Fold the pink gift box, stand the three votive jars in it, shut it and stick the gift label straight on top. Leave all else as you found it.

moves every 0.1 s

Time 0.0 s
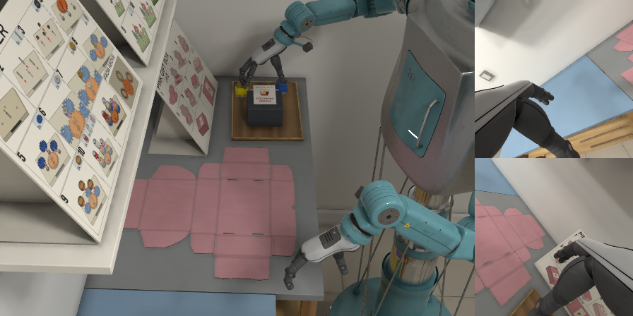C541 R527761643500600500403500477096t515488623i521606624m504606625e612717687 L549752453500600500597500523096t515512623i521394624m504394625e633741466

hold
Lm500502500
Li498500500m500519499
Li496500500m500544485
Li495500500m501556462
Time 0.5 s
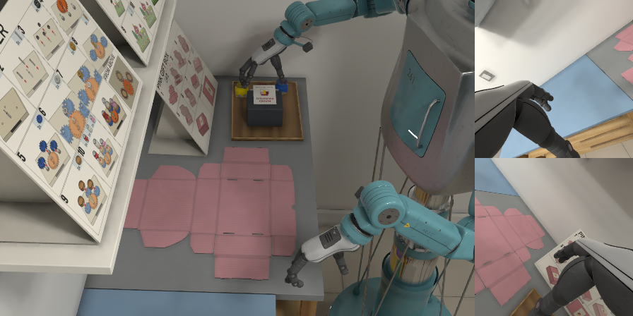C541 R527761643500600500403500477096t515488623i521606624m504606625e612717687 L549752453500600500597500523087t515512623i519395624m504426619e633741466

Lm502543456
Li498500500m502520467
Lm501505486
Lm501502493
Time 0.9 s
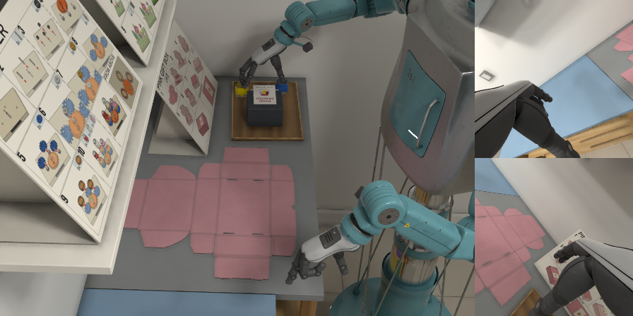C541 R527761643500600500403500477096t515488623i521606624m504606625e612717687 L549752453500600500597500523071t515512623i516395624m506457579e633741466

Lm500500495
Rm500498500
Ri498500500m500481499
Ri496500500m500456485
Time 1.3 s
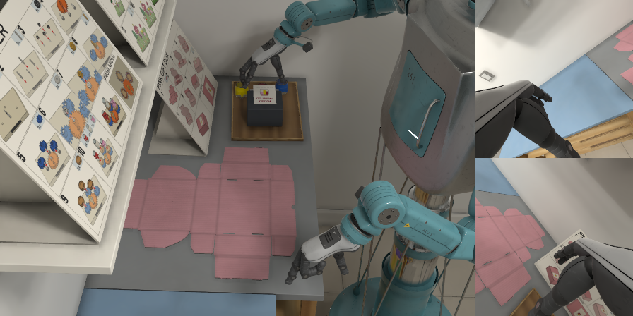C541 R527761643500600500403500477096t515488623i520606624m504595625e612717687 L549752453500600500597500523072t515512623i516395624m506456574e633741466

Ri495500500m501444462
Rm502457456
Ri498500500m502480467
Rm501495486
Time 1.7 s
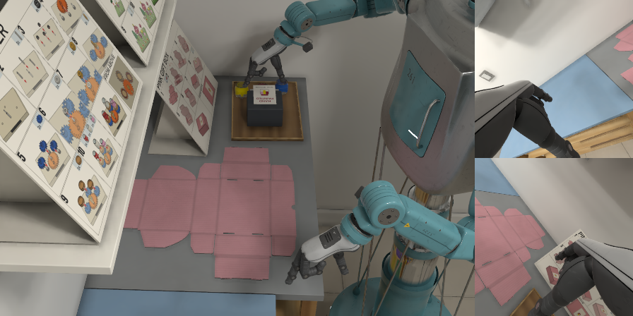C541 R527761643500600500403500477071t515488623i516604624m506544580e612717687 L549752453500600500597500523072t515512623i516395624m506456574e633741466

Rm501498493
Rm500500495
B501499494
B502495480
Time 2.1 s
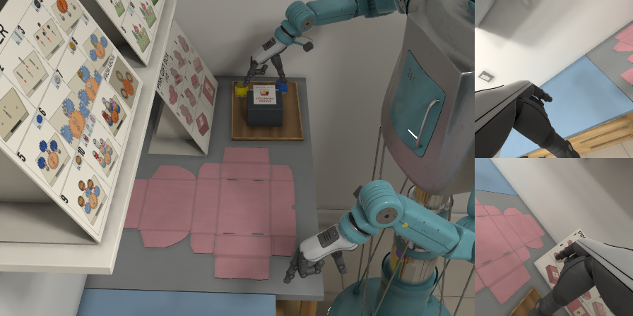C541 R528761645500600500402500478072t515488623i516605624m506544574e613717687 L547752454500600500598500521072t515512623i516395624m506456574e632741466

B504491463
B506488449
B507486442
B506486443
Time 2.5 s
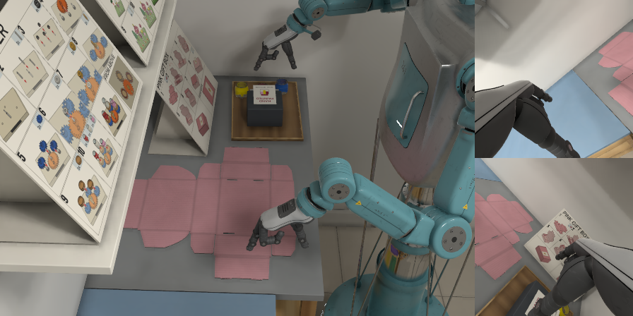C541 R538761667500600500400500494072t515488623i516605624m506544574e628717695 L527752476500600500600500506072t515512623i516395624m506456574e615741473

B505488451
B504492465
B502496484
hold
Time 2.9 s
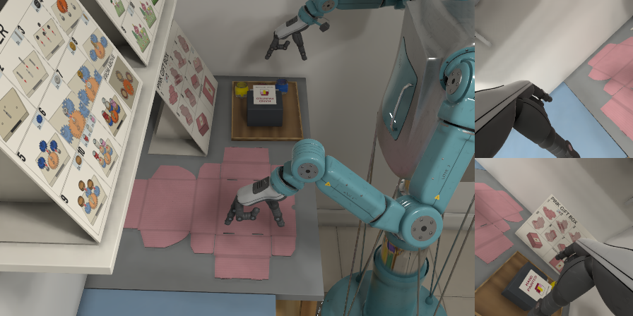C541 R545761679500600500400500503072t515488623i516605624m506544574e639717699 L517752490500600500600500497072t515512623i516395624m506456574e602741480

hold
hold
hold
hold
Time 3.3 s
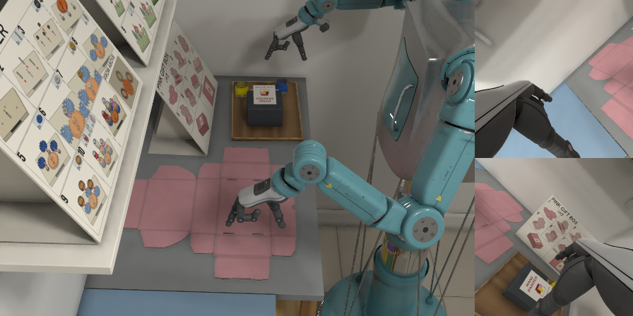C541 R545761678500600500400500502072t515488623i516605624m506544574e639717699 L518752489500600500600500497072t515512623i516395624m506456574e603741480

hold
hold
R487501485500490501500t500504501i499496501 L493503512500510501500t500496501i499504501
R473502470499479501500t500510501i499491501 L486507525501521501500t500490501i499509501
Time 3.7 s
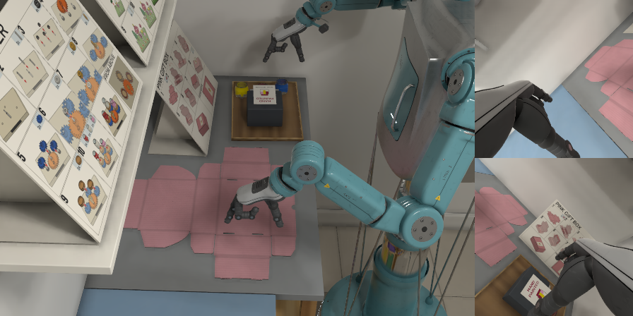C541 R542761674499600500400499492069t515490624i515603625m506544574e637717699 L516753493499600500599501487068t515510624i515397625m506456574e602740480

R466503464499475501500t500511501i500489501 L483509529501525501500t500489501i500511501
R466503463498475501500t500512500i500487497 L483509529502525502500t500488500i500513497
R467502463498475502500t500511496i500487491 L484508529502525502500t500490496i500513491
R467502463498475502500t500512489i500487484 L484508529501525502500t500488489i500513484
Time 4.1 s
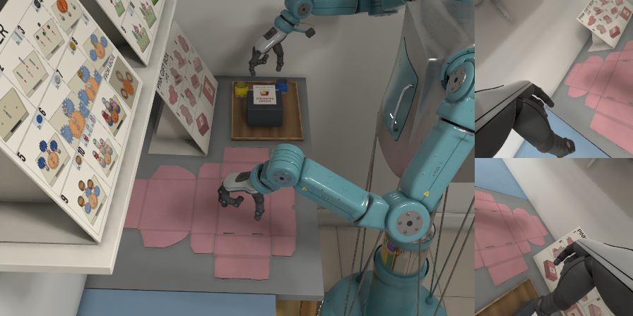C541 R527762658498600498410497456044t515505623i515585620m506544574e619721696 L509756506498600502587503451044t515495623i515415620m506456574e595738482

R467502463499475502500t500512483i501489485 L483508529501525502500t500488483i501511485
R467502463499475502500t500508486i500497493 L483509529502525501500t500491486i500503493
R467503464498476502500t500504492i501497497 L484509528502525501500t500496492i501503497
R467503464498476502500t500504497i500498499 L484508528502525502500t500496497i500502499
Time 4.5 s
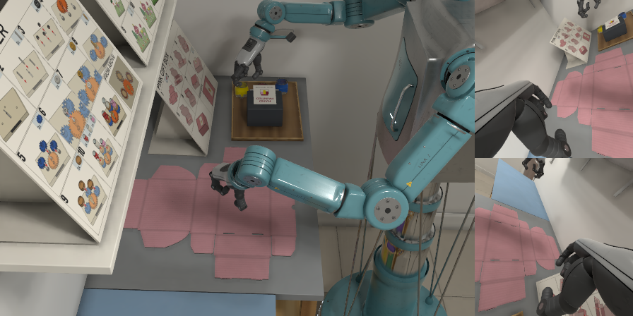C541 R513764643497600495432494427030t516516607i516577608m506544574e599725685 L502760518498600505563505423030t516484607i516423608m506456574e585733486

R467502464499475502500t500501501i500498499 L483508529501524502500t500499501i500502499
R467502464499475502500t501508498i501493497m500500498 L483508529501524502500t501492498i501507497m500500498
R469502466499477502500t500501499i500498499m501500500 L484508527501523502500t500499499i500502499m501500500
R471502469499479502500t501506498i501494499m500500498 L486507525501522502500t501493498i501506499m500500498
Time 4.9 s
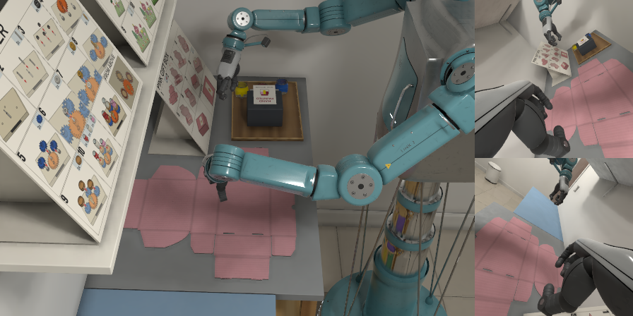C541 R499764627498600492462492408023t516520606i517572606m507544573e579720667 L494764530498600508533508406023t516480606i517428606m507457573e572724495

R480501478500485501500t500498500i499503501m500500501 L491505517501515501500t500502500i500497501m500500501
R492501490 L496502507500507500500
Li499496501
hold
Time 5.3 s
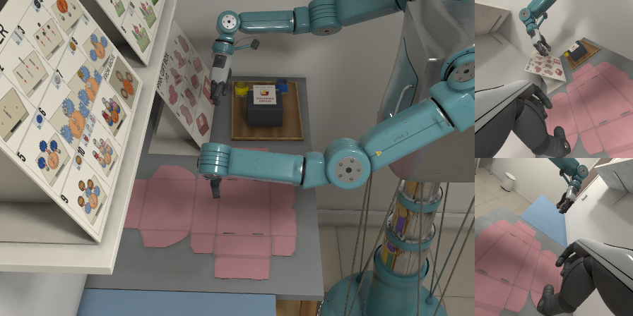C541 R496765623498600492471492405025t516519606i516575607m506544574e570715658 L493764534498600508522509403025t516481606i516425607m506456574e566718501

R500500501
hold
hold
hold
L500500499
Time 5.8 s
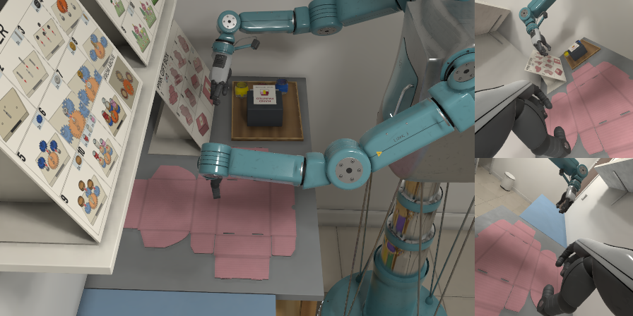C541 R496765623498600492471492405026t516519606i516575607m506544574e570715658 L493765533498600508523508403025t516481606i516425608m506456574e566718500

R499500500
hold
hold
R500501500 L500501500
R500504500e501505499 L500504501e501506501
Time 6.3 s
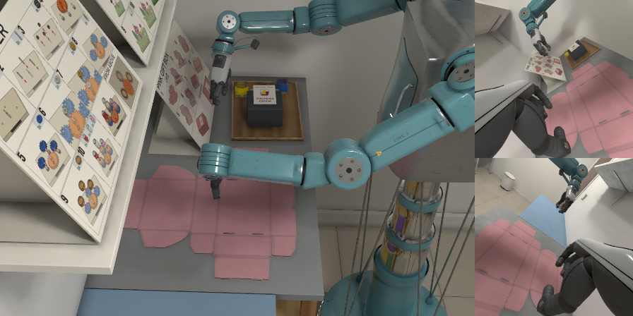C541 R495765623498600492471492405026t516519606i516575607m506544574e570714658 L493765533498600508523508403025t516481606i516425608m506456574e566718500

R500508500e501512498 L500509501e501512501
R500514500e501518498 L500514500e501517501
R500519500e500522499 L499518500e500521500
R500524500e500526499 L500523500e500525500
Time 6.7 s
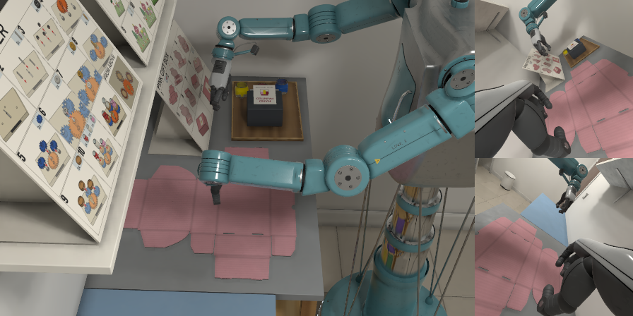C541 R495771623498600492471492405026t516519606i516575607m506544574e570721657 L493771533498600508523509403025t516481606i516425608m506456574e566724501

R500528500e500527498 L500528500e500526500
R500525500e500526499 L499525500e500525500
R500522500e500525500 L500523500e500525499
R500520500e500524501 L500520500e500525498
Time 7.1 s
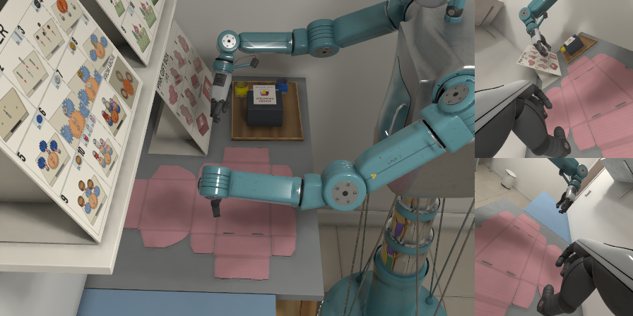C541 R495781623498600492471492405026t516519606i516575607m506544574e570733657 L493782533498600508523509403025t516481606i516425608m506456574e566735501

R500520500e500524501 L500520500e500525498
R500520500e500524502 L500520500e500525498
R500521500e499524502 L500521500e500525498
R500520500e499524502 L500520500e500525498
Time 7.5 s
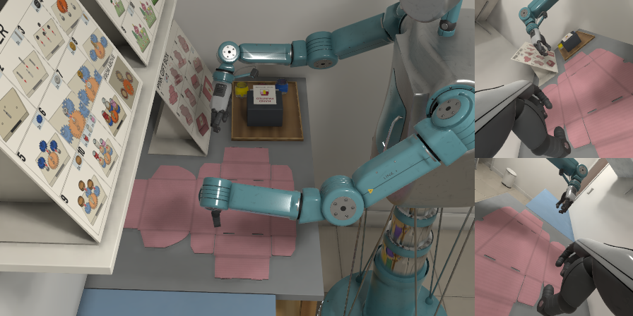C541 R495790623498600492471492405026t516519606i516575607m506544574e570744657 L493791533498600508523508403025t516481606i516425608m506456574e566746500

R500520500e499525501 L500520500e500525498
R500520500e499525502 L500519499e499525498
R500520500e499525502 L500520500e499525498
R500521501e499525502 L500521500e499525498
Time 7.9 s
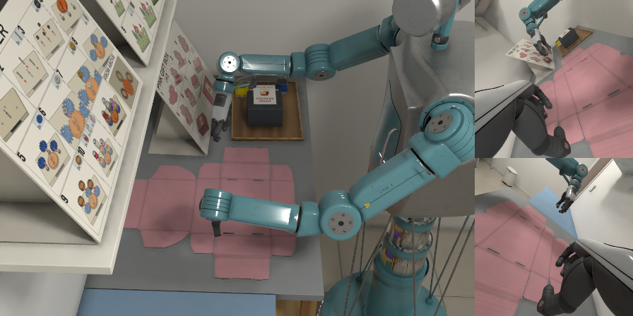C541 R495799623498600492471492405026t516519606i516575607m506544574e570754658 L493799533498600508523508403025t516481606i516425608m506456574e566757499

R500521500e499525502 L500521500e499525498
R500521500e499525502 L500521500e499525497
R500520500e499525502 L500521500e499525497
R500519500e499525503 L500519500e499525497
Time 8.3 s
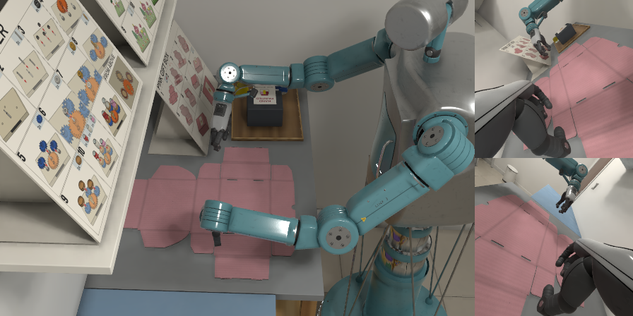C541 R495808623498600492471492405026t516519606i516575607m506544574e570765659 L493808533498600508523508403025t516481606i516425608m506456574e565768498

R500519500e499525503 L500519500e499525497
R500519500e499525503 L500518500e499525497
R500516500e499524504 L500516500e499525496
R500510500e499520504 L500510500e499521495
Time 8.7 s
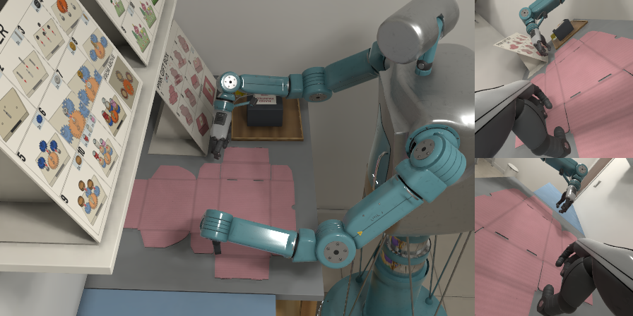C541 R495816623498600492471492405026t516519606i516575607m506544574e570776661 L493816533498600508523508403025t516481606i516425608m506456574e565778497

R500504500e499511502 Le499511496
hold
hold
L500502500
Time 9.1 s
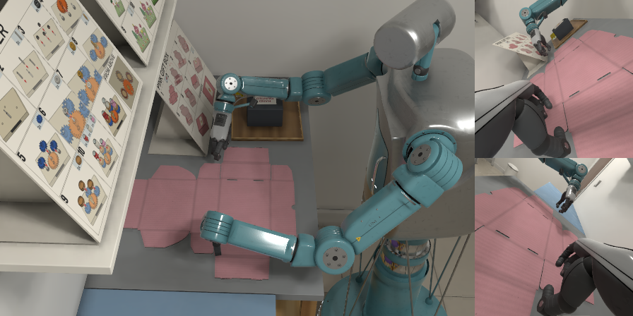C541 R495817623498600492471492405026t516519606i516575607m506544574e569779661 L493817533498600508523509403025t516481606i516425608m506456574e565781496

hold
hold
R495506499 L495506501
R487514499500499500500 L487514503
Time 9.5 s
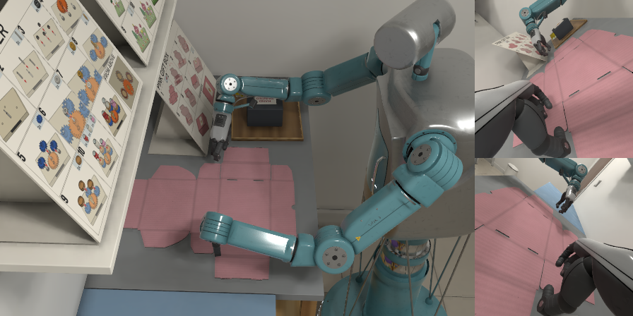C541 R495818623498600492471492405026t516519606i516575607m506544574e569779660 L492818533498600508523509403025t516481606i516425608m506456574e564781496

R482519499 L481519504
R481521498500500501500 L480520504500499501500
R486519498500500501500 L486518503
R493516498 L492516503
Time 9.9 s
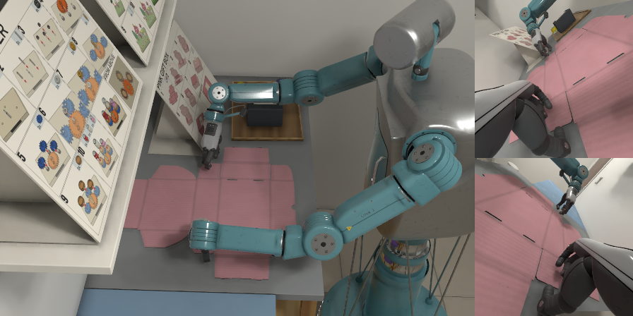C541 R487826622498600491472491404026t516519606i516575607m506544574e562773654 L485826535498600509523509403025t516481606i516425608m506456574e558775502

R497513497 L496513504
R498509496 L499509505
R500508493 L500508507
R500508491 L500508509
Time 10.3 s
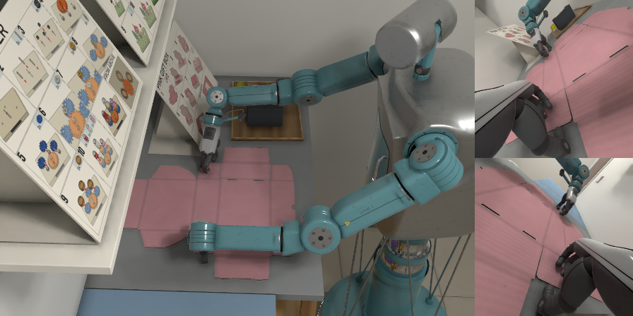C541 R486828621497600492472491404026t516519606i516575607m506544574e560772651 L484828537497600508524509403025t516481606i516425608m506456574e556773504

R500508493 L501507508
R501508496
hold
hold
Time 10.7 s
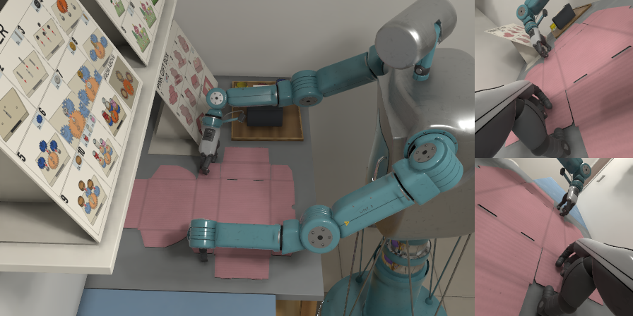C541 R486828620497600493472492404027t516518607i516575607m506544574e560772650 L483828538497600507523508403026t515482607i516425608m506456574e556773505

R501502496 L501501504
R501495495 L501495505t502499500
R501489494 L501488506
R501483494t501502499 L501483507
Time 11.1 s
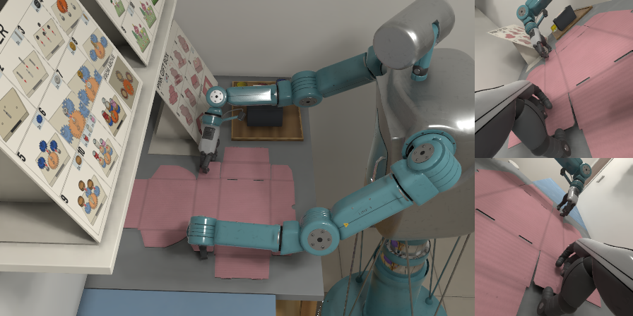C541 R486825619497600493472492404028t515516608i516575607m506544574e561773651 L483825538497600508523508403028t516484608i516425608m506456574e557774504

R501480490 L502480510t502497498
R500478485t502504498 L501479515t502496498
R499479480499503500500 L501480520501498499500
R499483476499506499500t502505498 L501484524501495499500t501495498
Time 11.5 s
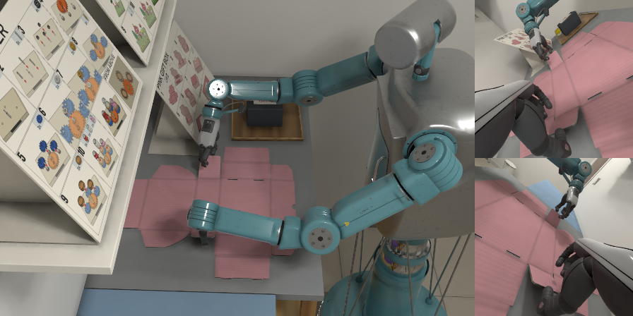C541 R486815614496600492469492405027t516517607i516575607m506544574e561773652 L484815543497600508525508404027t516483607i516425608m506456574e557774504

R498491474498509498500 L499491526502491498500
R497498474497512496500 L498498526503488496500
R496506476497514494500 L498505524503485494500t501497499
R496510478496516493500t501501500 L497510522503484493500
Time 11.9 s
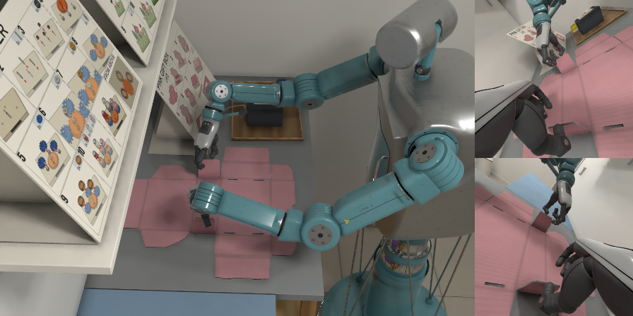C541 R485811604501599489452491413022t518522604i516575607m506544574e561774648 L483811553501599511543509410022t518477604i516425608m506456574e557775508

R496514483496517494500t500499501 L496513517504483493500t500501501
R496511485495517495500t499498501 L496510515505482495500t499502501
R497504487495517496500t499498501 L498504513504482496500t499502501
R498506488496518496500 L498505512504483496500t499502501e507507503
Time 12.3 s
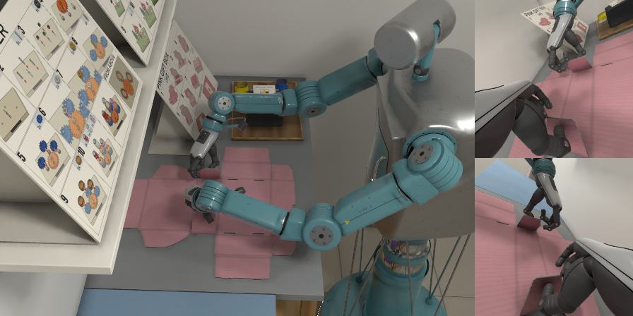C541 R483815598505598482431491428025t517520606i516575607m506544574e563778645 L482815560506598517565509425024t517480606i516425608m506456574e560779512

R496509490496518496500t500499501 L497509510504483496500t499502501e507507498
R497511491496517497500t500499501 L498511508504483497500e508508496
R498511492496517498500 L498511508505483497500e508509497
R498512492496517498500e508509498 L498512509504483497500t500501501e507507498
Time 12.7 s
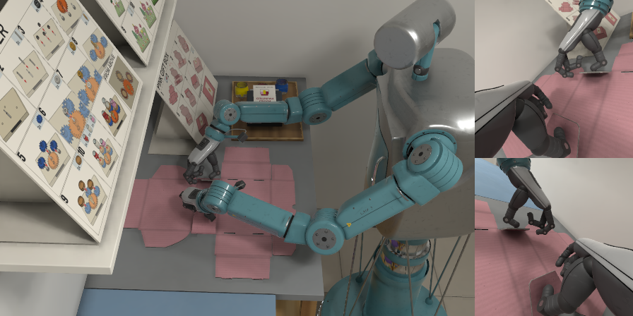C541 R482819594505597476416491446026t516519607i516575607m506544574e567782642 L481819563506597524581509442026t516481606i516425608m506456574e563782511

R498516491497514498500t500499500e506506500 L499517509502486498500e506506499
R499519492499510499500 L499519508501490500500
R500515495500505500500 L500514505501495500500
R500506498
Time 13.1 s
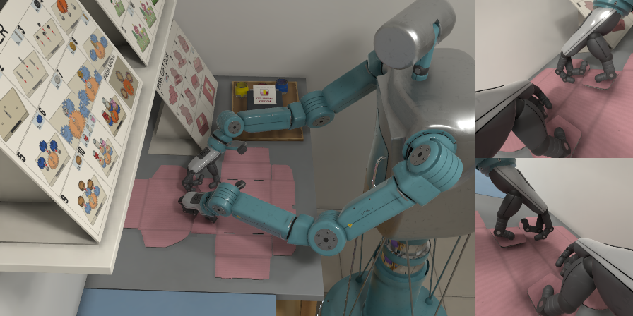C541 R482825591503596473409491460027t516518607i516575607m506544574e569785641 L480825567504596527589509455026t516482607i516425608m506456574e565784512

hold
hold
R500489506 L499492495t501500499
R500476512e498495517 L499481491e497496486
R501467515501500501500e496491523 L500474488499500501500e495493480
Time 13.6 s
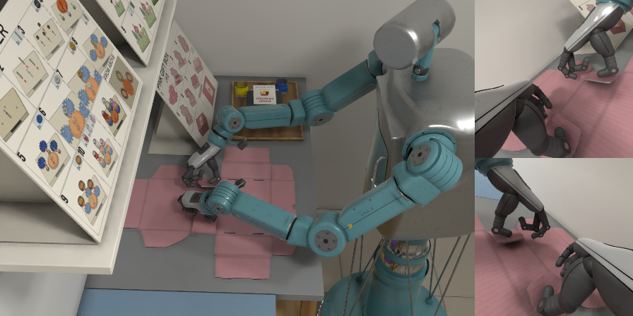C541 R481820593502596473409491460027t516518607i516575607m506544574e568784644 L480821565504596527589509455026t517482606i516425608m506456574e564784510

R503466514503499501500e496491520 L501473488e496493482
R504469511504496502500t500501500e496491515 L502470488498499501500
R507477507504492502500 L505471489497499501500t499500500
R511487501504484502500 L515480493495498502500e507506493
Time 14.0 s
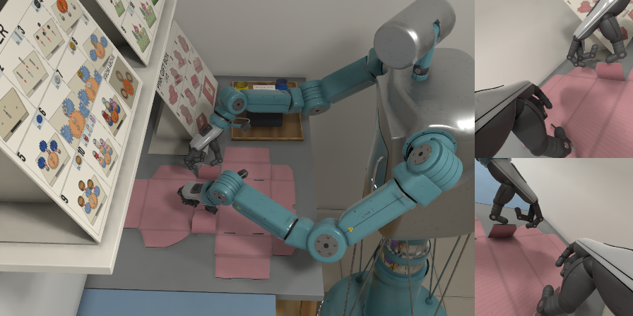C541 R483808598501598478411490455026t516518607i516575607m506544574e567780651 L481809559502597524589509456026t517482606i516425608m506456574e563781503

R514496495505477503500 L525490499495497502500
R515501492505473503500 L534499504495495502500
R515503491505473503500 L539503506494494502500
R515503491504473503500 L542505508494495502500
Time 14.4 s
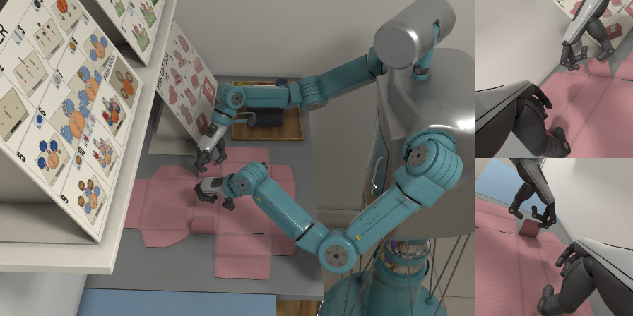C541 R490807596503599486435492425026t516519607i516575607m506544574e565778653 L495807560497599516592509461026t516482606i516425608m506456574e571789501

R516503490504473503500 L542505509494495501500
R516503491505473503500 L542506508494494501500
R516504491505474502500 L541506509494494502500
R515506489505474502500 L541507509495495502500
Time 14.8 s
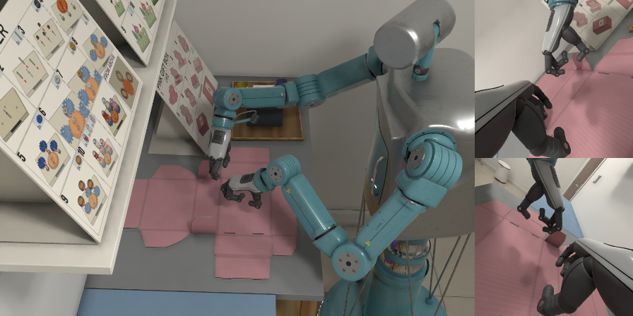C541 R497809592502600494469495405026t516519607i516575607m506544574e562775651 L513809563492599507595510469026t516482606i516425608m506456574e581795501

R515510487505475503500 L541508509495497501500
R510515486504482502500 L540510510497498500500
R505521485503490501500 L539511511
R501529482502496500500 L539512510
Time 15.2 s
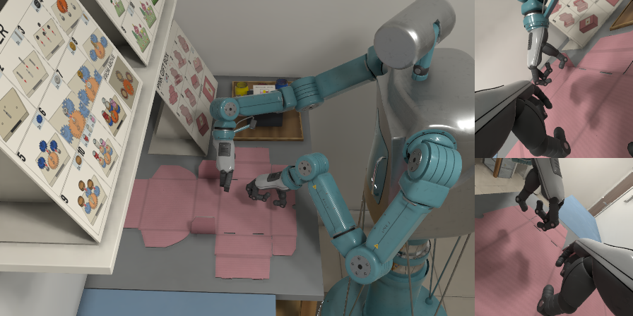C541 R501815586500600501497501400026t516519607i516575607m506544574e560774644 L530813567491600503595510472026t516482606i516425608m506456574e591801502

R499534481502499500500 L538512510
R499530485 L536513510
R499523493 L533515509
R500519498 L523519506e517503494
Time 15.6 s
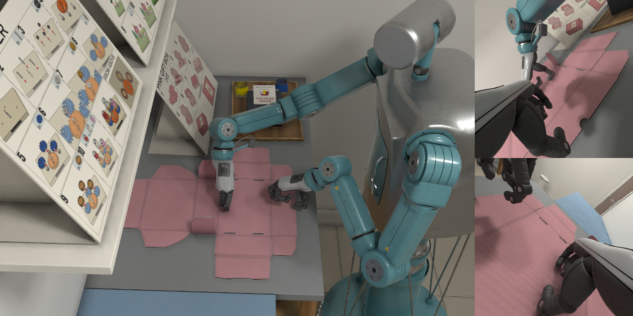C541 R501827580500600503498503400026t516519607i516575607m506544574e560775637 L546819571491600503595509472026t516482606i516425608m506456574e602804503

R500515499 L512522502
R500514500i500501502 L504516500
hold
R501514501i499502503
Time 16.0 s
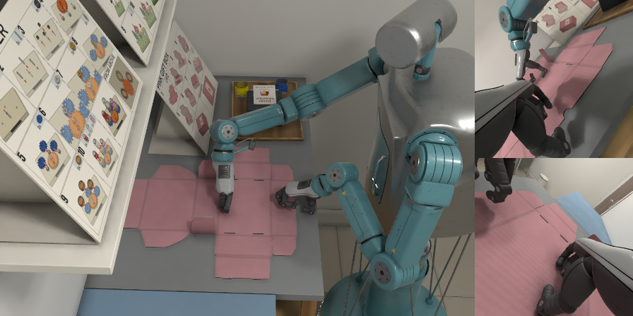C541 R500828580499600502498502400025t517519606i517574606m506544574e560774636 L549825572491600503595509472026t516482606i516425608m506456574e605804501

hold
Rt499499501 L498500500
Ri499503504
Ri498504504 L497500501
L496500501
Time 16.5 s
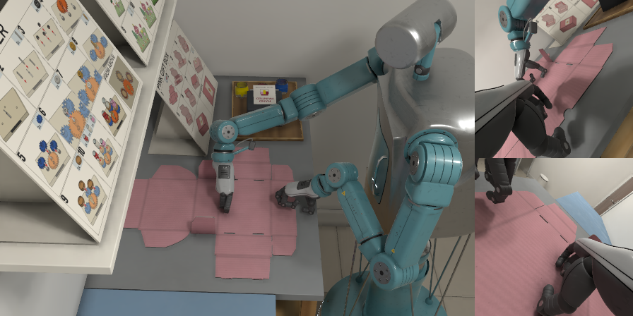C541 R500828580499600502498502400025t517519606i517573606m506544574e560775636 L549825572491600503595509472026t516482606i516425608m506456574e605804501

Ri498505505
Ri498506505
hold
Rt499500501i498507505
Ri498508505 L498504499
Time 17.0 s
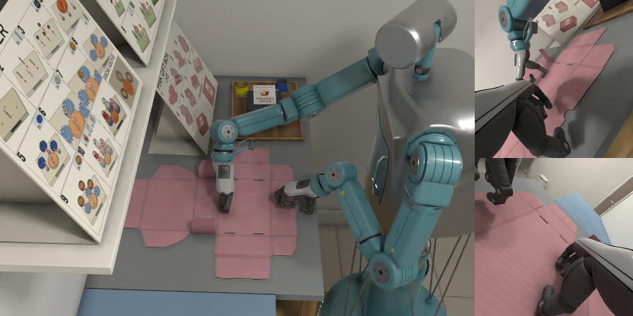C541 R500828580499600501498501400025t516518606i517573606m506544574e560775636 L549825572491600503595509472026t516482606i516425608m506456574e605804501

L496510499
Ri498509505 L494512499500501499500
L492508499
Ri498510505 L490504500
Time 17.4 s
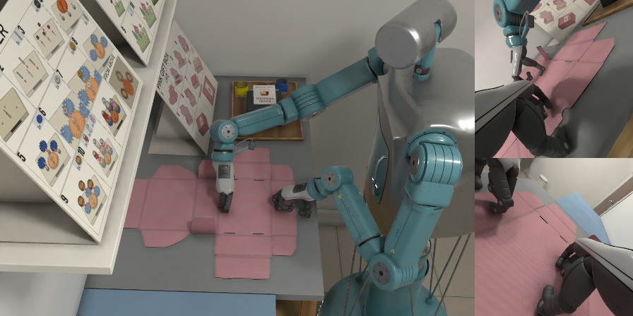C541 R500828580499600501498501400025t516519606i517573606m506544574e560775636 L546828572492600503595509471026t516482606i516425608m506456574e605804500

L489502500t501500500
Ri498511506 L490502500500500501500
Rt499499501 L491501499501500503500
Ri497512506 L492499499502500505500
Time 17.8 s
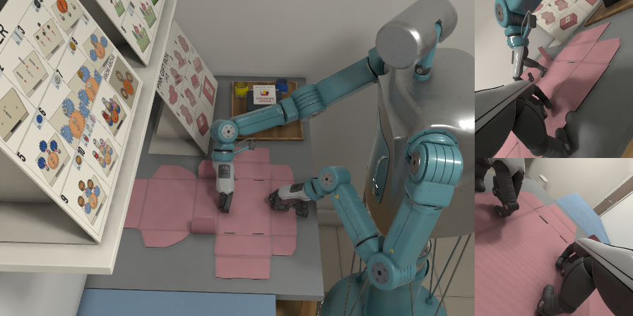C541 R500828580499600501497501400025t516519606i517574607m506544574e560775636 L544828572490599504595511471029t518484607i516425608m506456574e603804500

L493498500502499507500t500497500
Rt499499501i497512505 L494496500502499509500t499496499
L494493500503500509500t499495499
Ri497513505 L494490500502500507500t498494498
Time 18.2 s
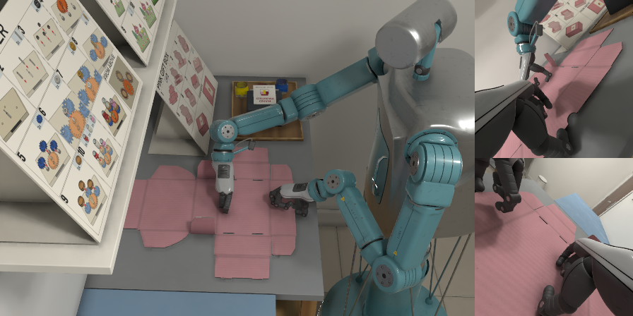C541 R500828579499600500497500400027t515518606i516577607m506544574e560775636 L543825572479598507593522472029t519485608i516425608m506456574e606804498

R502515502t500499501 L494489499501500505500t498493497
Ri498510505 L493488499
Rt501499501i498509505 L491487499500500500500t497492496
Rt501500500i499505503 L487484498500499497500
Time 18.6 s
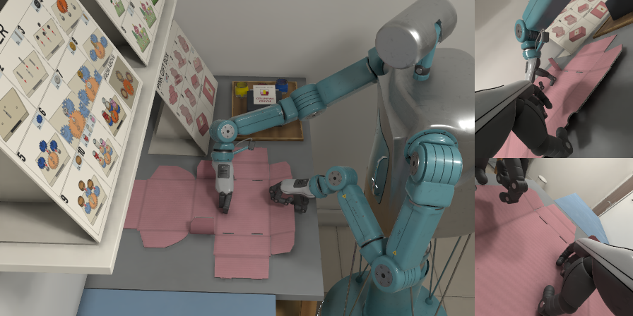C541 R500828580498600500497500400027t515519606i516577608m506544574e560775636 L543821572478597507593523472027t519483607i516425608m506456574e605804498

Rt501503500i500498501m500500499 L484481496498499494500
Rt502505499i501495499m500500497 L479481493497500493500e471494508
Rt501507499i501492499 L477485491497501491500t497498499e469492506
Rt501508499i501492499m500500497 L482489492498500493500t500503501e477494505
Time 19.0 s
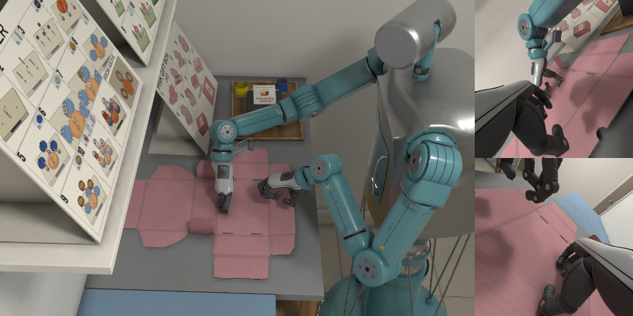C541 R500828580499600501497501400023t515520605i517573605m506544571e560775636 L535813568489599503595512471022t515477604i516425608m506456574e595802502

Rm500500497 Lt501504502
Rt502504500i500498501m500500497 L497499499500500499500
Rt502502501i500500502m500500497
Rt501500501i499501502m500500497
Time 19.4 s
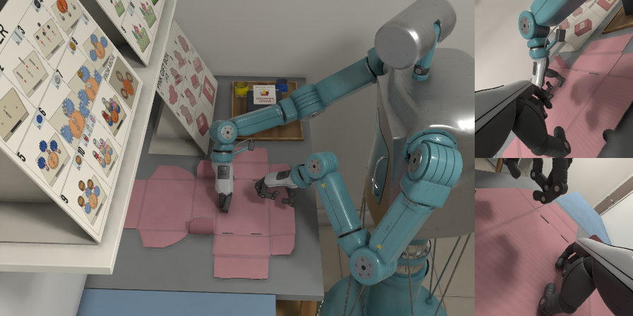C541 R500828580498600502497502400020t515522605i517570605m506544568e560775636 L534812568490599503595510471025t516481606i516425608m506456574e592801502

Rt501499501i499503502m500500497 L507505502500500501500
R503514502t501498501m500500499 L522512505500500502500
R503515502i499503503m500500502 L530519507501500502500
Rm500500504 L528522507501500502500
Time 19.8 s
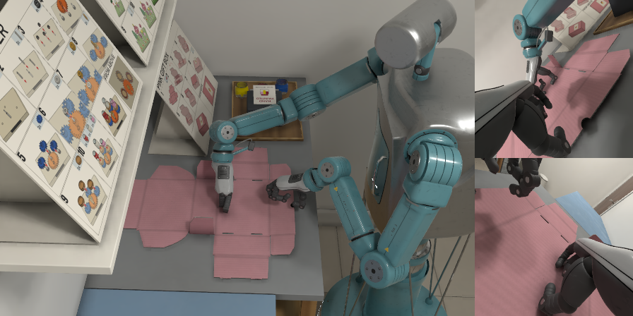C541 R500828580498600502497502400020t515522605i517570605m506544567e560775635 L543818570487599504595513471025t517481606i516425608m506456574e599803501

R503516502t501497502i499504503m500500504 L519524506501500502500
Rm500500503 L507524503501500502500
Rm500500502 L498520501
Rm500500502 L494514501
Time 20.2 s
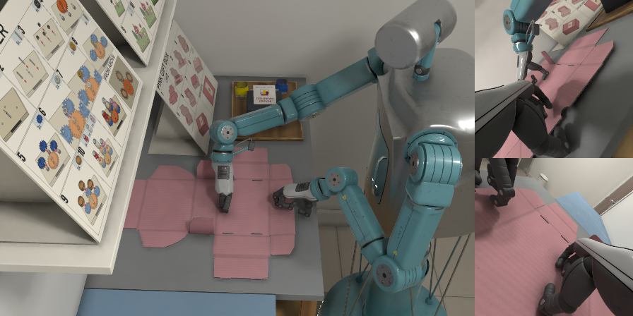C541 R500828580498600502497502400021t516522605i517570605m506544571e560774635 L546827572485599505595516471025t517481606i516425608m506456574e607804499

L492507500
L491503500500500501500
Rm500500501 L490501500
L490501500
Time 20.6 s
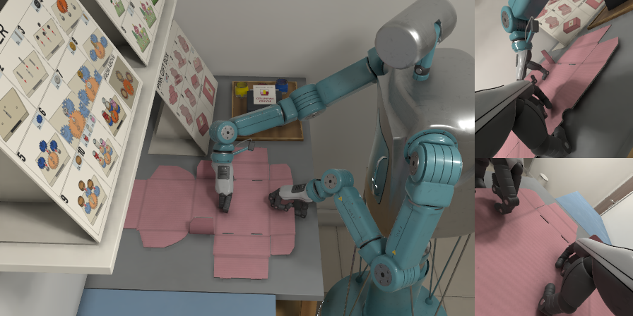C541 R500828580498600502497502400021t515522605i517570605m506544572e560774635 L543827572484599505594516471026t517482606i516425608m506456574e605804499

L491500500501500502500e495498497
L492499500502500505500t499500500
L495497500502500506500t499500500
L498495500502500506500t499500500
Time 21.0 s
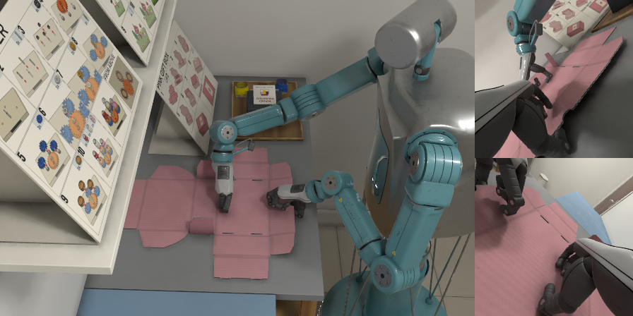C541 R500828579498600502498502400021t516521605i517570605m506544573e560774635 L541826572477597507593524472027t517482607i516425608m506456574e605804498

L498493500502500506500t499499500
L498493499502500506500
L498494499501500504500
hold
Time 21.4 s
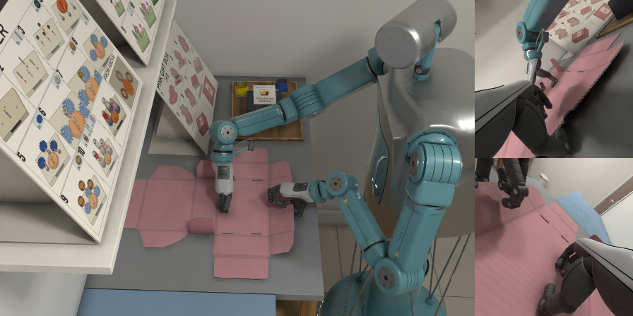C541 R500828579498600502498502400021t516521605i517570605m506544573e560774635 L541824572470595509591531473027t516482607i516425608m506456574e607804496

Lt499498499
hold
Lt499498498
L498498500500500500500
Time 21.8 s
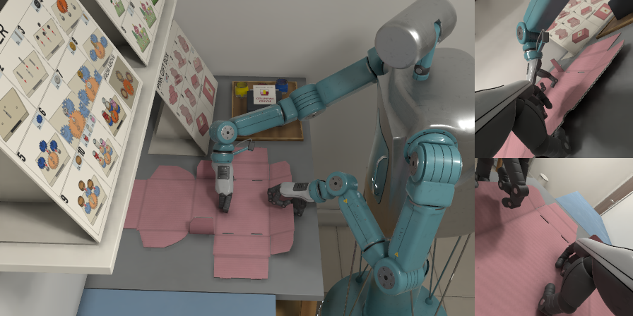C541 R500828579498600502498502400021t516521605i517570605m506544573e560774635 L541824572470595509591531473026t516482607i516425608m506456574e607804496

L497495500501500501500
L495491499500500500500
L493489499500500498500
L490487497499500495500
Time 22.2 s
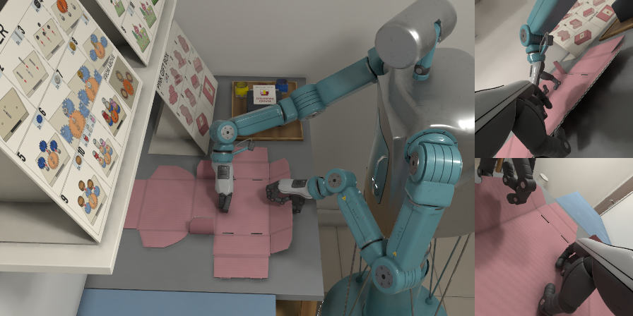C541 R500828579498600502498502400021t516521605i517570605m506544573e560774635 L539820572471595509591530473026t517482606i516425608m506456574e605804497

L487486495497500490500
L483485493496500487500
L481485491496500487500
L484489492497500490500
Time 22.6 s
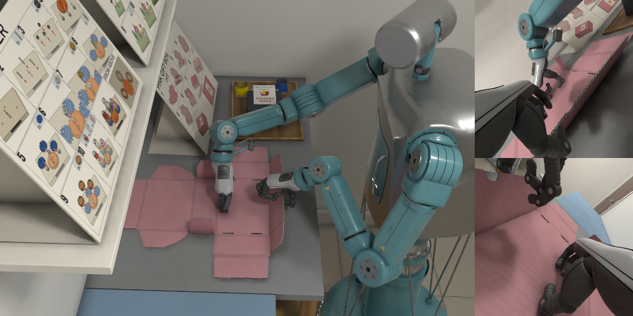C541 R500828579498600502498502400021t516521605i517570605m506544573e560774635 L534814569487599504595514472026t517482606i516425608m506456574e595802501

L491495495498500494500
hold
L498500500
hold
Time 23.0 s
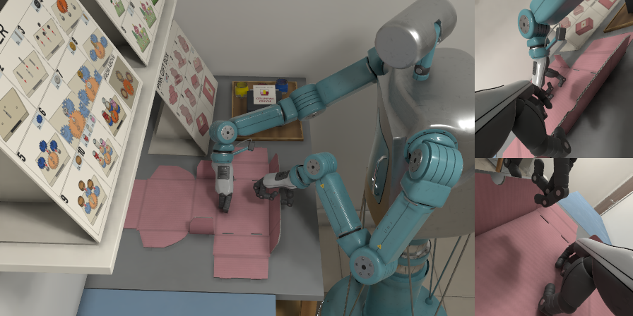C541 R500828579498600502497502400021t516521605i517570605m506544573e560774635 L533813568490599503595511472026t517482606i516425608m506456574e592801502

L493500497501499500500
L484498493501496502500
L478499490501494504500t499499498e493497495
L475501490501495504500e493496494
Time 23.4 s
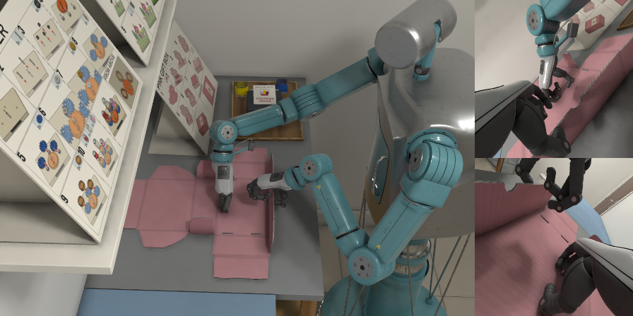C541 R500828579498600502497502400021t516521605i517570605m506544573e560774635 L527812566485599504596515477025t517481606i516425608m506456574e591800502

L474504490501496504500t499499499
L474507490501496505500
L476509491501496505500t499500499
L478511493501497506500
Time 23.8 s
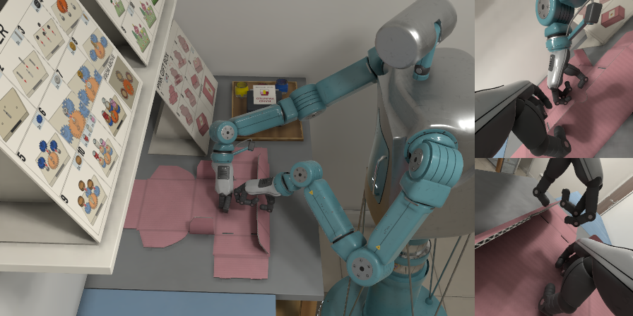C541 R500828579498600502497502400021t516521605i517570605m506544573e560774635 L517814562478597504596522483025t517481606i516425608m506456574e590800500

L481512496500499505500t500500499
L485512498500500502500
L489509499t500501500
hold
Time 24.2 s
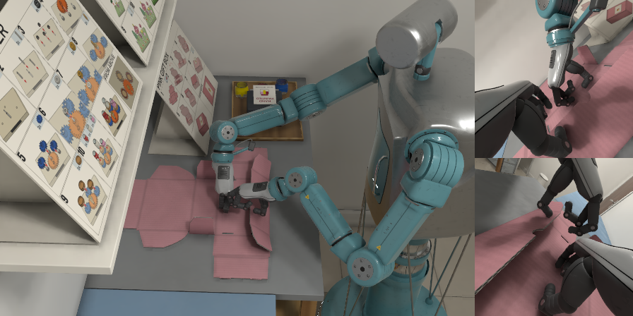C541 R500828579498600502497502400021t515521605i517570605m506544573e560774635 L513816562475597505595525484026t518482606i516425608m506456574e590799500

hold
hold
L505499499499501496500t500499499
L516491499498503492500t500498499
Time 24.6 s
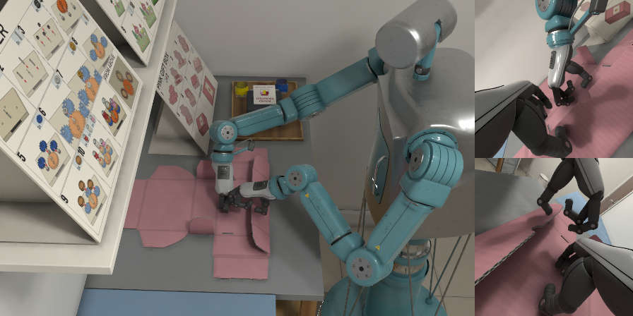C541 R500828579498600502498502400021t515521605i517570605m506544573e560774635 L515815562479598504596522482026t518481606i516425608m506456574e589799500

L525487499498508490500
L529486498497513489500
L525484492497519490500
R503515503 L519484484497524492500
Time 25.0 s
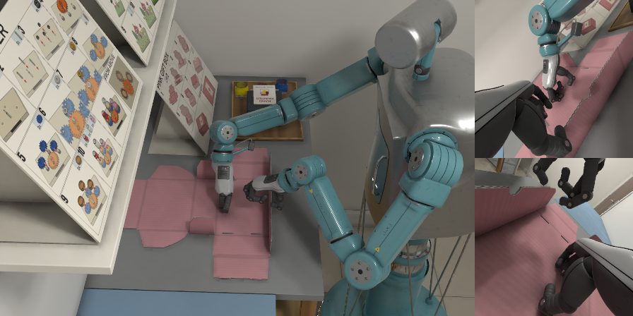C541 R500828579498600502498502400021t515521605i517570605m506544573e560774635 L527808560492600503592508461025t518480606i516425608m506456574e587797496

R503509503 L515490477497527494500t499501501
R503500503 L514498474497528495500t498501501
R503482502 L514501472498528496500
R502463501 L513501474498525497500
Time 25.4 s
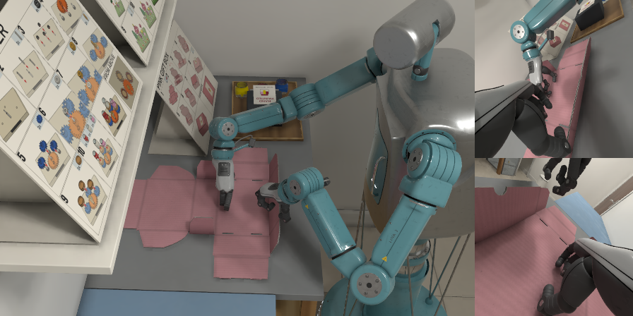C541 R501823580499600503498503400025t516519607i516574607m506544573e560775637 L533806548498600500569501428026t517481606i516425608m506456574e587790479

R503455503t500499500i500501500m500500502 L509501483499516498500
R507461506500502499500i500501500
R506478506500503499500m500500501
R503494503
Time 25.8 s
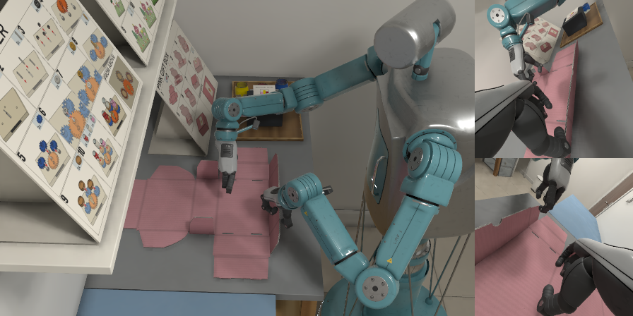C541 R503810582500600503495503400026t516519607i516575607m506544574e559773643 L534806545500600500562500422026t516481606i516425608m506456574e588787474

hold
hold
R516498513500510500500 L500500500
R532495526499519500500 L501500500
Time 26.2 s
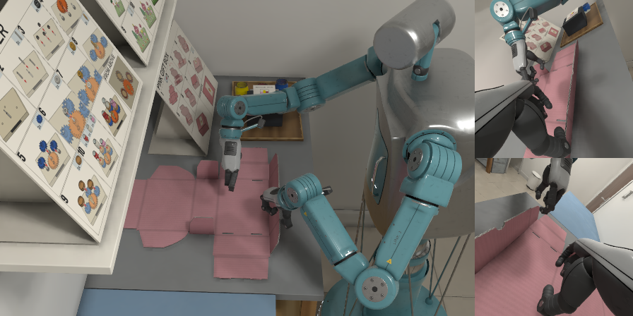C541 R507809586500600503485503401026t516519607i516575607m506544574e562775646 L534807545500600500562500422026t516481606i516425608m506456574e588787474

R540495533499523500500
R540496532499523500500
R540497532499523500500
R541498533499523500500 L500501500
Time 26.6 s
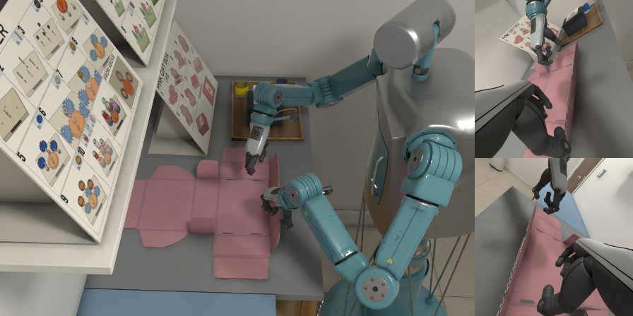C541 R524807600499600501453500412026t516519607i516575607m506544574e579785665 L535806545500600500562500422026t516481606i516425608m506456574e588787474

R542499533499523499500
R537499528500520499500
R521499516500511499500
hold
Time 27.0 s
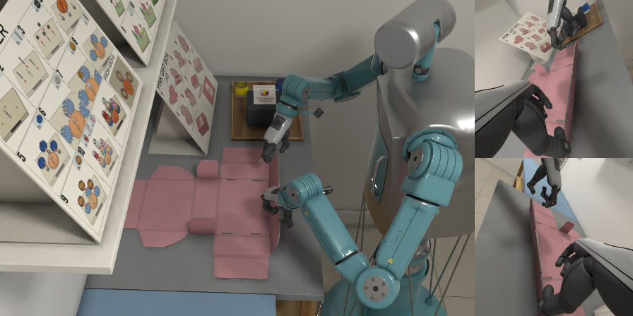C541 R537806609500600500434499425026t516519607i516575607m506544574e595788677 L535806545500600500562500422026t516481606i516425608m506456574e588787474

hold
hold
hold
hold
R500501500 L501500500
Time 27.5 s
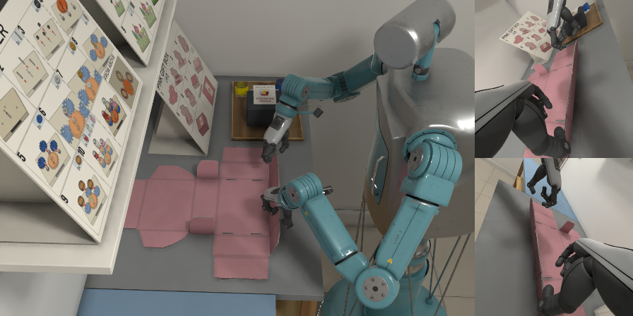C541 R536806609500600500434500425026t516519607i516575607m506544574e594788677 L535807545500600500562500422026t516481606i516425608m506456574e588787474

R501501501 L502500500
L502500500
hold
hold
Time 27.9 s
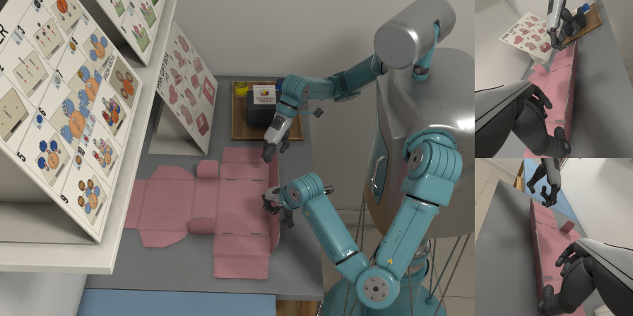C541 R537807609500600500434500425026t516519607i516575607m506544574e595788677 L535806546500600500562500422026t516481606i516425608m506456574e589787473

R501512500 L501513500
R502523500 L501523500
R502524500500497500500 L501524500500503500500
R501519500500493501500 L501519499500508500500
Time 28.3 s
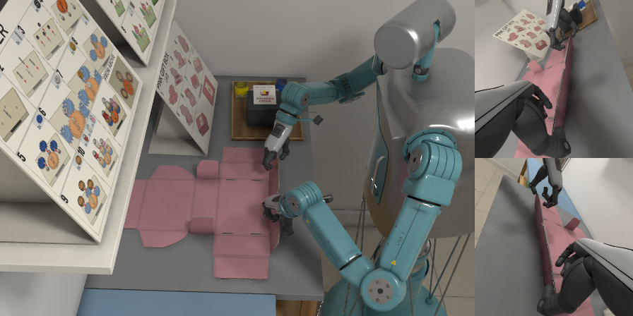C541 R537815609500600500436500423026t516519607i516575607m506544574e598789677 L536815546500600500559500420026t516481606i516425608m506456574e592789473

R500512501500484501500e499498503 L500512498500516500500
R499505502500477500500 L499505498500523500500
R497501502500475500500 L498501499501525500500
R497500501500476500500 L497500499501524500500
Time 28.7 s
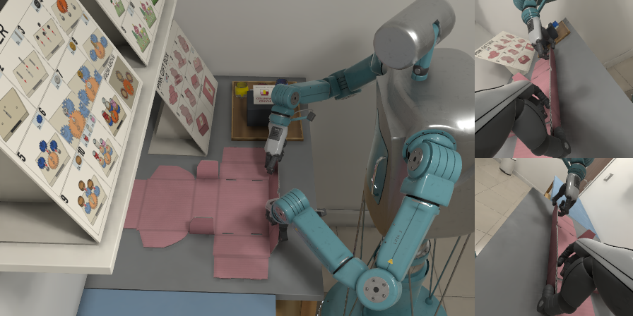C541 R537817610499600500464500407026t516519607i516575607m506544574e595787679 L535817545500600500530500405026t516481606i516425608m506456574e589785471

R497499501500479500500 L497500499500521500500
R497499501500482499500 L496500500500519500500
R496500500500482499500 L496500501500518500500
R496500499500482500500 L496500501500518500500
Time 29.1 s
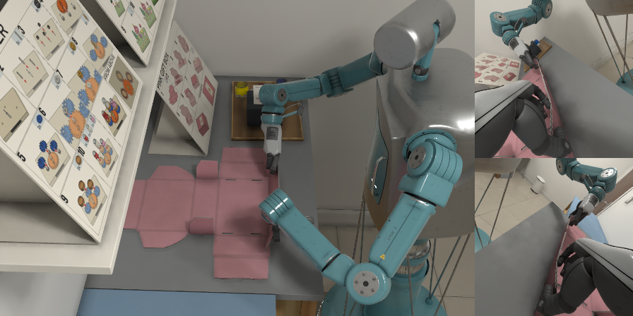C541 R535817610500600500492500400026t517519607i516575607m506544574e589784678 L534817545500600500502500400026t517482607i516424608m506456574e582783472

R496500498500482500500 L496500502500518500500
R496500497500482500500 L497500502500518499500t499500500
R496500496500482500500t499500500 L496500503500518499500
R496500496500482500500 L496500505500518500500
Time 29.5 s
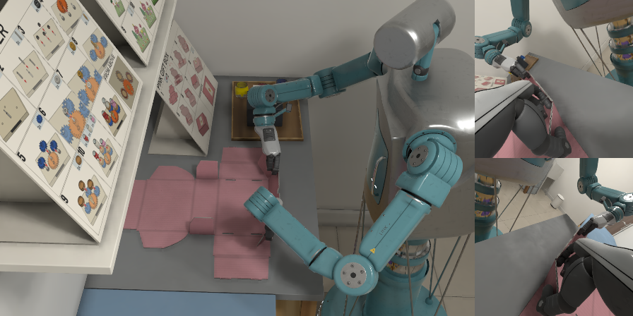C541 R534817609499600500519500402026t517518607i516575607m506544574e582782674 L532817546501600501476501403026t517482607i516425608m506456574e576781477

R495501494500482500500 L496500507500518500500t498500500
R495501492500483500500t498500499 L496500508500517500500
R495500490500486499500 L495501510499515500500
R495500488500489500500 L495501512499511500500
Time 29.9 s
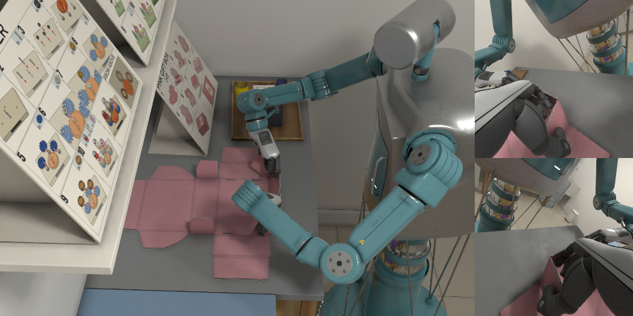C541 R531817605500600500541500409026t516518606i516575607m506544574e575780668 L530817550501600500454500411026t516482607i516425607m506456574e569779484

R494500486500494500500t499500500 L495500515500506500500
R493500484t500499500 L494500516
R494500483500502500500t501500500 L495500517500498501500
R496500484500503500500 L497500516500496501500
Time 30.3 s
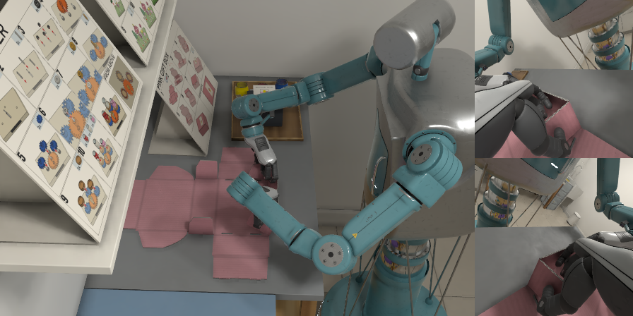C541 R529817598500600500543500410027t517518606i516575607m506544574e570780662 L528817556500600500452500412026t516482607i516425608m506456574e565779490

R498500491 L499500510
R500500496500501500500 L500500504t500499499
L500500501
hold
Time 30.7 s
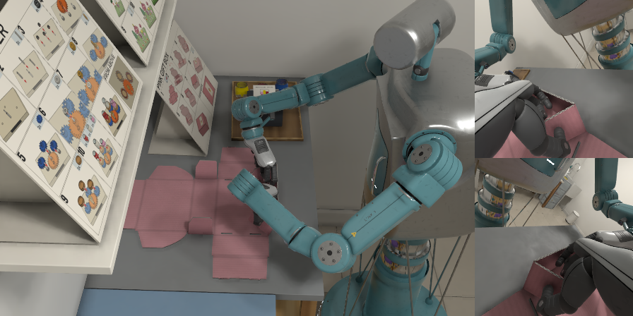C541 R529817597500600500541500409027t517518606i516575607m506544574e570780660 L528817558500600500454500411026t516482606i516425608m506456574e565779491

Lt500499500
R500499502500501501500 L500499498500499500500
R502496511500505500500 L501496489500495500500
R504491521500511500500t500501500 L503491479500489500500
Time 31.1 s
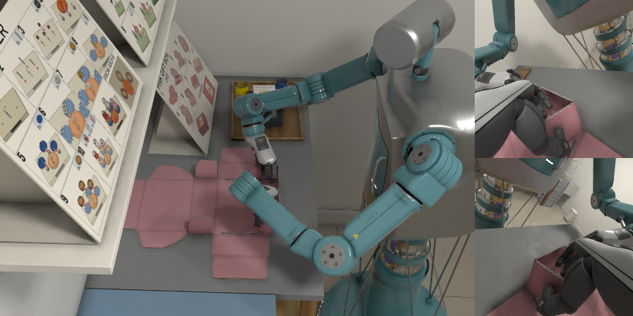C541 R529816600500600500536500407026t517518606i516575607m506544574e571780662 L528816555500600500458500409025t516481606i516425608m506456574e566779489

R505484523500517500500 L504484476500483500500
R506481521500523500500t499501500 L505481479500478500500
R505484516499526500500t499500500 L504483484501474499500
R504488512498527500500 L504488488502473499500t500501500
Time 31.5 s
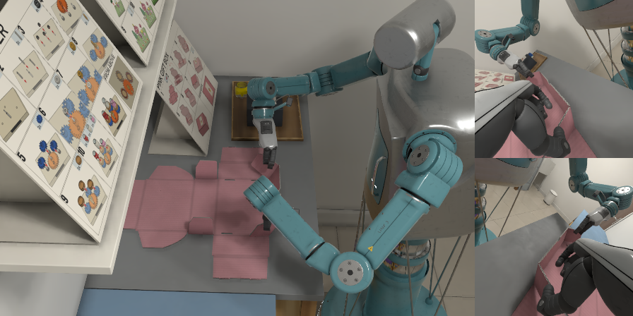C541 R531809608499600499503499400026t516519606i516575607m506544574e580780674 L530808547500600501492501400025t516481606i516425608m506456574e573779477

R504492510496526499500 L504493489504473499500
R505495510494526499500 L504495489506473500500
R505498511493527500500 L504497489506474500500
R506499511493527500500 L505499490506474500500
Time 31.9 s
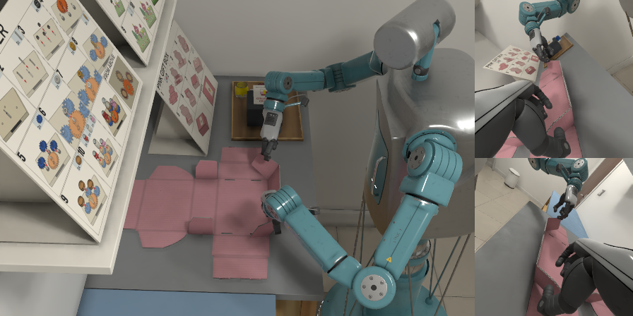C541 R533807612498600491463491408026t516519606i516575607m506544574e591782682 L532806543498600509531509405026t516482606i516425608m506456574e585781468

R505500509494526500500 L505501491507473500500
R505501508494526501500e533508505 L504501491507473500500e533508491
R505502507493526501500 L504501492507474500500
R505502507493527500500 L504501493507474500500
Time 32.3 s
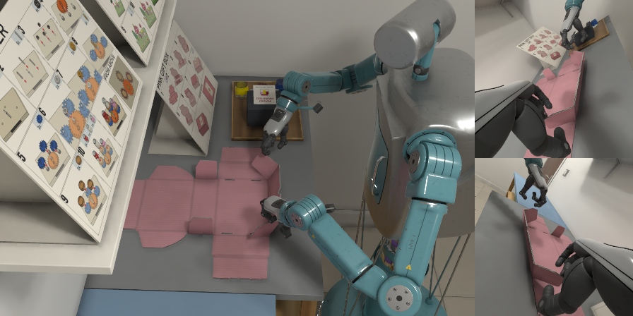C541 R535807615492598482431482430026t516519606i516575607m506544574e606785685 L533807539493598518565518426026t516482606i516425608m506456574e599784464

R504502507494527500500 L504502493506473499500
R504501506494526500500 L504502493506473499500
R505501507494526500500 L505501493507474500500
R505502507493527500500 L505501493507474500500
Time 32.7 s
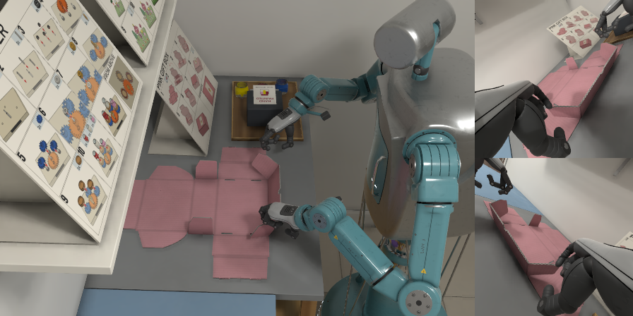C541 R537807618484596477409477465026t516519606i516575607m506544574e618791681 L535807536486596524588523459026t516482606i516425608m506456574e612790467

R504503507493527501500 L504503492506473500500
R504504508494526500500 L503505492506473500500
R502507507494526500500 L501507493506473500500
R499511505495526500500 L499511494506474499500
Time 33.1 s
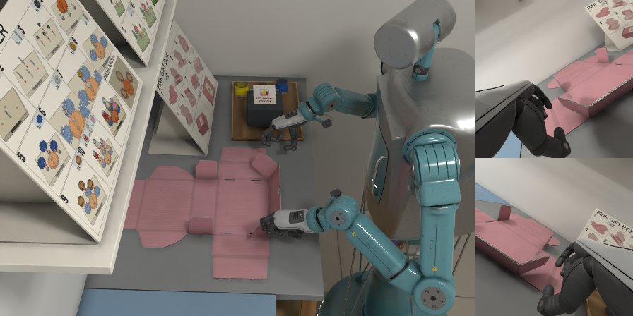C541 R538809622474594476403475505026t516519606i516575607m506544574e631799667 L535809533476594526597525500026t516482606i516425608m506456574e625798479

R495520504495522498500 L495520496505478497500
R492526502496517497500 L492526498503483497500
R494519501498509498500 L494518499502491498500
R498507500500503499500 L498507500
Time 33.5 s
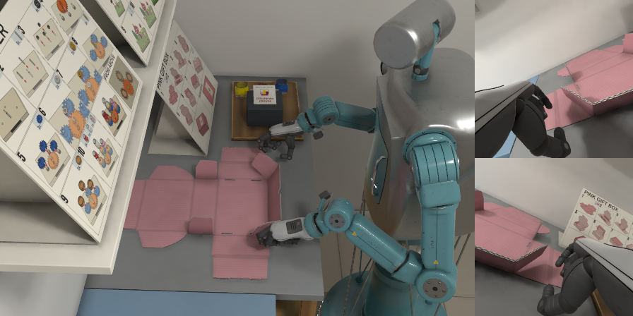C541 R535817623472593477406479526026t516519606i516575607m506544574e635803654 L533817532474593525596521521026t516482606i516425608m506456574e630803492

hold
hold
R498502489500500502500 L499501511499499502500
R496503478500499504500 L498502523499499504500
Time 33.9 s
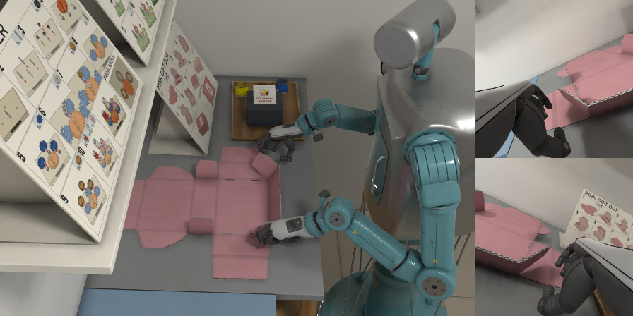C541 R535818620471593477406477526026t516519606i516575607m506544574e635804652 L533817535472593525595523521026t516482606i516425608m506456574e630803494

R497502473500499504500e497504484 L498501527500500504500
R498500474e492503491 L499500527e496504516
R498500474e488502496 L500500526e490503509
R498499476500499500500e486502498 L499500524500501500500e487502504
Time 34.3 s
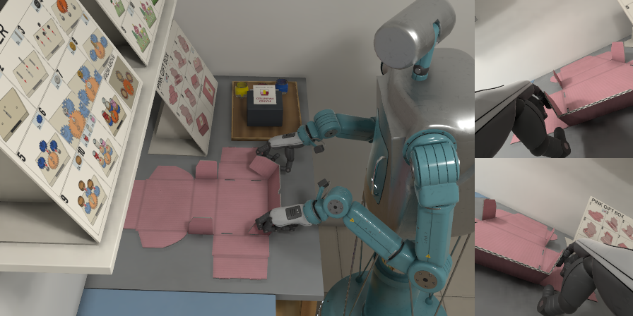C541 R533818608468592477407474525026t516519606i516575607m506544574e633805647 L532817546470592525594526521026t516482606i516425608m506456574e628805502

R497499480502495501500e487501503 L498499521498505501500e486501498
R496498484503491502500 L497498517497509502500
R497498490502492502500 L498498509498507502500
L499499503
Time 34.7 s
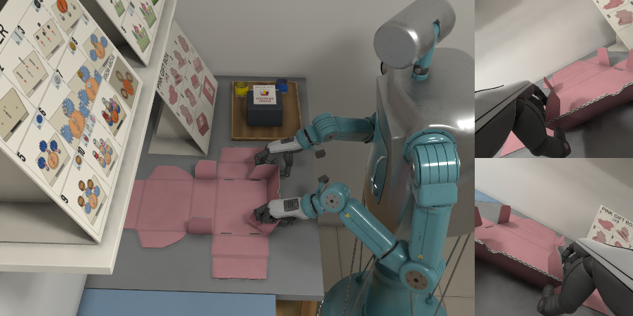C541 R532817603468592477405471516026t516519606i516575608m506544574e628805649 L531817552470592524595528512026t516482606i516425608m506456574e624805501

L500500501500501500500
hold
hold
R502500496502493502500t500502500i500497500 L501500503498507502500t500498500i500503500
R503500493505487503500t501508500i501492500 L503500507496514504500t501492500i501508500
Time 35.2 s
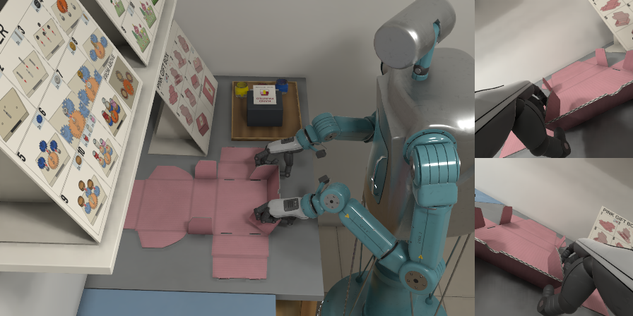C541 R533817602468592476405470512026t516519606i516575608m506544574e628805651 L531817553470592525595529507026t516482606i516425608m506456574e623805499

R503500493505485504500t502511500i500500499 L504500508495515504500t502489500i500500499
R503500493504486503500i500502500 L504500507495514504500t502490500i500498500
R503500494504488503500t500498500i501497499 L504500506496512503500t500501500i501503499
R503501495504489503500t500503498i502488497m500500497 L503501505497511503500t500497498i502512497m500500497
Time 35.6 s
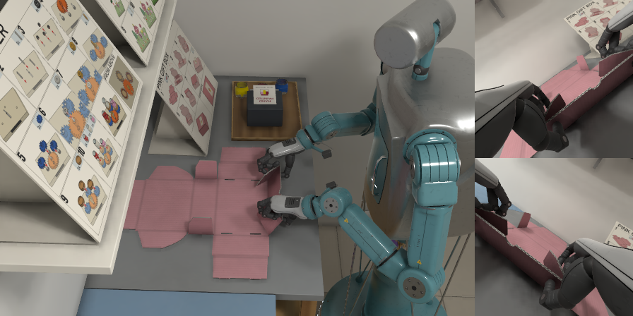C541 R534817599468592477407465490017t517527607i517573607m506544574e625803659 L533817556470592524593534485016t517473607i517427607m506456574e620803491

R504501496503490503500t501510495i503482493 L503501504497510503500t500491495i503518493
R504501497503491502500t501514494i502485493m500500497 L503501503497509502500t501487494i502515493m500500497
R502500498t502513495i502487495m500500497 L502500502t501491497i501510498m500500497
R500500499500498500500t501507498i500495501m500500497 L500500500500502500500t501494499i500504502m500500497
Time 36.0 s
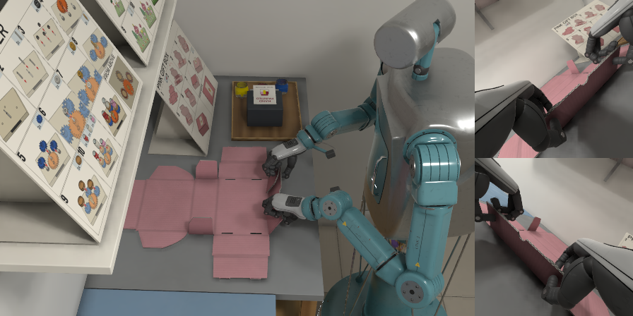C541 R535817598468592477410463477002t517534603i519557602m506544571e623801664 L534817557470592524589536473002t517467603i519443602m506456571e618801486

Rt501506499i500497503m500500497 Lt501493499i500504502m500500497
Rt501508497i500496501m500500497 L500500501500500500500t502492497i501504500m500500497
Rt501510496i501493499m500500497 Lt502490496i501508499m500500497
Rt501508496i501494499m500500497 Lt502492496i501506499m500500497
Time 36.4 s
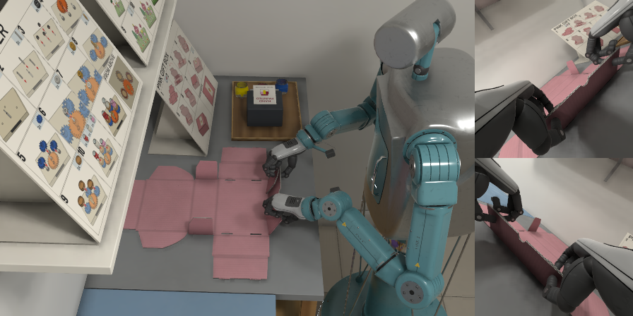C541 R535817598469592476410463477000t518535605i519556605m506544568e623801665 L534817557470592525589537473001t518466605i519444605m506455568e617801485

R500500499500501500500t501505498i501496500m500500498 L500500501500499500500t500495498i500504500m500500498
R499500501498507498500t500502499i500499499m500499500 L499500498502493498500t500498499i500501499m500500501
R497499504496514496500t500500499i500501499m500499501 L497500496504486496500t500500499i500499499
R496499506495517496500t500499499i500502499 L496500494505483496500t500501499i500498499
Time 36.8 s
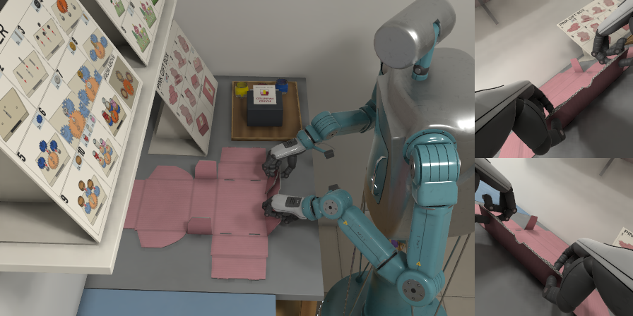C541 R535817599469592476407465487001t518534606i519555605m506544567e625803660 L534817556470592525592535483001t518466606i519444606m506455567e620803490

R497500508495517496500t500498500i500503500m500500501 L497500492505483496500t500503500i500497499
R498500509494517496500t499497499i499504500 L497500491505484496500t500503500i500497500
R498499510494516496500t499494500i499507500m500500501 L498500490505484496500t499506501i499493500m500501501e507504518
R499498515496513497500t498488499i498513501m500500503 L498499485504487496500t498512500i498485502m500501503e506502509
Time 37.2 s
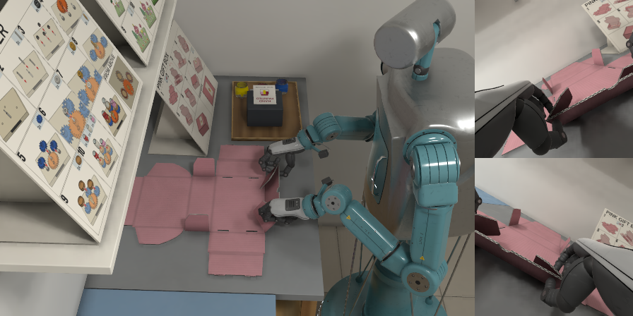C541 R533817602469592476405471513008t518530606i518560605m506545568e629805650 L532817552470592525595529508007t518470606i519440605m506455568e624805499

R501497520498507499500t497485499i498514502 L500496479502493498500t498513500i497483502m500501505e505499496
R505488524502496501500t497487499i498511502m500500504 L504488476499503501500t499509500i498489502e502493472
R508480525505486503500t500495500m500499504 L508480475495514504500t500503500m500500503e496485451
R506478524507479504500t501500500e490475565 L506478477493521504500m500500502
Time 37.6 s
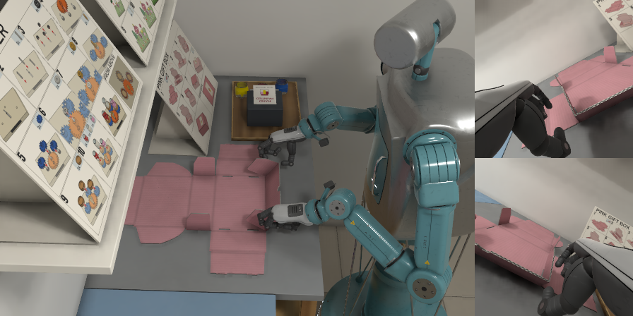C541 R535812612469592476405470509028t515516607i516574607m506544573e630802660 L534812543470592525595530505026t516482607i516425608m506457573e625802488

R502482522508476504500t501502500e484466569 L501482479492525503500
R492489521508474501500e475459565 L491490480492526502500
R484497521507474499500t500501500e468455556 L483497480493527500500
R480501521507474498500e465452547 L479501479493526498500
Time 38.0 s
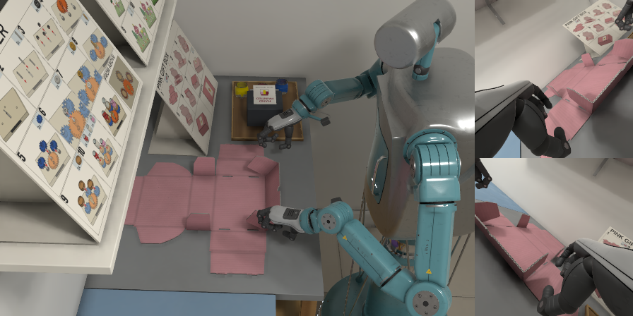C541 R533807621475594477410469470026t516518607i516575607m506544574e620786687 L531808534476594524588531465026t516482606i516424608m506457574e614786463

R479502521507474498500e465454536 L478502479493526498500
R478501522507474498500e467460524 L478502480493526498500
R478502522507475498500e469472512 L477502479492525498500
R478502521507475498500 L477502480492525498500
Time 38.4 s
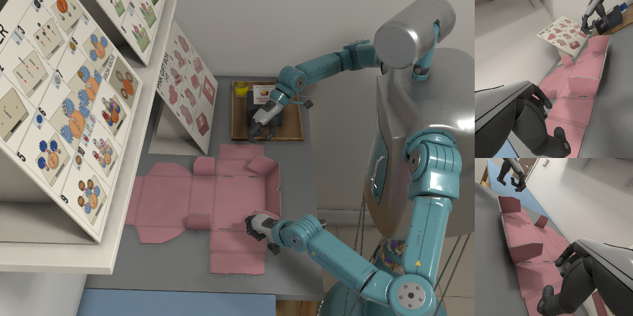C541 R525809630486597481427477435026t516518606i516575607m506544574e606769698 L522809525487597519569523432026t516482606i516424608m506457574e599769452

R479503520507474498500 L478503481493526498500
R479504519507473498500 L478505482493527498500
R480508518507474498500 L479508483493526499500
R483513515506477499500 L482513486494523499500
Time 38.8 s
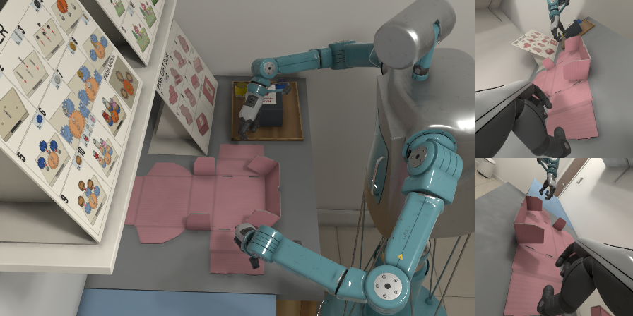C541 R516811639496599488457487411026t516518606i516575607m506544574e592769693 L513811517496599512539513409026t516482606i516424608m506457574e586768457

R487519511505481500500 L487519490495519499500
R491528506503485500500 L491528494497515500500
R494533503501490500500 L494533497499511500500
R497523501501495500500 L497523499
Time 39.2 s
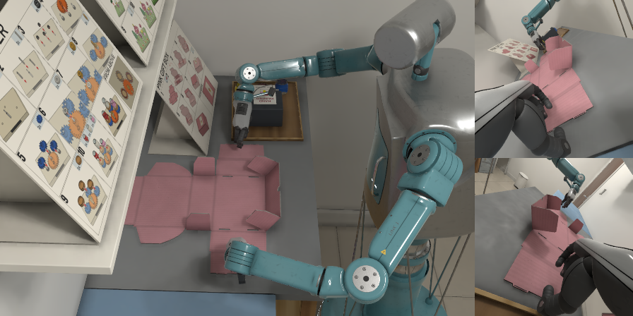C541 R512822642499600491479490403026t516518606i516575607m506544574e583772686 L509822513499600509516509402026t516482606i516424608m506457574e577771465

hold
L501500500499500501500
hold
R500501500500500500500 L500501500500500500500
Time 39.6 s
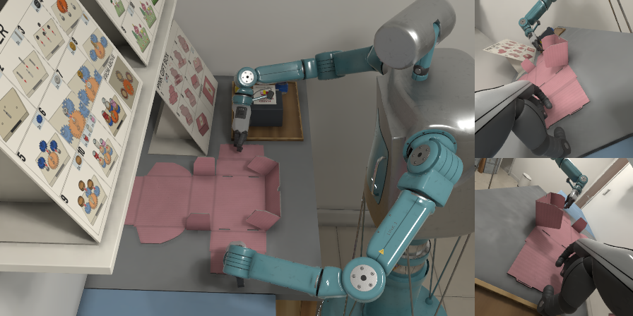C541 R512824642498600491480491402026t516518606i516575607m506544574e583772685 L509824513499600508515508401026t516482606i516424608m506457574e577772466

hold
L500500500
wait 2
L499500499
L499499499
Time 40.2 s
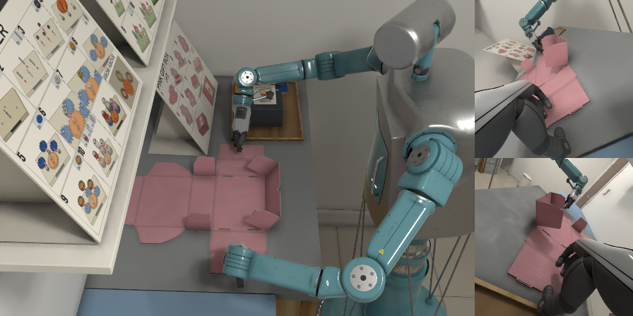C541 R512824642498600491480491402026t516518606i516575607m506544574e583773685 L509824513499600508515508402026t516482606i516424608m506457574e577772466

hold
hold
hold
R498505504 L498505504
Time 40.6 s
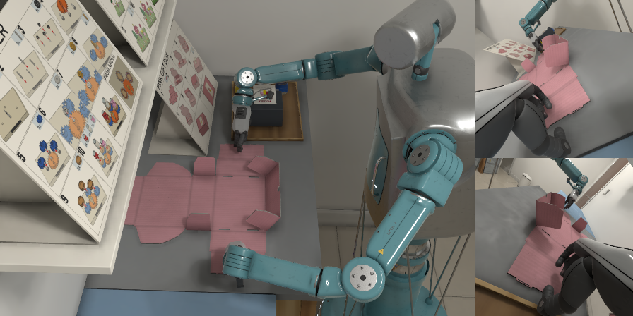C541 R511824643498600491480491402026t516518606i516575607m506544574e583773685 L508824513499600508515508402026t516482606i516424608m506457574e577772466

R496509507 L497509509
R496511506 L496511511
R497511504 L496510511
R498512500 L496507511
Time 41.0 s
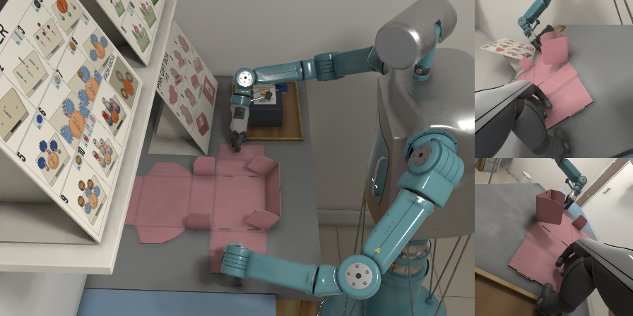C541 R510826644498600492480492402025t519520606i516575607m506544574e581773683 L507828518499600509515509402026t516482606i516424608m506457574e575774470

R499511497 L497503510
R500509496495499501500t496499501 L499502509501500500500
R500508496490499502500t495499501 L500501507504500501500
R500506499485499502500 L500498503510500501500
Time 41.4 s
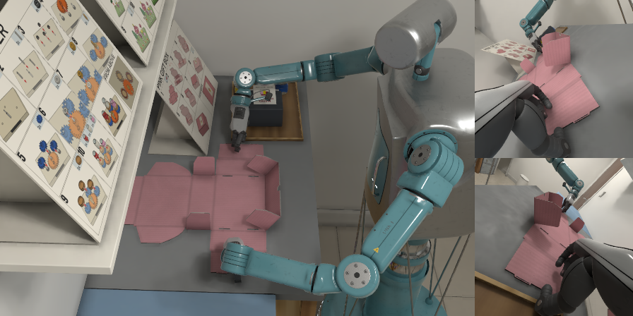C541 R510825643496599486480485403027t519517607i516575607m506544574e582773683 L507828521498599512515513402026t516482606i516424608m506457574e575775471

R500504500483499503500t494500500 L499496500515500502500
R500503501485499503500t494501500 L499494498515500502500
R500501500489499502500 L499493498512500502500
R500498499t495501500 L499491499
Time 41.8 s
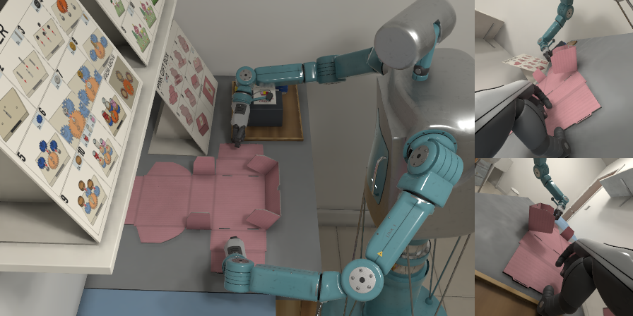C541 R510823643493595470481470407026t515518606i516575607m506544574e583775683 L507825521495595531514532406026t516482606i516424608m506457574e578778471

R500494498t496501500 L500489501502500500500
R500489497 L500486502
R501486496t502500500 L500486502
R501486495t504500500 L500487504
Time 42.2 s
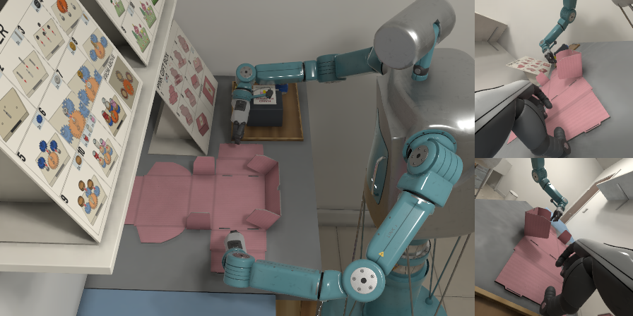C541 R510819641493595469481468407026t513519607i516575607m506544574e584775684 L507819522495595532514532406026t516482606i516424608m506457574e578776469

R500489494 L500488506
R499491492 L500490508
R500493491 L500492509
R500492489 L500492510
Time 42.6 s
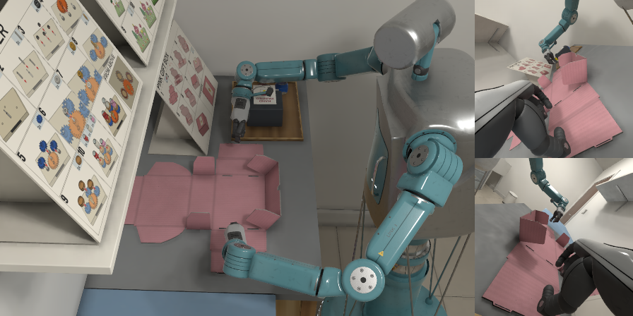C541 R510815638493595468481468407026t516519607i516575607m506544574e584774684 L507815525495595532514532406026t516482606i516424608m506457574e578776469

R500491488 L500491512
R500492485e498497500 L500491515
R500494482 L501492518
R499497480 L501497520
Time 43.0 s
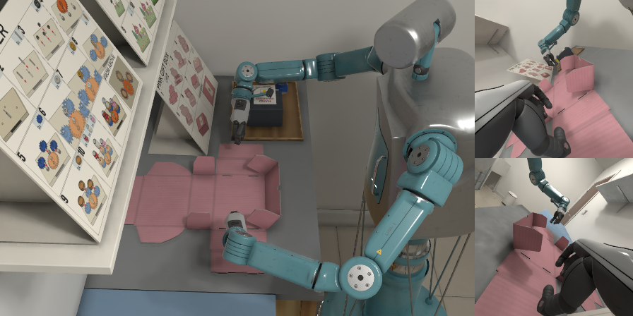C541 R510811631493595468482468407026t516519607i516575607m506544574e583774684 L507811532495595532514532406026t516482606i516424608m506457574e576775470

R499500480 L500501520
R499497491502501499500 L500498511498499500500
R500491504504503499500 L500491498496498499500
R499484511507506498500 L499484490493495499500
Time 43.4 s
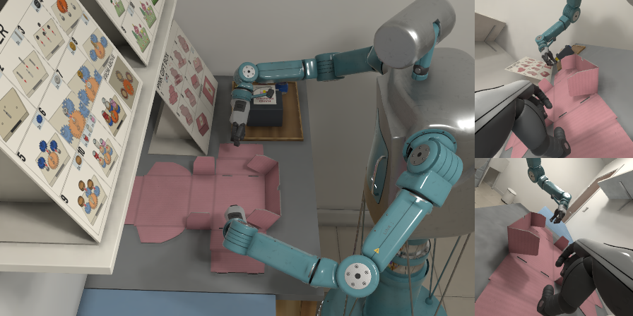C541 R509809629494596473478472407026t516519607i516575607m506544574e582773683 L507809535495596528517528406026t516482606i516424608m506457574e575775471

R498478510509509497500 L498478490491492498500
R497473504512513496500 L496473496487486496500
R496471498514516495500 L495471502486483495500
R497481497509512497500 L497480503491488497500
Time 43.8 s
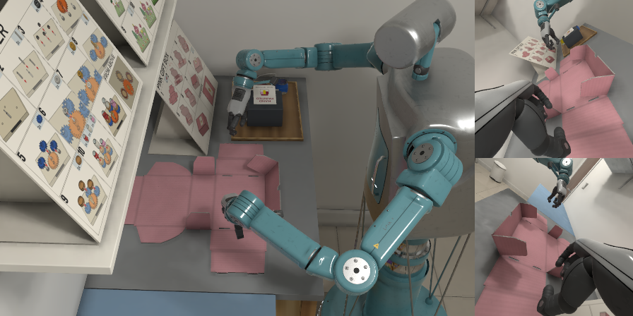C541 R508798631496600491459490409026t516519607i516575607m506544574e581766688 L505798533497600509536510407026t516482606i516424608m506457574e572768467

R499493498503505499500
R500500500
R500500500
R498502502500499500500 L500502498
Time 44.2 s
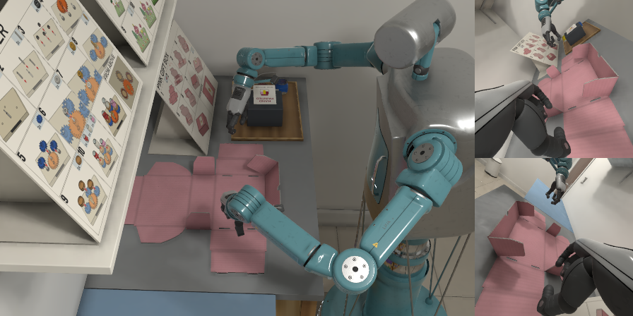C541 R508797631496600492457491410026t516519607i516575607m506544574e580765688 L505798533497600508538509408026t516482606i516424608m506457574e571767467

R489513514500495500500 L502510485500503500500
R479524526500490500500 L504518470500506500500
R474530531500488500500 L505522464500507500500e514498486
R476531528500488500500 L505522466500507500500
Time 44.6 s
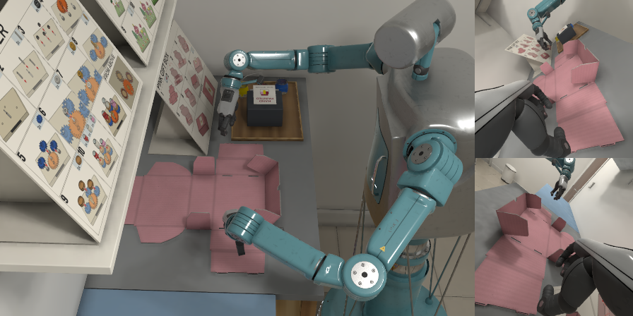C541 R499808642498600491470491405026t516519607i516575607m506544574e575766683 L507805521497600508530509405026t516482606i516424608m506457574e576767463

R482533521500490500500 L503523472500507500500
R488536514500493500500 L502524479500506500500
R493535508501495501500 L500526486500506500500
R497531504501497501500 L499527491500506500500
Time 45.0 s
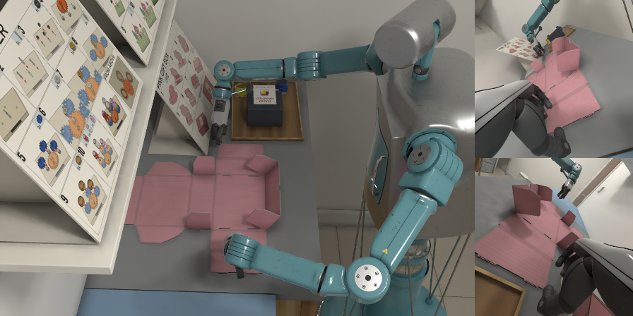C541 R495822647498600491481490402026t516519607i516575607m506544574e566766672 L508816513498600509521509403026t516482606i516424608m506457574e578768463

R499524500 L498527495499506500500
R499517497501500500500 L498524497499505500500
R499509493 L499515499
R499502488 L500505500500501500500
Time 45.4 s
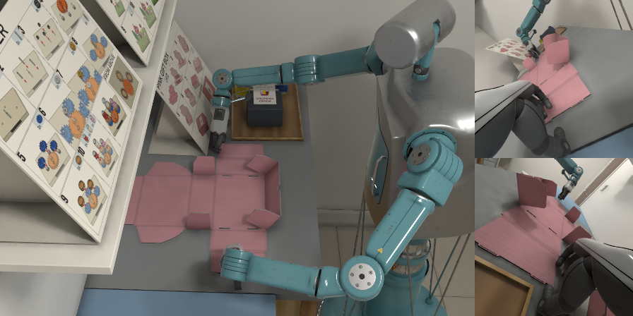C541 R494828645498600491481491402026t516519606i516575607m506544574e564767668 L507824511499600509516509402026t516482606i516424608m506457574e576771467

R500501487
R500501487 L499500500
R500501486
R501500487
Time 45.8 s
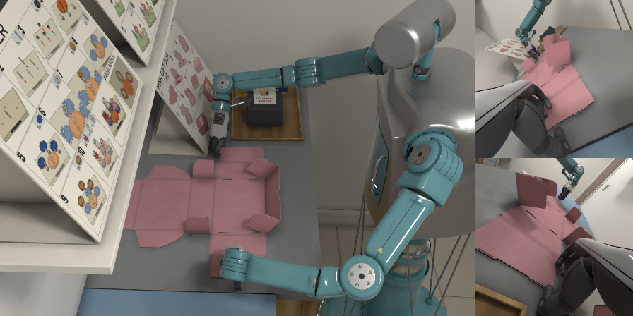C541 R494828639498600492481491402026t516519606i516575607m506544574e565768667 L507824511499600509515509402026t516482606i516424608m506457574e576771467

R505497495
R509493504
R515492506e517503523
R522494504
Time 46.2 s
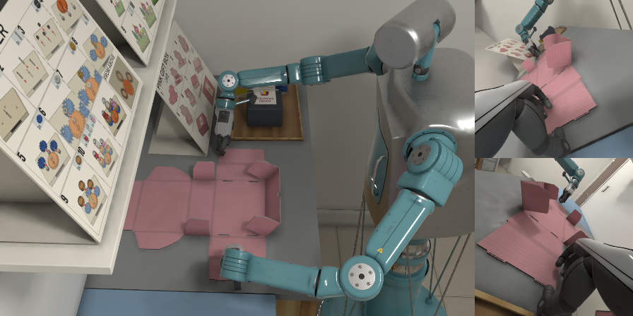C541 R499826640498600492481492402026t516519606i516575607m506544574e569770673 L507824511499600509515509402026t516482606i516424608m506457574e576772467

R529496503
R529496502
R519498501
R507500500 L500500500
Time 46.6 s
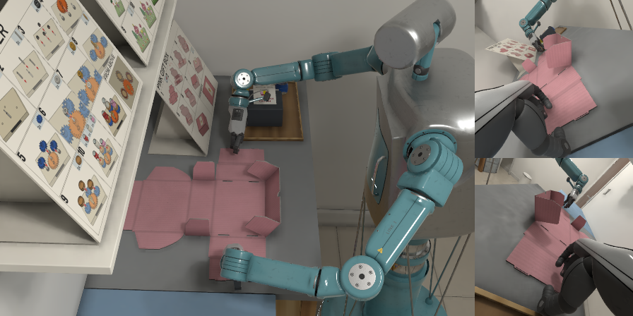C541 R509824640498600492481491402026t516519606i516575607m506544574e580772682 L507824511499600509515509402026t516482606i516424608m506457574e576772467

hold
hold
R501506499 L499506502
R503511498500501500500 L498512504500501500500
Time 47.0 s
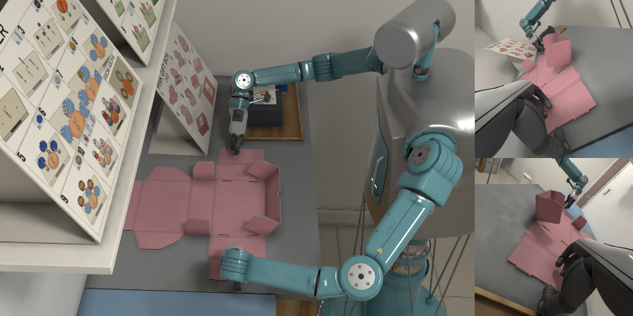C541 R509826640498600491481491402026t516519606i516575607m506544574e580773682 L507826512499600509515509402026t516482606i516424608m506457574e576772467

R503511497 L498512506
R502508496 L499508507
R501504494t500499500 L500504508
R500501492498500500500 L500502508501500500500
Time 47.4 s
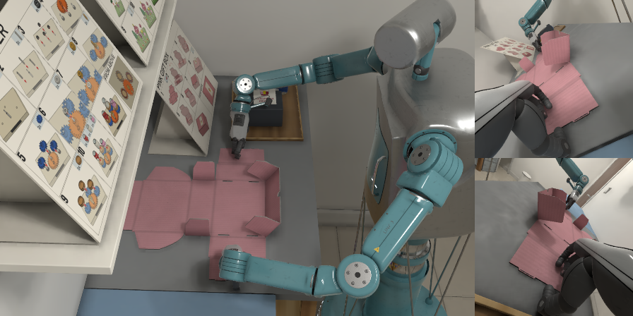C541 R510828638498600491480491402026t516519606i516575607m506544574e581774682 L506828515499600509515509401026t516482606i516424608m506457574e575773470

R500499495491500501500 L500499505507501501500
R500496500485500503500 L500497501513501502500
R500495501484500504500 L500495500516500502500
R500493501486500503500 L500494499516500502500
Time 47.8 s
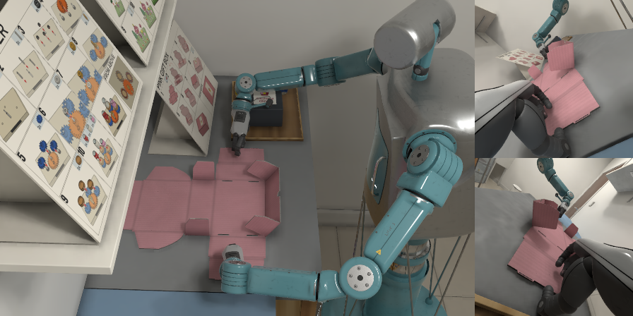C541 R510826637494596473480472406027t516518607i516575607m506544574e583776681 L506826515496596526514526404027t516482607i516424608m506457574e576775470

R500490500 L500491500510500502500
R500488499497500500500 L501489501
R500486497 L501486502501500500500t500498499
R500486496t500501500 L500486503
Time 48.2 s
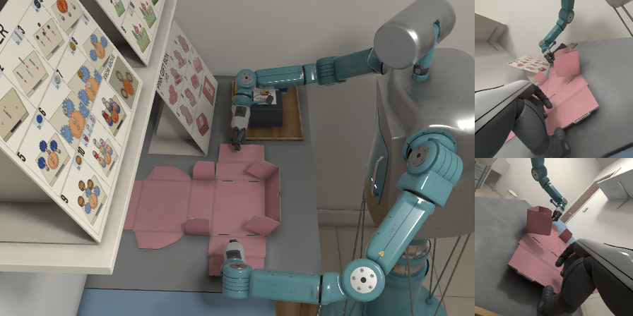C541 R510821637494595468481468407027t516518607i516575607m506544574e584776682 L506821516495595532513532406026t516482607i516424608m506457574e578776469

R500486495 L500485506
R500487493 L500486507
R500489491t500502499 L500488509e499495497
R499491489 L500491511
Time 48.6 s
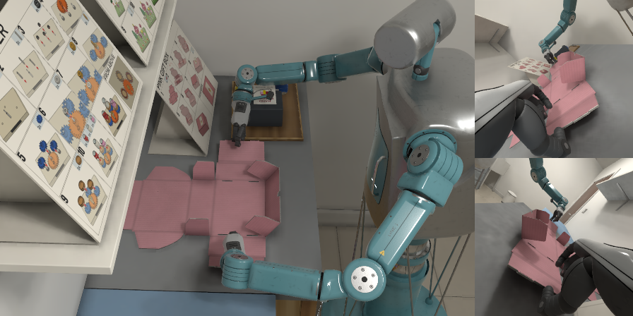C541 R510816635494595468480468407027t516518607i516575607m506544574e584775683 L506816518495595531513532406026t516482606i516424608m506457574e577774467

R499492487 L501492513
R500492485 L501492515
R500492483 L500492517
R500493479 L501493521t501499500
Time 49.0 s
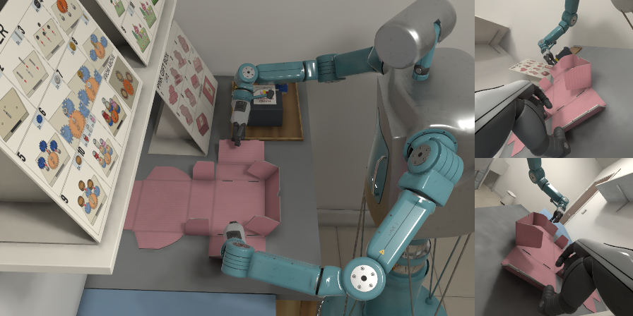C541 R510811629493595469480468407026t516519606i516575607m506544574e583774683 L506811523495595531513532406025t516481606i516424608m506457574e577773467

R499499475t501502500e495501495 L501498525
R499504475t501501500 L501504525
R499504486501500499500 L500504515499499499500
R499501498504502499500t501498501 L499501503497498498500
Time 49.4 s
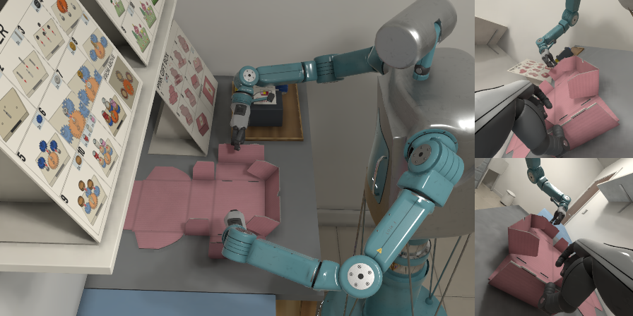C541 R509809623493595470480470407022t517522605i516575607m506544574e581774682 L506809530495595530514530406023t516478605i516424608m506457574e575773469

R499492507506505498500t501496502 L498492493494495498500t501503502
R498481509508508497500t500496502 L498482491491492497500t500503502
R497471505512513496500 L497472495488486496500t500502501
R496470498514517495500t499499500 L496470502486482496500
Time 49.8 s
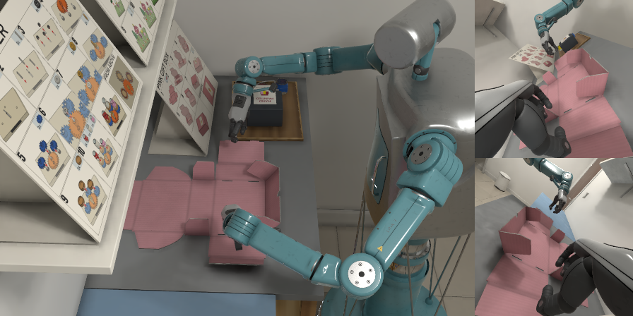C541 R508801626495599486464485408026t517518607i516575607m506544574e580769686 L505801527496599514531515406026t517482607i516424608m506457574e575768465

R496480497510513497500 L497479503490487498500
Lt499500499
hold
hold
hold
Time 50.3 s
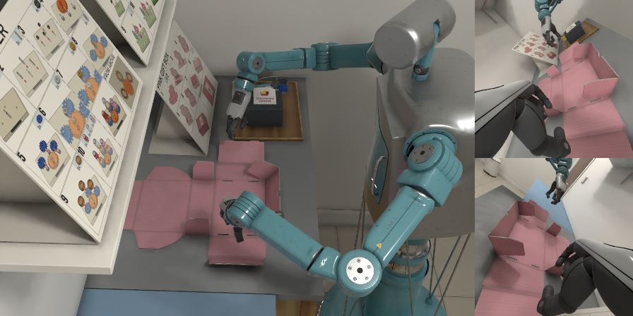C541 R508797625496600492457491410026t516518607i516575607m506544574e578765686 L505797527496600508538509408026t516481606i516424608m506457574e573765464

hold
L500501501
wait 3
Lt500500501i500499502m500500501
Lt501504508i500493510m499499511
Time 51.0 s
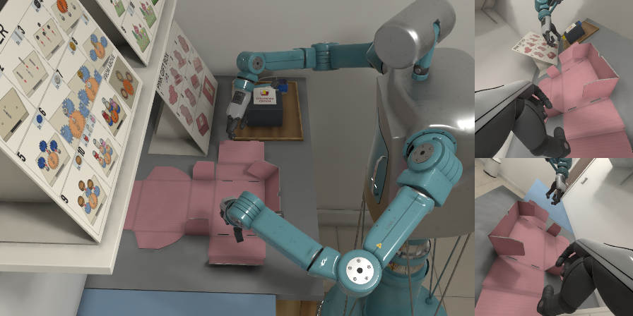C541 R508797625496600492457491410026t516518607i516575607m506544574e578765686 L505798528496600508538509408026t516482606i516424608m506457574e573765465

Lt502513516i501482517m498488533
Lt499524516i503476514m498459547
Lt499526509i504481507m499445540
Lt499517502i504491501m500454519
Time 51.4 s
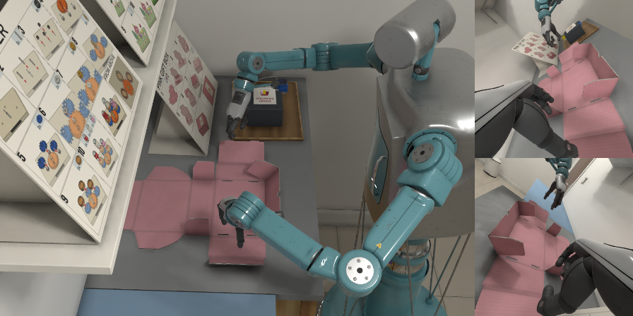C541 R508797625496600492457491410026t516518607i516575607m506544574e578765686 L505798528496600508538509408086t516507624i519398625m504414626e573765465

Lt499507499i503495499m500471503
Lt499503499m500486499
hold
hold
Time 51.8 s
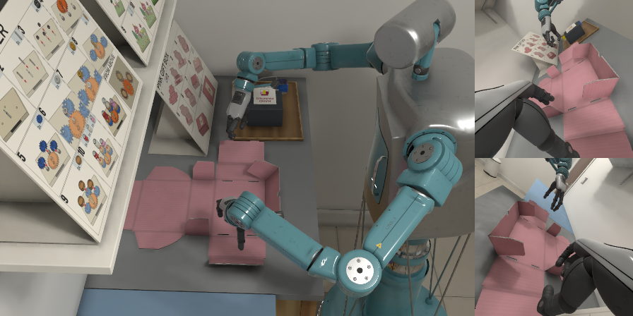C541 R508797625496600492457491410026t516518607i516575607m506544574e578765686 L505798528496600508538509408096t515512623i521397625m504394626e573765465

Lt500501500
Ri500501501
Rt501497506i500506509m500500508
Rt503488514i501517516m499506527
Rt499477516i502525515m498532546
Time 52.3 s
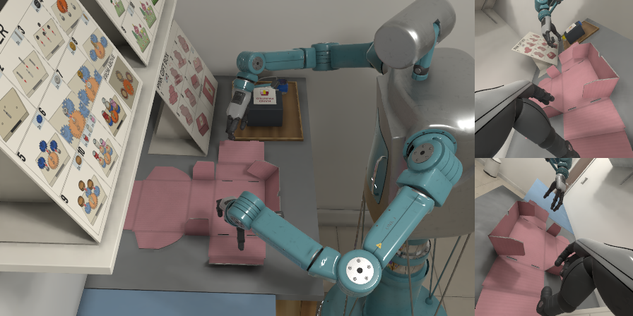C541 R508797625496600492457491410033t517515613i516582617m505543584e578765686 L505798528496600508538509408096t515512623i521397625m504393625e573765465

Rt499474510i504520508m499554541
Rt499482504i504512502m500555525
Rt500490500m499530506
Rt499497500i501503500m499517500
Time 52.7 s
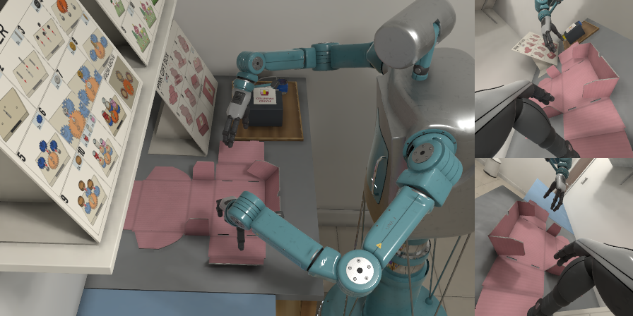C541 R508797625496600492457491410096t517489623i521605624m505599626e578765686 L505798528496600508538509408096t515512623i521397625m504393625e573765465

Rt499499500
Rt499500500
R502500503499499502500t499506501i500493501m500493500 L501501508499496499500t500496501i500503500m500505500
R506502511497497507500t499511501i500488501m500488500 L504502529498486498500t500490502i500509501m500510500
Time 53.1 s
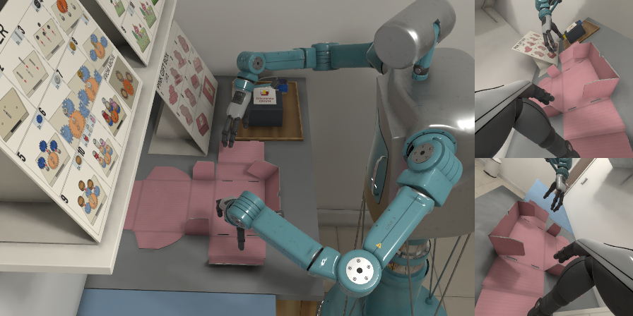C541 R508797626495600492458490410096t516489623i521603625m504605625e579765687 L505798529497600507540508409096t515512623i521398625m504394625e573765465

R510504517496494511500t500511501m500488500 L507502548498477498500t500489501i500510500m500512500
R511505520495493513500t500512500m500488500 L508501556498473498500t500487501m500511500
R510505519495494514500t500511500i500494499m500488500 L506502555498473498500t500490500m500512500
R509505519495494514500t500512500i500491500m500488500 L506505552498473498500t500490500i500505499m500512500
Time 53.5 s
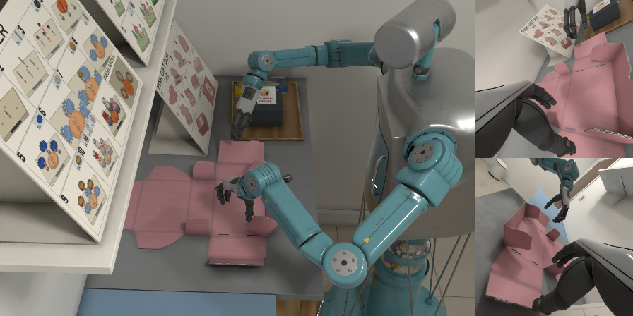C541 R512799633478596484469477408071t515504624i521591626m504588625e591767694 L508799550499600503570503429073t515497625i521409626m504409625e567770476

R510505519496493513500t500512500i500490500m500488500 L505510546498475499500t500490500i500510500m500512500
R510505519496493513500t500511500i500490500m500488500 L504520535499483500500t500491500i500511500m500505500
R510506518495494514500t500510500i500489500m500489500 L503533522500491500500t500498500i500503500m500504500
R509507517495494514500t500509500i500489500m500495500 L501543512t500498500i500504500
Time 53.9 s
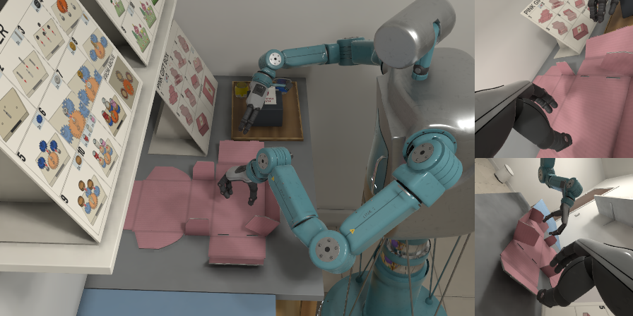C541 R515801640463590476482467407047t515516624i521580626m504576625e602767698 L510805565499600501586501449054t515488625i521418626m504419626e564777490

R507510515496494512500t500502500i501494500m500496500 L500544506t500501500i500502500m500501500e510514505
R504513510498496507500t500503500i501495500 L500536502t500490499i500508499m500503499e508510501
R503516505i500497499 L500525500t500498500i500501500m500501500
R502519502t500509498i500492498m500496499 L500519500
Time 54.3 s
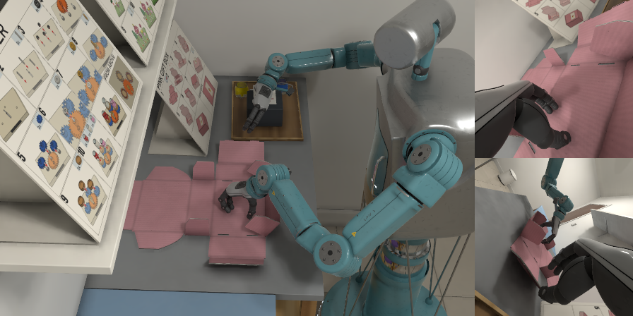C541 R517806645453582469493461408034t515522625i521570626m504570625e608771698 L510823567500600501587501450045t515483624i521423625m504421625e568782492

R501518500500500500500t500501500i500499500m500499500e501505496 L501514500t500503500
R499511500t500501500m500501500 L502514499i500499500
Rt500497501m500502500
Rt500499500i500502500
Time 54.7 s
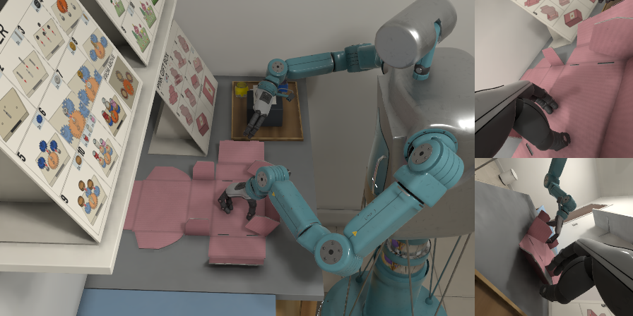C541 R518811645452582468493461408031t515524624i521569626m504570625e608772696 L509823568499600501586501450049t514485624i521421626m504421625e568782493

Lt502501501m500499500
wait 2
R498500500 Lt503502501
hold
R498500500
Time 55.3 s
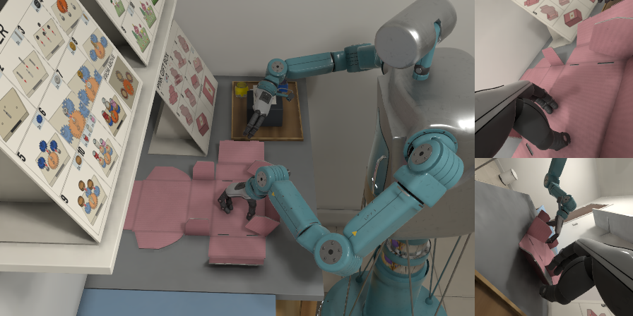C541 R517811645452582469493461408031t515524624i521570625m504570625e608772697 L509823568500600501586501450049t514485624i521421626m504421625e567782493

hold
hold
R499506493t500501500i500498500m500499500 Lt504502500m500499500
R499512485t500505500i500495500m500495500 Li501499499
R499514481
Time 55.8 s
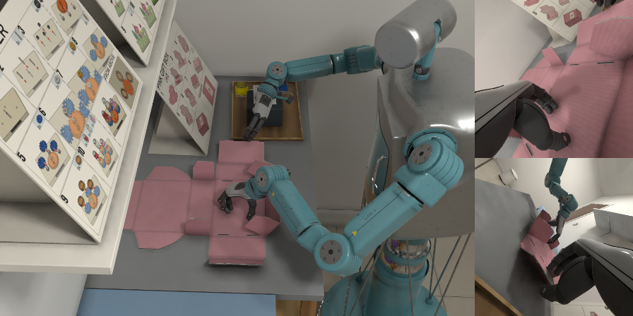C541 R517813642453582468493461408029t515525624i521568625m504569625e607774695 L509823568500600501586501450049t514485624i521421625m504421625e567782493

R499513482i500495500m500495500 Lt504502501
R499510487t500504500i500495500m500495500 Li500500501
R499507492i500495500m500495500 Lm499499501
Rt500503500i500495500m500495500 Lt505502502
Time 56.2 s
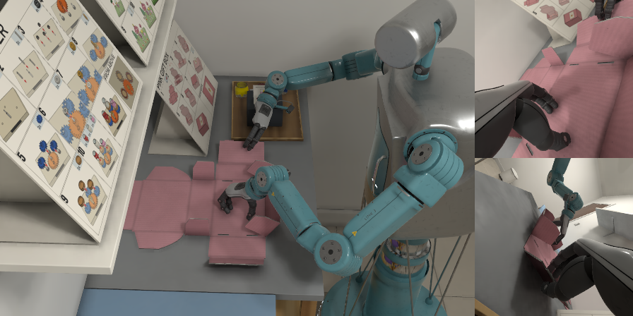C541 R517817636452582469493461408017t515530624i521562625m504562625e606777693 L509823568500600501586501450050t514485624i522420625m504421625e567782493

R499502499t500503500i500495500m500495500
Rt500504500i500495500m500495500 Li499500500
Rt500504500i500495500m500495500 Lt505503501
Rt500504500i500494500m500495500
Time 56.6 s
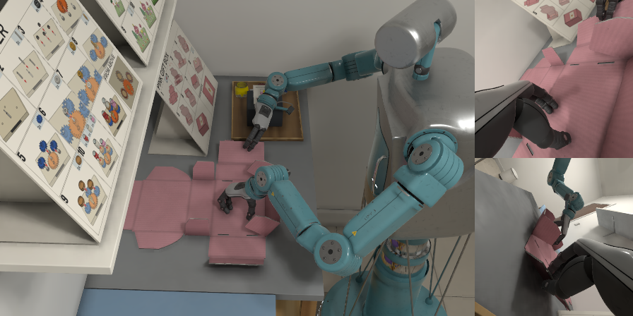C541 R517818636452582469493461408008t515534624i521556626m504556625e606777692 L509823568500600501586500450050t515485625i521421626m504420626e567782493

R499500500t500504500m500495500
Rt500501500i500498499m500500499 Lt505503500m501500500
R499499499t501513496i499491496m500498498
R499494497t503525489i498483491m500494496
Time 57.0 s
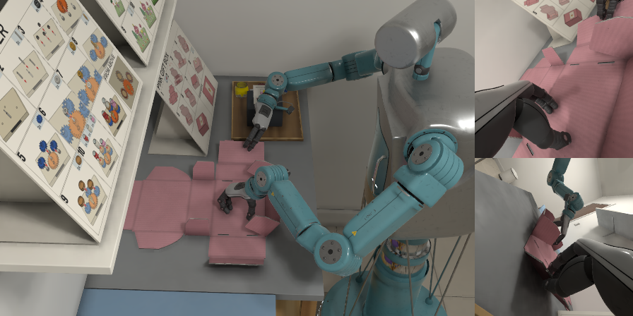C541 R517817636452582468493461408004t515536624i522555626m504553624e606777692 L509823568500600501586501450050t515486625i521421626m504420625e567782493

R499488495t504531484i498477488m500491495
R499483493502500500500t503527486
R499481490503500500500t504527487i499478489m501491496
R498478487505500500500 Lt504503501i501500500
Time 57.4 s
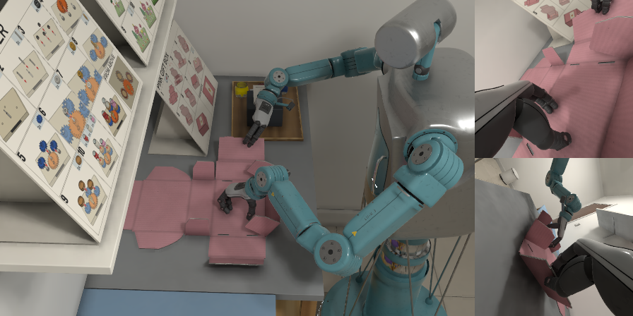C541 R517811633452583470493463408000t515540623i520553625m503552624e605775694 L509823568499600501586501450050t515486624i521421626m504420625e567782493

R498477483507500500500
R499478479511500500500i499480490m501490495
R499481477515500499500
R499483476518500499500
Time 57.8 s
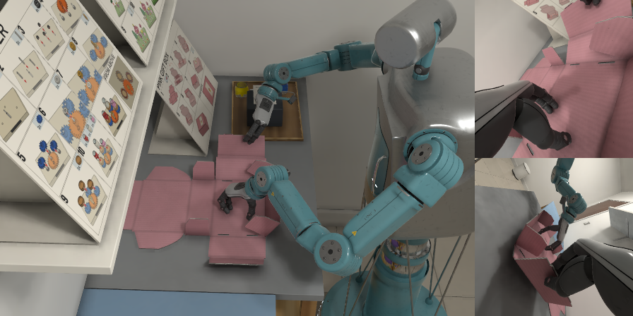C541 R517802625453587484493478403000t514540623i520552625m503553624e597769695 L509823568500600501586501450050t515486625i522421626m504420625e567782493

R498485475519500499500 Li499500500
R498488473518500499500
R498491472518501499500
R498494471517501499500 Lt504503500
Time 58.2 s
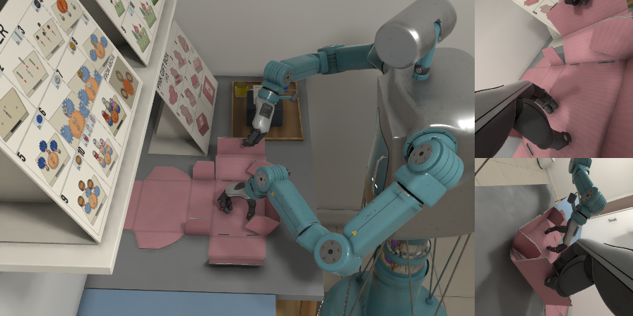C541 R517796614454588509493506400000t514540623i520551624m503553625e582769687 L509823568500600500586501450050t515486625i521421626m504420625e567782493

R498495471516500500500m502488493 Lm499500500
R498497476512500500500
R498499484
R499502504495500499500 Li501500500
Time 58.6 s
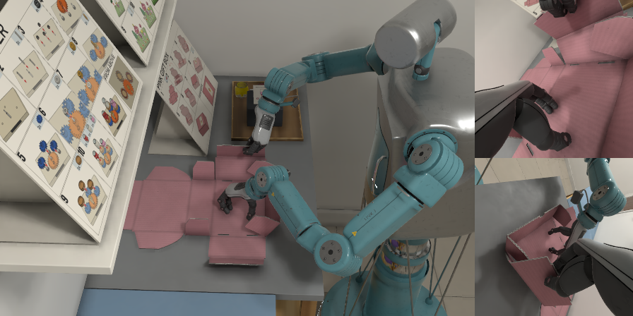C541 R516795605454585524492523403000t515540623i520551624m507553625e571769676 L509823568499600501586501450050t515486624i521421626m504421625e567782492

R500505523487500500500
R500507534483500500500 Lt504503501
R500507533483500500500
R500504520489500500500 Lm501500500
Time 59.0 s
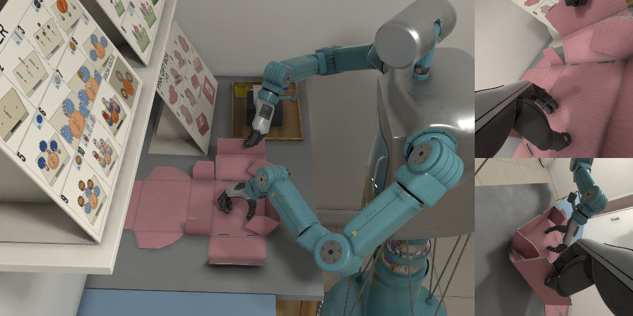C541 R516797616454588505493502400000t515540623i520551624m507553624e585769688 L509823568499600501586501450050t515486624i521421626m504421625e567782492

R499501507
hold
Ri499482491m498487493
R499501501
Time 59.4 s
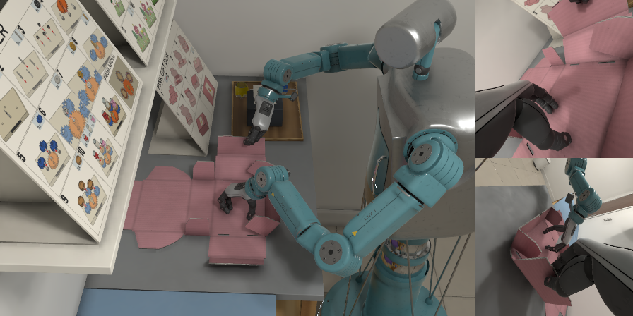C541 R516797618453588502493498400000t515540623i520551625m507552624e587769690 L509823568499600501586501450050t515486624i522421626m504421625e567782492

Li499500499
R500501500500500500500t502514495i498491496m498493496 Lt501496501i499505500m500505500
Rt499500500i499500500m499500500 Lt500491500
Rt499499500i499501500m500501500
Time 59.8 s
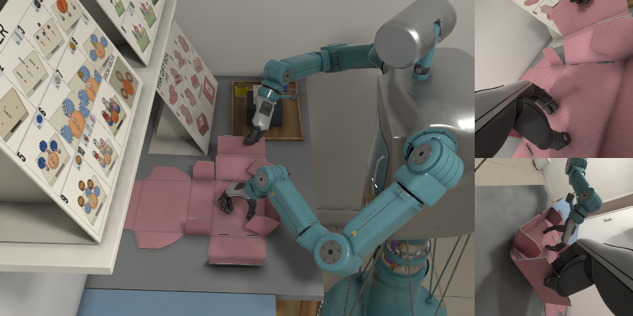C541 R516797618453588502493498400000t516539623i521551625m507552624e587769690 L509823568500600501586501450047t515485624i521423625m504423625e567782493

R499501500t500499500i500502500m501502500 Lt501496500i500505500m500505500
Rt500499499i500502499m501502499 Lt501495500m500505500
Rt500498500i500503500m500503500 Li501506500
Rt500491500i500511500m500509500
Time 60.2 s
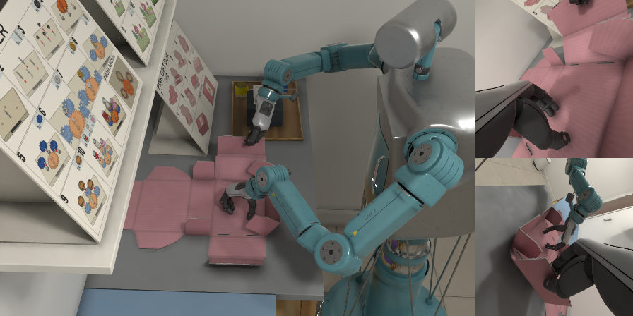C541 R517797618453588502493498400004t515536623i521554624m508555624e587769690 L510823568500600501586501450041t514484624i521426626m505430625e567782493

Rt500487501i500514501m500510501
Rm498510501
Rt500494501m498507501
Ri500503500 Lt502493500i500506499m500502500
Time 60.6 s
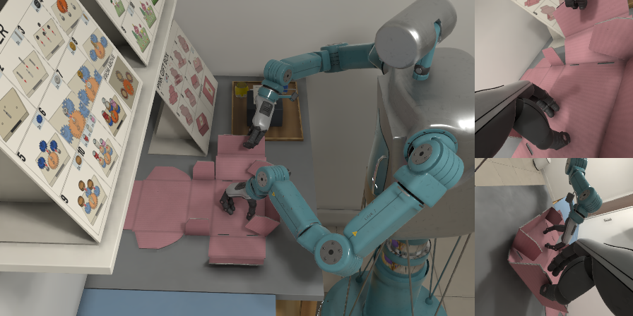C541 R517797618453588502493498400028t515524624i521567625m506567625e587769690 L510823568499600501587501450041t514485624i521427626m505430625e568782492

Rm498502500 Lt503480496i499514496m500506498
Lt504467492i499521494m500510497
Lt504464490i499519494m500509497
R498498500 L498508499t504471492i500510497m500505498
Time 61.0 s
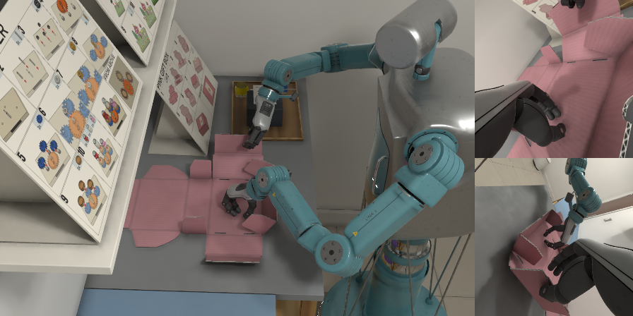C541 R517797618453588502493498400031t515523625i521569625m504569625e587769690 L510824568500600500586500450014t515470622i520443621m505437623e568782492

R499492500 L500497499t499516505i501484505m499490504
R500492500 L501494498t499520506m499486505
R500496500
L500499500m500497501
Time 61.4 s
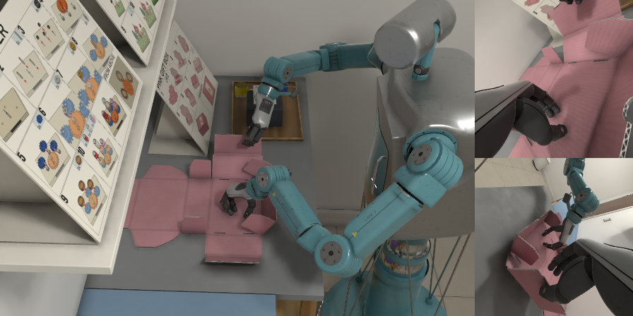C541 R516795618453588502493499400031t515523625i521569625m504569625e586768690 L510823568500600501587501450029t515474624i521432625m504429626e568782492

Lm500501500
R500499500 L500499500
R500490500 L500484500
R501478500 L499462500
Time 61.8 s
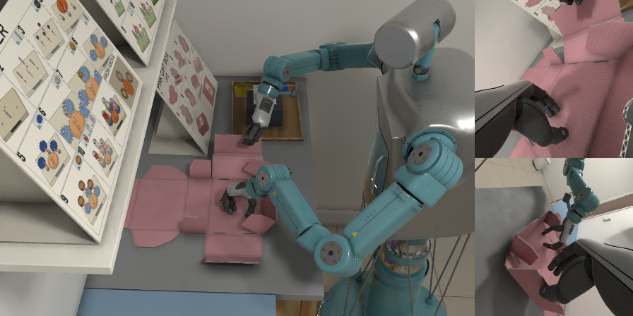C541 R516793618453588502493498400031t515523625i521569625m504569625e586767691 L510820568499600501587501450032t515477624i521431625m504429626e567782492

R502476496498506498500 L498455499
R503483492495514494500t500501500 L497461498499502500500
R503491488493519492500 L492471494499510501500
R503496486492522491500 L487479489498520502500
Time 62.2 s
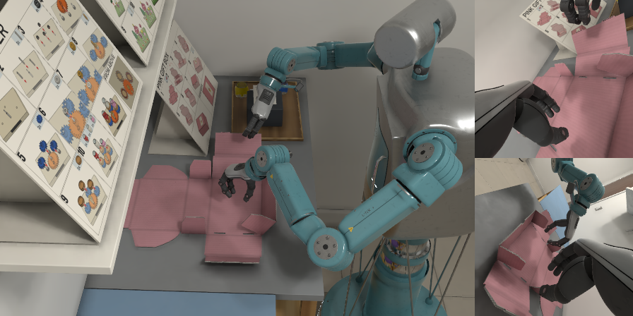C541 R518785615460592504475493403030t515524625i521569625m504569625e583766689 L508803566498600500583501445032t515477624i521431625m504429626e562775490

R504498483492524490500 L483486485498526503500
R505499482491525489500 L481491483498528503500
R506501481491525489500 L481494482498528503500
R507503480492524490500 L480494483498527504500
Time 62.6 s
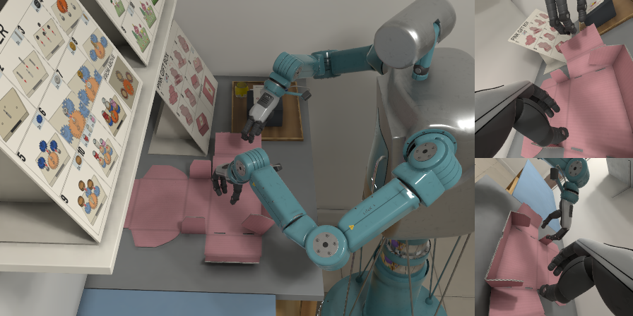C541 R520785607477597503441489420030t515524625i521569625m504569625e578771682 L500799559494600498555502416032t515477624i521431625m504429626e559767485

R509506479491523492500 L480494484498527504500
R510508479490523494500 L481495483498528503500
R511512478489522498500 L481495483498528503500
R513516476489522503500 L481496484498528504500
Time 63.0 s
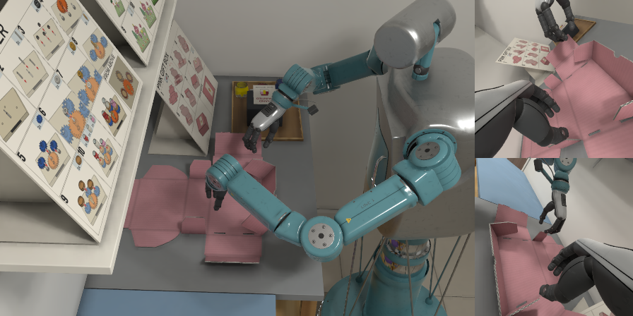C541 R525788598485599495417485447030t515524625i521569625m504569625e578779672 L492796552488599499517502401032t515477624i521431625m504429626e555761487

R517519473489521505500 L483500487499523503500
R519521469489521505500 L486505490499517502500
R519523467489521505500 L489511494499510502500
R519523466488521506500 L491516497
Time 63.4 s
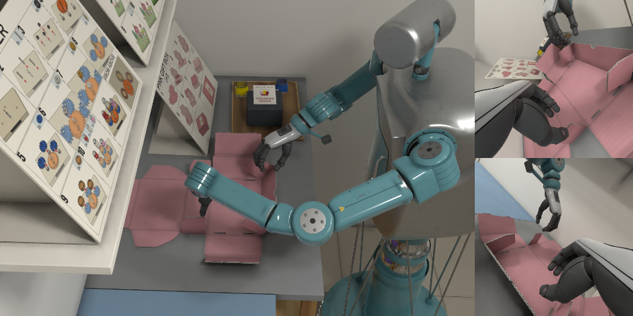C541 R532797585475596485406472479030t515524625i521569625m504569625e587794658 L485798548485599502491501400032t515477624i521431625m504429626e551757494

R519523467489521506500 L494513499
R518520470490519505500 L498506500499500500500
R511512482494512503500
R503504494498504502500
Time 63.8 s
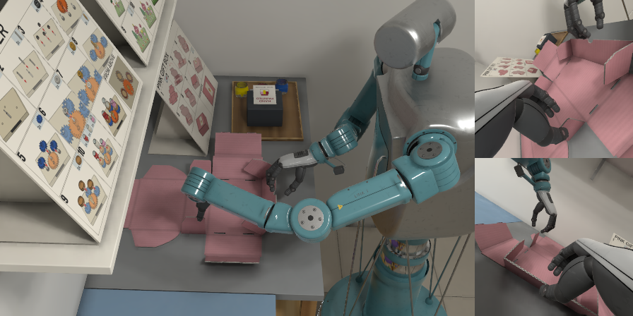C541 R539805573465591479406465508030t515524625i521569625m504569625e599803644 L484801548485599502490500401032t515477624i521431625m504429626e550757496

hold
hold
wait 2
R500500500
R501500500
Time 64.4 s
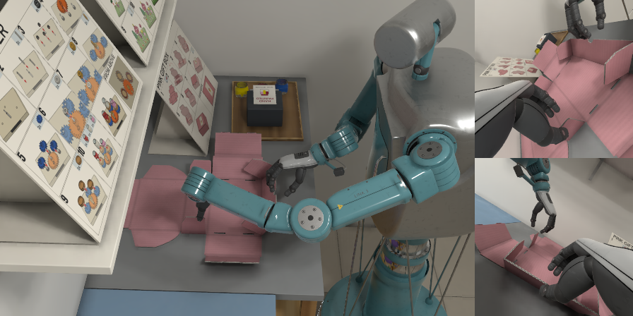C541 R538805572464591479407465508030t515524625i521569625m504569625e599803644 L484801548485599502490500401032t515477624i521431625m504429626e550757496

hold
hold
hold
R496506500499502499500t500505500i500497500m500496500 L497509501t500496500i500504500m500505500
R492511500t500506500i500496500m500495500e498499502 L495518502t500495500i500505500m500506500
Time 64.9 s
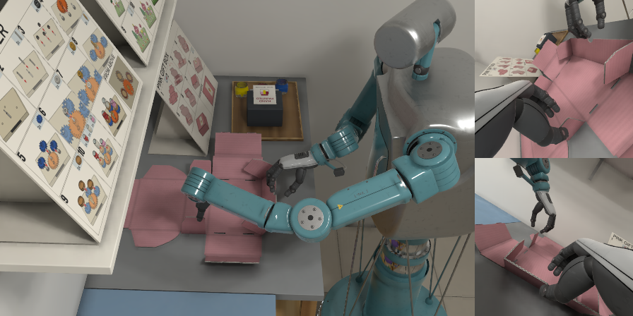C541 R538806572464591479407465509029t515525625i521568625m504568625e600803644 L483803548485599502490500400031t515476624i521431626m504430626e550757497

R491514501499502499500t500506500i500496500m500495500e498499503 L494522503t500495500i500506500m500506500
R492514501t500505500i500496500m500495500 L495521503t500495500i500506500m500506500
R493514500t500505500i500496500m500495500 L496515502500500501500t500496500i500506500m500506500
R494513500t500505500i500496500m500495500 L498509502t500496500i500506500m500506500
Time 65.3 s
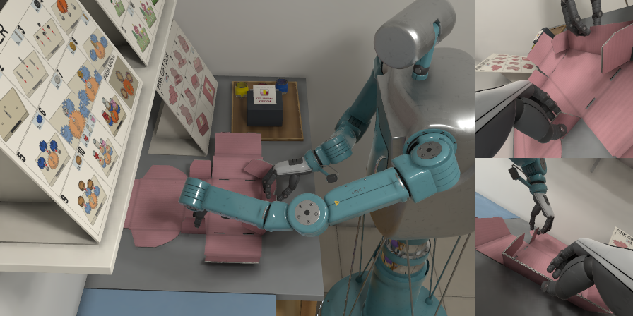C541 R535812573464591479407466511016t515532625i521563625m504562625e599803645 L481811549485599502490500401017t515470624i521439626m504438626e549759502

R497508500t500505500i500496500m500495500 Lt500496500i500506500m500506500
R499503501t500505500i500496500m500495500 Lt500496500i500506500m500506500
Rt500505500i500496500m500495500 Lt500496500i500506500m500506500
Rt500505500i500495500m500494500 Lt500495500i500506499m500506499
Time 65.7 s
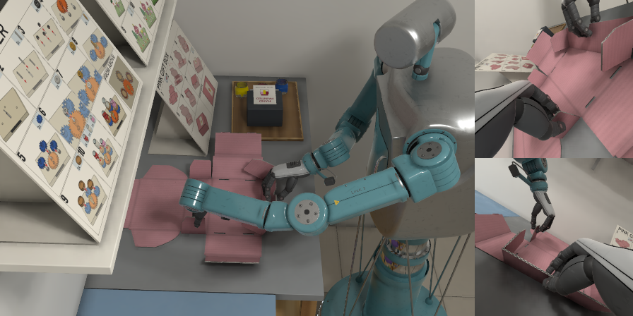C541 R534814573464591479407466511005t515537625i521558625m504556626e600803645 L481812549484599502490500401005t515466624i521445626m504445626e549759503

Rt500501499i500495500m500499499 Lt500495500
Ri500495500m500500499 Lt500497500i500502500
Ri500495500 Lt501489496i499508497m501504498
Rt501514496i499494497m500494498 Lt502477490i498516493m501508496
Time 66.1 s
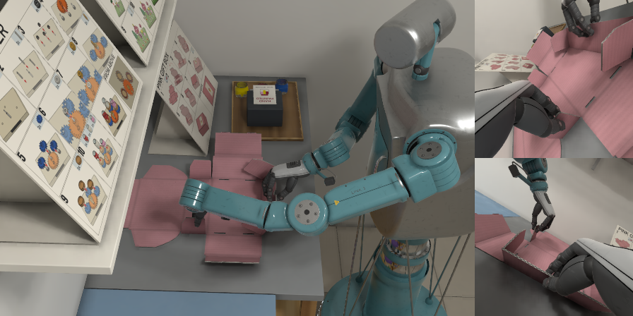C541 R534814573464591479407466511003t515537624i521553626m504556626e600803645 L481812549484599502490500401000t516463625i522448626m504449625e549759503

Rt503527490i499487493m501489496 Lt504468484i497522488m501511494
Rt504535483i498482489m501487494 L499500500
Ri499481490m501487493 Li497522488m501511494
Rt504532484m500486493 Li497522489
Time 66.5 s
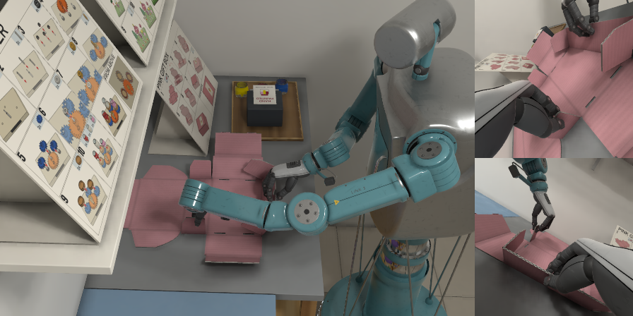C541 R534814573464591479407466511000t515541624i522552624m505555626e600803645 L481812549484599502490500401000t516462624i522449625m504450625e549759503

R500500500
R497501500499500497500
R493503500499499495500
R491504501500499494500
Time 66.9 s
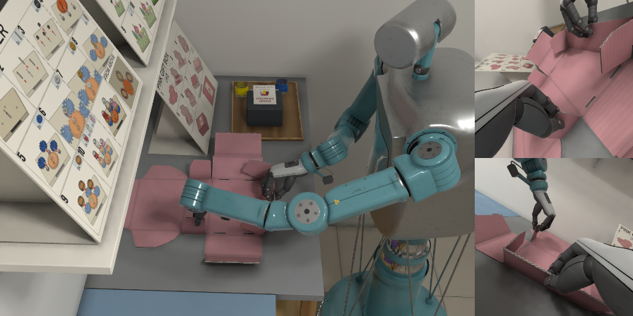C541 R532813572467592478406469511000t514541624i519552624m503555626e598802645 L481812549484599502490500401000t516462624i521449625m506450625e549759503

R490505501500499494500
R489506501500500495500
R489507501501500496500 L500501500
R489508501501500497500 L504500500500498504500
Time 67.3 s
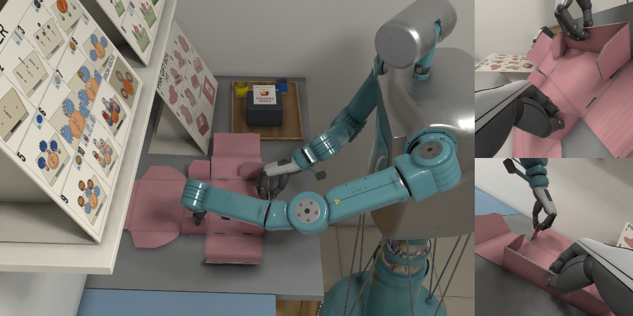C541 R529812572473593477404474510000t514541624i519552624m503554625e595801644 L481812549484599502490500401000t516462624i521449625m506450625e549759503

R489509501501500497500 L510498500500496509500
R490511501 L516498499501495513500
R491511501 L520500500501496515500e525518458
L522503500501497516500
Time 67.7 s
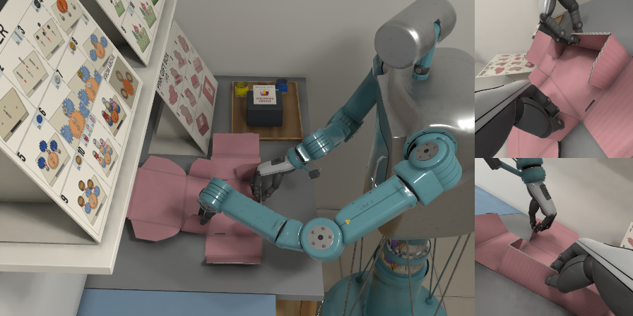C541 R525812573474594477403476509000t514543624i519554625m503555626e592800643 L486811549466594500496499400000t515462624i521450625m506450625e558767487

L523504500501498516500
R498511502 L523507500501498515500
L522509501500497515500
L521512501500497515500
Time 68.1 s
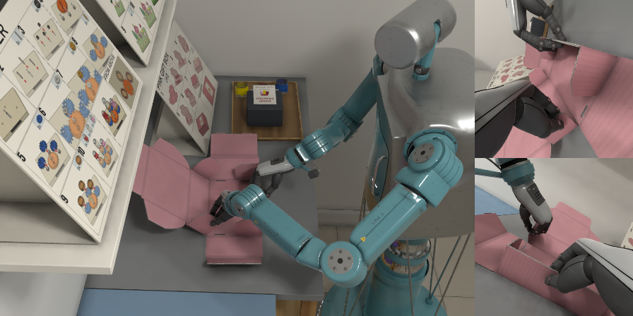C541 R525812573474594477403476509000t514543624i519554625m503555626e592800643 L493812549443582499501499400000t514462624i521450625m506450625e569773476

L520515501500498515500
L518517500500498515500t506468484
L516518500500497514500
L512518500499498510500
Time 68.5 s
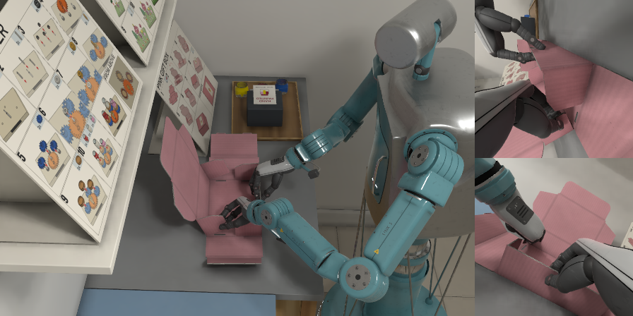C541 R525812573474594477403476509000t514543624i519554625m503555626e592800643 L499816549425566497504501400000t514462624i521450625m506450625e581781473

L509517500499498506500
L507515499499498504500
L506515499499498503500t508468484
L504512499
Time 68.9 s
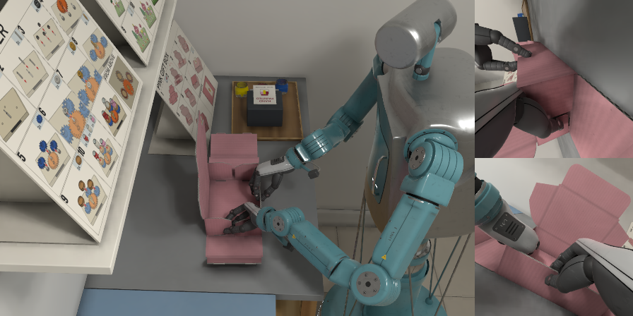C541 R525812573474594477403476509000t514543624i519554625m503555626e592800643 L502820549419559495506500400000t514462624i521450625m506450625e587787474

hold
hold
hold
R498507501501499499500t502516493i500489496m501493497
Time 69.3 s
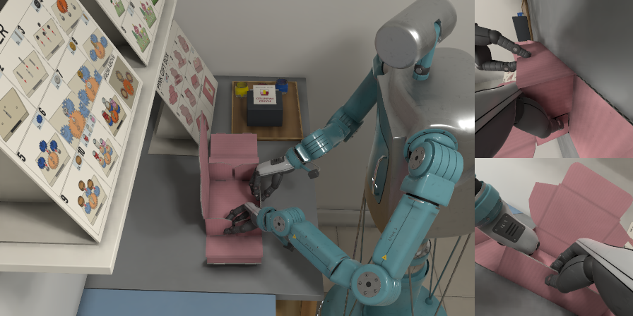C541 R525812573474594477403476509000t514543624i519554625m503555626e592800643 L502821549420560495507500400000t514462624i521450625m506450625e587787474

R498504501501498499500t500499500i500499500m500499500e496498506
R499501501501498499500i500501500m500501500
R499500501500498499500t500499500i500501500m500502500 Lt509468483i498520489
R499500500t500499499i500502499m500502499
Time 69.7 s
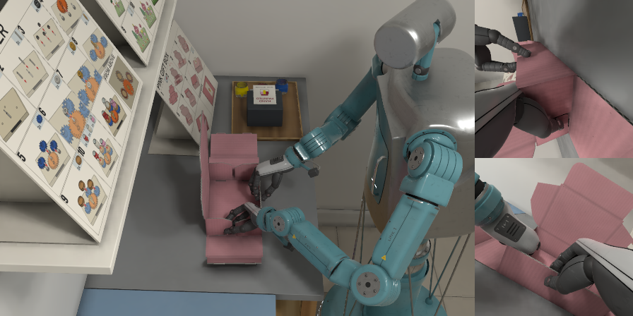C541 R525812573476594476403477505001t514541624i519556626m503556626e591799645 L502821549420560495507500400000t514462624i521450625m506450625e587787474

R499498500t500498500i500502500m500503500
R499486500t500490500i500509499m500508499
R498474502t501482500i501514500m501512499
R495470511501499498500t501480500i501518500m501514499
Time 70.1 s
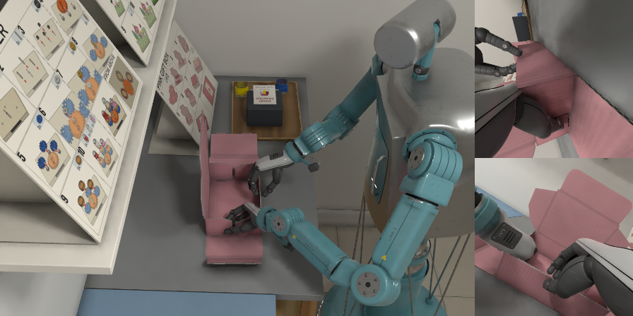C541 R525806573476594476403477505017t515532624i519564625m503564625e589798644 L502821549420560495507500400000t514462624i521450625m506450625e587787474

R491473522502499496500t500482500i501517500m501516500
R486478538503498494500i501510500
R482482550503498493500e486483532 Lt510468484
R481485555504498492500e487481536
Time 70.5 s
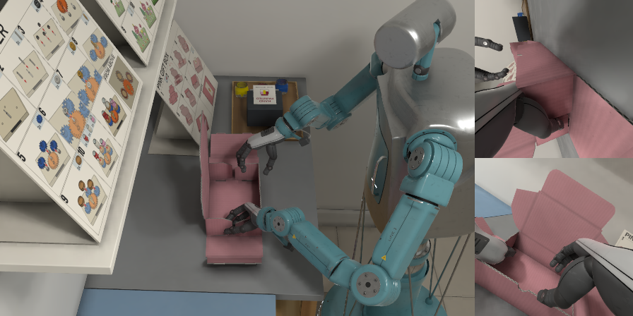C541 R520796588484596479401484502049t515515624i521579625m504579625e583793652 L502821549420560495507500400000t514462624i521450625m506450625e587787474

R482487556504497492500
R484491557502492494500
R487495559501486497500
R490500560500483499500
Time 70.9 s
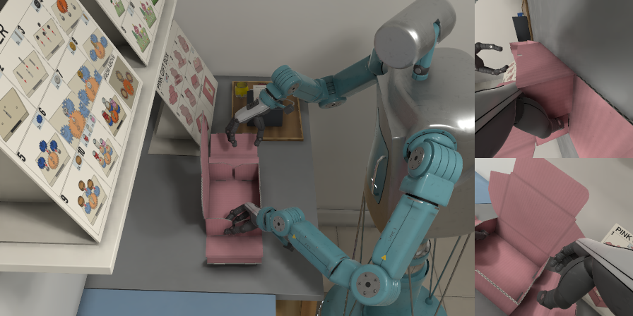C541 R513792613495598482401493489051t514514624i521579625m504580625e583786670 L502821549420560495507500400000t515462624i521450625m506450625e587787474

R491502559499481501500
R491503558498481501500
R492505555498482501500
R493517539498487501500
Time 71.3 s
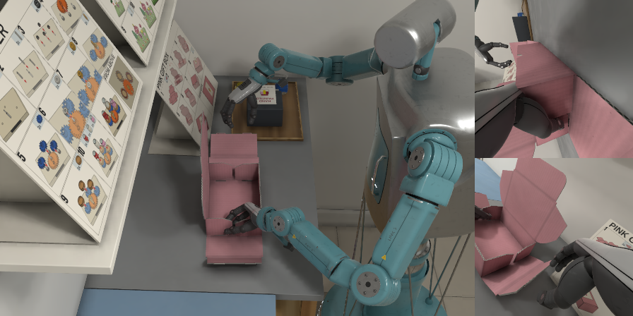C541 R510794638499598479408491463051t514514624i521579625m504580625e592777687 L502821550420560495507500400000t515462624i521450625m506450625e587787474

R495531520498493500500
R497542506497497500500 Lt511468483i498520490
R497543499497499500500
R499528498498500500500
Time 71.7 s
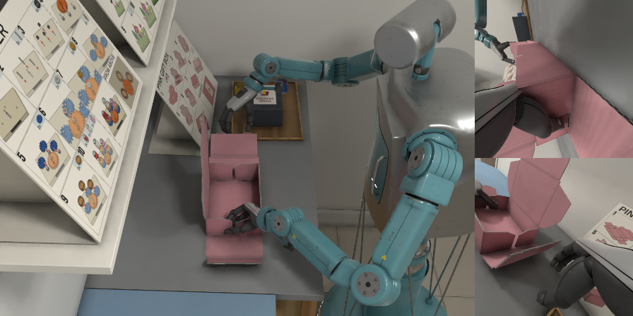C541 R508809643501597475410489457051t514514624i521579625m504580625e596781686 L502821549420560495507500400000t515462624i521450625m506450625e587787474

R500510498
hold
hold
hold
hold
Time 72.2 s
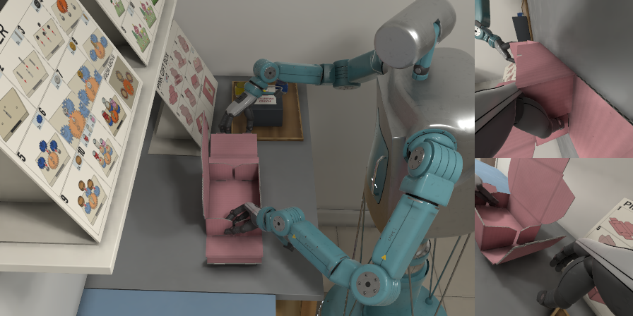C541 R508812643500597474410489457051t514514624i521579625m504580625e597782685 L502821550420560495507500400000t515462624i521450625m506450625e587787474

R499506489500497501500
R498511478500494501500
R497512473500493502500
R498510473500492502500
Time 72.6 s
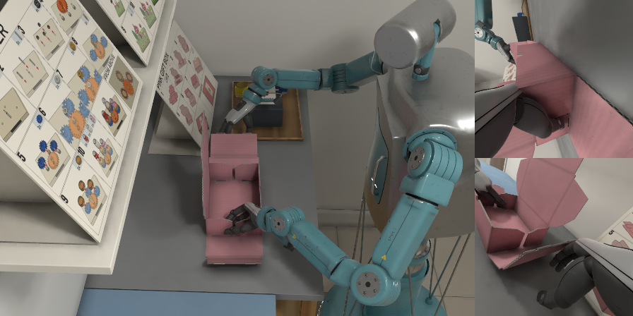C541 R508815635500597474414487451051t514514624i521579625m504580625e595784682 L502821550420560495507500400000t515462624i521450625m506450625e587787474

R498504475500490503500
R497498477500488503500
R497495481500485504500
R497494486500483504500
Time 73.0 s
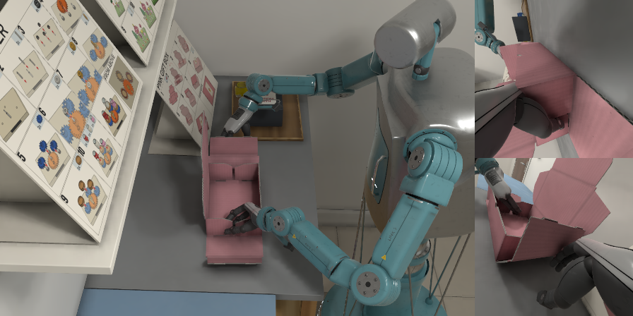C541 R507815626500597474425483436050t514514624i521579625m504580625e590785678 L502821550420560495507500400000t515462624i521450625m506450625e587787474

R498494489499482505500i501500501
R498494491498483505500
R498496492496483505500
R499498493494483505500
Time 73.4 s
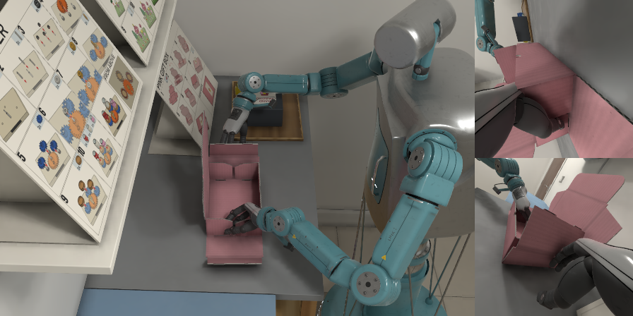C541 R506813622500596471445476420050t514514624i521579626m504580625e584783675 L502821549420560495507500400000t516462624i521450625m506450625e587787474

R499498494493484505500
R499498494493484505500
R499496495492485506500
R499495497489487506500 L501507499
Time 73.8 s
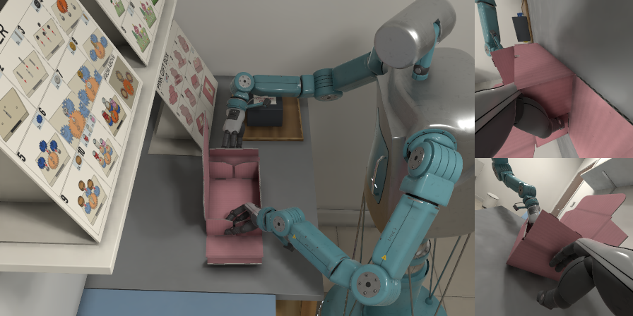C541 R506812619500592461468463413050t514514624i522579626m504579625e580782671 L502821549420560495507500400000t516462624i521450625m506450624e587787474

R499494498488488506500m501501500 L501505499500498500500
R499494498487489506500 L500504499500497499500
R500493494487489507500 L500503499
R500494489488489507500 L500501499499498499500
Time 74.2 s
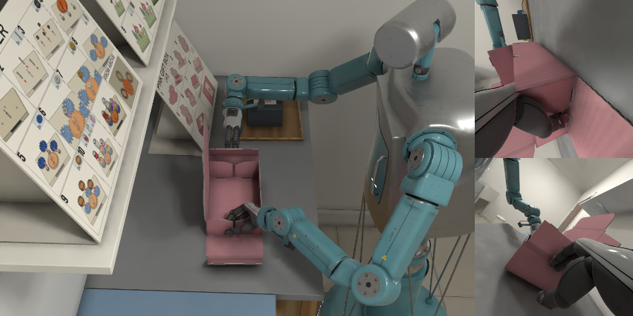C541 R506808617500583444487444418050t514514624i522578626m504579625e575782666 L502821549421560493509500400000t516462624i521450625m506450624e588787475

R500495483489491506500i499501499
R500497478492493505500
R500500477498496503500i499502500m500501501 L500503499500499499500
R499502477503498501500i500503500
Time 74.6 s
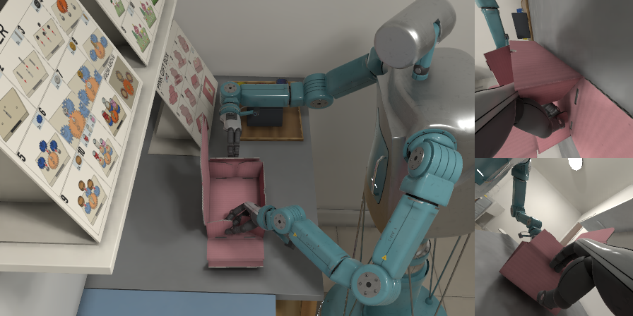C541 R505806609500576435500435424047t514514624i521576625m504577624e571781660 L502820549421561492510500400000t517461624i521449626m506451624e588787475

R500504480510500500500i500505501
R501505485516501500500i500507501m500505502 Li497523488m499509495
R501505488519502500500i500509501m499508502
R500505488519502500500i500511501m499510502 Lm500505498
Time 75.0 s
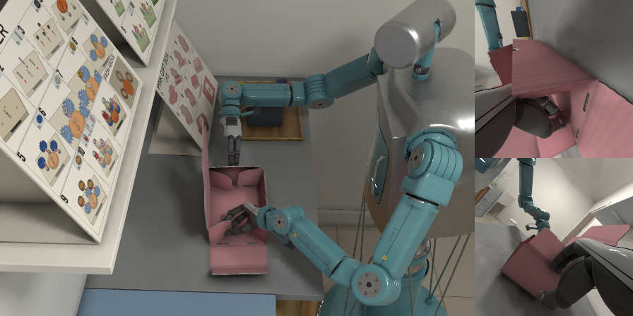C541 R506808604500587450500450413044t514514624i521573625m505573624e571781660 L501820548421561491511499401000t519463624i522449626m503454623e588787475

R499506488519502499500i500512500m499511502 Li497522489m501497502
R499507489520501499500i500514500m499512502
R500509490520501499500i500514500m499513502 Lt505467483i497521489m501500499
R500515489520501499500i500516501m499514503 Lt500468484i497522488m501509494
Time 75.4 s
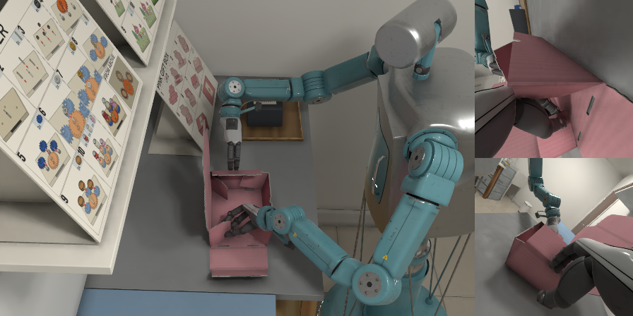C541 R506808603499597475499475403045t514514624i521574624m505574624e569778661 L501820547421560489512499401000t520463624i521449626m504452625e588788475

R500520489521500499500i500516501m498515503
R500524490521500498500i500517502m498516504 Lt502467484i497522489m501506497
R497502499500500500500t501502500m498516504 L498502499500500500500m502504498
R497503501497500500500i500519502m498517505
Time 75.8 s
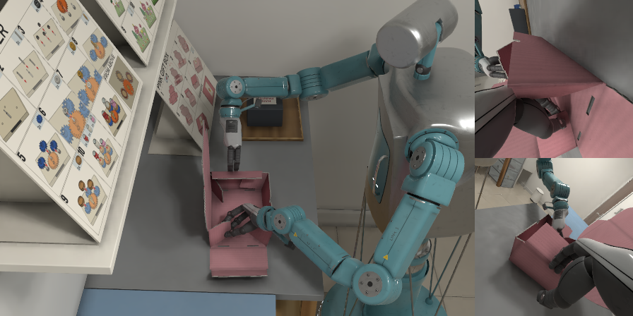C541 R505806603499599488500488401048t515514624i521578626m504577625e566775660 L501820547421560489513498401000t519463624i522449626m504453624e588788475

R497503498501501500500i500515500m498514503
Lt501468484m501506496
Ri499509499m499509501
Ri500508500m499508501
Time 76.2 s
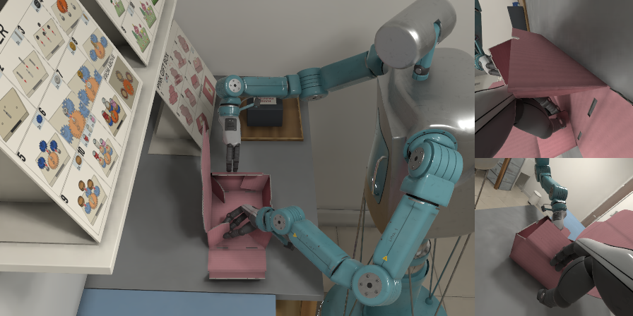C541 R505806603499599487500487401051t515516624i521583626m504582627e566775660 L500820546421560488514498401000t519463624i522449626m505453624e588788475

Ri500507500m499507501
Ri500505500m499506501
R500504496i500505499m499505500 L502502502502502499500
Ri500504499 L504502498
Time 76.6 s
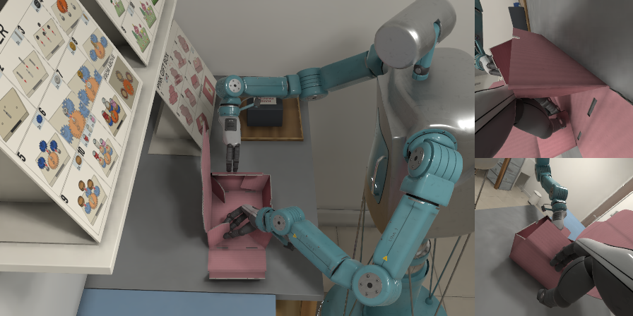C541 R505806603499599488500488401050t515516624i521582626m504581627e566775660 L500820546421560488513498401000t519463624i522449626m505453624e588787474

R500504497i500504499m500505500 L506502494502503499500
R500504498i500503500m500505501 L506503493502503499500
R500504499i500502500m500503500 L506503492
Ri499500500 L505504491501502500500t500468485i497521490m500508496
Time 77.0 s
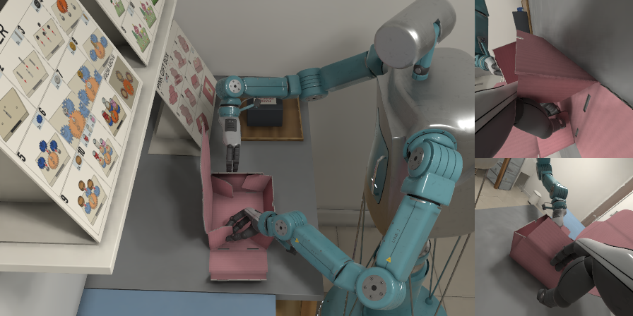C541 R505806603499599488500488401051t515516624i521583625m504582626e566775660 L502820542422561491511500401000t518462624i522449625m505452624e589785470

R500503501i500499500m500501500 L505505490
Ri500498500m500500501 L504507490
Ri500496500m500499500 L504508489i498521489m498510494
R500502501i500496500m500499500 L503509489
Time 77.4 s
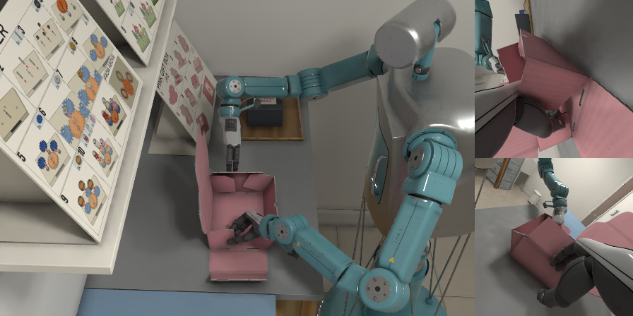C541 R505807603499599488499488401050t515516624i521580625m504581626e566775660 L504819539422563493510501401000t517463624i521451625m508451625e590782467

Rm501498499 L503510490m497511493
Ri500498500 L502510494500500502500t503467484i498520489m497509495
Rm501498500
hold
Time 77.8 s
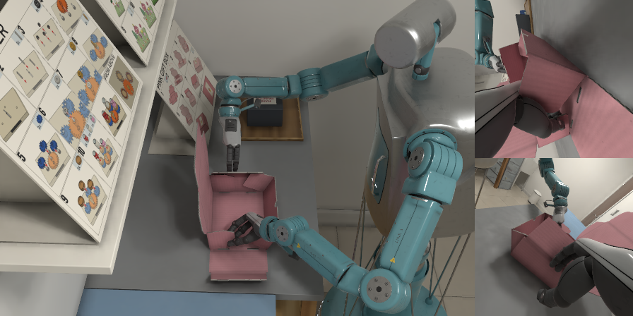C541 R505807604499599488499488401047t515516624i521578625m504579625e566775660 L504819538423564493510501401000t516463624i521451625m506451625e590781465

Rm500499500
L501510497
Rm500499500
R500496504499500499500t500504500i500495500m500495500
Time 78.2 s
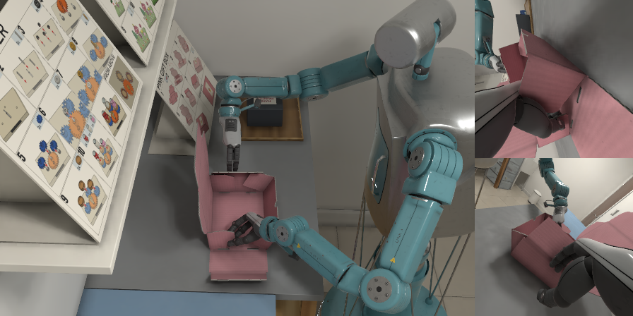C541 R505807604499599488499488401046t515516624i521578625m504577625e566775660 L504819538423564493510501401000t516463624i521452625m506451625e590781465

R501487512496501498500
R504476515497508498500i500495500m500495500
R507468514500517497500t500504500i500495500m500495500
R509466508502523497500i500496500
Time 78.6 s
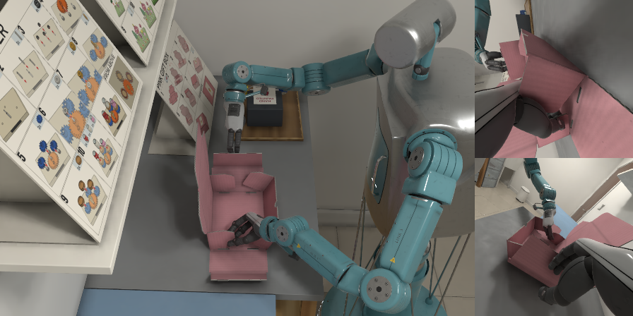C541 R507796610500599486482486403035t516521624i521571625m504570625e569774667 L504819538423564493510501401000t516463624i521452625m506451625e590781465

R510470502502525497500t500503500
R512478492503525498500t500503500
R513486481503526500500i500497500m500499500
R514493472503527502500t500510498i500492498m500496499
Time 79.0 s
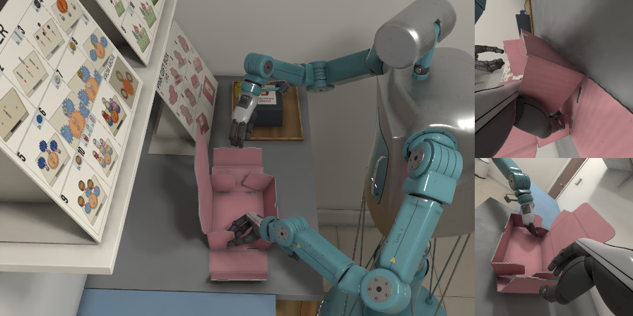C541 R513787605496600491446490416029t516524624i521568625m504568625e573775672 L504819538423564493510501401000t516463624i521452625m506451625e590781465

R515495468503528502500t500501500i500499500m500499500
R515498467503528502500i500502500m500501500
R515502467503528502500
R516506468499526503500
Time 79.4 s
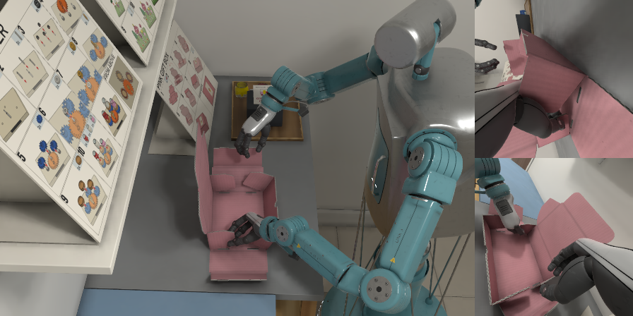C541 R519787591490599498417490445028t516525624i521568625m504568625e571780662 L504819538423564493510501401000t516463624i521452625m506451625e590781465

R516511470494523504500
R517516471491520504500
R518521470490518505500
R519524469489518505500
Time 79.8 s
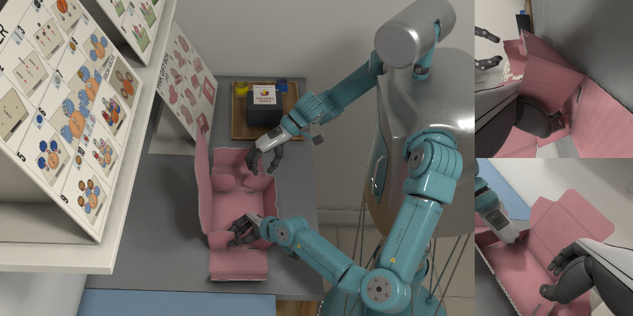C541 R527794578482598488406479473029t516525624i521568625m504569625e577790651 L504819538423564493510501401000t516463624i521452625m506451625e590781465

R520526468489518505500
R519526469489518505500
R519526469489519505500
R515519477492514504500
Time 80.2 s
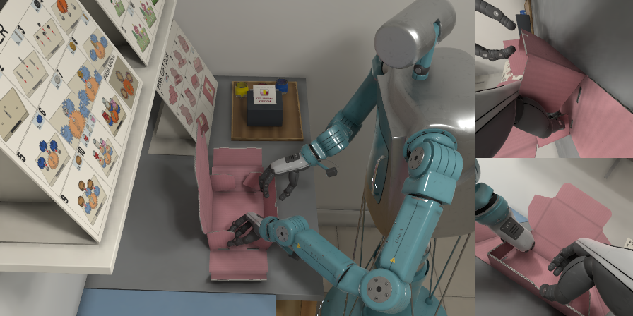C541 R535805565471593479404471504029t516525624i521568625m504569625e591800638 L504819538423564493510501401000t516463624i521452625m506451625e590781465

R507508489
hold
R499501500500500500500
hold
hold
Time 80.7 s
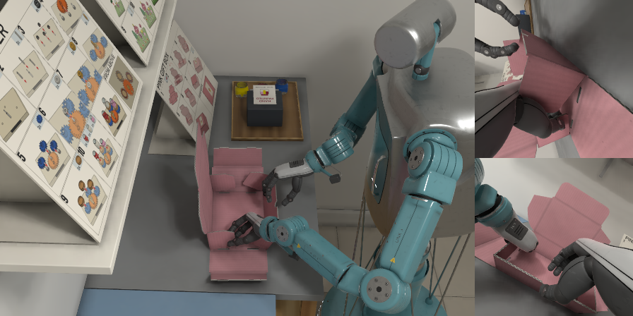C541 R536805563469592478405470507029t516525624i521568625m504569625e594801636 L504819538423564493510501401000t516463624i521452625m506451625e590781465

R499505502t500504500i500496500m500496500
R498512504499499500500
R496516503i500496500m500495500
R495517501t499503500i500496500m500495500
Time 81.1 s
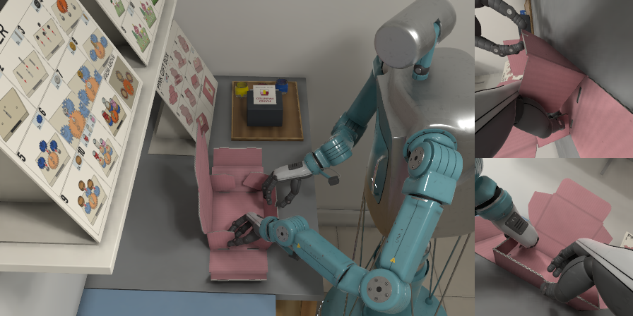C541 R535810564469592477405470506022t516528624i521565625m504565625e596802638 L504819538423564493510501401000t516463624i521452625m506451625e590781465

R496513500t499503500i500496500m500495500
R498507500i500496500m500495500
R499503500t500503500i500496500m500495500
R499501500t500503500i500496500m500495500
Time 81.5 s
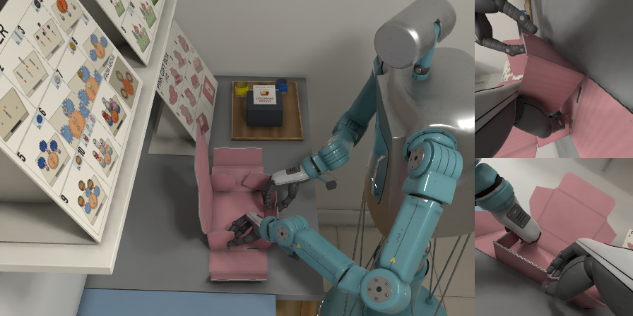C541 R534813564469592477405470506014t515531624i521560625m504559625e596802639 L504819538423564493510501401000t516463624i521452625m506451625e590781465

Rt500503500i500496500m500495500
Rt500503500i500495500m500495500
R499501499500500499500t500503500i500495500m499500500 L500508497500501501500
R498503499t500504500i500495500 L500506496500501498500
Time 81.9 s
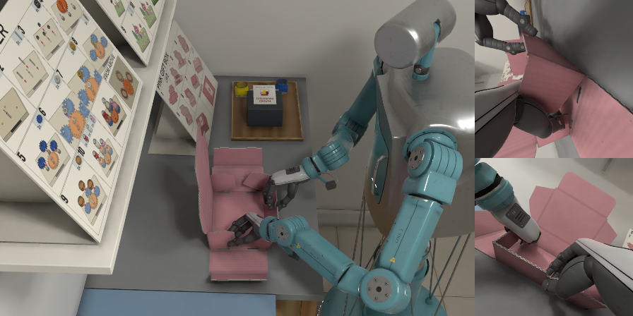C541 R534813564470592477405470506005t515535624i521555625m504555626e596802639 L504819538424565493510501400000t516463624i521451625m506451625e590780465

R495504500500500498500i500495500m500501499 L499503495500501495500
R493504500500499497500t500504501i500499500 L497498494501502492500
R492502500500499496500t500501500i500499499 L497497495501501493500
R491501500500499496500t501513495i499491496m500496498e491495500
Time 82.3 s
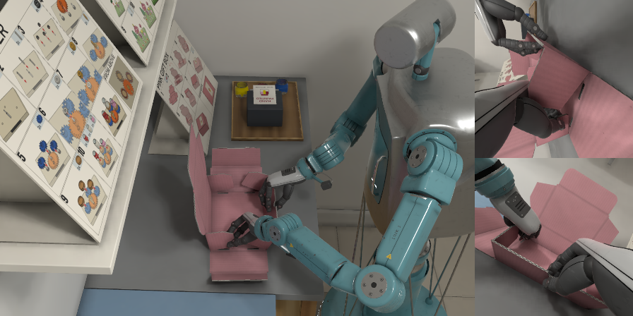C541 R532815564474594477404474505003t515537625i521552626m504556625e595802639 L504818536431572495508501400000t516463624i521452625m506451625e586775462

R491501499t503524489i499484493m500492497e491495500 L500503499500500499500
R490501500500500499500t504531484i498479490m501489495
R490502500m501491496
R491503499t504530485
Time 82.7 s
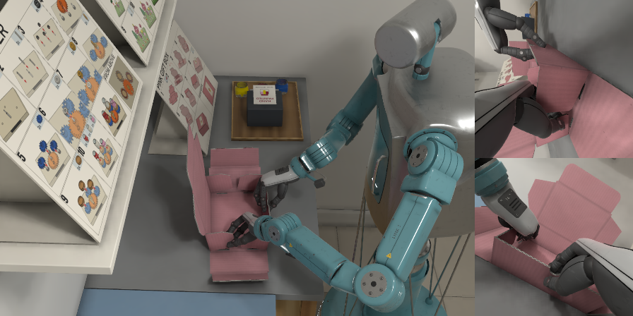C541 R528814564476594476403476505000t516540623i522551625m505553624e591800639 L504818536431572495508501400000t516463624i521452625m506451625e586775462

R493503499i496479489 L502506499500500502500
Rt504528486 L504510499499499507500
R498504500 L506513500499498510500
L506514500499498510500
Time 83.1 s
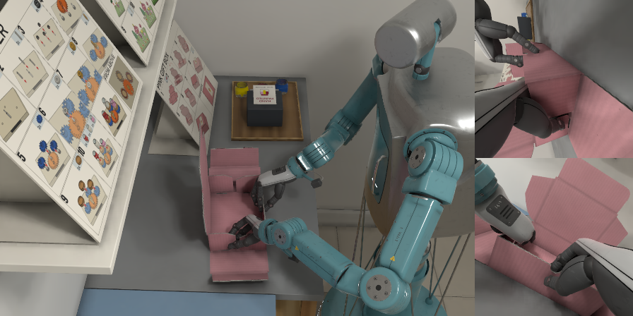C541 R526814564476594476403476505000t516540623i522551625m505553624e591800638 L505820536424565494509501400000t516463624i521452625m506451625e590779463

L504512499499499507500
L503509499499499502500
hold
hold
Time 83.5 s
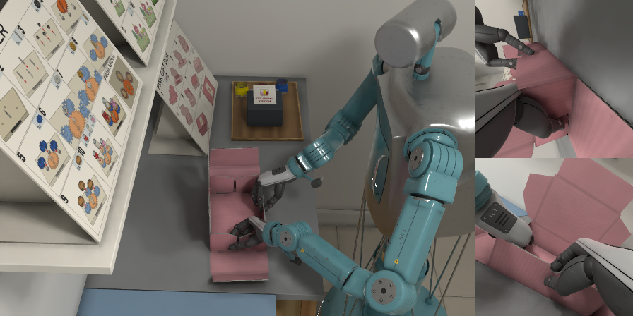C541 R526814564476594476403476505000t516540623i522551625m505553624e591799638 L505821536421561493510501401000t515463624i521452625m506451625e593781464

hold
R499503500t504526488
R499499500500499500500t502513495i498489496m500496498
R500496500500497500500t500499500i500501500m500501500
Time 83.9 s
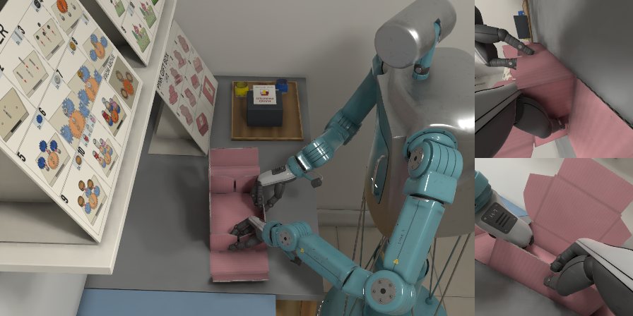C541 R526814564477594476403477504000t516540623i522552626m505553624e590799638 L505821536421561493510501401000t515463624i521452625m506451625e593781464

R500494500500497500500
R500494500t500499500i500501500m500502500
R500495500t500499500i500501500m500502500
R500493500t500498500i500503500m500503500
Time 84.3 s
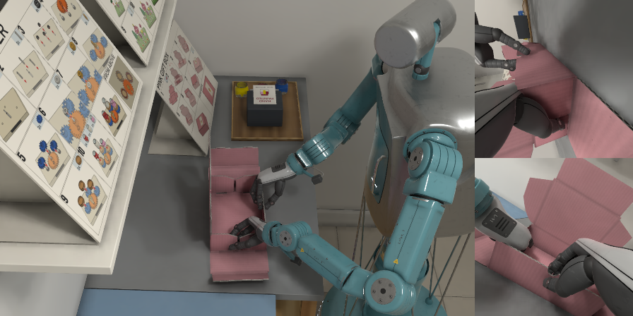C541 R526812565477594475403477502003t515537624i522554626m505556625e590799639 L505821536421561492510501401000t516463624i521451625m506451624e593781464

R499481500t500490500i500513499m500509500
R497469502501498500500t500485501i500518500m500515501
R491466516504492498500t500481501i499518500m500515501
R484469531506484495500t500484501i499516500m499516501e471480528
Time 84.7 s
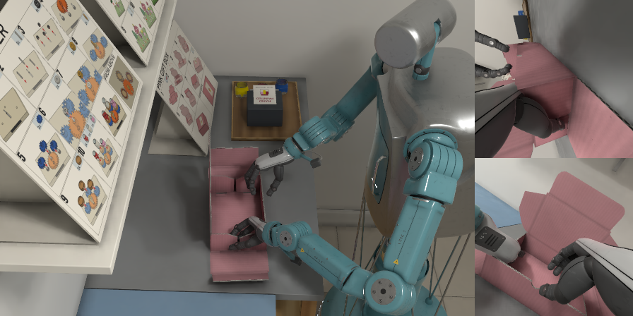C541 R524799569481595477403479493035t515521625i521572626m505571625e584796639 L505821536421561492510501401000t515463624i521451625m506451625e593781464

R479471543508479493500t500490500e468473541
R478473548509476493500
R479477549508474494500i500501500
R480483549505473496500
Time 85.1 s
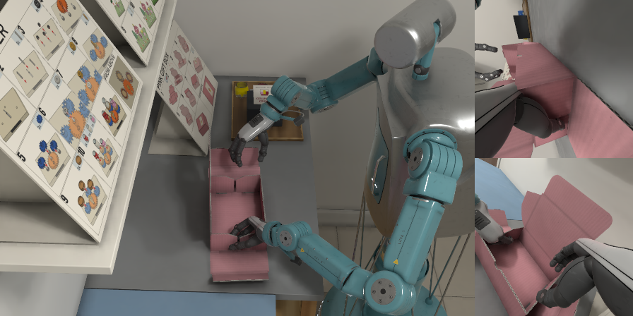C541 R516789590496599485411490456050t515514624i521579626m504579626e573784657 L505821536421561492510501401000t516463624i521451625m506451625e593781464

R482491550500473500500
R485498550496472503500
R486503549494472503500
R486505547493473504500
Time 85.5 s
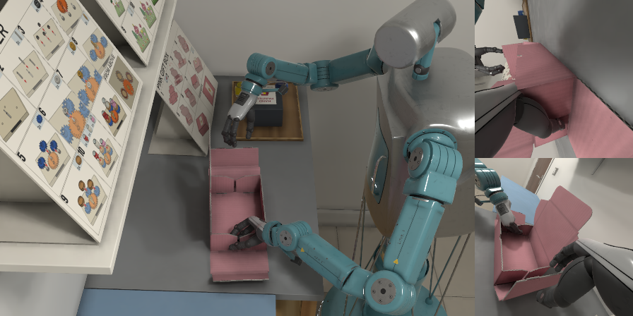C541 R509788611500598479436484425050t515514624i521579626m504579626e577776675 L505821536421561492510501401000t515463624i521452625m506451625e593781464

R488510539492473505500
R490520528492473506500
R493533512490474507500
R495540500490476507500
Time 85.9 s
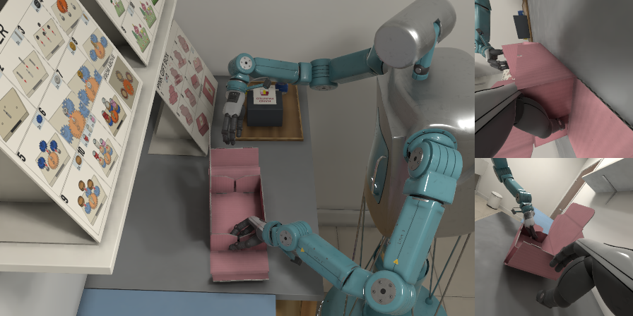C541 R506799620502594465471467410050t515514624i521579626m504579626e577776676 L505821536421561492510501401000t515463624i521452625m506451625e593781464

R497528497494485505500
R499510498
L502508498
hold
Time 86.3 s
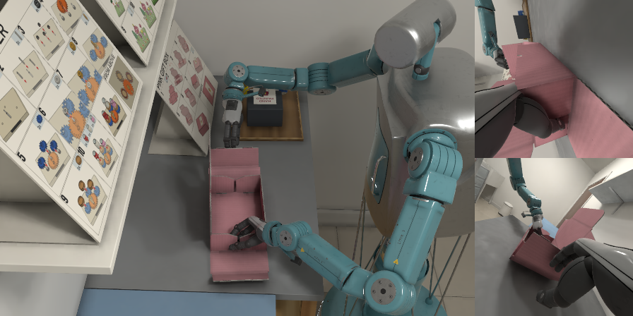C541 R505803620502593462480464409050t515514624i521579626m504579626e575777672 L505821536421561492510501401000t516463624i521452625m506451625e593781464

R500501498500499500500
R500502489496496502500
R501503478492492503500
R501502474489491504500
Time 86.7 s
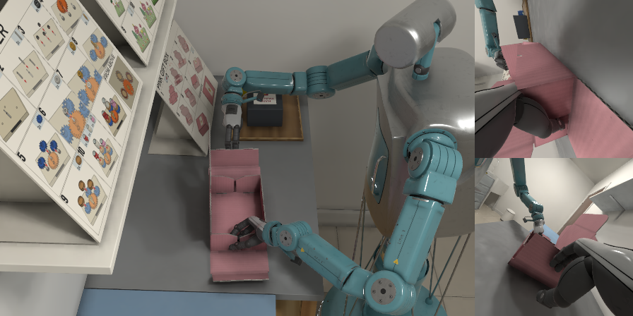C541 R506804613502589455489456411050t515514624i521579626m504579626e573778668 L505821536421561492510501401000t516463624i521452625m506451625e593781464

R500499473488492504500
R500500474489493504500
R500502475490494503500
R501504477491495503500
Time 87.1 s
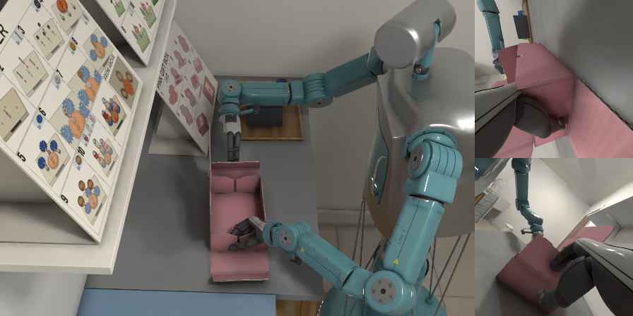C541 R506804602503581441500441419050t515514624i521579626m504579626e571780660 L505821536421561492511501401000t516463624i521452625m506451625e593781464

R500505479492496503500i500501500
R500506481494498501500
R500506483496499500500
R500504489498500500500m500501500
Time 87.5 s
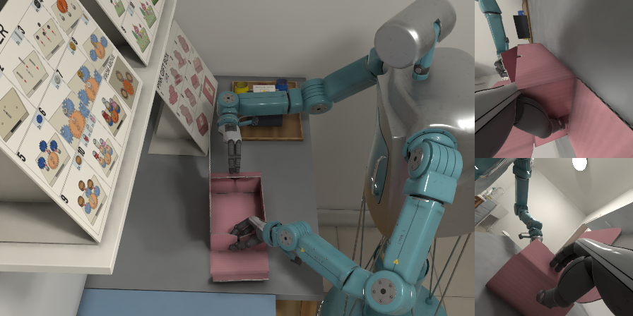C541 R506806594503576435504435424050t515514624i521579626m504579626e569782654 L505821536421561492511501401000t515463624i521452625m506451625e593781464

hold
hold
hold
L501507498500499501500
L501505499500498500500
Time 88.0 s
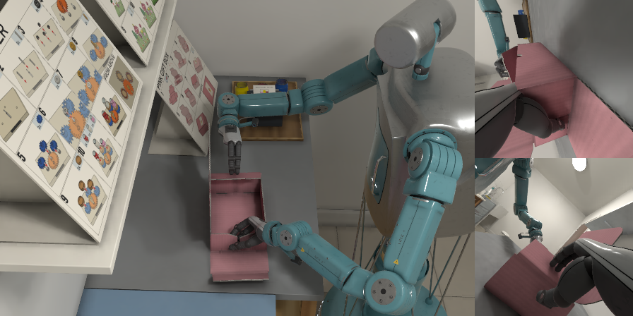C541 R506806594503576435503435424050t515514624i521579626m504579625e569782653 L505821536422562492511501401000t515463624i521452625m506451625e593782464

R500502497m501501500 L500503499500498500500
R501504494 L500502499500498500500
R501505492501500500500
R501505492503500500500 L500502499
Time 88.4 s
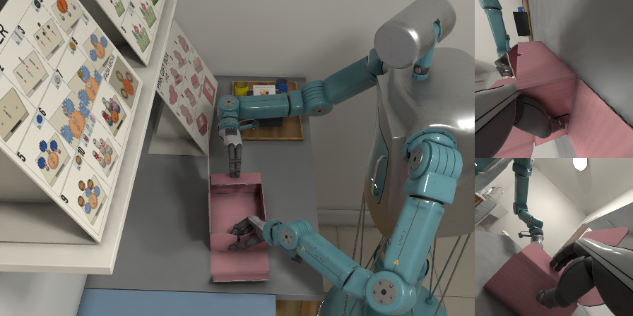C541 R506807592503576435503435424051t515514624i521579626m505580625e570783652 L505821536422562490513501401000t515463624i521452625m506451625e593783465

R501504492509501500500
R501503492516502500500
R501502493519502501500m499499500
R500503493519502501500
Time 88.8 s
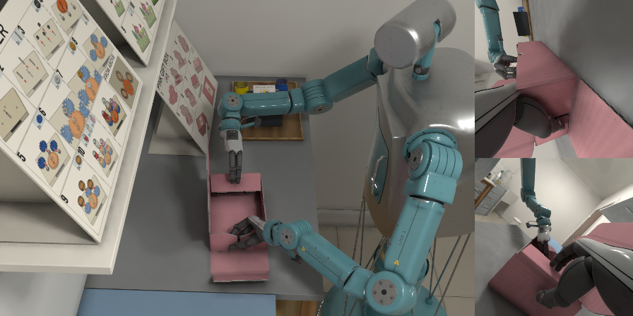C541 R507809589501589454502454411051t515514624i521579626m504580625e570782654 L505821536422561490513501401000t515463624i521452625m506451625e594783465

R500504494518501500500
R500505494518500500500
R501507495519500500500
R500508495519500500500
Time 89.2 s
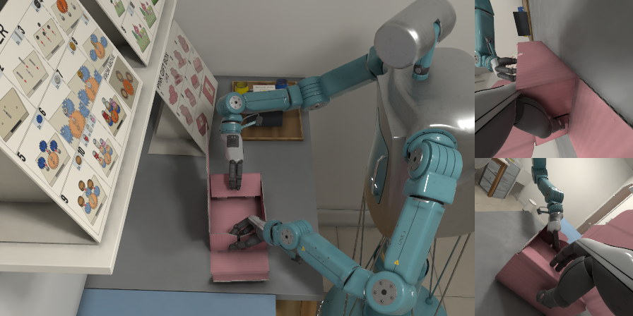C541 R507811588500598480501480402051t515514624i521579626m504580625e566778653 L505821536422561490513501401000t515463624i521452625m506451625e594783465

R500508495519500500500
R500508496517500500500
R500505498511500500500
hold
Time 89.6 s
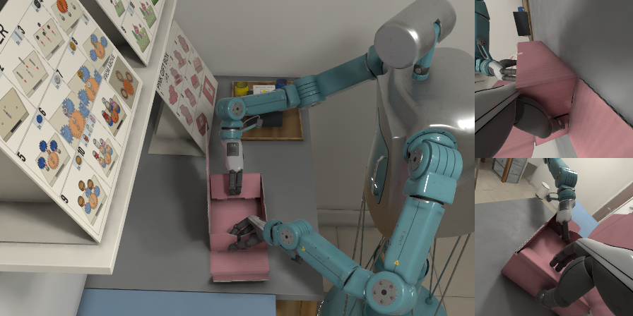C541 R507814587500600500501500400051t515514624i521579626m504580625e562775650 L505821536422561490513501401000t515463624i521452625m506451625e594783465

hold
hold
hold
Rm501499501
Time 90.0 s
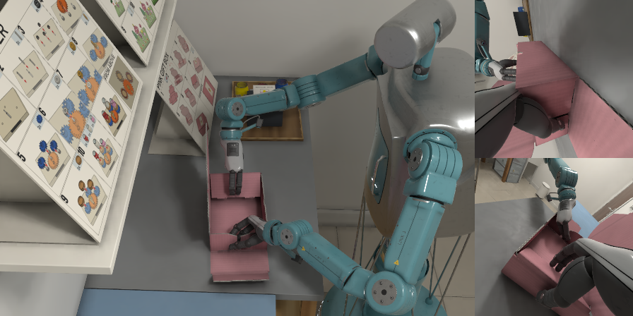C541 R507813587500600500501500400051t515514624i521579626m504580625e562774650 L505821536422561490513501401000t515463624i521452625m506451625e594783465

R499502500500500501500t500503500i500497500m501500500 Lt504468485i498519490
R498504501500500504500t500505500i500495500 Lt503469485i498518490m499509495
R497506502500499507500i500495500 L499502499t503470486i498518491
R496507502500499509500t499500500i500499500m499500500 Lt503471486i498517491
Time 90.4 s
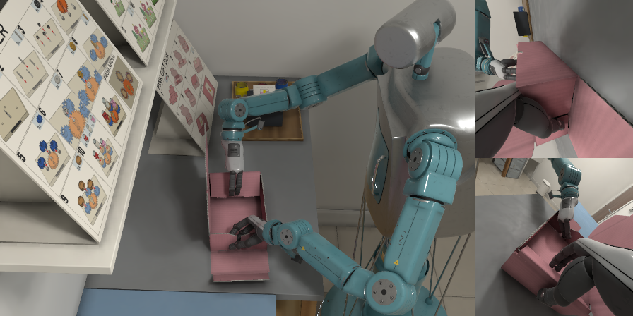C541 R506815588493600500502500400046t515517625i521576626m505580625e563776651 L505821536422562490513501401000t515463624i521451625m505451625e594783465

R495507502500499509500t500506499i500496499m499498500 Lt503472487m499508496
R495506502499499510500
R496506503499500512500t500506499i500495499m500497500
R496505503499502514500t500504500i500495500m500497500 Li498516492
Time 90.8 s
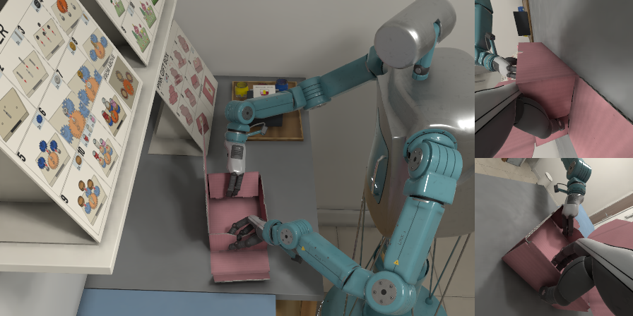C541 R504817588479598499503499400040t515521624i521575625m504578625e567779654 L505821536422562490513501401000t515463624i521452625m503451624e593783465

R497504503498503515500t500504500
R497504503497503516500i500496500m500498500
R496504504497503516500t500503500i499495500m500497500
R496504504498503516500t500503500
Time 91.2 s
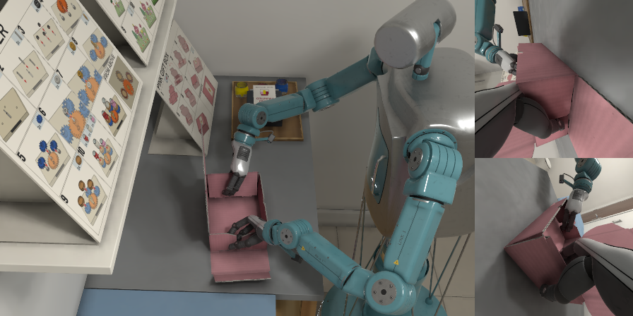C541 R501818590454589497498495400032t515525624i521572625m504574625e574784660 L505821536422562490513501401000t515463624i521451625m503451625e593783465

R497504504498503516500t500503499i500495499m500497499
R498504503498503513500t500504500i500494499m500497500
Rt500504499i500494499m500497500 Lt503473488
Rt500504499i500494499m500497500
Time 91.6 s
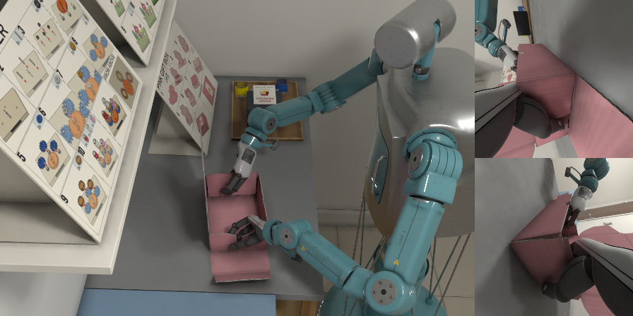C541 R500819591442581497496493400025t516530623i521568625m504570625e581788662 L505821536422562490514501401000t515463624i521451625m503451625e593783465

R500500500t500505499i500493499m500497500 L500500500
Rt500506499i500493499m500497500
Rt500506499i499493499m500497500
Rt501507498i499493498m500496499
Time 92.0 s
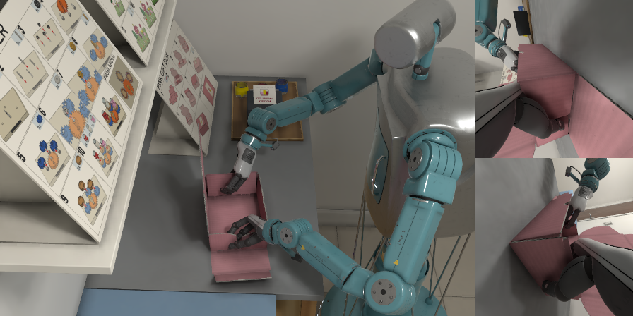C541 R500819591442581497496493400018t515533623i521565625m504567625e581788662 L505820536422562490514501401000t515463624i521451625m503451625e593783465

Rt501509498i499491498m500496499 Lm502509495
Rt501510498i500491498m500496499
Rt501511497i500490497
Rt502512496i500489497m500496499
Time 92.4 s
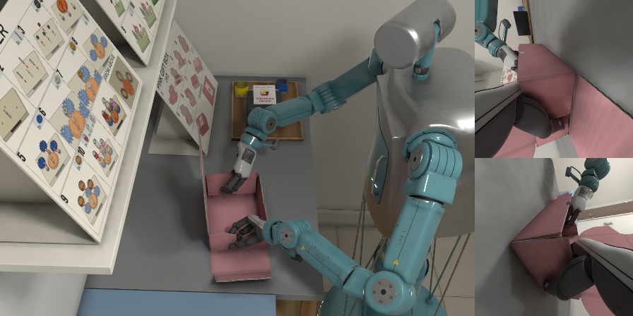C541 R500819591442581497496493400015t515534623i521563625m504565624e581788662 L505820536422562490513501401000t515463624i521451625m504451625e593783465

R499501500499500503500t502514496i499489497m500496499 L499502498
R498503501498501509500t502515496i499488497m500496499 L499502496499499500500
R498505502499502511500t502515495i499488496m500495499 L499502495499498500500
R500506501500501508500t503516494i499486495m501493498 L500502496
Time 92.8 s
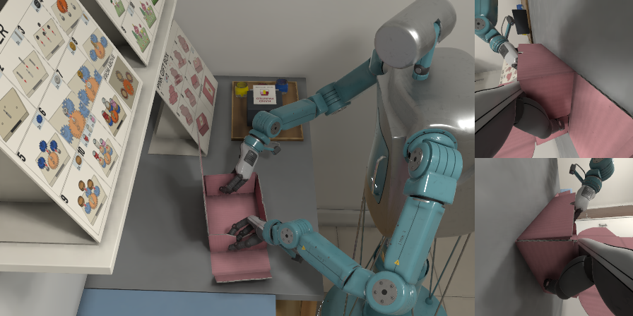C541 R500820591433574496495491401011t514537623i521562625m504564625e584790663 L505820535422562488515500401000t515463624i521452625m504450625e594783465

R500508501500501504500t503516494i499485495m501492498
R500510501501500502500t504517494i499485495m501492497
R501512500501500502500
R501513500501500501500t505519493i500486495m500493497
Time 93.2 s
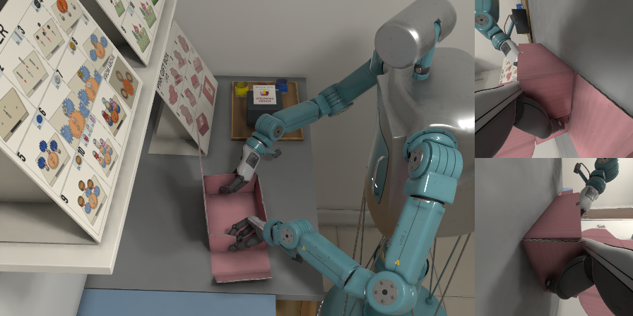C541 R499821591429571497495491401006t513538622i520557624m505561624e586791663 L505820535422562488515500401000t515463624i521452625m504450625e594783465

R501514500502500501500t506520492
R502516500502500501500t505520492i499487495m500494498
R502517500501499501500
R502517500501499501500
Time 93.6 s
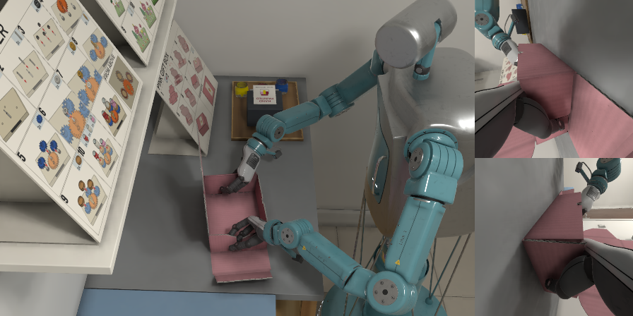C541 R499821591429570497495491400004t512538622i520556624m504560624e587792663 L505820535422562488515500401000t515463624i521452625m504450625e594783465

hold
hold
hold
R501518501 Lt502473488
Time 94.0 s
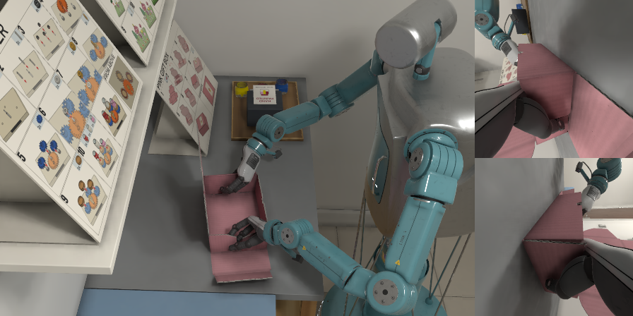C541 R500821591429570498495492400004t512538622i520556624m504559624e587792663 L505820535422562488515500401000t515463624i521452625m504450625e594783465

R501520501501499503500t506517493i501489495m500496498
R501522501t505515495i501491497m500497499
R501523501502499503500t505514495i500492497
R502523501t505513495i499493497m500498499
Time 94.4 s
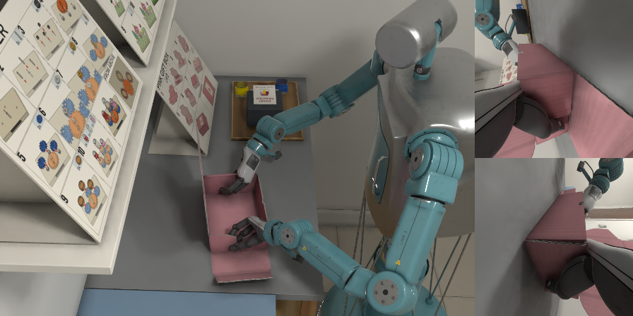C541 R499821591428570498495492400005t511538622i521555624m504559624e587792662 L505820535422562488515500401000t515463624i521452625m504450625e594783465

Rt505512496
Ri500494497
Rt506511496i500494498
Rt506511497 L498502499
hold
Ri500495498m500499500
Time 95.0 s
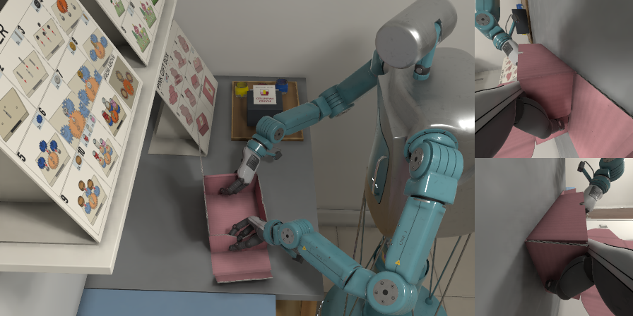C541 R500822591429570498495493400006t511537623i520555624m504559624e587792662 L505820535422562488515500401000t515463624i521452625m504450625e594783465

R501519502t504508498i500496499 Lt501479492i499513494m501507496
R501516501501499503500t501503499i500499500 Lt500493498i500504498m500503499
R501512501501500502500t500499500i500501500m500501500 Lt500501500i501500500m500499500
R500507501500500502500t500499500i500501500 Li501498500
R500502500t501498500i500502500m500502500 L500501499t500501499i500498500m500498500
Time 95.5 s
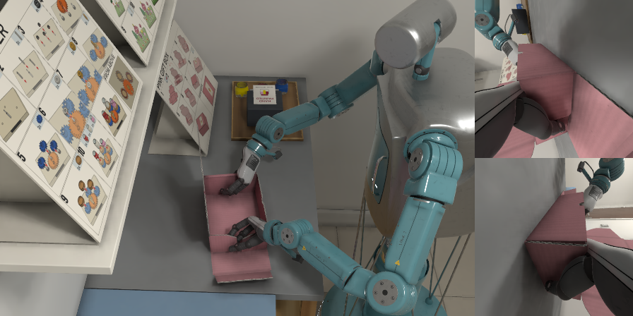C541 R500822591430572499495493400008t510535623i521557624m504560624e586792662 L505821535422562488515500401001t514466625i521451625m504449625e594783465

R505494500500500503500t501498500i500502500m500503500 L507495501t500501500i500497500m500497500
R512486500500500502500t501493500i500507500m500506500 L515488502t500504499i501491500m500492500
R520479500t503486501i500514501m500512501 L522482503t501510499i501486500m500486500
R523477500499501500500t503482501i500519501m500517501 L524480503500500500500t501512500i500483501m500486500
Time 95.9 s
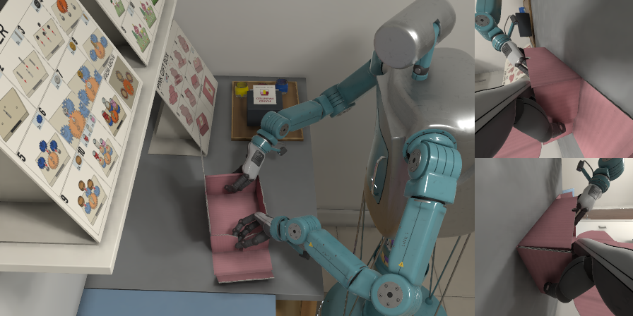C541 R503818591429571499495493400017t511531623i521561624m504564624e589792664 L509817535422562488515500401008t514468624i521445625m504444625e597782463

R519477500498504497500t503486501m500512501 L519478500501499493500m500488501
R513478500497508493500m500507500 L512479496503497486500t500503501
R507478499495513488500i500503500m500502500 L504479492505496479500t500499500
R502477499493517485500t501498500 L499479489506495475500
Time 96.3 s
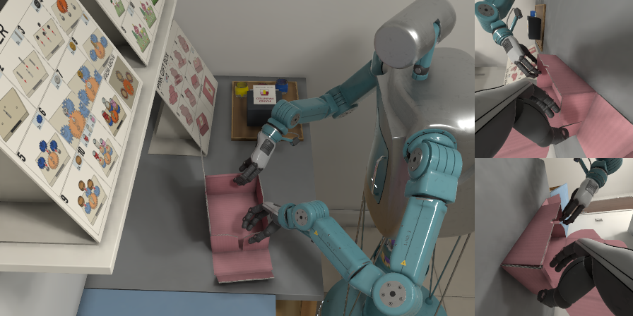C541 R511807591437577503483489402048t514515624i521578625m504579625e590794663 L517807534435575488519501402032t515478625i521431626m504430626e594776459

R498479496492519483500 L496478486506495473500
R495484492492520483500e484502466 L495479485506495473500
R493491487493520483500e482499466 L495483481507496474500
R491496482493519482500e477492474 L497487477508496478500
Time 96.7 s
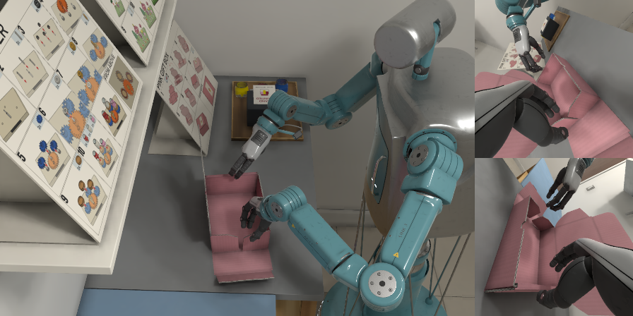C541 R510800588460591508452486413050t515514624i521579625m504579625e583794650 L517800527470595493526501404031t515476624i521431626m504430626e584767457

R490500478492519482500e474486480 L500495470514499492500
R489502476492520483500e475484482 L503503463519502508500
R490506477492520483500e478485484 L505508455521502517500e556490473
R491511480493519484500e482486487 L504510451521501518500e552498484
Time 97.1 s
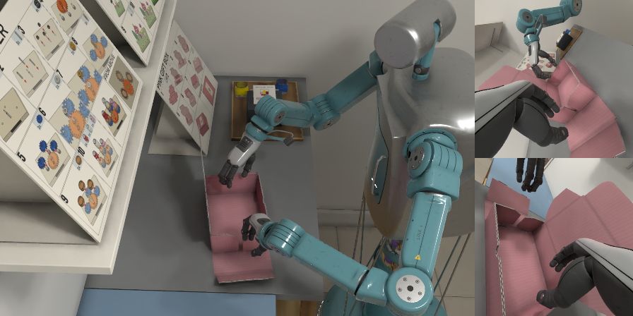C541 R507801578488599504427494432050t515514624i521579625m504579625e572788642 L518799513467593517524526406031t515476624i521431626m504430626e599762448

R493519486495513489500e490491494 L501513452520501518500
R496525490497507494500e497497500 L501516456518500517500
R499534494498503498500e505505502 L502525471512500511500
R500540495 L501531488
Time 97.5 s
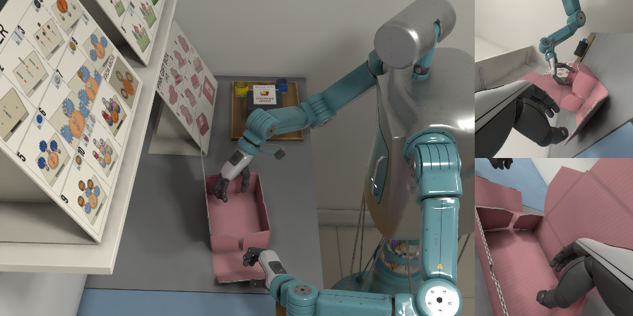C541 R505812573499600500418499443050t515514624i521579625m504579625e570786640 L518805496448576539514553416031t515476624i521431626m504430626e613771451

R500535497 L500523498
R501525499
R501518500
R500516500
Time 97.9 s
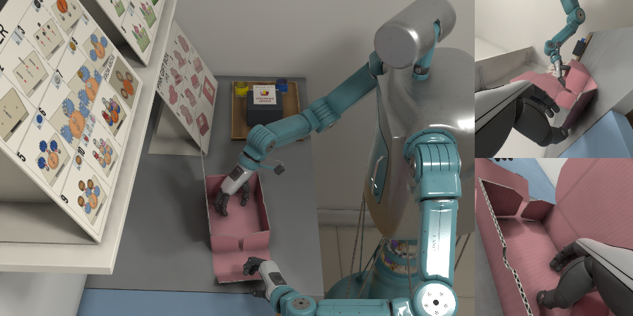C541 R505823572499600499418498443051t515513624i521579625m504579625e574789639 L518811495448576540514553417031t515476624i521431626m504430626e612775453

R501514501
R501514502t501502501
Rt501503501 L499501500
Rt501504501i501501500
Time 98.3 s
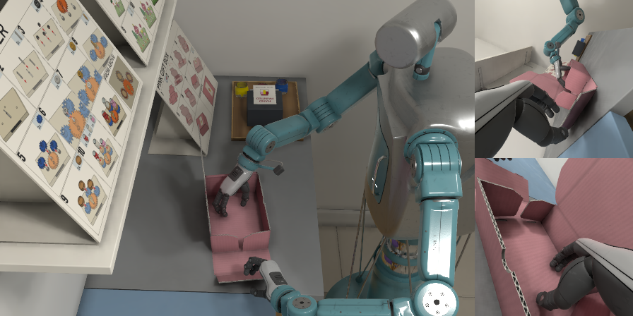C541 R505823572499600499418499443052t514512624i521578625m504579625e573788639 L518811495448576539514553416031t515476624i521431626m504430626e612775453

Rt502504501
Rm500501501
Rt502505501 L498501500
Ri500501501 L497501499
Rt502505501
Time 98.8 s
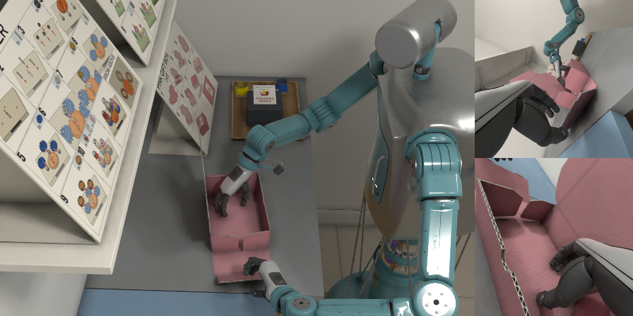C541 R505823572499600500418499443052t514513625i522580626m504579625e573788639 L518811495448576539514553416031t515476624i521431626m504430626e612775453

Rt502506500 L498500500
hold
Ri499500499
Rt503506500 L499504504t500495500i501506500m500506500
Rt503507500 L499509511
L498514516i500506500m500506500
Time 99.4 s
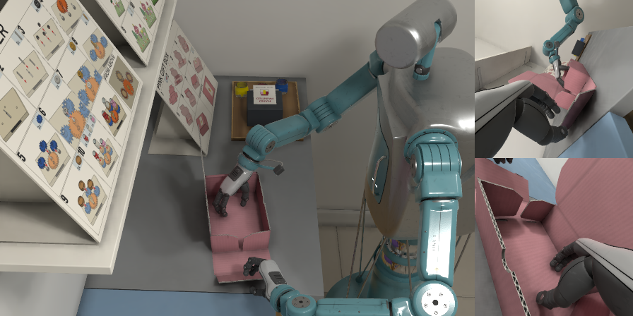C541 R505823572499600499418499443052t515513625i521579625m504579625e573788639 L518812497448576539514553416024t515473624i521435626m504434626e612776454

L498515517t500496500i500506499m500506499
L499513515i500506500m500506500
Rt503508499m499501500 L499510512t500496500i500505500m500506500
L498507507t500496500i500504500m500505500
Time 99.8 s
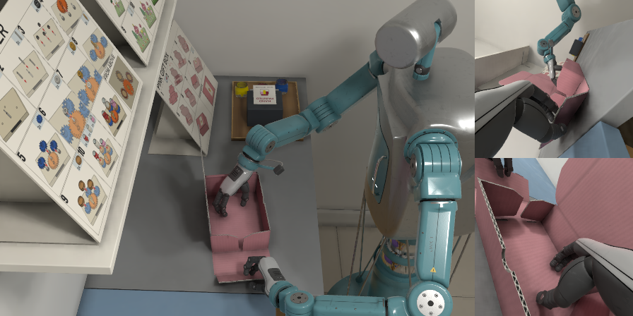C541 R505823572499600500418499443052t515513625i521579625m504579625e573788639 L518817504448576539514553416015t515470624i521440625m504440625e611780457

Lt500496500i500506500m500506500
Rt503509500 Lt500496500m500506500
Ri501500500 Lt500496500i500506500m500506500
R501514502500501500500i501500501 Lt500496500
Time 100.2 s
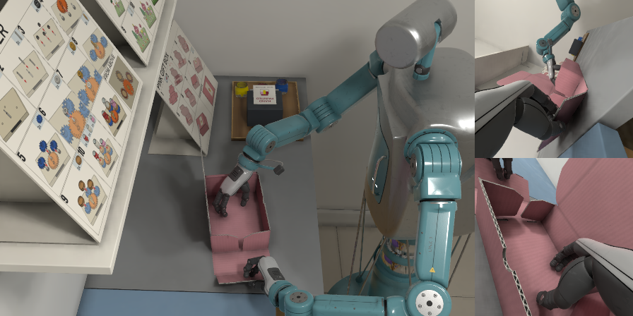C541 R505823572499600500418499442052t514513624i521580625m504580625e573788639 L517818505448576539514553416003t515465624i521446626m504448626e611780457

Rt504509500 L499501500t500495499i499505498m501502499
Rt504509500m500500501 Lt501483493i498512494m501505496
Rt504510500 L499500501t503472487i498519490m501509494
L499496502t504469485i498522489m501510494
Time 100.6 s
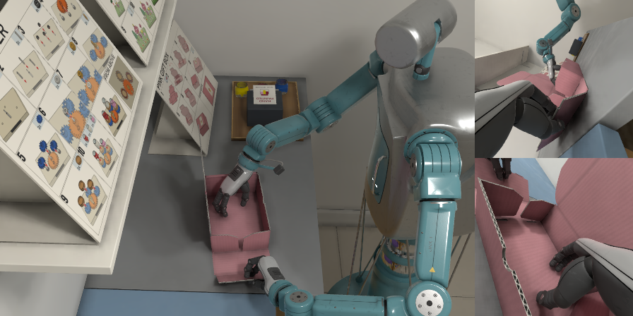C541 R505823572499600499418499443051t515513624i521579626m504580625e573788639 L517818505448576540514553416000t515463624i520448625m504449625e611780458

L499491503499500499500t504471486i499522489
Ri499500500 L498487505497500499500m500511495
L498484507495500499500e497483487
Ri499500499 L498481510491500499500
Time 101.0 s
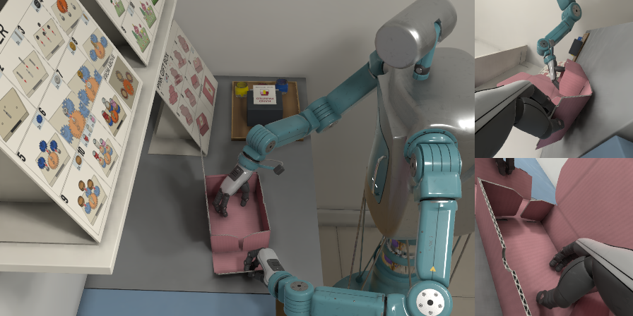C541 R505823572499600499418499443051t515513624i521579626m504580625e573788639 L517813507449578537514550414000t515462623i521449625m504449625e611776454

Rt504511499 L497480514486500498500
L496479518483500498500
Rm500499500 L496479520482500498500
L497481521482500497500
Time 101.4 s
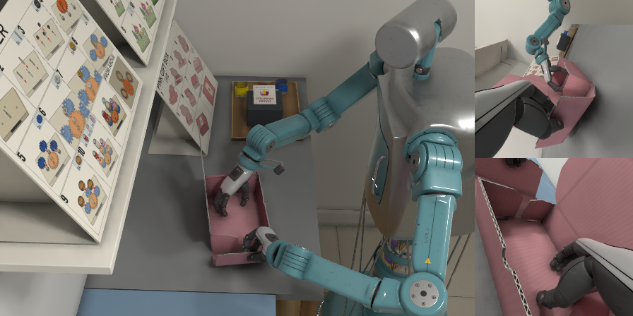C541 R505823572499600500418499443051t515514624i521579625m504580625e573788639 L517805514451585517515528405000t514462623i521450625m503449625e603763448

L497483523482500497500
L496486524482499498500i498519490m502511493
Rt504512500 L495488525482499498500
Rm501499501 L495490526482499497500
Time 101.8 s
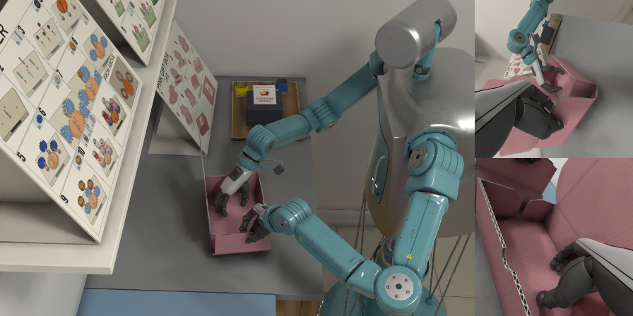C541 R505823572499600500418499443051t515513624i521579625m504580625e573788639 L516799522453588496516504401000t514462623i521450625m501449625e589765453

L495492527482500497500
L495494528484500498500
Rm500498500 L495496528487499499500
L497499514496500499500
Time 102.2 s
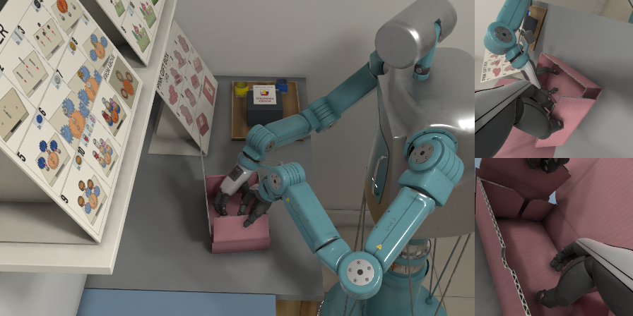C541 R505823572499600500418499443051t516514625i521579625m505580625e573788639 L514796533456586474516478404000t514462623i522451625m501449625e573768467

Rt503512499 L499504491508500500500
L502509473516500502500
L503511468519500502500
Rm500498500 L503511468519500502500
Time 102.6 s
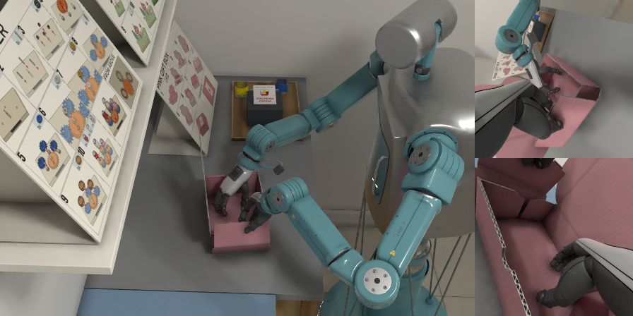C541 R505823572499600500418500443051t515514625i521579625m504580625e573788639 L515798527454588487516494401000t513461623i522451625m501448625e584767457

L503511468519500502500t507471486i497518491m504513493
L501508474515500502500
Rt503512498
L499501496
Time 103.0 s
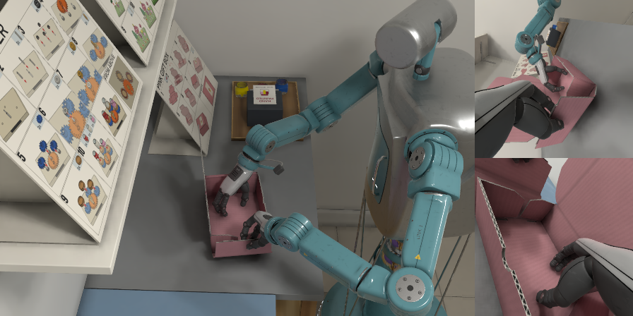C541 R505823572500600500418500443051t515514625i521579625m504580625e573788639 L516800518452588505516514402000t515462623i522450625m501449625e597762449

hold
Rt503513499
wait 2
L498501500t503484494i498510495m502506496
Lt499500500i500501500m500501500
Rm500497501 Lt500501500i500499500m500499500
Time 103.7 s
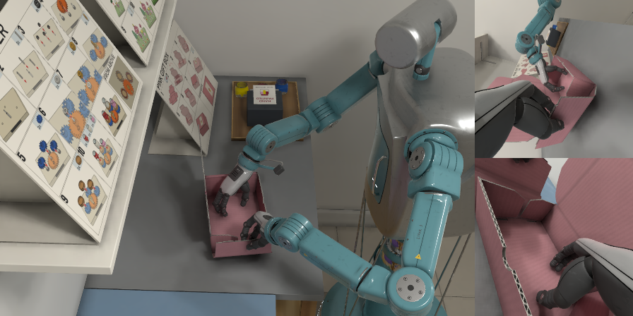C541 R505823572499600500418499443051t515514624i521579625m504580625e573788639 L516800518452588505516514402000t514463624i521450625m502449625e597762449

Lt500501500i501498500m500498500
Rt503514499 Lt500501499i500498499m500498499
Lt500502500i500497500m499497500
Lt500508500i500489500m500489500
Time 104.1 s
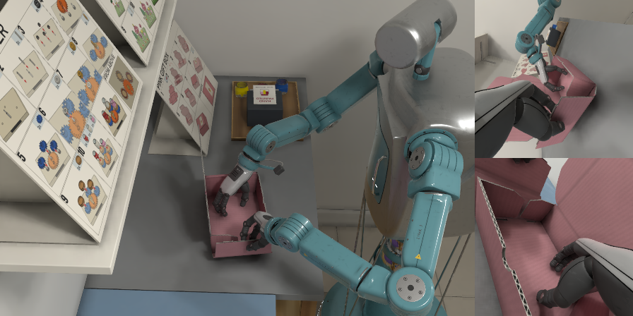C541 R505823572499600499418499443049t516515624i521579625m504579625e573789639 L516800518452588505516514402003t514465624i522447625m501447625e597762449

Lt501514500i500484500m501484500
Rt502512499 Lt501517500i500481500m501485500
Rt502511499m500498500 Lt500517500i499482500m502482500
hold
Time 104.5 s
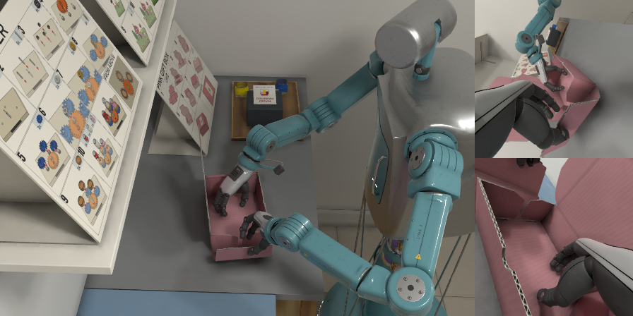C541 R505823572499600499418499443047t516517624i521579625m504579626e573789639 L516800518452588505516514402039t515482624i522427625m502429625e597762449

Rt502509499m500499500 Lt500505500
Rt502509500 Lt500500501m501497500
Rt501508500
Rt501507500 L499497499t500499500
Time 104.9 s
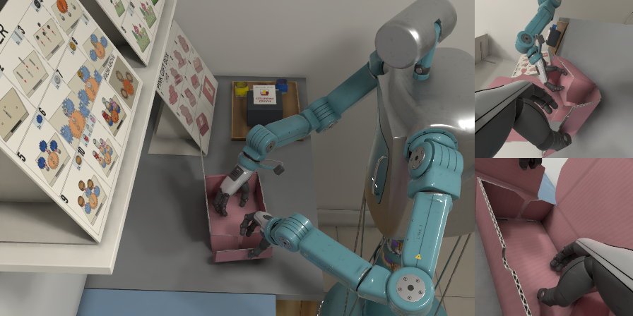C541 R505823572499600499418499443047t516518624i521579625m504579625e573789639 L516800518452588505516514402050t515486625i521421625m504421625e597762449

Rt501506500 L499491498
L499483496
Rt501505500 L499475494
L497477487503498495500
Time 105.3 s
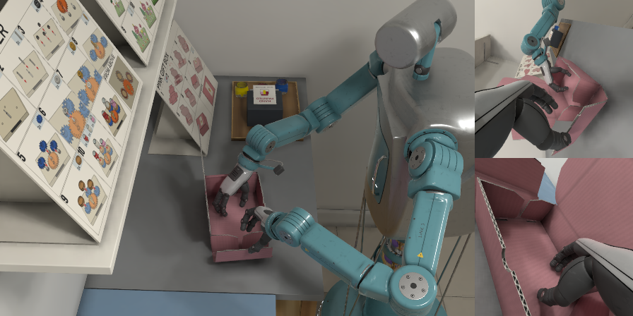C541 R505823572499600500418499443047t516517624i521579625m504579625e573788639 L516793516452588505516514402050t515486624i521421625m504421625e597758447

Rt501504500 L494488478506496486500
Rt501503500 L491498471509494478500
L489503468510494475500
Rt500502500 L489508470510494476500
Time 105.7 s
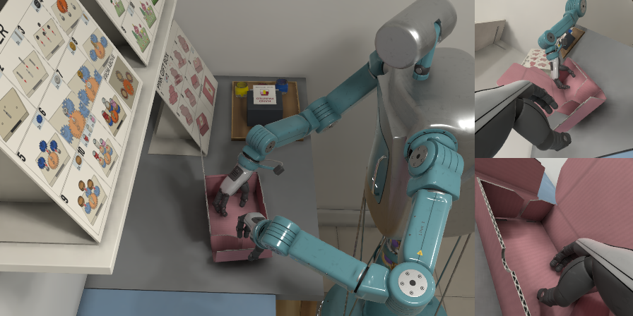C541 R505823572499600500418499443047t516517624i521579625m504579625e573788639 L515790507473596511526519405050t515486624i521421625m504421625e593757448

Rm500500501 L490516474509495479500
Rt500502501 L492527483507497486500
Rt500501501 L494539494505498494500
Rm500501500 L496545502503499498500
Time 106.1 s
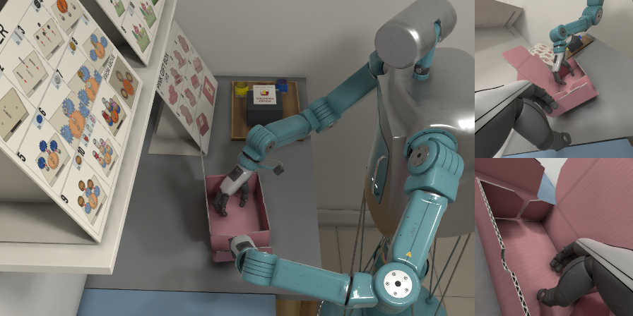C541 R505823572499600499418499443047t516516624i521579625m504578625e573788639 L512799498497597523536523410050t515486624i521421625m504421625e589762453

L496543507502500500500
Rt500500501m500502500 L496535513e497514510
Rt500499500 L496526520e496510509
L495514524
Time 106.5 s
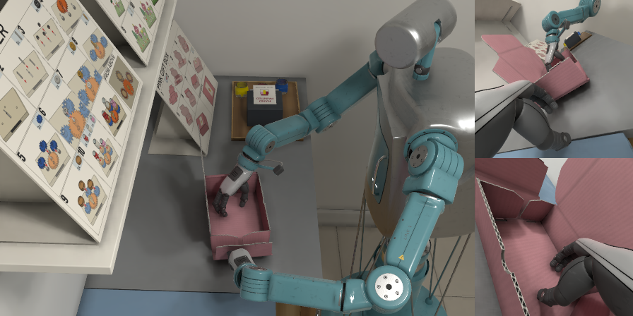C541 R505823572500600500418499443047t515517625i521579625m504579625e573788639 L511816504497597526537525410050t515486624i521421625m504421625e587769457

Rt500498500 L496503527
L496495528
Rm501502500 L498490527501500500500
Rt501498500 L500490524505500501500m500500501
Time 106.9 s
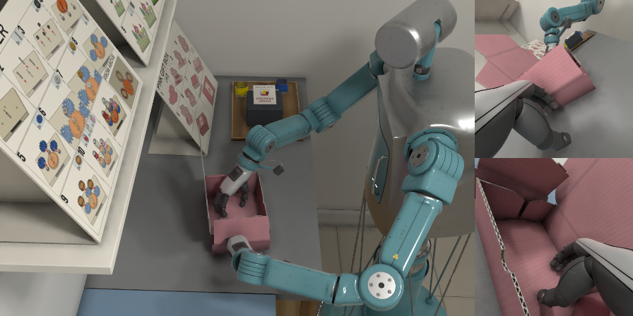C541 R505823572499600500418499443048t515516624i521579625m504579625e573788639 L510815515497597526537525411050t515486624i521421625m504421625e585771460

Rt501497501 L503492521512501502500
L504493514517503503500m501499501
Rt500497501i501500501 L502492507517506505500
Rt500496501m500501501 L500492505516508507500m501498500
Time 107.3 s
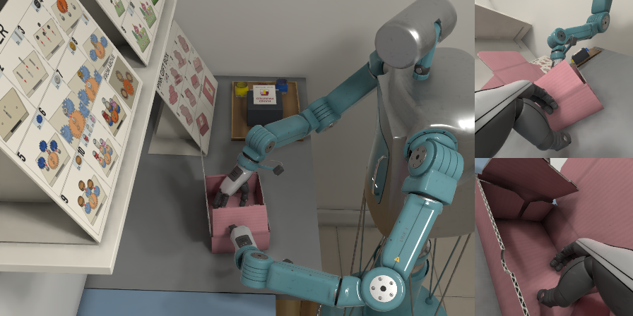C541 R505823572500600500418499443049t515516624i521579625m505580625e573788639 L511810522494589546531545416049t515486624i521422625m504421626e587775462

Rm499500501 L499493507515510508500m500499500
L498494512513510507500i500498501
Rt500496500 L497495518510509507500
L496498523507506506500i501498501
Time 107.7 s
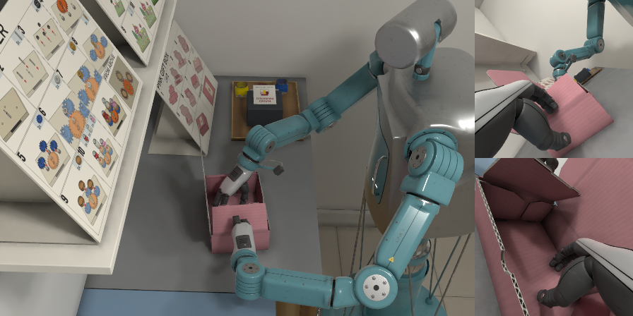C541 R505823572499600499418499443049t515515624i521579626m504580625e573788639 L511807528492577563514563424050t515486624i521422626m504421626e584780469

Rt501495500 L495501525502504503500
Ri500501500 L496504522495501500500
L497505516487499498500m499499500e494492495
Ri499501499 L498504510482498498500i499500499
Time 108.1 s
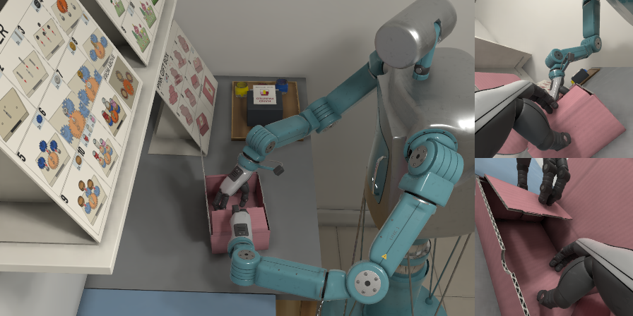C541 R505823572499600499418498443049t515515624i521579626m504579625e573789639 L510808537492581559511559420050t515486624i522420626m504421625e581780472

Rt501495501 L499504508481498497500
Rm500499500 L499504507482498497500
Rm500499500 L499506506481499497500
Ri501500501m500499500 L498507505481500497500
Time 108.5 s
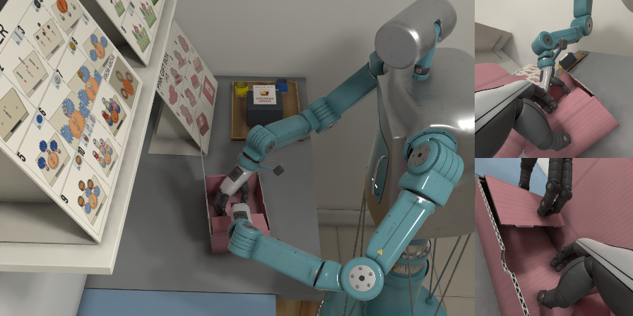C541 R505823572499600499418498443050t515515624i520580625m504579625e573789639 L510809539494594534514534407050t515486624i521420625m503420625e576775469

Rm499500500 L498508505481500497500
Rt501495501m499500500 L498508505481500497500m501501500
Rm499500500 L498509504481500497500
Ri500499500m501500500 L498507503486500497500
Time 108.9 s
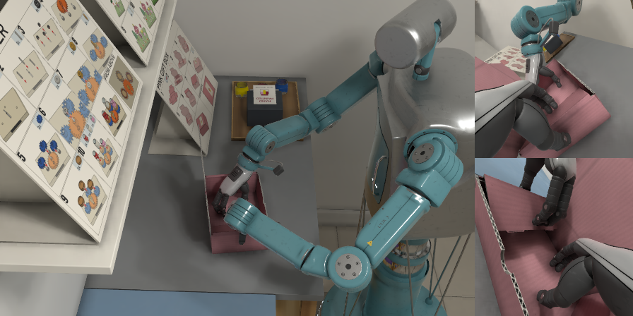C541 R505823572499600499418499443050t515515624i521580626m503579625e573789639 L510813540499600506515506401050t515486624i521420625m504420625e569770473

Rt501494501m501500500 L499504501493500498500
hold
hold
Rt501494501
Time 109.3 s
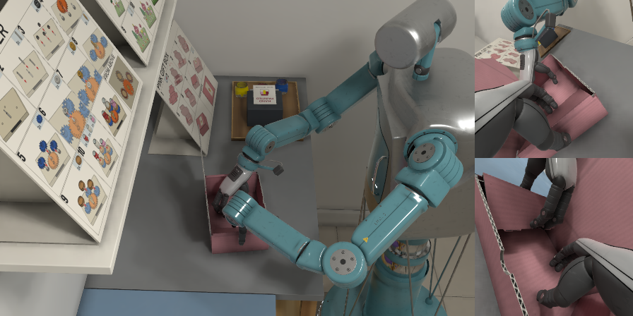C541 R505823572499600499418499443050t515515624i521580626m504579625e573788639 L510814540500600500515500401050t515486624i521420625m504421625e567769474

Ri499499499
Rt501493501 L499503500500500502500t500495500i500505500
L497506499499501506500
L496508497498501509500t501500500
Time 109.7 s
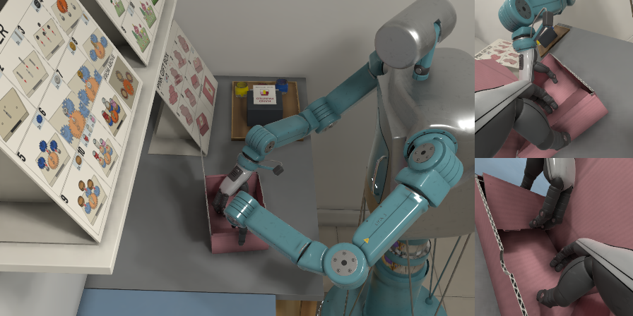C541 R505823572499600499418499443049t515515625i521579625m504579625e573788639 L509814540496600500515500401048t515485624i521423625m504421625e568770473

Ri500501501 L496508496498501511500t500496500m500501500
L496507496499500512500t501492500i500504500m500502500
Rt501492501 L496507496499498513500t500494500i500502500
L496506495499497515500t500494500i500504500m500503500
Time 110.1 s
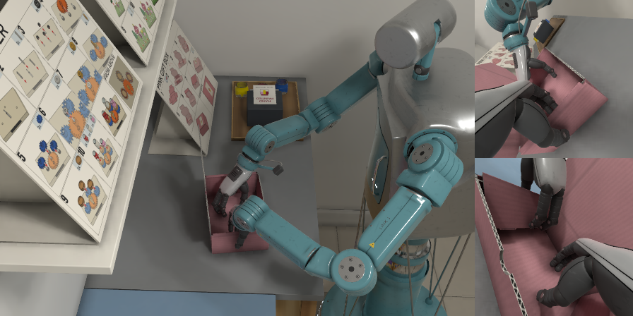C541 R505823572500600499418499443049t515515625i521580626m504579625e573788639 L507817538478598497515501401041t516479624i521425625m505422625e573772470

Ri501500500 L496505496499497517500t500496499i500505499m500504499
L496504496500497517500t500496499
L497504496500497517500t500497500i500505500m500503500
Rt501491500 L497505495500497517500t500498500
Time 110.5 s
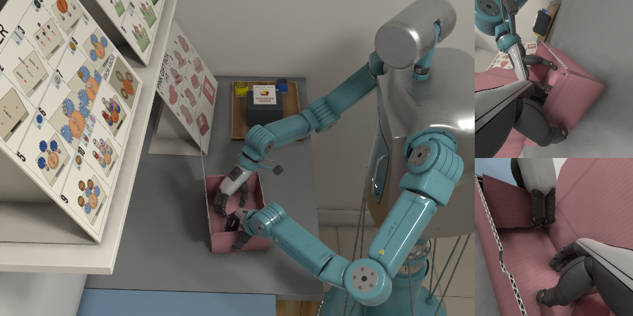C541 R505823572500600499418499443049t515515625i521579626m504579625e573788639 L505818536455589496519505402033t516475624i521427625m505426624e581774465

L496505495499496518500t500498500i500504500
L496504496499497516500t500497499i500505499m500503500
L498503498t500496499i500507499
Rt500491500 L498502498500499503500t500495499m500503500
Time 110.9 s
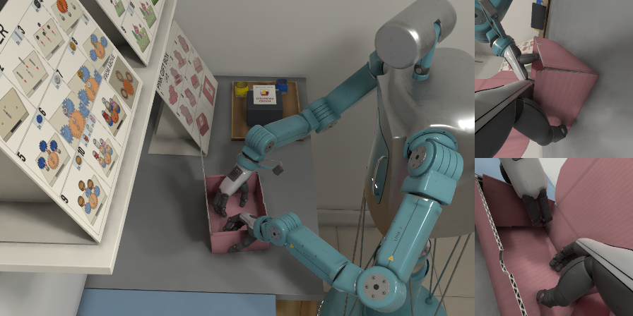C541 R505823572499600499418499443049t515515625i521580626m504579625e573788639 L504819535438578493521508403028t516472623i522428625m505429625e587778464

Lt500495500i499508499m500503500
Lt500495499i499509498m500503499
R499501500500500500500t500491500 L499501500500500500500t500495499i499510498m500504499
Ri499500500 Lt500493498i499511498m500505499
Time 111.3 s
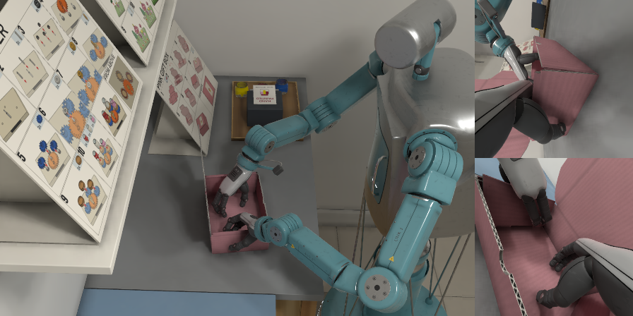C541 R505823572500600500418500443054t515511625i522580626m504579625e572788638 L504819535437577493521509403023t515468623i521430625m505431625e588778464

Rt500498500 Lt501492498
Rt500505500 Lt502490497i500510498
Rt500507500 Lt502488497i500511498m500503500
Rt500501500i500499500 Lt502487496i500511497m500504499
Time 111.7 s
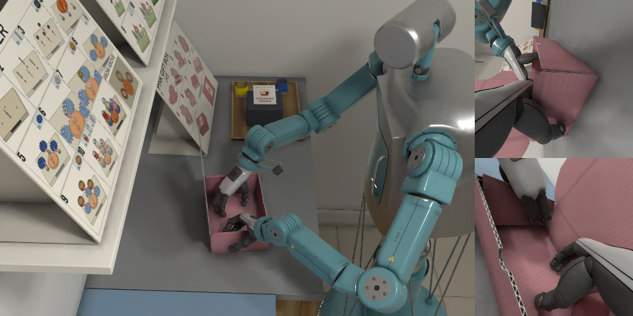C541 R505823572499600499418499443056t515509625i521580626m504579625e573788638 L504819535437577493521509403021t515469623i521432625m505433625e588778464

Rt500513499i500491499m500496499 Lt502486496i499512497m500504499
Rt501524496i500484497m500492498 Lt502484495i499513496m500505498
R501505501t501527495i500484497m500492498 L500502500500500502500
R503511503t500495501i500508501m500504501 L500505499499499505500
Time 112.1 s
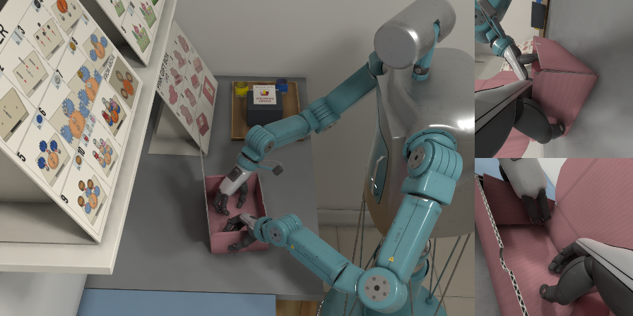C541 R505823572499600499418499443026t516529622i521566623m504573624e573789639 L504819535436577493521509403018t515467623i521434625m505434625e588779464

R504513503t499483502 L501508499498499506500
R499500500500500500500t499476503i501517502m500508502 L499500500500500500500t504484495i499513497m500505499
R498501500t499475502i501515501m500506501
Rt499481501m500503501
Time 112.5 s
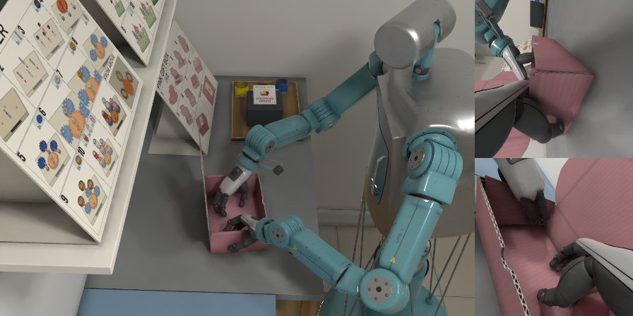C541 R504823572499600498418498443052t515514624i521581625m504580625e573789639 L503820535434575493522509403016t514466623i521435625m504435625e589779464

Rt499488500i500500501m499500500 Li500513496m500506498
Rt499493500i500496500m500499500
Rt500498500m500498500 L500501500t504483494i499514495
R502508502t500501501 L501506500499500502500t504480492i499516494m500507497
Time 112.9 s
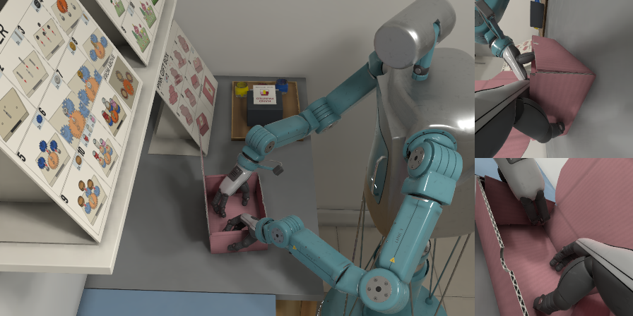C541 R504823572499600499418498443061t515504624i521580625m504581625e573789639 L504820535434575493521509403015t515466623i521435625m504435625e589779464

R504514504501500499500t500504501m500498500 L502514500498499505500t505478491i499517494
R505517504t500506501 L502517500497499505500
Rt500506500 L502517501498500503500m500507498
Rt501506500 L502517501t505481493i499513495
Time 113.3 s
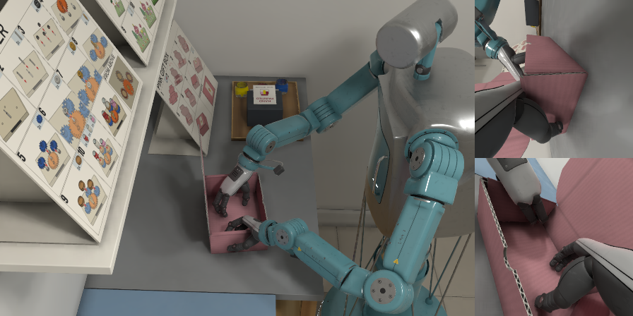C541 R505823572499600499418499443057t514508625i521580625m504580625e573788639 L504821534429570490522508403008t513463622i521441624m504439623e592782466

Rt501507500
Rt502508500
Rt502509500
R501517503t502510499i499499500
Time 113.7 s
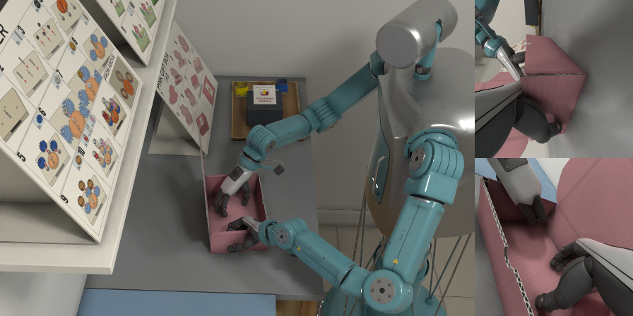C541 R505823572499600499418499443057t514508624i521580625m504581625e573789639 L504821534431571489523508403005t511463622i520444623m504441623e591782466

Rt502512499
Rt503513499i499498500 Lt507482493i500508497
Rt503514499m501497500 L501517501499501503500t506485495i500506498m500501500
Rt503515499 L501519501t506487496i500504499m500500499
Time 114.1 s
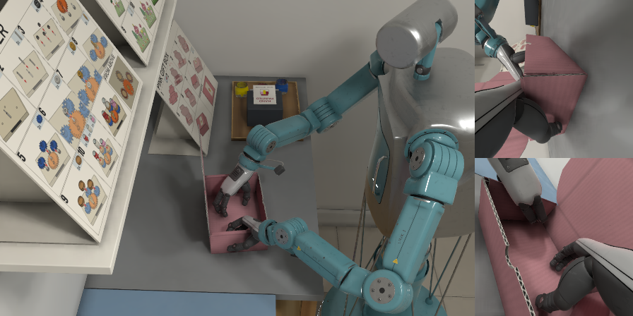C541 R506823572499600499418499443057t514509624i521580625m504581625e573789639 L504821534431571489523507403005t511463622i520445623m504442623e591782466

Rt503516499 L501520501499502503500t506488497i500503499m500499500
Rt503517500m500496501 L501521501499502504500t506489497i500502499
Rt504518500i500496501 L501521500t506489497
Li500501500
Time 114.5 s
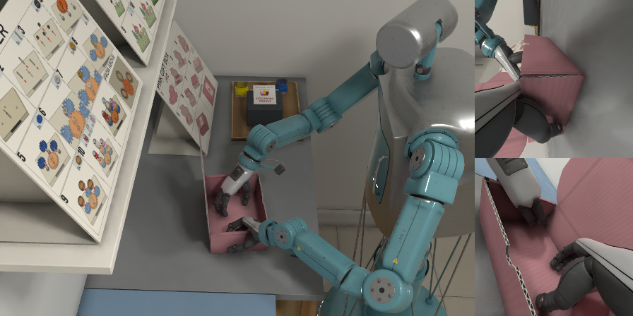C541 R506823572499600499418499443056t514510624i521580625m504580625e573789639 L504822535431571489523507403007t510465623i520446622m504441623e591783466

Rt504519499i500497500 Lt506489497
Rt504519499 Lm500499501
hold
Rt504518498i500500499 Lt506489497i500500499
R500517502i500502500m500497500
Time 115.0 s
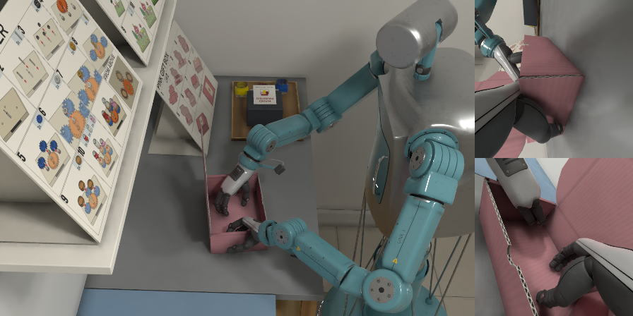C541 R506823572499600499418499442049t515514625i521577625m504580626e573789639 L504822535431572489523507403008t510466623i521446623m504440624e591782466

R500504502t503512499i500506500m500501500 L501516499499501504500t507479492i500507497m500503498
R500485501m500502500 L501512500499501503500t508473488i500511495m500506497
R499465501t500496500m500503500 L501509500500501503500
R499453500t498487501i500502500 L500505499500500503500t508473488i499514494m500506498
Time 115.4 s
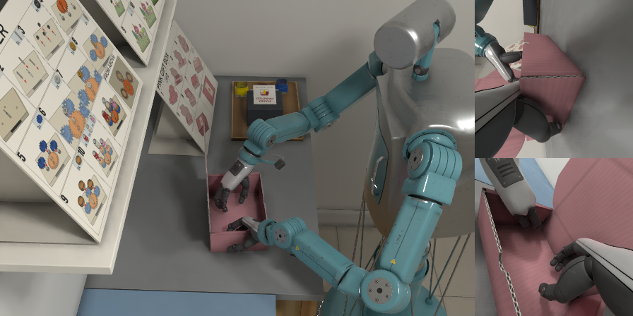C541 R506816573500600500418499443042t518525624i521582625m504581626e572788640 L504823535432572489523506403004t511462622i522445622m504442623e591782466

R499452502t497486501m500502500e483482503 L500503499500500502500m501507498
R500452506t498490500e480476510 L500501499
R502452512e480473516 L500500500i498515494m500508497
R503451516e480471520 Lm500508497
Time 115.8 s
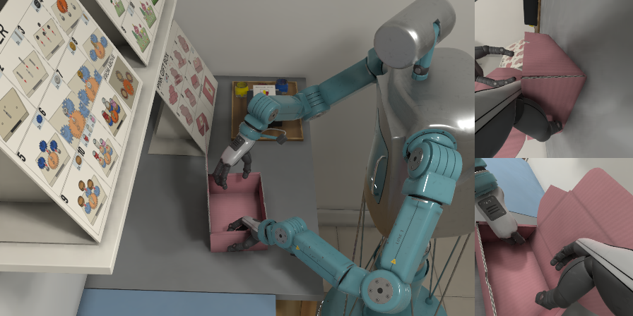C541 R506795576499600500418499443057t515511624i521583625m504583626e564778644 L504822535432572489523507403004t511462622i521445623m505442624e591782466

R503452518t500499500e483473516 L499501502500501501500
R502453518 L496501505500502501500
R499456516499504502500 L495501509500503501500
R495460512498509505500 L495501511500503500500
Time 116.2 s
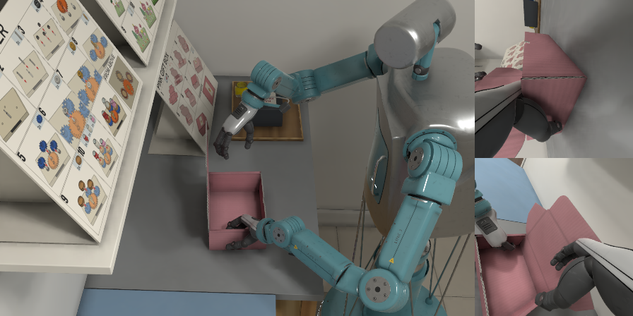C541 R507777582499600499417498444058t515510624i521583625m504583626e558768649 L503822536431572490521507402004t511462622i519445623m505442624e590782467

R489464508498515510500 L494501512500503501500
R485466504497520513500e492485498 L494501512500503501500
R483468502496523515500e491481500 L494501512500504501500
R481470501495524516500e491480498 L494501511500503500500
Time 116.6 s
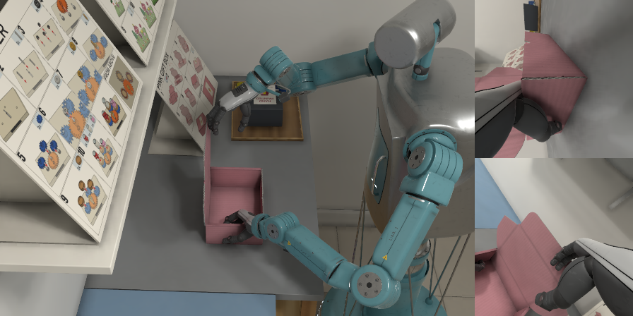C541 R501759585479598497407480470058t515510624i521583625m504583626e554761648 L500822542431572494515507401004t510462622i519445623m505442624e585782470

R480472500495523516500e490477496 L494501512500503500500
R481473499496523516500e490473495 L494501512500503501500
R487481500497516511500e493478496 L494501511500504501500
R495492500499507505500e497490499 L494501511500504501500
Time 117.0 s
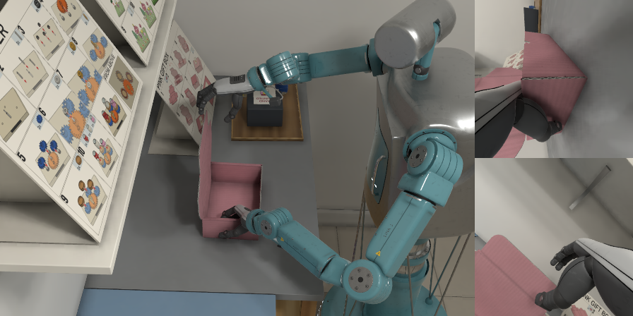C541 R493748585460592501408460499058t515510624i521583625m504583626e550751647 L498822547431572497511507401004t510462622i519445623m505442624e581781473

L496501508
hold
hold
hold
hold
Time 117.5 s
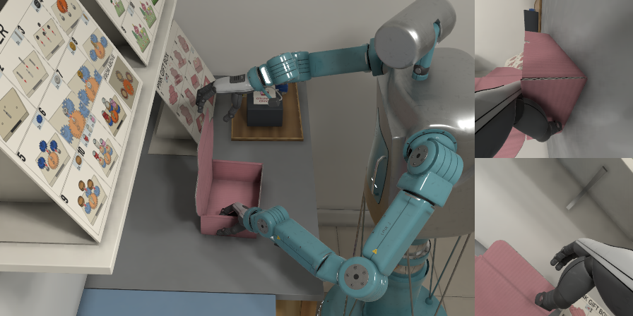C541 R492747585458591502409458502058t515510624i521583625m504583626e550750646 L497822549431572499508507401004t510462622i519445623m505442624e579781474

hold
R499502500 L501502501
hold
hold
hold
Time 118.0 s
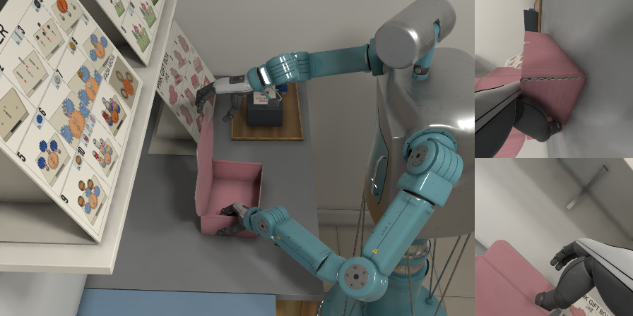C541 R492748585458591502409458502058t515510624i521583625m504583626e550751647 L497822550431572499508507401004t510462622i519445623m505442624e579781474

R495508501499502500500t500504500i500496500m500496500
R490516503499504500500t500505500i500495500m500495500 Lt507474488i501516492
R490519503500504500500t500505500m500495500
R491518502500503500500t500504500i500495500m500495500 Li499515493m500508496
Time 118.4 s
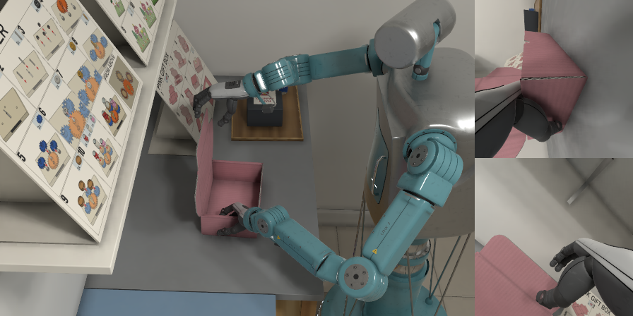C541 R489753587458591503409458507050t515514624i521579625m504579626e551753646 L497822550431572499508507401003t512463622i526447623m505442624e579781474

R493518500t500504500i500495500m500494500 Li494510495
R494518501500501500500t500504500i500495500m500494500 L501502500500500500500
R494516501t500504500i500495500m500494500 Lt506473488i497513494
R495514501t500504500i500495500m500494500
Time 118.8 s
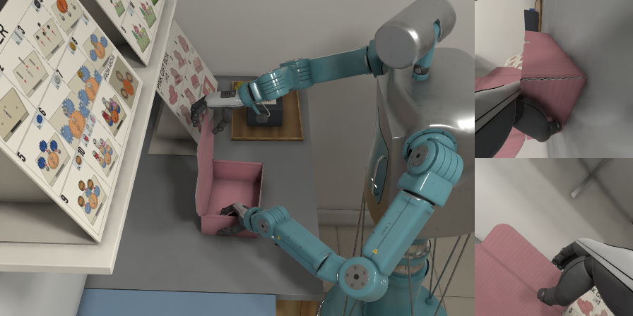C541 R486760587458591503410458508039t516519624i521573625m505572626e552757646 L497822550431572499509507401003t510462622i521445623m504442624e579781474

R497509500t500504500i500495500m500494500
Rt500504500i500495500m500494500
Rt499504500i500495500m500494500
Rt499505500i500495500m500494500
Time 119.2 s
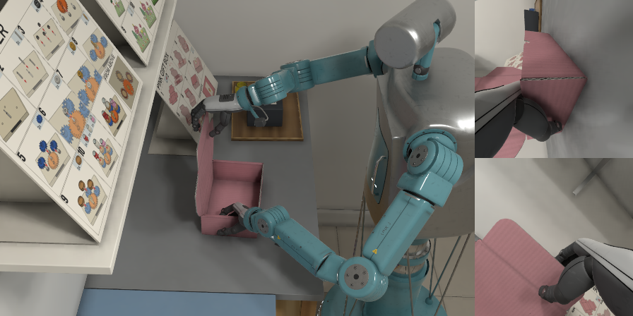C541 R485762587458591503410458508028t516523624i521567625m505565626e552758647 L497822550431572499509507401003t510462622i522446623m504442624e579781474

Rt500505500i500495500m500494500
Rt500505500i500495500m500494500
Rt500505500i500495500m500494500
Rt500505500i500494500m500494500
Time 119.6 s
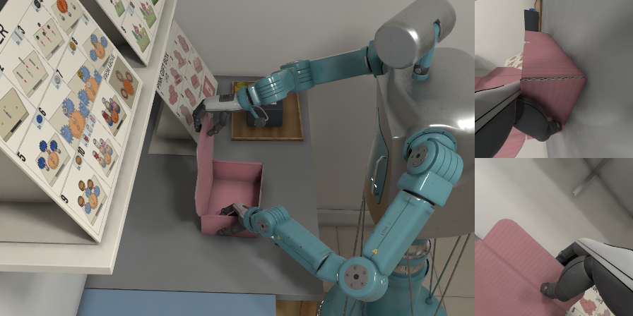C541 R485762587458591503410458508016t515528625i521561626m505557626e552758647 L497822550431572499509507401003t510462622i522446623m504442624e579781474

Rt500505500i500494500m500494500
Rt500505500i500494500m500495500
Rt500505500i500494500
Rt500506500i500494500
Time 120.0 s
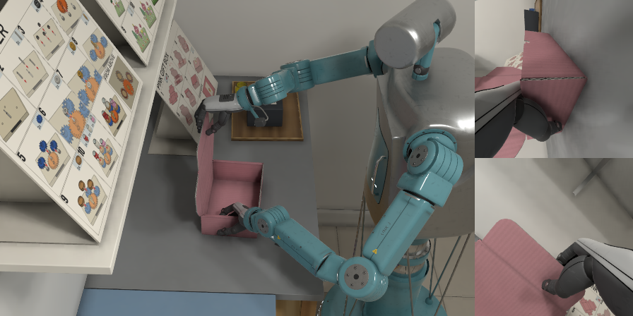C541 R485762587458591503410458508004t515534625i521555626m505552626e552758647 L497822550431572499509507401003t510462622i522446623m504442624e579781474

Rt500502499i500498499m500498499
Rt501514495i500491496m500495497
Rt503526489i499485492m500491495
Rt504533484i499482490m500488493
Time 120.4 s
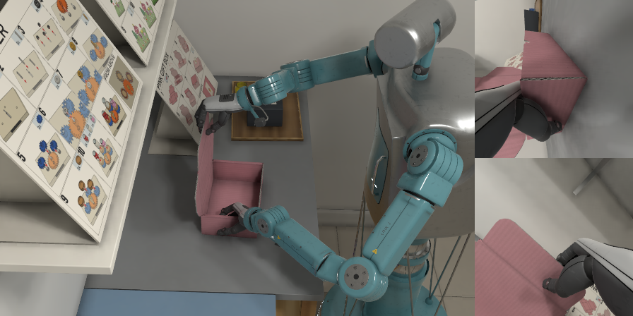C541 R485763587458591503409458508000t515536624i521550624m504550625e552758647 L497822550431572499509507401003t510462622i522446623m504442624e579781474

R500500500500500502500i498483491
R503500500500500509500
R506501500501500515500m497488493e505508511
R508501499502500518500 L500501500
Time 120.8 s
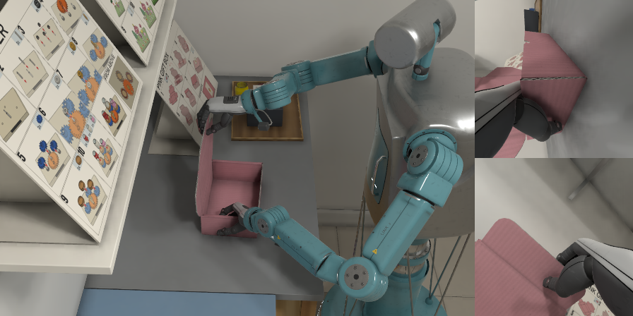C541 R487763587448586504415448508000t516538624i521550624m507550625e554760649 L497822550431572499509507401003t510462622i522446623m504442624e579781474

R507502499502500519500
R508503499502500518500
R511504500502500517500
R514505499501500515500 Lt508474488i498515493
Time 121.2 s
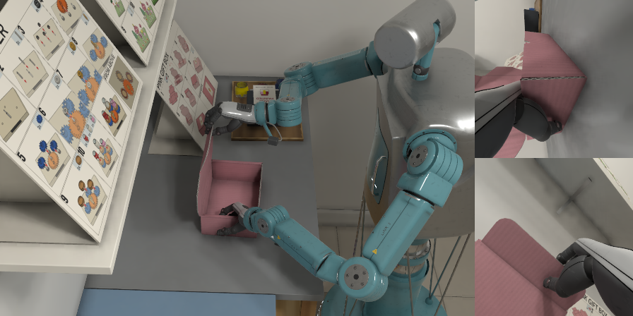C541 R490763586428569506431428506000t515537624i521550624m502550625e557766652 L497822550431572499509507401003t510462622i522445623m504442624e579781474

R515505499501501514500
R516506499502501514500e506508503
R515507499502500514500
R512509499502500515500
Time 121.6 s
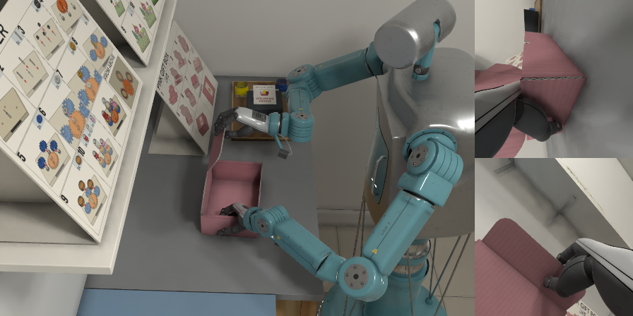C541 R496764586416554507447416505000t515538623i521550624m502550625e560770654 L497822550431573499509507401004t510462622i520445623m504442624e579781474

R510511500502501516500
R507514500502501516500
R505517500502501516500i498482491m504486492
R503521500502501514500
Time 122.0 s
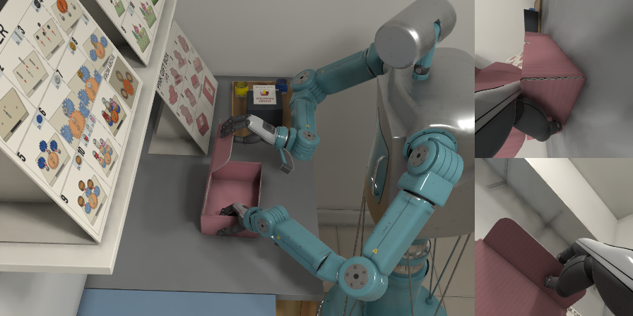C541 R500767585405531508469405504000t515539623i521551625m502551626e563774654 L497822550431573499509507401004t510462622i520445623m504442624e579781474

R500525500502500512500t504528487e505508496
R497527501502500509500t503526487i499479489m503483490e503507495
R495525501501500506500t504526487i499479489m503486493
R496516501500501500500
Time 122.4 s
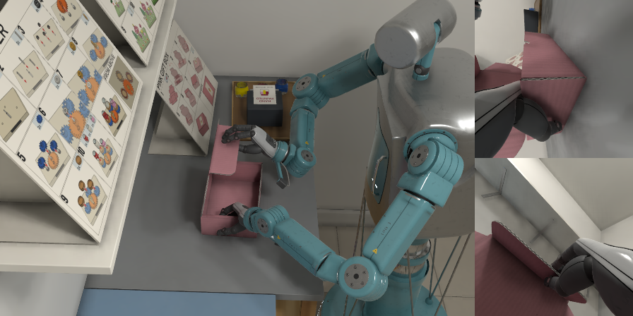C541 R501772585401514508486401502000t515539623i520552625m504553626e565777652 L497822550431573499509507401004t510462622i520445623m504442624e579781474

R497507500500500494500
R496500500500500489500
R495494500499500487500
R494490501499500487500
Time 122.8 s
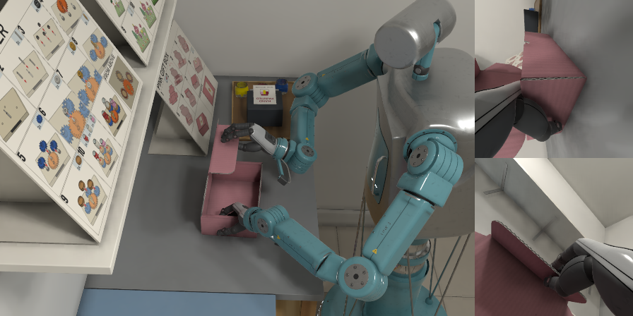C541 R500771585403523508477403503000t515539623i521551624m504552626e564776653 L497822550431573499509507401004t510462622i520445623m504442624e579781474

R494488501499500488500t504529485
R496492500500500492500
hold
hold
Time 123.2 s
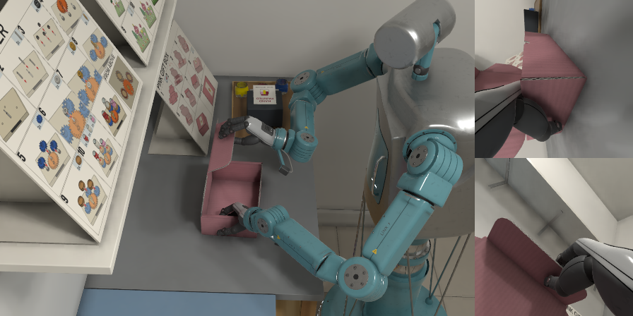C541 R499767586406534508466406503000t515540623i521551625m504551626e563774654 L497822550431573499509507401004t510462622i520445623m504442624e579781474

hold
Rt502515494i499490496m500494497 Lt504486495i500508497m500504498
Rt500499500i500499500m500499500 Lt499500500i500501500m500501500
Ri500501500m500501500 Lt500501500i500499500m500499500
Rt500498500i500501500m501501500 Lt500501500i500498500m500498500
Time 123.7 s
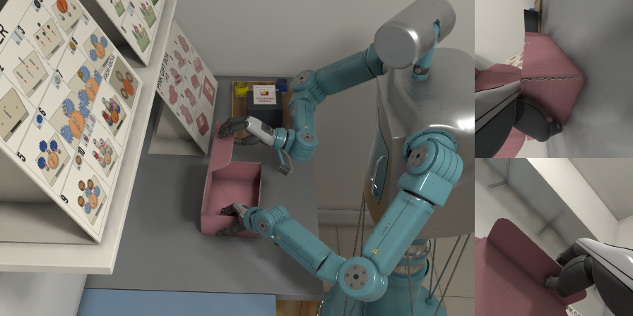C541 R499767586406534508466406503000t515538623i521553625m504553627e563774654 L497822550431572499509507401007t510464623i520444624m504441624e579781474

Ri500502499m500502499 Lt501501500i500498500m500497500
Rt500498499i500502499m500502499 Lt501502500i500497500m500497500
Rt500492500i500510499m500509498 Lt502511501i500490501m500491501
Rt500486501i500517500m500517499 Lt504517501i501483501m500485501
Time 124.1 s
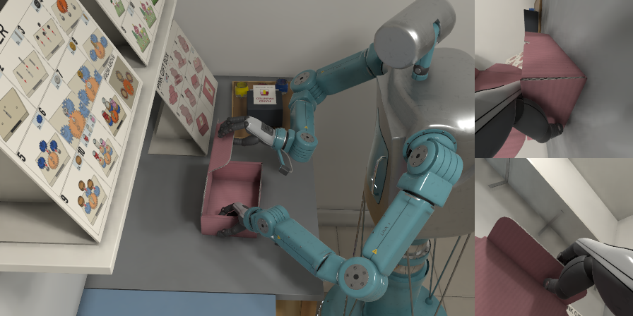C541 R499767586406534508466406503004t515536623i521555624m504555626e563774654 L497822550431572499509507401011t510466623i520441624m504438624e579781474

Rt500481501i500522500m500519499 Lt504519501i501480501m500483501
Rt500480501i500519501m500519500 Li501486501
Rt500480501i500517501m500518501
Rt500481500i500516500m500518500
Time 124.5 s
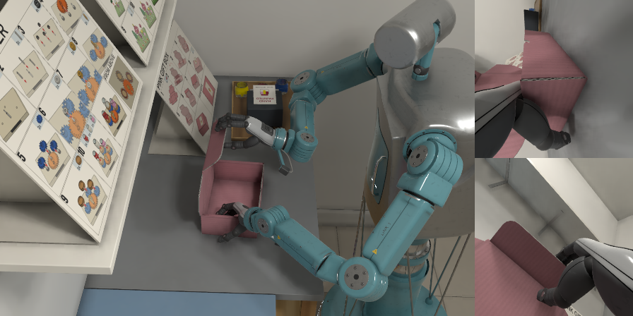C541 R499768586406534508466406503053t515513624i521581625m504580625e563774654 L497822550431572499509507401050t515486624i521421625m504420625e579781474

Rt500483500i500515500m500516500
Rt500490500
Rt500496500
hold
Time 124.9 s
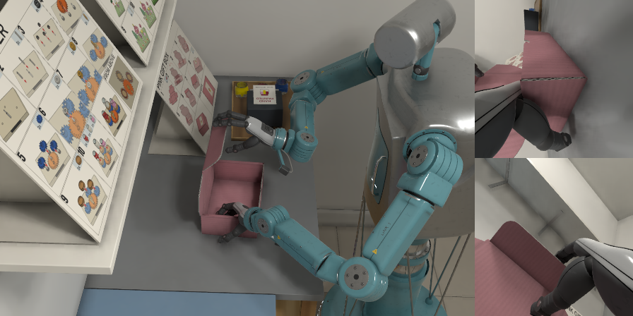C541 R499767586406534508466406503083t515497625i521596625m504595625e563774654 L497822550431572499509507401051t515487624i521420625m504420625e579781474

R501500500500500499500
R503498500
R508495499499500497500 L503498500
R515491499499500494500e498497499 L507493500
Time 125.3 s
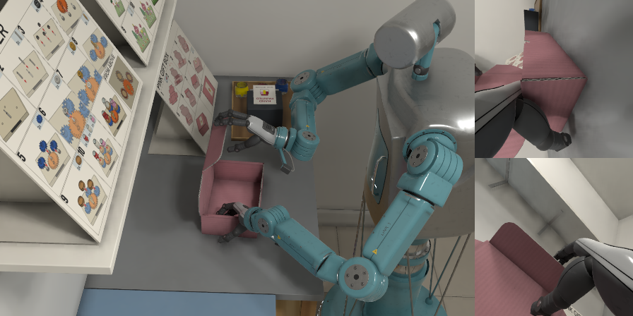C541 R500767586407536508464407504083t515498625i521596625m504596625e563774654 L498822550431572499509507401052t515487624i521420625m504420625e580782474

R520489499499500492500e498496500 L513486500
R521489502500500492500e499498500 L519479500
R516495511499500489500e502499508 L522477499
R507504527499500484500e507498522 L521476497501499499500
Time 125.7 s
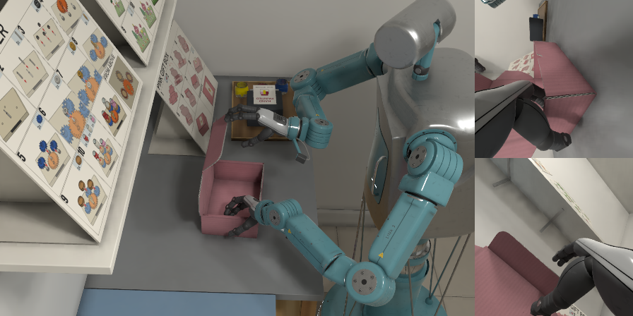C541 R509763587413549507452413505083t515498625i521596625m504596625e563773656 L505814549430572499509507401052t515487624i521420625m504420625e583781470

R501511540498501481500e512495535 L515477492506494496500
R498516547498500480500e516491543 L506479485512488492500
R497518549498500479500e519487546 L500480479517483489500
R497518550498500478500e522484545 L497481477519481488500
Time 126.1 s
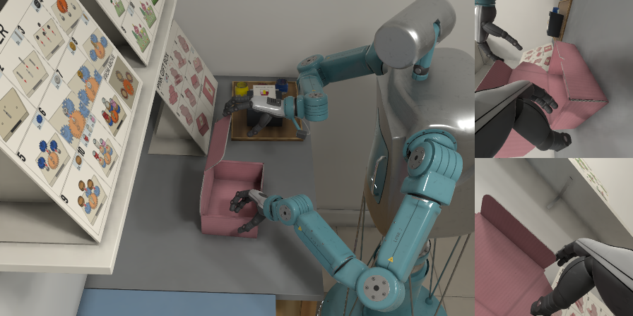C541 R509770606431572505428431506083t515498625i521596625m504596625e570770673 L509805544438579501526521406052t515487624i521420625m504420625e588780465

R497518551498500479500e525481542 L497481476519481488500
R498518551498500480500e527478541 L497481475518482489500
R498519550498500480500e527476537 L497482475518482488500
R497519550498500481500e527476532 L497482475518481488500
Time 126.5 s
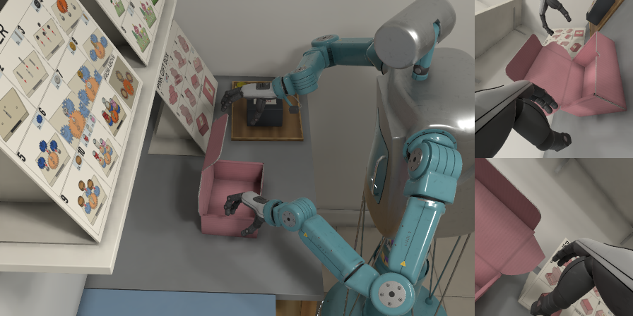C541 R509779628456590503411456508083t515498625i521596625m504596625e581761691 L509797533452587509555538425052t515487624i521420625m504420625e594778461

R497518551499500482500e527476528 L497482475518481488500
R498516552499500483500e526476523 L497482475518481488500
R499514552499497486500 L498486480514485491500
R499512552500492491500 L499494491
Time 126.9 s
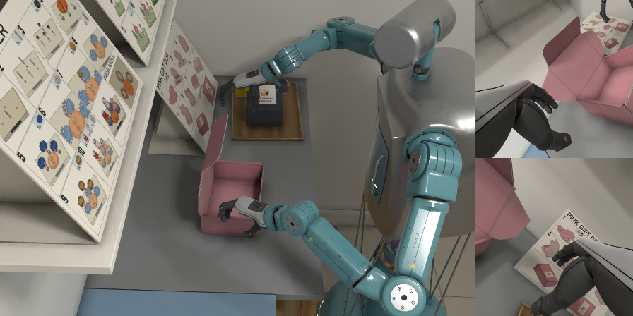C541 R509787650479598501402479506083t515498625i521596625m504596625e593750702 L508790524463591521578542453052t515487624i521420625m504420625e598778459

R500510553500489494500
R501508554500489495500 L500500500500500500500
R501507554501489496500 L500500500
R500506554501489496500
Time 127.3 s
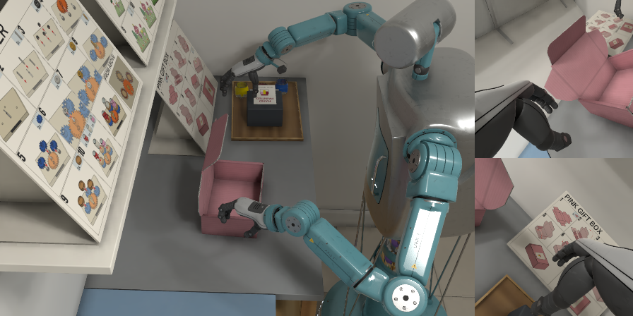C541 R509791673487599499401487490083t515498625i521596625m504596625e605742708 L508790523464591522579542455052t515487624i521420625m504420625e598778459

R500506554501489496500
R500506554501489496500
R501507554501489496500
R501507553501488496500
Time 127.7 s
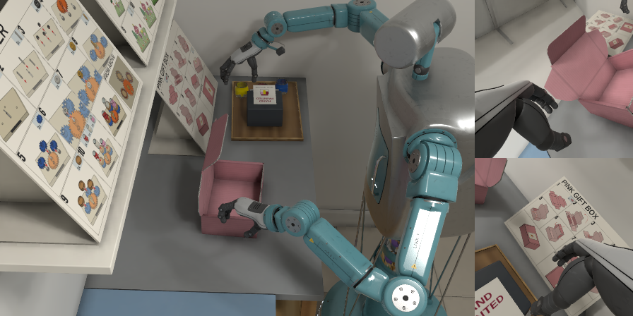C541 R510793696493600499404493474083t515498625i521596625m504596625e607740708 L508790523464591522579542455052t515487624i521420625m504420625e598778459

R500507553501488495500
R500507554501488495500
R501506541501491497500
R501503519
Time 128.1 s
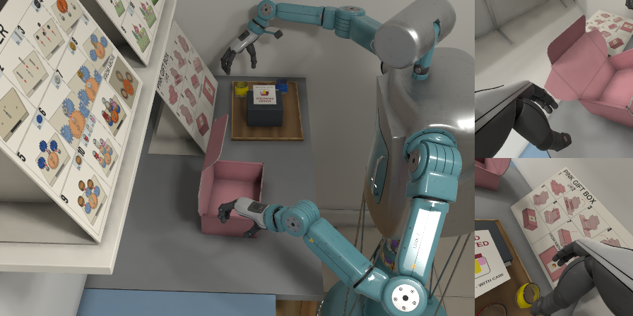C541 R510796717499600498409499459083t515498625i521596625m504596625e597745705 L508790523464591521579542455052t515487624i521420625m504420625e598778459

hold
hold
hold
hold
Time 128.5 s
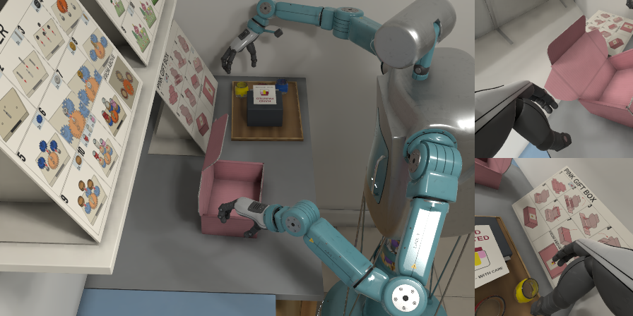C541 R510796719500600499409499458083t515498625i521596625m504596625e596745705 L508790523464591522579542455052t515487624i521420625m504420625e598778459

hold
L500499500
hold
R500499500
hold
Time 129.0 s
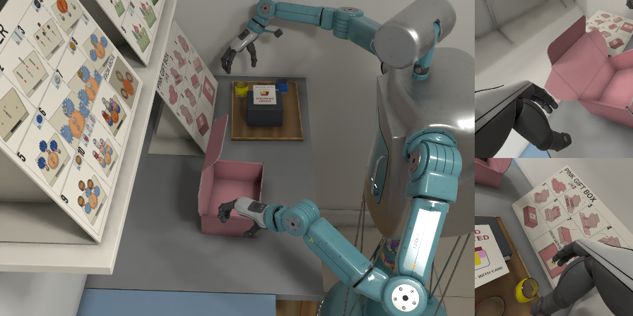C541 R510796719500600499409499458083t515498625i521596625m504596625e596745705 L508789523464591522579542455052t515487624i521420625m504420625e598778459

hold
R501518500t500502500i500497500m500497500
R502535500500499500500t500504500i500495500m500495500
R502541499t500504500i500495500m500495500e496512496
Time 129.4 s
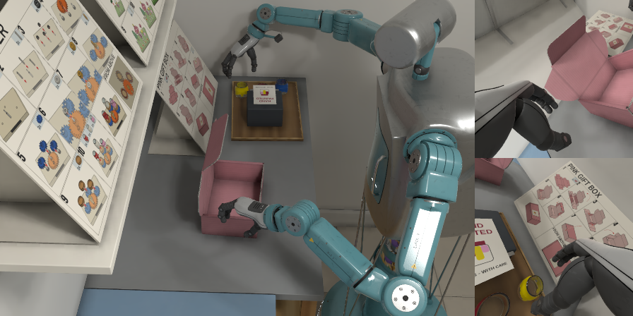C541 R511803719500600499409500458079t515500625i521594625m504593625e596748704 L508789523464591522579542455052t515487624i521420625m504420625e598778459

R502537500t500504500i500495500m500495500
R501531500t500504500i501495500m500495500
R501525500t500504500i501495500m500495500
R500516500t500504500i500495500m500495500
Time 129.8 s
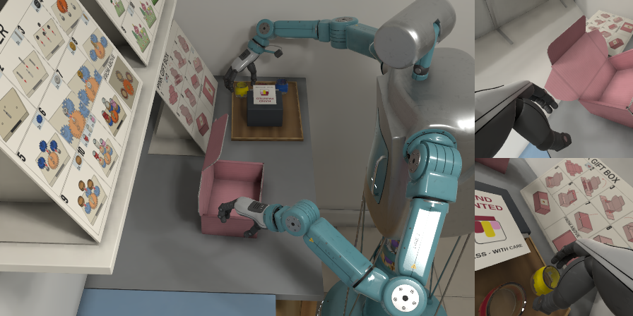C541 R511817718500600499410499457068t515505625i521587625m504587625e594753702 L508789523464591521579542455052t515487624i521420625m504420625e598778459

R500508500t500504500i500494500m500495500
R500503500501500499500t500504500i500495500m500495500
Rt500504500i500495500m500495500
R500500500500500500500t500504500i500495500m500495500
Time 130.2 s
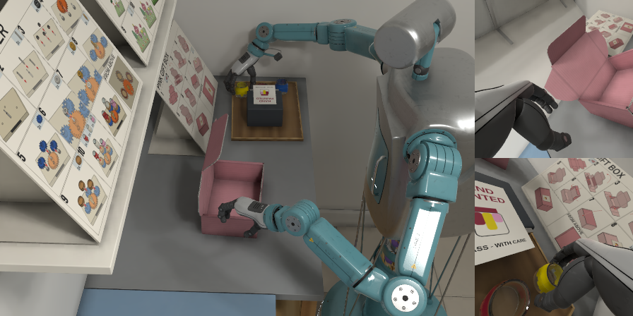C541 R511819719500600500409500457058t515509625i521581625m504581625e593753701 L508789523464591522579542455052t515487624i521420625m504420625e598778459

Rt500504500i500495500m500495500
Rt500504500i500495500m500495500
Rt500504500i500495500m500495500
Rt500504500i500495500m500495500
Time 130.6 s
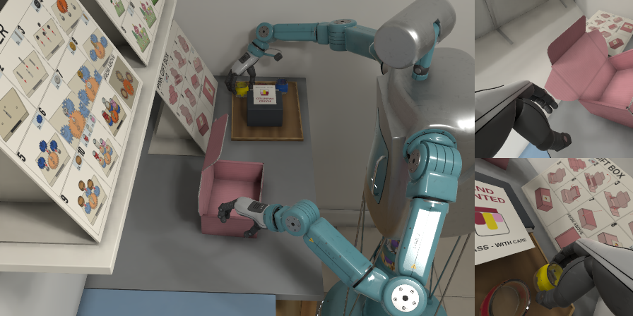C541 R511819719500600500410500457048t515513625i521576625m504576625e593754701 L508789523464591522579542455052t515487624i521420625m504420625e598778459

Rt500504500i500495500m500495500
Rt500505500i500495500m500495500
Rt499500500i500501500m500495500
Rt500501500i500499500m500499500
Rt500507499i500496499m500499499
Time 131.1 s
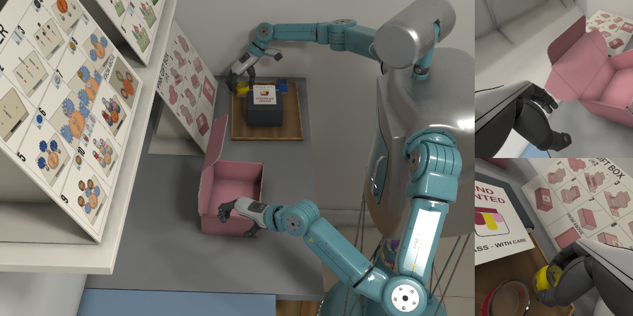C541 R511819719500600500410500457041t515515625i521572625m504571625e593754701 L508789523464591522579542455052t515487624i521420625m504420625e598778459

Rt501512498i500493499m500498499
Rt501510499i500495499m500498499
Rt501510499i499494499m500497499
hold
hold
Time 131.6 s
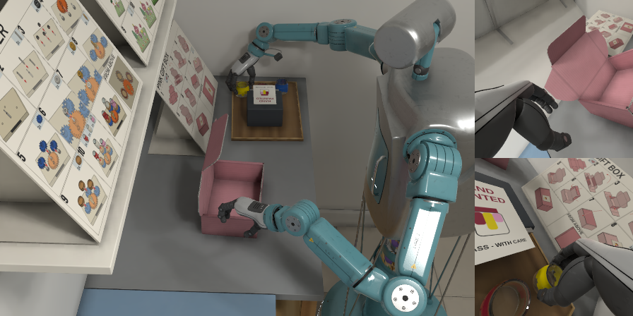C541 R511819719500600500410500457039t515517624i521572625m504571625e593754701 L508789523464591522579542455052t515487624i521420625m504420625e598778459

Ri500493499
Rt500510498
hold
Rt500511498
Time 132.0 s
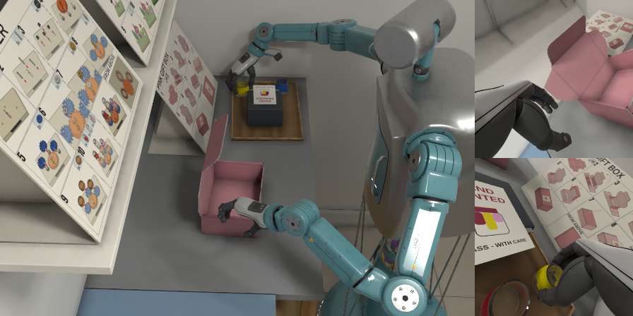C541 R511819719500600500409500457039t515517624i521571626m504571625e593754701 L508789523464591522579542455052t515487624i521420625m504420625e598778459

Rm501496499
R500497499i499492498
R500481500t501511499
R500463500m500496499
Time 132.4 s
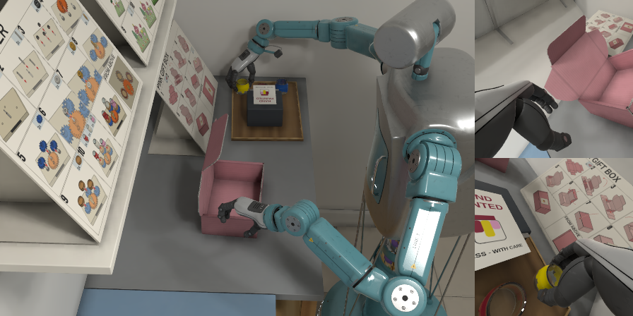C541 R511814719500600500410500457039t515517624i521571625m504571625e594752702 L508789523464591522579542455052t515487624i521420625m504420625e598778459

R500454500t501512498
R500455498t501513498
R499462491500501500500
R498470482500503500500i500492498
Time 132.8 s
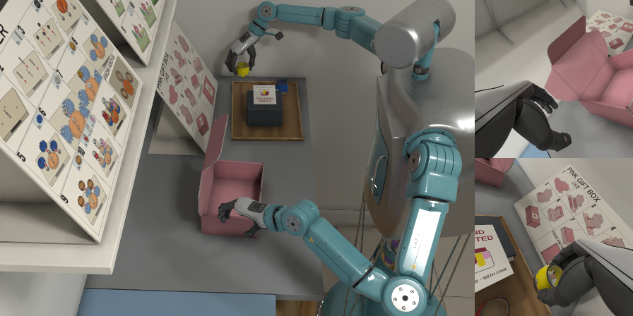C541 R511798717500600500409500458039t515517624i521571625m504570625e598745705 L508789523464591522579542455052t515487624i521420625m504420625e598778459

R497482468499505500500
R495492456499507500500
R495498449500508500500
R495500447500508500500e501497501
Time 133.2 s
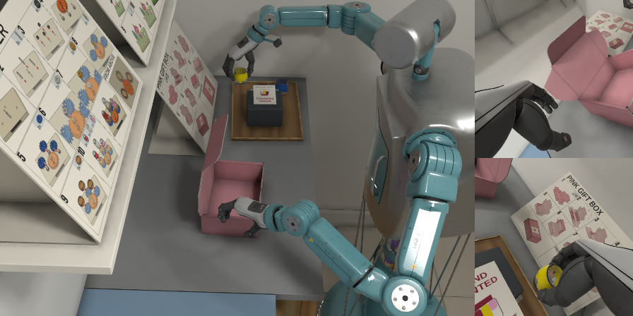C541 R509793700500600501406500467039t515517624i522571625m504570625e603742707 L508789523464591522579542455052t515487624i521420625m504420625e598778459

R495500446499508500500e496499499
R494500445499508500500e491502497
R494500445499508500500e485507494
R495500446499508500500
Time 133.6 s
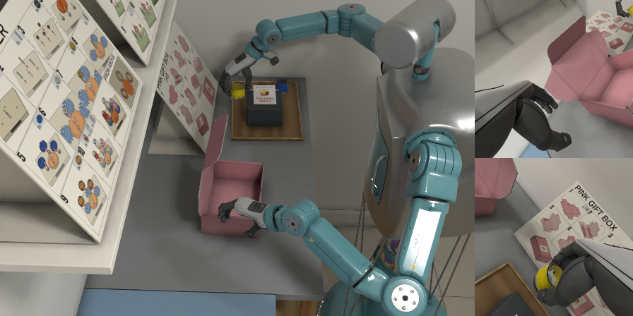C541 R507793674500600500402500480039t515517624i522571625m504570625e599743706 L508789523464591521579542455052t515487624i521420625m504420625e598778459

R495500446499508500500
R496501446499508500500
R499500446500507500500
R503500447500504500500
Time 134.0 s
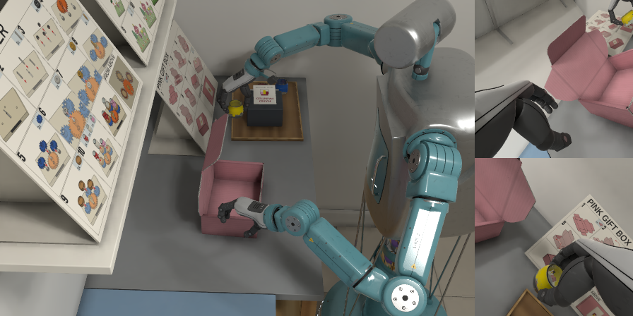C541 R506793650500600500400500490039t515517624i522571625m504570625e588749700 L508789523464591521579542455052t515487624i521420625m504420625e598778459

R508500448
R511501448500499500500e477509482
R511502448500498499500e475509479
R509502448500497499500e474510475
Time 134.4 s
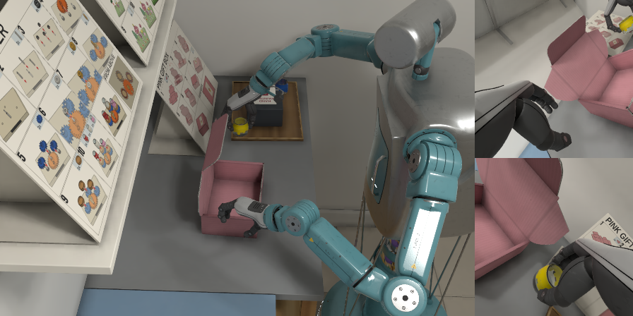C541 R510793628500600500401500489039t515517624i522571625m504570625e578754692 L508789523464591521579542455052t515487624i521420625m504420625e598778459

R505502447500495500500t502513498e473511471
R501502446500494500500e472510466
R498502446500494500500e472509463
R496502446500495500500e474507461
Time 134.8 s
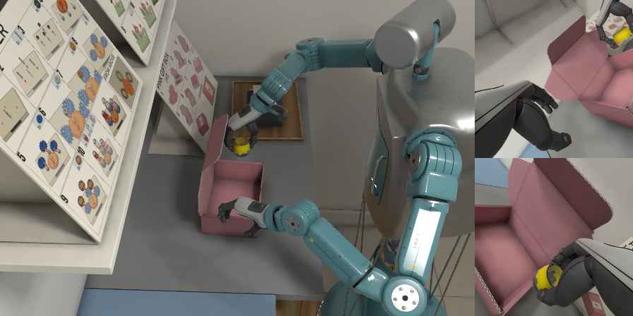C541 R510794605500600500402500481039t516517624i522571625m504570625e566758678 L508789523464591521579542455052t515487624i521420625m504420625e598778459

R497502446500494500500e476506459
R497501446499494500500e479504458
R497502447499494500500e482502457
R497502447500494501500e485501457
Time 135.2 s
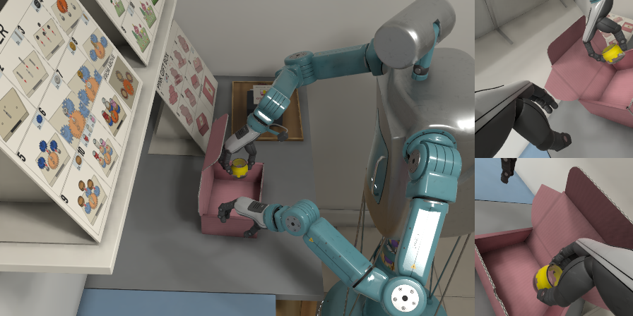C541 R509795581501600500404501473039t516517624i522571625m504570625e557760660 L508789523464591521579542455052t515487624i521420625m504420625e598778459

R497504451500494501500e489501459
R498508458500495500500e493502465
R497517470499497500500e498506474
R497526481
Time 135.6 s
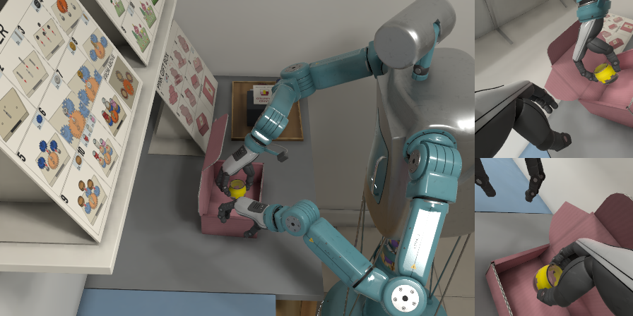C541 R507801565501600500406501467039t516517624i522571625m504570625e553761644 L508789523464591521579542455052t515487624i521420625m504420625e598778459

R498533491
R498536498
R499534501
R499528501
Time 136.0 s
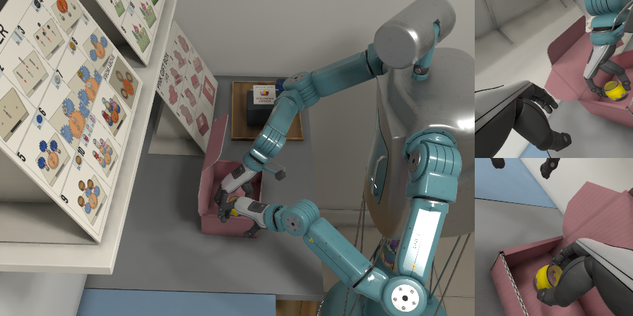C541 R507814564501600500406501467039t516517624i522571625m504570625e556767641 L508789523464591521579542455052t515487624i521420625m504420625e598778459

R500521500
R500514500
R500507500
hold
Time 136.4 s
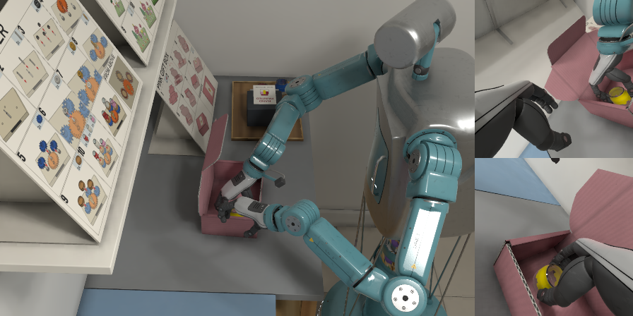C541 R507820564500600499406500467040t516516625i522572625m504571625e558770641 L508789523464591522579542455052t515487624i521420625m504420625e598778459

hold
Rt500510499i499494499m500497499
Rt500503500i500498500m500499500
Rt500499500i500501500m500501500
Rt500499500i500501500m500502500
Rt500498500i500502500m500502500
R500501500t500498500i500502500m500503500
Rt500495500i500507500m500507500
Rt500491500i500512500m500513500
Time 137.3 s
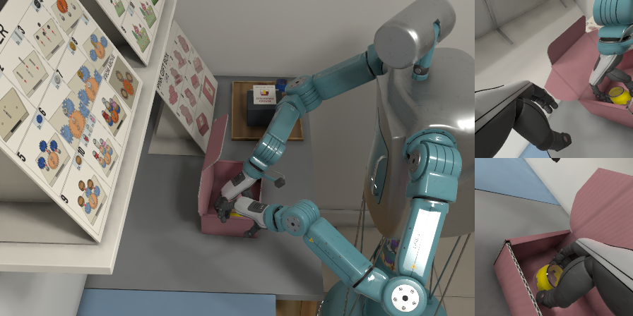C541 R507820564501600499406500467049t516512625i522577625m504576625e558770641 L508789523464591522579542455052t515487624i521420625m504420625e598778459

R500500500t500487500i500517500m500517500
Rt500485500i500517500m500517500
Rt500491500
hold
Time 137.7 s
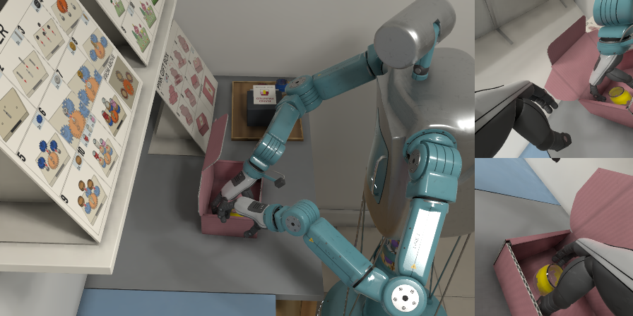C541 R507820564501600499406500467083t515497625i522595625m504595625e558770641 L508789523464591522579542455052t515487624i521420625m504420625e598778459

hold
hold
R500497500
R500482500e494489502
R499465500
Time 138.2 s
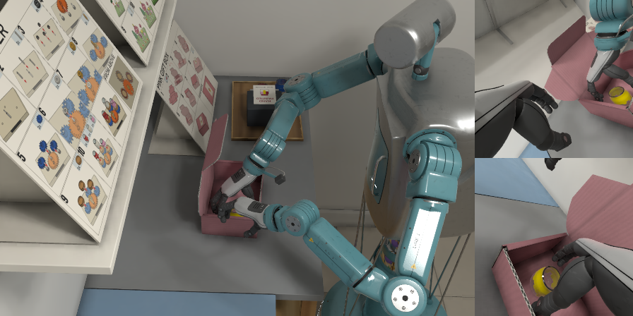C541 R507817564500600499406500467083t515498625i522596625m504595625e557769641 L508789523464591522579542455052t515487624i521420625m504420625e598778459

R500457500
R501457502
R501463511501501500500
R501473521501502500500
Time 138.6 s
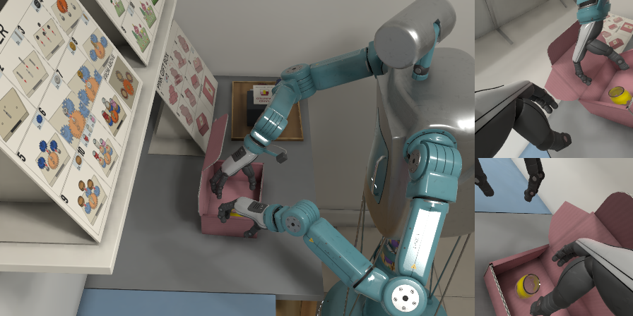C541 R507798567500600500405500468083t515498625i522596625m504595625e553761644 L508789523464591522579542455052t515487624i521420625m504420625e598778459

R502485535500504500500
R503494547500505500500e508497541
R504499554500506499500e513498546
R504500555500506499500e517498546
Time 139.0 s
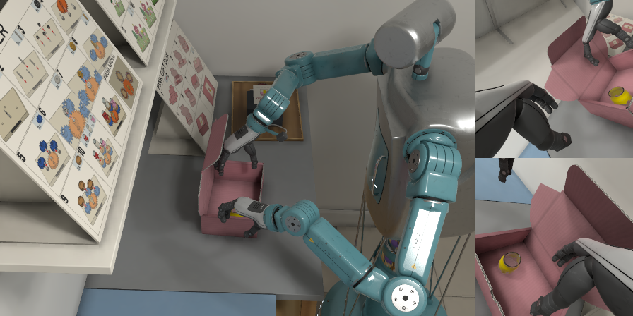C541 R508795588500600499403500475083t515498625i522596625m504595625e557760660 L508789523464591522579542455052t515487624i521420625m504420625e598778459

R505500554500506500500
R505500554500505500500
R504500555501505499500
R505500555501506499500
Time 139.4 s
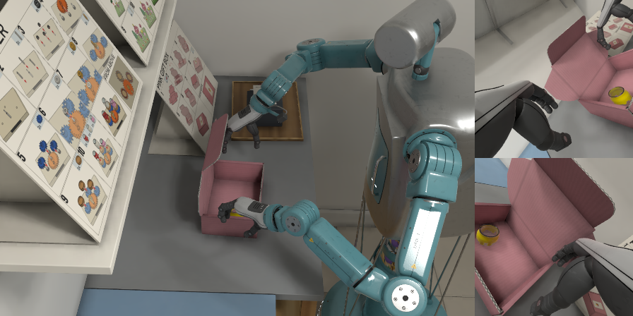C541 R510795611500600500401500483083t515498625i522596625m504595625e567759678 L508789523464591522578542455052t515487624i521420625m504420625e598778459

R508500552500506500500
R514500550500505500500e532487536
R523499546500504500500
R531499542
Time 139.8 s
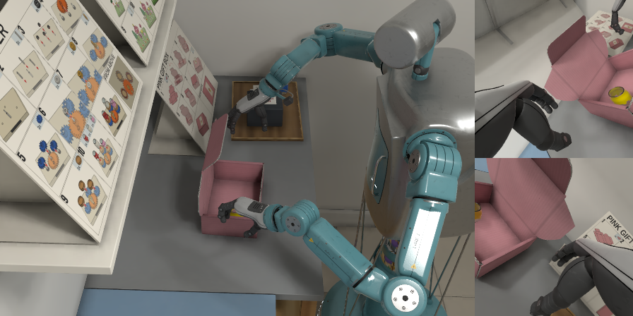C541 R518795632499600499401499490083t515498625i522596625m504595625e581754694 L508789523464591522578542455052t515487624i521420625m504420625e598778459

R536500539500502499500
R536499540501502499500
R531500542501504499500
R524500545500506499500
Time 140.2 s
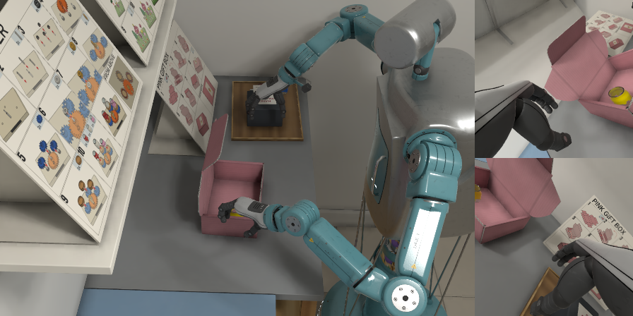C541 R532795650500600500400500495083t515498625i522596625m504595625e602745707 L508789523464591522578542455052t515487624i521420625m504420625e598778459

R517500549500507500500
R513500553500508500500
R510500554500509500500
R509501554500509499500
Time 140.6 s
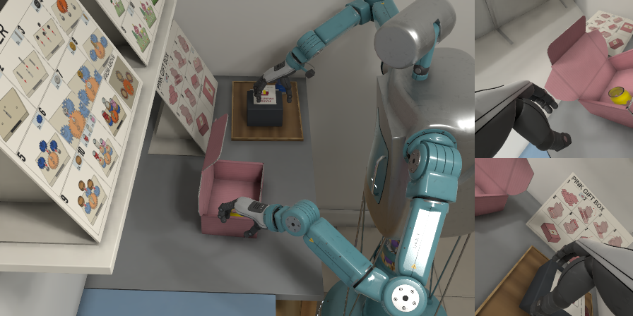C541 R537795669500600500400500505083t515498625i522596625m504595625e620730711 L508789523464591522578542455052t515487624i521420625m504420625e598778459

R509501554500509500500
R509500555500509500500
R509500555500509500500e522484497
R510501554500509500500
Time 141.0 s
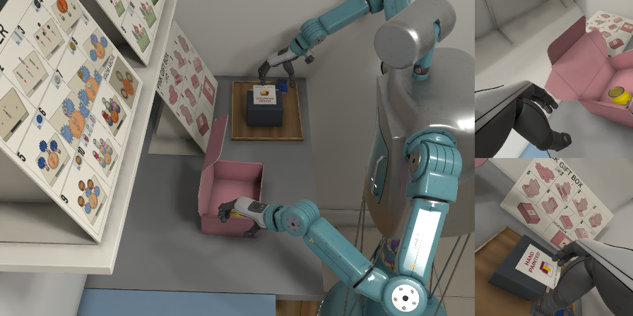C541 R542795696500600499402500520083t515498625i522596625m504595625e630721709 L508789523464591522579542455052t515487624i521420625m504420625e598778459

R509500554500509500500
R509500554501509500500
R509501554501509500500
R509500551500508500500
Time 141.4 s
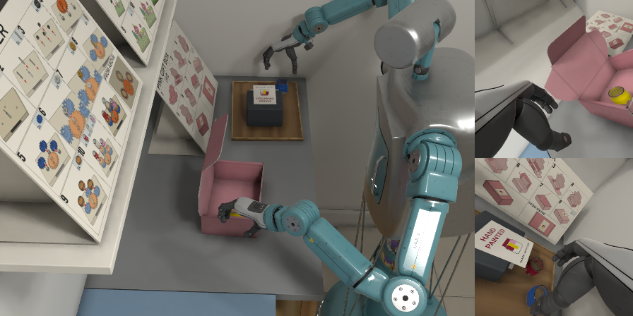C541 R546796719500600499405500533083t515498625i522596625m504595625e634717708 L508789523464591522579542455052t515487624i521420625m504420625e598778459

R506500532500505500500
R502500511
hold
hold
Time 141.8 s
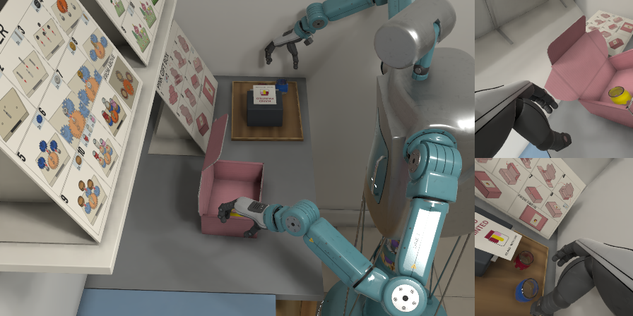C541 R547796724500600499406500535083t515498625i522596625m504595625e635716708 L508789523464591522579542455052t515487624i521420625m504420625e598778459

hold
hold
R500517499t500504500i500495500m500495500
R501534498
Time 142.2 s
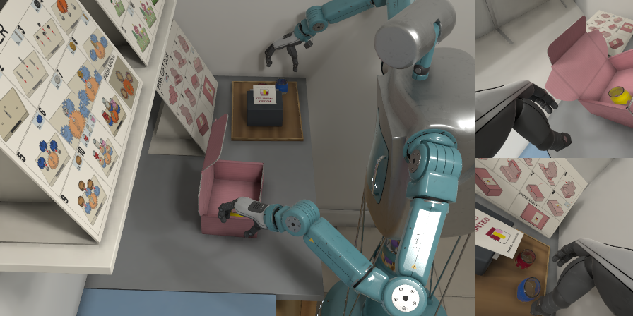C541 R547801724500600500406500535079t516499625i522593625m504593625e634717708 L508789523464591522579542455052t515487624i521420625m504420625e598778459

R502541498i500495500m500495500 L500500500
R501538498t499503500i500495500m500495500
R501532499t499503500i500495500m500495500
R501526500t500503500i500495500m500495500
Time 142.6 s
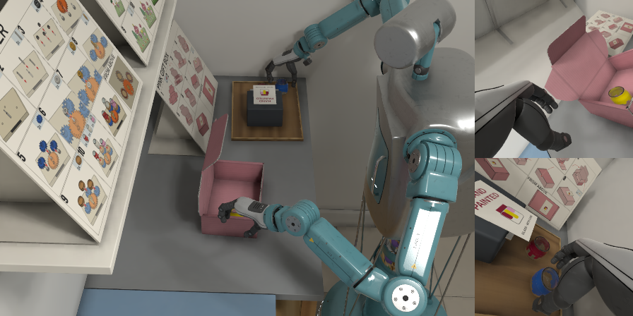C541 R547816723500600499406500535069t515503625i521587625m504587625e629724710 L508789523464591522579542455052t515487624i521420625m504420625e598778459

R501516500t500503500i500495500m500495500
R500508500t500503500i500495500m500495500
Rt500503500i500495500m500495500
Rt500503500i500495500m500495500
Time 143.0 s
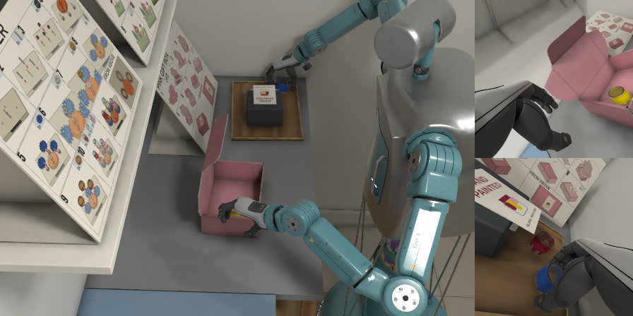C541 R547819724500600499406500535060t515506625i521581625m504581625e627726710 L508789523464591522579542455052t515487624i521420625m504420625e598778459

Rt500503500i500495500m500495500
Rt500504500i500495500m500495500
Rt500504500i500495500m500495500
Rt500504500i500495500m500495500
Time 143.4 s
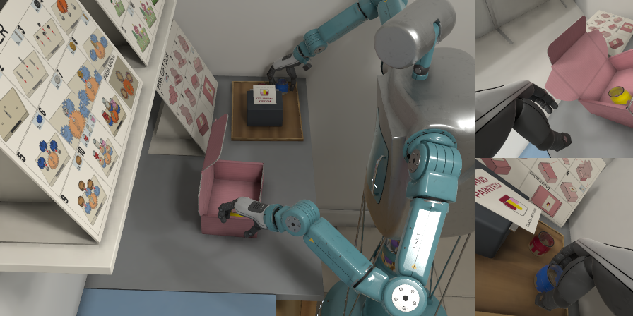C541 R547819724500600499406500535050t515510625i521575625m504575625e627726710 L508789523464591522579542455052t515487624i521420625m504420625e598778459

Rt500504500i500495500m500495500
Rt500505500i500495500m500495500
Rt500505500i500495500m500495500
Rt500505500i500495500m500495500
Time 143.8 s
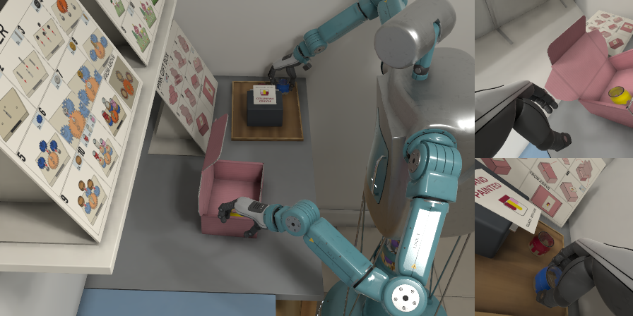C541 R547819724500600499406500535041t515514625i521570626m504569626e627726710 L508789523464591522579542455052t515487624i521420625m504420625e598778459

Rt500501500i500499500m500499500
Rt500507499i499497499m500499499
Rt501512498i499494498m500498498
Rt501515498i499492498m500496499
Rm500496499
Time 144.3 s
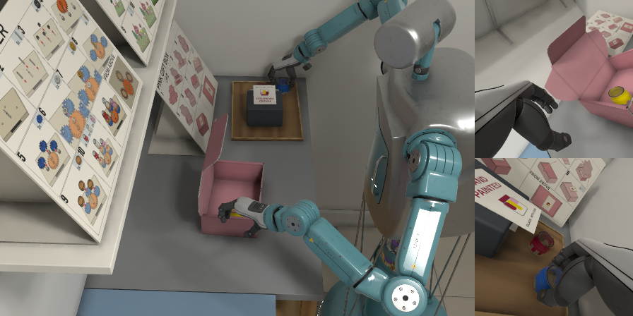C541 R547819724500600499406500535039t515516624i521570625m504570625e627726710 L508789523464591522579542455052t515487624i521420625m504420625e598778459

Rt501514498i500490498m501494499
hold
hold
R500481500
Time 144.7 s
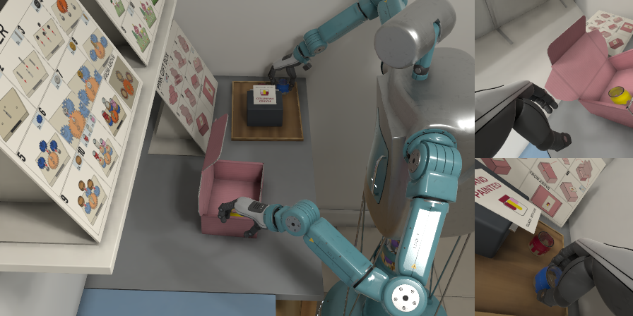C541 R547818723500600499406500535038t515516624i522569625m504569625e627726710 L508789523464591522579542455052t515487624i521420625m504420625e598778459

R500462499
R500453499e516481496
R499455497
R498462491500499500500
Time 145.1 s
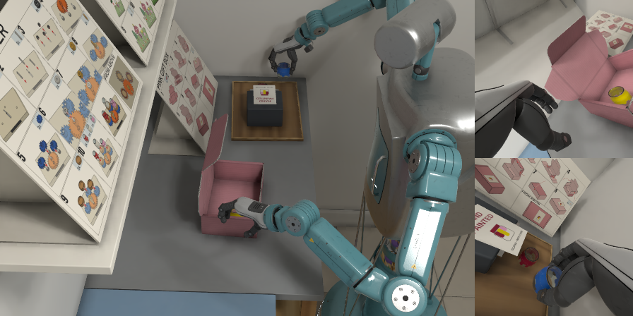C541 R547799723500600500406500535038t515516624i522569625m504569625e634718709 L508789523464591522579542455052t515487624i521420625m504420625e598778459

R497470481500497500500
R494482468500494500500
R492493457500493500500
R490499450500492500500
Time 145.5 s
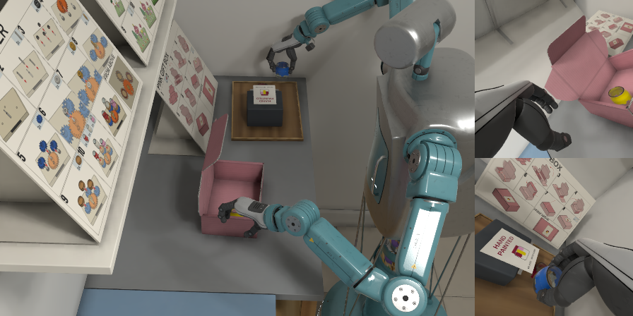C541 R544793708500600500404500527038t515516624i522569625m504569625e635716708 L508789523464591521579542455052t515487624i521420625m504420625e598778459

R490500447499491500500
R490500446499491500500
R490501447500491499500
R490501447500491500500
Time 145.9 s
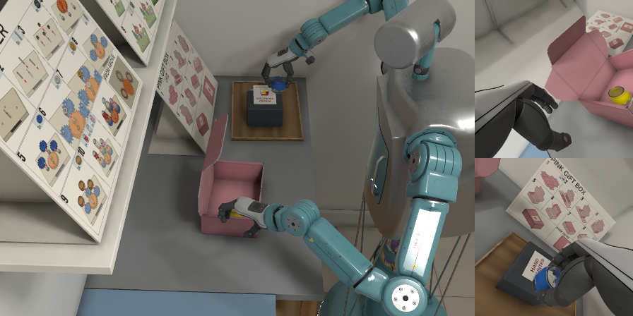C541 R540793685500600500401500514038t515516624i522569625m504569625e629721710 L508789523464591521579542455052t515487624i521420625m504420625e598778459

R490501446499491500500
R490500446499491500500
R490500447500491500500
R489500448500491500500
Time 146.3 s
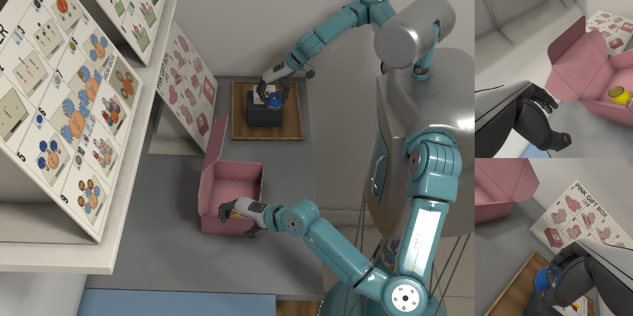C541 R536793662500600500400500501038t515516624i522569625m504569625e617733710 L508789523464591521579542455052t515487624i521420625m504420625e598778459

R486501449500492500500
R481501451500493500500e452533485
R475501454500495500500
R468500459500496500500
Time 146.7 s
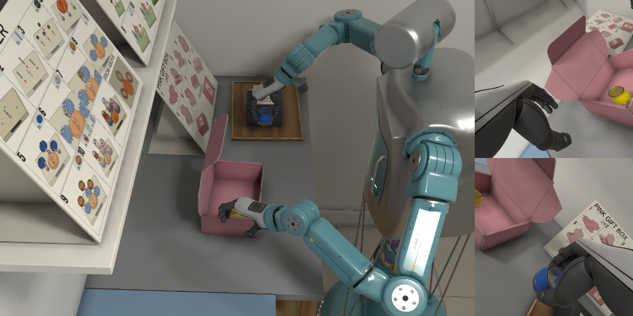C541 R528793644500600500400500492038t515516624i522569625m504569625e597747704 L508789523464591521579542455052t515487624i521420625m504420625e598778459

R465501461
R466501461500498500500
R470501458
R479502454500498501500
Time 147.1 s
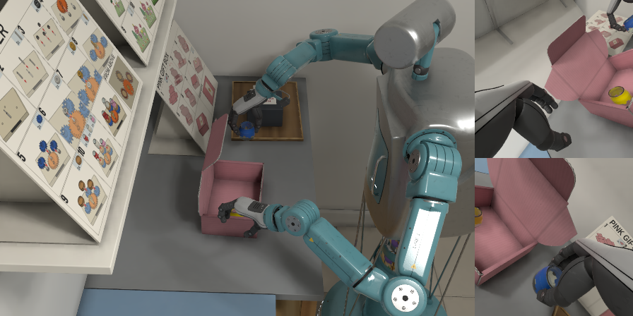C541 R513794624501600500401501489038t515516624i522569625m504569625e577757690 L508789523464591521579542455052t515487624i521420625m504420625e598778459

R488503451e468509464
R494502448500498501500
R496502446
R497503446499498500500
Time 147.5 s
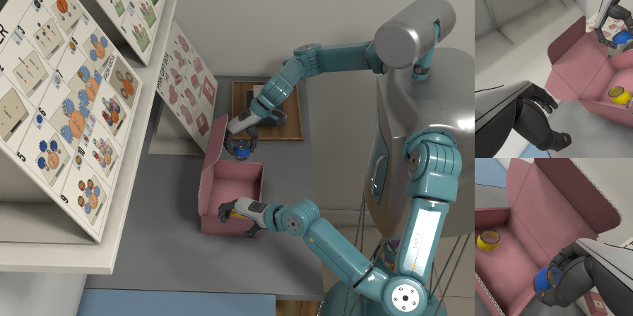C541 R510795601500600500401500486038t515516624i522569625m504569625e564761673 L508789523464591521579542455052t515487624i521420625m504420625e598778459

R498503447
R498504451500498500500e483502459
R498508457e487502464
R498517469e495507474
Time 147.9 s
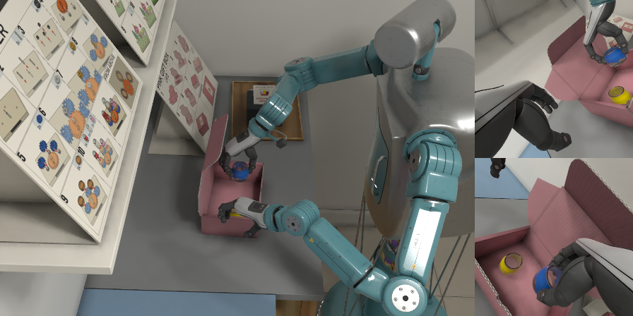C541 R509798581501600500401501484038t515516624i522569625m504569625e556762655 L508789523464591521579542455052t515487624i521420625m504420625e598778459

R498527481e501512484
R498534492
R498537498
R498533500
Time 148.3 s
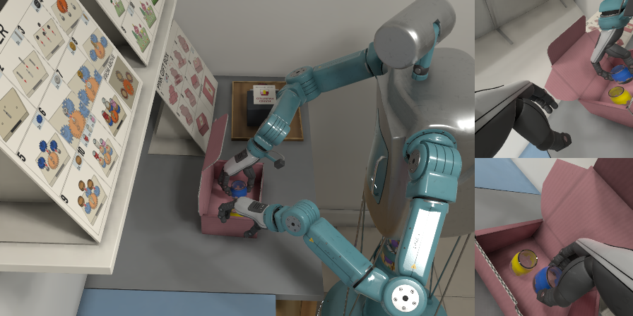C541 R508812578501600500401501484038t515516624i522569625m504569625e558768651 L508789523464591521579542455052t515487624i521420625m504420625e598778459

R499527500
R500521500
R500515500
R500507501
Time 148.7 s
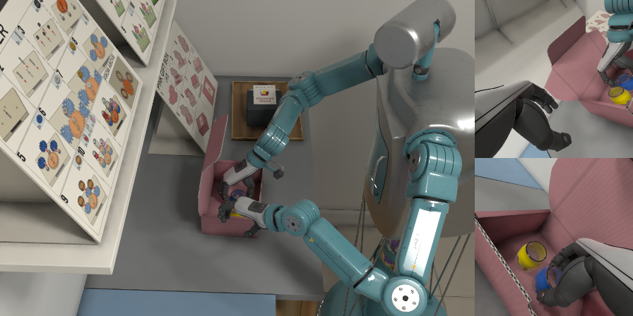C541 R508820577500600500401500484038t515516624i522569625m504569625e560772650 L508789523464591521579542455052t515487624i521420625m504420625e598778459

hold
hold
R500500500500500500500
hold
hold
hold
R500500500
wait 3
Rt500514498i499492498m500495498
Rt500507499i500496499m500498499
Rt500499500i500501500m500501500
hold
Rt500498500i500502500m500502500
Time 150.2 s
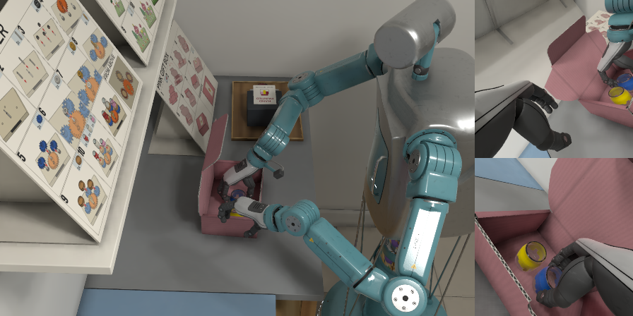C541 R508820578500600500401500484041t515514624i522570625m504570625e561772650 L508789523464591522579542455052t515487624i521420625m504420625e598778459

Rt500498500i500502500m500502500
Rt500497500i500503500m500504500
Rt500493500i500511500m500512500
Rt500489500i500516500m500517500
Rt500485500i500519500m500519500
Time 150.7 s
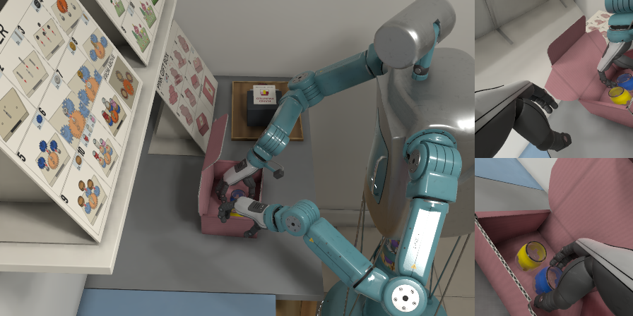C541 R508820578500600500401500484064t515505625i522584626m504584625e561772650 L508789523464591522579542455052t515487624i521420625m504420625e598778459

Rt500488500i499515500m500515500
Rt500494500
Rt500500499
Rt500502500
Rt500501500
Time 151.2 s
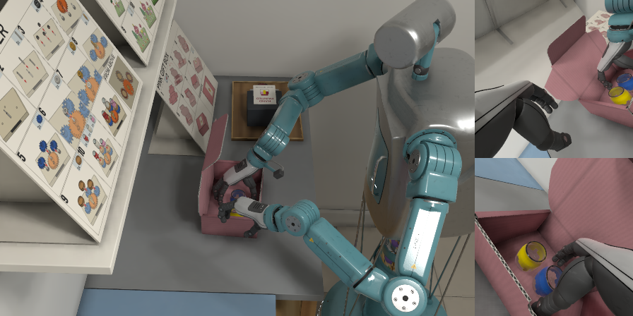C541 R508820578500600500401500484083t515498624i521595626m504596625e561772650 L508789523464591522579542455052t515487624i521420625m504420625e598778459

R500491500
R500476500
R500464501
R500459501
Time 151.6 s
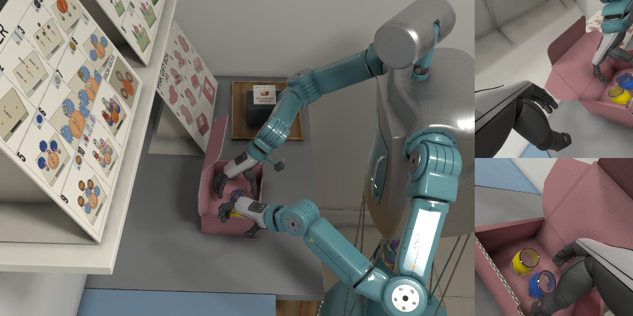C541 R508811578500600500401500484083t515498625i521595626m504596625e559769651 L508789523464591522579542455052t515487624i521420625m504420625e598778459

R500462505
R501467512e494483511
R502477525
R502489539500501499500
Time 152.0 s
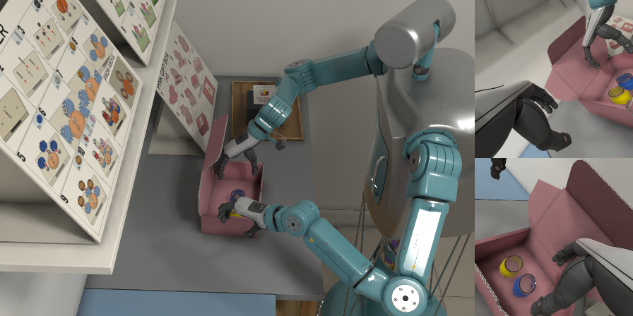C541 R508797581500600500401500484083t515498625i521595626m504596625e557763656 L508789523464591522579542455052t515487624i521420625m504420625e598778459

R503497549500502499500
R504499552500502500500
R504499553501502500500
R504500553e525491542
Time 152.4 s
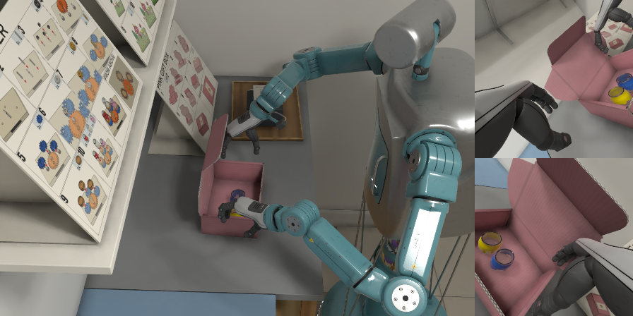C541 R510796605500600500401500487083t515498625i521595626m504596625e565762674 L508789523464591522578542455052t515487624i521420625m504420625e598778459

R505499553500502500500e527488541
R507500552
R512500551500502499500
R517499550500502499500
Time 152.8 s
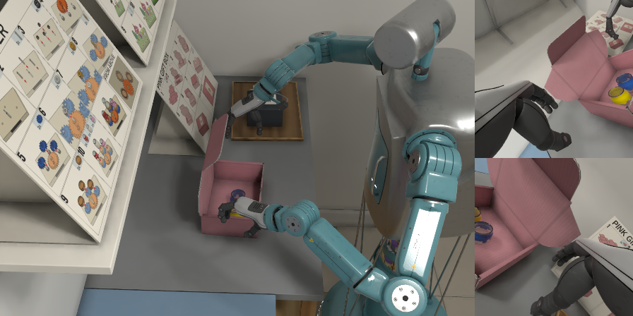C541 R513796628500600500401500489083t515498625i521595626m504596625e579757691 L508789523464591522579542455052t515487624i521420625m504420625e598778459

R519498549500502500500
R519499549500503500500
R517500549
R514500550500502500500
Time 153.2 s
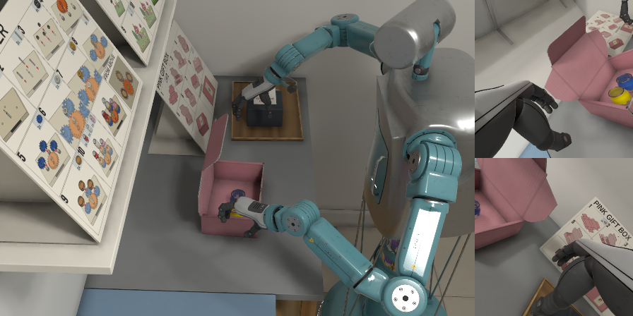C541 R521795649500600500400500492083t515498625i521595626m504596625e597749704 L508789523464591522578542455052t515487624i521420625m504420625e598778459

R510500552500502500500
R507500553500502499500
R506500553500502499500
R505500553500502500500
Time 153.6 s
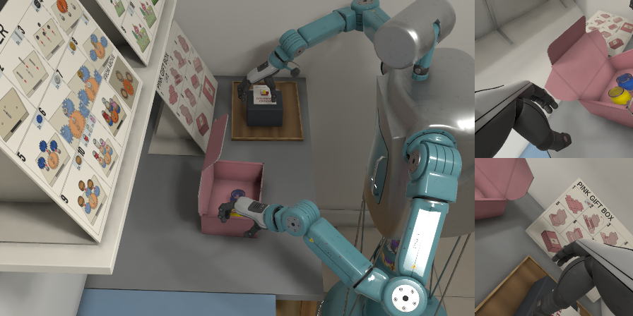C541 R525795671501600500400501495083t515498625i521595626m504596625e612738710 L508789523464591522579542455052t515487624i521420625m504420625e598778459

R505500553501502500500
R505500553501503500500
R505501553
R505501554500502500500
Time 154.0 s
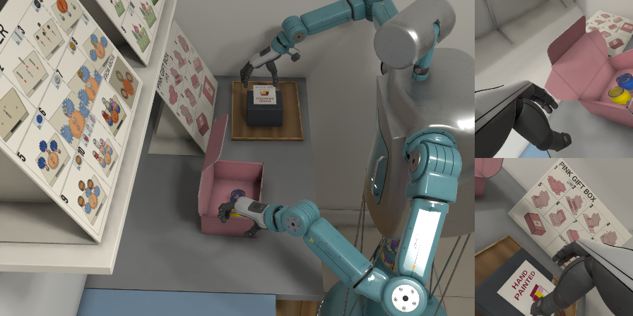C541 R527795694500600500400500498083t515498625i521595626m504596625e620730711 L508789523464591522579542455052t515487624i521420625m504420625e598778459

R506501554500502500500
R506500553500502500500
R504500539
R501500517
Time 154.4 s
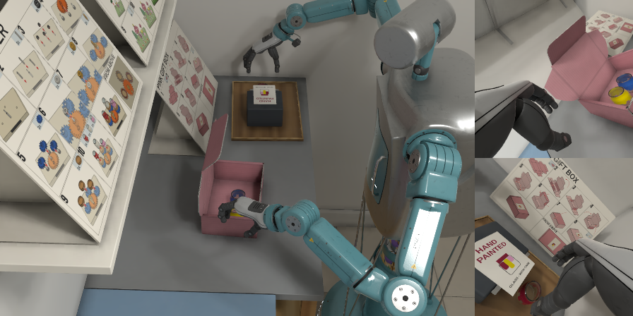C541 R529796714500600500400500501083t515498625i521595626m504596625e622728710 L508789523464591522579542455052t515487624i521420625m504420625e598778459

R500500503
hold
hold
R501511500t500504500i500496500m500495500
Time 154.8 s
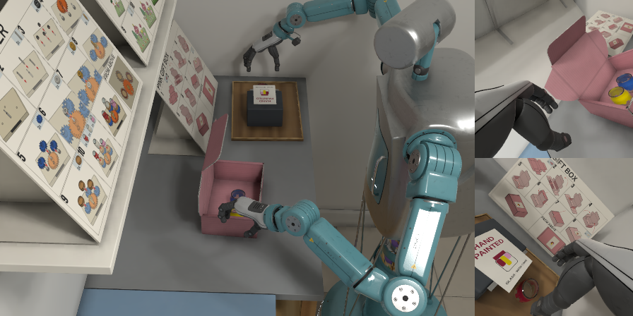C541 R529796716500600500400500501083t515498625i521595626m504596625e622728710 L508789523464591522579542455052t515487624i521420625m504420625e598778459

R501528499
R502539499t500504500i500496500m500495500
R502540500t500504500i500496500m500495500
R502535499t500504500i500496500m500495500
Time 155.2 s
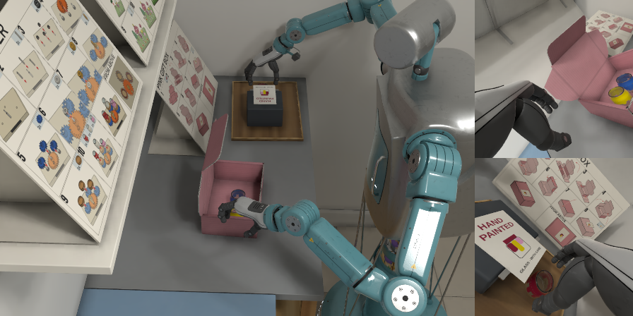C541 R530812716501600500400501501072t515503625i521590626m504589625e619732710 L508789523464591522579542455052t515487624i521420625m504420625e598778459

R501528500t500504500i500496500m500495500
R500520500t500504500i500496500m500495500
R500511500t500504500i500496500m500495500
R500504500t500504500i500496500m500495500
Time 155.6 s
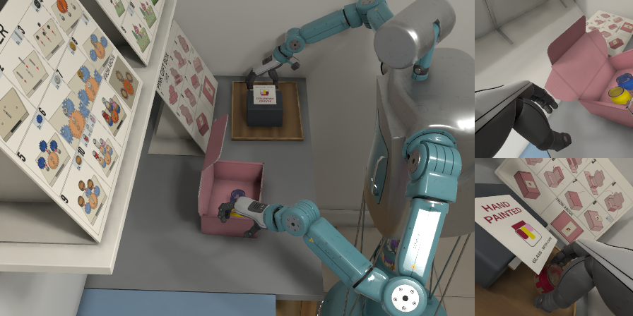C541 R530819716501600500400501501062t515508625i521585626m504583625e617736710 L508789523464591522579542455052t515487624i521420625m504420625e598778459

Rt500504500i500496500m500495500
Rt500504500i500496500m500495500
Rt500504500i500495500m500495500
R500500500t500504500i501495500m500495500
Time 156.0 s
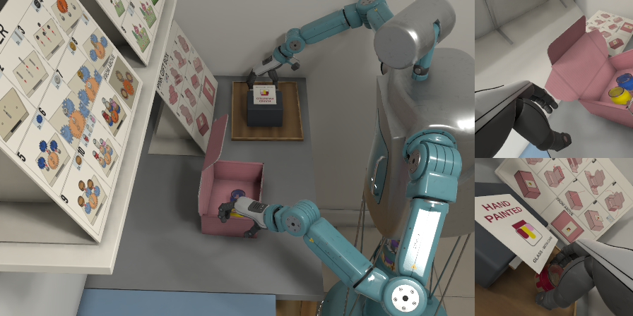C541 R530819716501600500400501501053t515511625i521581626m504578626e617736710 L508789523464591522579542455052t515487624i521420625m504420625e598778459

Rt500504500i501495500m500495500
Rt500504500i500495500m500495500
Rt500504500i500495500m500495500
Rt500504500i500494500m500494500
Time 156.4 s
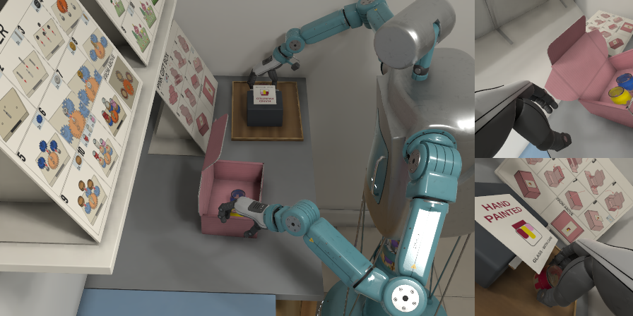C541 R530819716501600500400501501042t515516625i521574626m504572626e617736710 L508789523464591522579542455052t515487624i521420625m504420625e598778459

Rt500505500i500494500m500499500
Rt500500499i500494500
Rt500504499i500498499m500498499
Rt500510499i500495499m500495499
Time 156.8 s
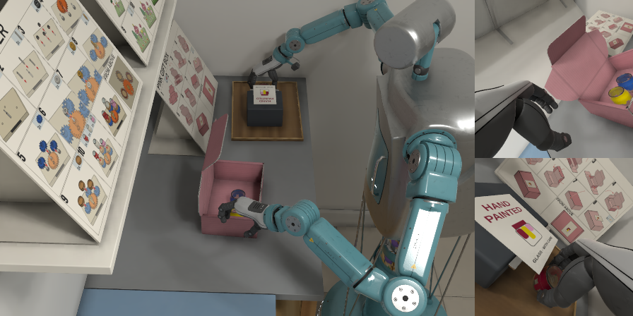C541 R530819716501600500400501501041t515516624i521571626m504571625e617736710 L508789523464591522579542455052t515487624i521420625m504420625e598778459

Rt501512499
Rt501510499m500497499
Rt501510499i499494499
Rm500496499
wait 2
R500482500
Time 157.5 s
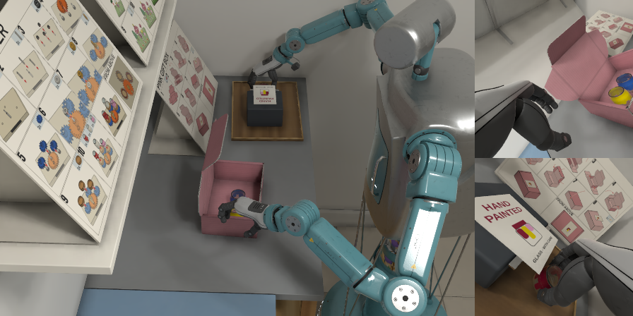C541 R530819716501600500400501501039t515517625i521571626m504570626e617736710 L508789523464591522579542455052t515487624i521420625m504420625e598778459

R500463500
R500453500
R500456498
R499462492
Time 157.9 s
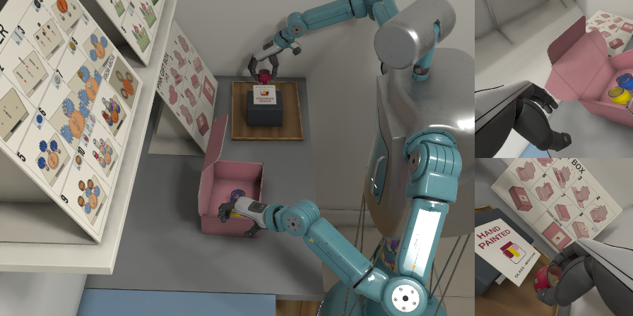C541 R530802716500600500400500501039t515517625i521571626m504570626e621729711 L508789523464591522579542455052t515487624i521420625m504420625e598778459

R498469483e508493500
R497481470500499500500e504499500
R496491458t500511498i500493498
R495498451500498500500t500512498m500496498
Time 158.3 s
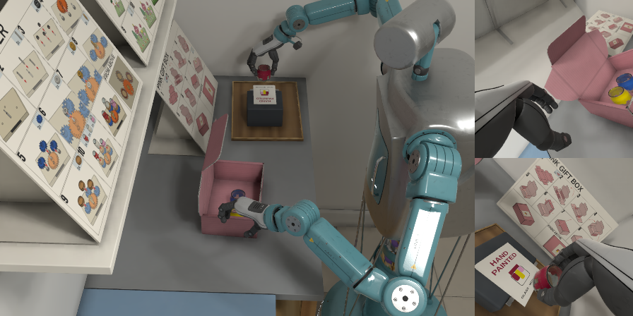C541 R529793704501600500400501500039t515517625i521571626m504570626e623727710 L508789523464591521579542455052t515487624i521420625m504420625e598778459

R494500448t500513498i500492498m500495498
R494501447499498500500t501514498
R494500447499498500500
R494501447500498500500
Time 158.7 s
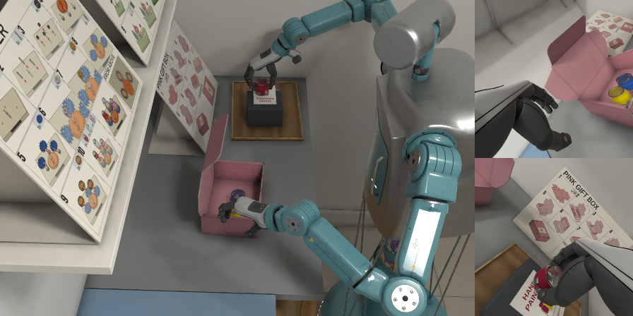C541 R527793681500600500400500497038t515517624i521571625m504570625e617733710 L508789523464591521579542455052t515487624i521420625m504420625e598778459

R494501447500498500500
R494500448500498500500
R494500448500498500500e467523490
R491501448499497500500
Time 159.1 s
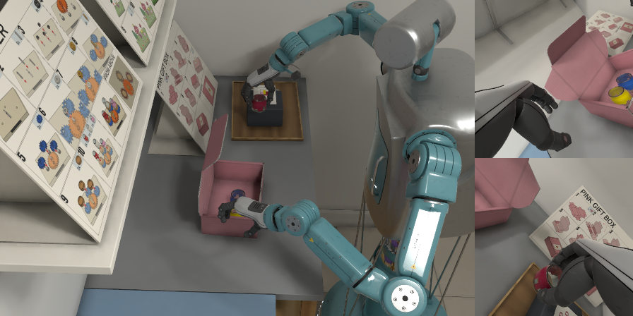C541 R524793658500600500400500495038t515517624i521571625m504570625e604743707 L508789523464591521579542455052t515487624i521420625m504420625e598778459

R488501449
R483502451500498500500
R479501453500498500500
R479501453500498500500
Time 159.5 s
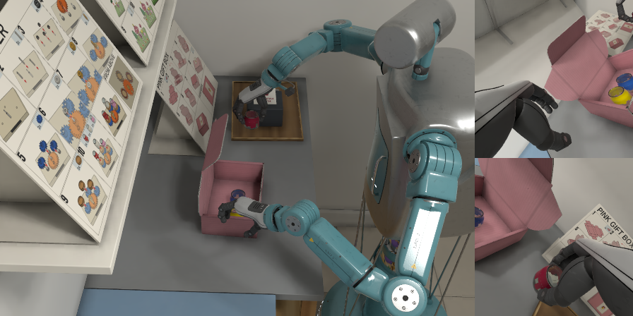C541 R518793640500600500400500492038t515517624i521571625m504570625e586754697 L508789523464591521579542455052t515487624i521420625m504420625e598778459

R481502452e460514466
R486502450500501500500
R492503449500503500500
R496504448500505501500
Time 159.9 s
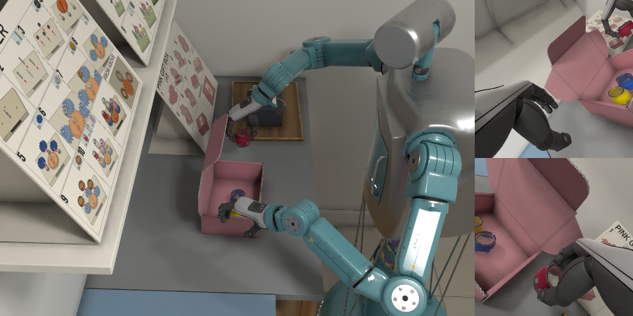C541 R511794616501600500400501493038t515517624i521571625m504570625e570760681 L508789523464591521579542455052t515487624i521420625m504420625e598778459

R498504449500505501500
R498506454500505500500
R498511461500505500500
R498519472e492508474
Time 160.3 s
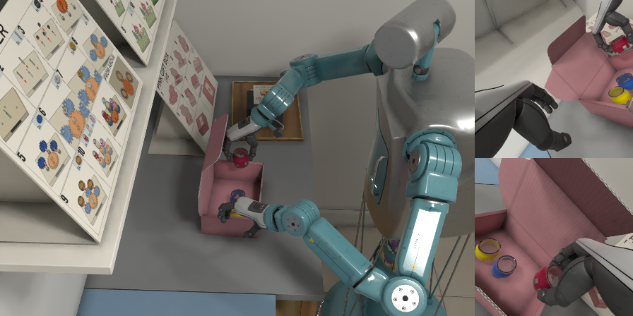C541 R510797596500600500400500501038t515517624i521571625m504570625e561765663 L508789523464591521579542455052t515487624i521420625m504420625e598778459

R499528483e499510485
R498534493e505513494
R498536498e508514497
R498532501e508512499
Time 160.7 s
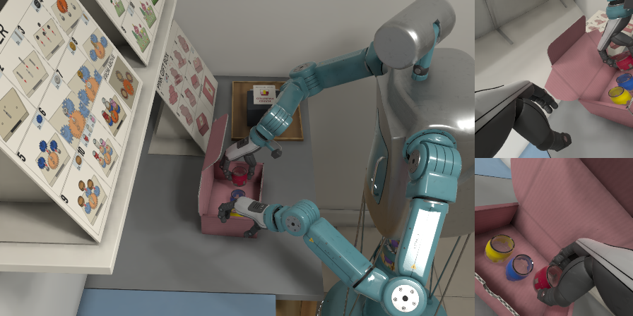C541 R509811591500600500400500501038t515517624i521571625m504570625e562770659 L508789523464591521579542455052t515487624i521420625m504420625e598778459

R499526501e506509499
R500520501
R500514500
R500507500
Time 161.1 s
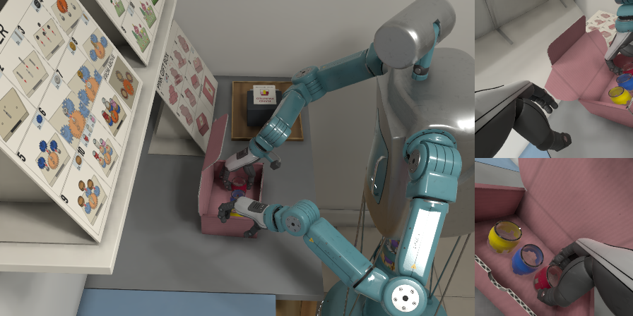C541 R508820591500600500400500501038t515517624i521571625m504570625e564774659 L508789523464591521579542455052t515487624i521420625m504420625e598778459

R501503500
hold
hold
R500500500500500500500
hold
hold
hold
R500500500
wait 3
Rt501513498 L499500500
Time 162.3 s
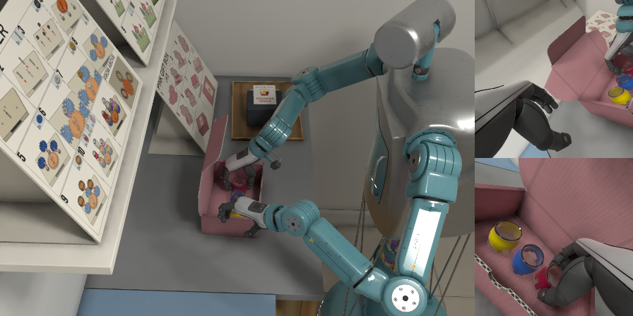C541 R508820591500600500400500501038t515517624i521571625m504570625e564774659 L508789523464591522579542455052t515487624i521420625m504420625e598778459

Rt500506499i500496499m500498499 L495499501501499502500
Rt500499500i500501500m500501500 L491497502502498504500
L489497502502497505500
R500499500t500499500i500502500m500502500 L489497503502497505500
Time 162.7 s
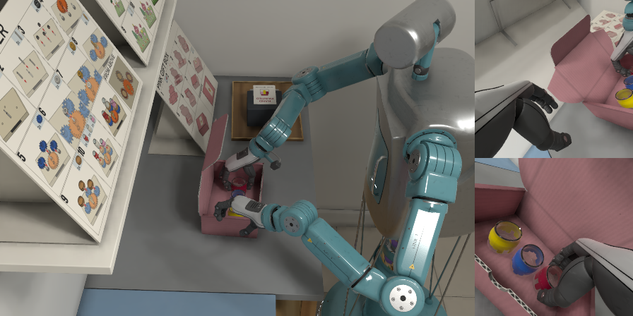C541 R508820591500600500400500501041t515516624i521572625m504571625e564774659 L505788524460589522578546457052t515487624i521420625m504420625e597780461

R500492500t500498500i500502500m500502500 L489496503502497505500
R500482500501501500500t500497500i500503500m500503500 L489496502502497505500
R500471500t500493500i500509500m500510500 L489497502502497505500
R500463500500500500500t500496500 L489497503502498505500
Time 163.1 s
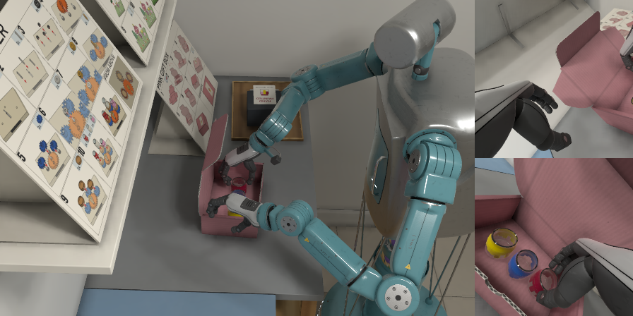C541 R509813591500600500400500502048t515513624i521576625m504575625e563771659 L499787525452585523576553462052t515487624i521420625m504420625e596784465

R500461503t500498500 L489496503502498505500
R500463508e493483507 L489497502502497505500
R501472519500498504500e501486521 L489497502502497505500
R501482531500496509500 L489497503502498505500
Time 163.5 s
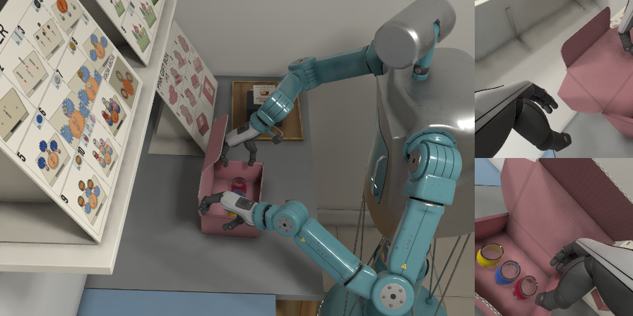C541 R508797595497600500400497500057t515510624i521582625m504582625e561765663 L494785526445580524573560467052t515487624i521420625m504420625e595787469

R501491542499495512500 L489497503502498505500
R501495548499495513500 L489497503502497505500
R501496549499495513500 L489496503502497505500
R499495546500495514500e539489545 L489496503502497505500
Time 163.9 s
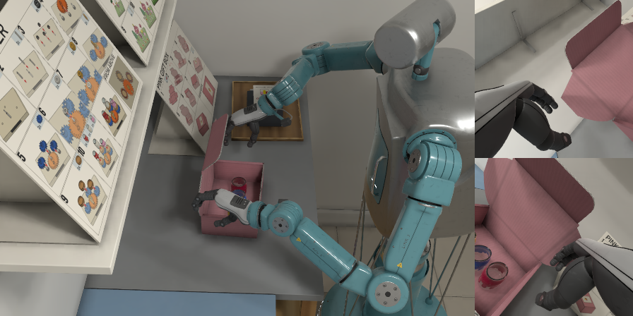C541 R508794615478598498403478493057t515511624i521582625m504582625e574763684 L489783527439575524569566471052t515487624i521420625m504420625e593790474

R492491537499497518500e534490534 L489497502502497505500
R485488527498498522500 L489497502502497505500
R478484518497499524500 L489497502502497505500
R474482513497500526500 L489497503502497505500
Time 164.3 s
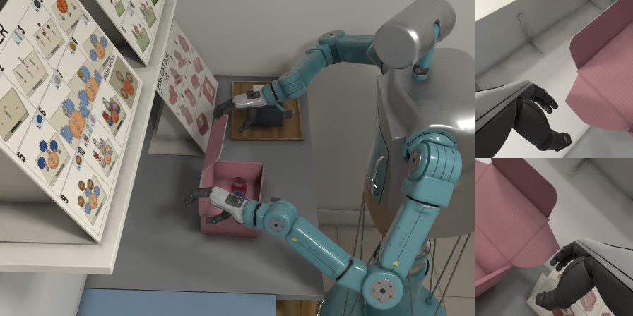C541 R501788627450586494414450491057t515511624i521582625m504582625e587761694 L484782528432570524565572476052t515487624i521420625m504420625e592793479

R472481510497500527500 L488497503502498505500
R474483507498500525500 L489497502502498505500
R483490504499500516500 L494498501
hold
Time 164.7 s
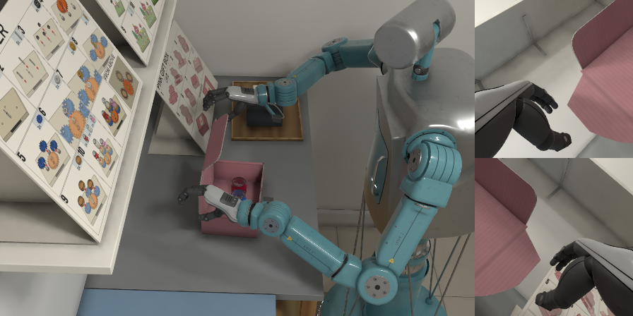C541 R490781630425565492435424492057t515511624i521582625m504582625e590767693 L480781529428565524562576480052t515487624i521420625m504420625e590794484

L500500500
hold
R499500499 L499500501
R492500497 L492500505
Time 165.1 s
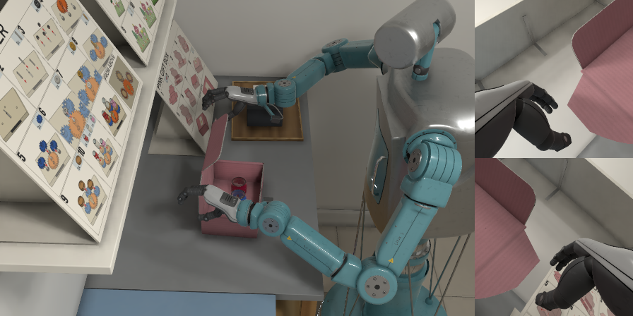C541 R490781630424565492436424493057t515511624i521582625m504582625e590768693 L480780530427565524562576480052t515487624i521420625m504420625e590794484

R484500493e487501491 L486500509
R483500490e485502489 L486500512
R487500488e487504489 L491500513
R494500487e490505490 L497499514
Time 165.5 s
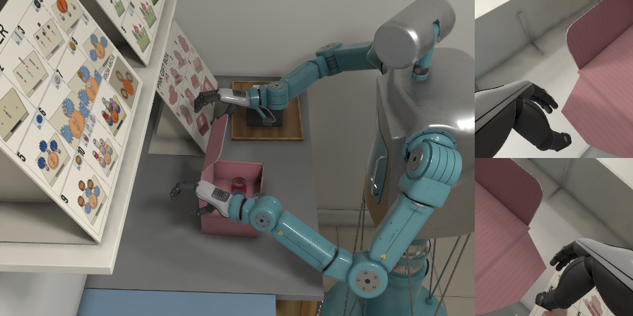C541 R484781626424565492436424493057t515511624i521582625m504582625e584769688 L475780534428565524562576480052t515487624i521420625m504420625e585794489

R498500486e493505491 L501499514
R502500488e496504494 L505500511
R506500490e499503496 L508501507
R509500492t501501500e501503499 L510501505t501500500
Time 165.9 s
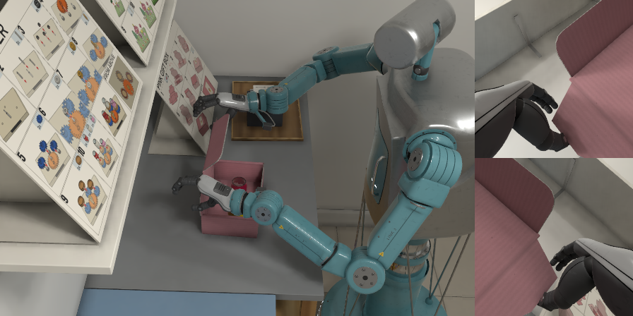C541 R484781622424565493436424493057t512510624i521582625m504582625e582771685 L476780539427565523562576480051t513486624i521420625m504420625e586796493

R511500492e502503500 L511500505t503500500
R511501492t505501500e502503499 L512501506t505500501
R511500491t508501500 L512500507t507500501
R511500490t510502501 L512500508501499500500t509499501
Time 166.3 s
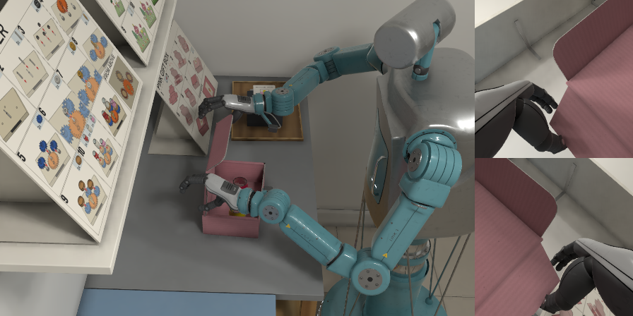C541 R488781620424565493436424492058t508510624i521582625m504582625e583771686 L481780540427565523561576479053t508488624i521420625m504420625e589797493

R510501489t512503501 L511501509t512498501
R509501488t512503501 L510501509501500499500t512498501
R508501488499499498500t511502500 L509501509500501498500t511498500
R505500489500496493500t508502500 L507500509498504493500
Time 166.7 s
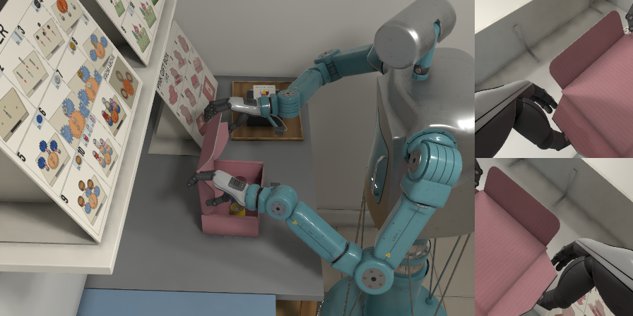C541 R493781616425565492435424492056t517512624i521582625m504582625e583773685 L485780543428566523562576479052t517487625i521420625m504420625e592799495

R503498490502494488500 L505499510496507488500
R502496490503492485500t503501500 L503497510495508486500t503499500
R502496490503492484500t501501500 L504496509494508486500t501499500
R502496490502492485500t500501500 L504496509494508486500t500499500
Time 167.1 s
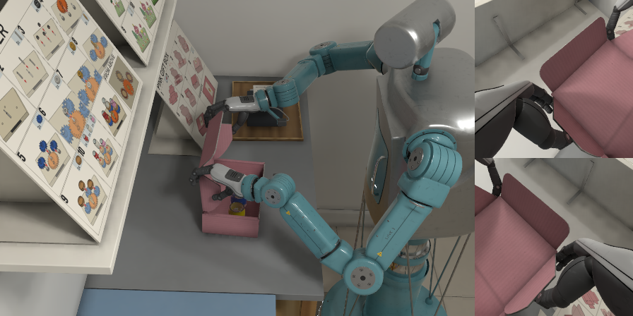C541 R494780611441579488423439481055t520512624i521582625m504582625e578765686 L488780547444579524572561466052t520487624i521420625m504420625e582793490

R502496490502491485500t499501500 L504496510495509485500t499499500
R501496487499490485500t499500500e485477500 L503496513499510485500t498499500i502498500
R499495483495489485500t498500500i502504500 L501495517502510485500t498499500i502495500
R498494479493489485500 L501495520504511485500t498499500i505492500
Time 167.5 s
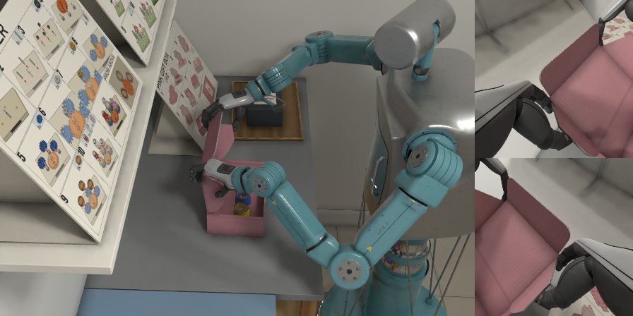C541 R494780610461590481414457474053t517512624i516576625m504582625e573756687 L488779548466590527579543457048t517486624i516427625m504420625e572785488

R499493476493488487500i505508501 L502494524504512486500i506490501
R497497489497494492500i504503500 L499497511501506491500i503496500
R499498497499498497500t502502501i501500500 Li500501500
hold
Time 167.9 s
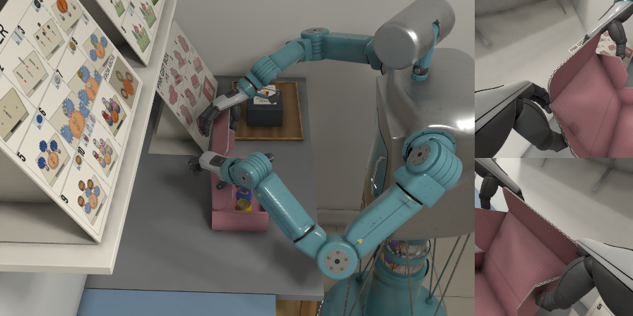C541 R494778603475593471412466467058t514510624i522583625m504582625e569753685 L489778555481593533580534450053t513487624i522418625m504420625e566781491

L500500500500500500500t503498500
L500500500t504498500
L500500501
R500500498500499500500t503503500 L501499503500499500500
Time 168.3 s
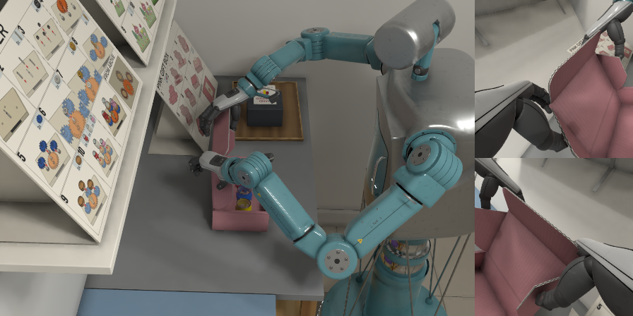C541 R494778603475593472412466466058t514510625i521583625m504582625e569753685 L490778555482593533579534449053t514487624i521419625m504420625e566780491

R499500497500498500500 L503499505501497500500
R499499496500497500500t503503499 L503500506501496500500t504497500
R499499496 L503500506500497500500
R499499496500498500500t503503499 L502500506500497500500t505497500
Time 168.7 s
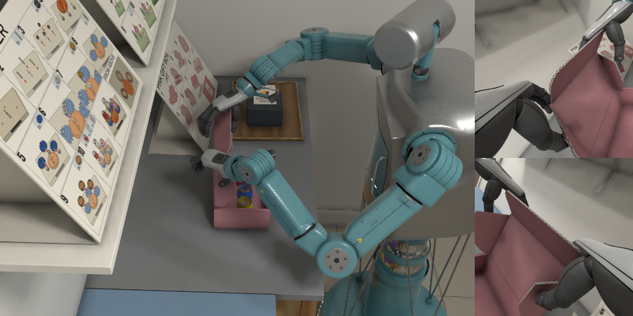C541 R494778602476593471413466463057t515511624i521583625m504582625e569752684 L491778557481593532581533452053t514488624i521419625m504420625e566781492

R499499496500497500500 L501500506500497501500t505497500
R499499496 L501500506500497500500t504497500
R498500497500498500500 L500500507501497500500
R498500497500497500500 L500500507501497500500
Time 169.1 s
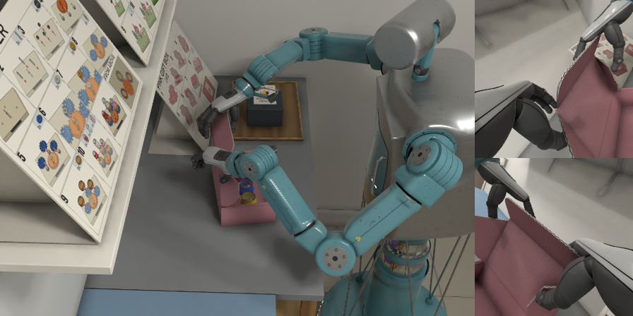C541 R493777600477593470415466460056t516512624i521583625m504582625e568752683 L491778559480593532583534455051t516486624i521419625m504420625e566782494

R498500497 L499500506500497500500
R499500497499499500500
R500500499t499500500 L500500501t501499500
R500500500500500500500t498498500 Lt499501500
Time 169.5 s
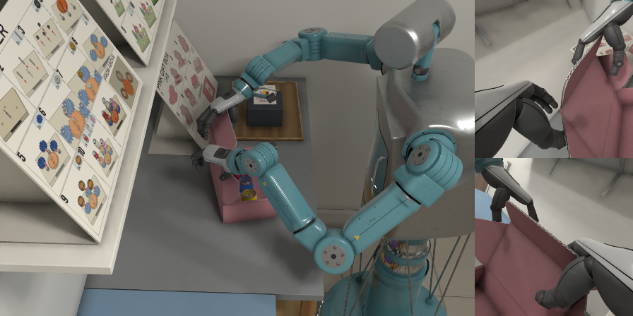C541 R493777599478592469416466458055t517513624i521583625m504582625e567752683 L491778561479593531584534457050t518485624i521419625m504420625e566782496

R500500501 Lt498501500
hold
Lt498502500
hold
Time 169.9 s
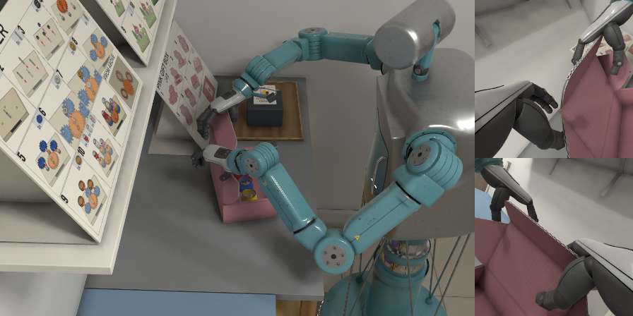C541 R493777599478593469416466458056t516512624i521583625m504582625e567752683 L491778561479593531584534457051t516485624i521419625m504420625e566782496

hold
hold
R501486500t500502500i500498500m501498500 L494501494
R504473500t500508500i500492500m501493500 L488501488
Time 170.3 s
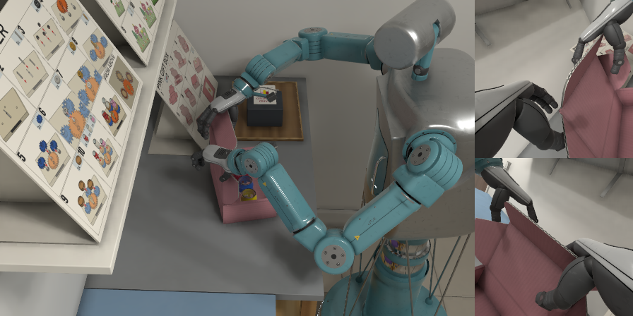C541 R493775599478593469416466458056t516512624i521583625m504582625e567751683 L490778560479593531584533457052t515487624i521419625m504420625e566782495

R509466501t500512500i500488500m500488500 L486500485
R516466502t500511500i500488500m500489500e502481507 L487500485
R524465503500502499500i500496499m500498499e504481509 L487500485500501501500
R530468503500504498500t500498500i500499500m500499500e506483511 L487500486
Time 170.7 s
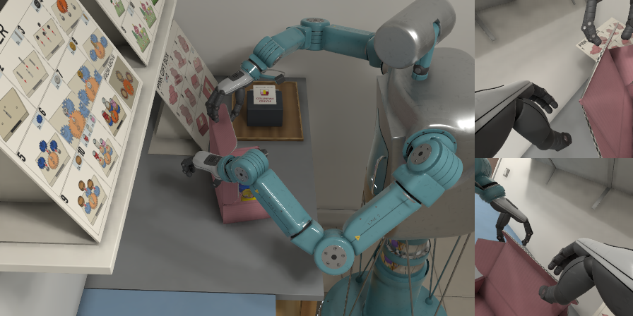C541 R498762600478592469416466459034t516522624i521571625m504571625e568743686 L485778555479593531584534457052t515487624i521419625m504420625e565780493

R536478504499506497500t499501500i500499500m500498500 L487501486
R540490504499507497500t500508498i500493499m500496499 L487500486
R540504505499507496500t500501500i500499500m500499500 L487500485
R537517504499507496500t500504500i500498500m500499500 L487500485500501500500
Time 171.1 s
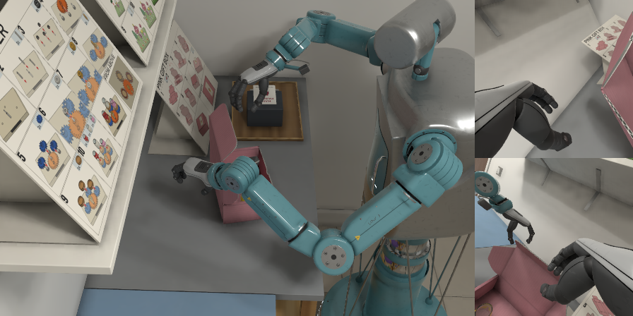C541 R516755602478593470410469468026t515527623i521567624m504569624e572741691 L479778548479592531583534457052t515487624i521419625m504420625e563777491

R529531503500506496500t501513497i499492498m500495499 L487501486
R520540502500505497500t500501500i500499500m500499500 L488501487
R512546502500505498500t500496501i500503501m500501501 L492500492
R509549502500505498500e511522502 L497500497
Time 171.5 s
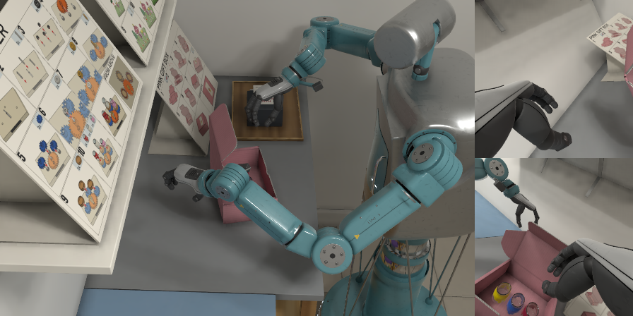C541 R526771603479594472407472477022t515530623i521566625m504567625e577749693 L474778543479592532583534456052t515487624i521419625m504420625e562775490

R508549502500505497500e510521501
R508549502500505497500e511523499
R507550502499505498500e512525498
R507546502499504499500
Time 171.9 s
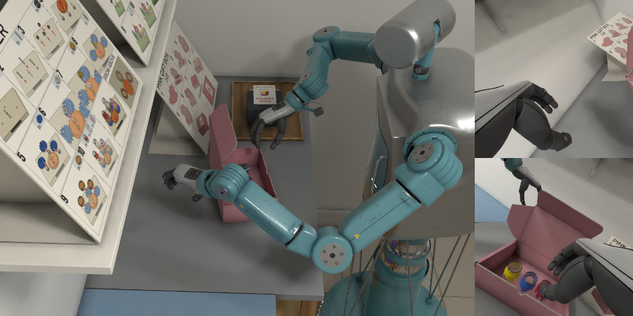C541 R529793604481594472404476484029t515525624i521569626m504569626e582758693 L474778543479592532583534456052t515487624i521419625m504420625e562775490

R505529501500503499500
hold
hold
hold
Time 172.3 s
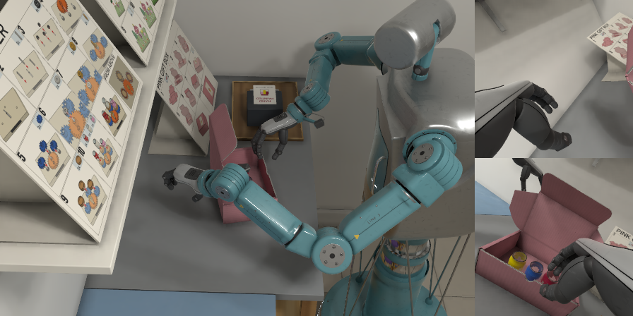C541 R530800604481594473404476487029t515525624i521569626m504569626e584762692 L474778543479592532583534456052t515487624i521419625m504420625e562775490

hold
hold
R497508500503498493500t500505500i500494500m500494500
R494517499505497487500
R494519498504497488500t500505500i500494500m500494500
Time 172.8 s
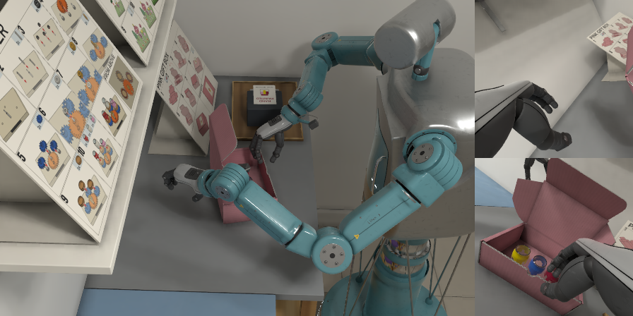C541 R529805604493597476402488483021t515529624i521564626m504564626e581762691 L474778543479592532583534456052t515487624i521419625m504420625e562775490

R497518499503498493500t500504500i500494500m500494500
R500517500t500504500i500494500m500494500
R501515500501500499500i500494500m500494500
R500509500t500504500i500494499m500494499
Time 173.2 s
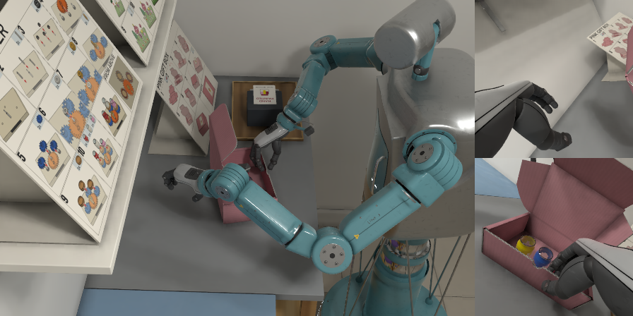C541 R529811604497598479402494482010t516533624i521558626m504557626e580763689 L474778543479592532583534456052t515487624i521419625m504420625e562775490

R499503500t500504500i500494499m500494499
Rt500504500i500494500m500494500
Rt499504500m500501500
R500500499t499504500m500502500
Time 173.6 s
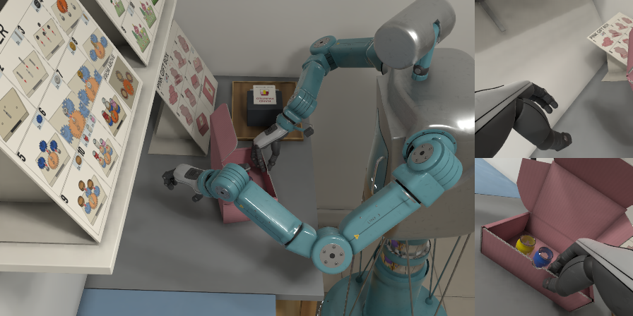C541 R529812604497598479402493482002t515537625i521552626m504554625e580764688 L474778543479592532583534456052t515487624i521419625m504420625e562775490

R500500497500501500500t500501499m500498499
R497500493500503500500t502512496i499490496m500493498
R495500488500504500500t504524490i498482492m501489496
R494500486500505500500t505532484i498478488m501489494
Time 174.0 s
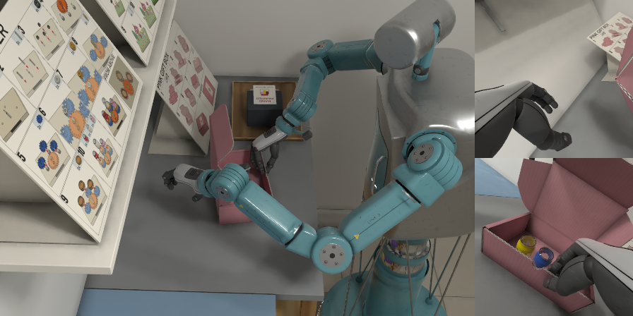C541 R527812600496598479401493486000t515538624i521550625m505551625e577766685 L474778543479592532583534456052t515487624i521419625m504420625e562775490

R494500486500505500500
R495500486500504500500t504532484m500490495e489504484
R495500486500504500500i498478489e489504484
R494500485500505500500e490506483
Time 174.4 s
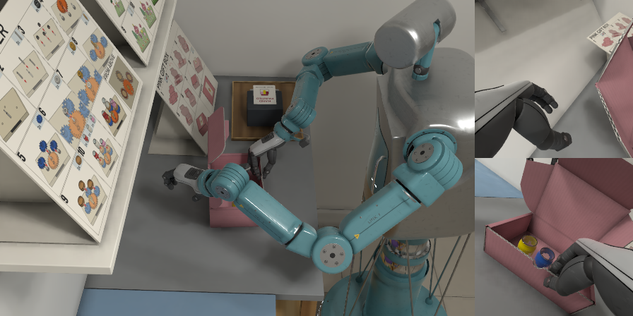C541 R525812594495598479400494493000t515539624i521550625m504550625e573768678 L474778543479592532583534456052t515487624i521419625m504420625e562775490

R494500485500505500500e490506483
R494500485500505501500
R494501486500505501500
R495501486500504500500
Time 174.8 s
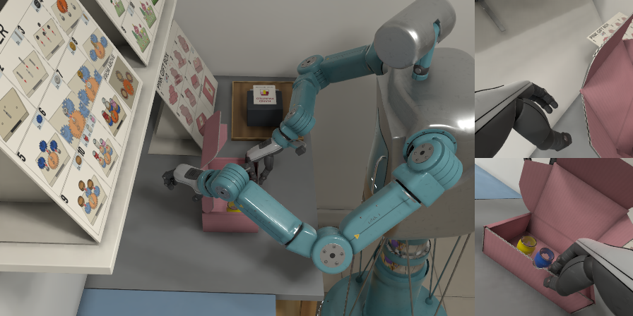C541 R522812588493598479400493500000t515539624i521550625m504550625e569771671 L474778543479592532583534456052t515487624i521419625m504420625e562775490

R495501487500504500500
R496504491500503500500
R498506497
R500507500
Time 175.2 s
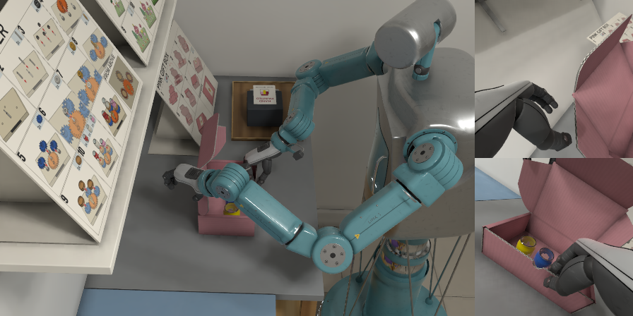C541 R521812585492598479400493504000t515539624i521550625m504550625e567772666 L474778543479592532583534456052t515487624i521419625m504420625e562775490

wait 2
R501506500
L502500503500501500500
L507500510500502500500
L512501513500502499500
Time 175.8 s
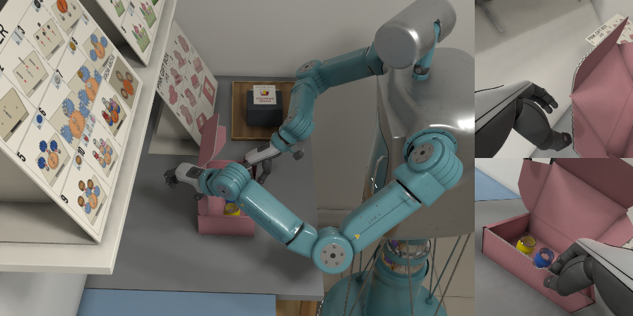C541 R521812585492598479400492504000t515539624i521550625m504550625e567773666 L475778545479592532582534455052t515487624i521419625m504420625e562775490

L515501511
L516500509
L516499510
L513499513
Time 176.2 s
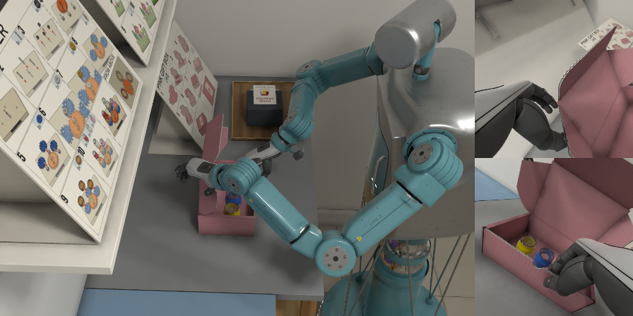C541 R521812585492598479400493504000t515539624i521550625m504550625e567773666 L482778549480593532582534454052t514487624i521419625m504420625e565778490

Rt506531484m501490494 L510499516
L506499519500500500500
L503498521t504499500
L499497520t505498500
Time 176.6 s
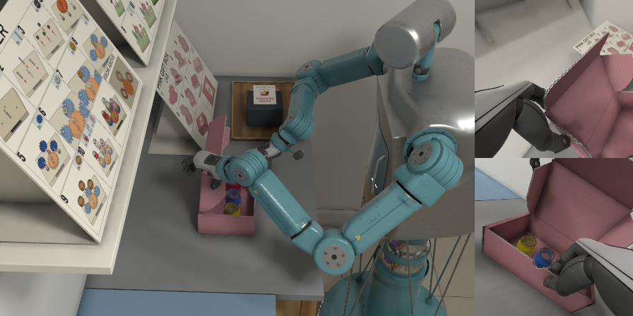C541 R521812585492598479400493504000t515539624i521550625m504550624e567773666 L485778556480593532582534454054t512488624i521419625m504420625e564779493

L495497518t506498500
L496499512
L500500504t506497500
L503500492
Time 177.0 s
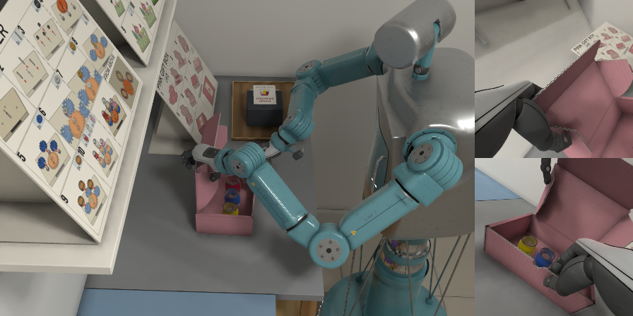C541 R521812585492597479400492504000t516539624i521551626m505550624e567773666 L485777561480593532582534454053t515488624i521419625m504420625e563779497

L504500481
L501499476t503497501
L496498474t501498501
L494498479
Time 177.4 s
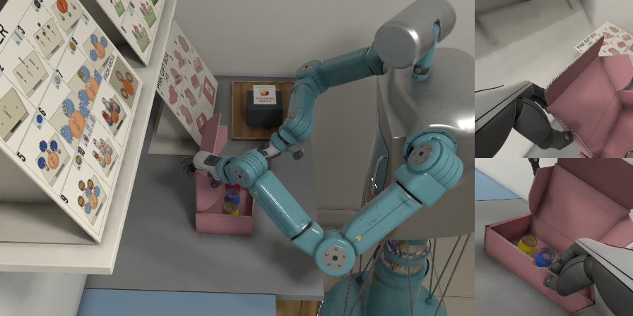C541 R521812585492597479400492504000t516539624i521551626m505550624e567773666 L485776552480593532582534454051t518486625i521419625m504420625e565778491

Lt499500500
Lt497501499
hold
hold
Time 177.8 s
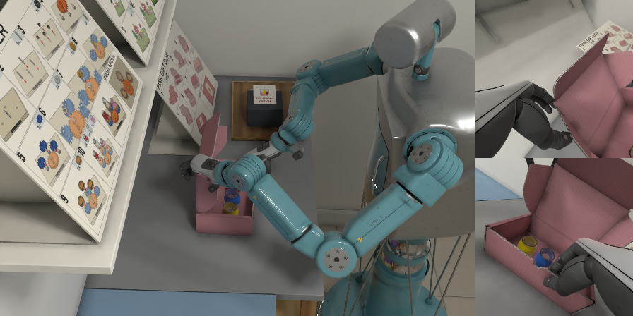C541 R521812585492597479400492504000t516539624i521551626m505550624e567773666 L484776549480593532582534454051t516486624i521419625m504420625e565778489

Lt499501500
hold
R501505500t502516494i499488495m500494497
R501502500t499500500i500499500m500499500
R500500500500500500500t500499500i500501500m500501500
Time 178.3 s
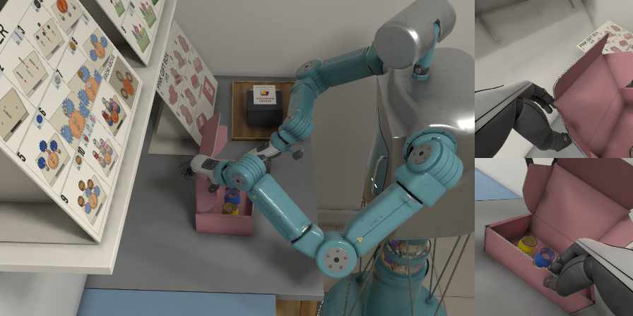C541 R521812585492598479400493504000t516538624i522551626m504551625e567773666 L484776549480593532582534454052t515487624i521419625m504420625e565778489

R500500500t500499500i499501500m500502500
R500498500t500499500i500502500m500502500
R501494500t500499499i500507501m500503500
R501485501t500492499i500514499m500510500
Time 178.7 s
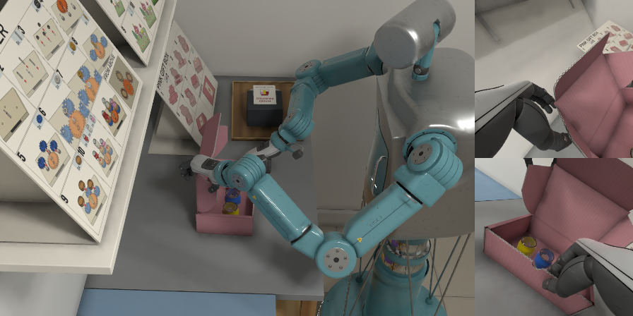C541 R521811585492598479400493504002t515535624i521551626m504553625e567772666 L484776549480593532582534454052t515487624i521419625m504420625e565778489

R501473502t500485500i501522498m500513500e492487502
R499469509500498501500t500482500i500521498m500519500e494483511
R497472520500494504500t500482500i500520499m500515500e504482525
R495477533500491506500t500489500m500515500e515481539 L500500500
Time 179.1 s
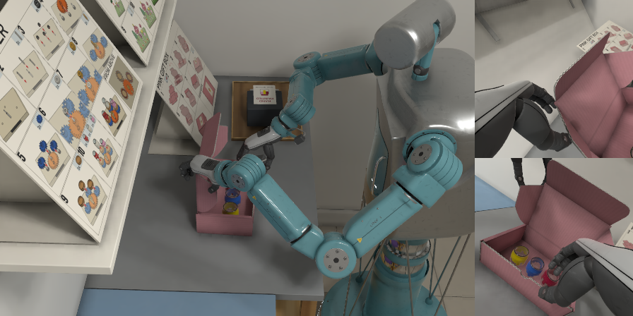C541 R520799590490597479401490500040t515518624i521575625m504572625e566766671 L484776549480593532582534454052t515487624i521419625m504420625e565778489

R494479542499488507500t500495500i500505500e525478548
R492481546499487508500e533476550
R491481547499487508500e538473547
R489482543500488508500i500500501e535473538
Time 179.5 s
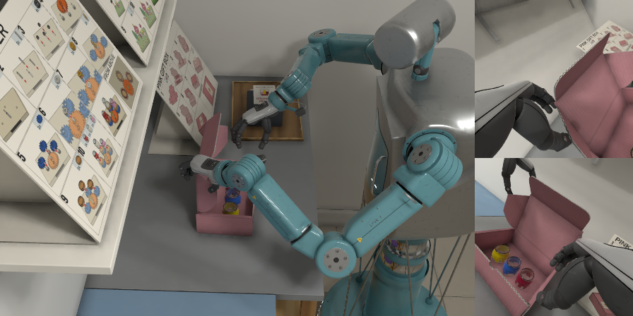C541 R517790608483595476404478482053t515513624i521580625m504580625e579756692 L484776549480593532582534454052t515487624i521419625m504420625e565778489

R483482537500489507500 L500501500
R474482528499491506500
R464482518499493505500
R458483510499495503500
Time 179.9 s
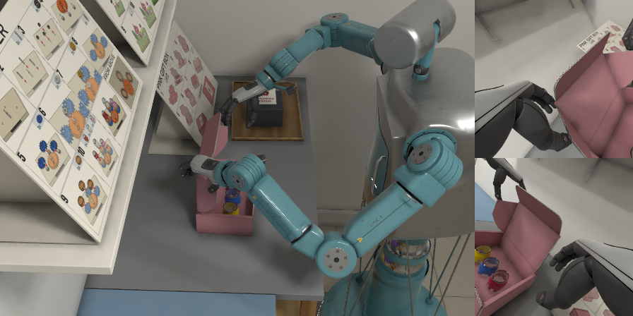C541 R506782621477594473410469469053t515513624i521580626m504581625e585748699 L484776549480593532582534454052t515487624i521419625m504420625e565778489

R457483505500496503500
R463486498500497503500
R473491488500498502500
R482495478
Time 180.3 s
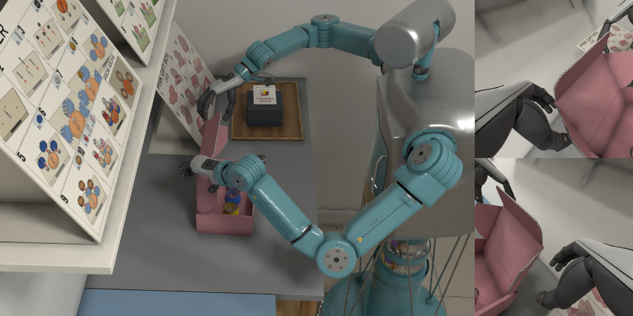C541 R490777620476593471413466465053t515513624i521580626m504581625e576746693 L484776549480593532582534454052t515487624i521419625m504420625e565778489

R490498471
R495499476
R498500489e493499494
hold
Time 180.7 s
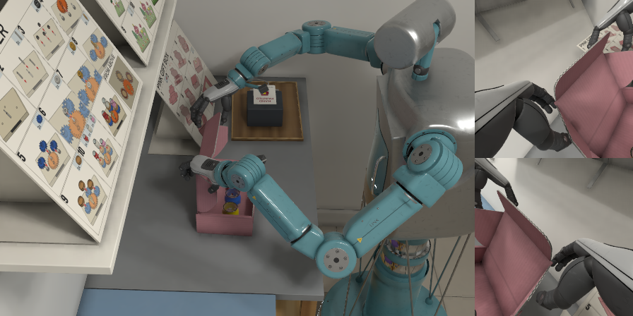C541 R487776611476593471413467465053t515513624i521580626m504581625e569747687 L484776549480593532582534454052t515487624i521419625m504420625e565778489

R500500500
hold
R502500497 L500500503500501500500
R504500493 L501499508500502500500
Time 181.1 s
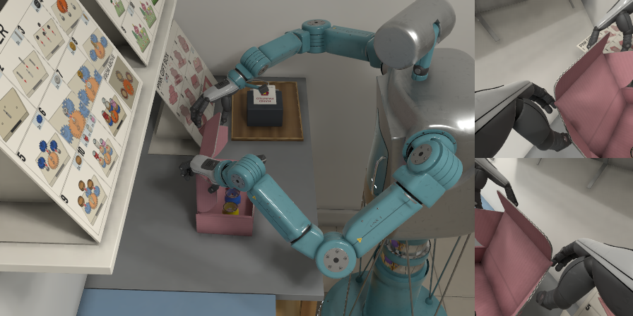C541 R488776610476593471413466465053t515513624i521580626m504581625e569747687 L484776549480593532582534453052t515487624i521419625m504420625e565778490

R505500490 L502499512500503500500
R504500488 L502499513
R504501489t500500501 L503500512500501500500t501499500
R504502492 L505502510
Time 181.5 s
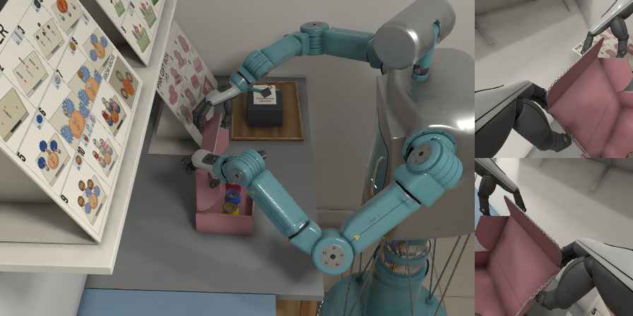C541 R489776606476593471413466465053t515513624i521580626m504581625e568748685 L485776554481593532581534451053t514488624i521419625m504420625e563778492

R506504495 L506504506t502499500
R508505497t501501500 L507505502
R508507499 L508507500t502499500
R508509499t502501500 L509509499
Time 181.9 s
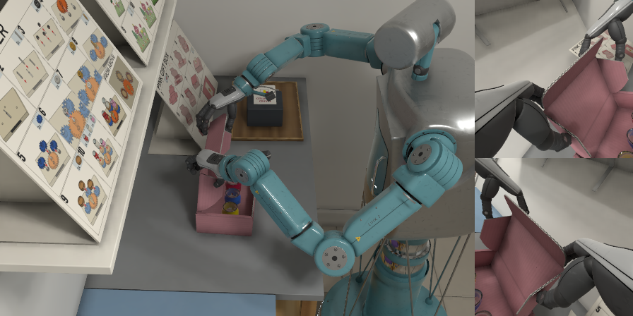C541 R492778604476593471413466465052t514513625i521580626m504581625e569750685 L488778556481593532580534451052t515487624i521419625m504420625e565780492

R509510499 L509510499
R509509499500500501500 L509509499500500501500t502499500
R509509499500499502500 L510510500500500502500
R509510499500500503500 L510510500500500502500
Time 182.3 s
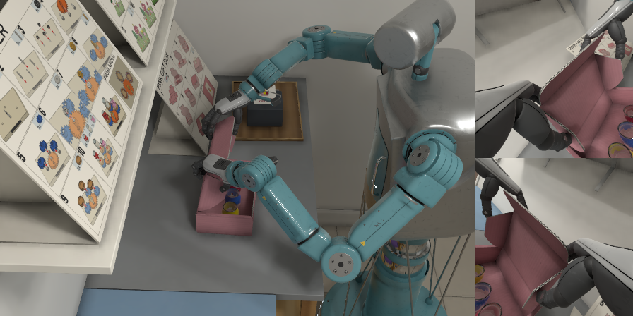C541 R496782604474592471413465464052t515513625i521580626m504581625e571752687 L492782555479592532580535451052t515487624i521419625m504420625e570783490

R507508500500500502500 L507508500500500502500
L503505500i499502500
Ri500499499 L501502500
R500501500 Lt501499501
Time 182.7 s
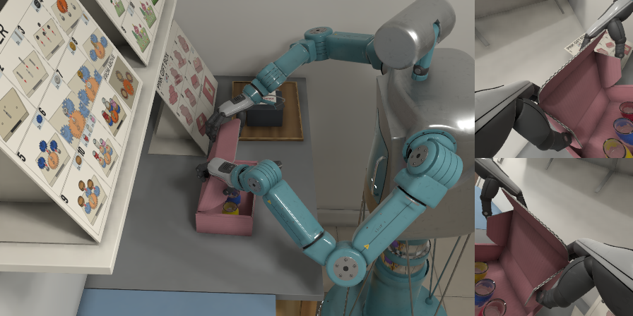C541 R498784604473592471414463464052t515514625i521581625m504581625e573754688 L494784555478592533579537451052t516486624i521418625m504420625e572785489

Li500503500
R503504499500500502500 L503503500501501502500
R509509499501501506500 L508509500501501506500i501504500
R513513499501501509500i499499500 L512513500501500509500
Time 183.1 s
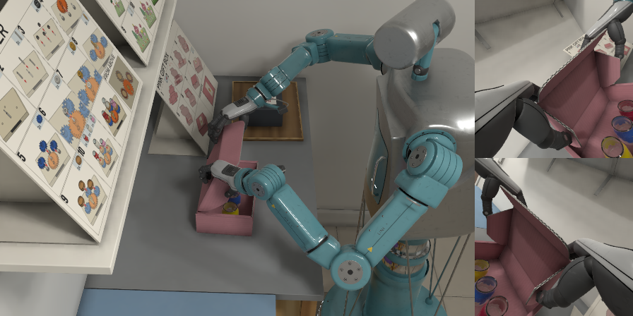C541 R500786604467590472416459465052t516514625i521581625m504581625e574756688 L496786555473590534577541451052t516486625i521419625m504420625e575787488

R514514498501500511500t500500499 L514515500501500511500
R513515498501500511500 L513516500501500512500t500500499
R513516499501500511500 L513516500501500511500
R510513499501500509500i500499501 L511513500500500509500
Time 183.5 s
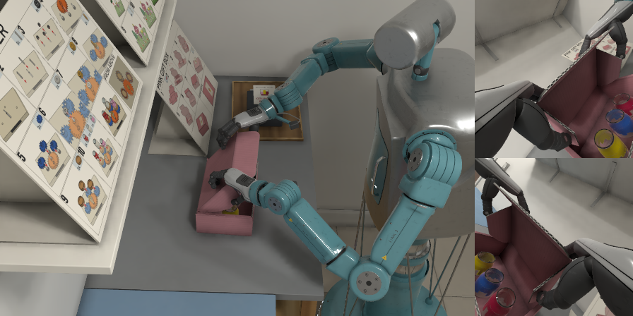C541 R505792603453584473424446464053t515513624i520581625m504581625e582765689 L501792555459584535569554452052t515487624i521420625m504420625e587794485

R505506499i501498501
R501502500500500501500
Lt501499500
Rt500500501
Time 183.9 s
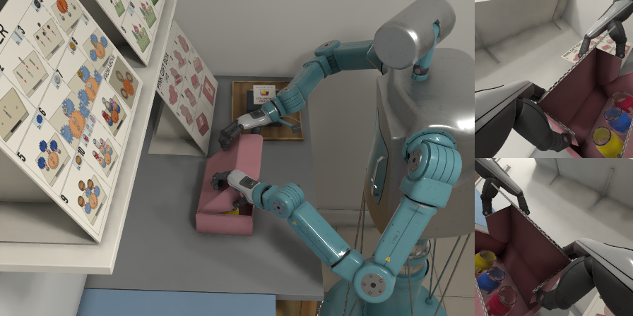C541 R506793603451583473425444464053t515513624i521581626m504581625e584768689 L501793555456583535568556452053t515487624i521420625m504420625e590795485

R500503500502498500500 L499503500499503500500t501498500
R499507501505494501500 L498507499495507501500
R497510503508491501500 L497510498492509502500
R497511503509490500500t501501500 L497512498492510502500
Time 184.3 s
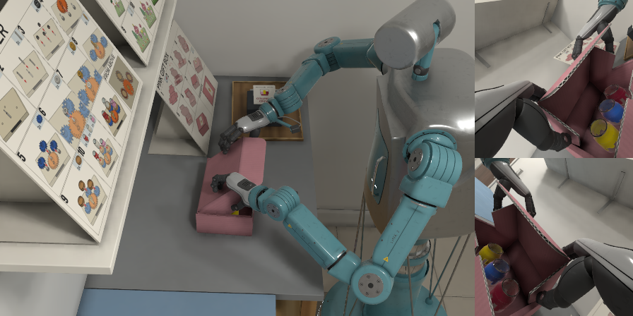C541 R505796604452585476430447453053t515513625i521581626m504581625e583765690 L501796555458585532561553441052t515487624i521420625m504420625e587792481

R498511503508489500500i500498499e493483504 L498511498492511502500
R498511503508489501500t500501500e493483503 L498511498492511502500i499502500
R498509503507492501500 L497509498494508502500t500500501
Lt500501500
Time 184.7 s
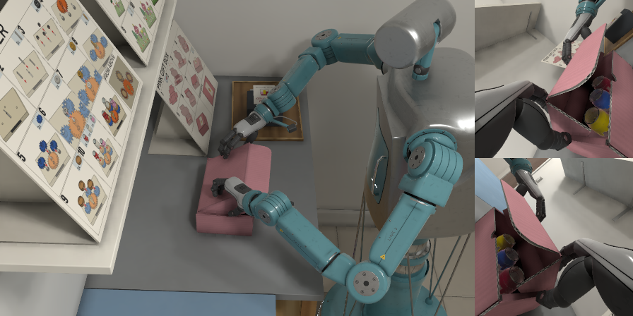C541 R504800605454586478438452438052t515513625i521580625m504581625e580759691 L500800554459587529551548428051t516486625i520420625m504420625e583786476

L500502500499501500500
hold
Li501501500
R496496504 L499496494t500505500i501496500m500495500
R490489511 L498487483i501494500
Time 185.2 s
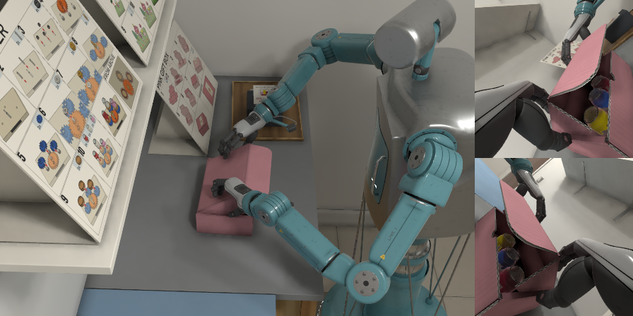C541 R504799606455586479438452438052t515514625i521580625m504581625e580758692 L500800553460587529551548428053t515487624i521419625m504419625e583785475

R486485515500499497500i500499501 L498477476500498499500i501495500
R484486515500498492500 L500470478499494497500i500497500
R484491512501498489500i500501501 L502469485499490495500
R487495508501498488500i500501500 L503471493499489494500i500500501
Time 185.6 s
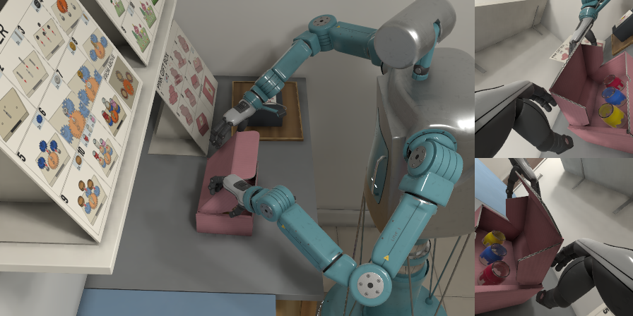C541 R498795612464591478435459437052t515514625i521579626m504581625e576746693 L500788544461589525558545432062t515491624i521413625m504415625e582780470

R490498505501498487500e481461490 L503473498498489493500i500501500
R490499506501498487500e481460487 L502474499498489493500
R488499507501499488500 L503476501498489494500
R487499507501499487500 L504479506498489494500
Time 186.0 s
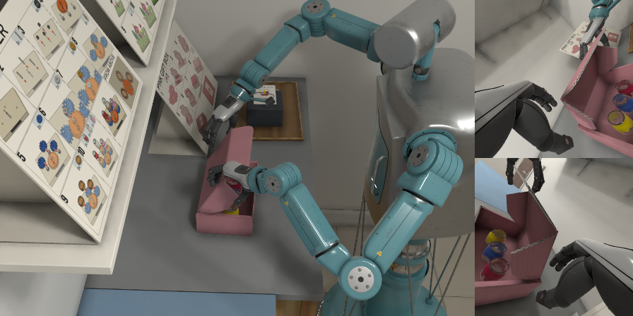C541 R494794614481596479430472434052t515514625i521580626m504581625e568730688 L501777543466593517573537442062t515492624i521414625m504415625e575778473

R488500506501498486500 L504481510499489494500
R489501505501497486500 L504482511499489495500
R487504504501497483500 L507486521498490495500
R484507502501497480500 L509491535498491495500
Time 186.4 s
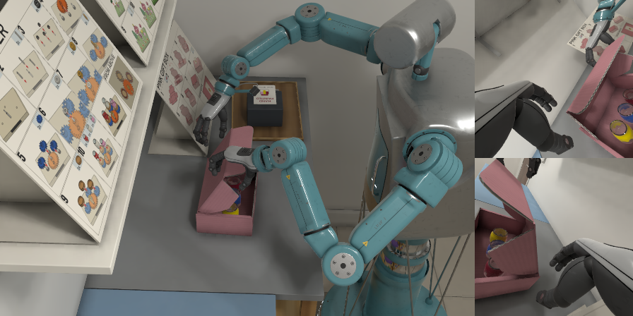C541 R489795617504598481428489431052t515514625i521580626m504581625e562733681 L504770549472596510584529454062t515492624i521414625m504415625e566775482

R486512499501497484500 L510496547499492496500
R490516496 L511500552499492496500
R493521493500500499500 L512501554499493496500
R493525490 L512501555499493496500e480482545
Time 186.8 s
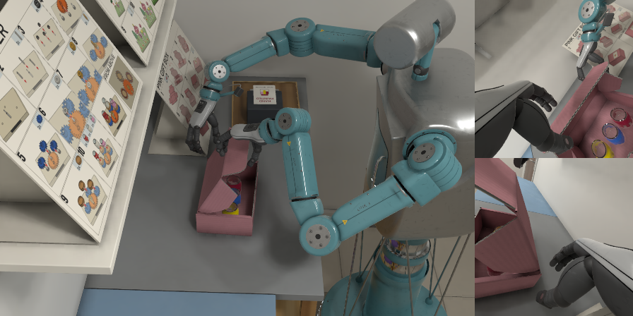C541 R485802615519596481430500429052t515514625i521580626m504581625e556740670 L509769570477597505590523464062t515492624i521414625m504415625e557773503

R493527488 L512502555499492496500e478470538
R493527488 L511502553499492496500e481465537
R496519492 L508501537500495497500e489475528
R499508496 L504500515e496490512
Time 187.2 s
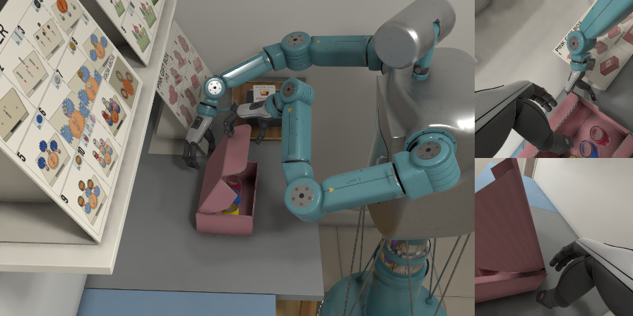C541 R482812611519596481429500429052t515514625i521580626m504581625e553746662 L513770591482598501595517474062t515492624i521414625m504415625e549761519

L501500502
hold
hold
R500500501
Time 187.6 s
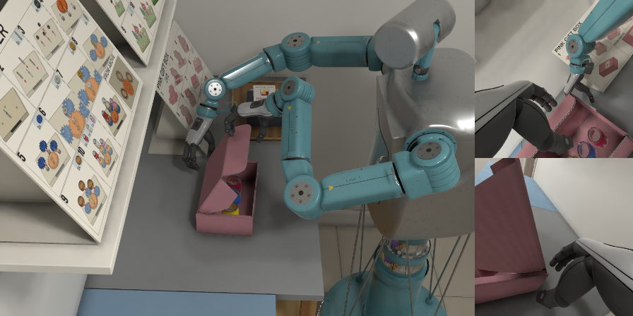C541 R482812610518597481429500429052t515514625i521580626m504581625e553746662 L514770591483598502595517474062t515492624i521414625m504415625e549761519

L498502499t500504500i500497500m500496500
L494504498t500509500i500491500m500490500e499497496
L491507497t500510500i500490500m500490500e498495493
L490507497i500493500e498495492
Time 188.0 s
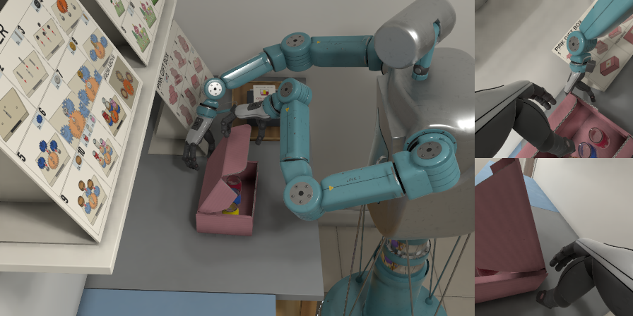C541 R482812611518597481429500429052t515514625i521580626m504581625e553746662 L512771591483598502595517474073t515497624i521409626m504409625e549760517

L490507496e498496493
L492507496
L496508497500500500500
L503508498
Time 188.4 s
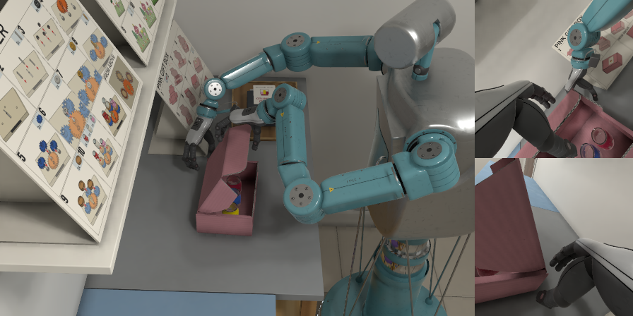C541 R482812611518597482429500429052t515514625i521580626m504581625e553746662 L508775589483598502595517474083t515502624i521404626m504405625e549760514

L508507499
L511507499
L513508498
L514509498
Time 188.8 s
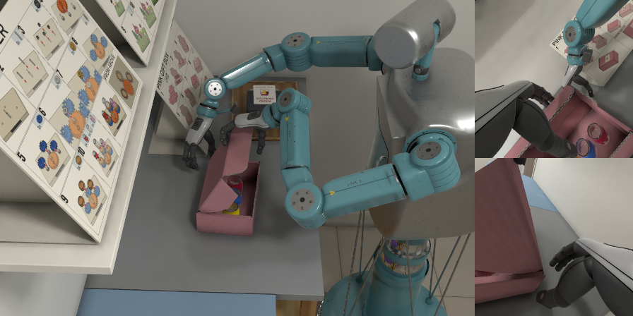C541 R482812611518597481429500429052t515514625i521580626m504581625e553746662 L512778588482598502595517474084t515502624i521402625m504404625e550763513

L514509499i500502500
L514510499
L512509499i499503500
L507506499
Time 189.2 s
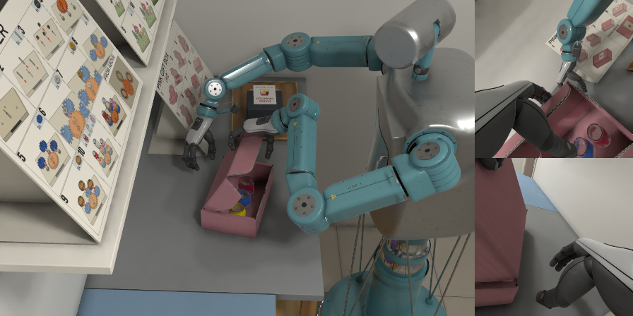C541 R482812611518597481429500429052t515514625i521580626m504581625e553746662 L518782588482598502595518474084t515502624i521404625m504404625e551766512

hold
hold
R505488504500506504500 L497494493500501500500
R511476508499512509500 L494488485501502500500m500501501e496490483
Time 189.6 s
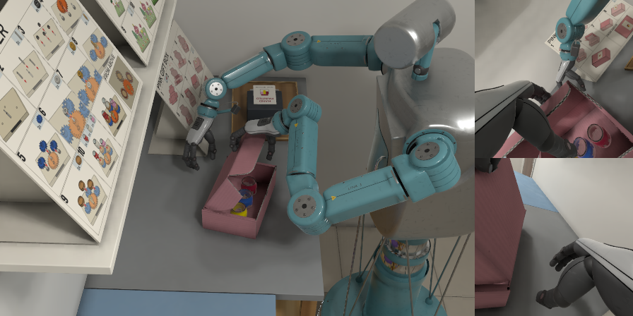C541 R483811611516597481427498432052t515514625i521580626m504581625e554745666 L518782587482598502595517473083t515502624i521405625m504404625e552766511

R514473509498513511500e518465542 L493488480502503501500e497488474
R514478506498511509500e514465527 L493494475502504501500i501499500e502494468
R513482504498510507500 L492499471502505501500
R513483504498509507500e509466511 L492500470502505501500m500500499
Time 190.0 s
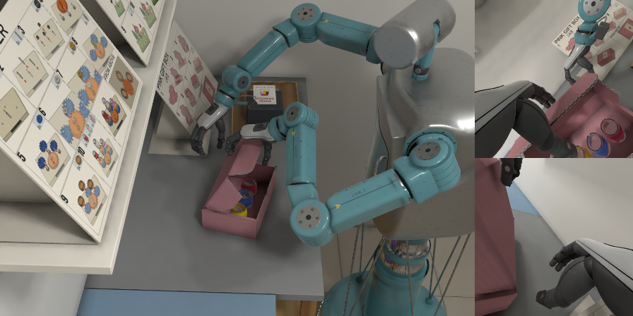C541 R488801614497597478417486446052t515514625i521580626m504581625e561729679 L515778577481598506593520468082t515502624i521405625m504405626e552763498

R514486504498507506500 L493500474503505502500
R514489502498506504500e512493514 L493500477503505502500
R513491501498506504500e514510518 L493501479502505501500m500499500
R512491502499506504500 L493501479502504501500
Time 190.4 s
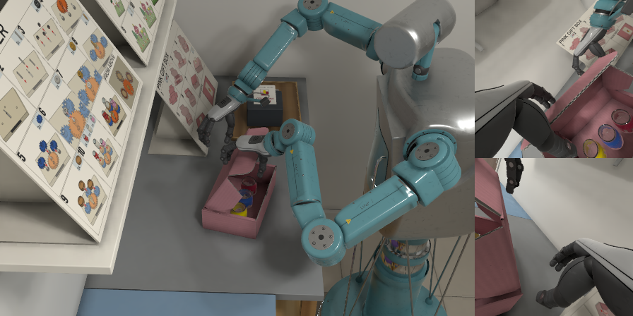C541 R493795615487596476414477454052t515514625i521580626m504581625e566725686 L512778566479597511590523462083t515502624i521405625m504405625e557764484

R512491503499507505500 L493501479503505502500
R520489503499509507500 L489503469505510503500
R530486504499512509500 L483505457507515504500
R534484504498514511500 L480506456509518505500
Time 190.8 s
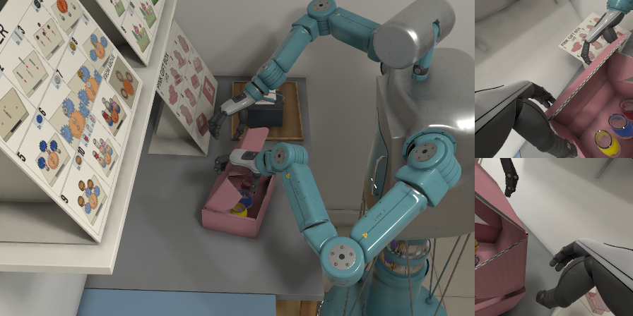C541 R502790617475594477411468467052t515514625i521580626m504581625e576734695 L507780553478595520582529451083t515502624i521404625m504404625e568763468

R534485502498514512500 L480507464509518506500
R529490496498510509500 L478511483508515506500
R521495489 L477515502507512505500
R512499490 L484512508505507503500e492502508
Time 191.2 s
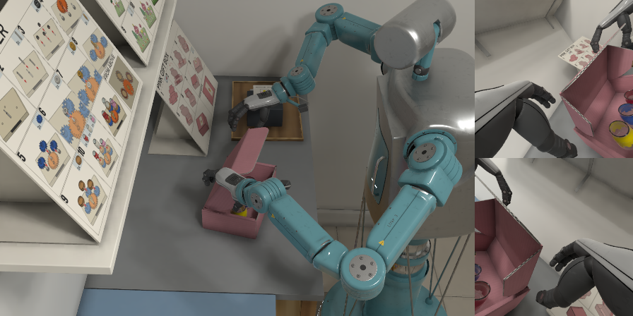C541 R514785615459589479412456481052t515514625i521580626m504581625e581741698 L498784546477590537567542438083t515502624i521404625m504404625e574761461

L493505504
hold
hold
L500500501
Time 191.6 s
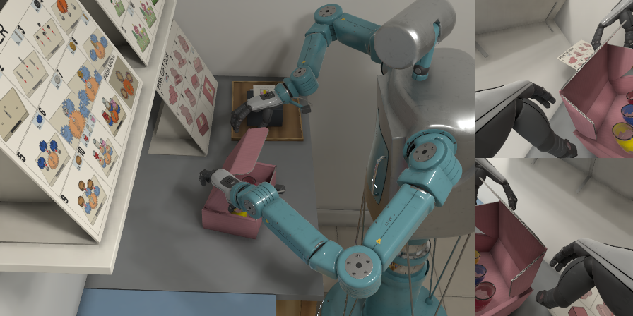C541 R515785614460589479412456481052t515514625i521580626m504581625e581741698 L496785547477589539565544438083t515502624i521404625m504404625e573760462

hold
R500500499 Lt500495500i500505500m500505500
R499500497 L501500502t500489500i500511500m500510500
R499501496 L501500504500501500500t500487500i500513500m500512500
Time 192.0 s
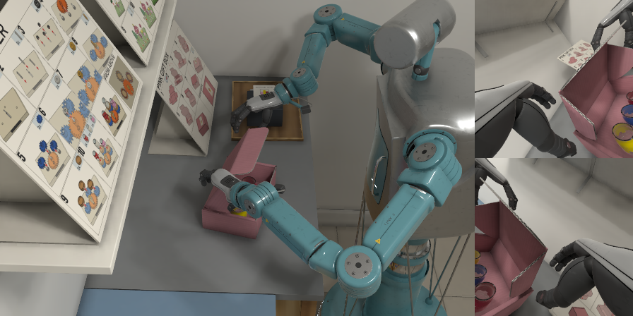C541 R515785614460589479412456481052t515514625i521580626m504581625e580741697 L496785547477589539565544438074t516498624i521409625m504408625e572760462

R499501497 Lt500492500i500505500m500507500
R499500498 L500500502t500492500i500505500
R500500499 Lt499500500i500501500m500501500
R500500498 L501500502t500499500i500502500
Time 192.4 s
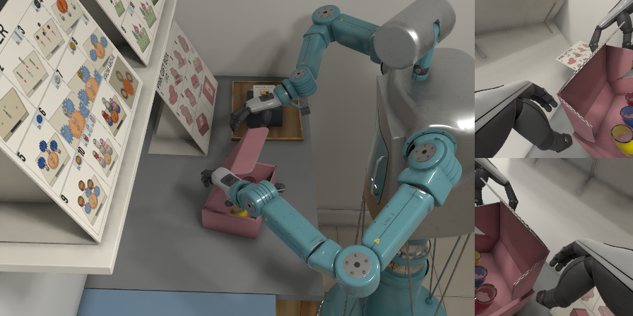C541 R514785613460589479412456481052t515514625i521580626m504581625e579741696 L496785548477589539564544437057t515488624i521417625m504415625e572761463

R500501496 L502500504t501486498i499510499m500506499
R500501493e492499493 L504501506t500498500i500502500m500504500
R500501491 L504501508t500491500i500506500m500504500
R500501490 L505501509t499506501i500496501m500500501
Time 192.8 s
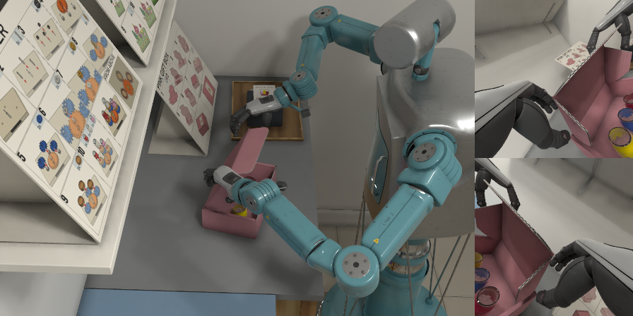C541 R514785610460589479412456481052t515514625i521580626m504581625e577741695 L497785551477589539564544437047t516483624i521422625m504420625e572762464

R500502490 L505501509
R499501490 L505502508i500497500
R499501490 L504502508
R499501491 L504501508
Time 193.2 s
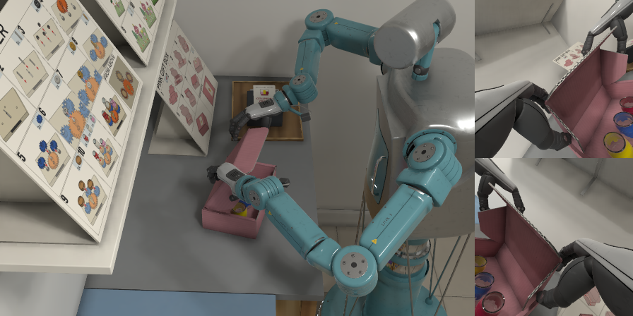C541 R514786606460589479412456481052t515514625i521580626m504581625e573743691 L499786554477589539565544437052t514487625i521420625m504419626e571763465

R499501491 L504500509
R499501492 L504500508
Rt501500500 L502500505t502499500
R500500498
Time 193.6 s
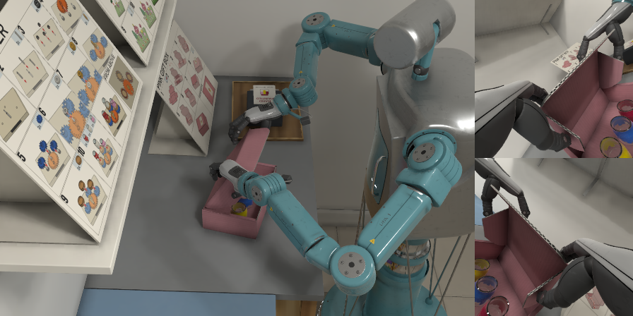C541 R514786603460589479412456481052t514513625i521580626m504581625e571744689 L501786557477589539564544437053t514487625i521420625m504419626e571764466

Lt503499500
L500500500
hold
Rt502500500
R501501500 L501501500
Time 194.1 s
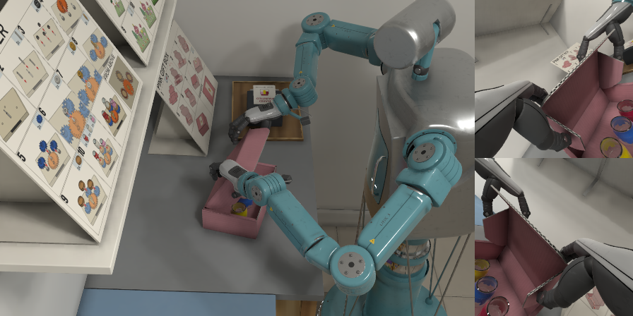C541 R514786602460589479412456481052t514513625i521580626m504581625e571744689 L501786557477589539564544437053t514487624i521420625m504419626e571764466

R503504499501500502500 L504504499500499502500t503498500
R506507499501500504500 L507507498501499503500
R508510498501500505500 L508510497501500504500
R508513498501500505500e501511498 L508513497501500506500
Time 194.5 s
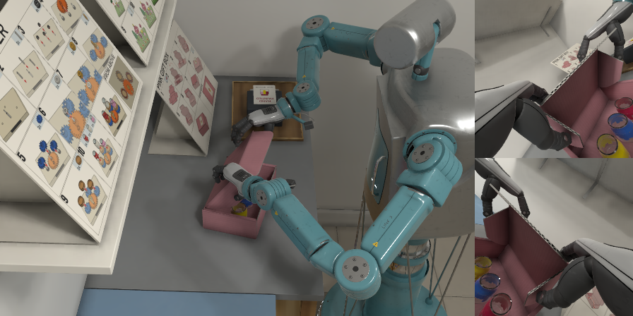C541 R516789602456587480414452480052t515513625i521580626m504581625e571747689 L503789556473588540563547438051t516486624i521420625m504419626e574767465

R509516498502500506500t501500499e500513496 L509515497502500507500
R508514498502500506500 L508514498502500505500
L504508499
R501502499 L501502500500500501500t501500499
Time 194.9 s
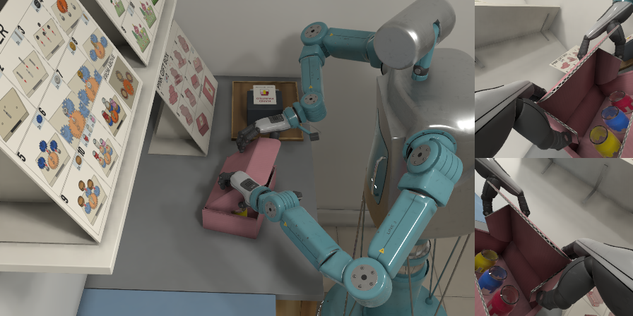C541 R518794601450585482418447479053t516513624i521580626m504581625e571751687 L506794556467585541559553439052t516486624i521419625m504419626e579770463

Lt500500499
Rt500501501
hold
hold
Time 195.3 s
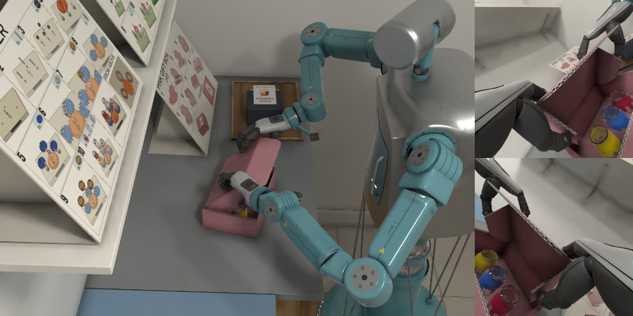C541 R518794601450585482418447479053t515513624i521581626m504581625e571752687 L506794556467585541559553439052t515487624i521419625m504419626e579771463

R499503502503495496500i500499499 L499503500496505498500t500500501
R499506504506490491500 L498506498491510495500
R499506506506488489500 L496507496489512494500i500501500
R499506506506488490500 L496506496489512494500
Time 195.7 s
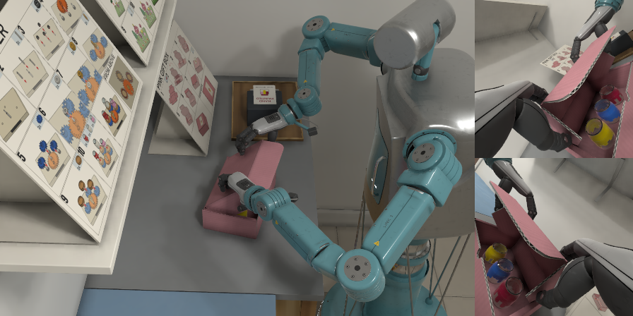C541 R519796603461590483416457466053t515513625i521581625m504581625e572746690 L505796555476590536554543427054t515488624i521419625m504419626e573763463

R499507505506488490500 L497507496489512494500
R499508504506488488500 L498508497489512494500i500502500
R499509503505489487500i500498501e493475497 L498510498489511493500
R499511502504489488500 L497512499490510492500
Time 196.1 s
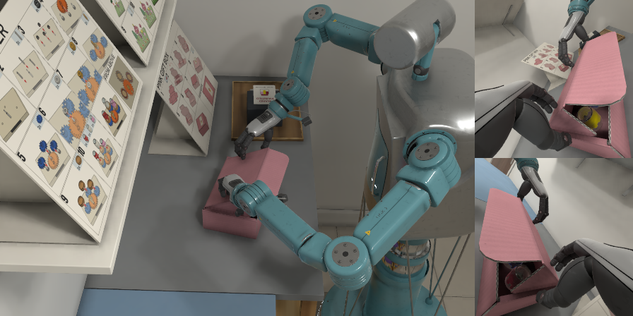C541 R519800604479597485418474448052t515514625i521581625m504581625e571737691 L505799553489597524543526413052t515487625i521419625m504419626e566758467

R499513501503492489500 L498513499492508492500i500502500
R498511501501495491500i499498500 L498511500494506493500i500502500
R498500501 L498499500
R497487501 L498487501
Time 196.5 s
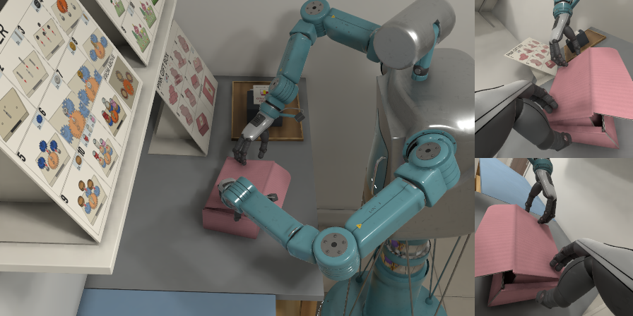C541 R519803605492599486421485441052t515514625i521580626m504581625e569731689 L504803552501599516536514408052t515487625i521420625m504419626e561757472

R497478500500501500500 L497478501500498500500e496487499
R496476500500503501500i501501500 L496476502500497501500
R497484500 L497485501501497501500
L499495501
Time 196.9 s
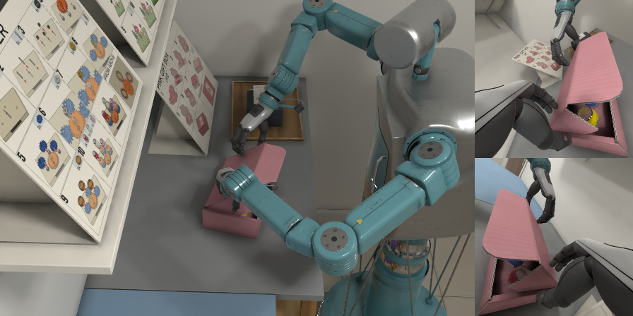C541 R517794605491599486419485443052t515514625i521580625m504581625e570726689 L503794553499599516539515409052t515487625i521421625m504419626e560753471

L500499500500500500500i500499500
hold
R499499501 L499499498t500503500i500496500m500498500
R496494507 L497492489t500505500i500494500m500495500
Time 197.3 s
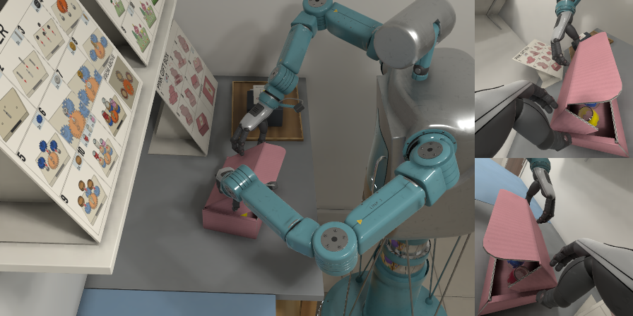C541 R517794605491599486419485443052t515514625i521580625m504581625e570726689 L503794553499599516539515409053t515487625i521420625m504419626e560753471

R492488513 L494483480500499500500
R490487516 L496477478500495501500
R488491518500500498500 L500474481499490501500
R483499518498500493500 L504470488499482502500
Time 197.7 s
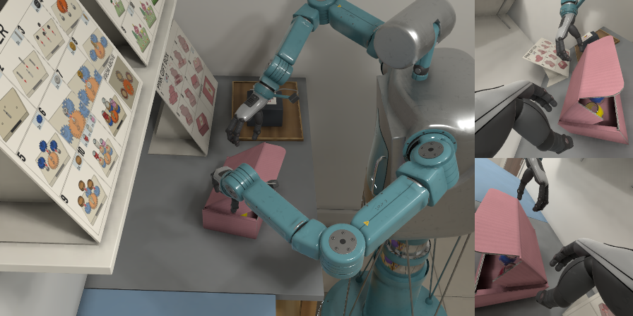C541 R513790612492599486419486443052t515514625i521580625m504581625e573721691 L501785544497599516546515412062t515491625i521415625m504415626e563748466

R479507518496500488500e494492493 L508469497498475502500
R477511517495501486500e490507492 L513474507498475502500
R479513513495500486500e489520493 L516481517499478502500
R483516507497499490500 L520490529499484502500
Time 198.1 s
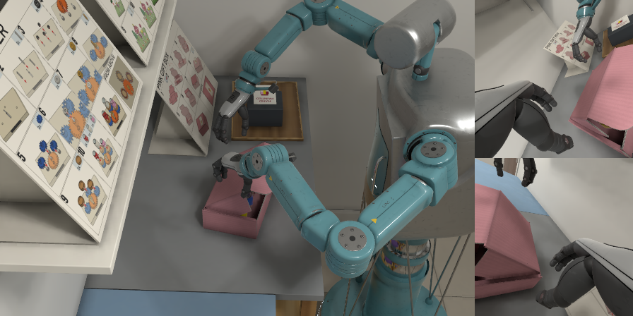C541 R505794619511597480417498444052t515514625i521580625m504581625e569723688 L506774546489599510572515433062t515491625i521415625m504415626e565742463

R487518501498500496500 L522496539500488501500
R491520497 L525501545500490501500
R492521493 L526504549499491501500e473503540
R493522492 L526505549499492501500
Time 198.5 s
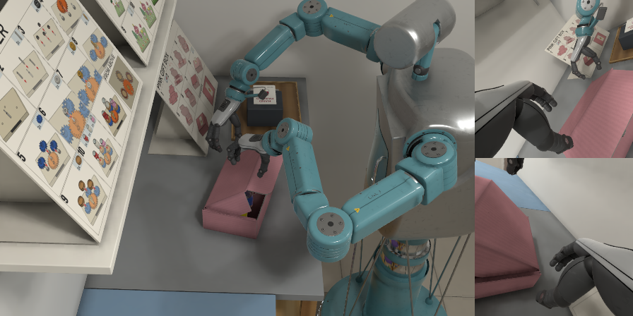C541 R500802617515597478417500444052t515514625i521580625m504581625e565730684 L516774565485599507582516445062t515491625i521415625m504415626e555744476

R493522492 L525504549500491500500
R494522492 L526505549500491500500
R494520492 L524504545499492501500
R496512495 L516503528499495501500
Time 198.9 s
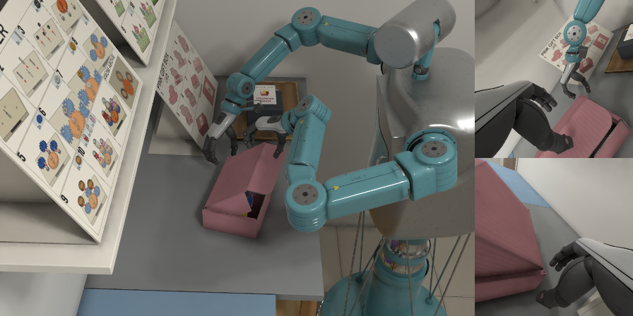C541 R497811614515597478417500444052t515514625i521580625m504581625e561736680 L527776585484599505588517456062t515491625i521415625m504415626e546746500

L506501510
R500500499
hold
R501501500 L500501501
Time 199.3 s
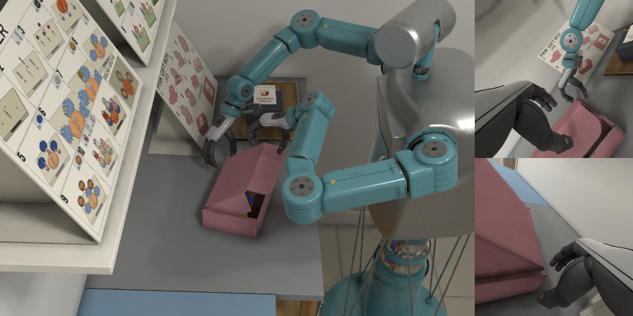C541 R497812613514597478417500444052t515514625i521580625m504581625e561737679 L529776588483598504589517457062t515491625i521415625m504415626e545746504

R505501498 L504507504501500502500e500502502
R509501495 L508514507502500504500e500506505
R511502494e498492499 L507516506502501505500
R511502495 L504517502501501505500
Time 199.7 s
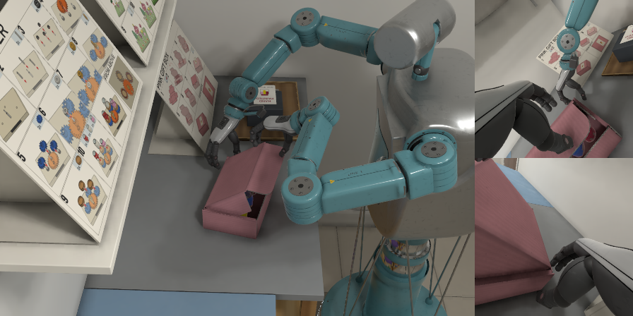C541 R500813612514597478417500444052t515514625i521580625m504581625e561734679 L531781590478597506588522457062t515491625i521415625m504415626e546749505

R507501496501499500500 L504517499501500504500
L506516498502500504500
R500500500500500499500 L505516499502500505500
L503516499501500505500
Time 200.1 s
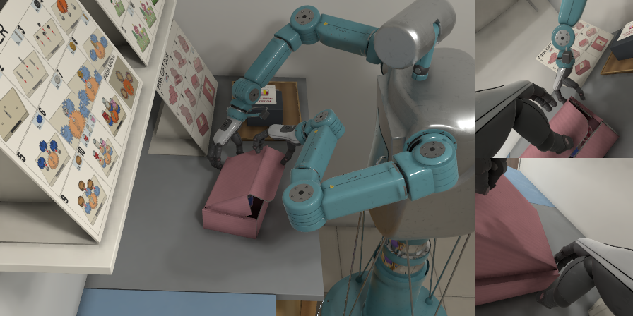C541 R502813611515597479418500443052t515514625i521580625m504581625e561733679 L532787589472596508586529458062t515492624i521415625m504415626e547754504

L500514500501500506500
L496511501502500507500
L493511502502499507500
L492510502502500507500
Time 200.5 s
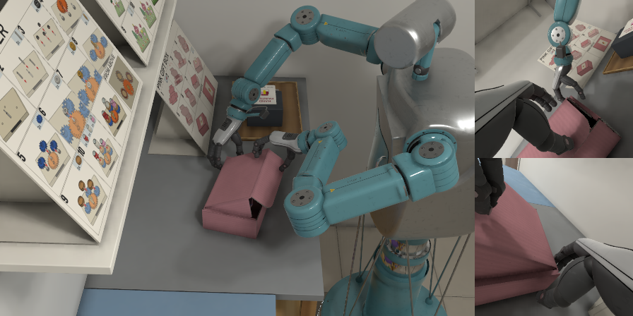C541 R502813611515597479418500443052t515514625i521580625m504581625e561733679 L531792590463592510583538459064t515493624i521415625m504415626e549758504

L491509502502500507500
L490506502502500507500
Ri500499500 L489505503501500505500t499497500e500499500
L487503503501500503500t499496500e499497501
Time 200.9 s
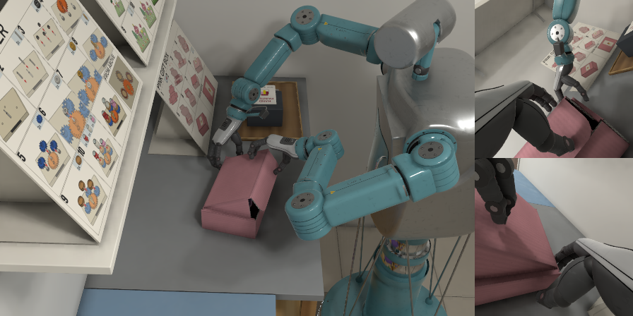C541 R502813611515597479417500444053t515514625i521582625m504581625e561733679 L527795591455588512579546460066t515495624i521415625m504415626e549759504

Ri500498500 L486502504t499494500
R501501499i500497500 L487502503501500501500t500493500
L491501502t500493500
Ri501496500 Lt500492500
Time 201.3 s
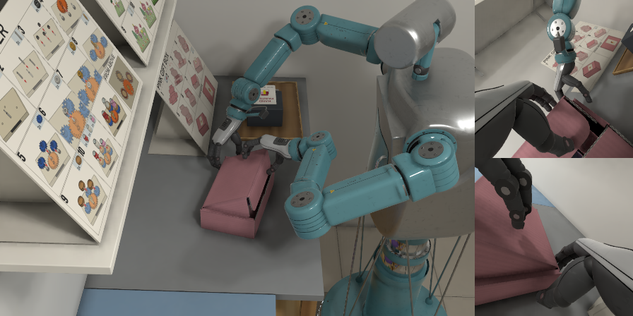C541 R502813611515597479417500444053t515514625i520582625m504581625e561733679 L523796592454588513579547460065t515495624i521415625m504415626e549759504

hold
Lt500492500
hold
Ri501496500
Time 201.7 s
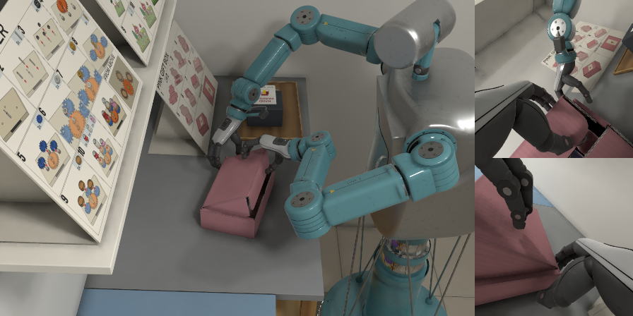C541 R502813611515597479417500444053t515514625i521582626m504581625e561733679 L522796592454588513579547460062t514492624i521415625m504415626e549759504

Lt501494500
Ri501495499
L497504501499500496500
L496509501497500491500t501496501
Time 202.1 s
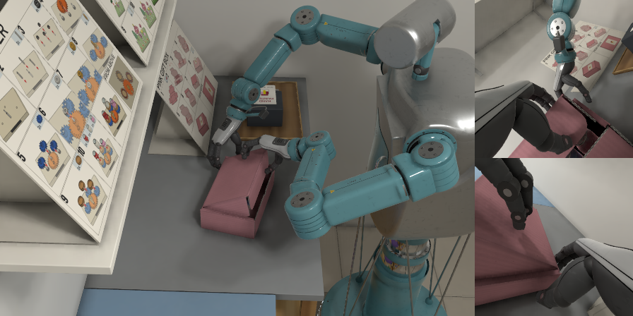C541 R502813611515597479417500444052t515514625i521581625m504581625e561733679 L522797592456589513580545460061t515490624i521415625m504415626e549759504

L497511500497501489500
Ri501496500 L500511500497501488500
L503509499496500486500t501497500e497493502
L504508499495500483500e496491504
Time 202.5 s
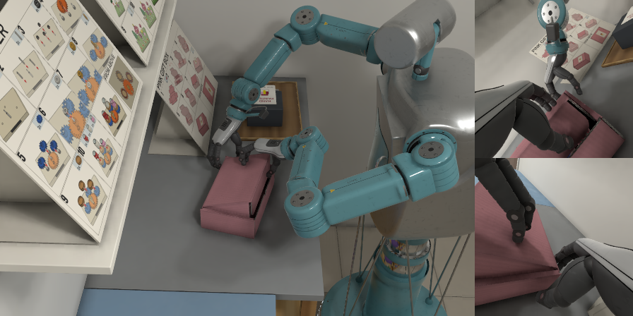C541 R502813611515597479417500444052t515514625i521580625m504581625e561733679 L523801592472596508586528457063t516492625i521413625m504413626e548757504

L503508499494500481500t500497500i500503501m500502500e496492504
L502507499495500481500t499493499i500505500m500504499e496492506
L500507500495500480500t499492500i500506500e497493507
L499507501495500481500t499491500m500505500
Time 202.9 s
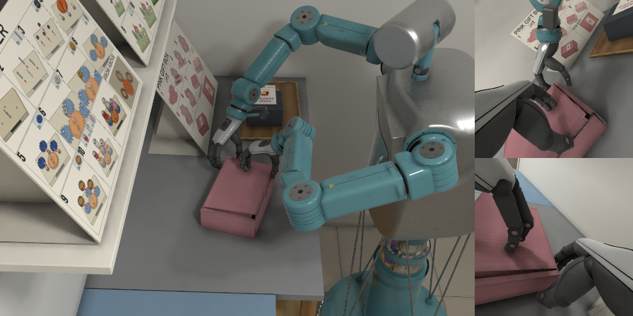C541 R502813611515597479417500444051t515514625i522578625m504581625e561733679 L525804591499600501590501457059t516490624i521415625m504415625e547754506

L499504501496500488500t500494500i500505500m500504500
Ri500499501 L501502500498501495500t500506500i500497500m500498501
Ri500500501 Li500495500
Ri500501501 L501502500500500499500i500495500m500496501
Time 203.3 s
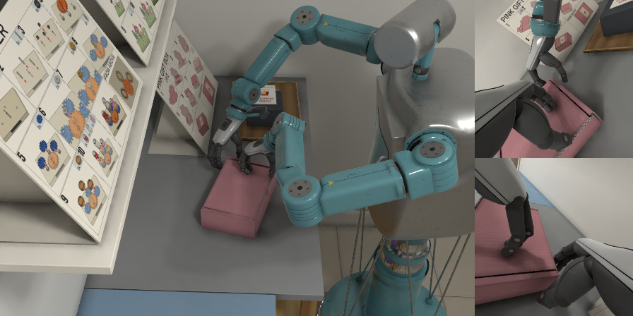C541 R502813611515597479418500443051t515514625i522578626m504581625e561733679 L525805591510599497589490456058t515489625i521416625m504416625e547753508

Ri500501500 L500502500i500496500
R500499501t500502500i500498500m500498501 L500501500t500498500i500501500m500501501
R498485507t500508500m500493501 L500490500t500492500i500508500m500507500
R496469513t500512500i499498499m500488500 L499478499t500488500i500512500m500512500
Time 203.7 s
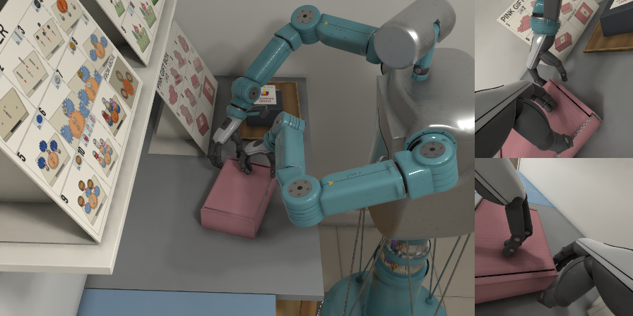C541 R502811612515597479417501443047t516516625i522577626m504579626e562732680 L525803591511599497589489456057t515489625i521417625m504418626e546753508

R497464518500503499500t500512500m500487500 L496473495500503501500t500489500i500512500m500512500
R501470519500508497500t500505499i499492499m500498499 L492476489501507501500t500491500i500505500m500505500
R505478522499515494500t499500500i500499500m500499500e514476513 L485485479501513501500t500497500i500505500m500504500
R508483526499522491500t499502500i500494500m500498500e516478514 L479492471501519502500t500497500
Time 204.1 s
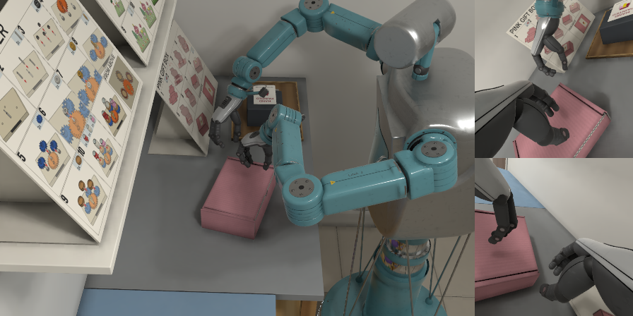C541 R502798620516596476411504454031t516525624i521572625m504570625e567724686 L521794587509600497584491447035t515478625i521427625m504428625e546747502

R511487527499526489500i501496500e518487516 L476497468502522502500t500495499i500505499m500504499
R512490526499527488500t500503500i500496500e519496517 L475498467502522501500t500499500i500501500m500501500
R512490527499526489500i500496500e519498516 L475497466502522502500
R513490529499526489500t501507498m500497499 L475497466502522502500t500501500
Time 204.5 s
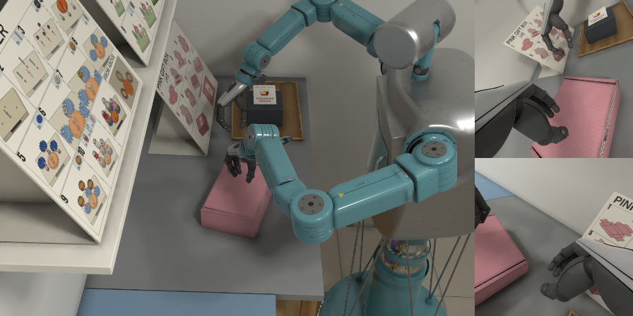C541 R507793632521592468402519491025t515527624i521568625m504566625e575721693 L510792572505600497563495422030t515476624i521430625m504431625e550745487

R514490531499527489500t502517495i500491498m500494498 L475497465502523502500
R514491533499527489500t500499500i500501500m500499500 L474497466501523502500
R514493534499526489500i500500501m500502501 L474498466501522502500
R514495535499526489500e520505513 L476498468502521502500e501502500
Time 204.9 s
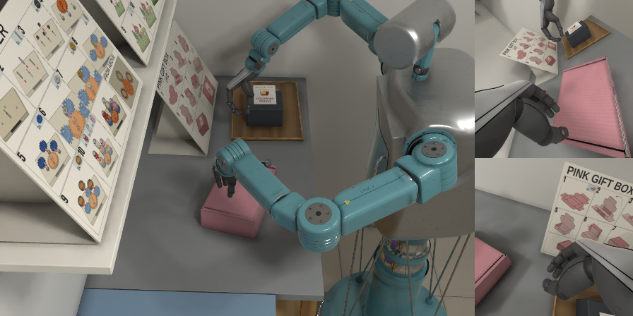C541 R513789646520588458410534529018t516532623i521566625m504564625e585719700 L499791558502600499535498406031t515476624i521430625m504431625e552746482

R513496536499525489500 L485499479501515502500e500499501
R513498537499524489500 L495499492
R512499537500522490500
R511502537500521491500
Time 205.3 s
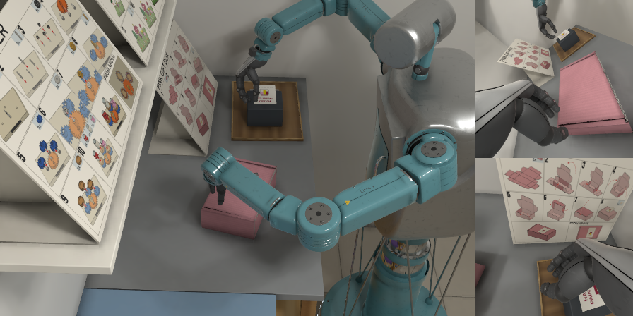C541 R519787661516585450432547557023t515528624i521565626m504566626e593722704 L495791552500600500522500402031t515476624i521430625m504431625e552745482

R510504541500520492500 L500501500500500500500
R511505545499519492500
R512506549499519492500 L500500501
R513507552500520492500
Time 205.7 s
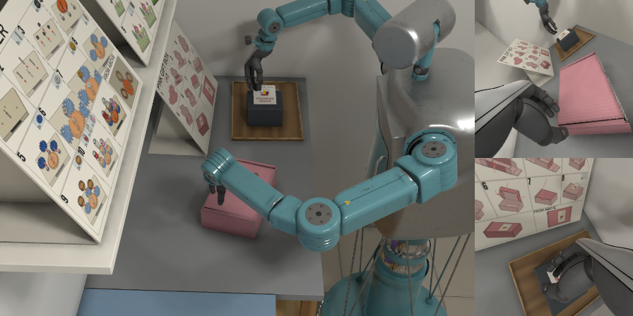C541 R523789680510583444458554573023t515528624i521565626m504566626e600725707 L495791552500600500522500402031t515476624i521430625m504431625e552745482

R513508553500520492500
R513508553500520492500
R513507553500520492500
R513507550500519492500
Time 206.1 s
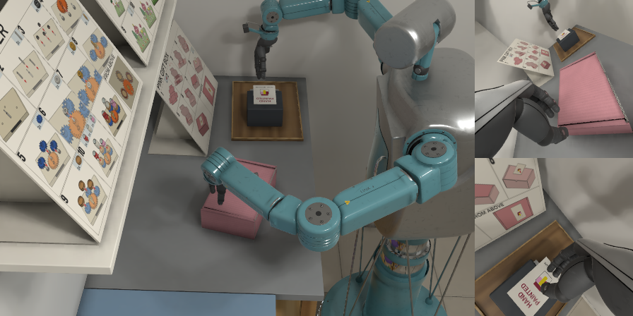C541 R529792703503581442489558581023t515528624i521565626m504566626e603727708 L495791552500600500522500402031t515476624i521430625m504431625e552745482

R508505532500512495500
R502501512
R500500501
hold
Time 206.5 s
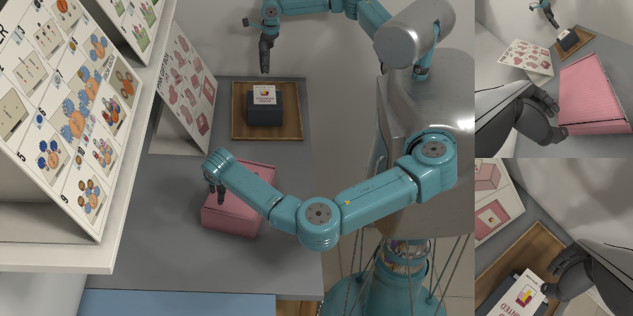C541 R531793711500581441500559581023t515528624i521565626m504566626e603728708 L495791552500600500522500402031t515476624i521430625m504431625e552745482

hold
hold
R499512496497500500500
R499523492494500500500
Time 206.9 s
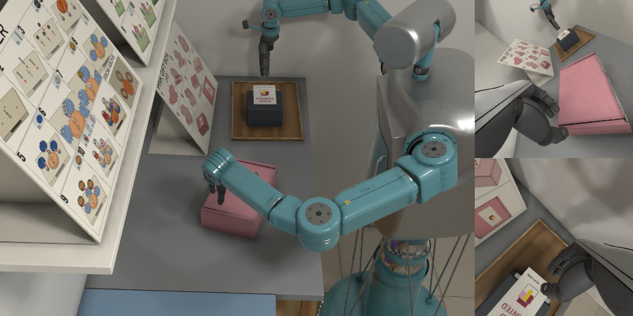C541 R531797710500579439500561579023t515528624i521565626m504566626e602728708 L495791552500600500522500402031t515476624i521430625m504431625e552745482

R499526492495500500500
R500522494497500500500
R500516494
R500510493
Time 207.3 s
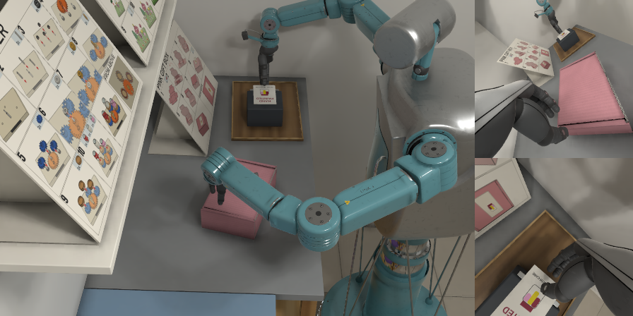C541 R530805707500577436500564577023t515528624i521565626m504566626e600730707 L495791552500600500522500402031t515476624i521430625m504431625e552745482

R500505491
R500502490
R500500493
hold
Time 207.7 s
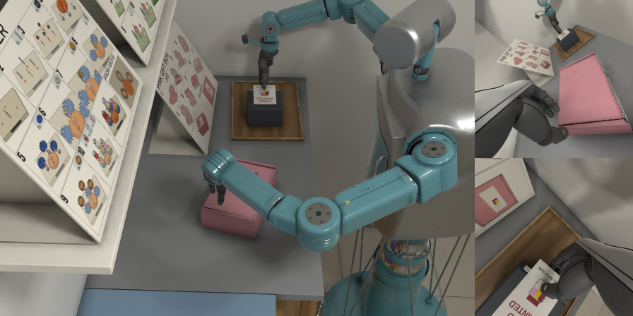C541 R530806704500577436500564577023t515528624i521565626m504566626e600730707 L495791552500600500522500402031t515476624i521430625m504431625e552745482

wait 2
R500499501t500505501i500494500m500494500
R500498502t500505501
R500497502t500505500i500493500m500494500
R500497502t500507499i500493499m500494499
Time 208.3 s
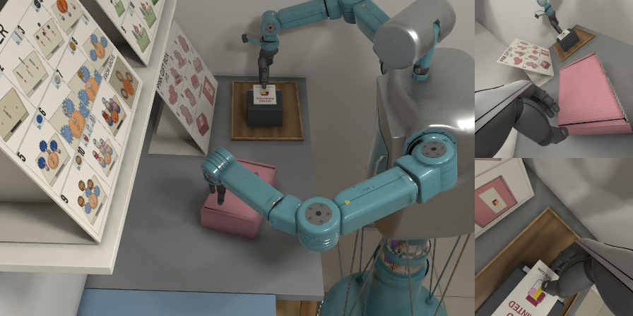C541 R530805704500577436500564577013t515532625i521560626m504560626e601730707 L495791552500600500522500402031t515476624i521430625m504431625e552745482

R500498502t500507499i500493499m500494499
R500498502500501500500t500505500i500494500m500495500
Rt500504500i500495500m500496500
Rt500499500m500496500
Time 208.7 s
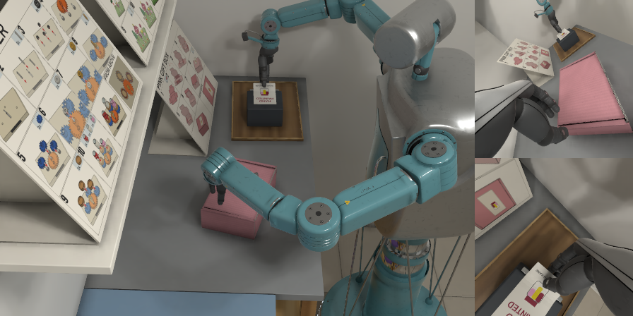C541 R530804705500577436500564577003t515537625i521554626m504554625e601730707 L495791552500600500522500402031t515476624i521430625m504431625e552745482

Rt501506498i500496498m500499499
Rt501512496i499493497m500499499
Rt502518494i499491496m500498498
Rt502516494
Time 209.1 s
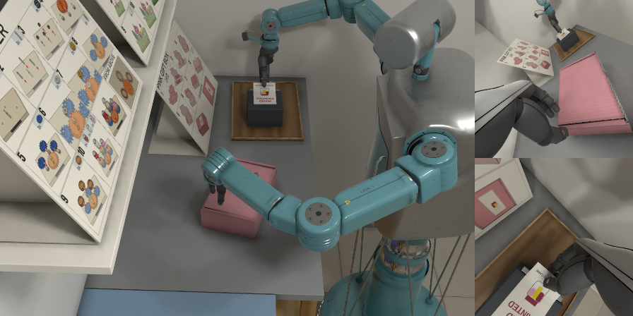C541 R530804705500577436500564577000t515538624i521552625m504552624e601730707 L495791552500600500522500402031t515476624i521430625m504431625e552745482

Rt502516494i499491496m500496498
hold
R500500501
R501492504
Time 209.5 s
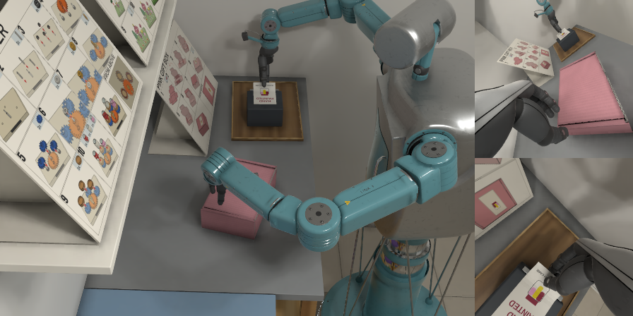C541 R530804705500577436500564577000t515539624i520551625m504552624e601730707 L495791552500600500522500402031t515476624i521430625m504431625e552745482

R501482508500500500500
R501473510i500492497e502492502
R500469507
R499469504t501512496
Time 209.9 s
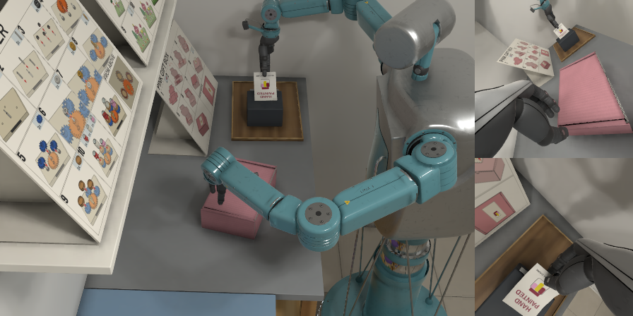C541 R531794708499577436500564577000t515541623i520551625m504552624e603728708 L495791552500600500522500402031t515476624i521430625m504431625e552745482

R499472501500498499500
R498478493499489499500
R495485485499479499500
R494493477499474499500
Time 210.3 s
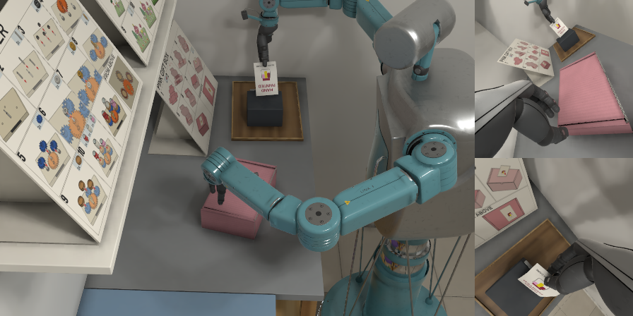C541 R530784705510576436489565575000t515541624i521551625m504552624e601725707 L495791552500600500522500402031t515476624i521430625m504431625e552745482

R494497472498472499500
R494499470498472499500
R494500470499472499500e482493493
R494501470499472499500
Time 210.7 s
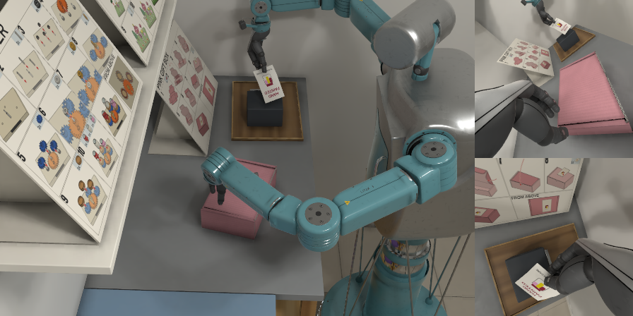C541 R528783693537575445461567563000t515541624i521551625m504552624e594723705 L495791552500600500522500402031t515476624i521430625m504431625e552745482

R494500470498472499500
R495501470498472499500
R495501470498472499500m500495497
R495501469498472499500
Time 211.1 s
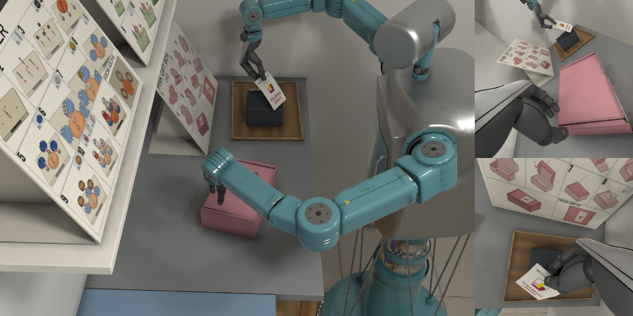C541 R527784681558573464439569540000t515541624i521551625m504552624e586722700 L495791552500600500522500402031t515476624i521430625m504431625e552745482

R495500469499472499500e480495487
R496500469499472499500e480494486
R496500469498472499500
R497501469499472498500
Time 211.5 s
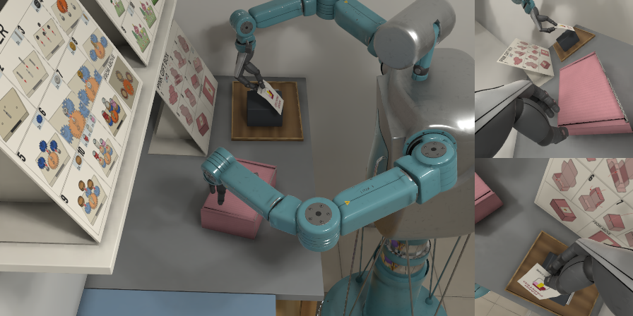C541 R526784669570571490430571510000t515541624i521551625m504552624e577720695 L495791552500600500522500402031t515476624i521430625m504431625e552745482

R497500469500472499500
R497500468501472499500
R498500468501472499500
R498501469501473498500e481496479
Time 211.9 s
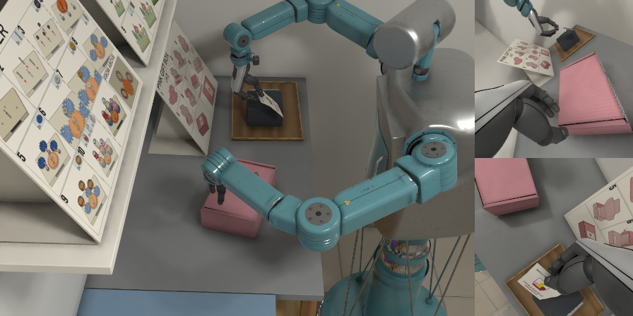C541 R524784656569569521433572481000t515541624i521551625m504552624e568720687 L495791552500600500522500402031t515476624i521430625m504431625e552745482

R498500469501473499500e481493477
R498500468501472499500
R499500469501472499500t500512495
R499501470501472498500
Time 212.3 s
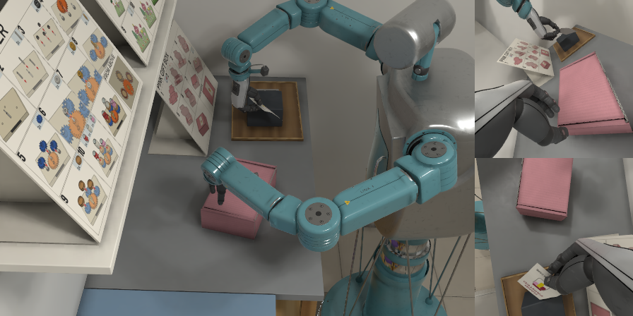C541 R523784644556567549448574458000t515541624i521551625m504552624e561718677 L495791552500600500522500402031t515476624i521430625m504431625e552745482

R499500470501472498500
R500501469501472499500
R500501469500472499500
R500500470501472499500e489496475
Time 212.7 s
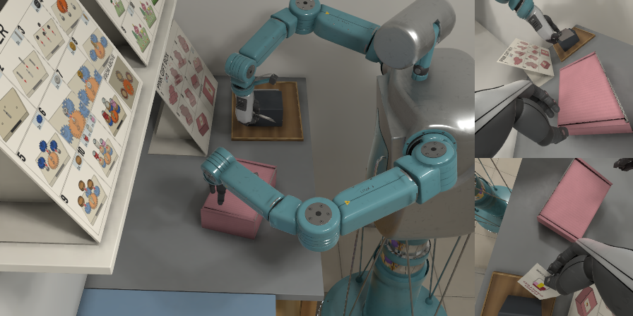C541 R522784631532565569471576441000t515541623i521551625m504551624e555718667 L495791552500600500522500402031t515476624i521430625m504431625e552745482

R500500471501472499500
R501500471501472499500
R501501472501472500500
R500501472501472501500
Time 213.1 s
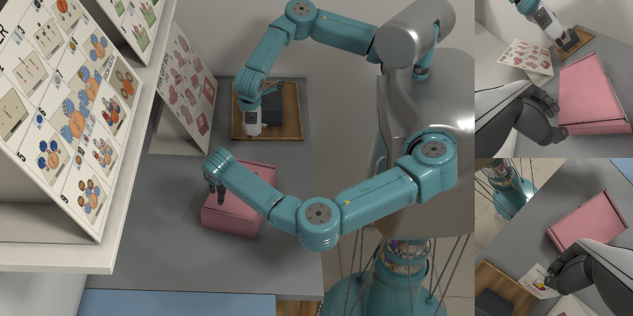C541 R521784621505564577496577436000t515541623i521551625m504551624e551717657 L495791552500600500522500402031t515476624i521430625m504431625e552745482

R501500472501472501500
R501500473502472501500e496495480
R500500473502472502500
R500501473501472501500
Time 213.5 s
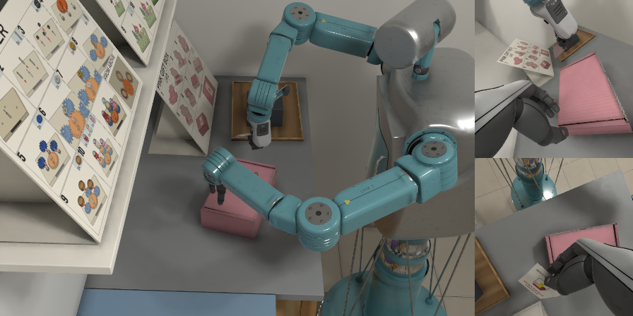C541 R520784607468561572523579443000t515541623i521551625m504551624e549716649 L495791552500600500522500402031t515476624i521430625m504431625e552745482

R500501474501472501500
R500501474501472501500
R500500474501472501500
R500500475502472501500e499497486
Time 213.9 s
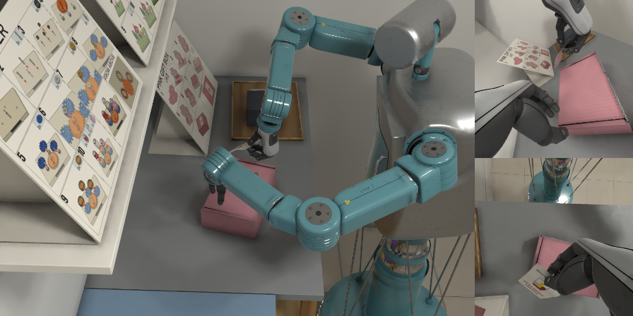C541 R519784595440560554543580459000t515541623i521551625m504551624e548716643 L495791552500600500522500402031t515476624i521430625m504431625e552745482

R499501475502472501500e500495488
R499503477501473501500
R499506481501476501500
R500513488500485500500t499512496
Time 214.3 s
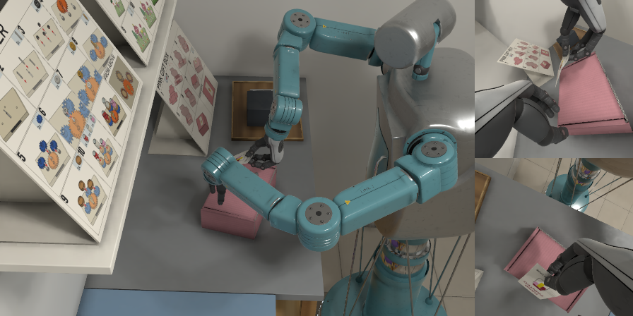C541 R518786584423558528554582481000t515541623i521551625m504551624e548716639 L495791552500600500522500402031t515476624i521430625m504431625e552745482

R500518494
R502519497500499500500
R505517498
R507515498
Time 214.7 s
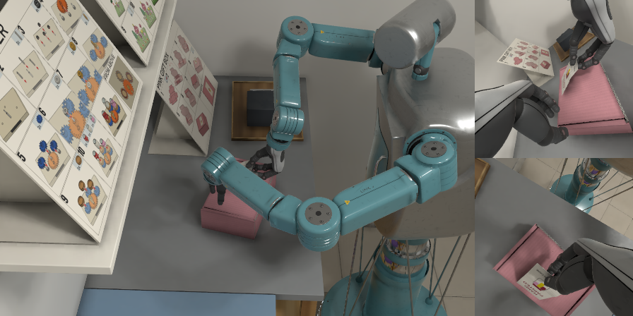C541 R518793582422558524555582484000t514541624i521551625m504552624e547720637 L495791552500600500522500402031t515476624i521430625m504431625e552745482

R508515498
R507514499
R506512499
R505511499
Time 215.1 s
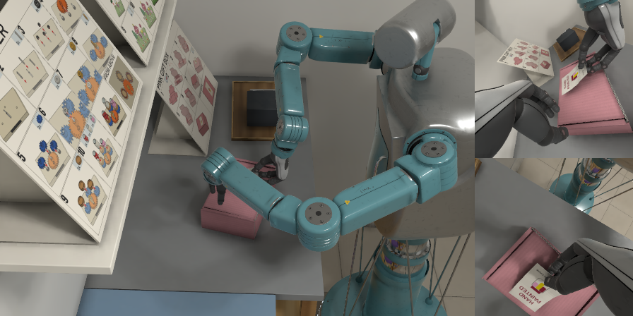C541 R521799581422558524555582483000t514541624i521551625m504552624e547724636 L495791552500600500522500402031t515476624i521430625m504431625e552745482

R503510499
R502507499
hold
hold
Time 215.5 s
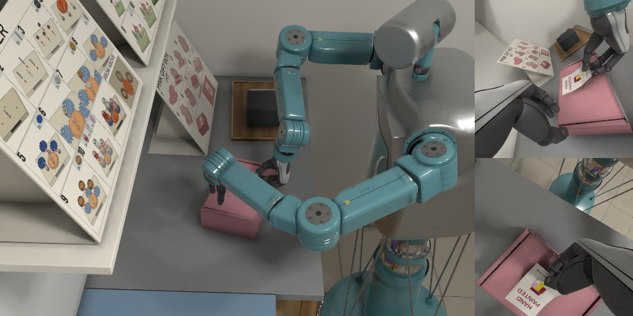C541 R522802581422558524555582483000t514541624i521551625m504552624e547726635 L495791552500600500522500402031t515476624i521430625m504431625e552745482

hold
L504504519
L508509538
L510511547
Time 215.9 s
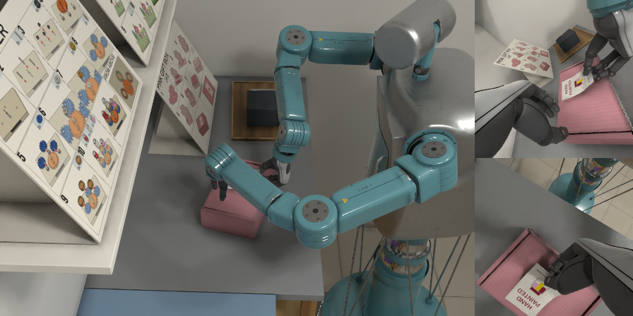C541 R522802581422558524555582483000t514541624i521551625m504552624e547726635 L497793560501600500522500402031t515476624i521430625m504431625e550746486

L510510547
L511511546
L510512544e493503528
L508515534
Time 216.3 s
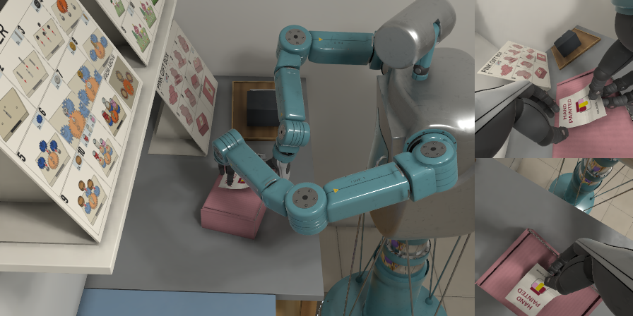C541 R522802581422558524555582483000t514541624i521551625m504552624e547726635 L501797580501600500522500402031t515476624i521430625m504431625e547749499

L505518523
L503518512
L502515506
L500512501
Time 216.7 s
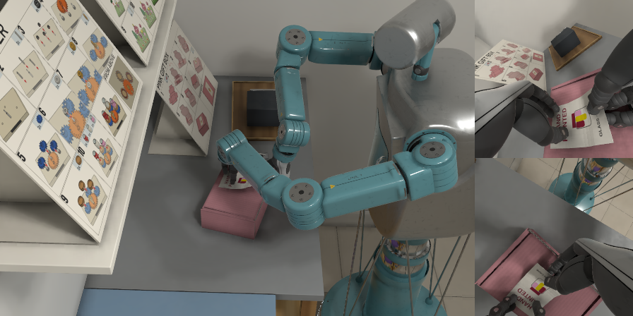C541 R522802581422558524555582483000t514541624i521551625m504552624e547726635 L503805587500600500522500402031t515476624i521430625m504431625e547752504

L500510500
Ri500493497m501494497 L501509499m500499500
hold
Lm500497500
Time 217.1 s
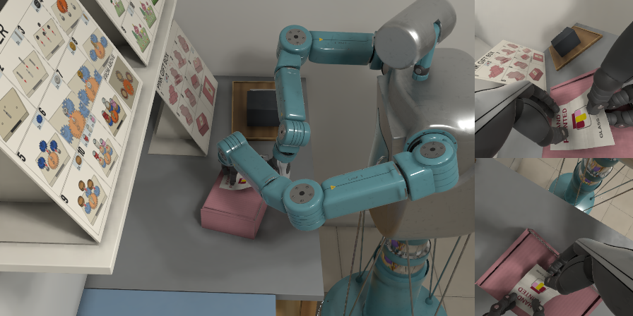C541 R522802581422558524555582483000t514541624i521551625m504552624e547726635 L503805587500600501522501402030t515476624i521431625m504431625e547753504

Lm500498501
Rt500509497i499495498m500496498 Lm500498501
Rt500503499i500498499m500498499 Li500499500
Rt500499500i500501500m500501500 Li500498500
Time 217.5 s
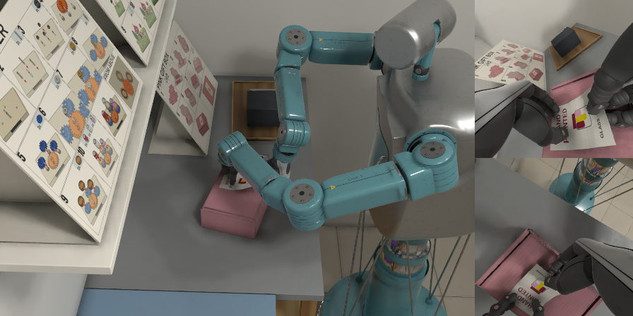C541 R523802581422558524555582483000t514540624i521551625m504552624e547726635 L503805587500600501522501402031t515476624i521431625m504430625e547753504

Rt500499500i500501500m500501500
Rt500498500i500502500m500502500 Li500498501
Rt500498500i500503500m500502500 Lt500500501m500498502
Rt500494500i500508500m500506500
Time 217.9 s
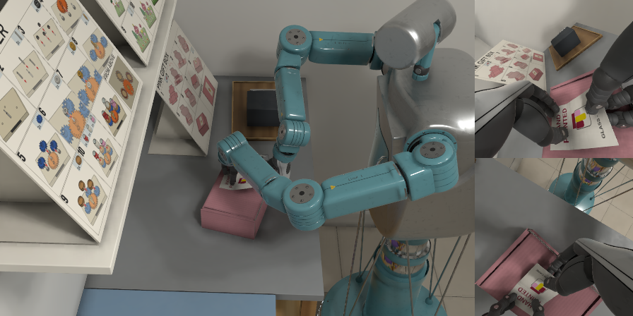C541 R522802581422558524555582483001t514538624i521553625m504554624e547726635 L503805587500600501522501402031t515476624i521431625m504430625e547753504

Rt500493500i500512500m500509500
Rt501493500i500513500m500508501
Ri500510500m500506501 Li501497500m501497501
Ri500505500m501505501
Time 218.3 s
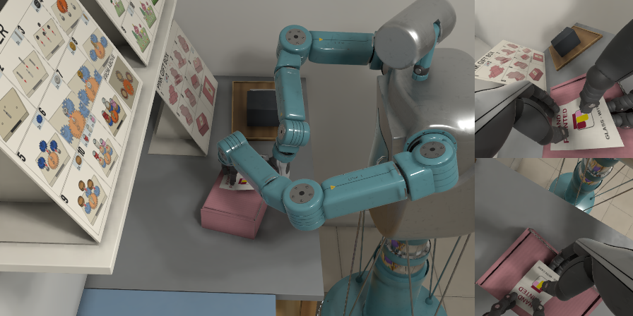C541 R522802581422558524555582483019t515531624i521566625m504562625e547726635 L503805587500600501522501402030t515476625i521431625m504431625e547753504

Ri500498500
hold
Lt500501500
R501501500i500498501m500504501 Lm500497502
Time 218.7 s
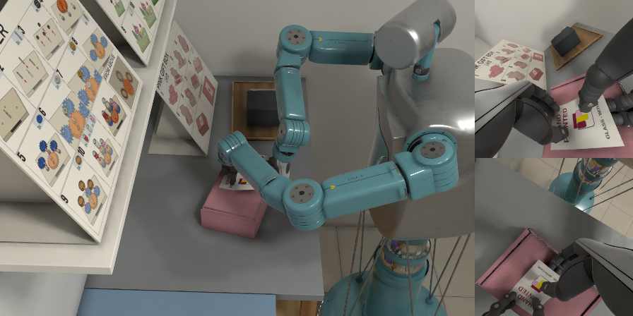C541 R522802581422558524555582483019t515530624i521565625m505564625e547726635 L503805587500600500522501402031t515476625i522429625m505430625e547753505

R503501500 Li499500501
R506501499i500499500 Lt500501500m499497502
R510502497
R514502496e500498494 Lt500500499
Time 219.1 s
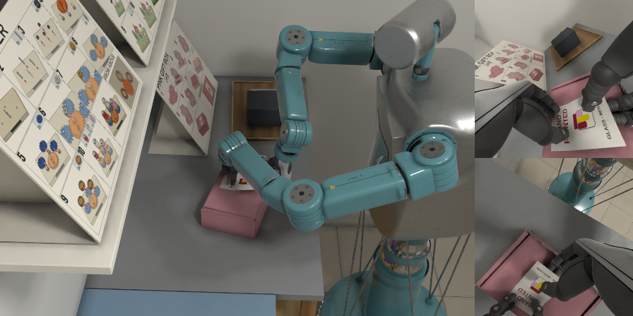C541 R524802580422557524555582483018t515530624i521563625m505562625e547726635 L503805587500600501522501402031t516477625i521431626m504431625e547753504

R518502494e501496491 Lm500495501
R516500497500501499500m499506501e501497493
R516495504500505498500e500497503 Li500499500
R516489513499510496500m500498499e500495513
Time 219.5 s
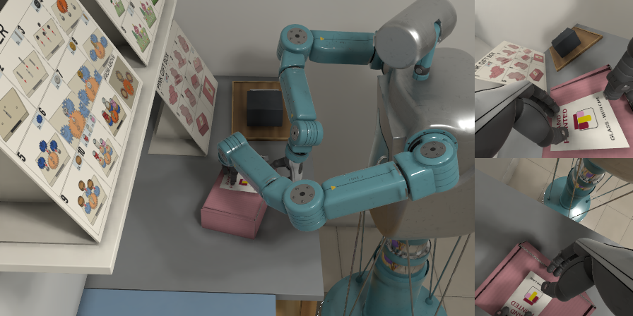C541 R532800581424559527556581480021t515530624i521563625m504568626e547724633 L503805587500600502522502402031t516477624i521430626m504430625e547753504

R514483524497515494500e501492527 Lt500500501
R511481534496519493500e503490537 Li500499500m500496502
R504484542495522492500m500498500e507489546
R495486547494524493500e511493551
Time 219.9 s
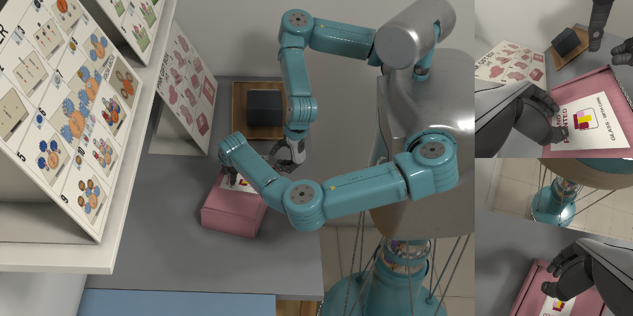C541 R536793597441569542554573458019t515530624i521563625m504564625e548720648 L503805587500600501522501402031t516476625i521430625m504430625e547753504

R492487550494524494500e516495555 Lt499500500
R491488552495524493500
R490487552495525493500 Lt499501500m500497502
R491489548495523494500
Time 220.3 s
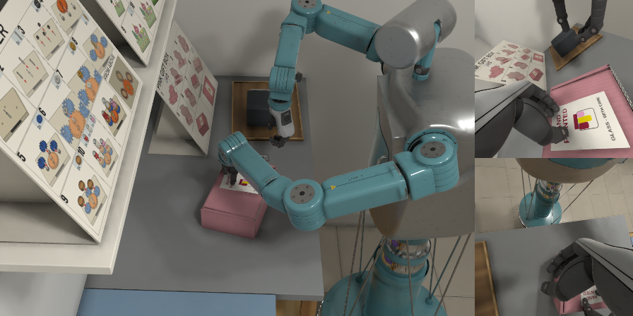C541 R534788619465577553541563435019t515530624i521563625m504564625e557719671 L503805587499600501522501402031t516476624i521430625m504430625e547753504

R494493530497514497500
R497498510499505499500
Li500499500
hold
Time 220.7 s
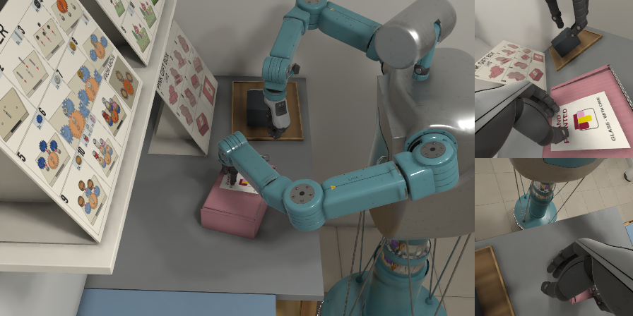C541 R533787624471579554537561430019t515530624i521563625m504564625e561720678 L503805587499600501522501402031t516476624i521430625m504430625e547753504

hold
hold
R498501500
Lt498500500
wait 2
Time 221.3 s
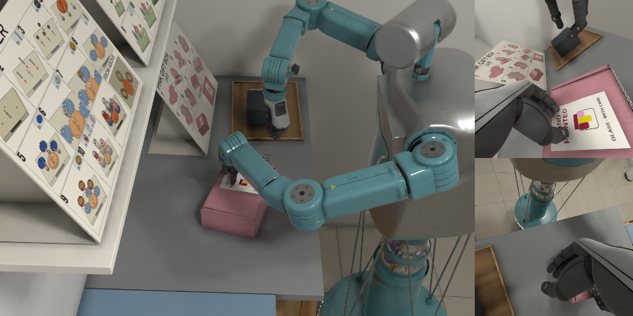C541 R533787624471579554537561430019t515530624i521563625m504564625e561720678 L503805587499600501522501402031t515476624i521430625m504430625e547753504

L500509498499502499500i500501500
L501509499499504499500
L502509499499505499500
L502509500499505499500m500496502
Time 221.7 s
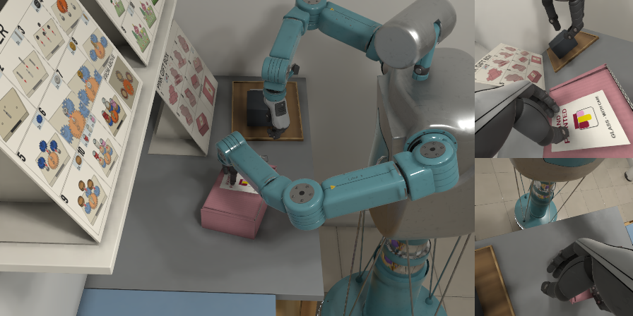C541 R533787624471579554537562430019t515530624i521563625m504564625e561720678 L503805587499600501518501402031t516476624i521431625m504431625e547753505

Lt497500500
Li500499500m500495502
hold
hold
L504500497499497499500t497499500m500494502
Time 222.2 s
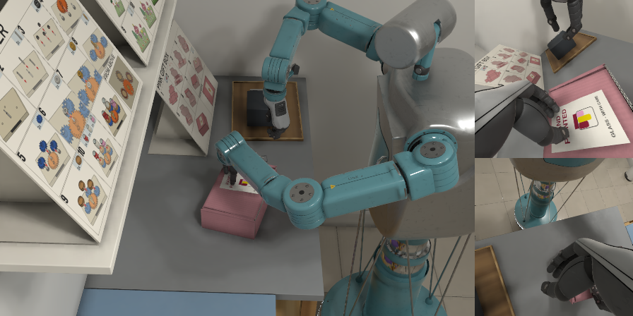C541 R533787624471579554537562430019t515530624i521563625m504564625e561720678 L503805587500600501516501401031t515477624i521430625m504431625e547753506

L508493494499494499500
L515492493500495500500t499500500
L521495493500498500500t501500500m501502499
R500500500 L519502495t502500500m500504498e503498486
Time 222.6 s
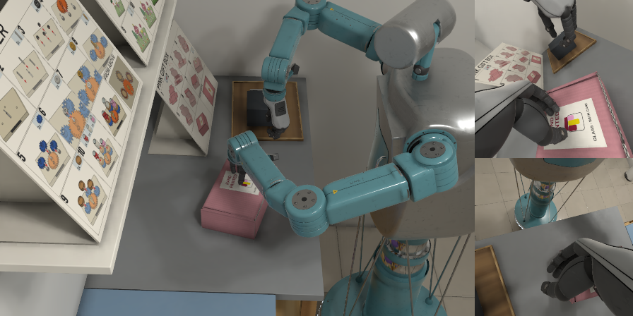C541 R533787624471579554537561430019t515530624i521563625m504564625e561720678 L510803585500600500522500402033t514476624i521430625m504427626e548752499

L512508497
L505510499
L502512499m500501500
L500508500
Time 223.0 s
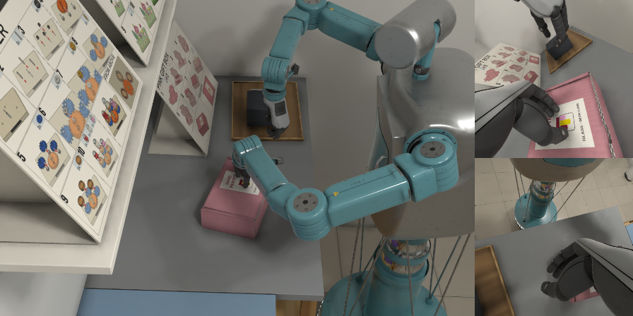C541 R533787624471579554537561430019t515530624i521563625m504564625e561720678 L512805584499600501522501402031t515477624i521430625m504430625e548752497

L501506499
L506500497
L512494495
L517492494
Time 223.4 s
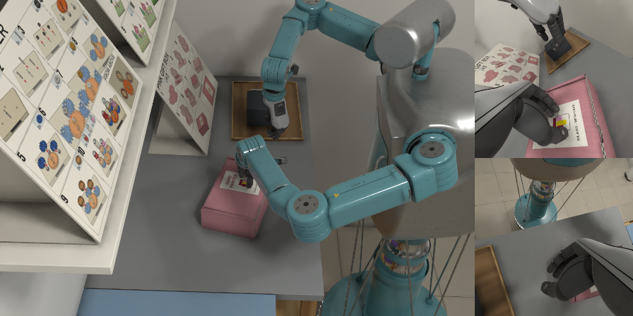C541 R533787624471579554537561430019t515530624i521563625m504564625e561720678 L516804583500600500522500402031t515476624i521430625m504430625e549752495

L519494495
L515502496
L510508497
L505510498
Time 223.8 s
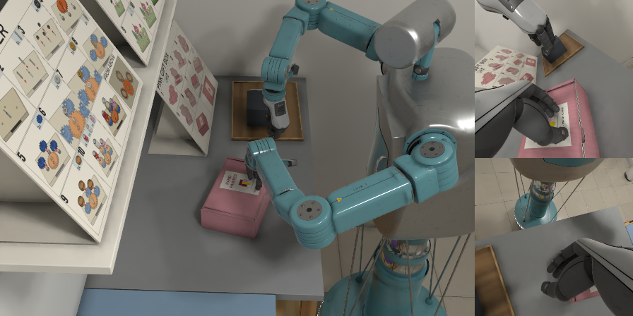C541 R533787624471579554537561430019t515530624i521563625m504564625e561720678 L522805581500600500522500402031t515476624i521430625m504430625e550753491

L501510500
L500507500
L500507499
hold
hold
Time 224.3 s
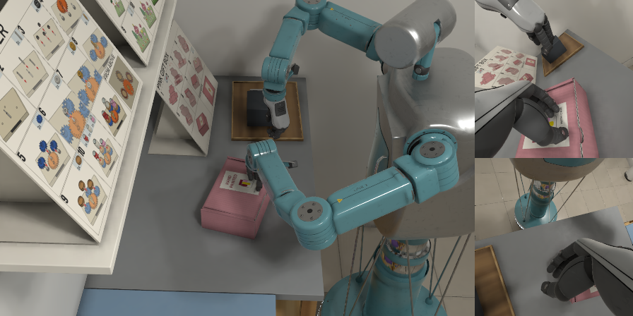C541 R533787624471579554537561430019t515530624i521563625m504564625e561720678 L522806582500600501522501402031t515477624i521431625m504431625e551753491

R499498505498503499500t500496500i500504500m500504500 L500491499t500503500i500496501m500495501
R499496509497507499500t500491500i500510500m500509500 L499477497t500510500i500489501m500488501
R500495511496509499500t500486500i500515500m500514500 L494470489501498500500t500515500i500485500m500484500e499482489
R501495511496508499500t500483500i500517500m500517500 L489476477501496500500t500513500m500488500
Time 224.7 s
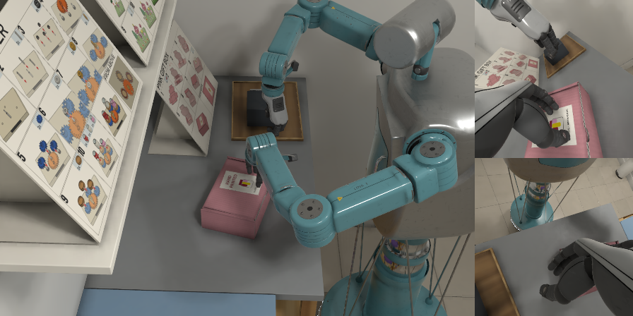C541 R533786627476581553532558425035t515522624i521572625m504572625e563720681 L521798579500600500523500403048t515484624i521421626m504420626e550749488

R500494511496508499500t500486500i500513500m500514500 L483483466501495501500
R500494511496509499500i500508500 L479488458502495501500
R500495512496509499500 L477490455502494500500
R500495512496508498500 L477491454502494500500
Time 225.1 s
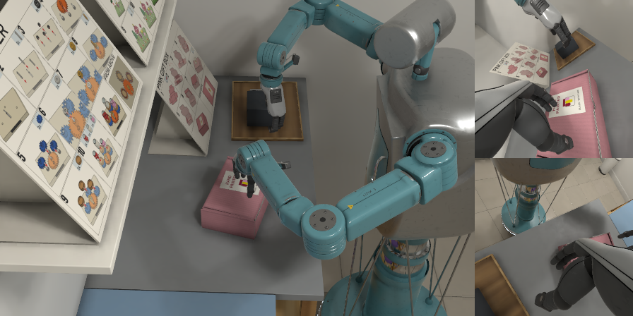C541 R533783632484585550523553418061t515509624i521585625m504585625e568720687 L512792563499600503531503405062t515492624i521415625m504414626e555746476

R500495511496508498500 L477491455502494501500
R500495511496508499500e511498510 L477491454501494501500
R501495511496508499500 L477490454501494500500e513492481
R501495512496508499500 L478490455502493500500
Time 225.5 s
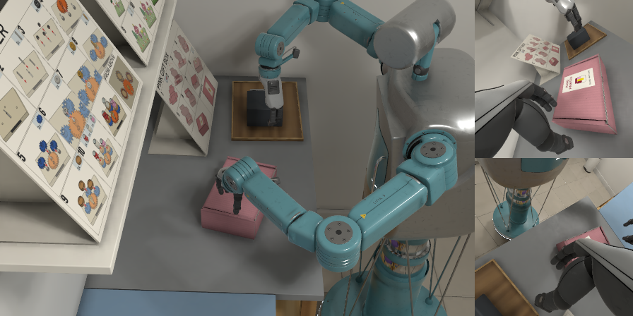C541 R534781637492588546514547413062t515508624i521585625m504585625e573720692 L502788543498600506539506408062t515492624i521415625m504414626e561744467

R500495512496509499500 L478490455502493501500
R500495511496508499500 L479492457501494501500
R500497506498505499500 L486495473
L495499491500499500500
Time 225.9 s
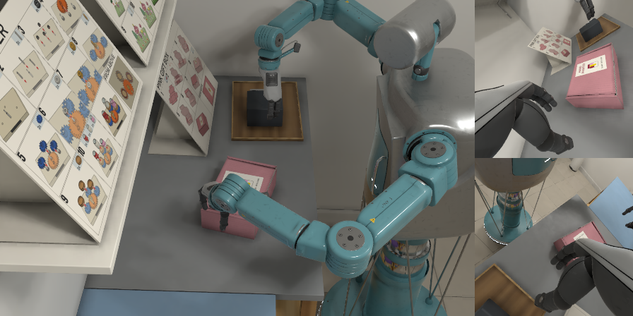C541 R534779641498591542505542410062t515508624i521585625m504585625e578721695 L494784527496600508546509412063t515492624i521415625m504414626e565743463

R499500500500500500500
hold
hold
hold
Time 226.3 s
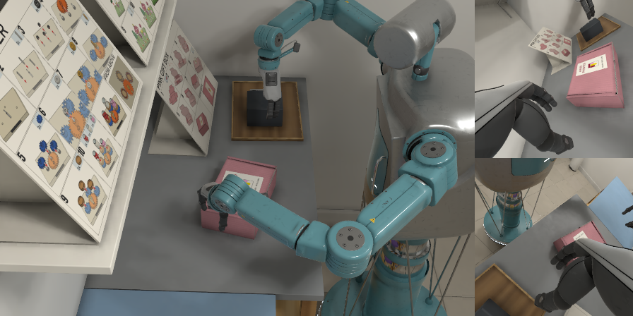C541 R534779641498591542505542409062t515508624i521585625m504585625e577721695 L494784526496600508546509412063t515492624i521415625m504414626e565743463

hold
hold
hold
hold
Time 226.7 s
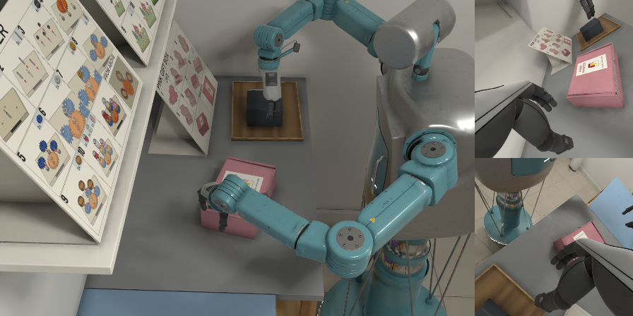C541 R534779641498591542505542410062t515508624i521585625m504585625e577721695 L494784527496600508546509412063t515492624i521415625m504414626e565743463

done
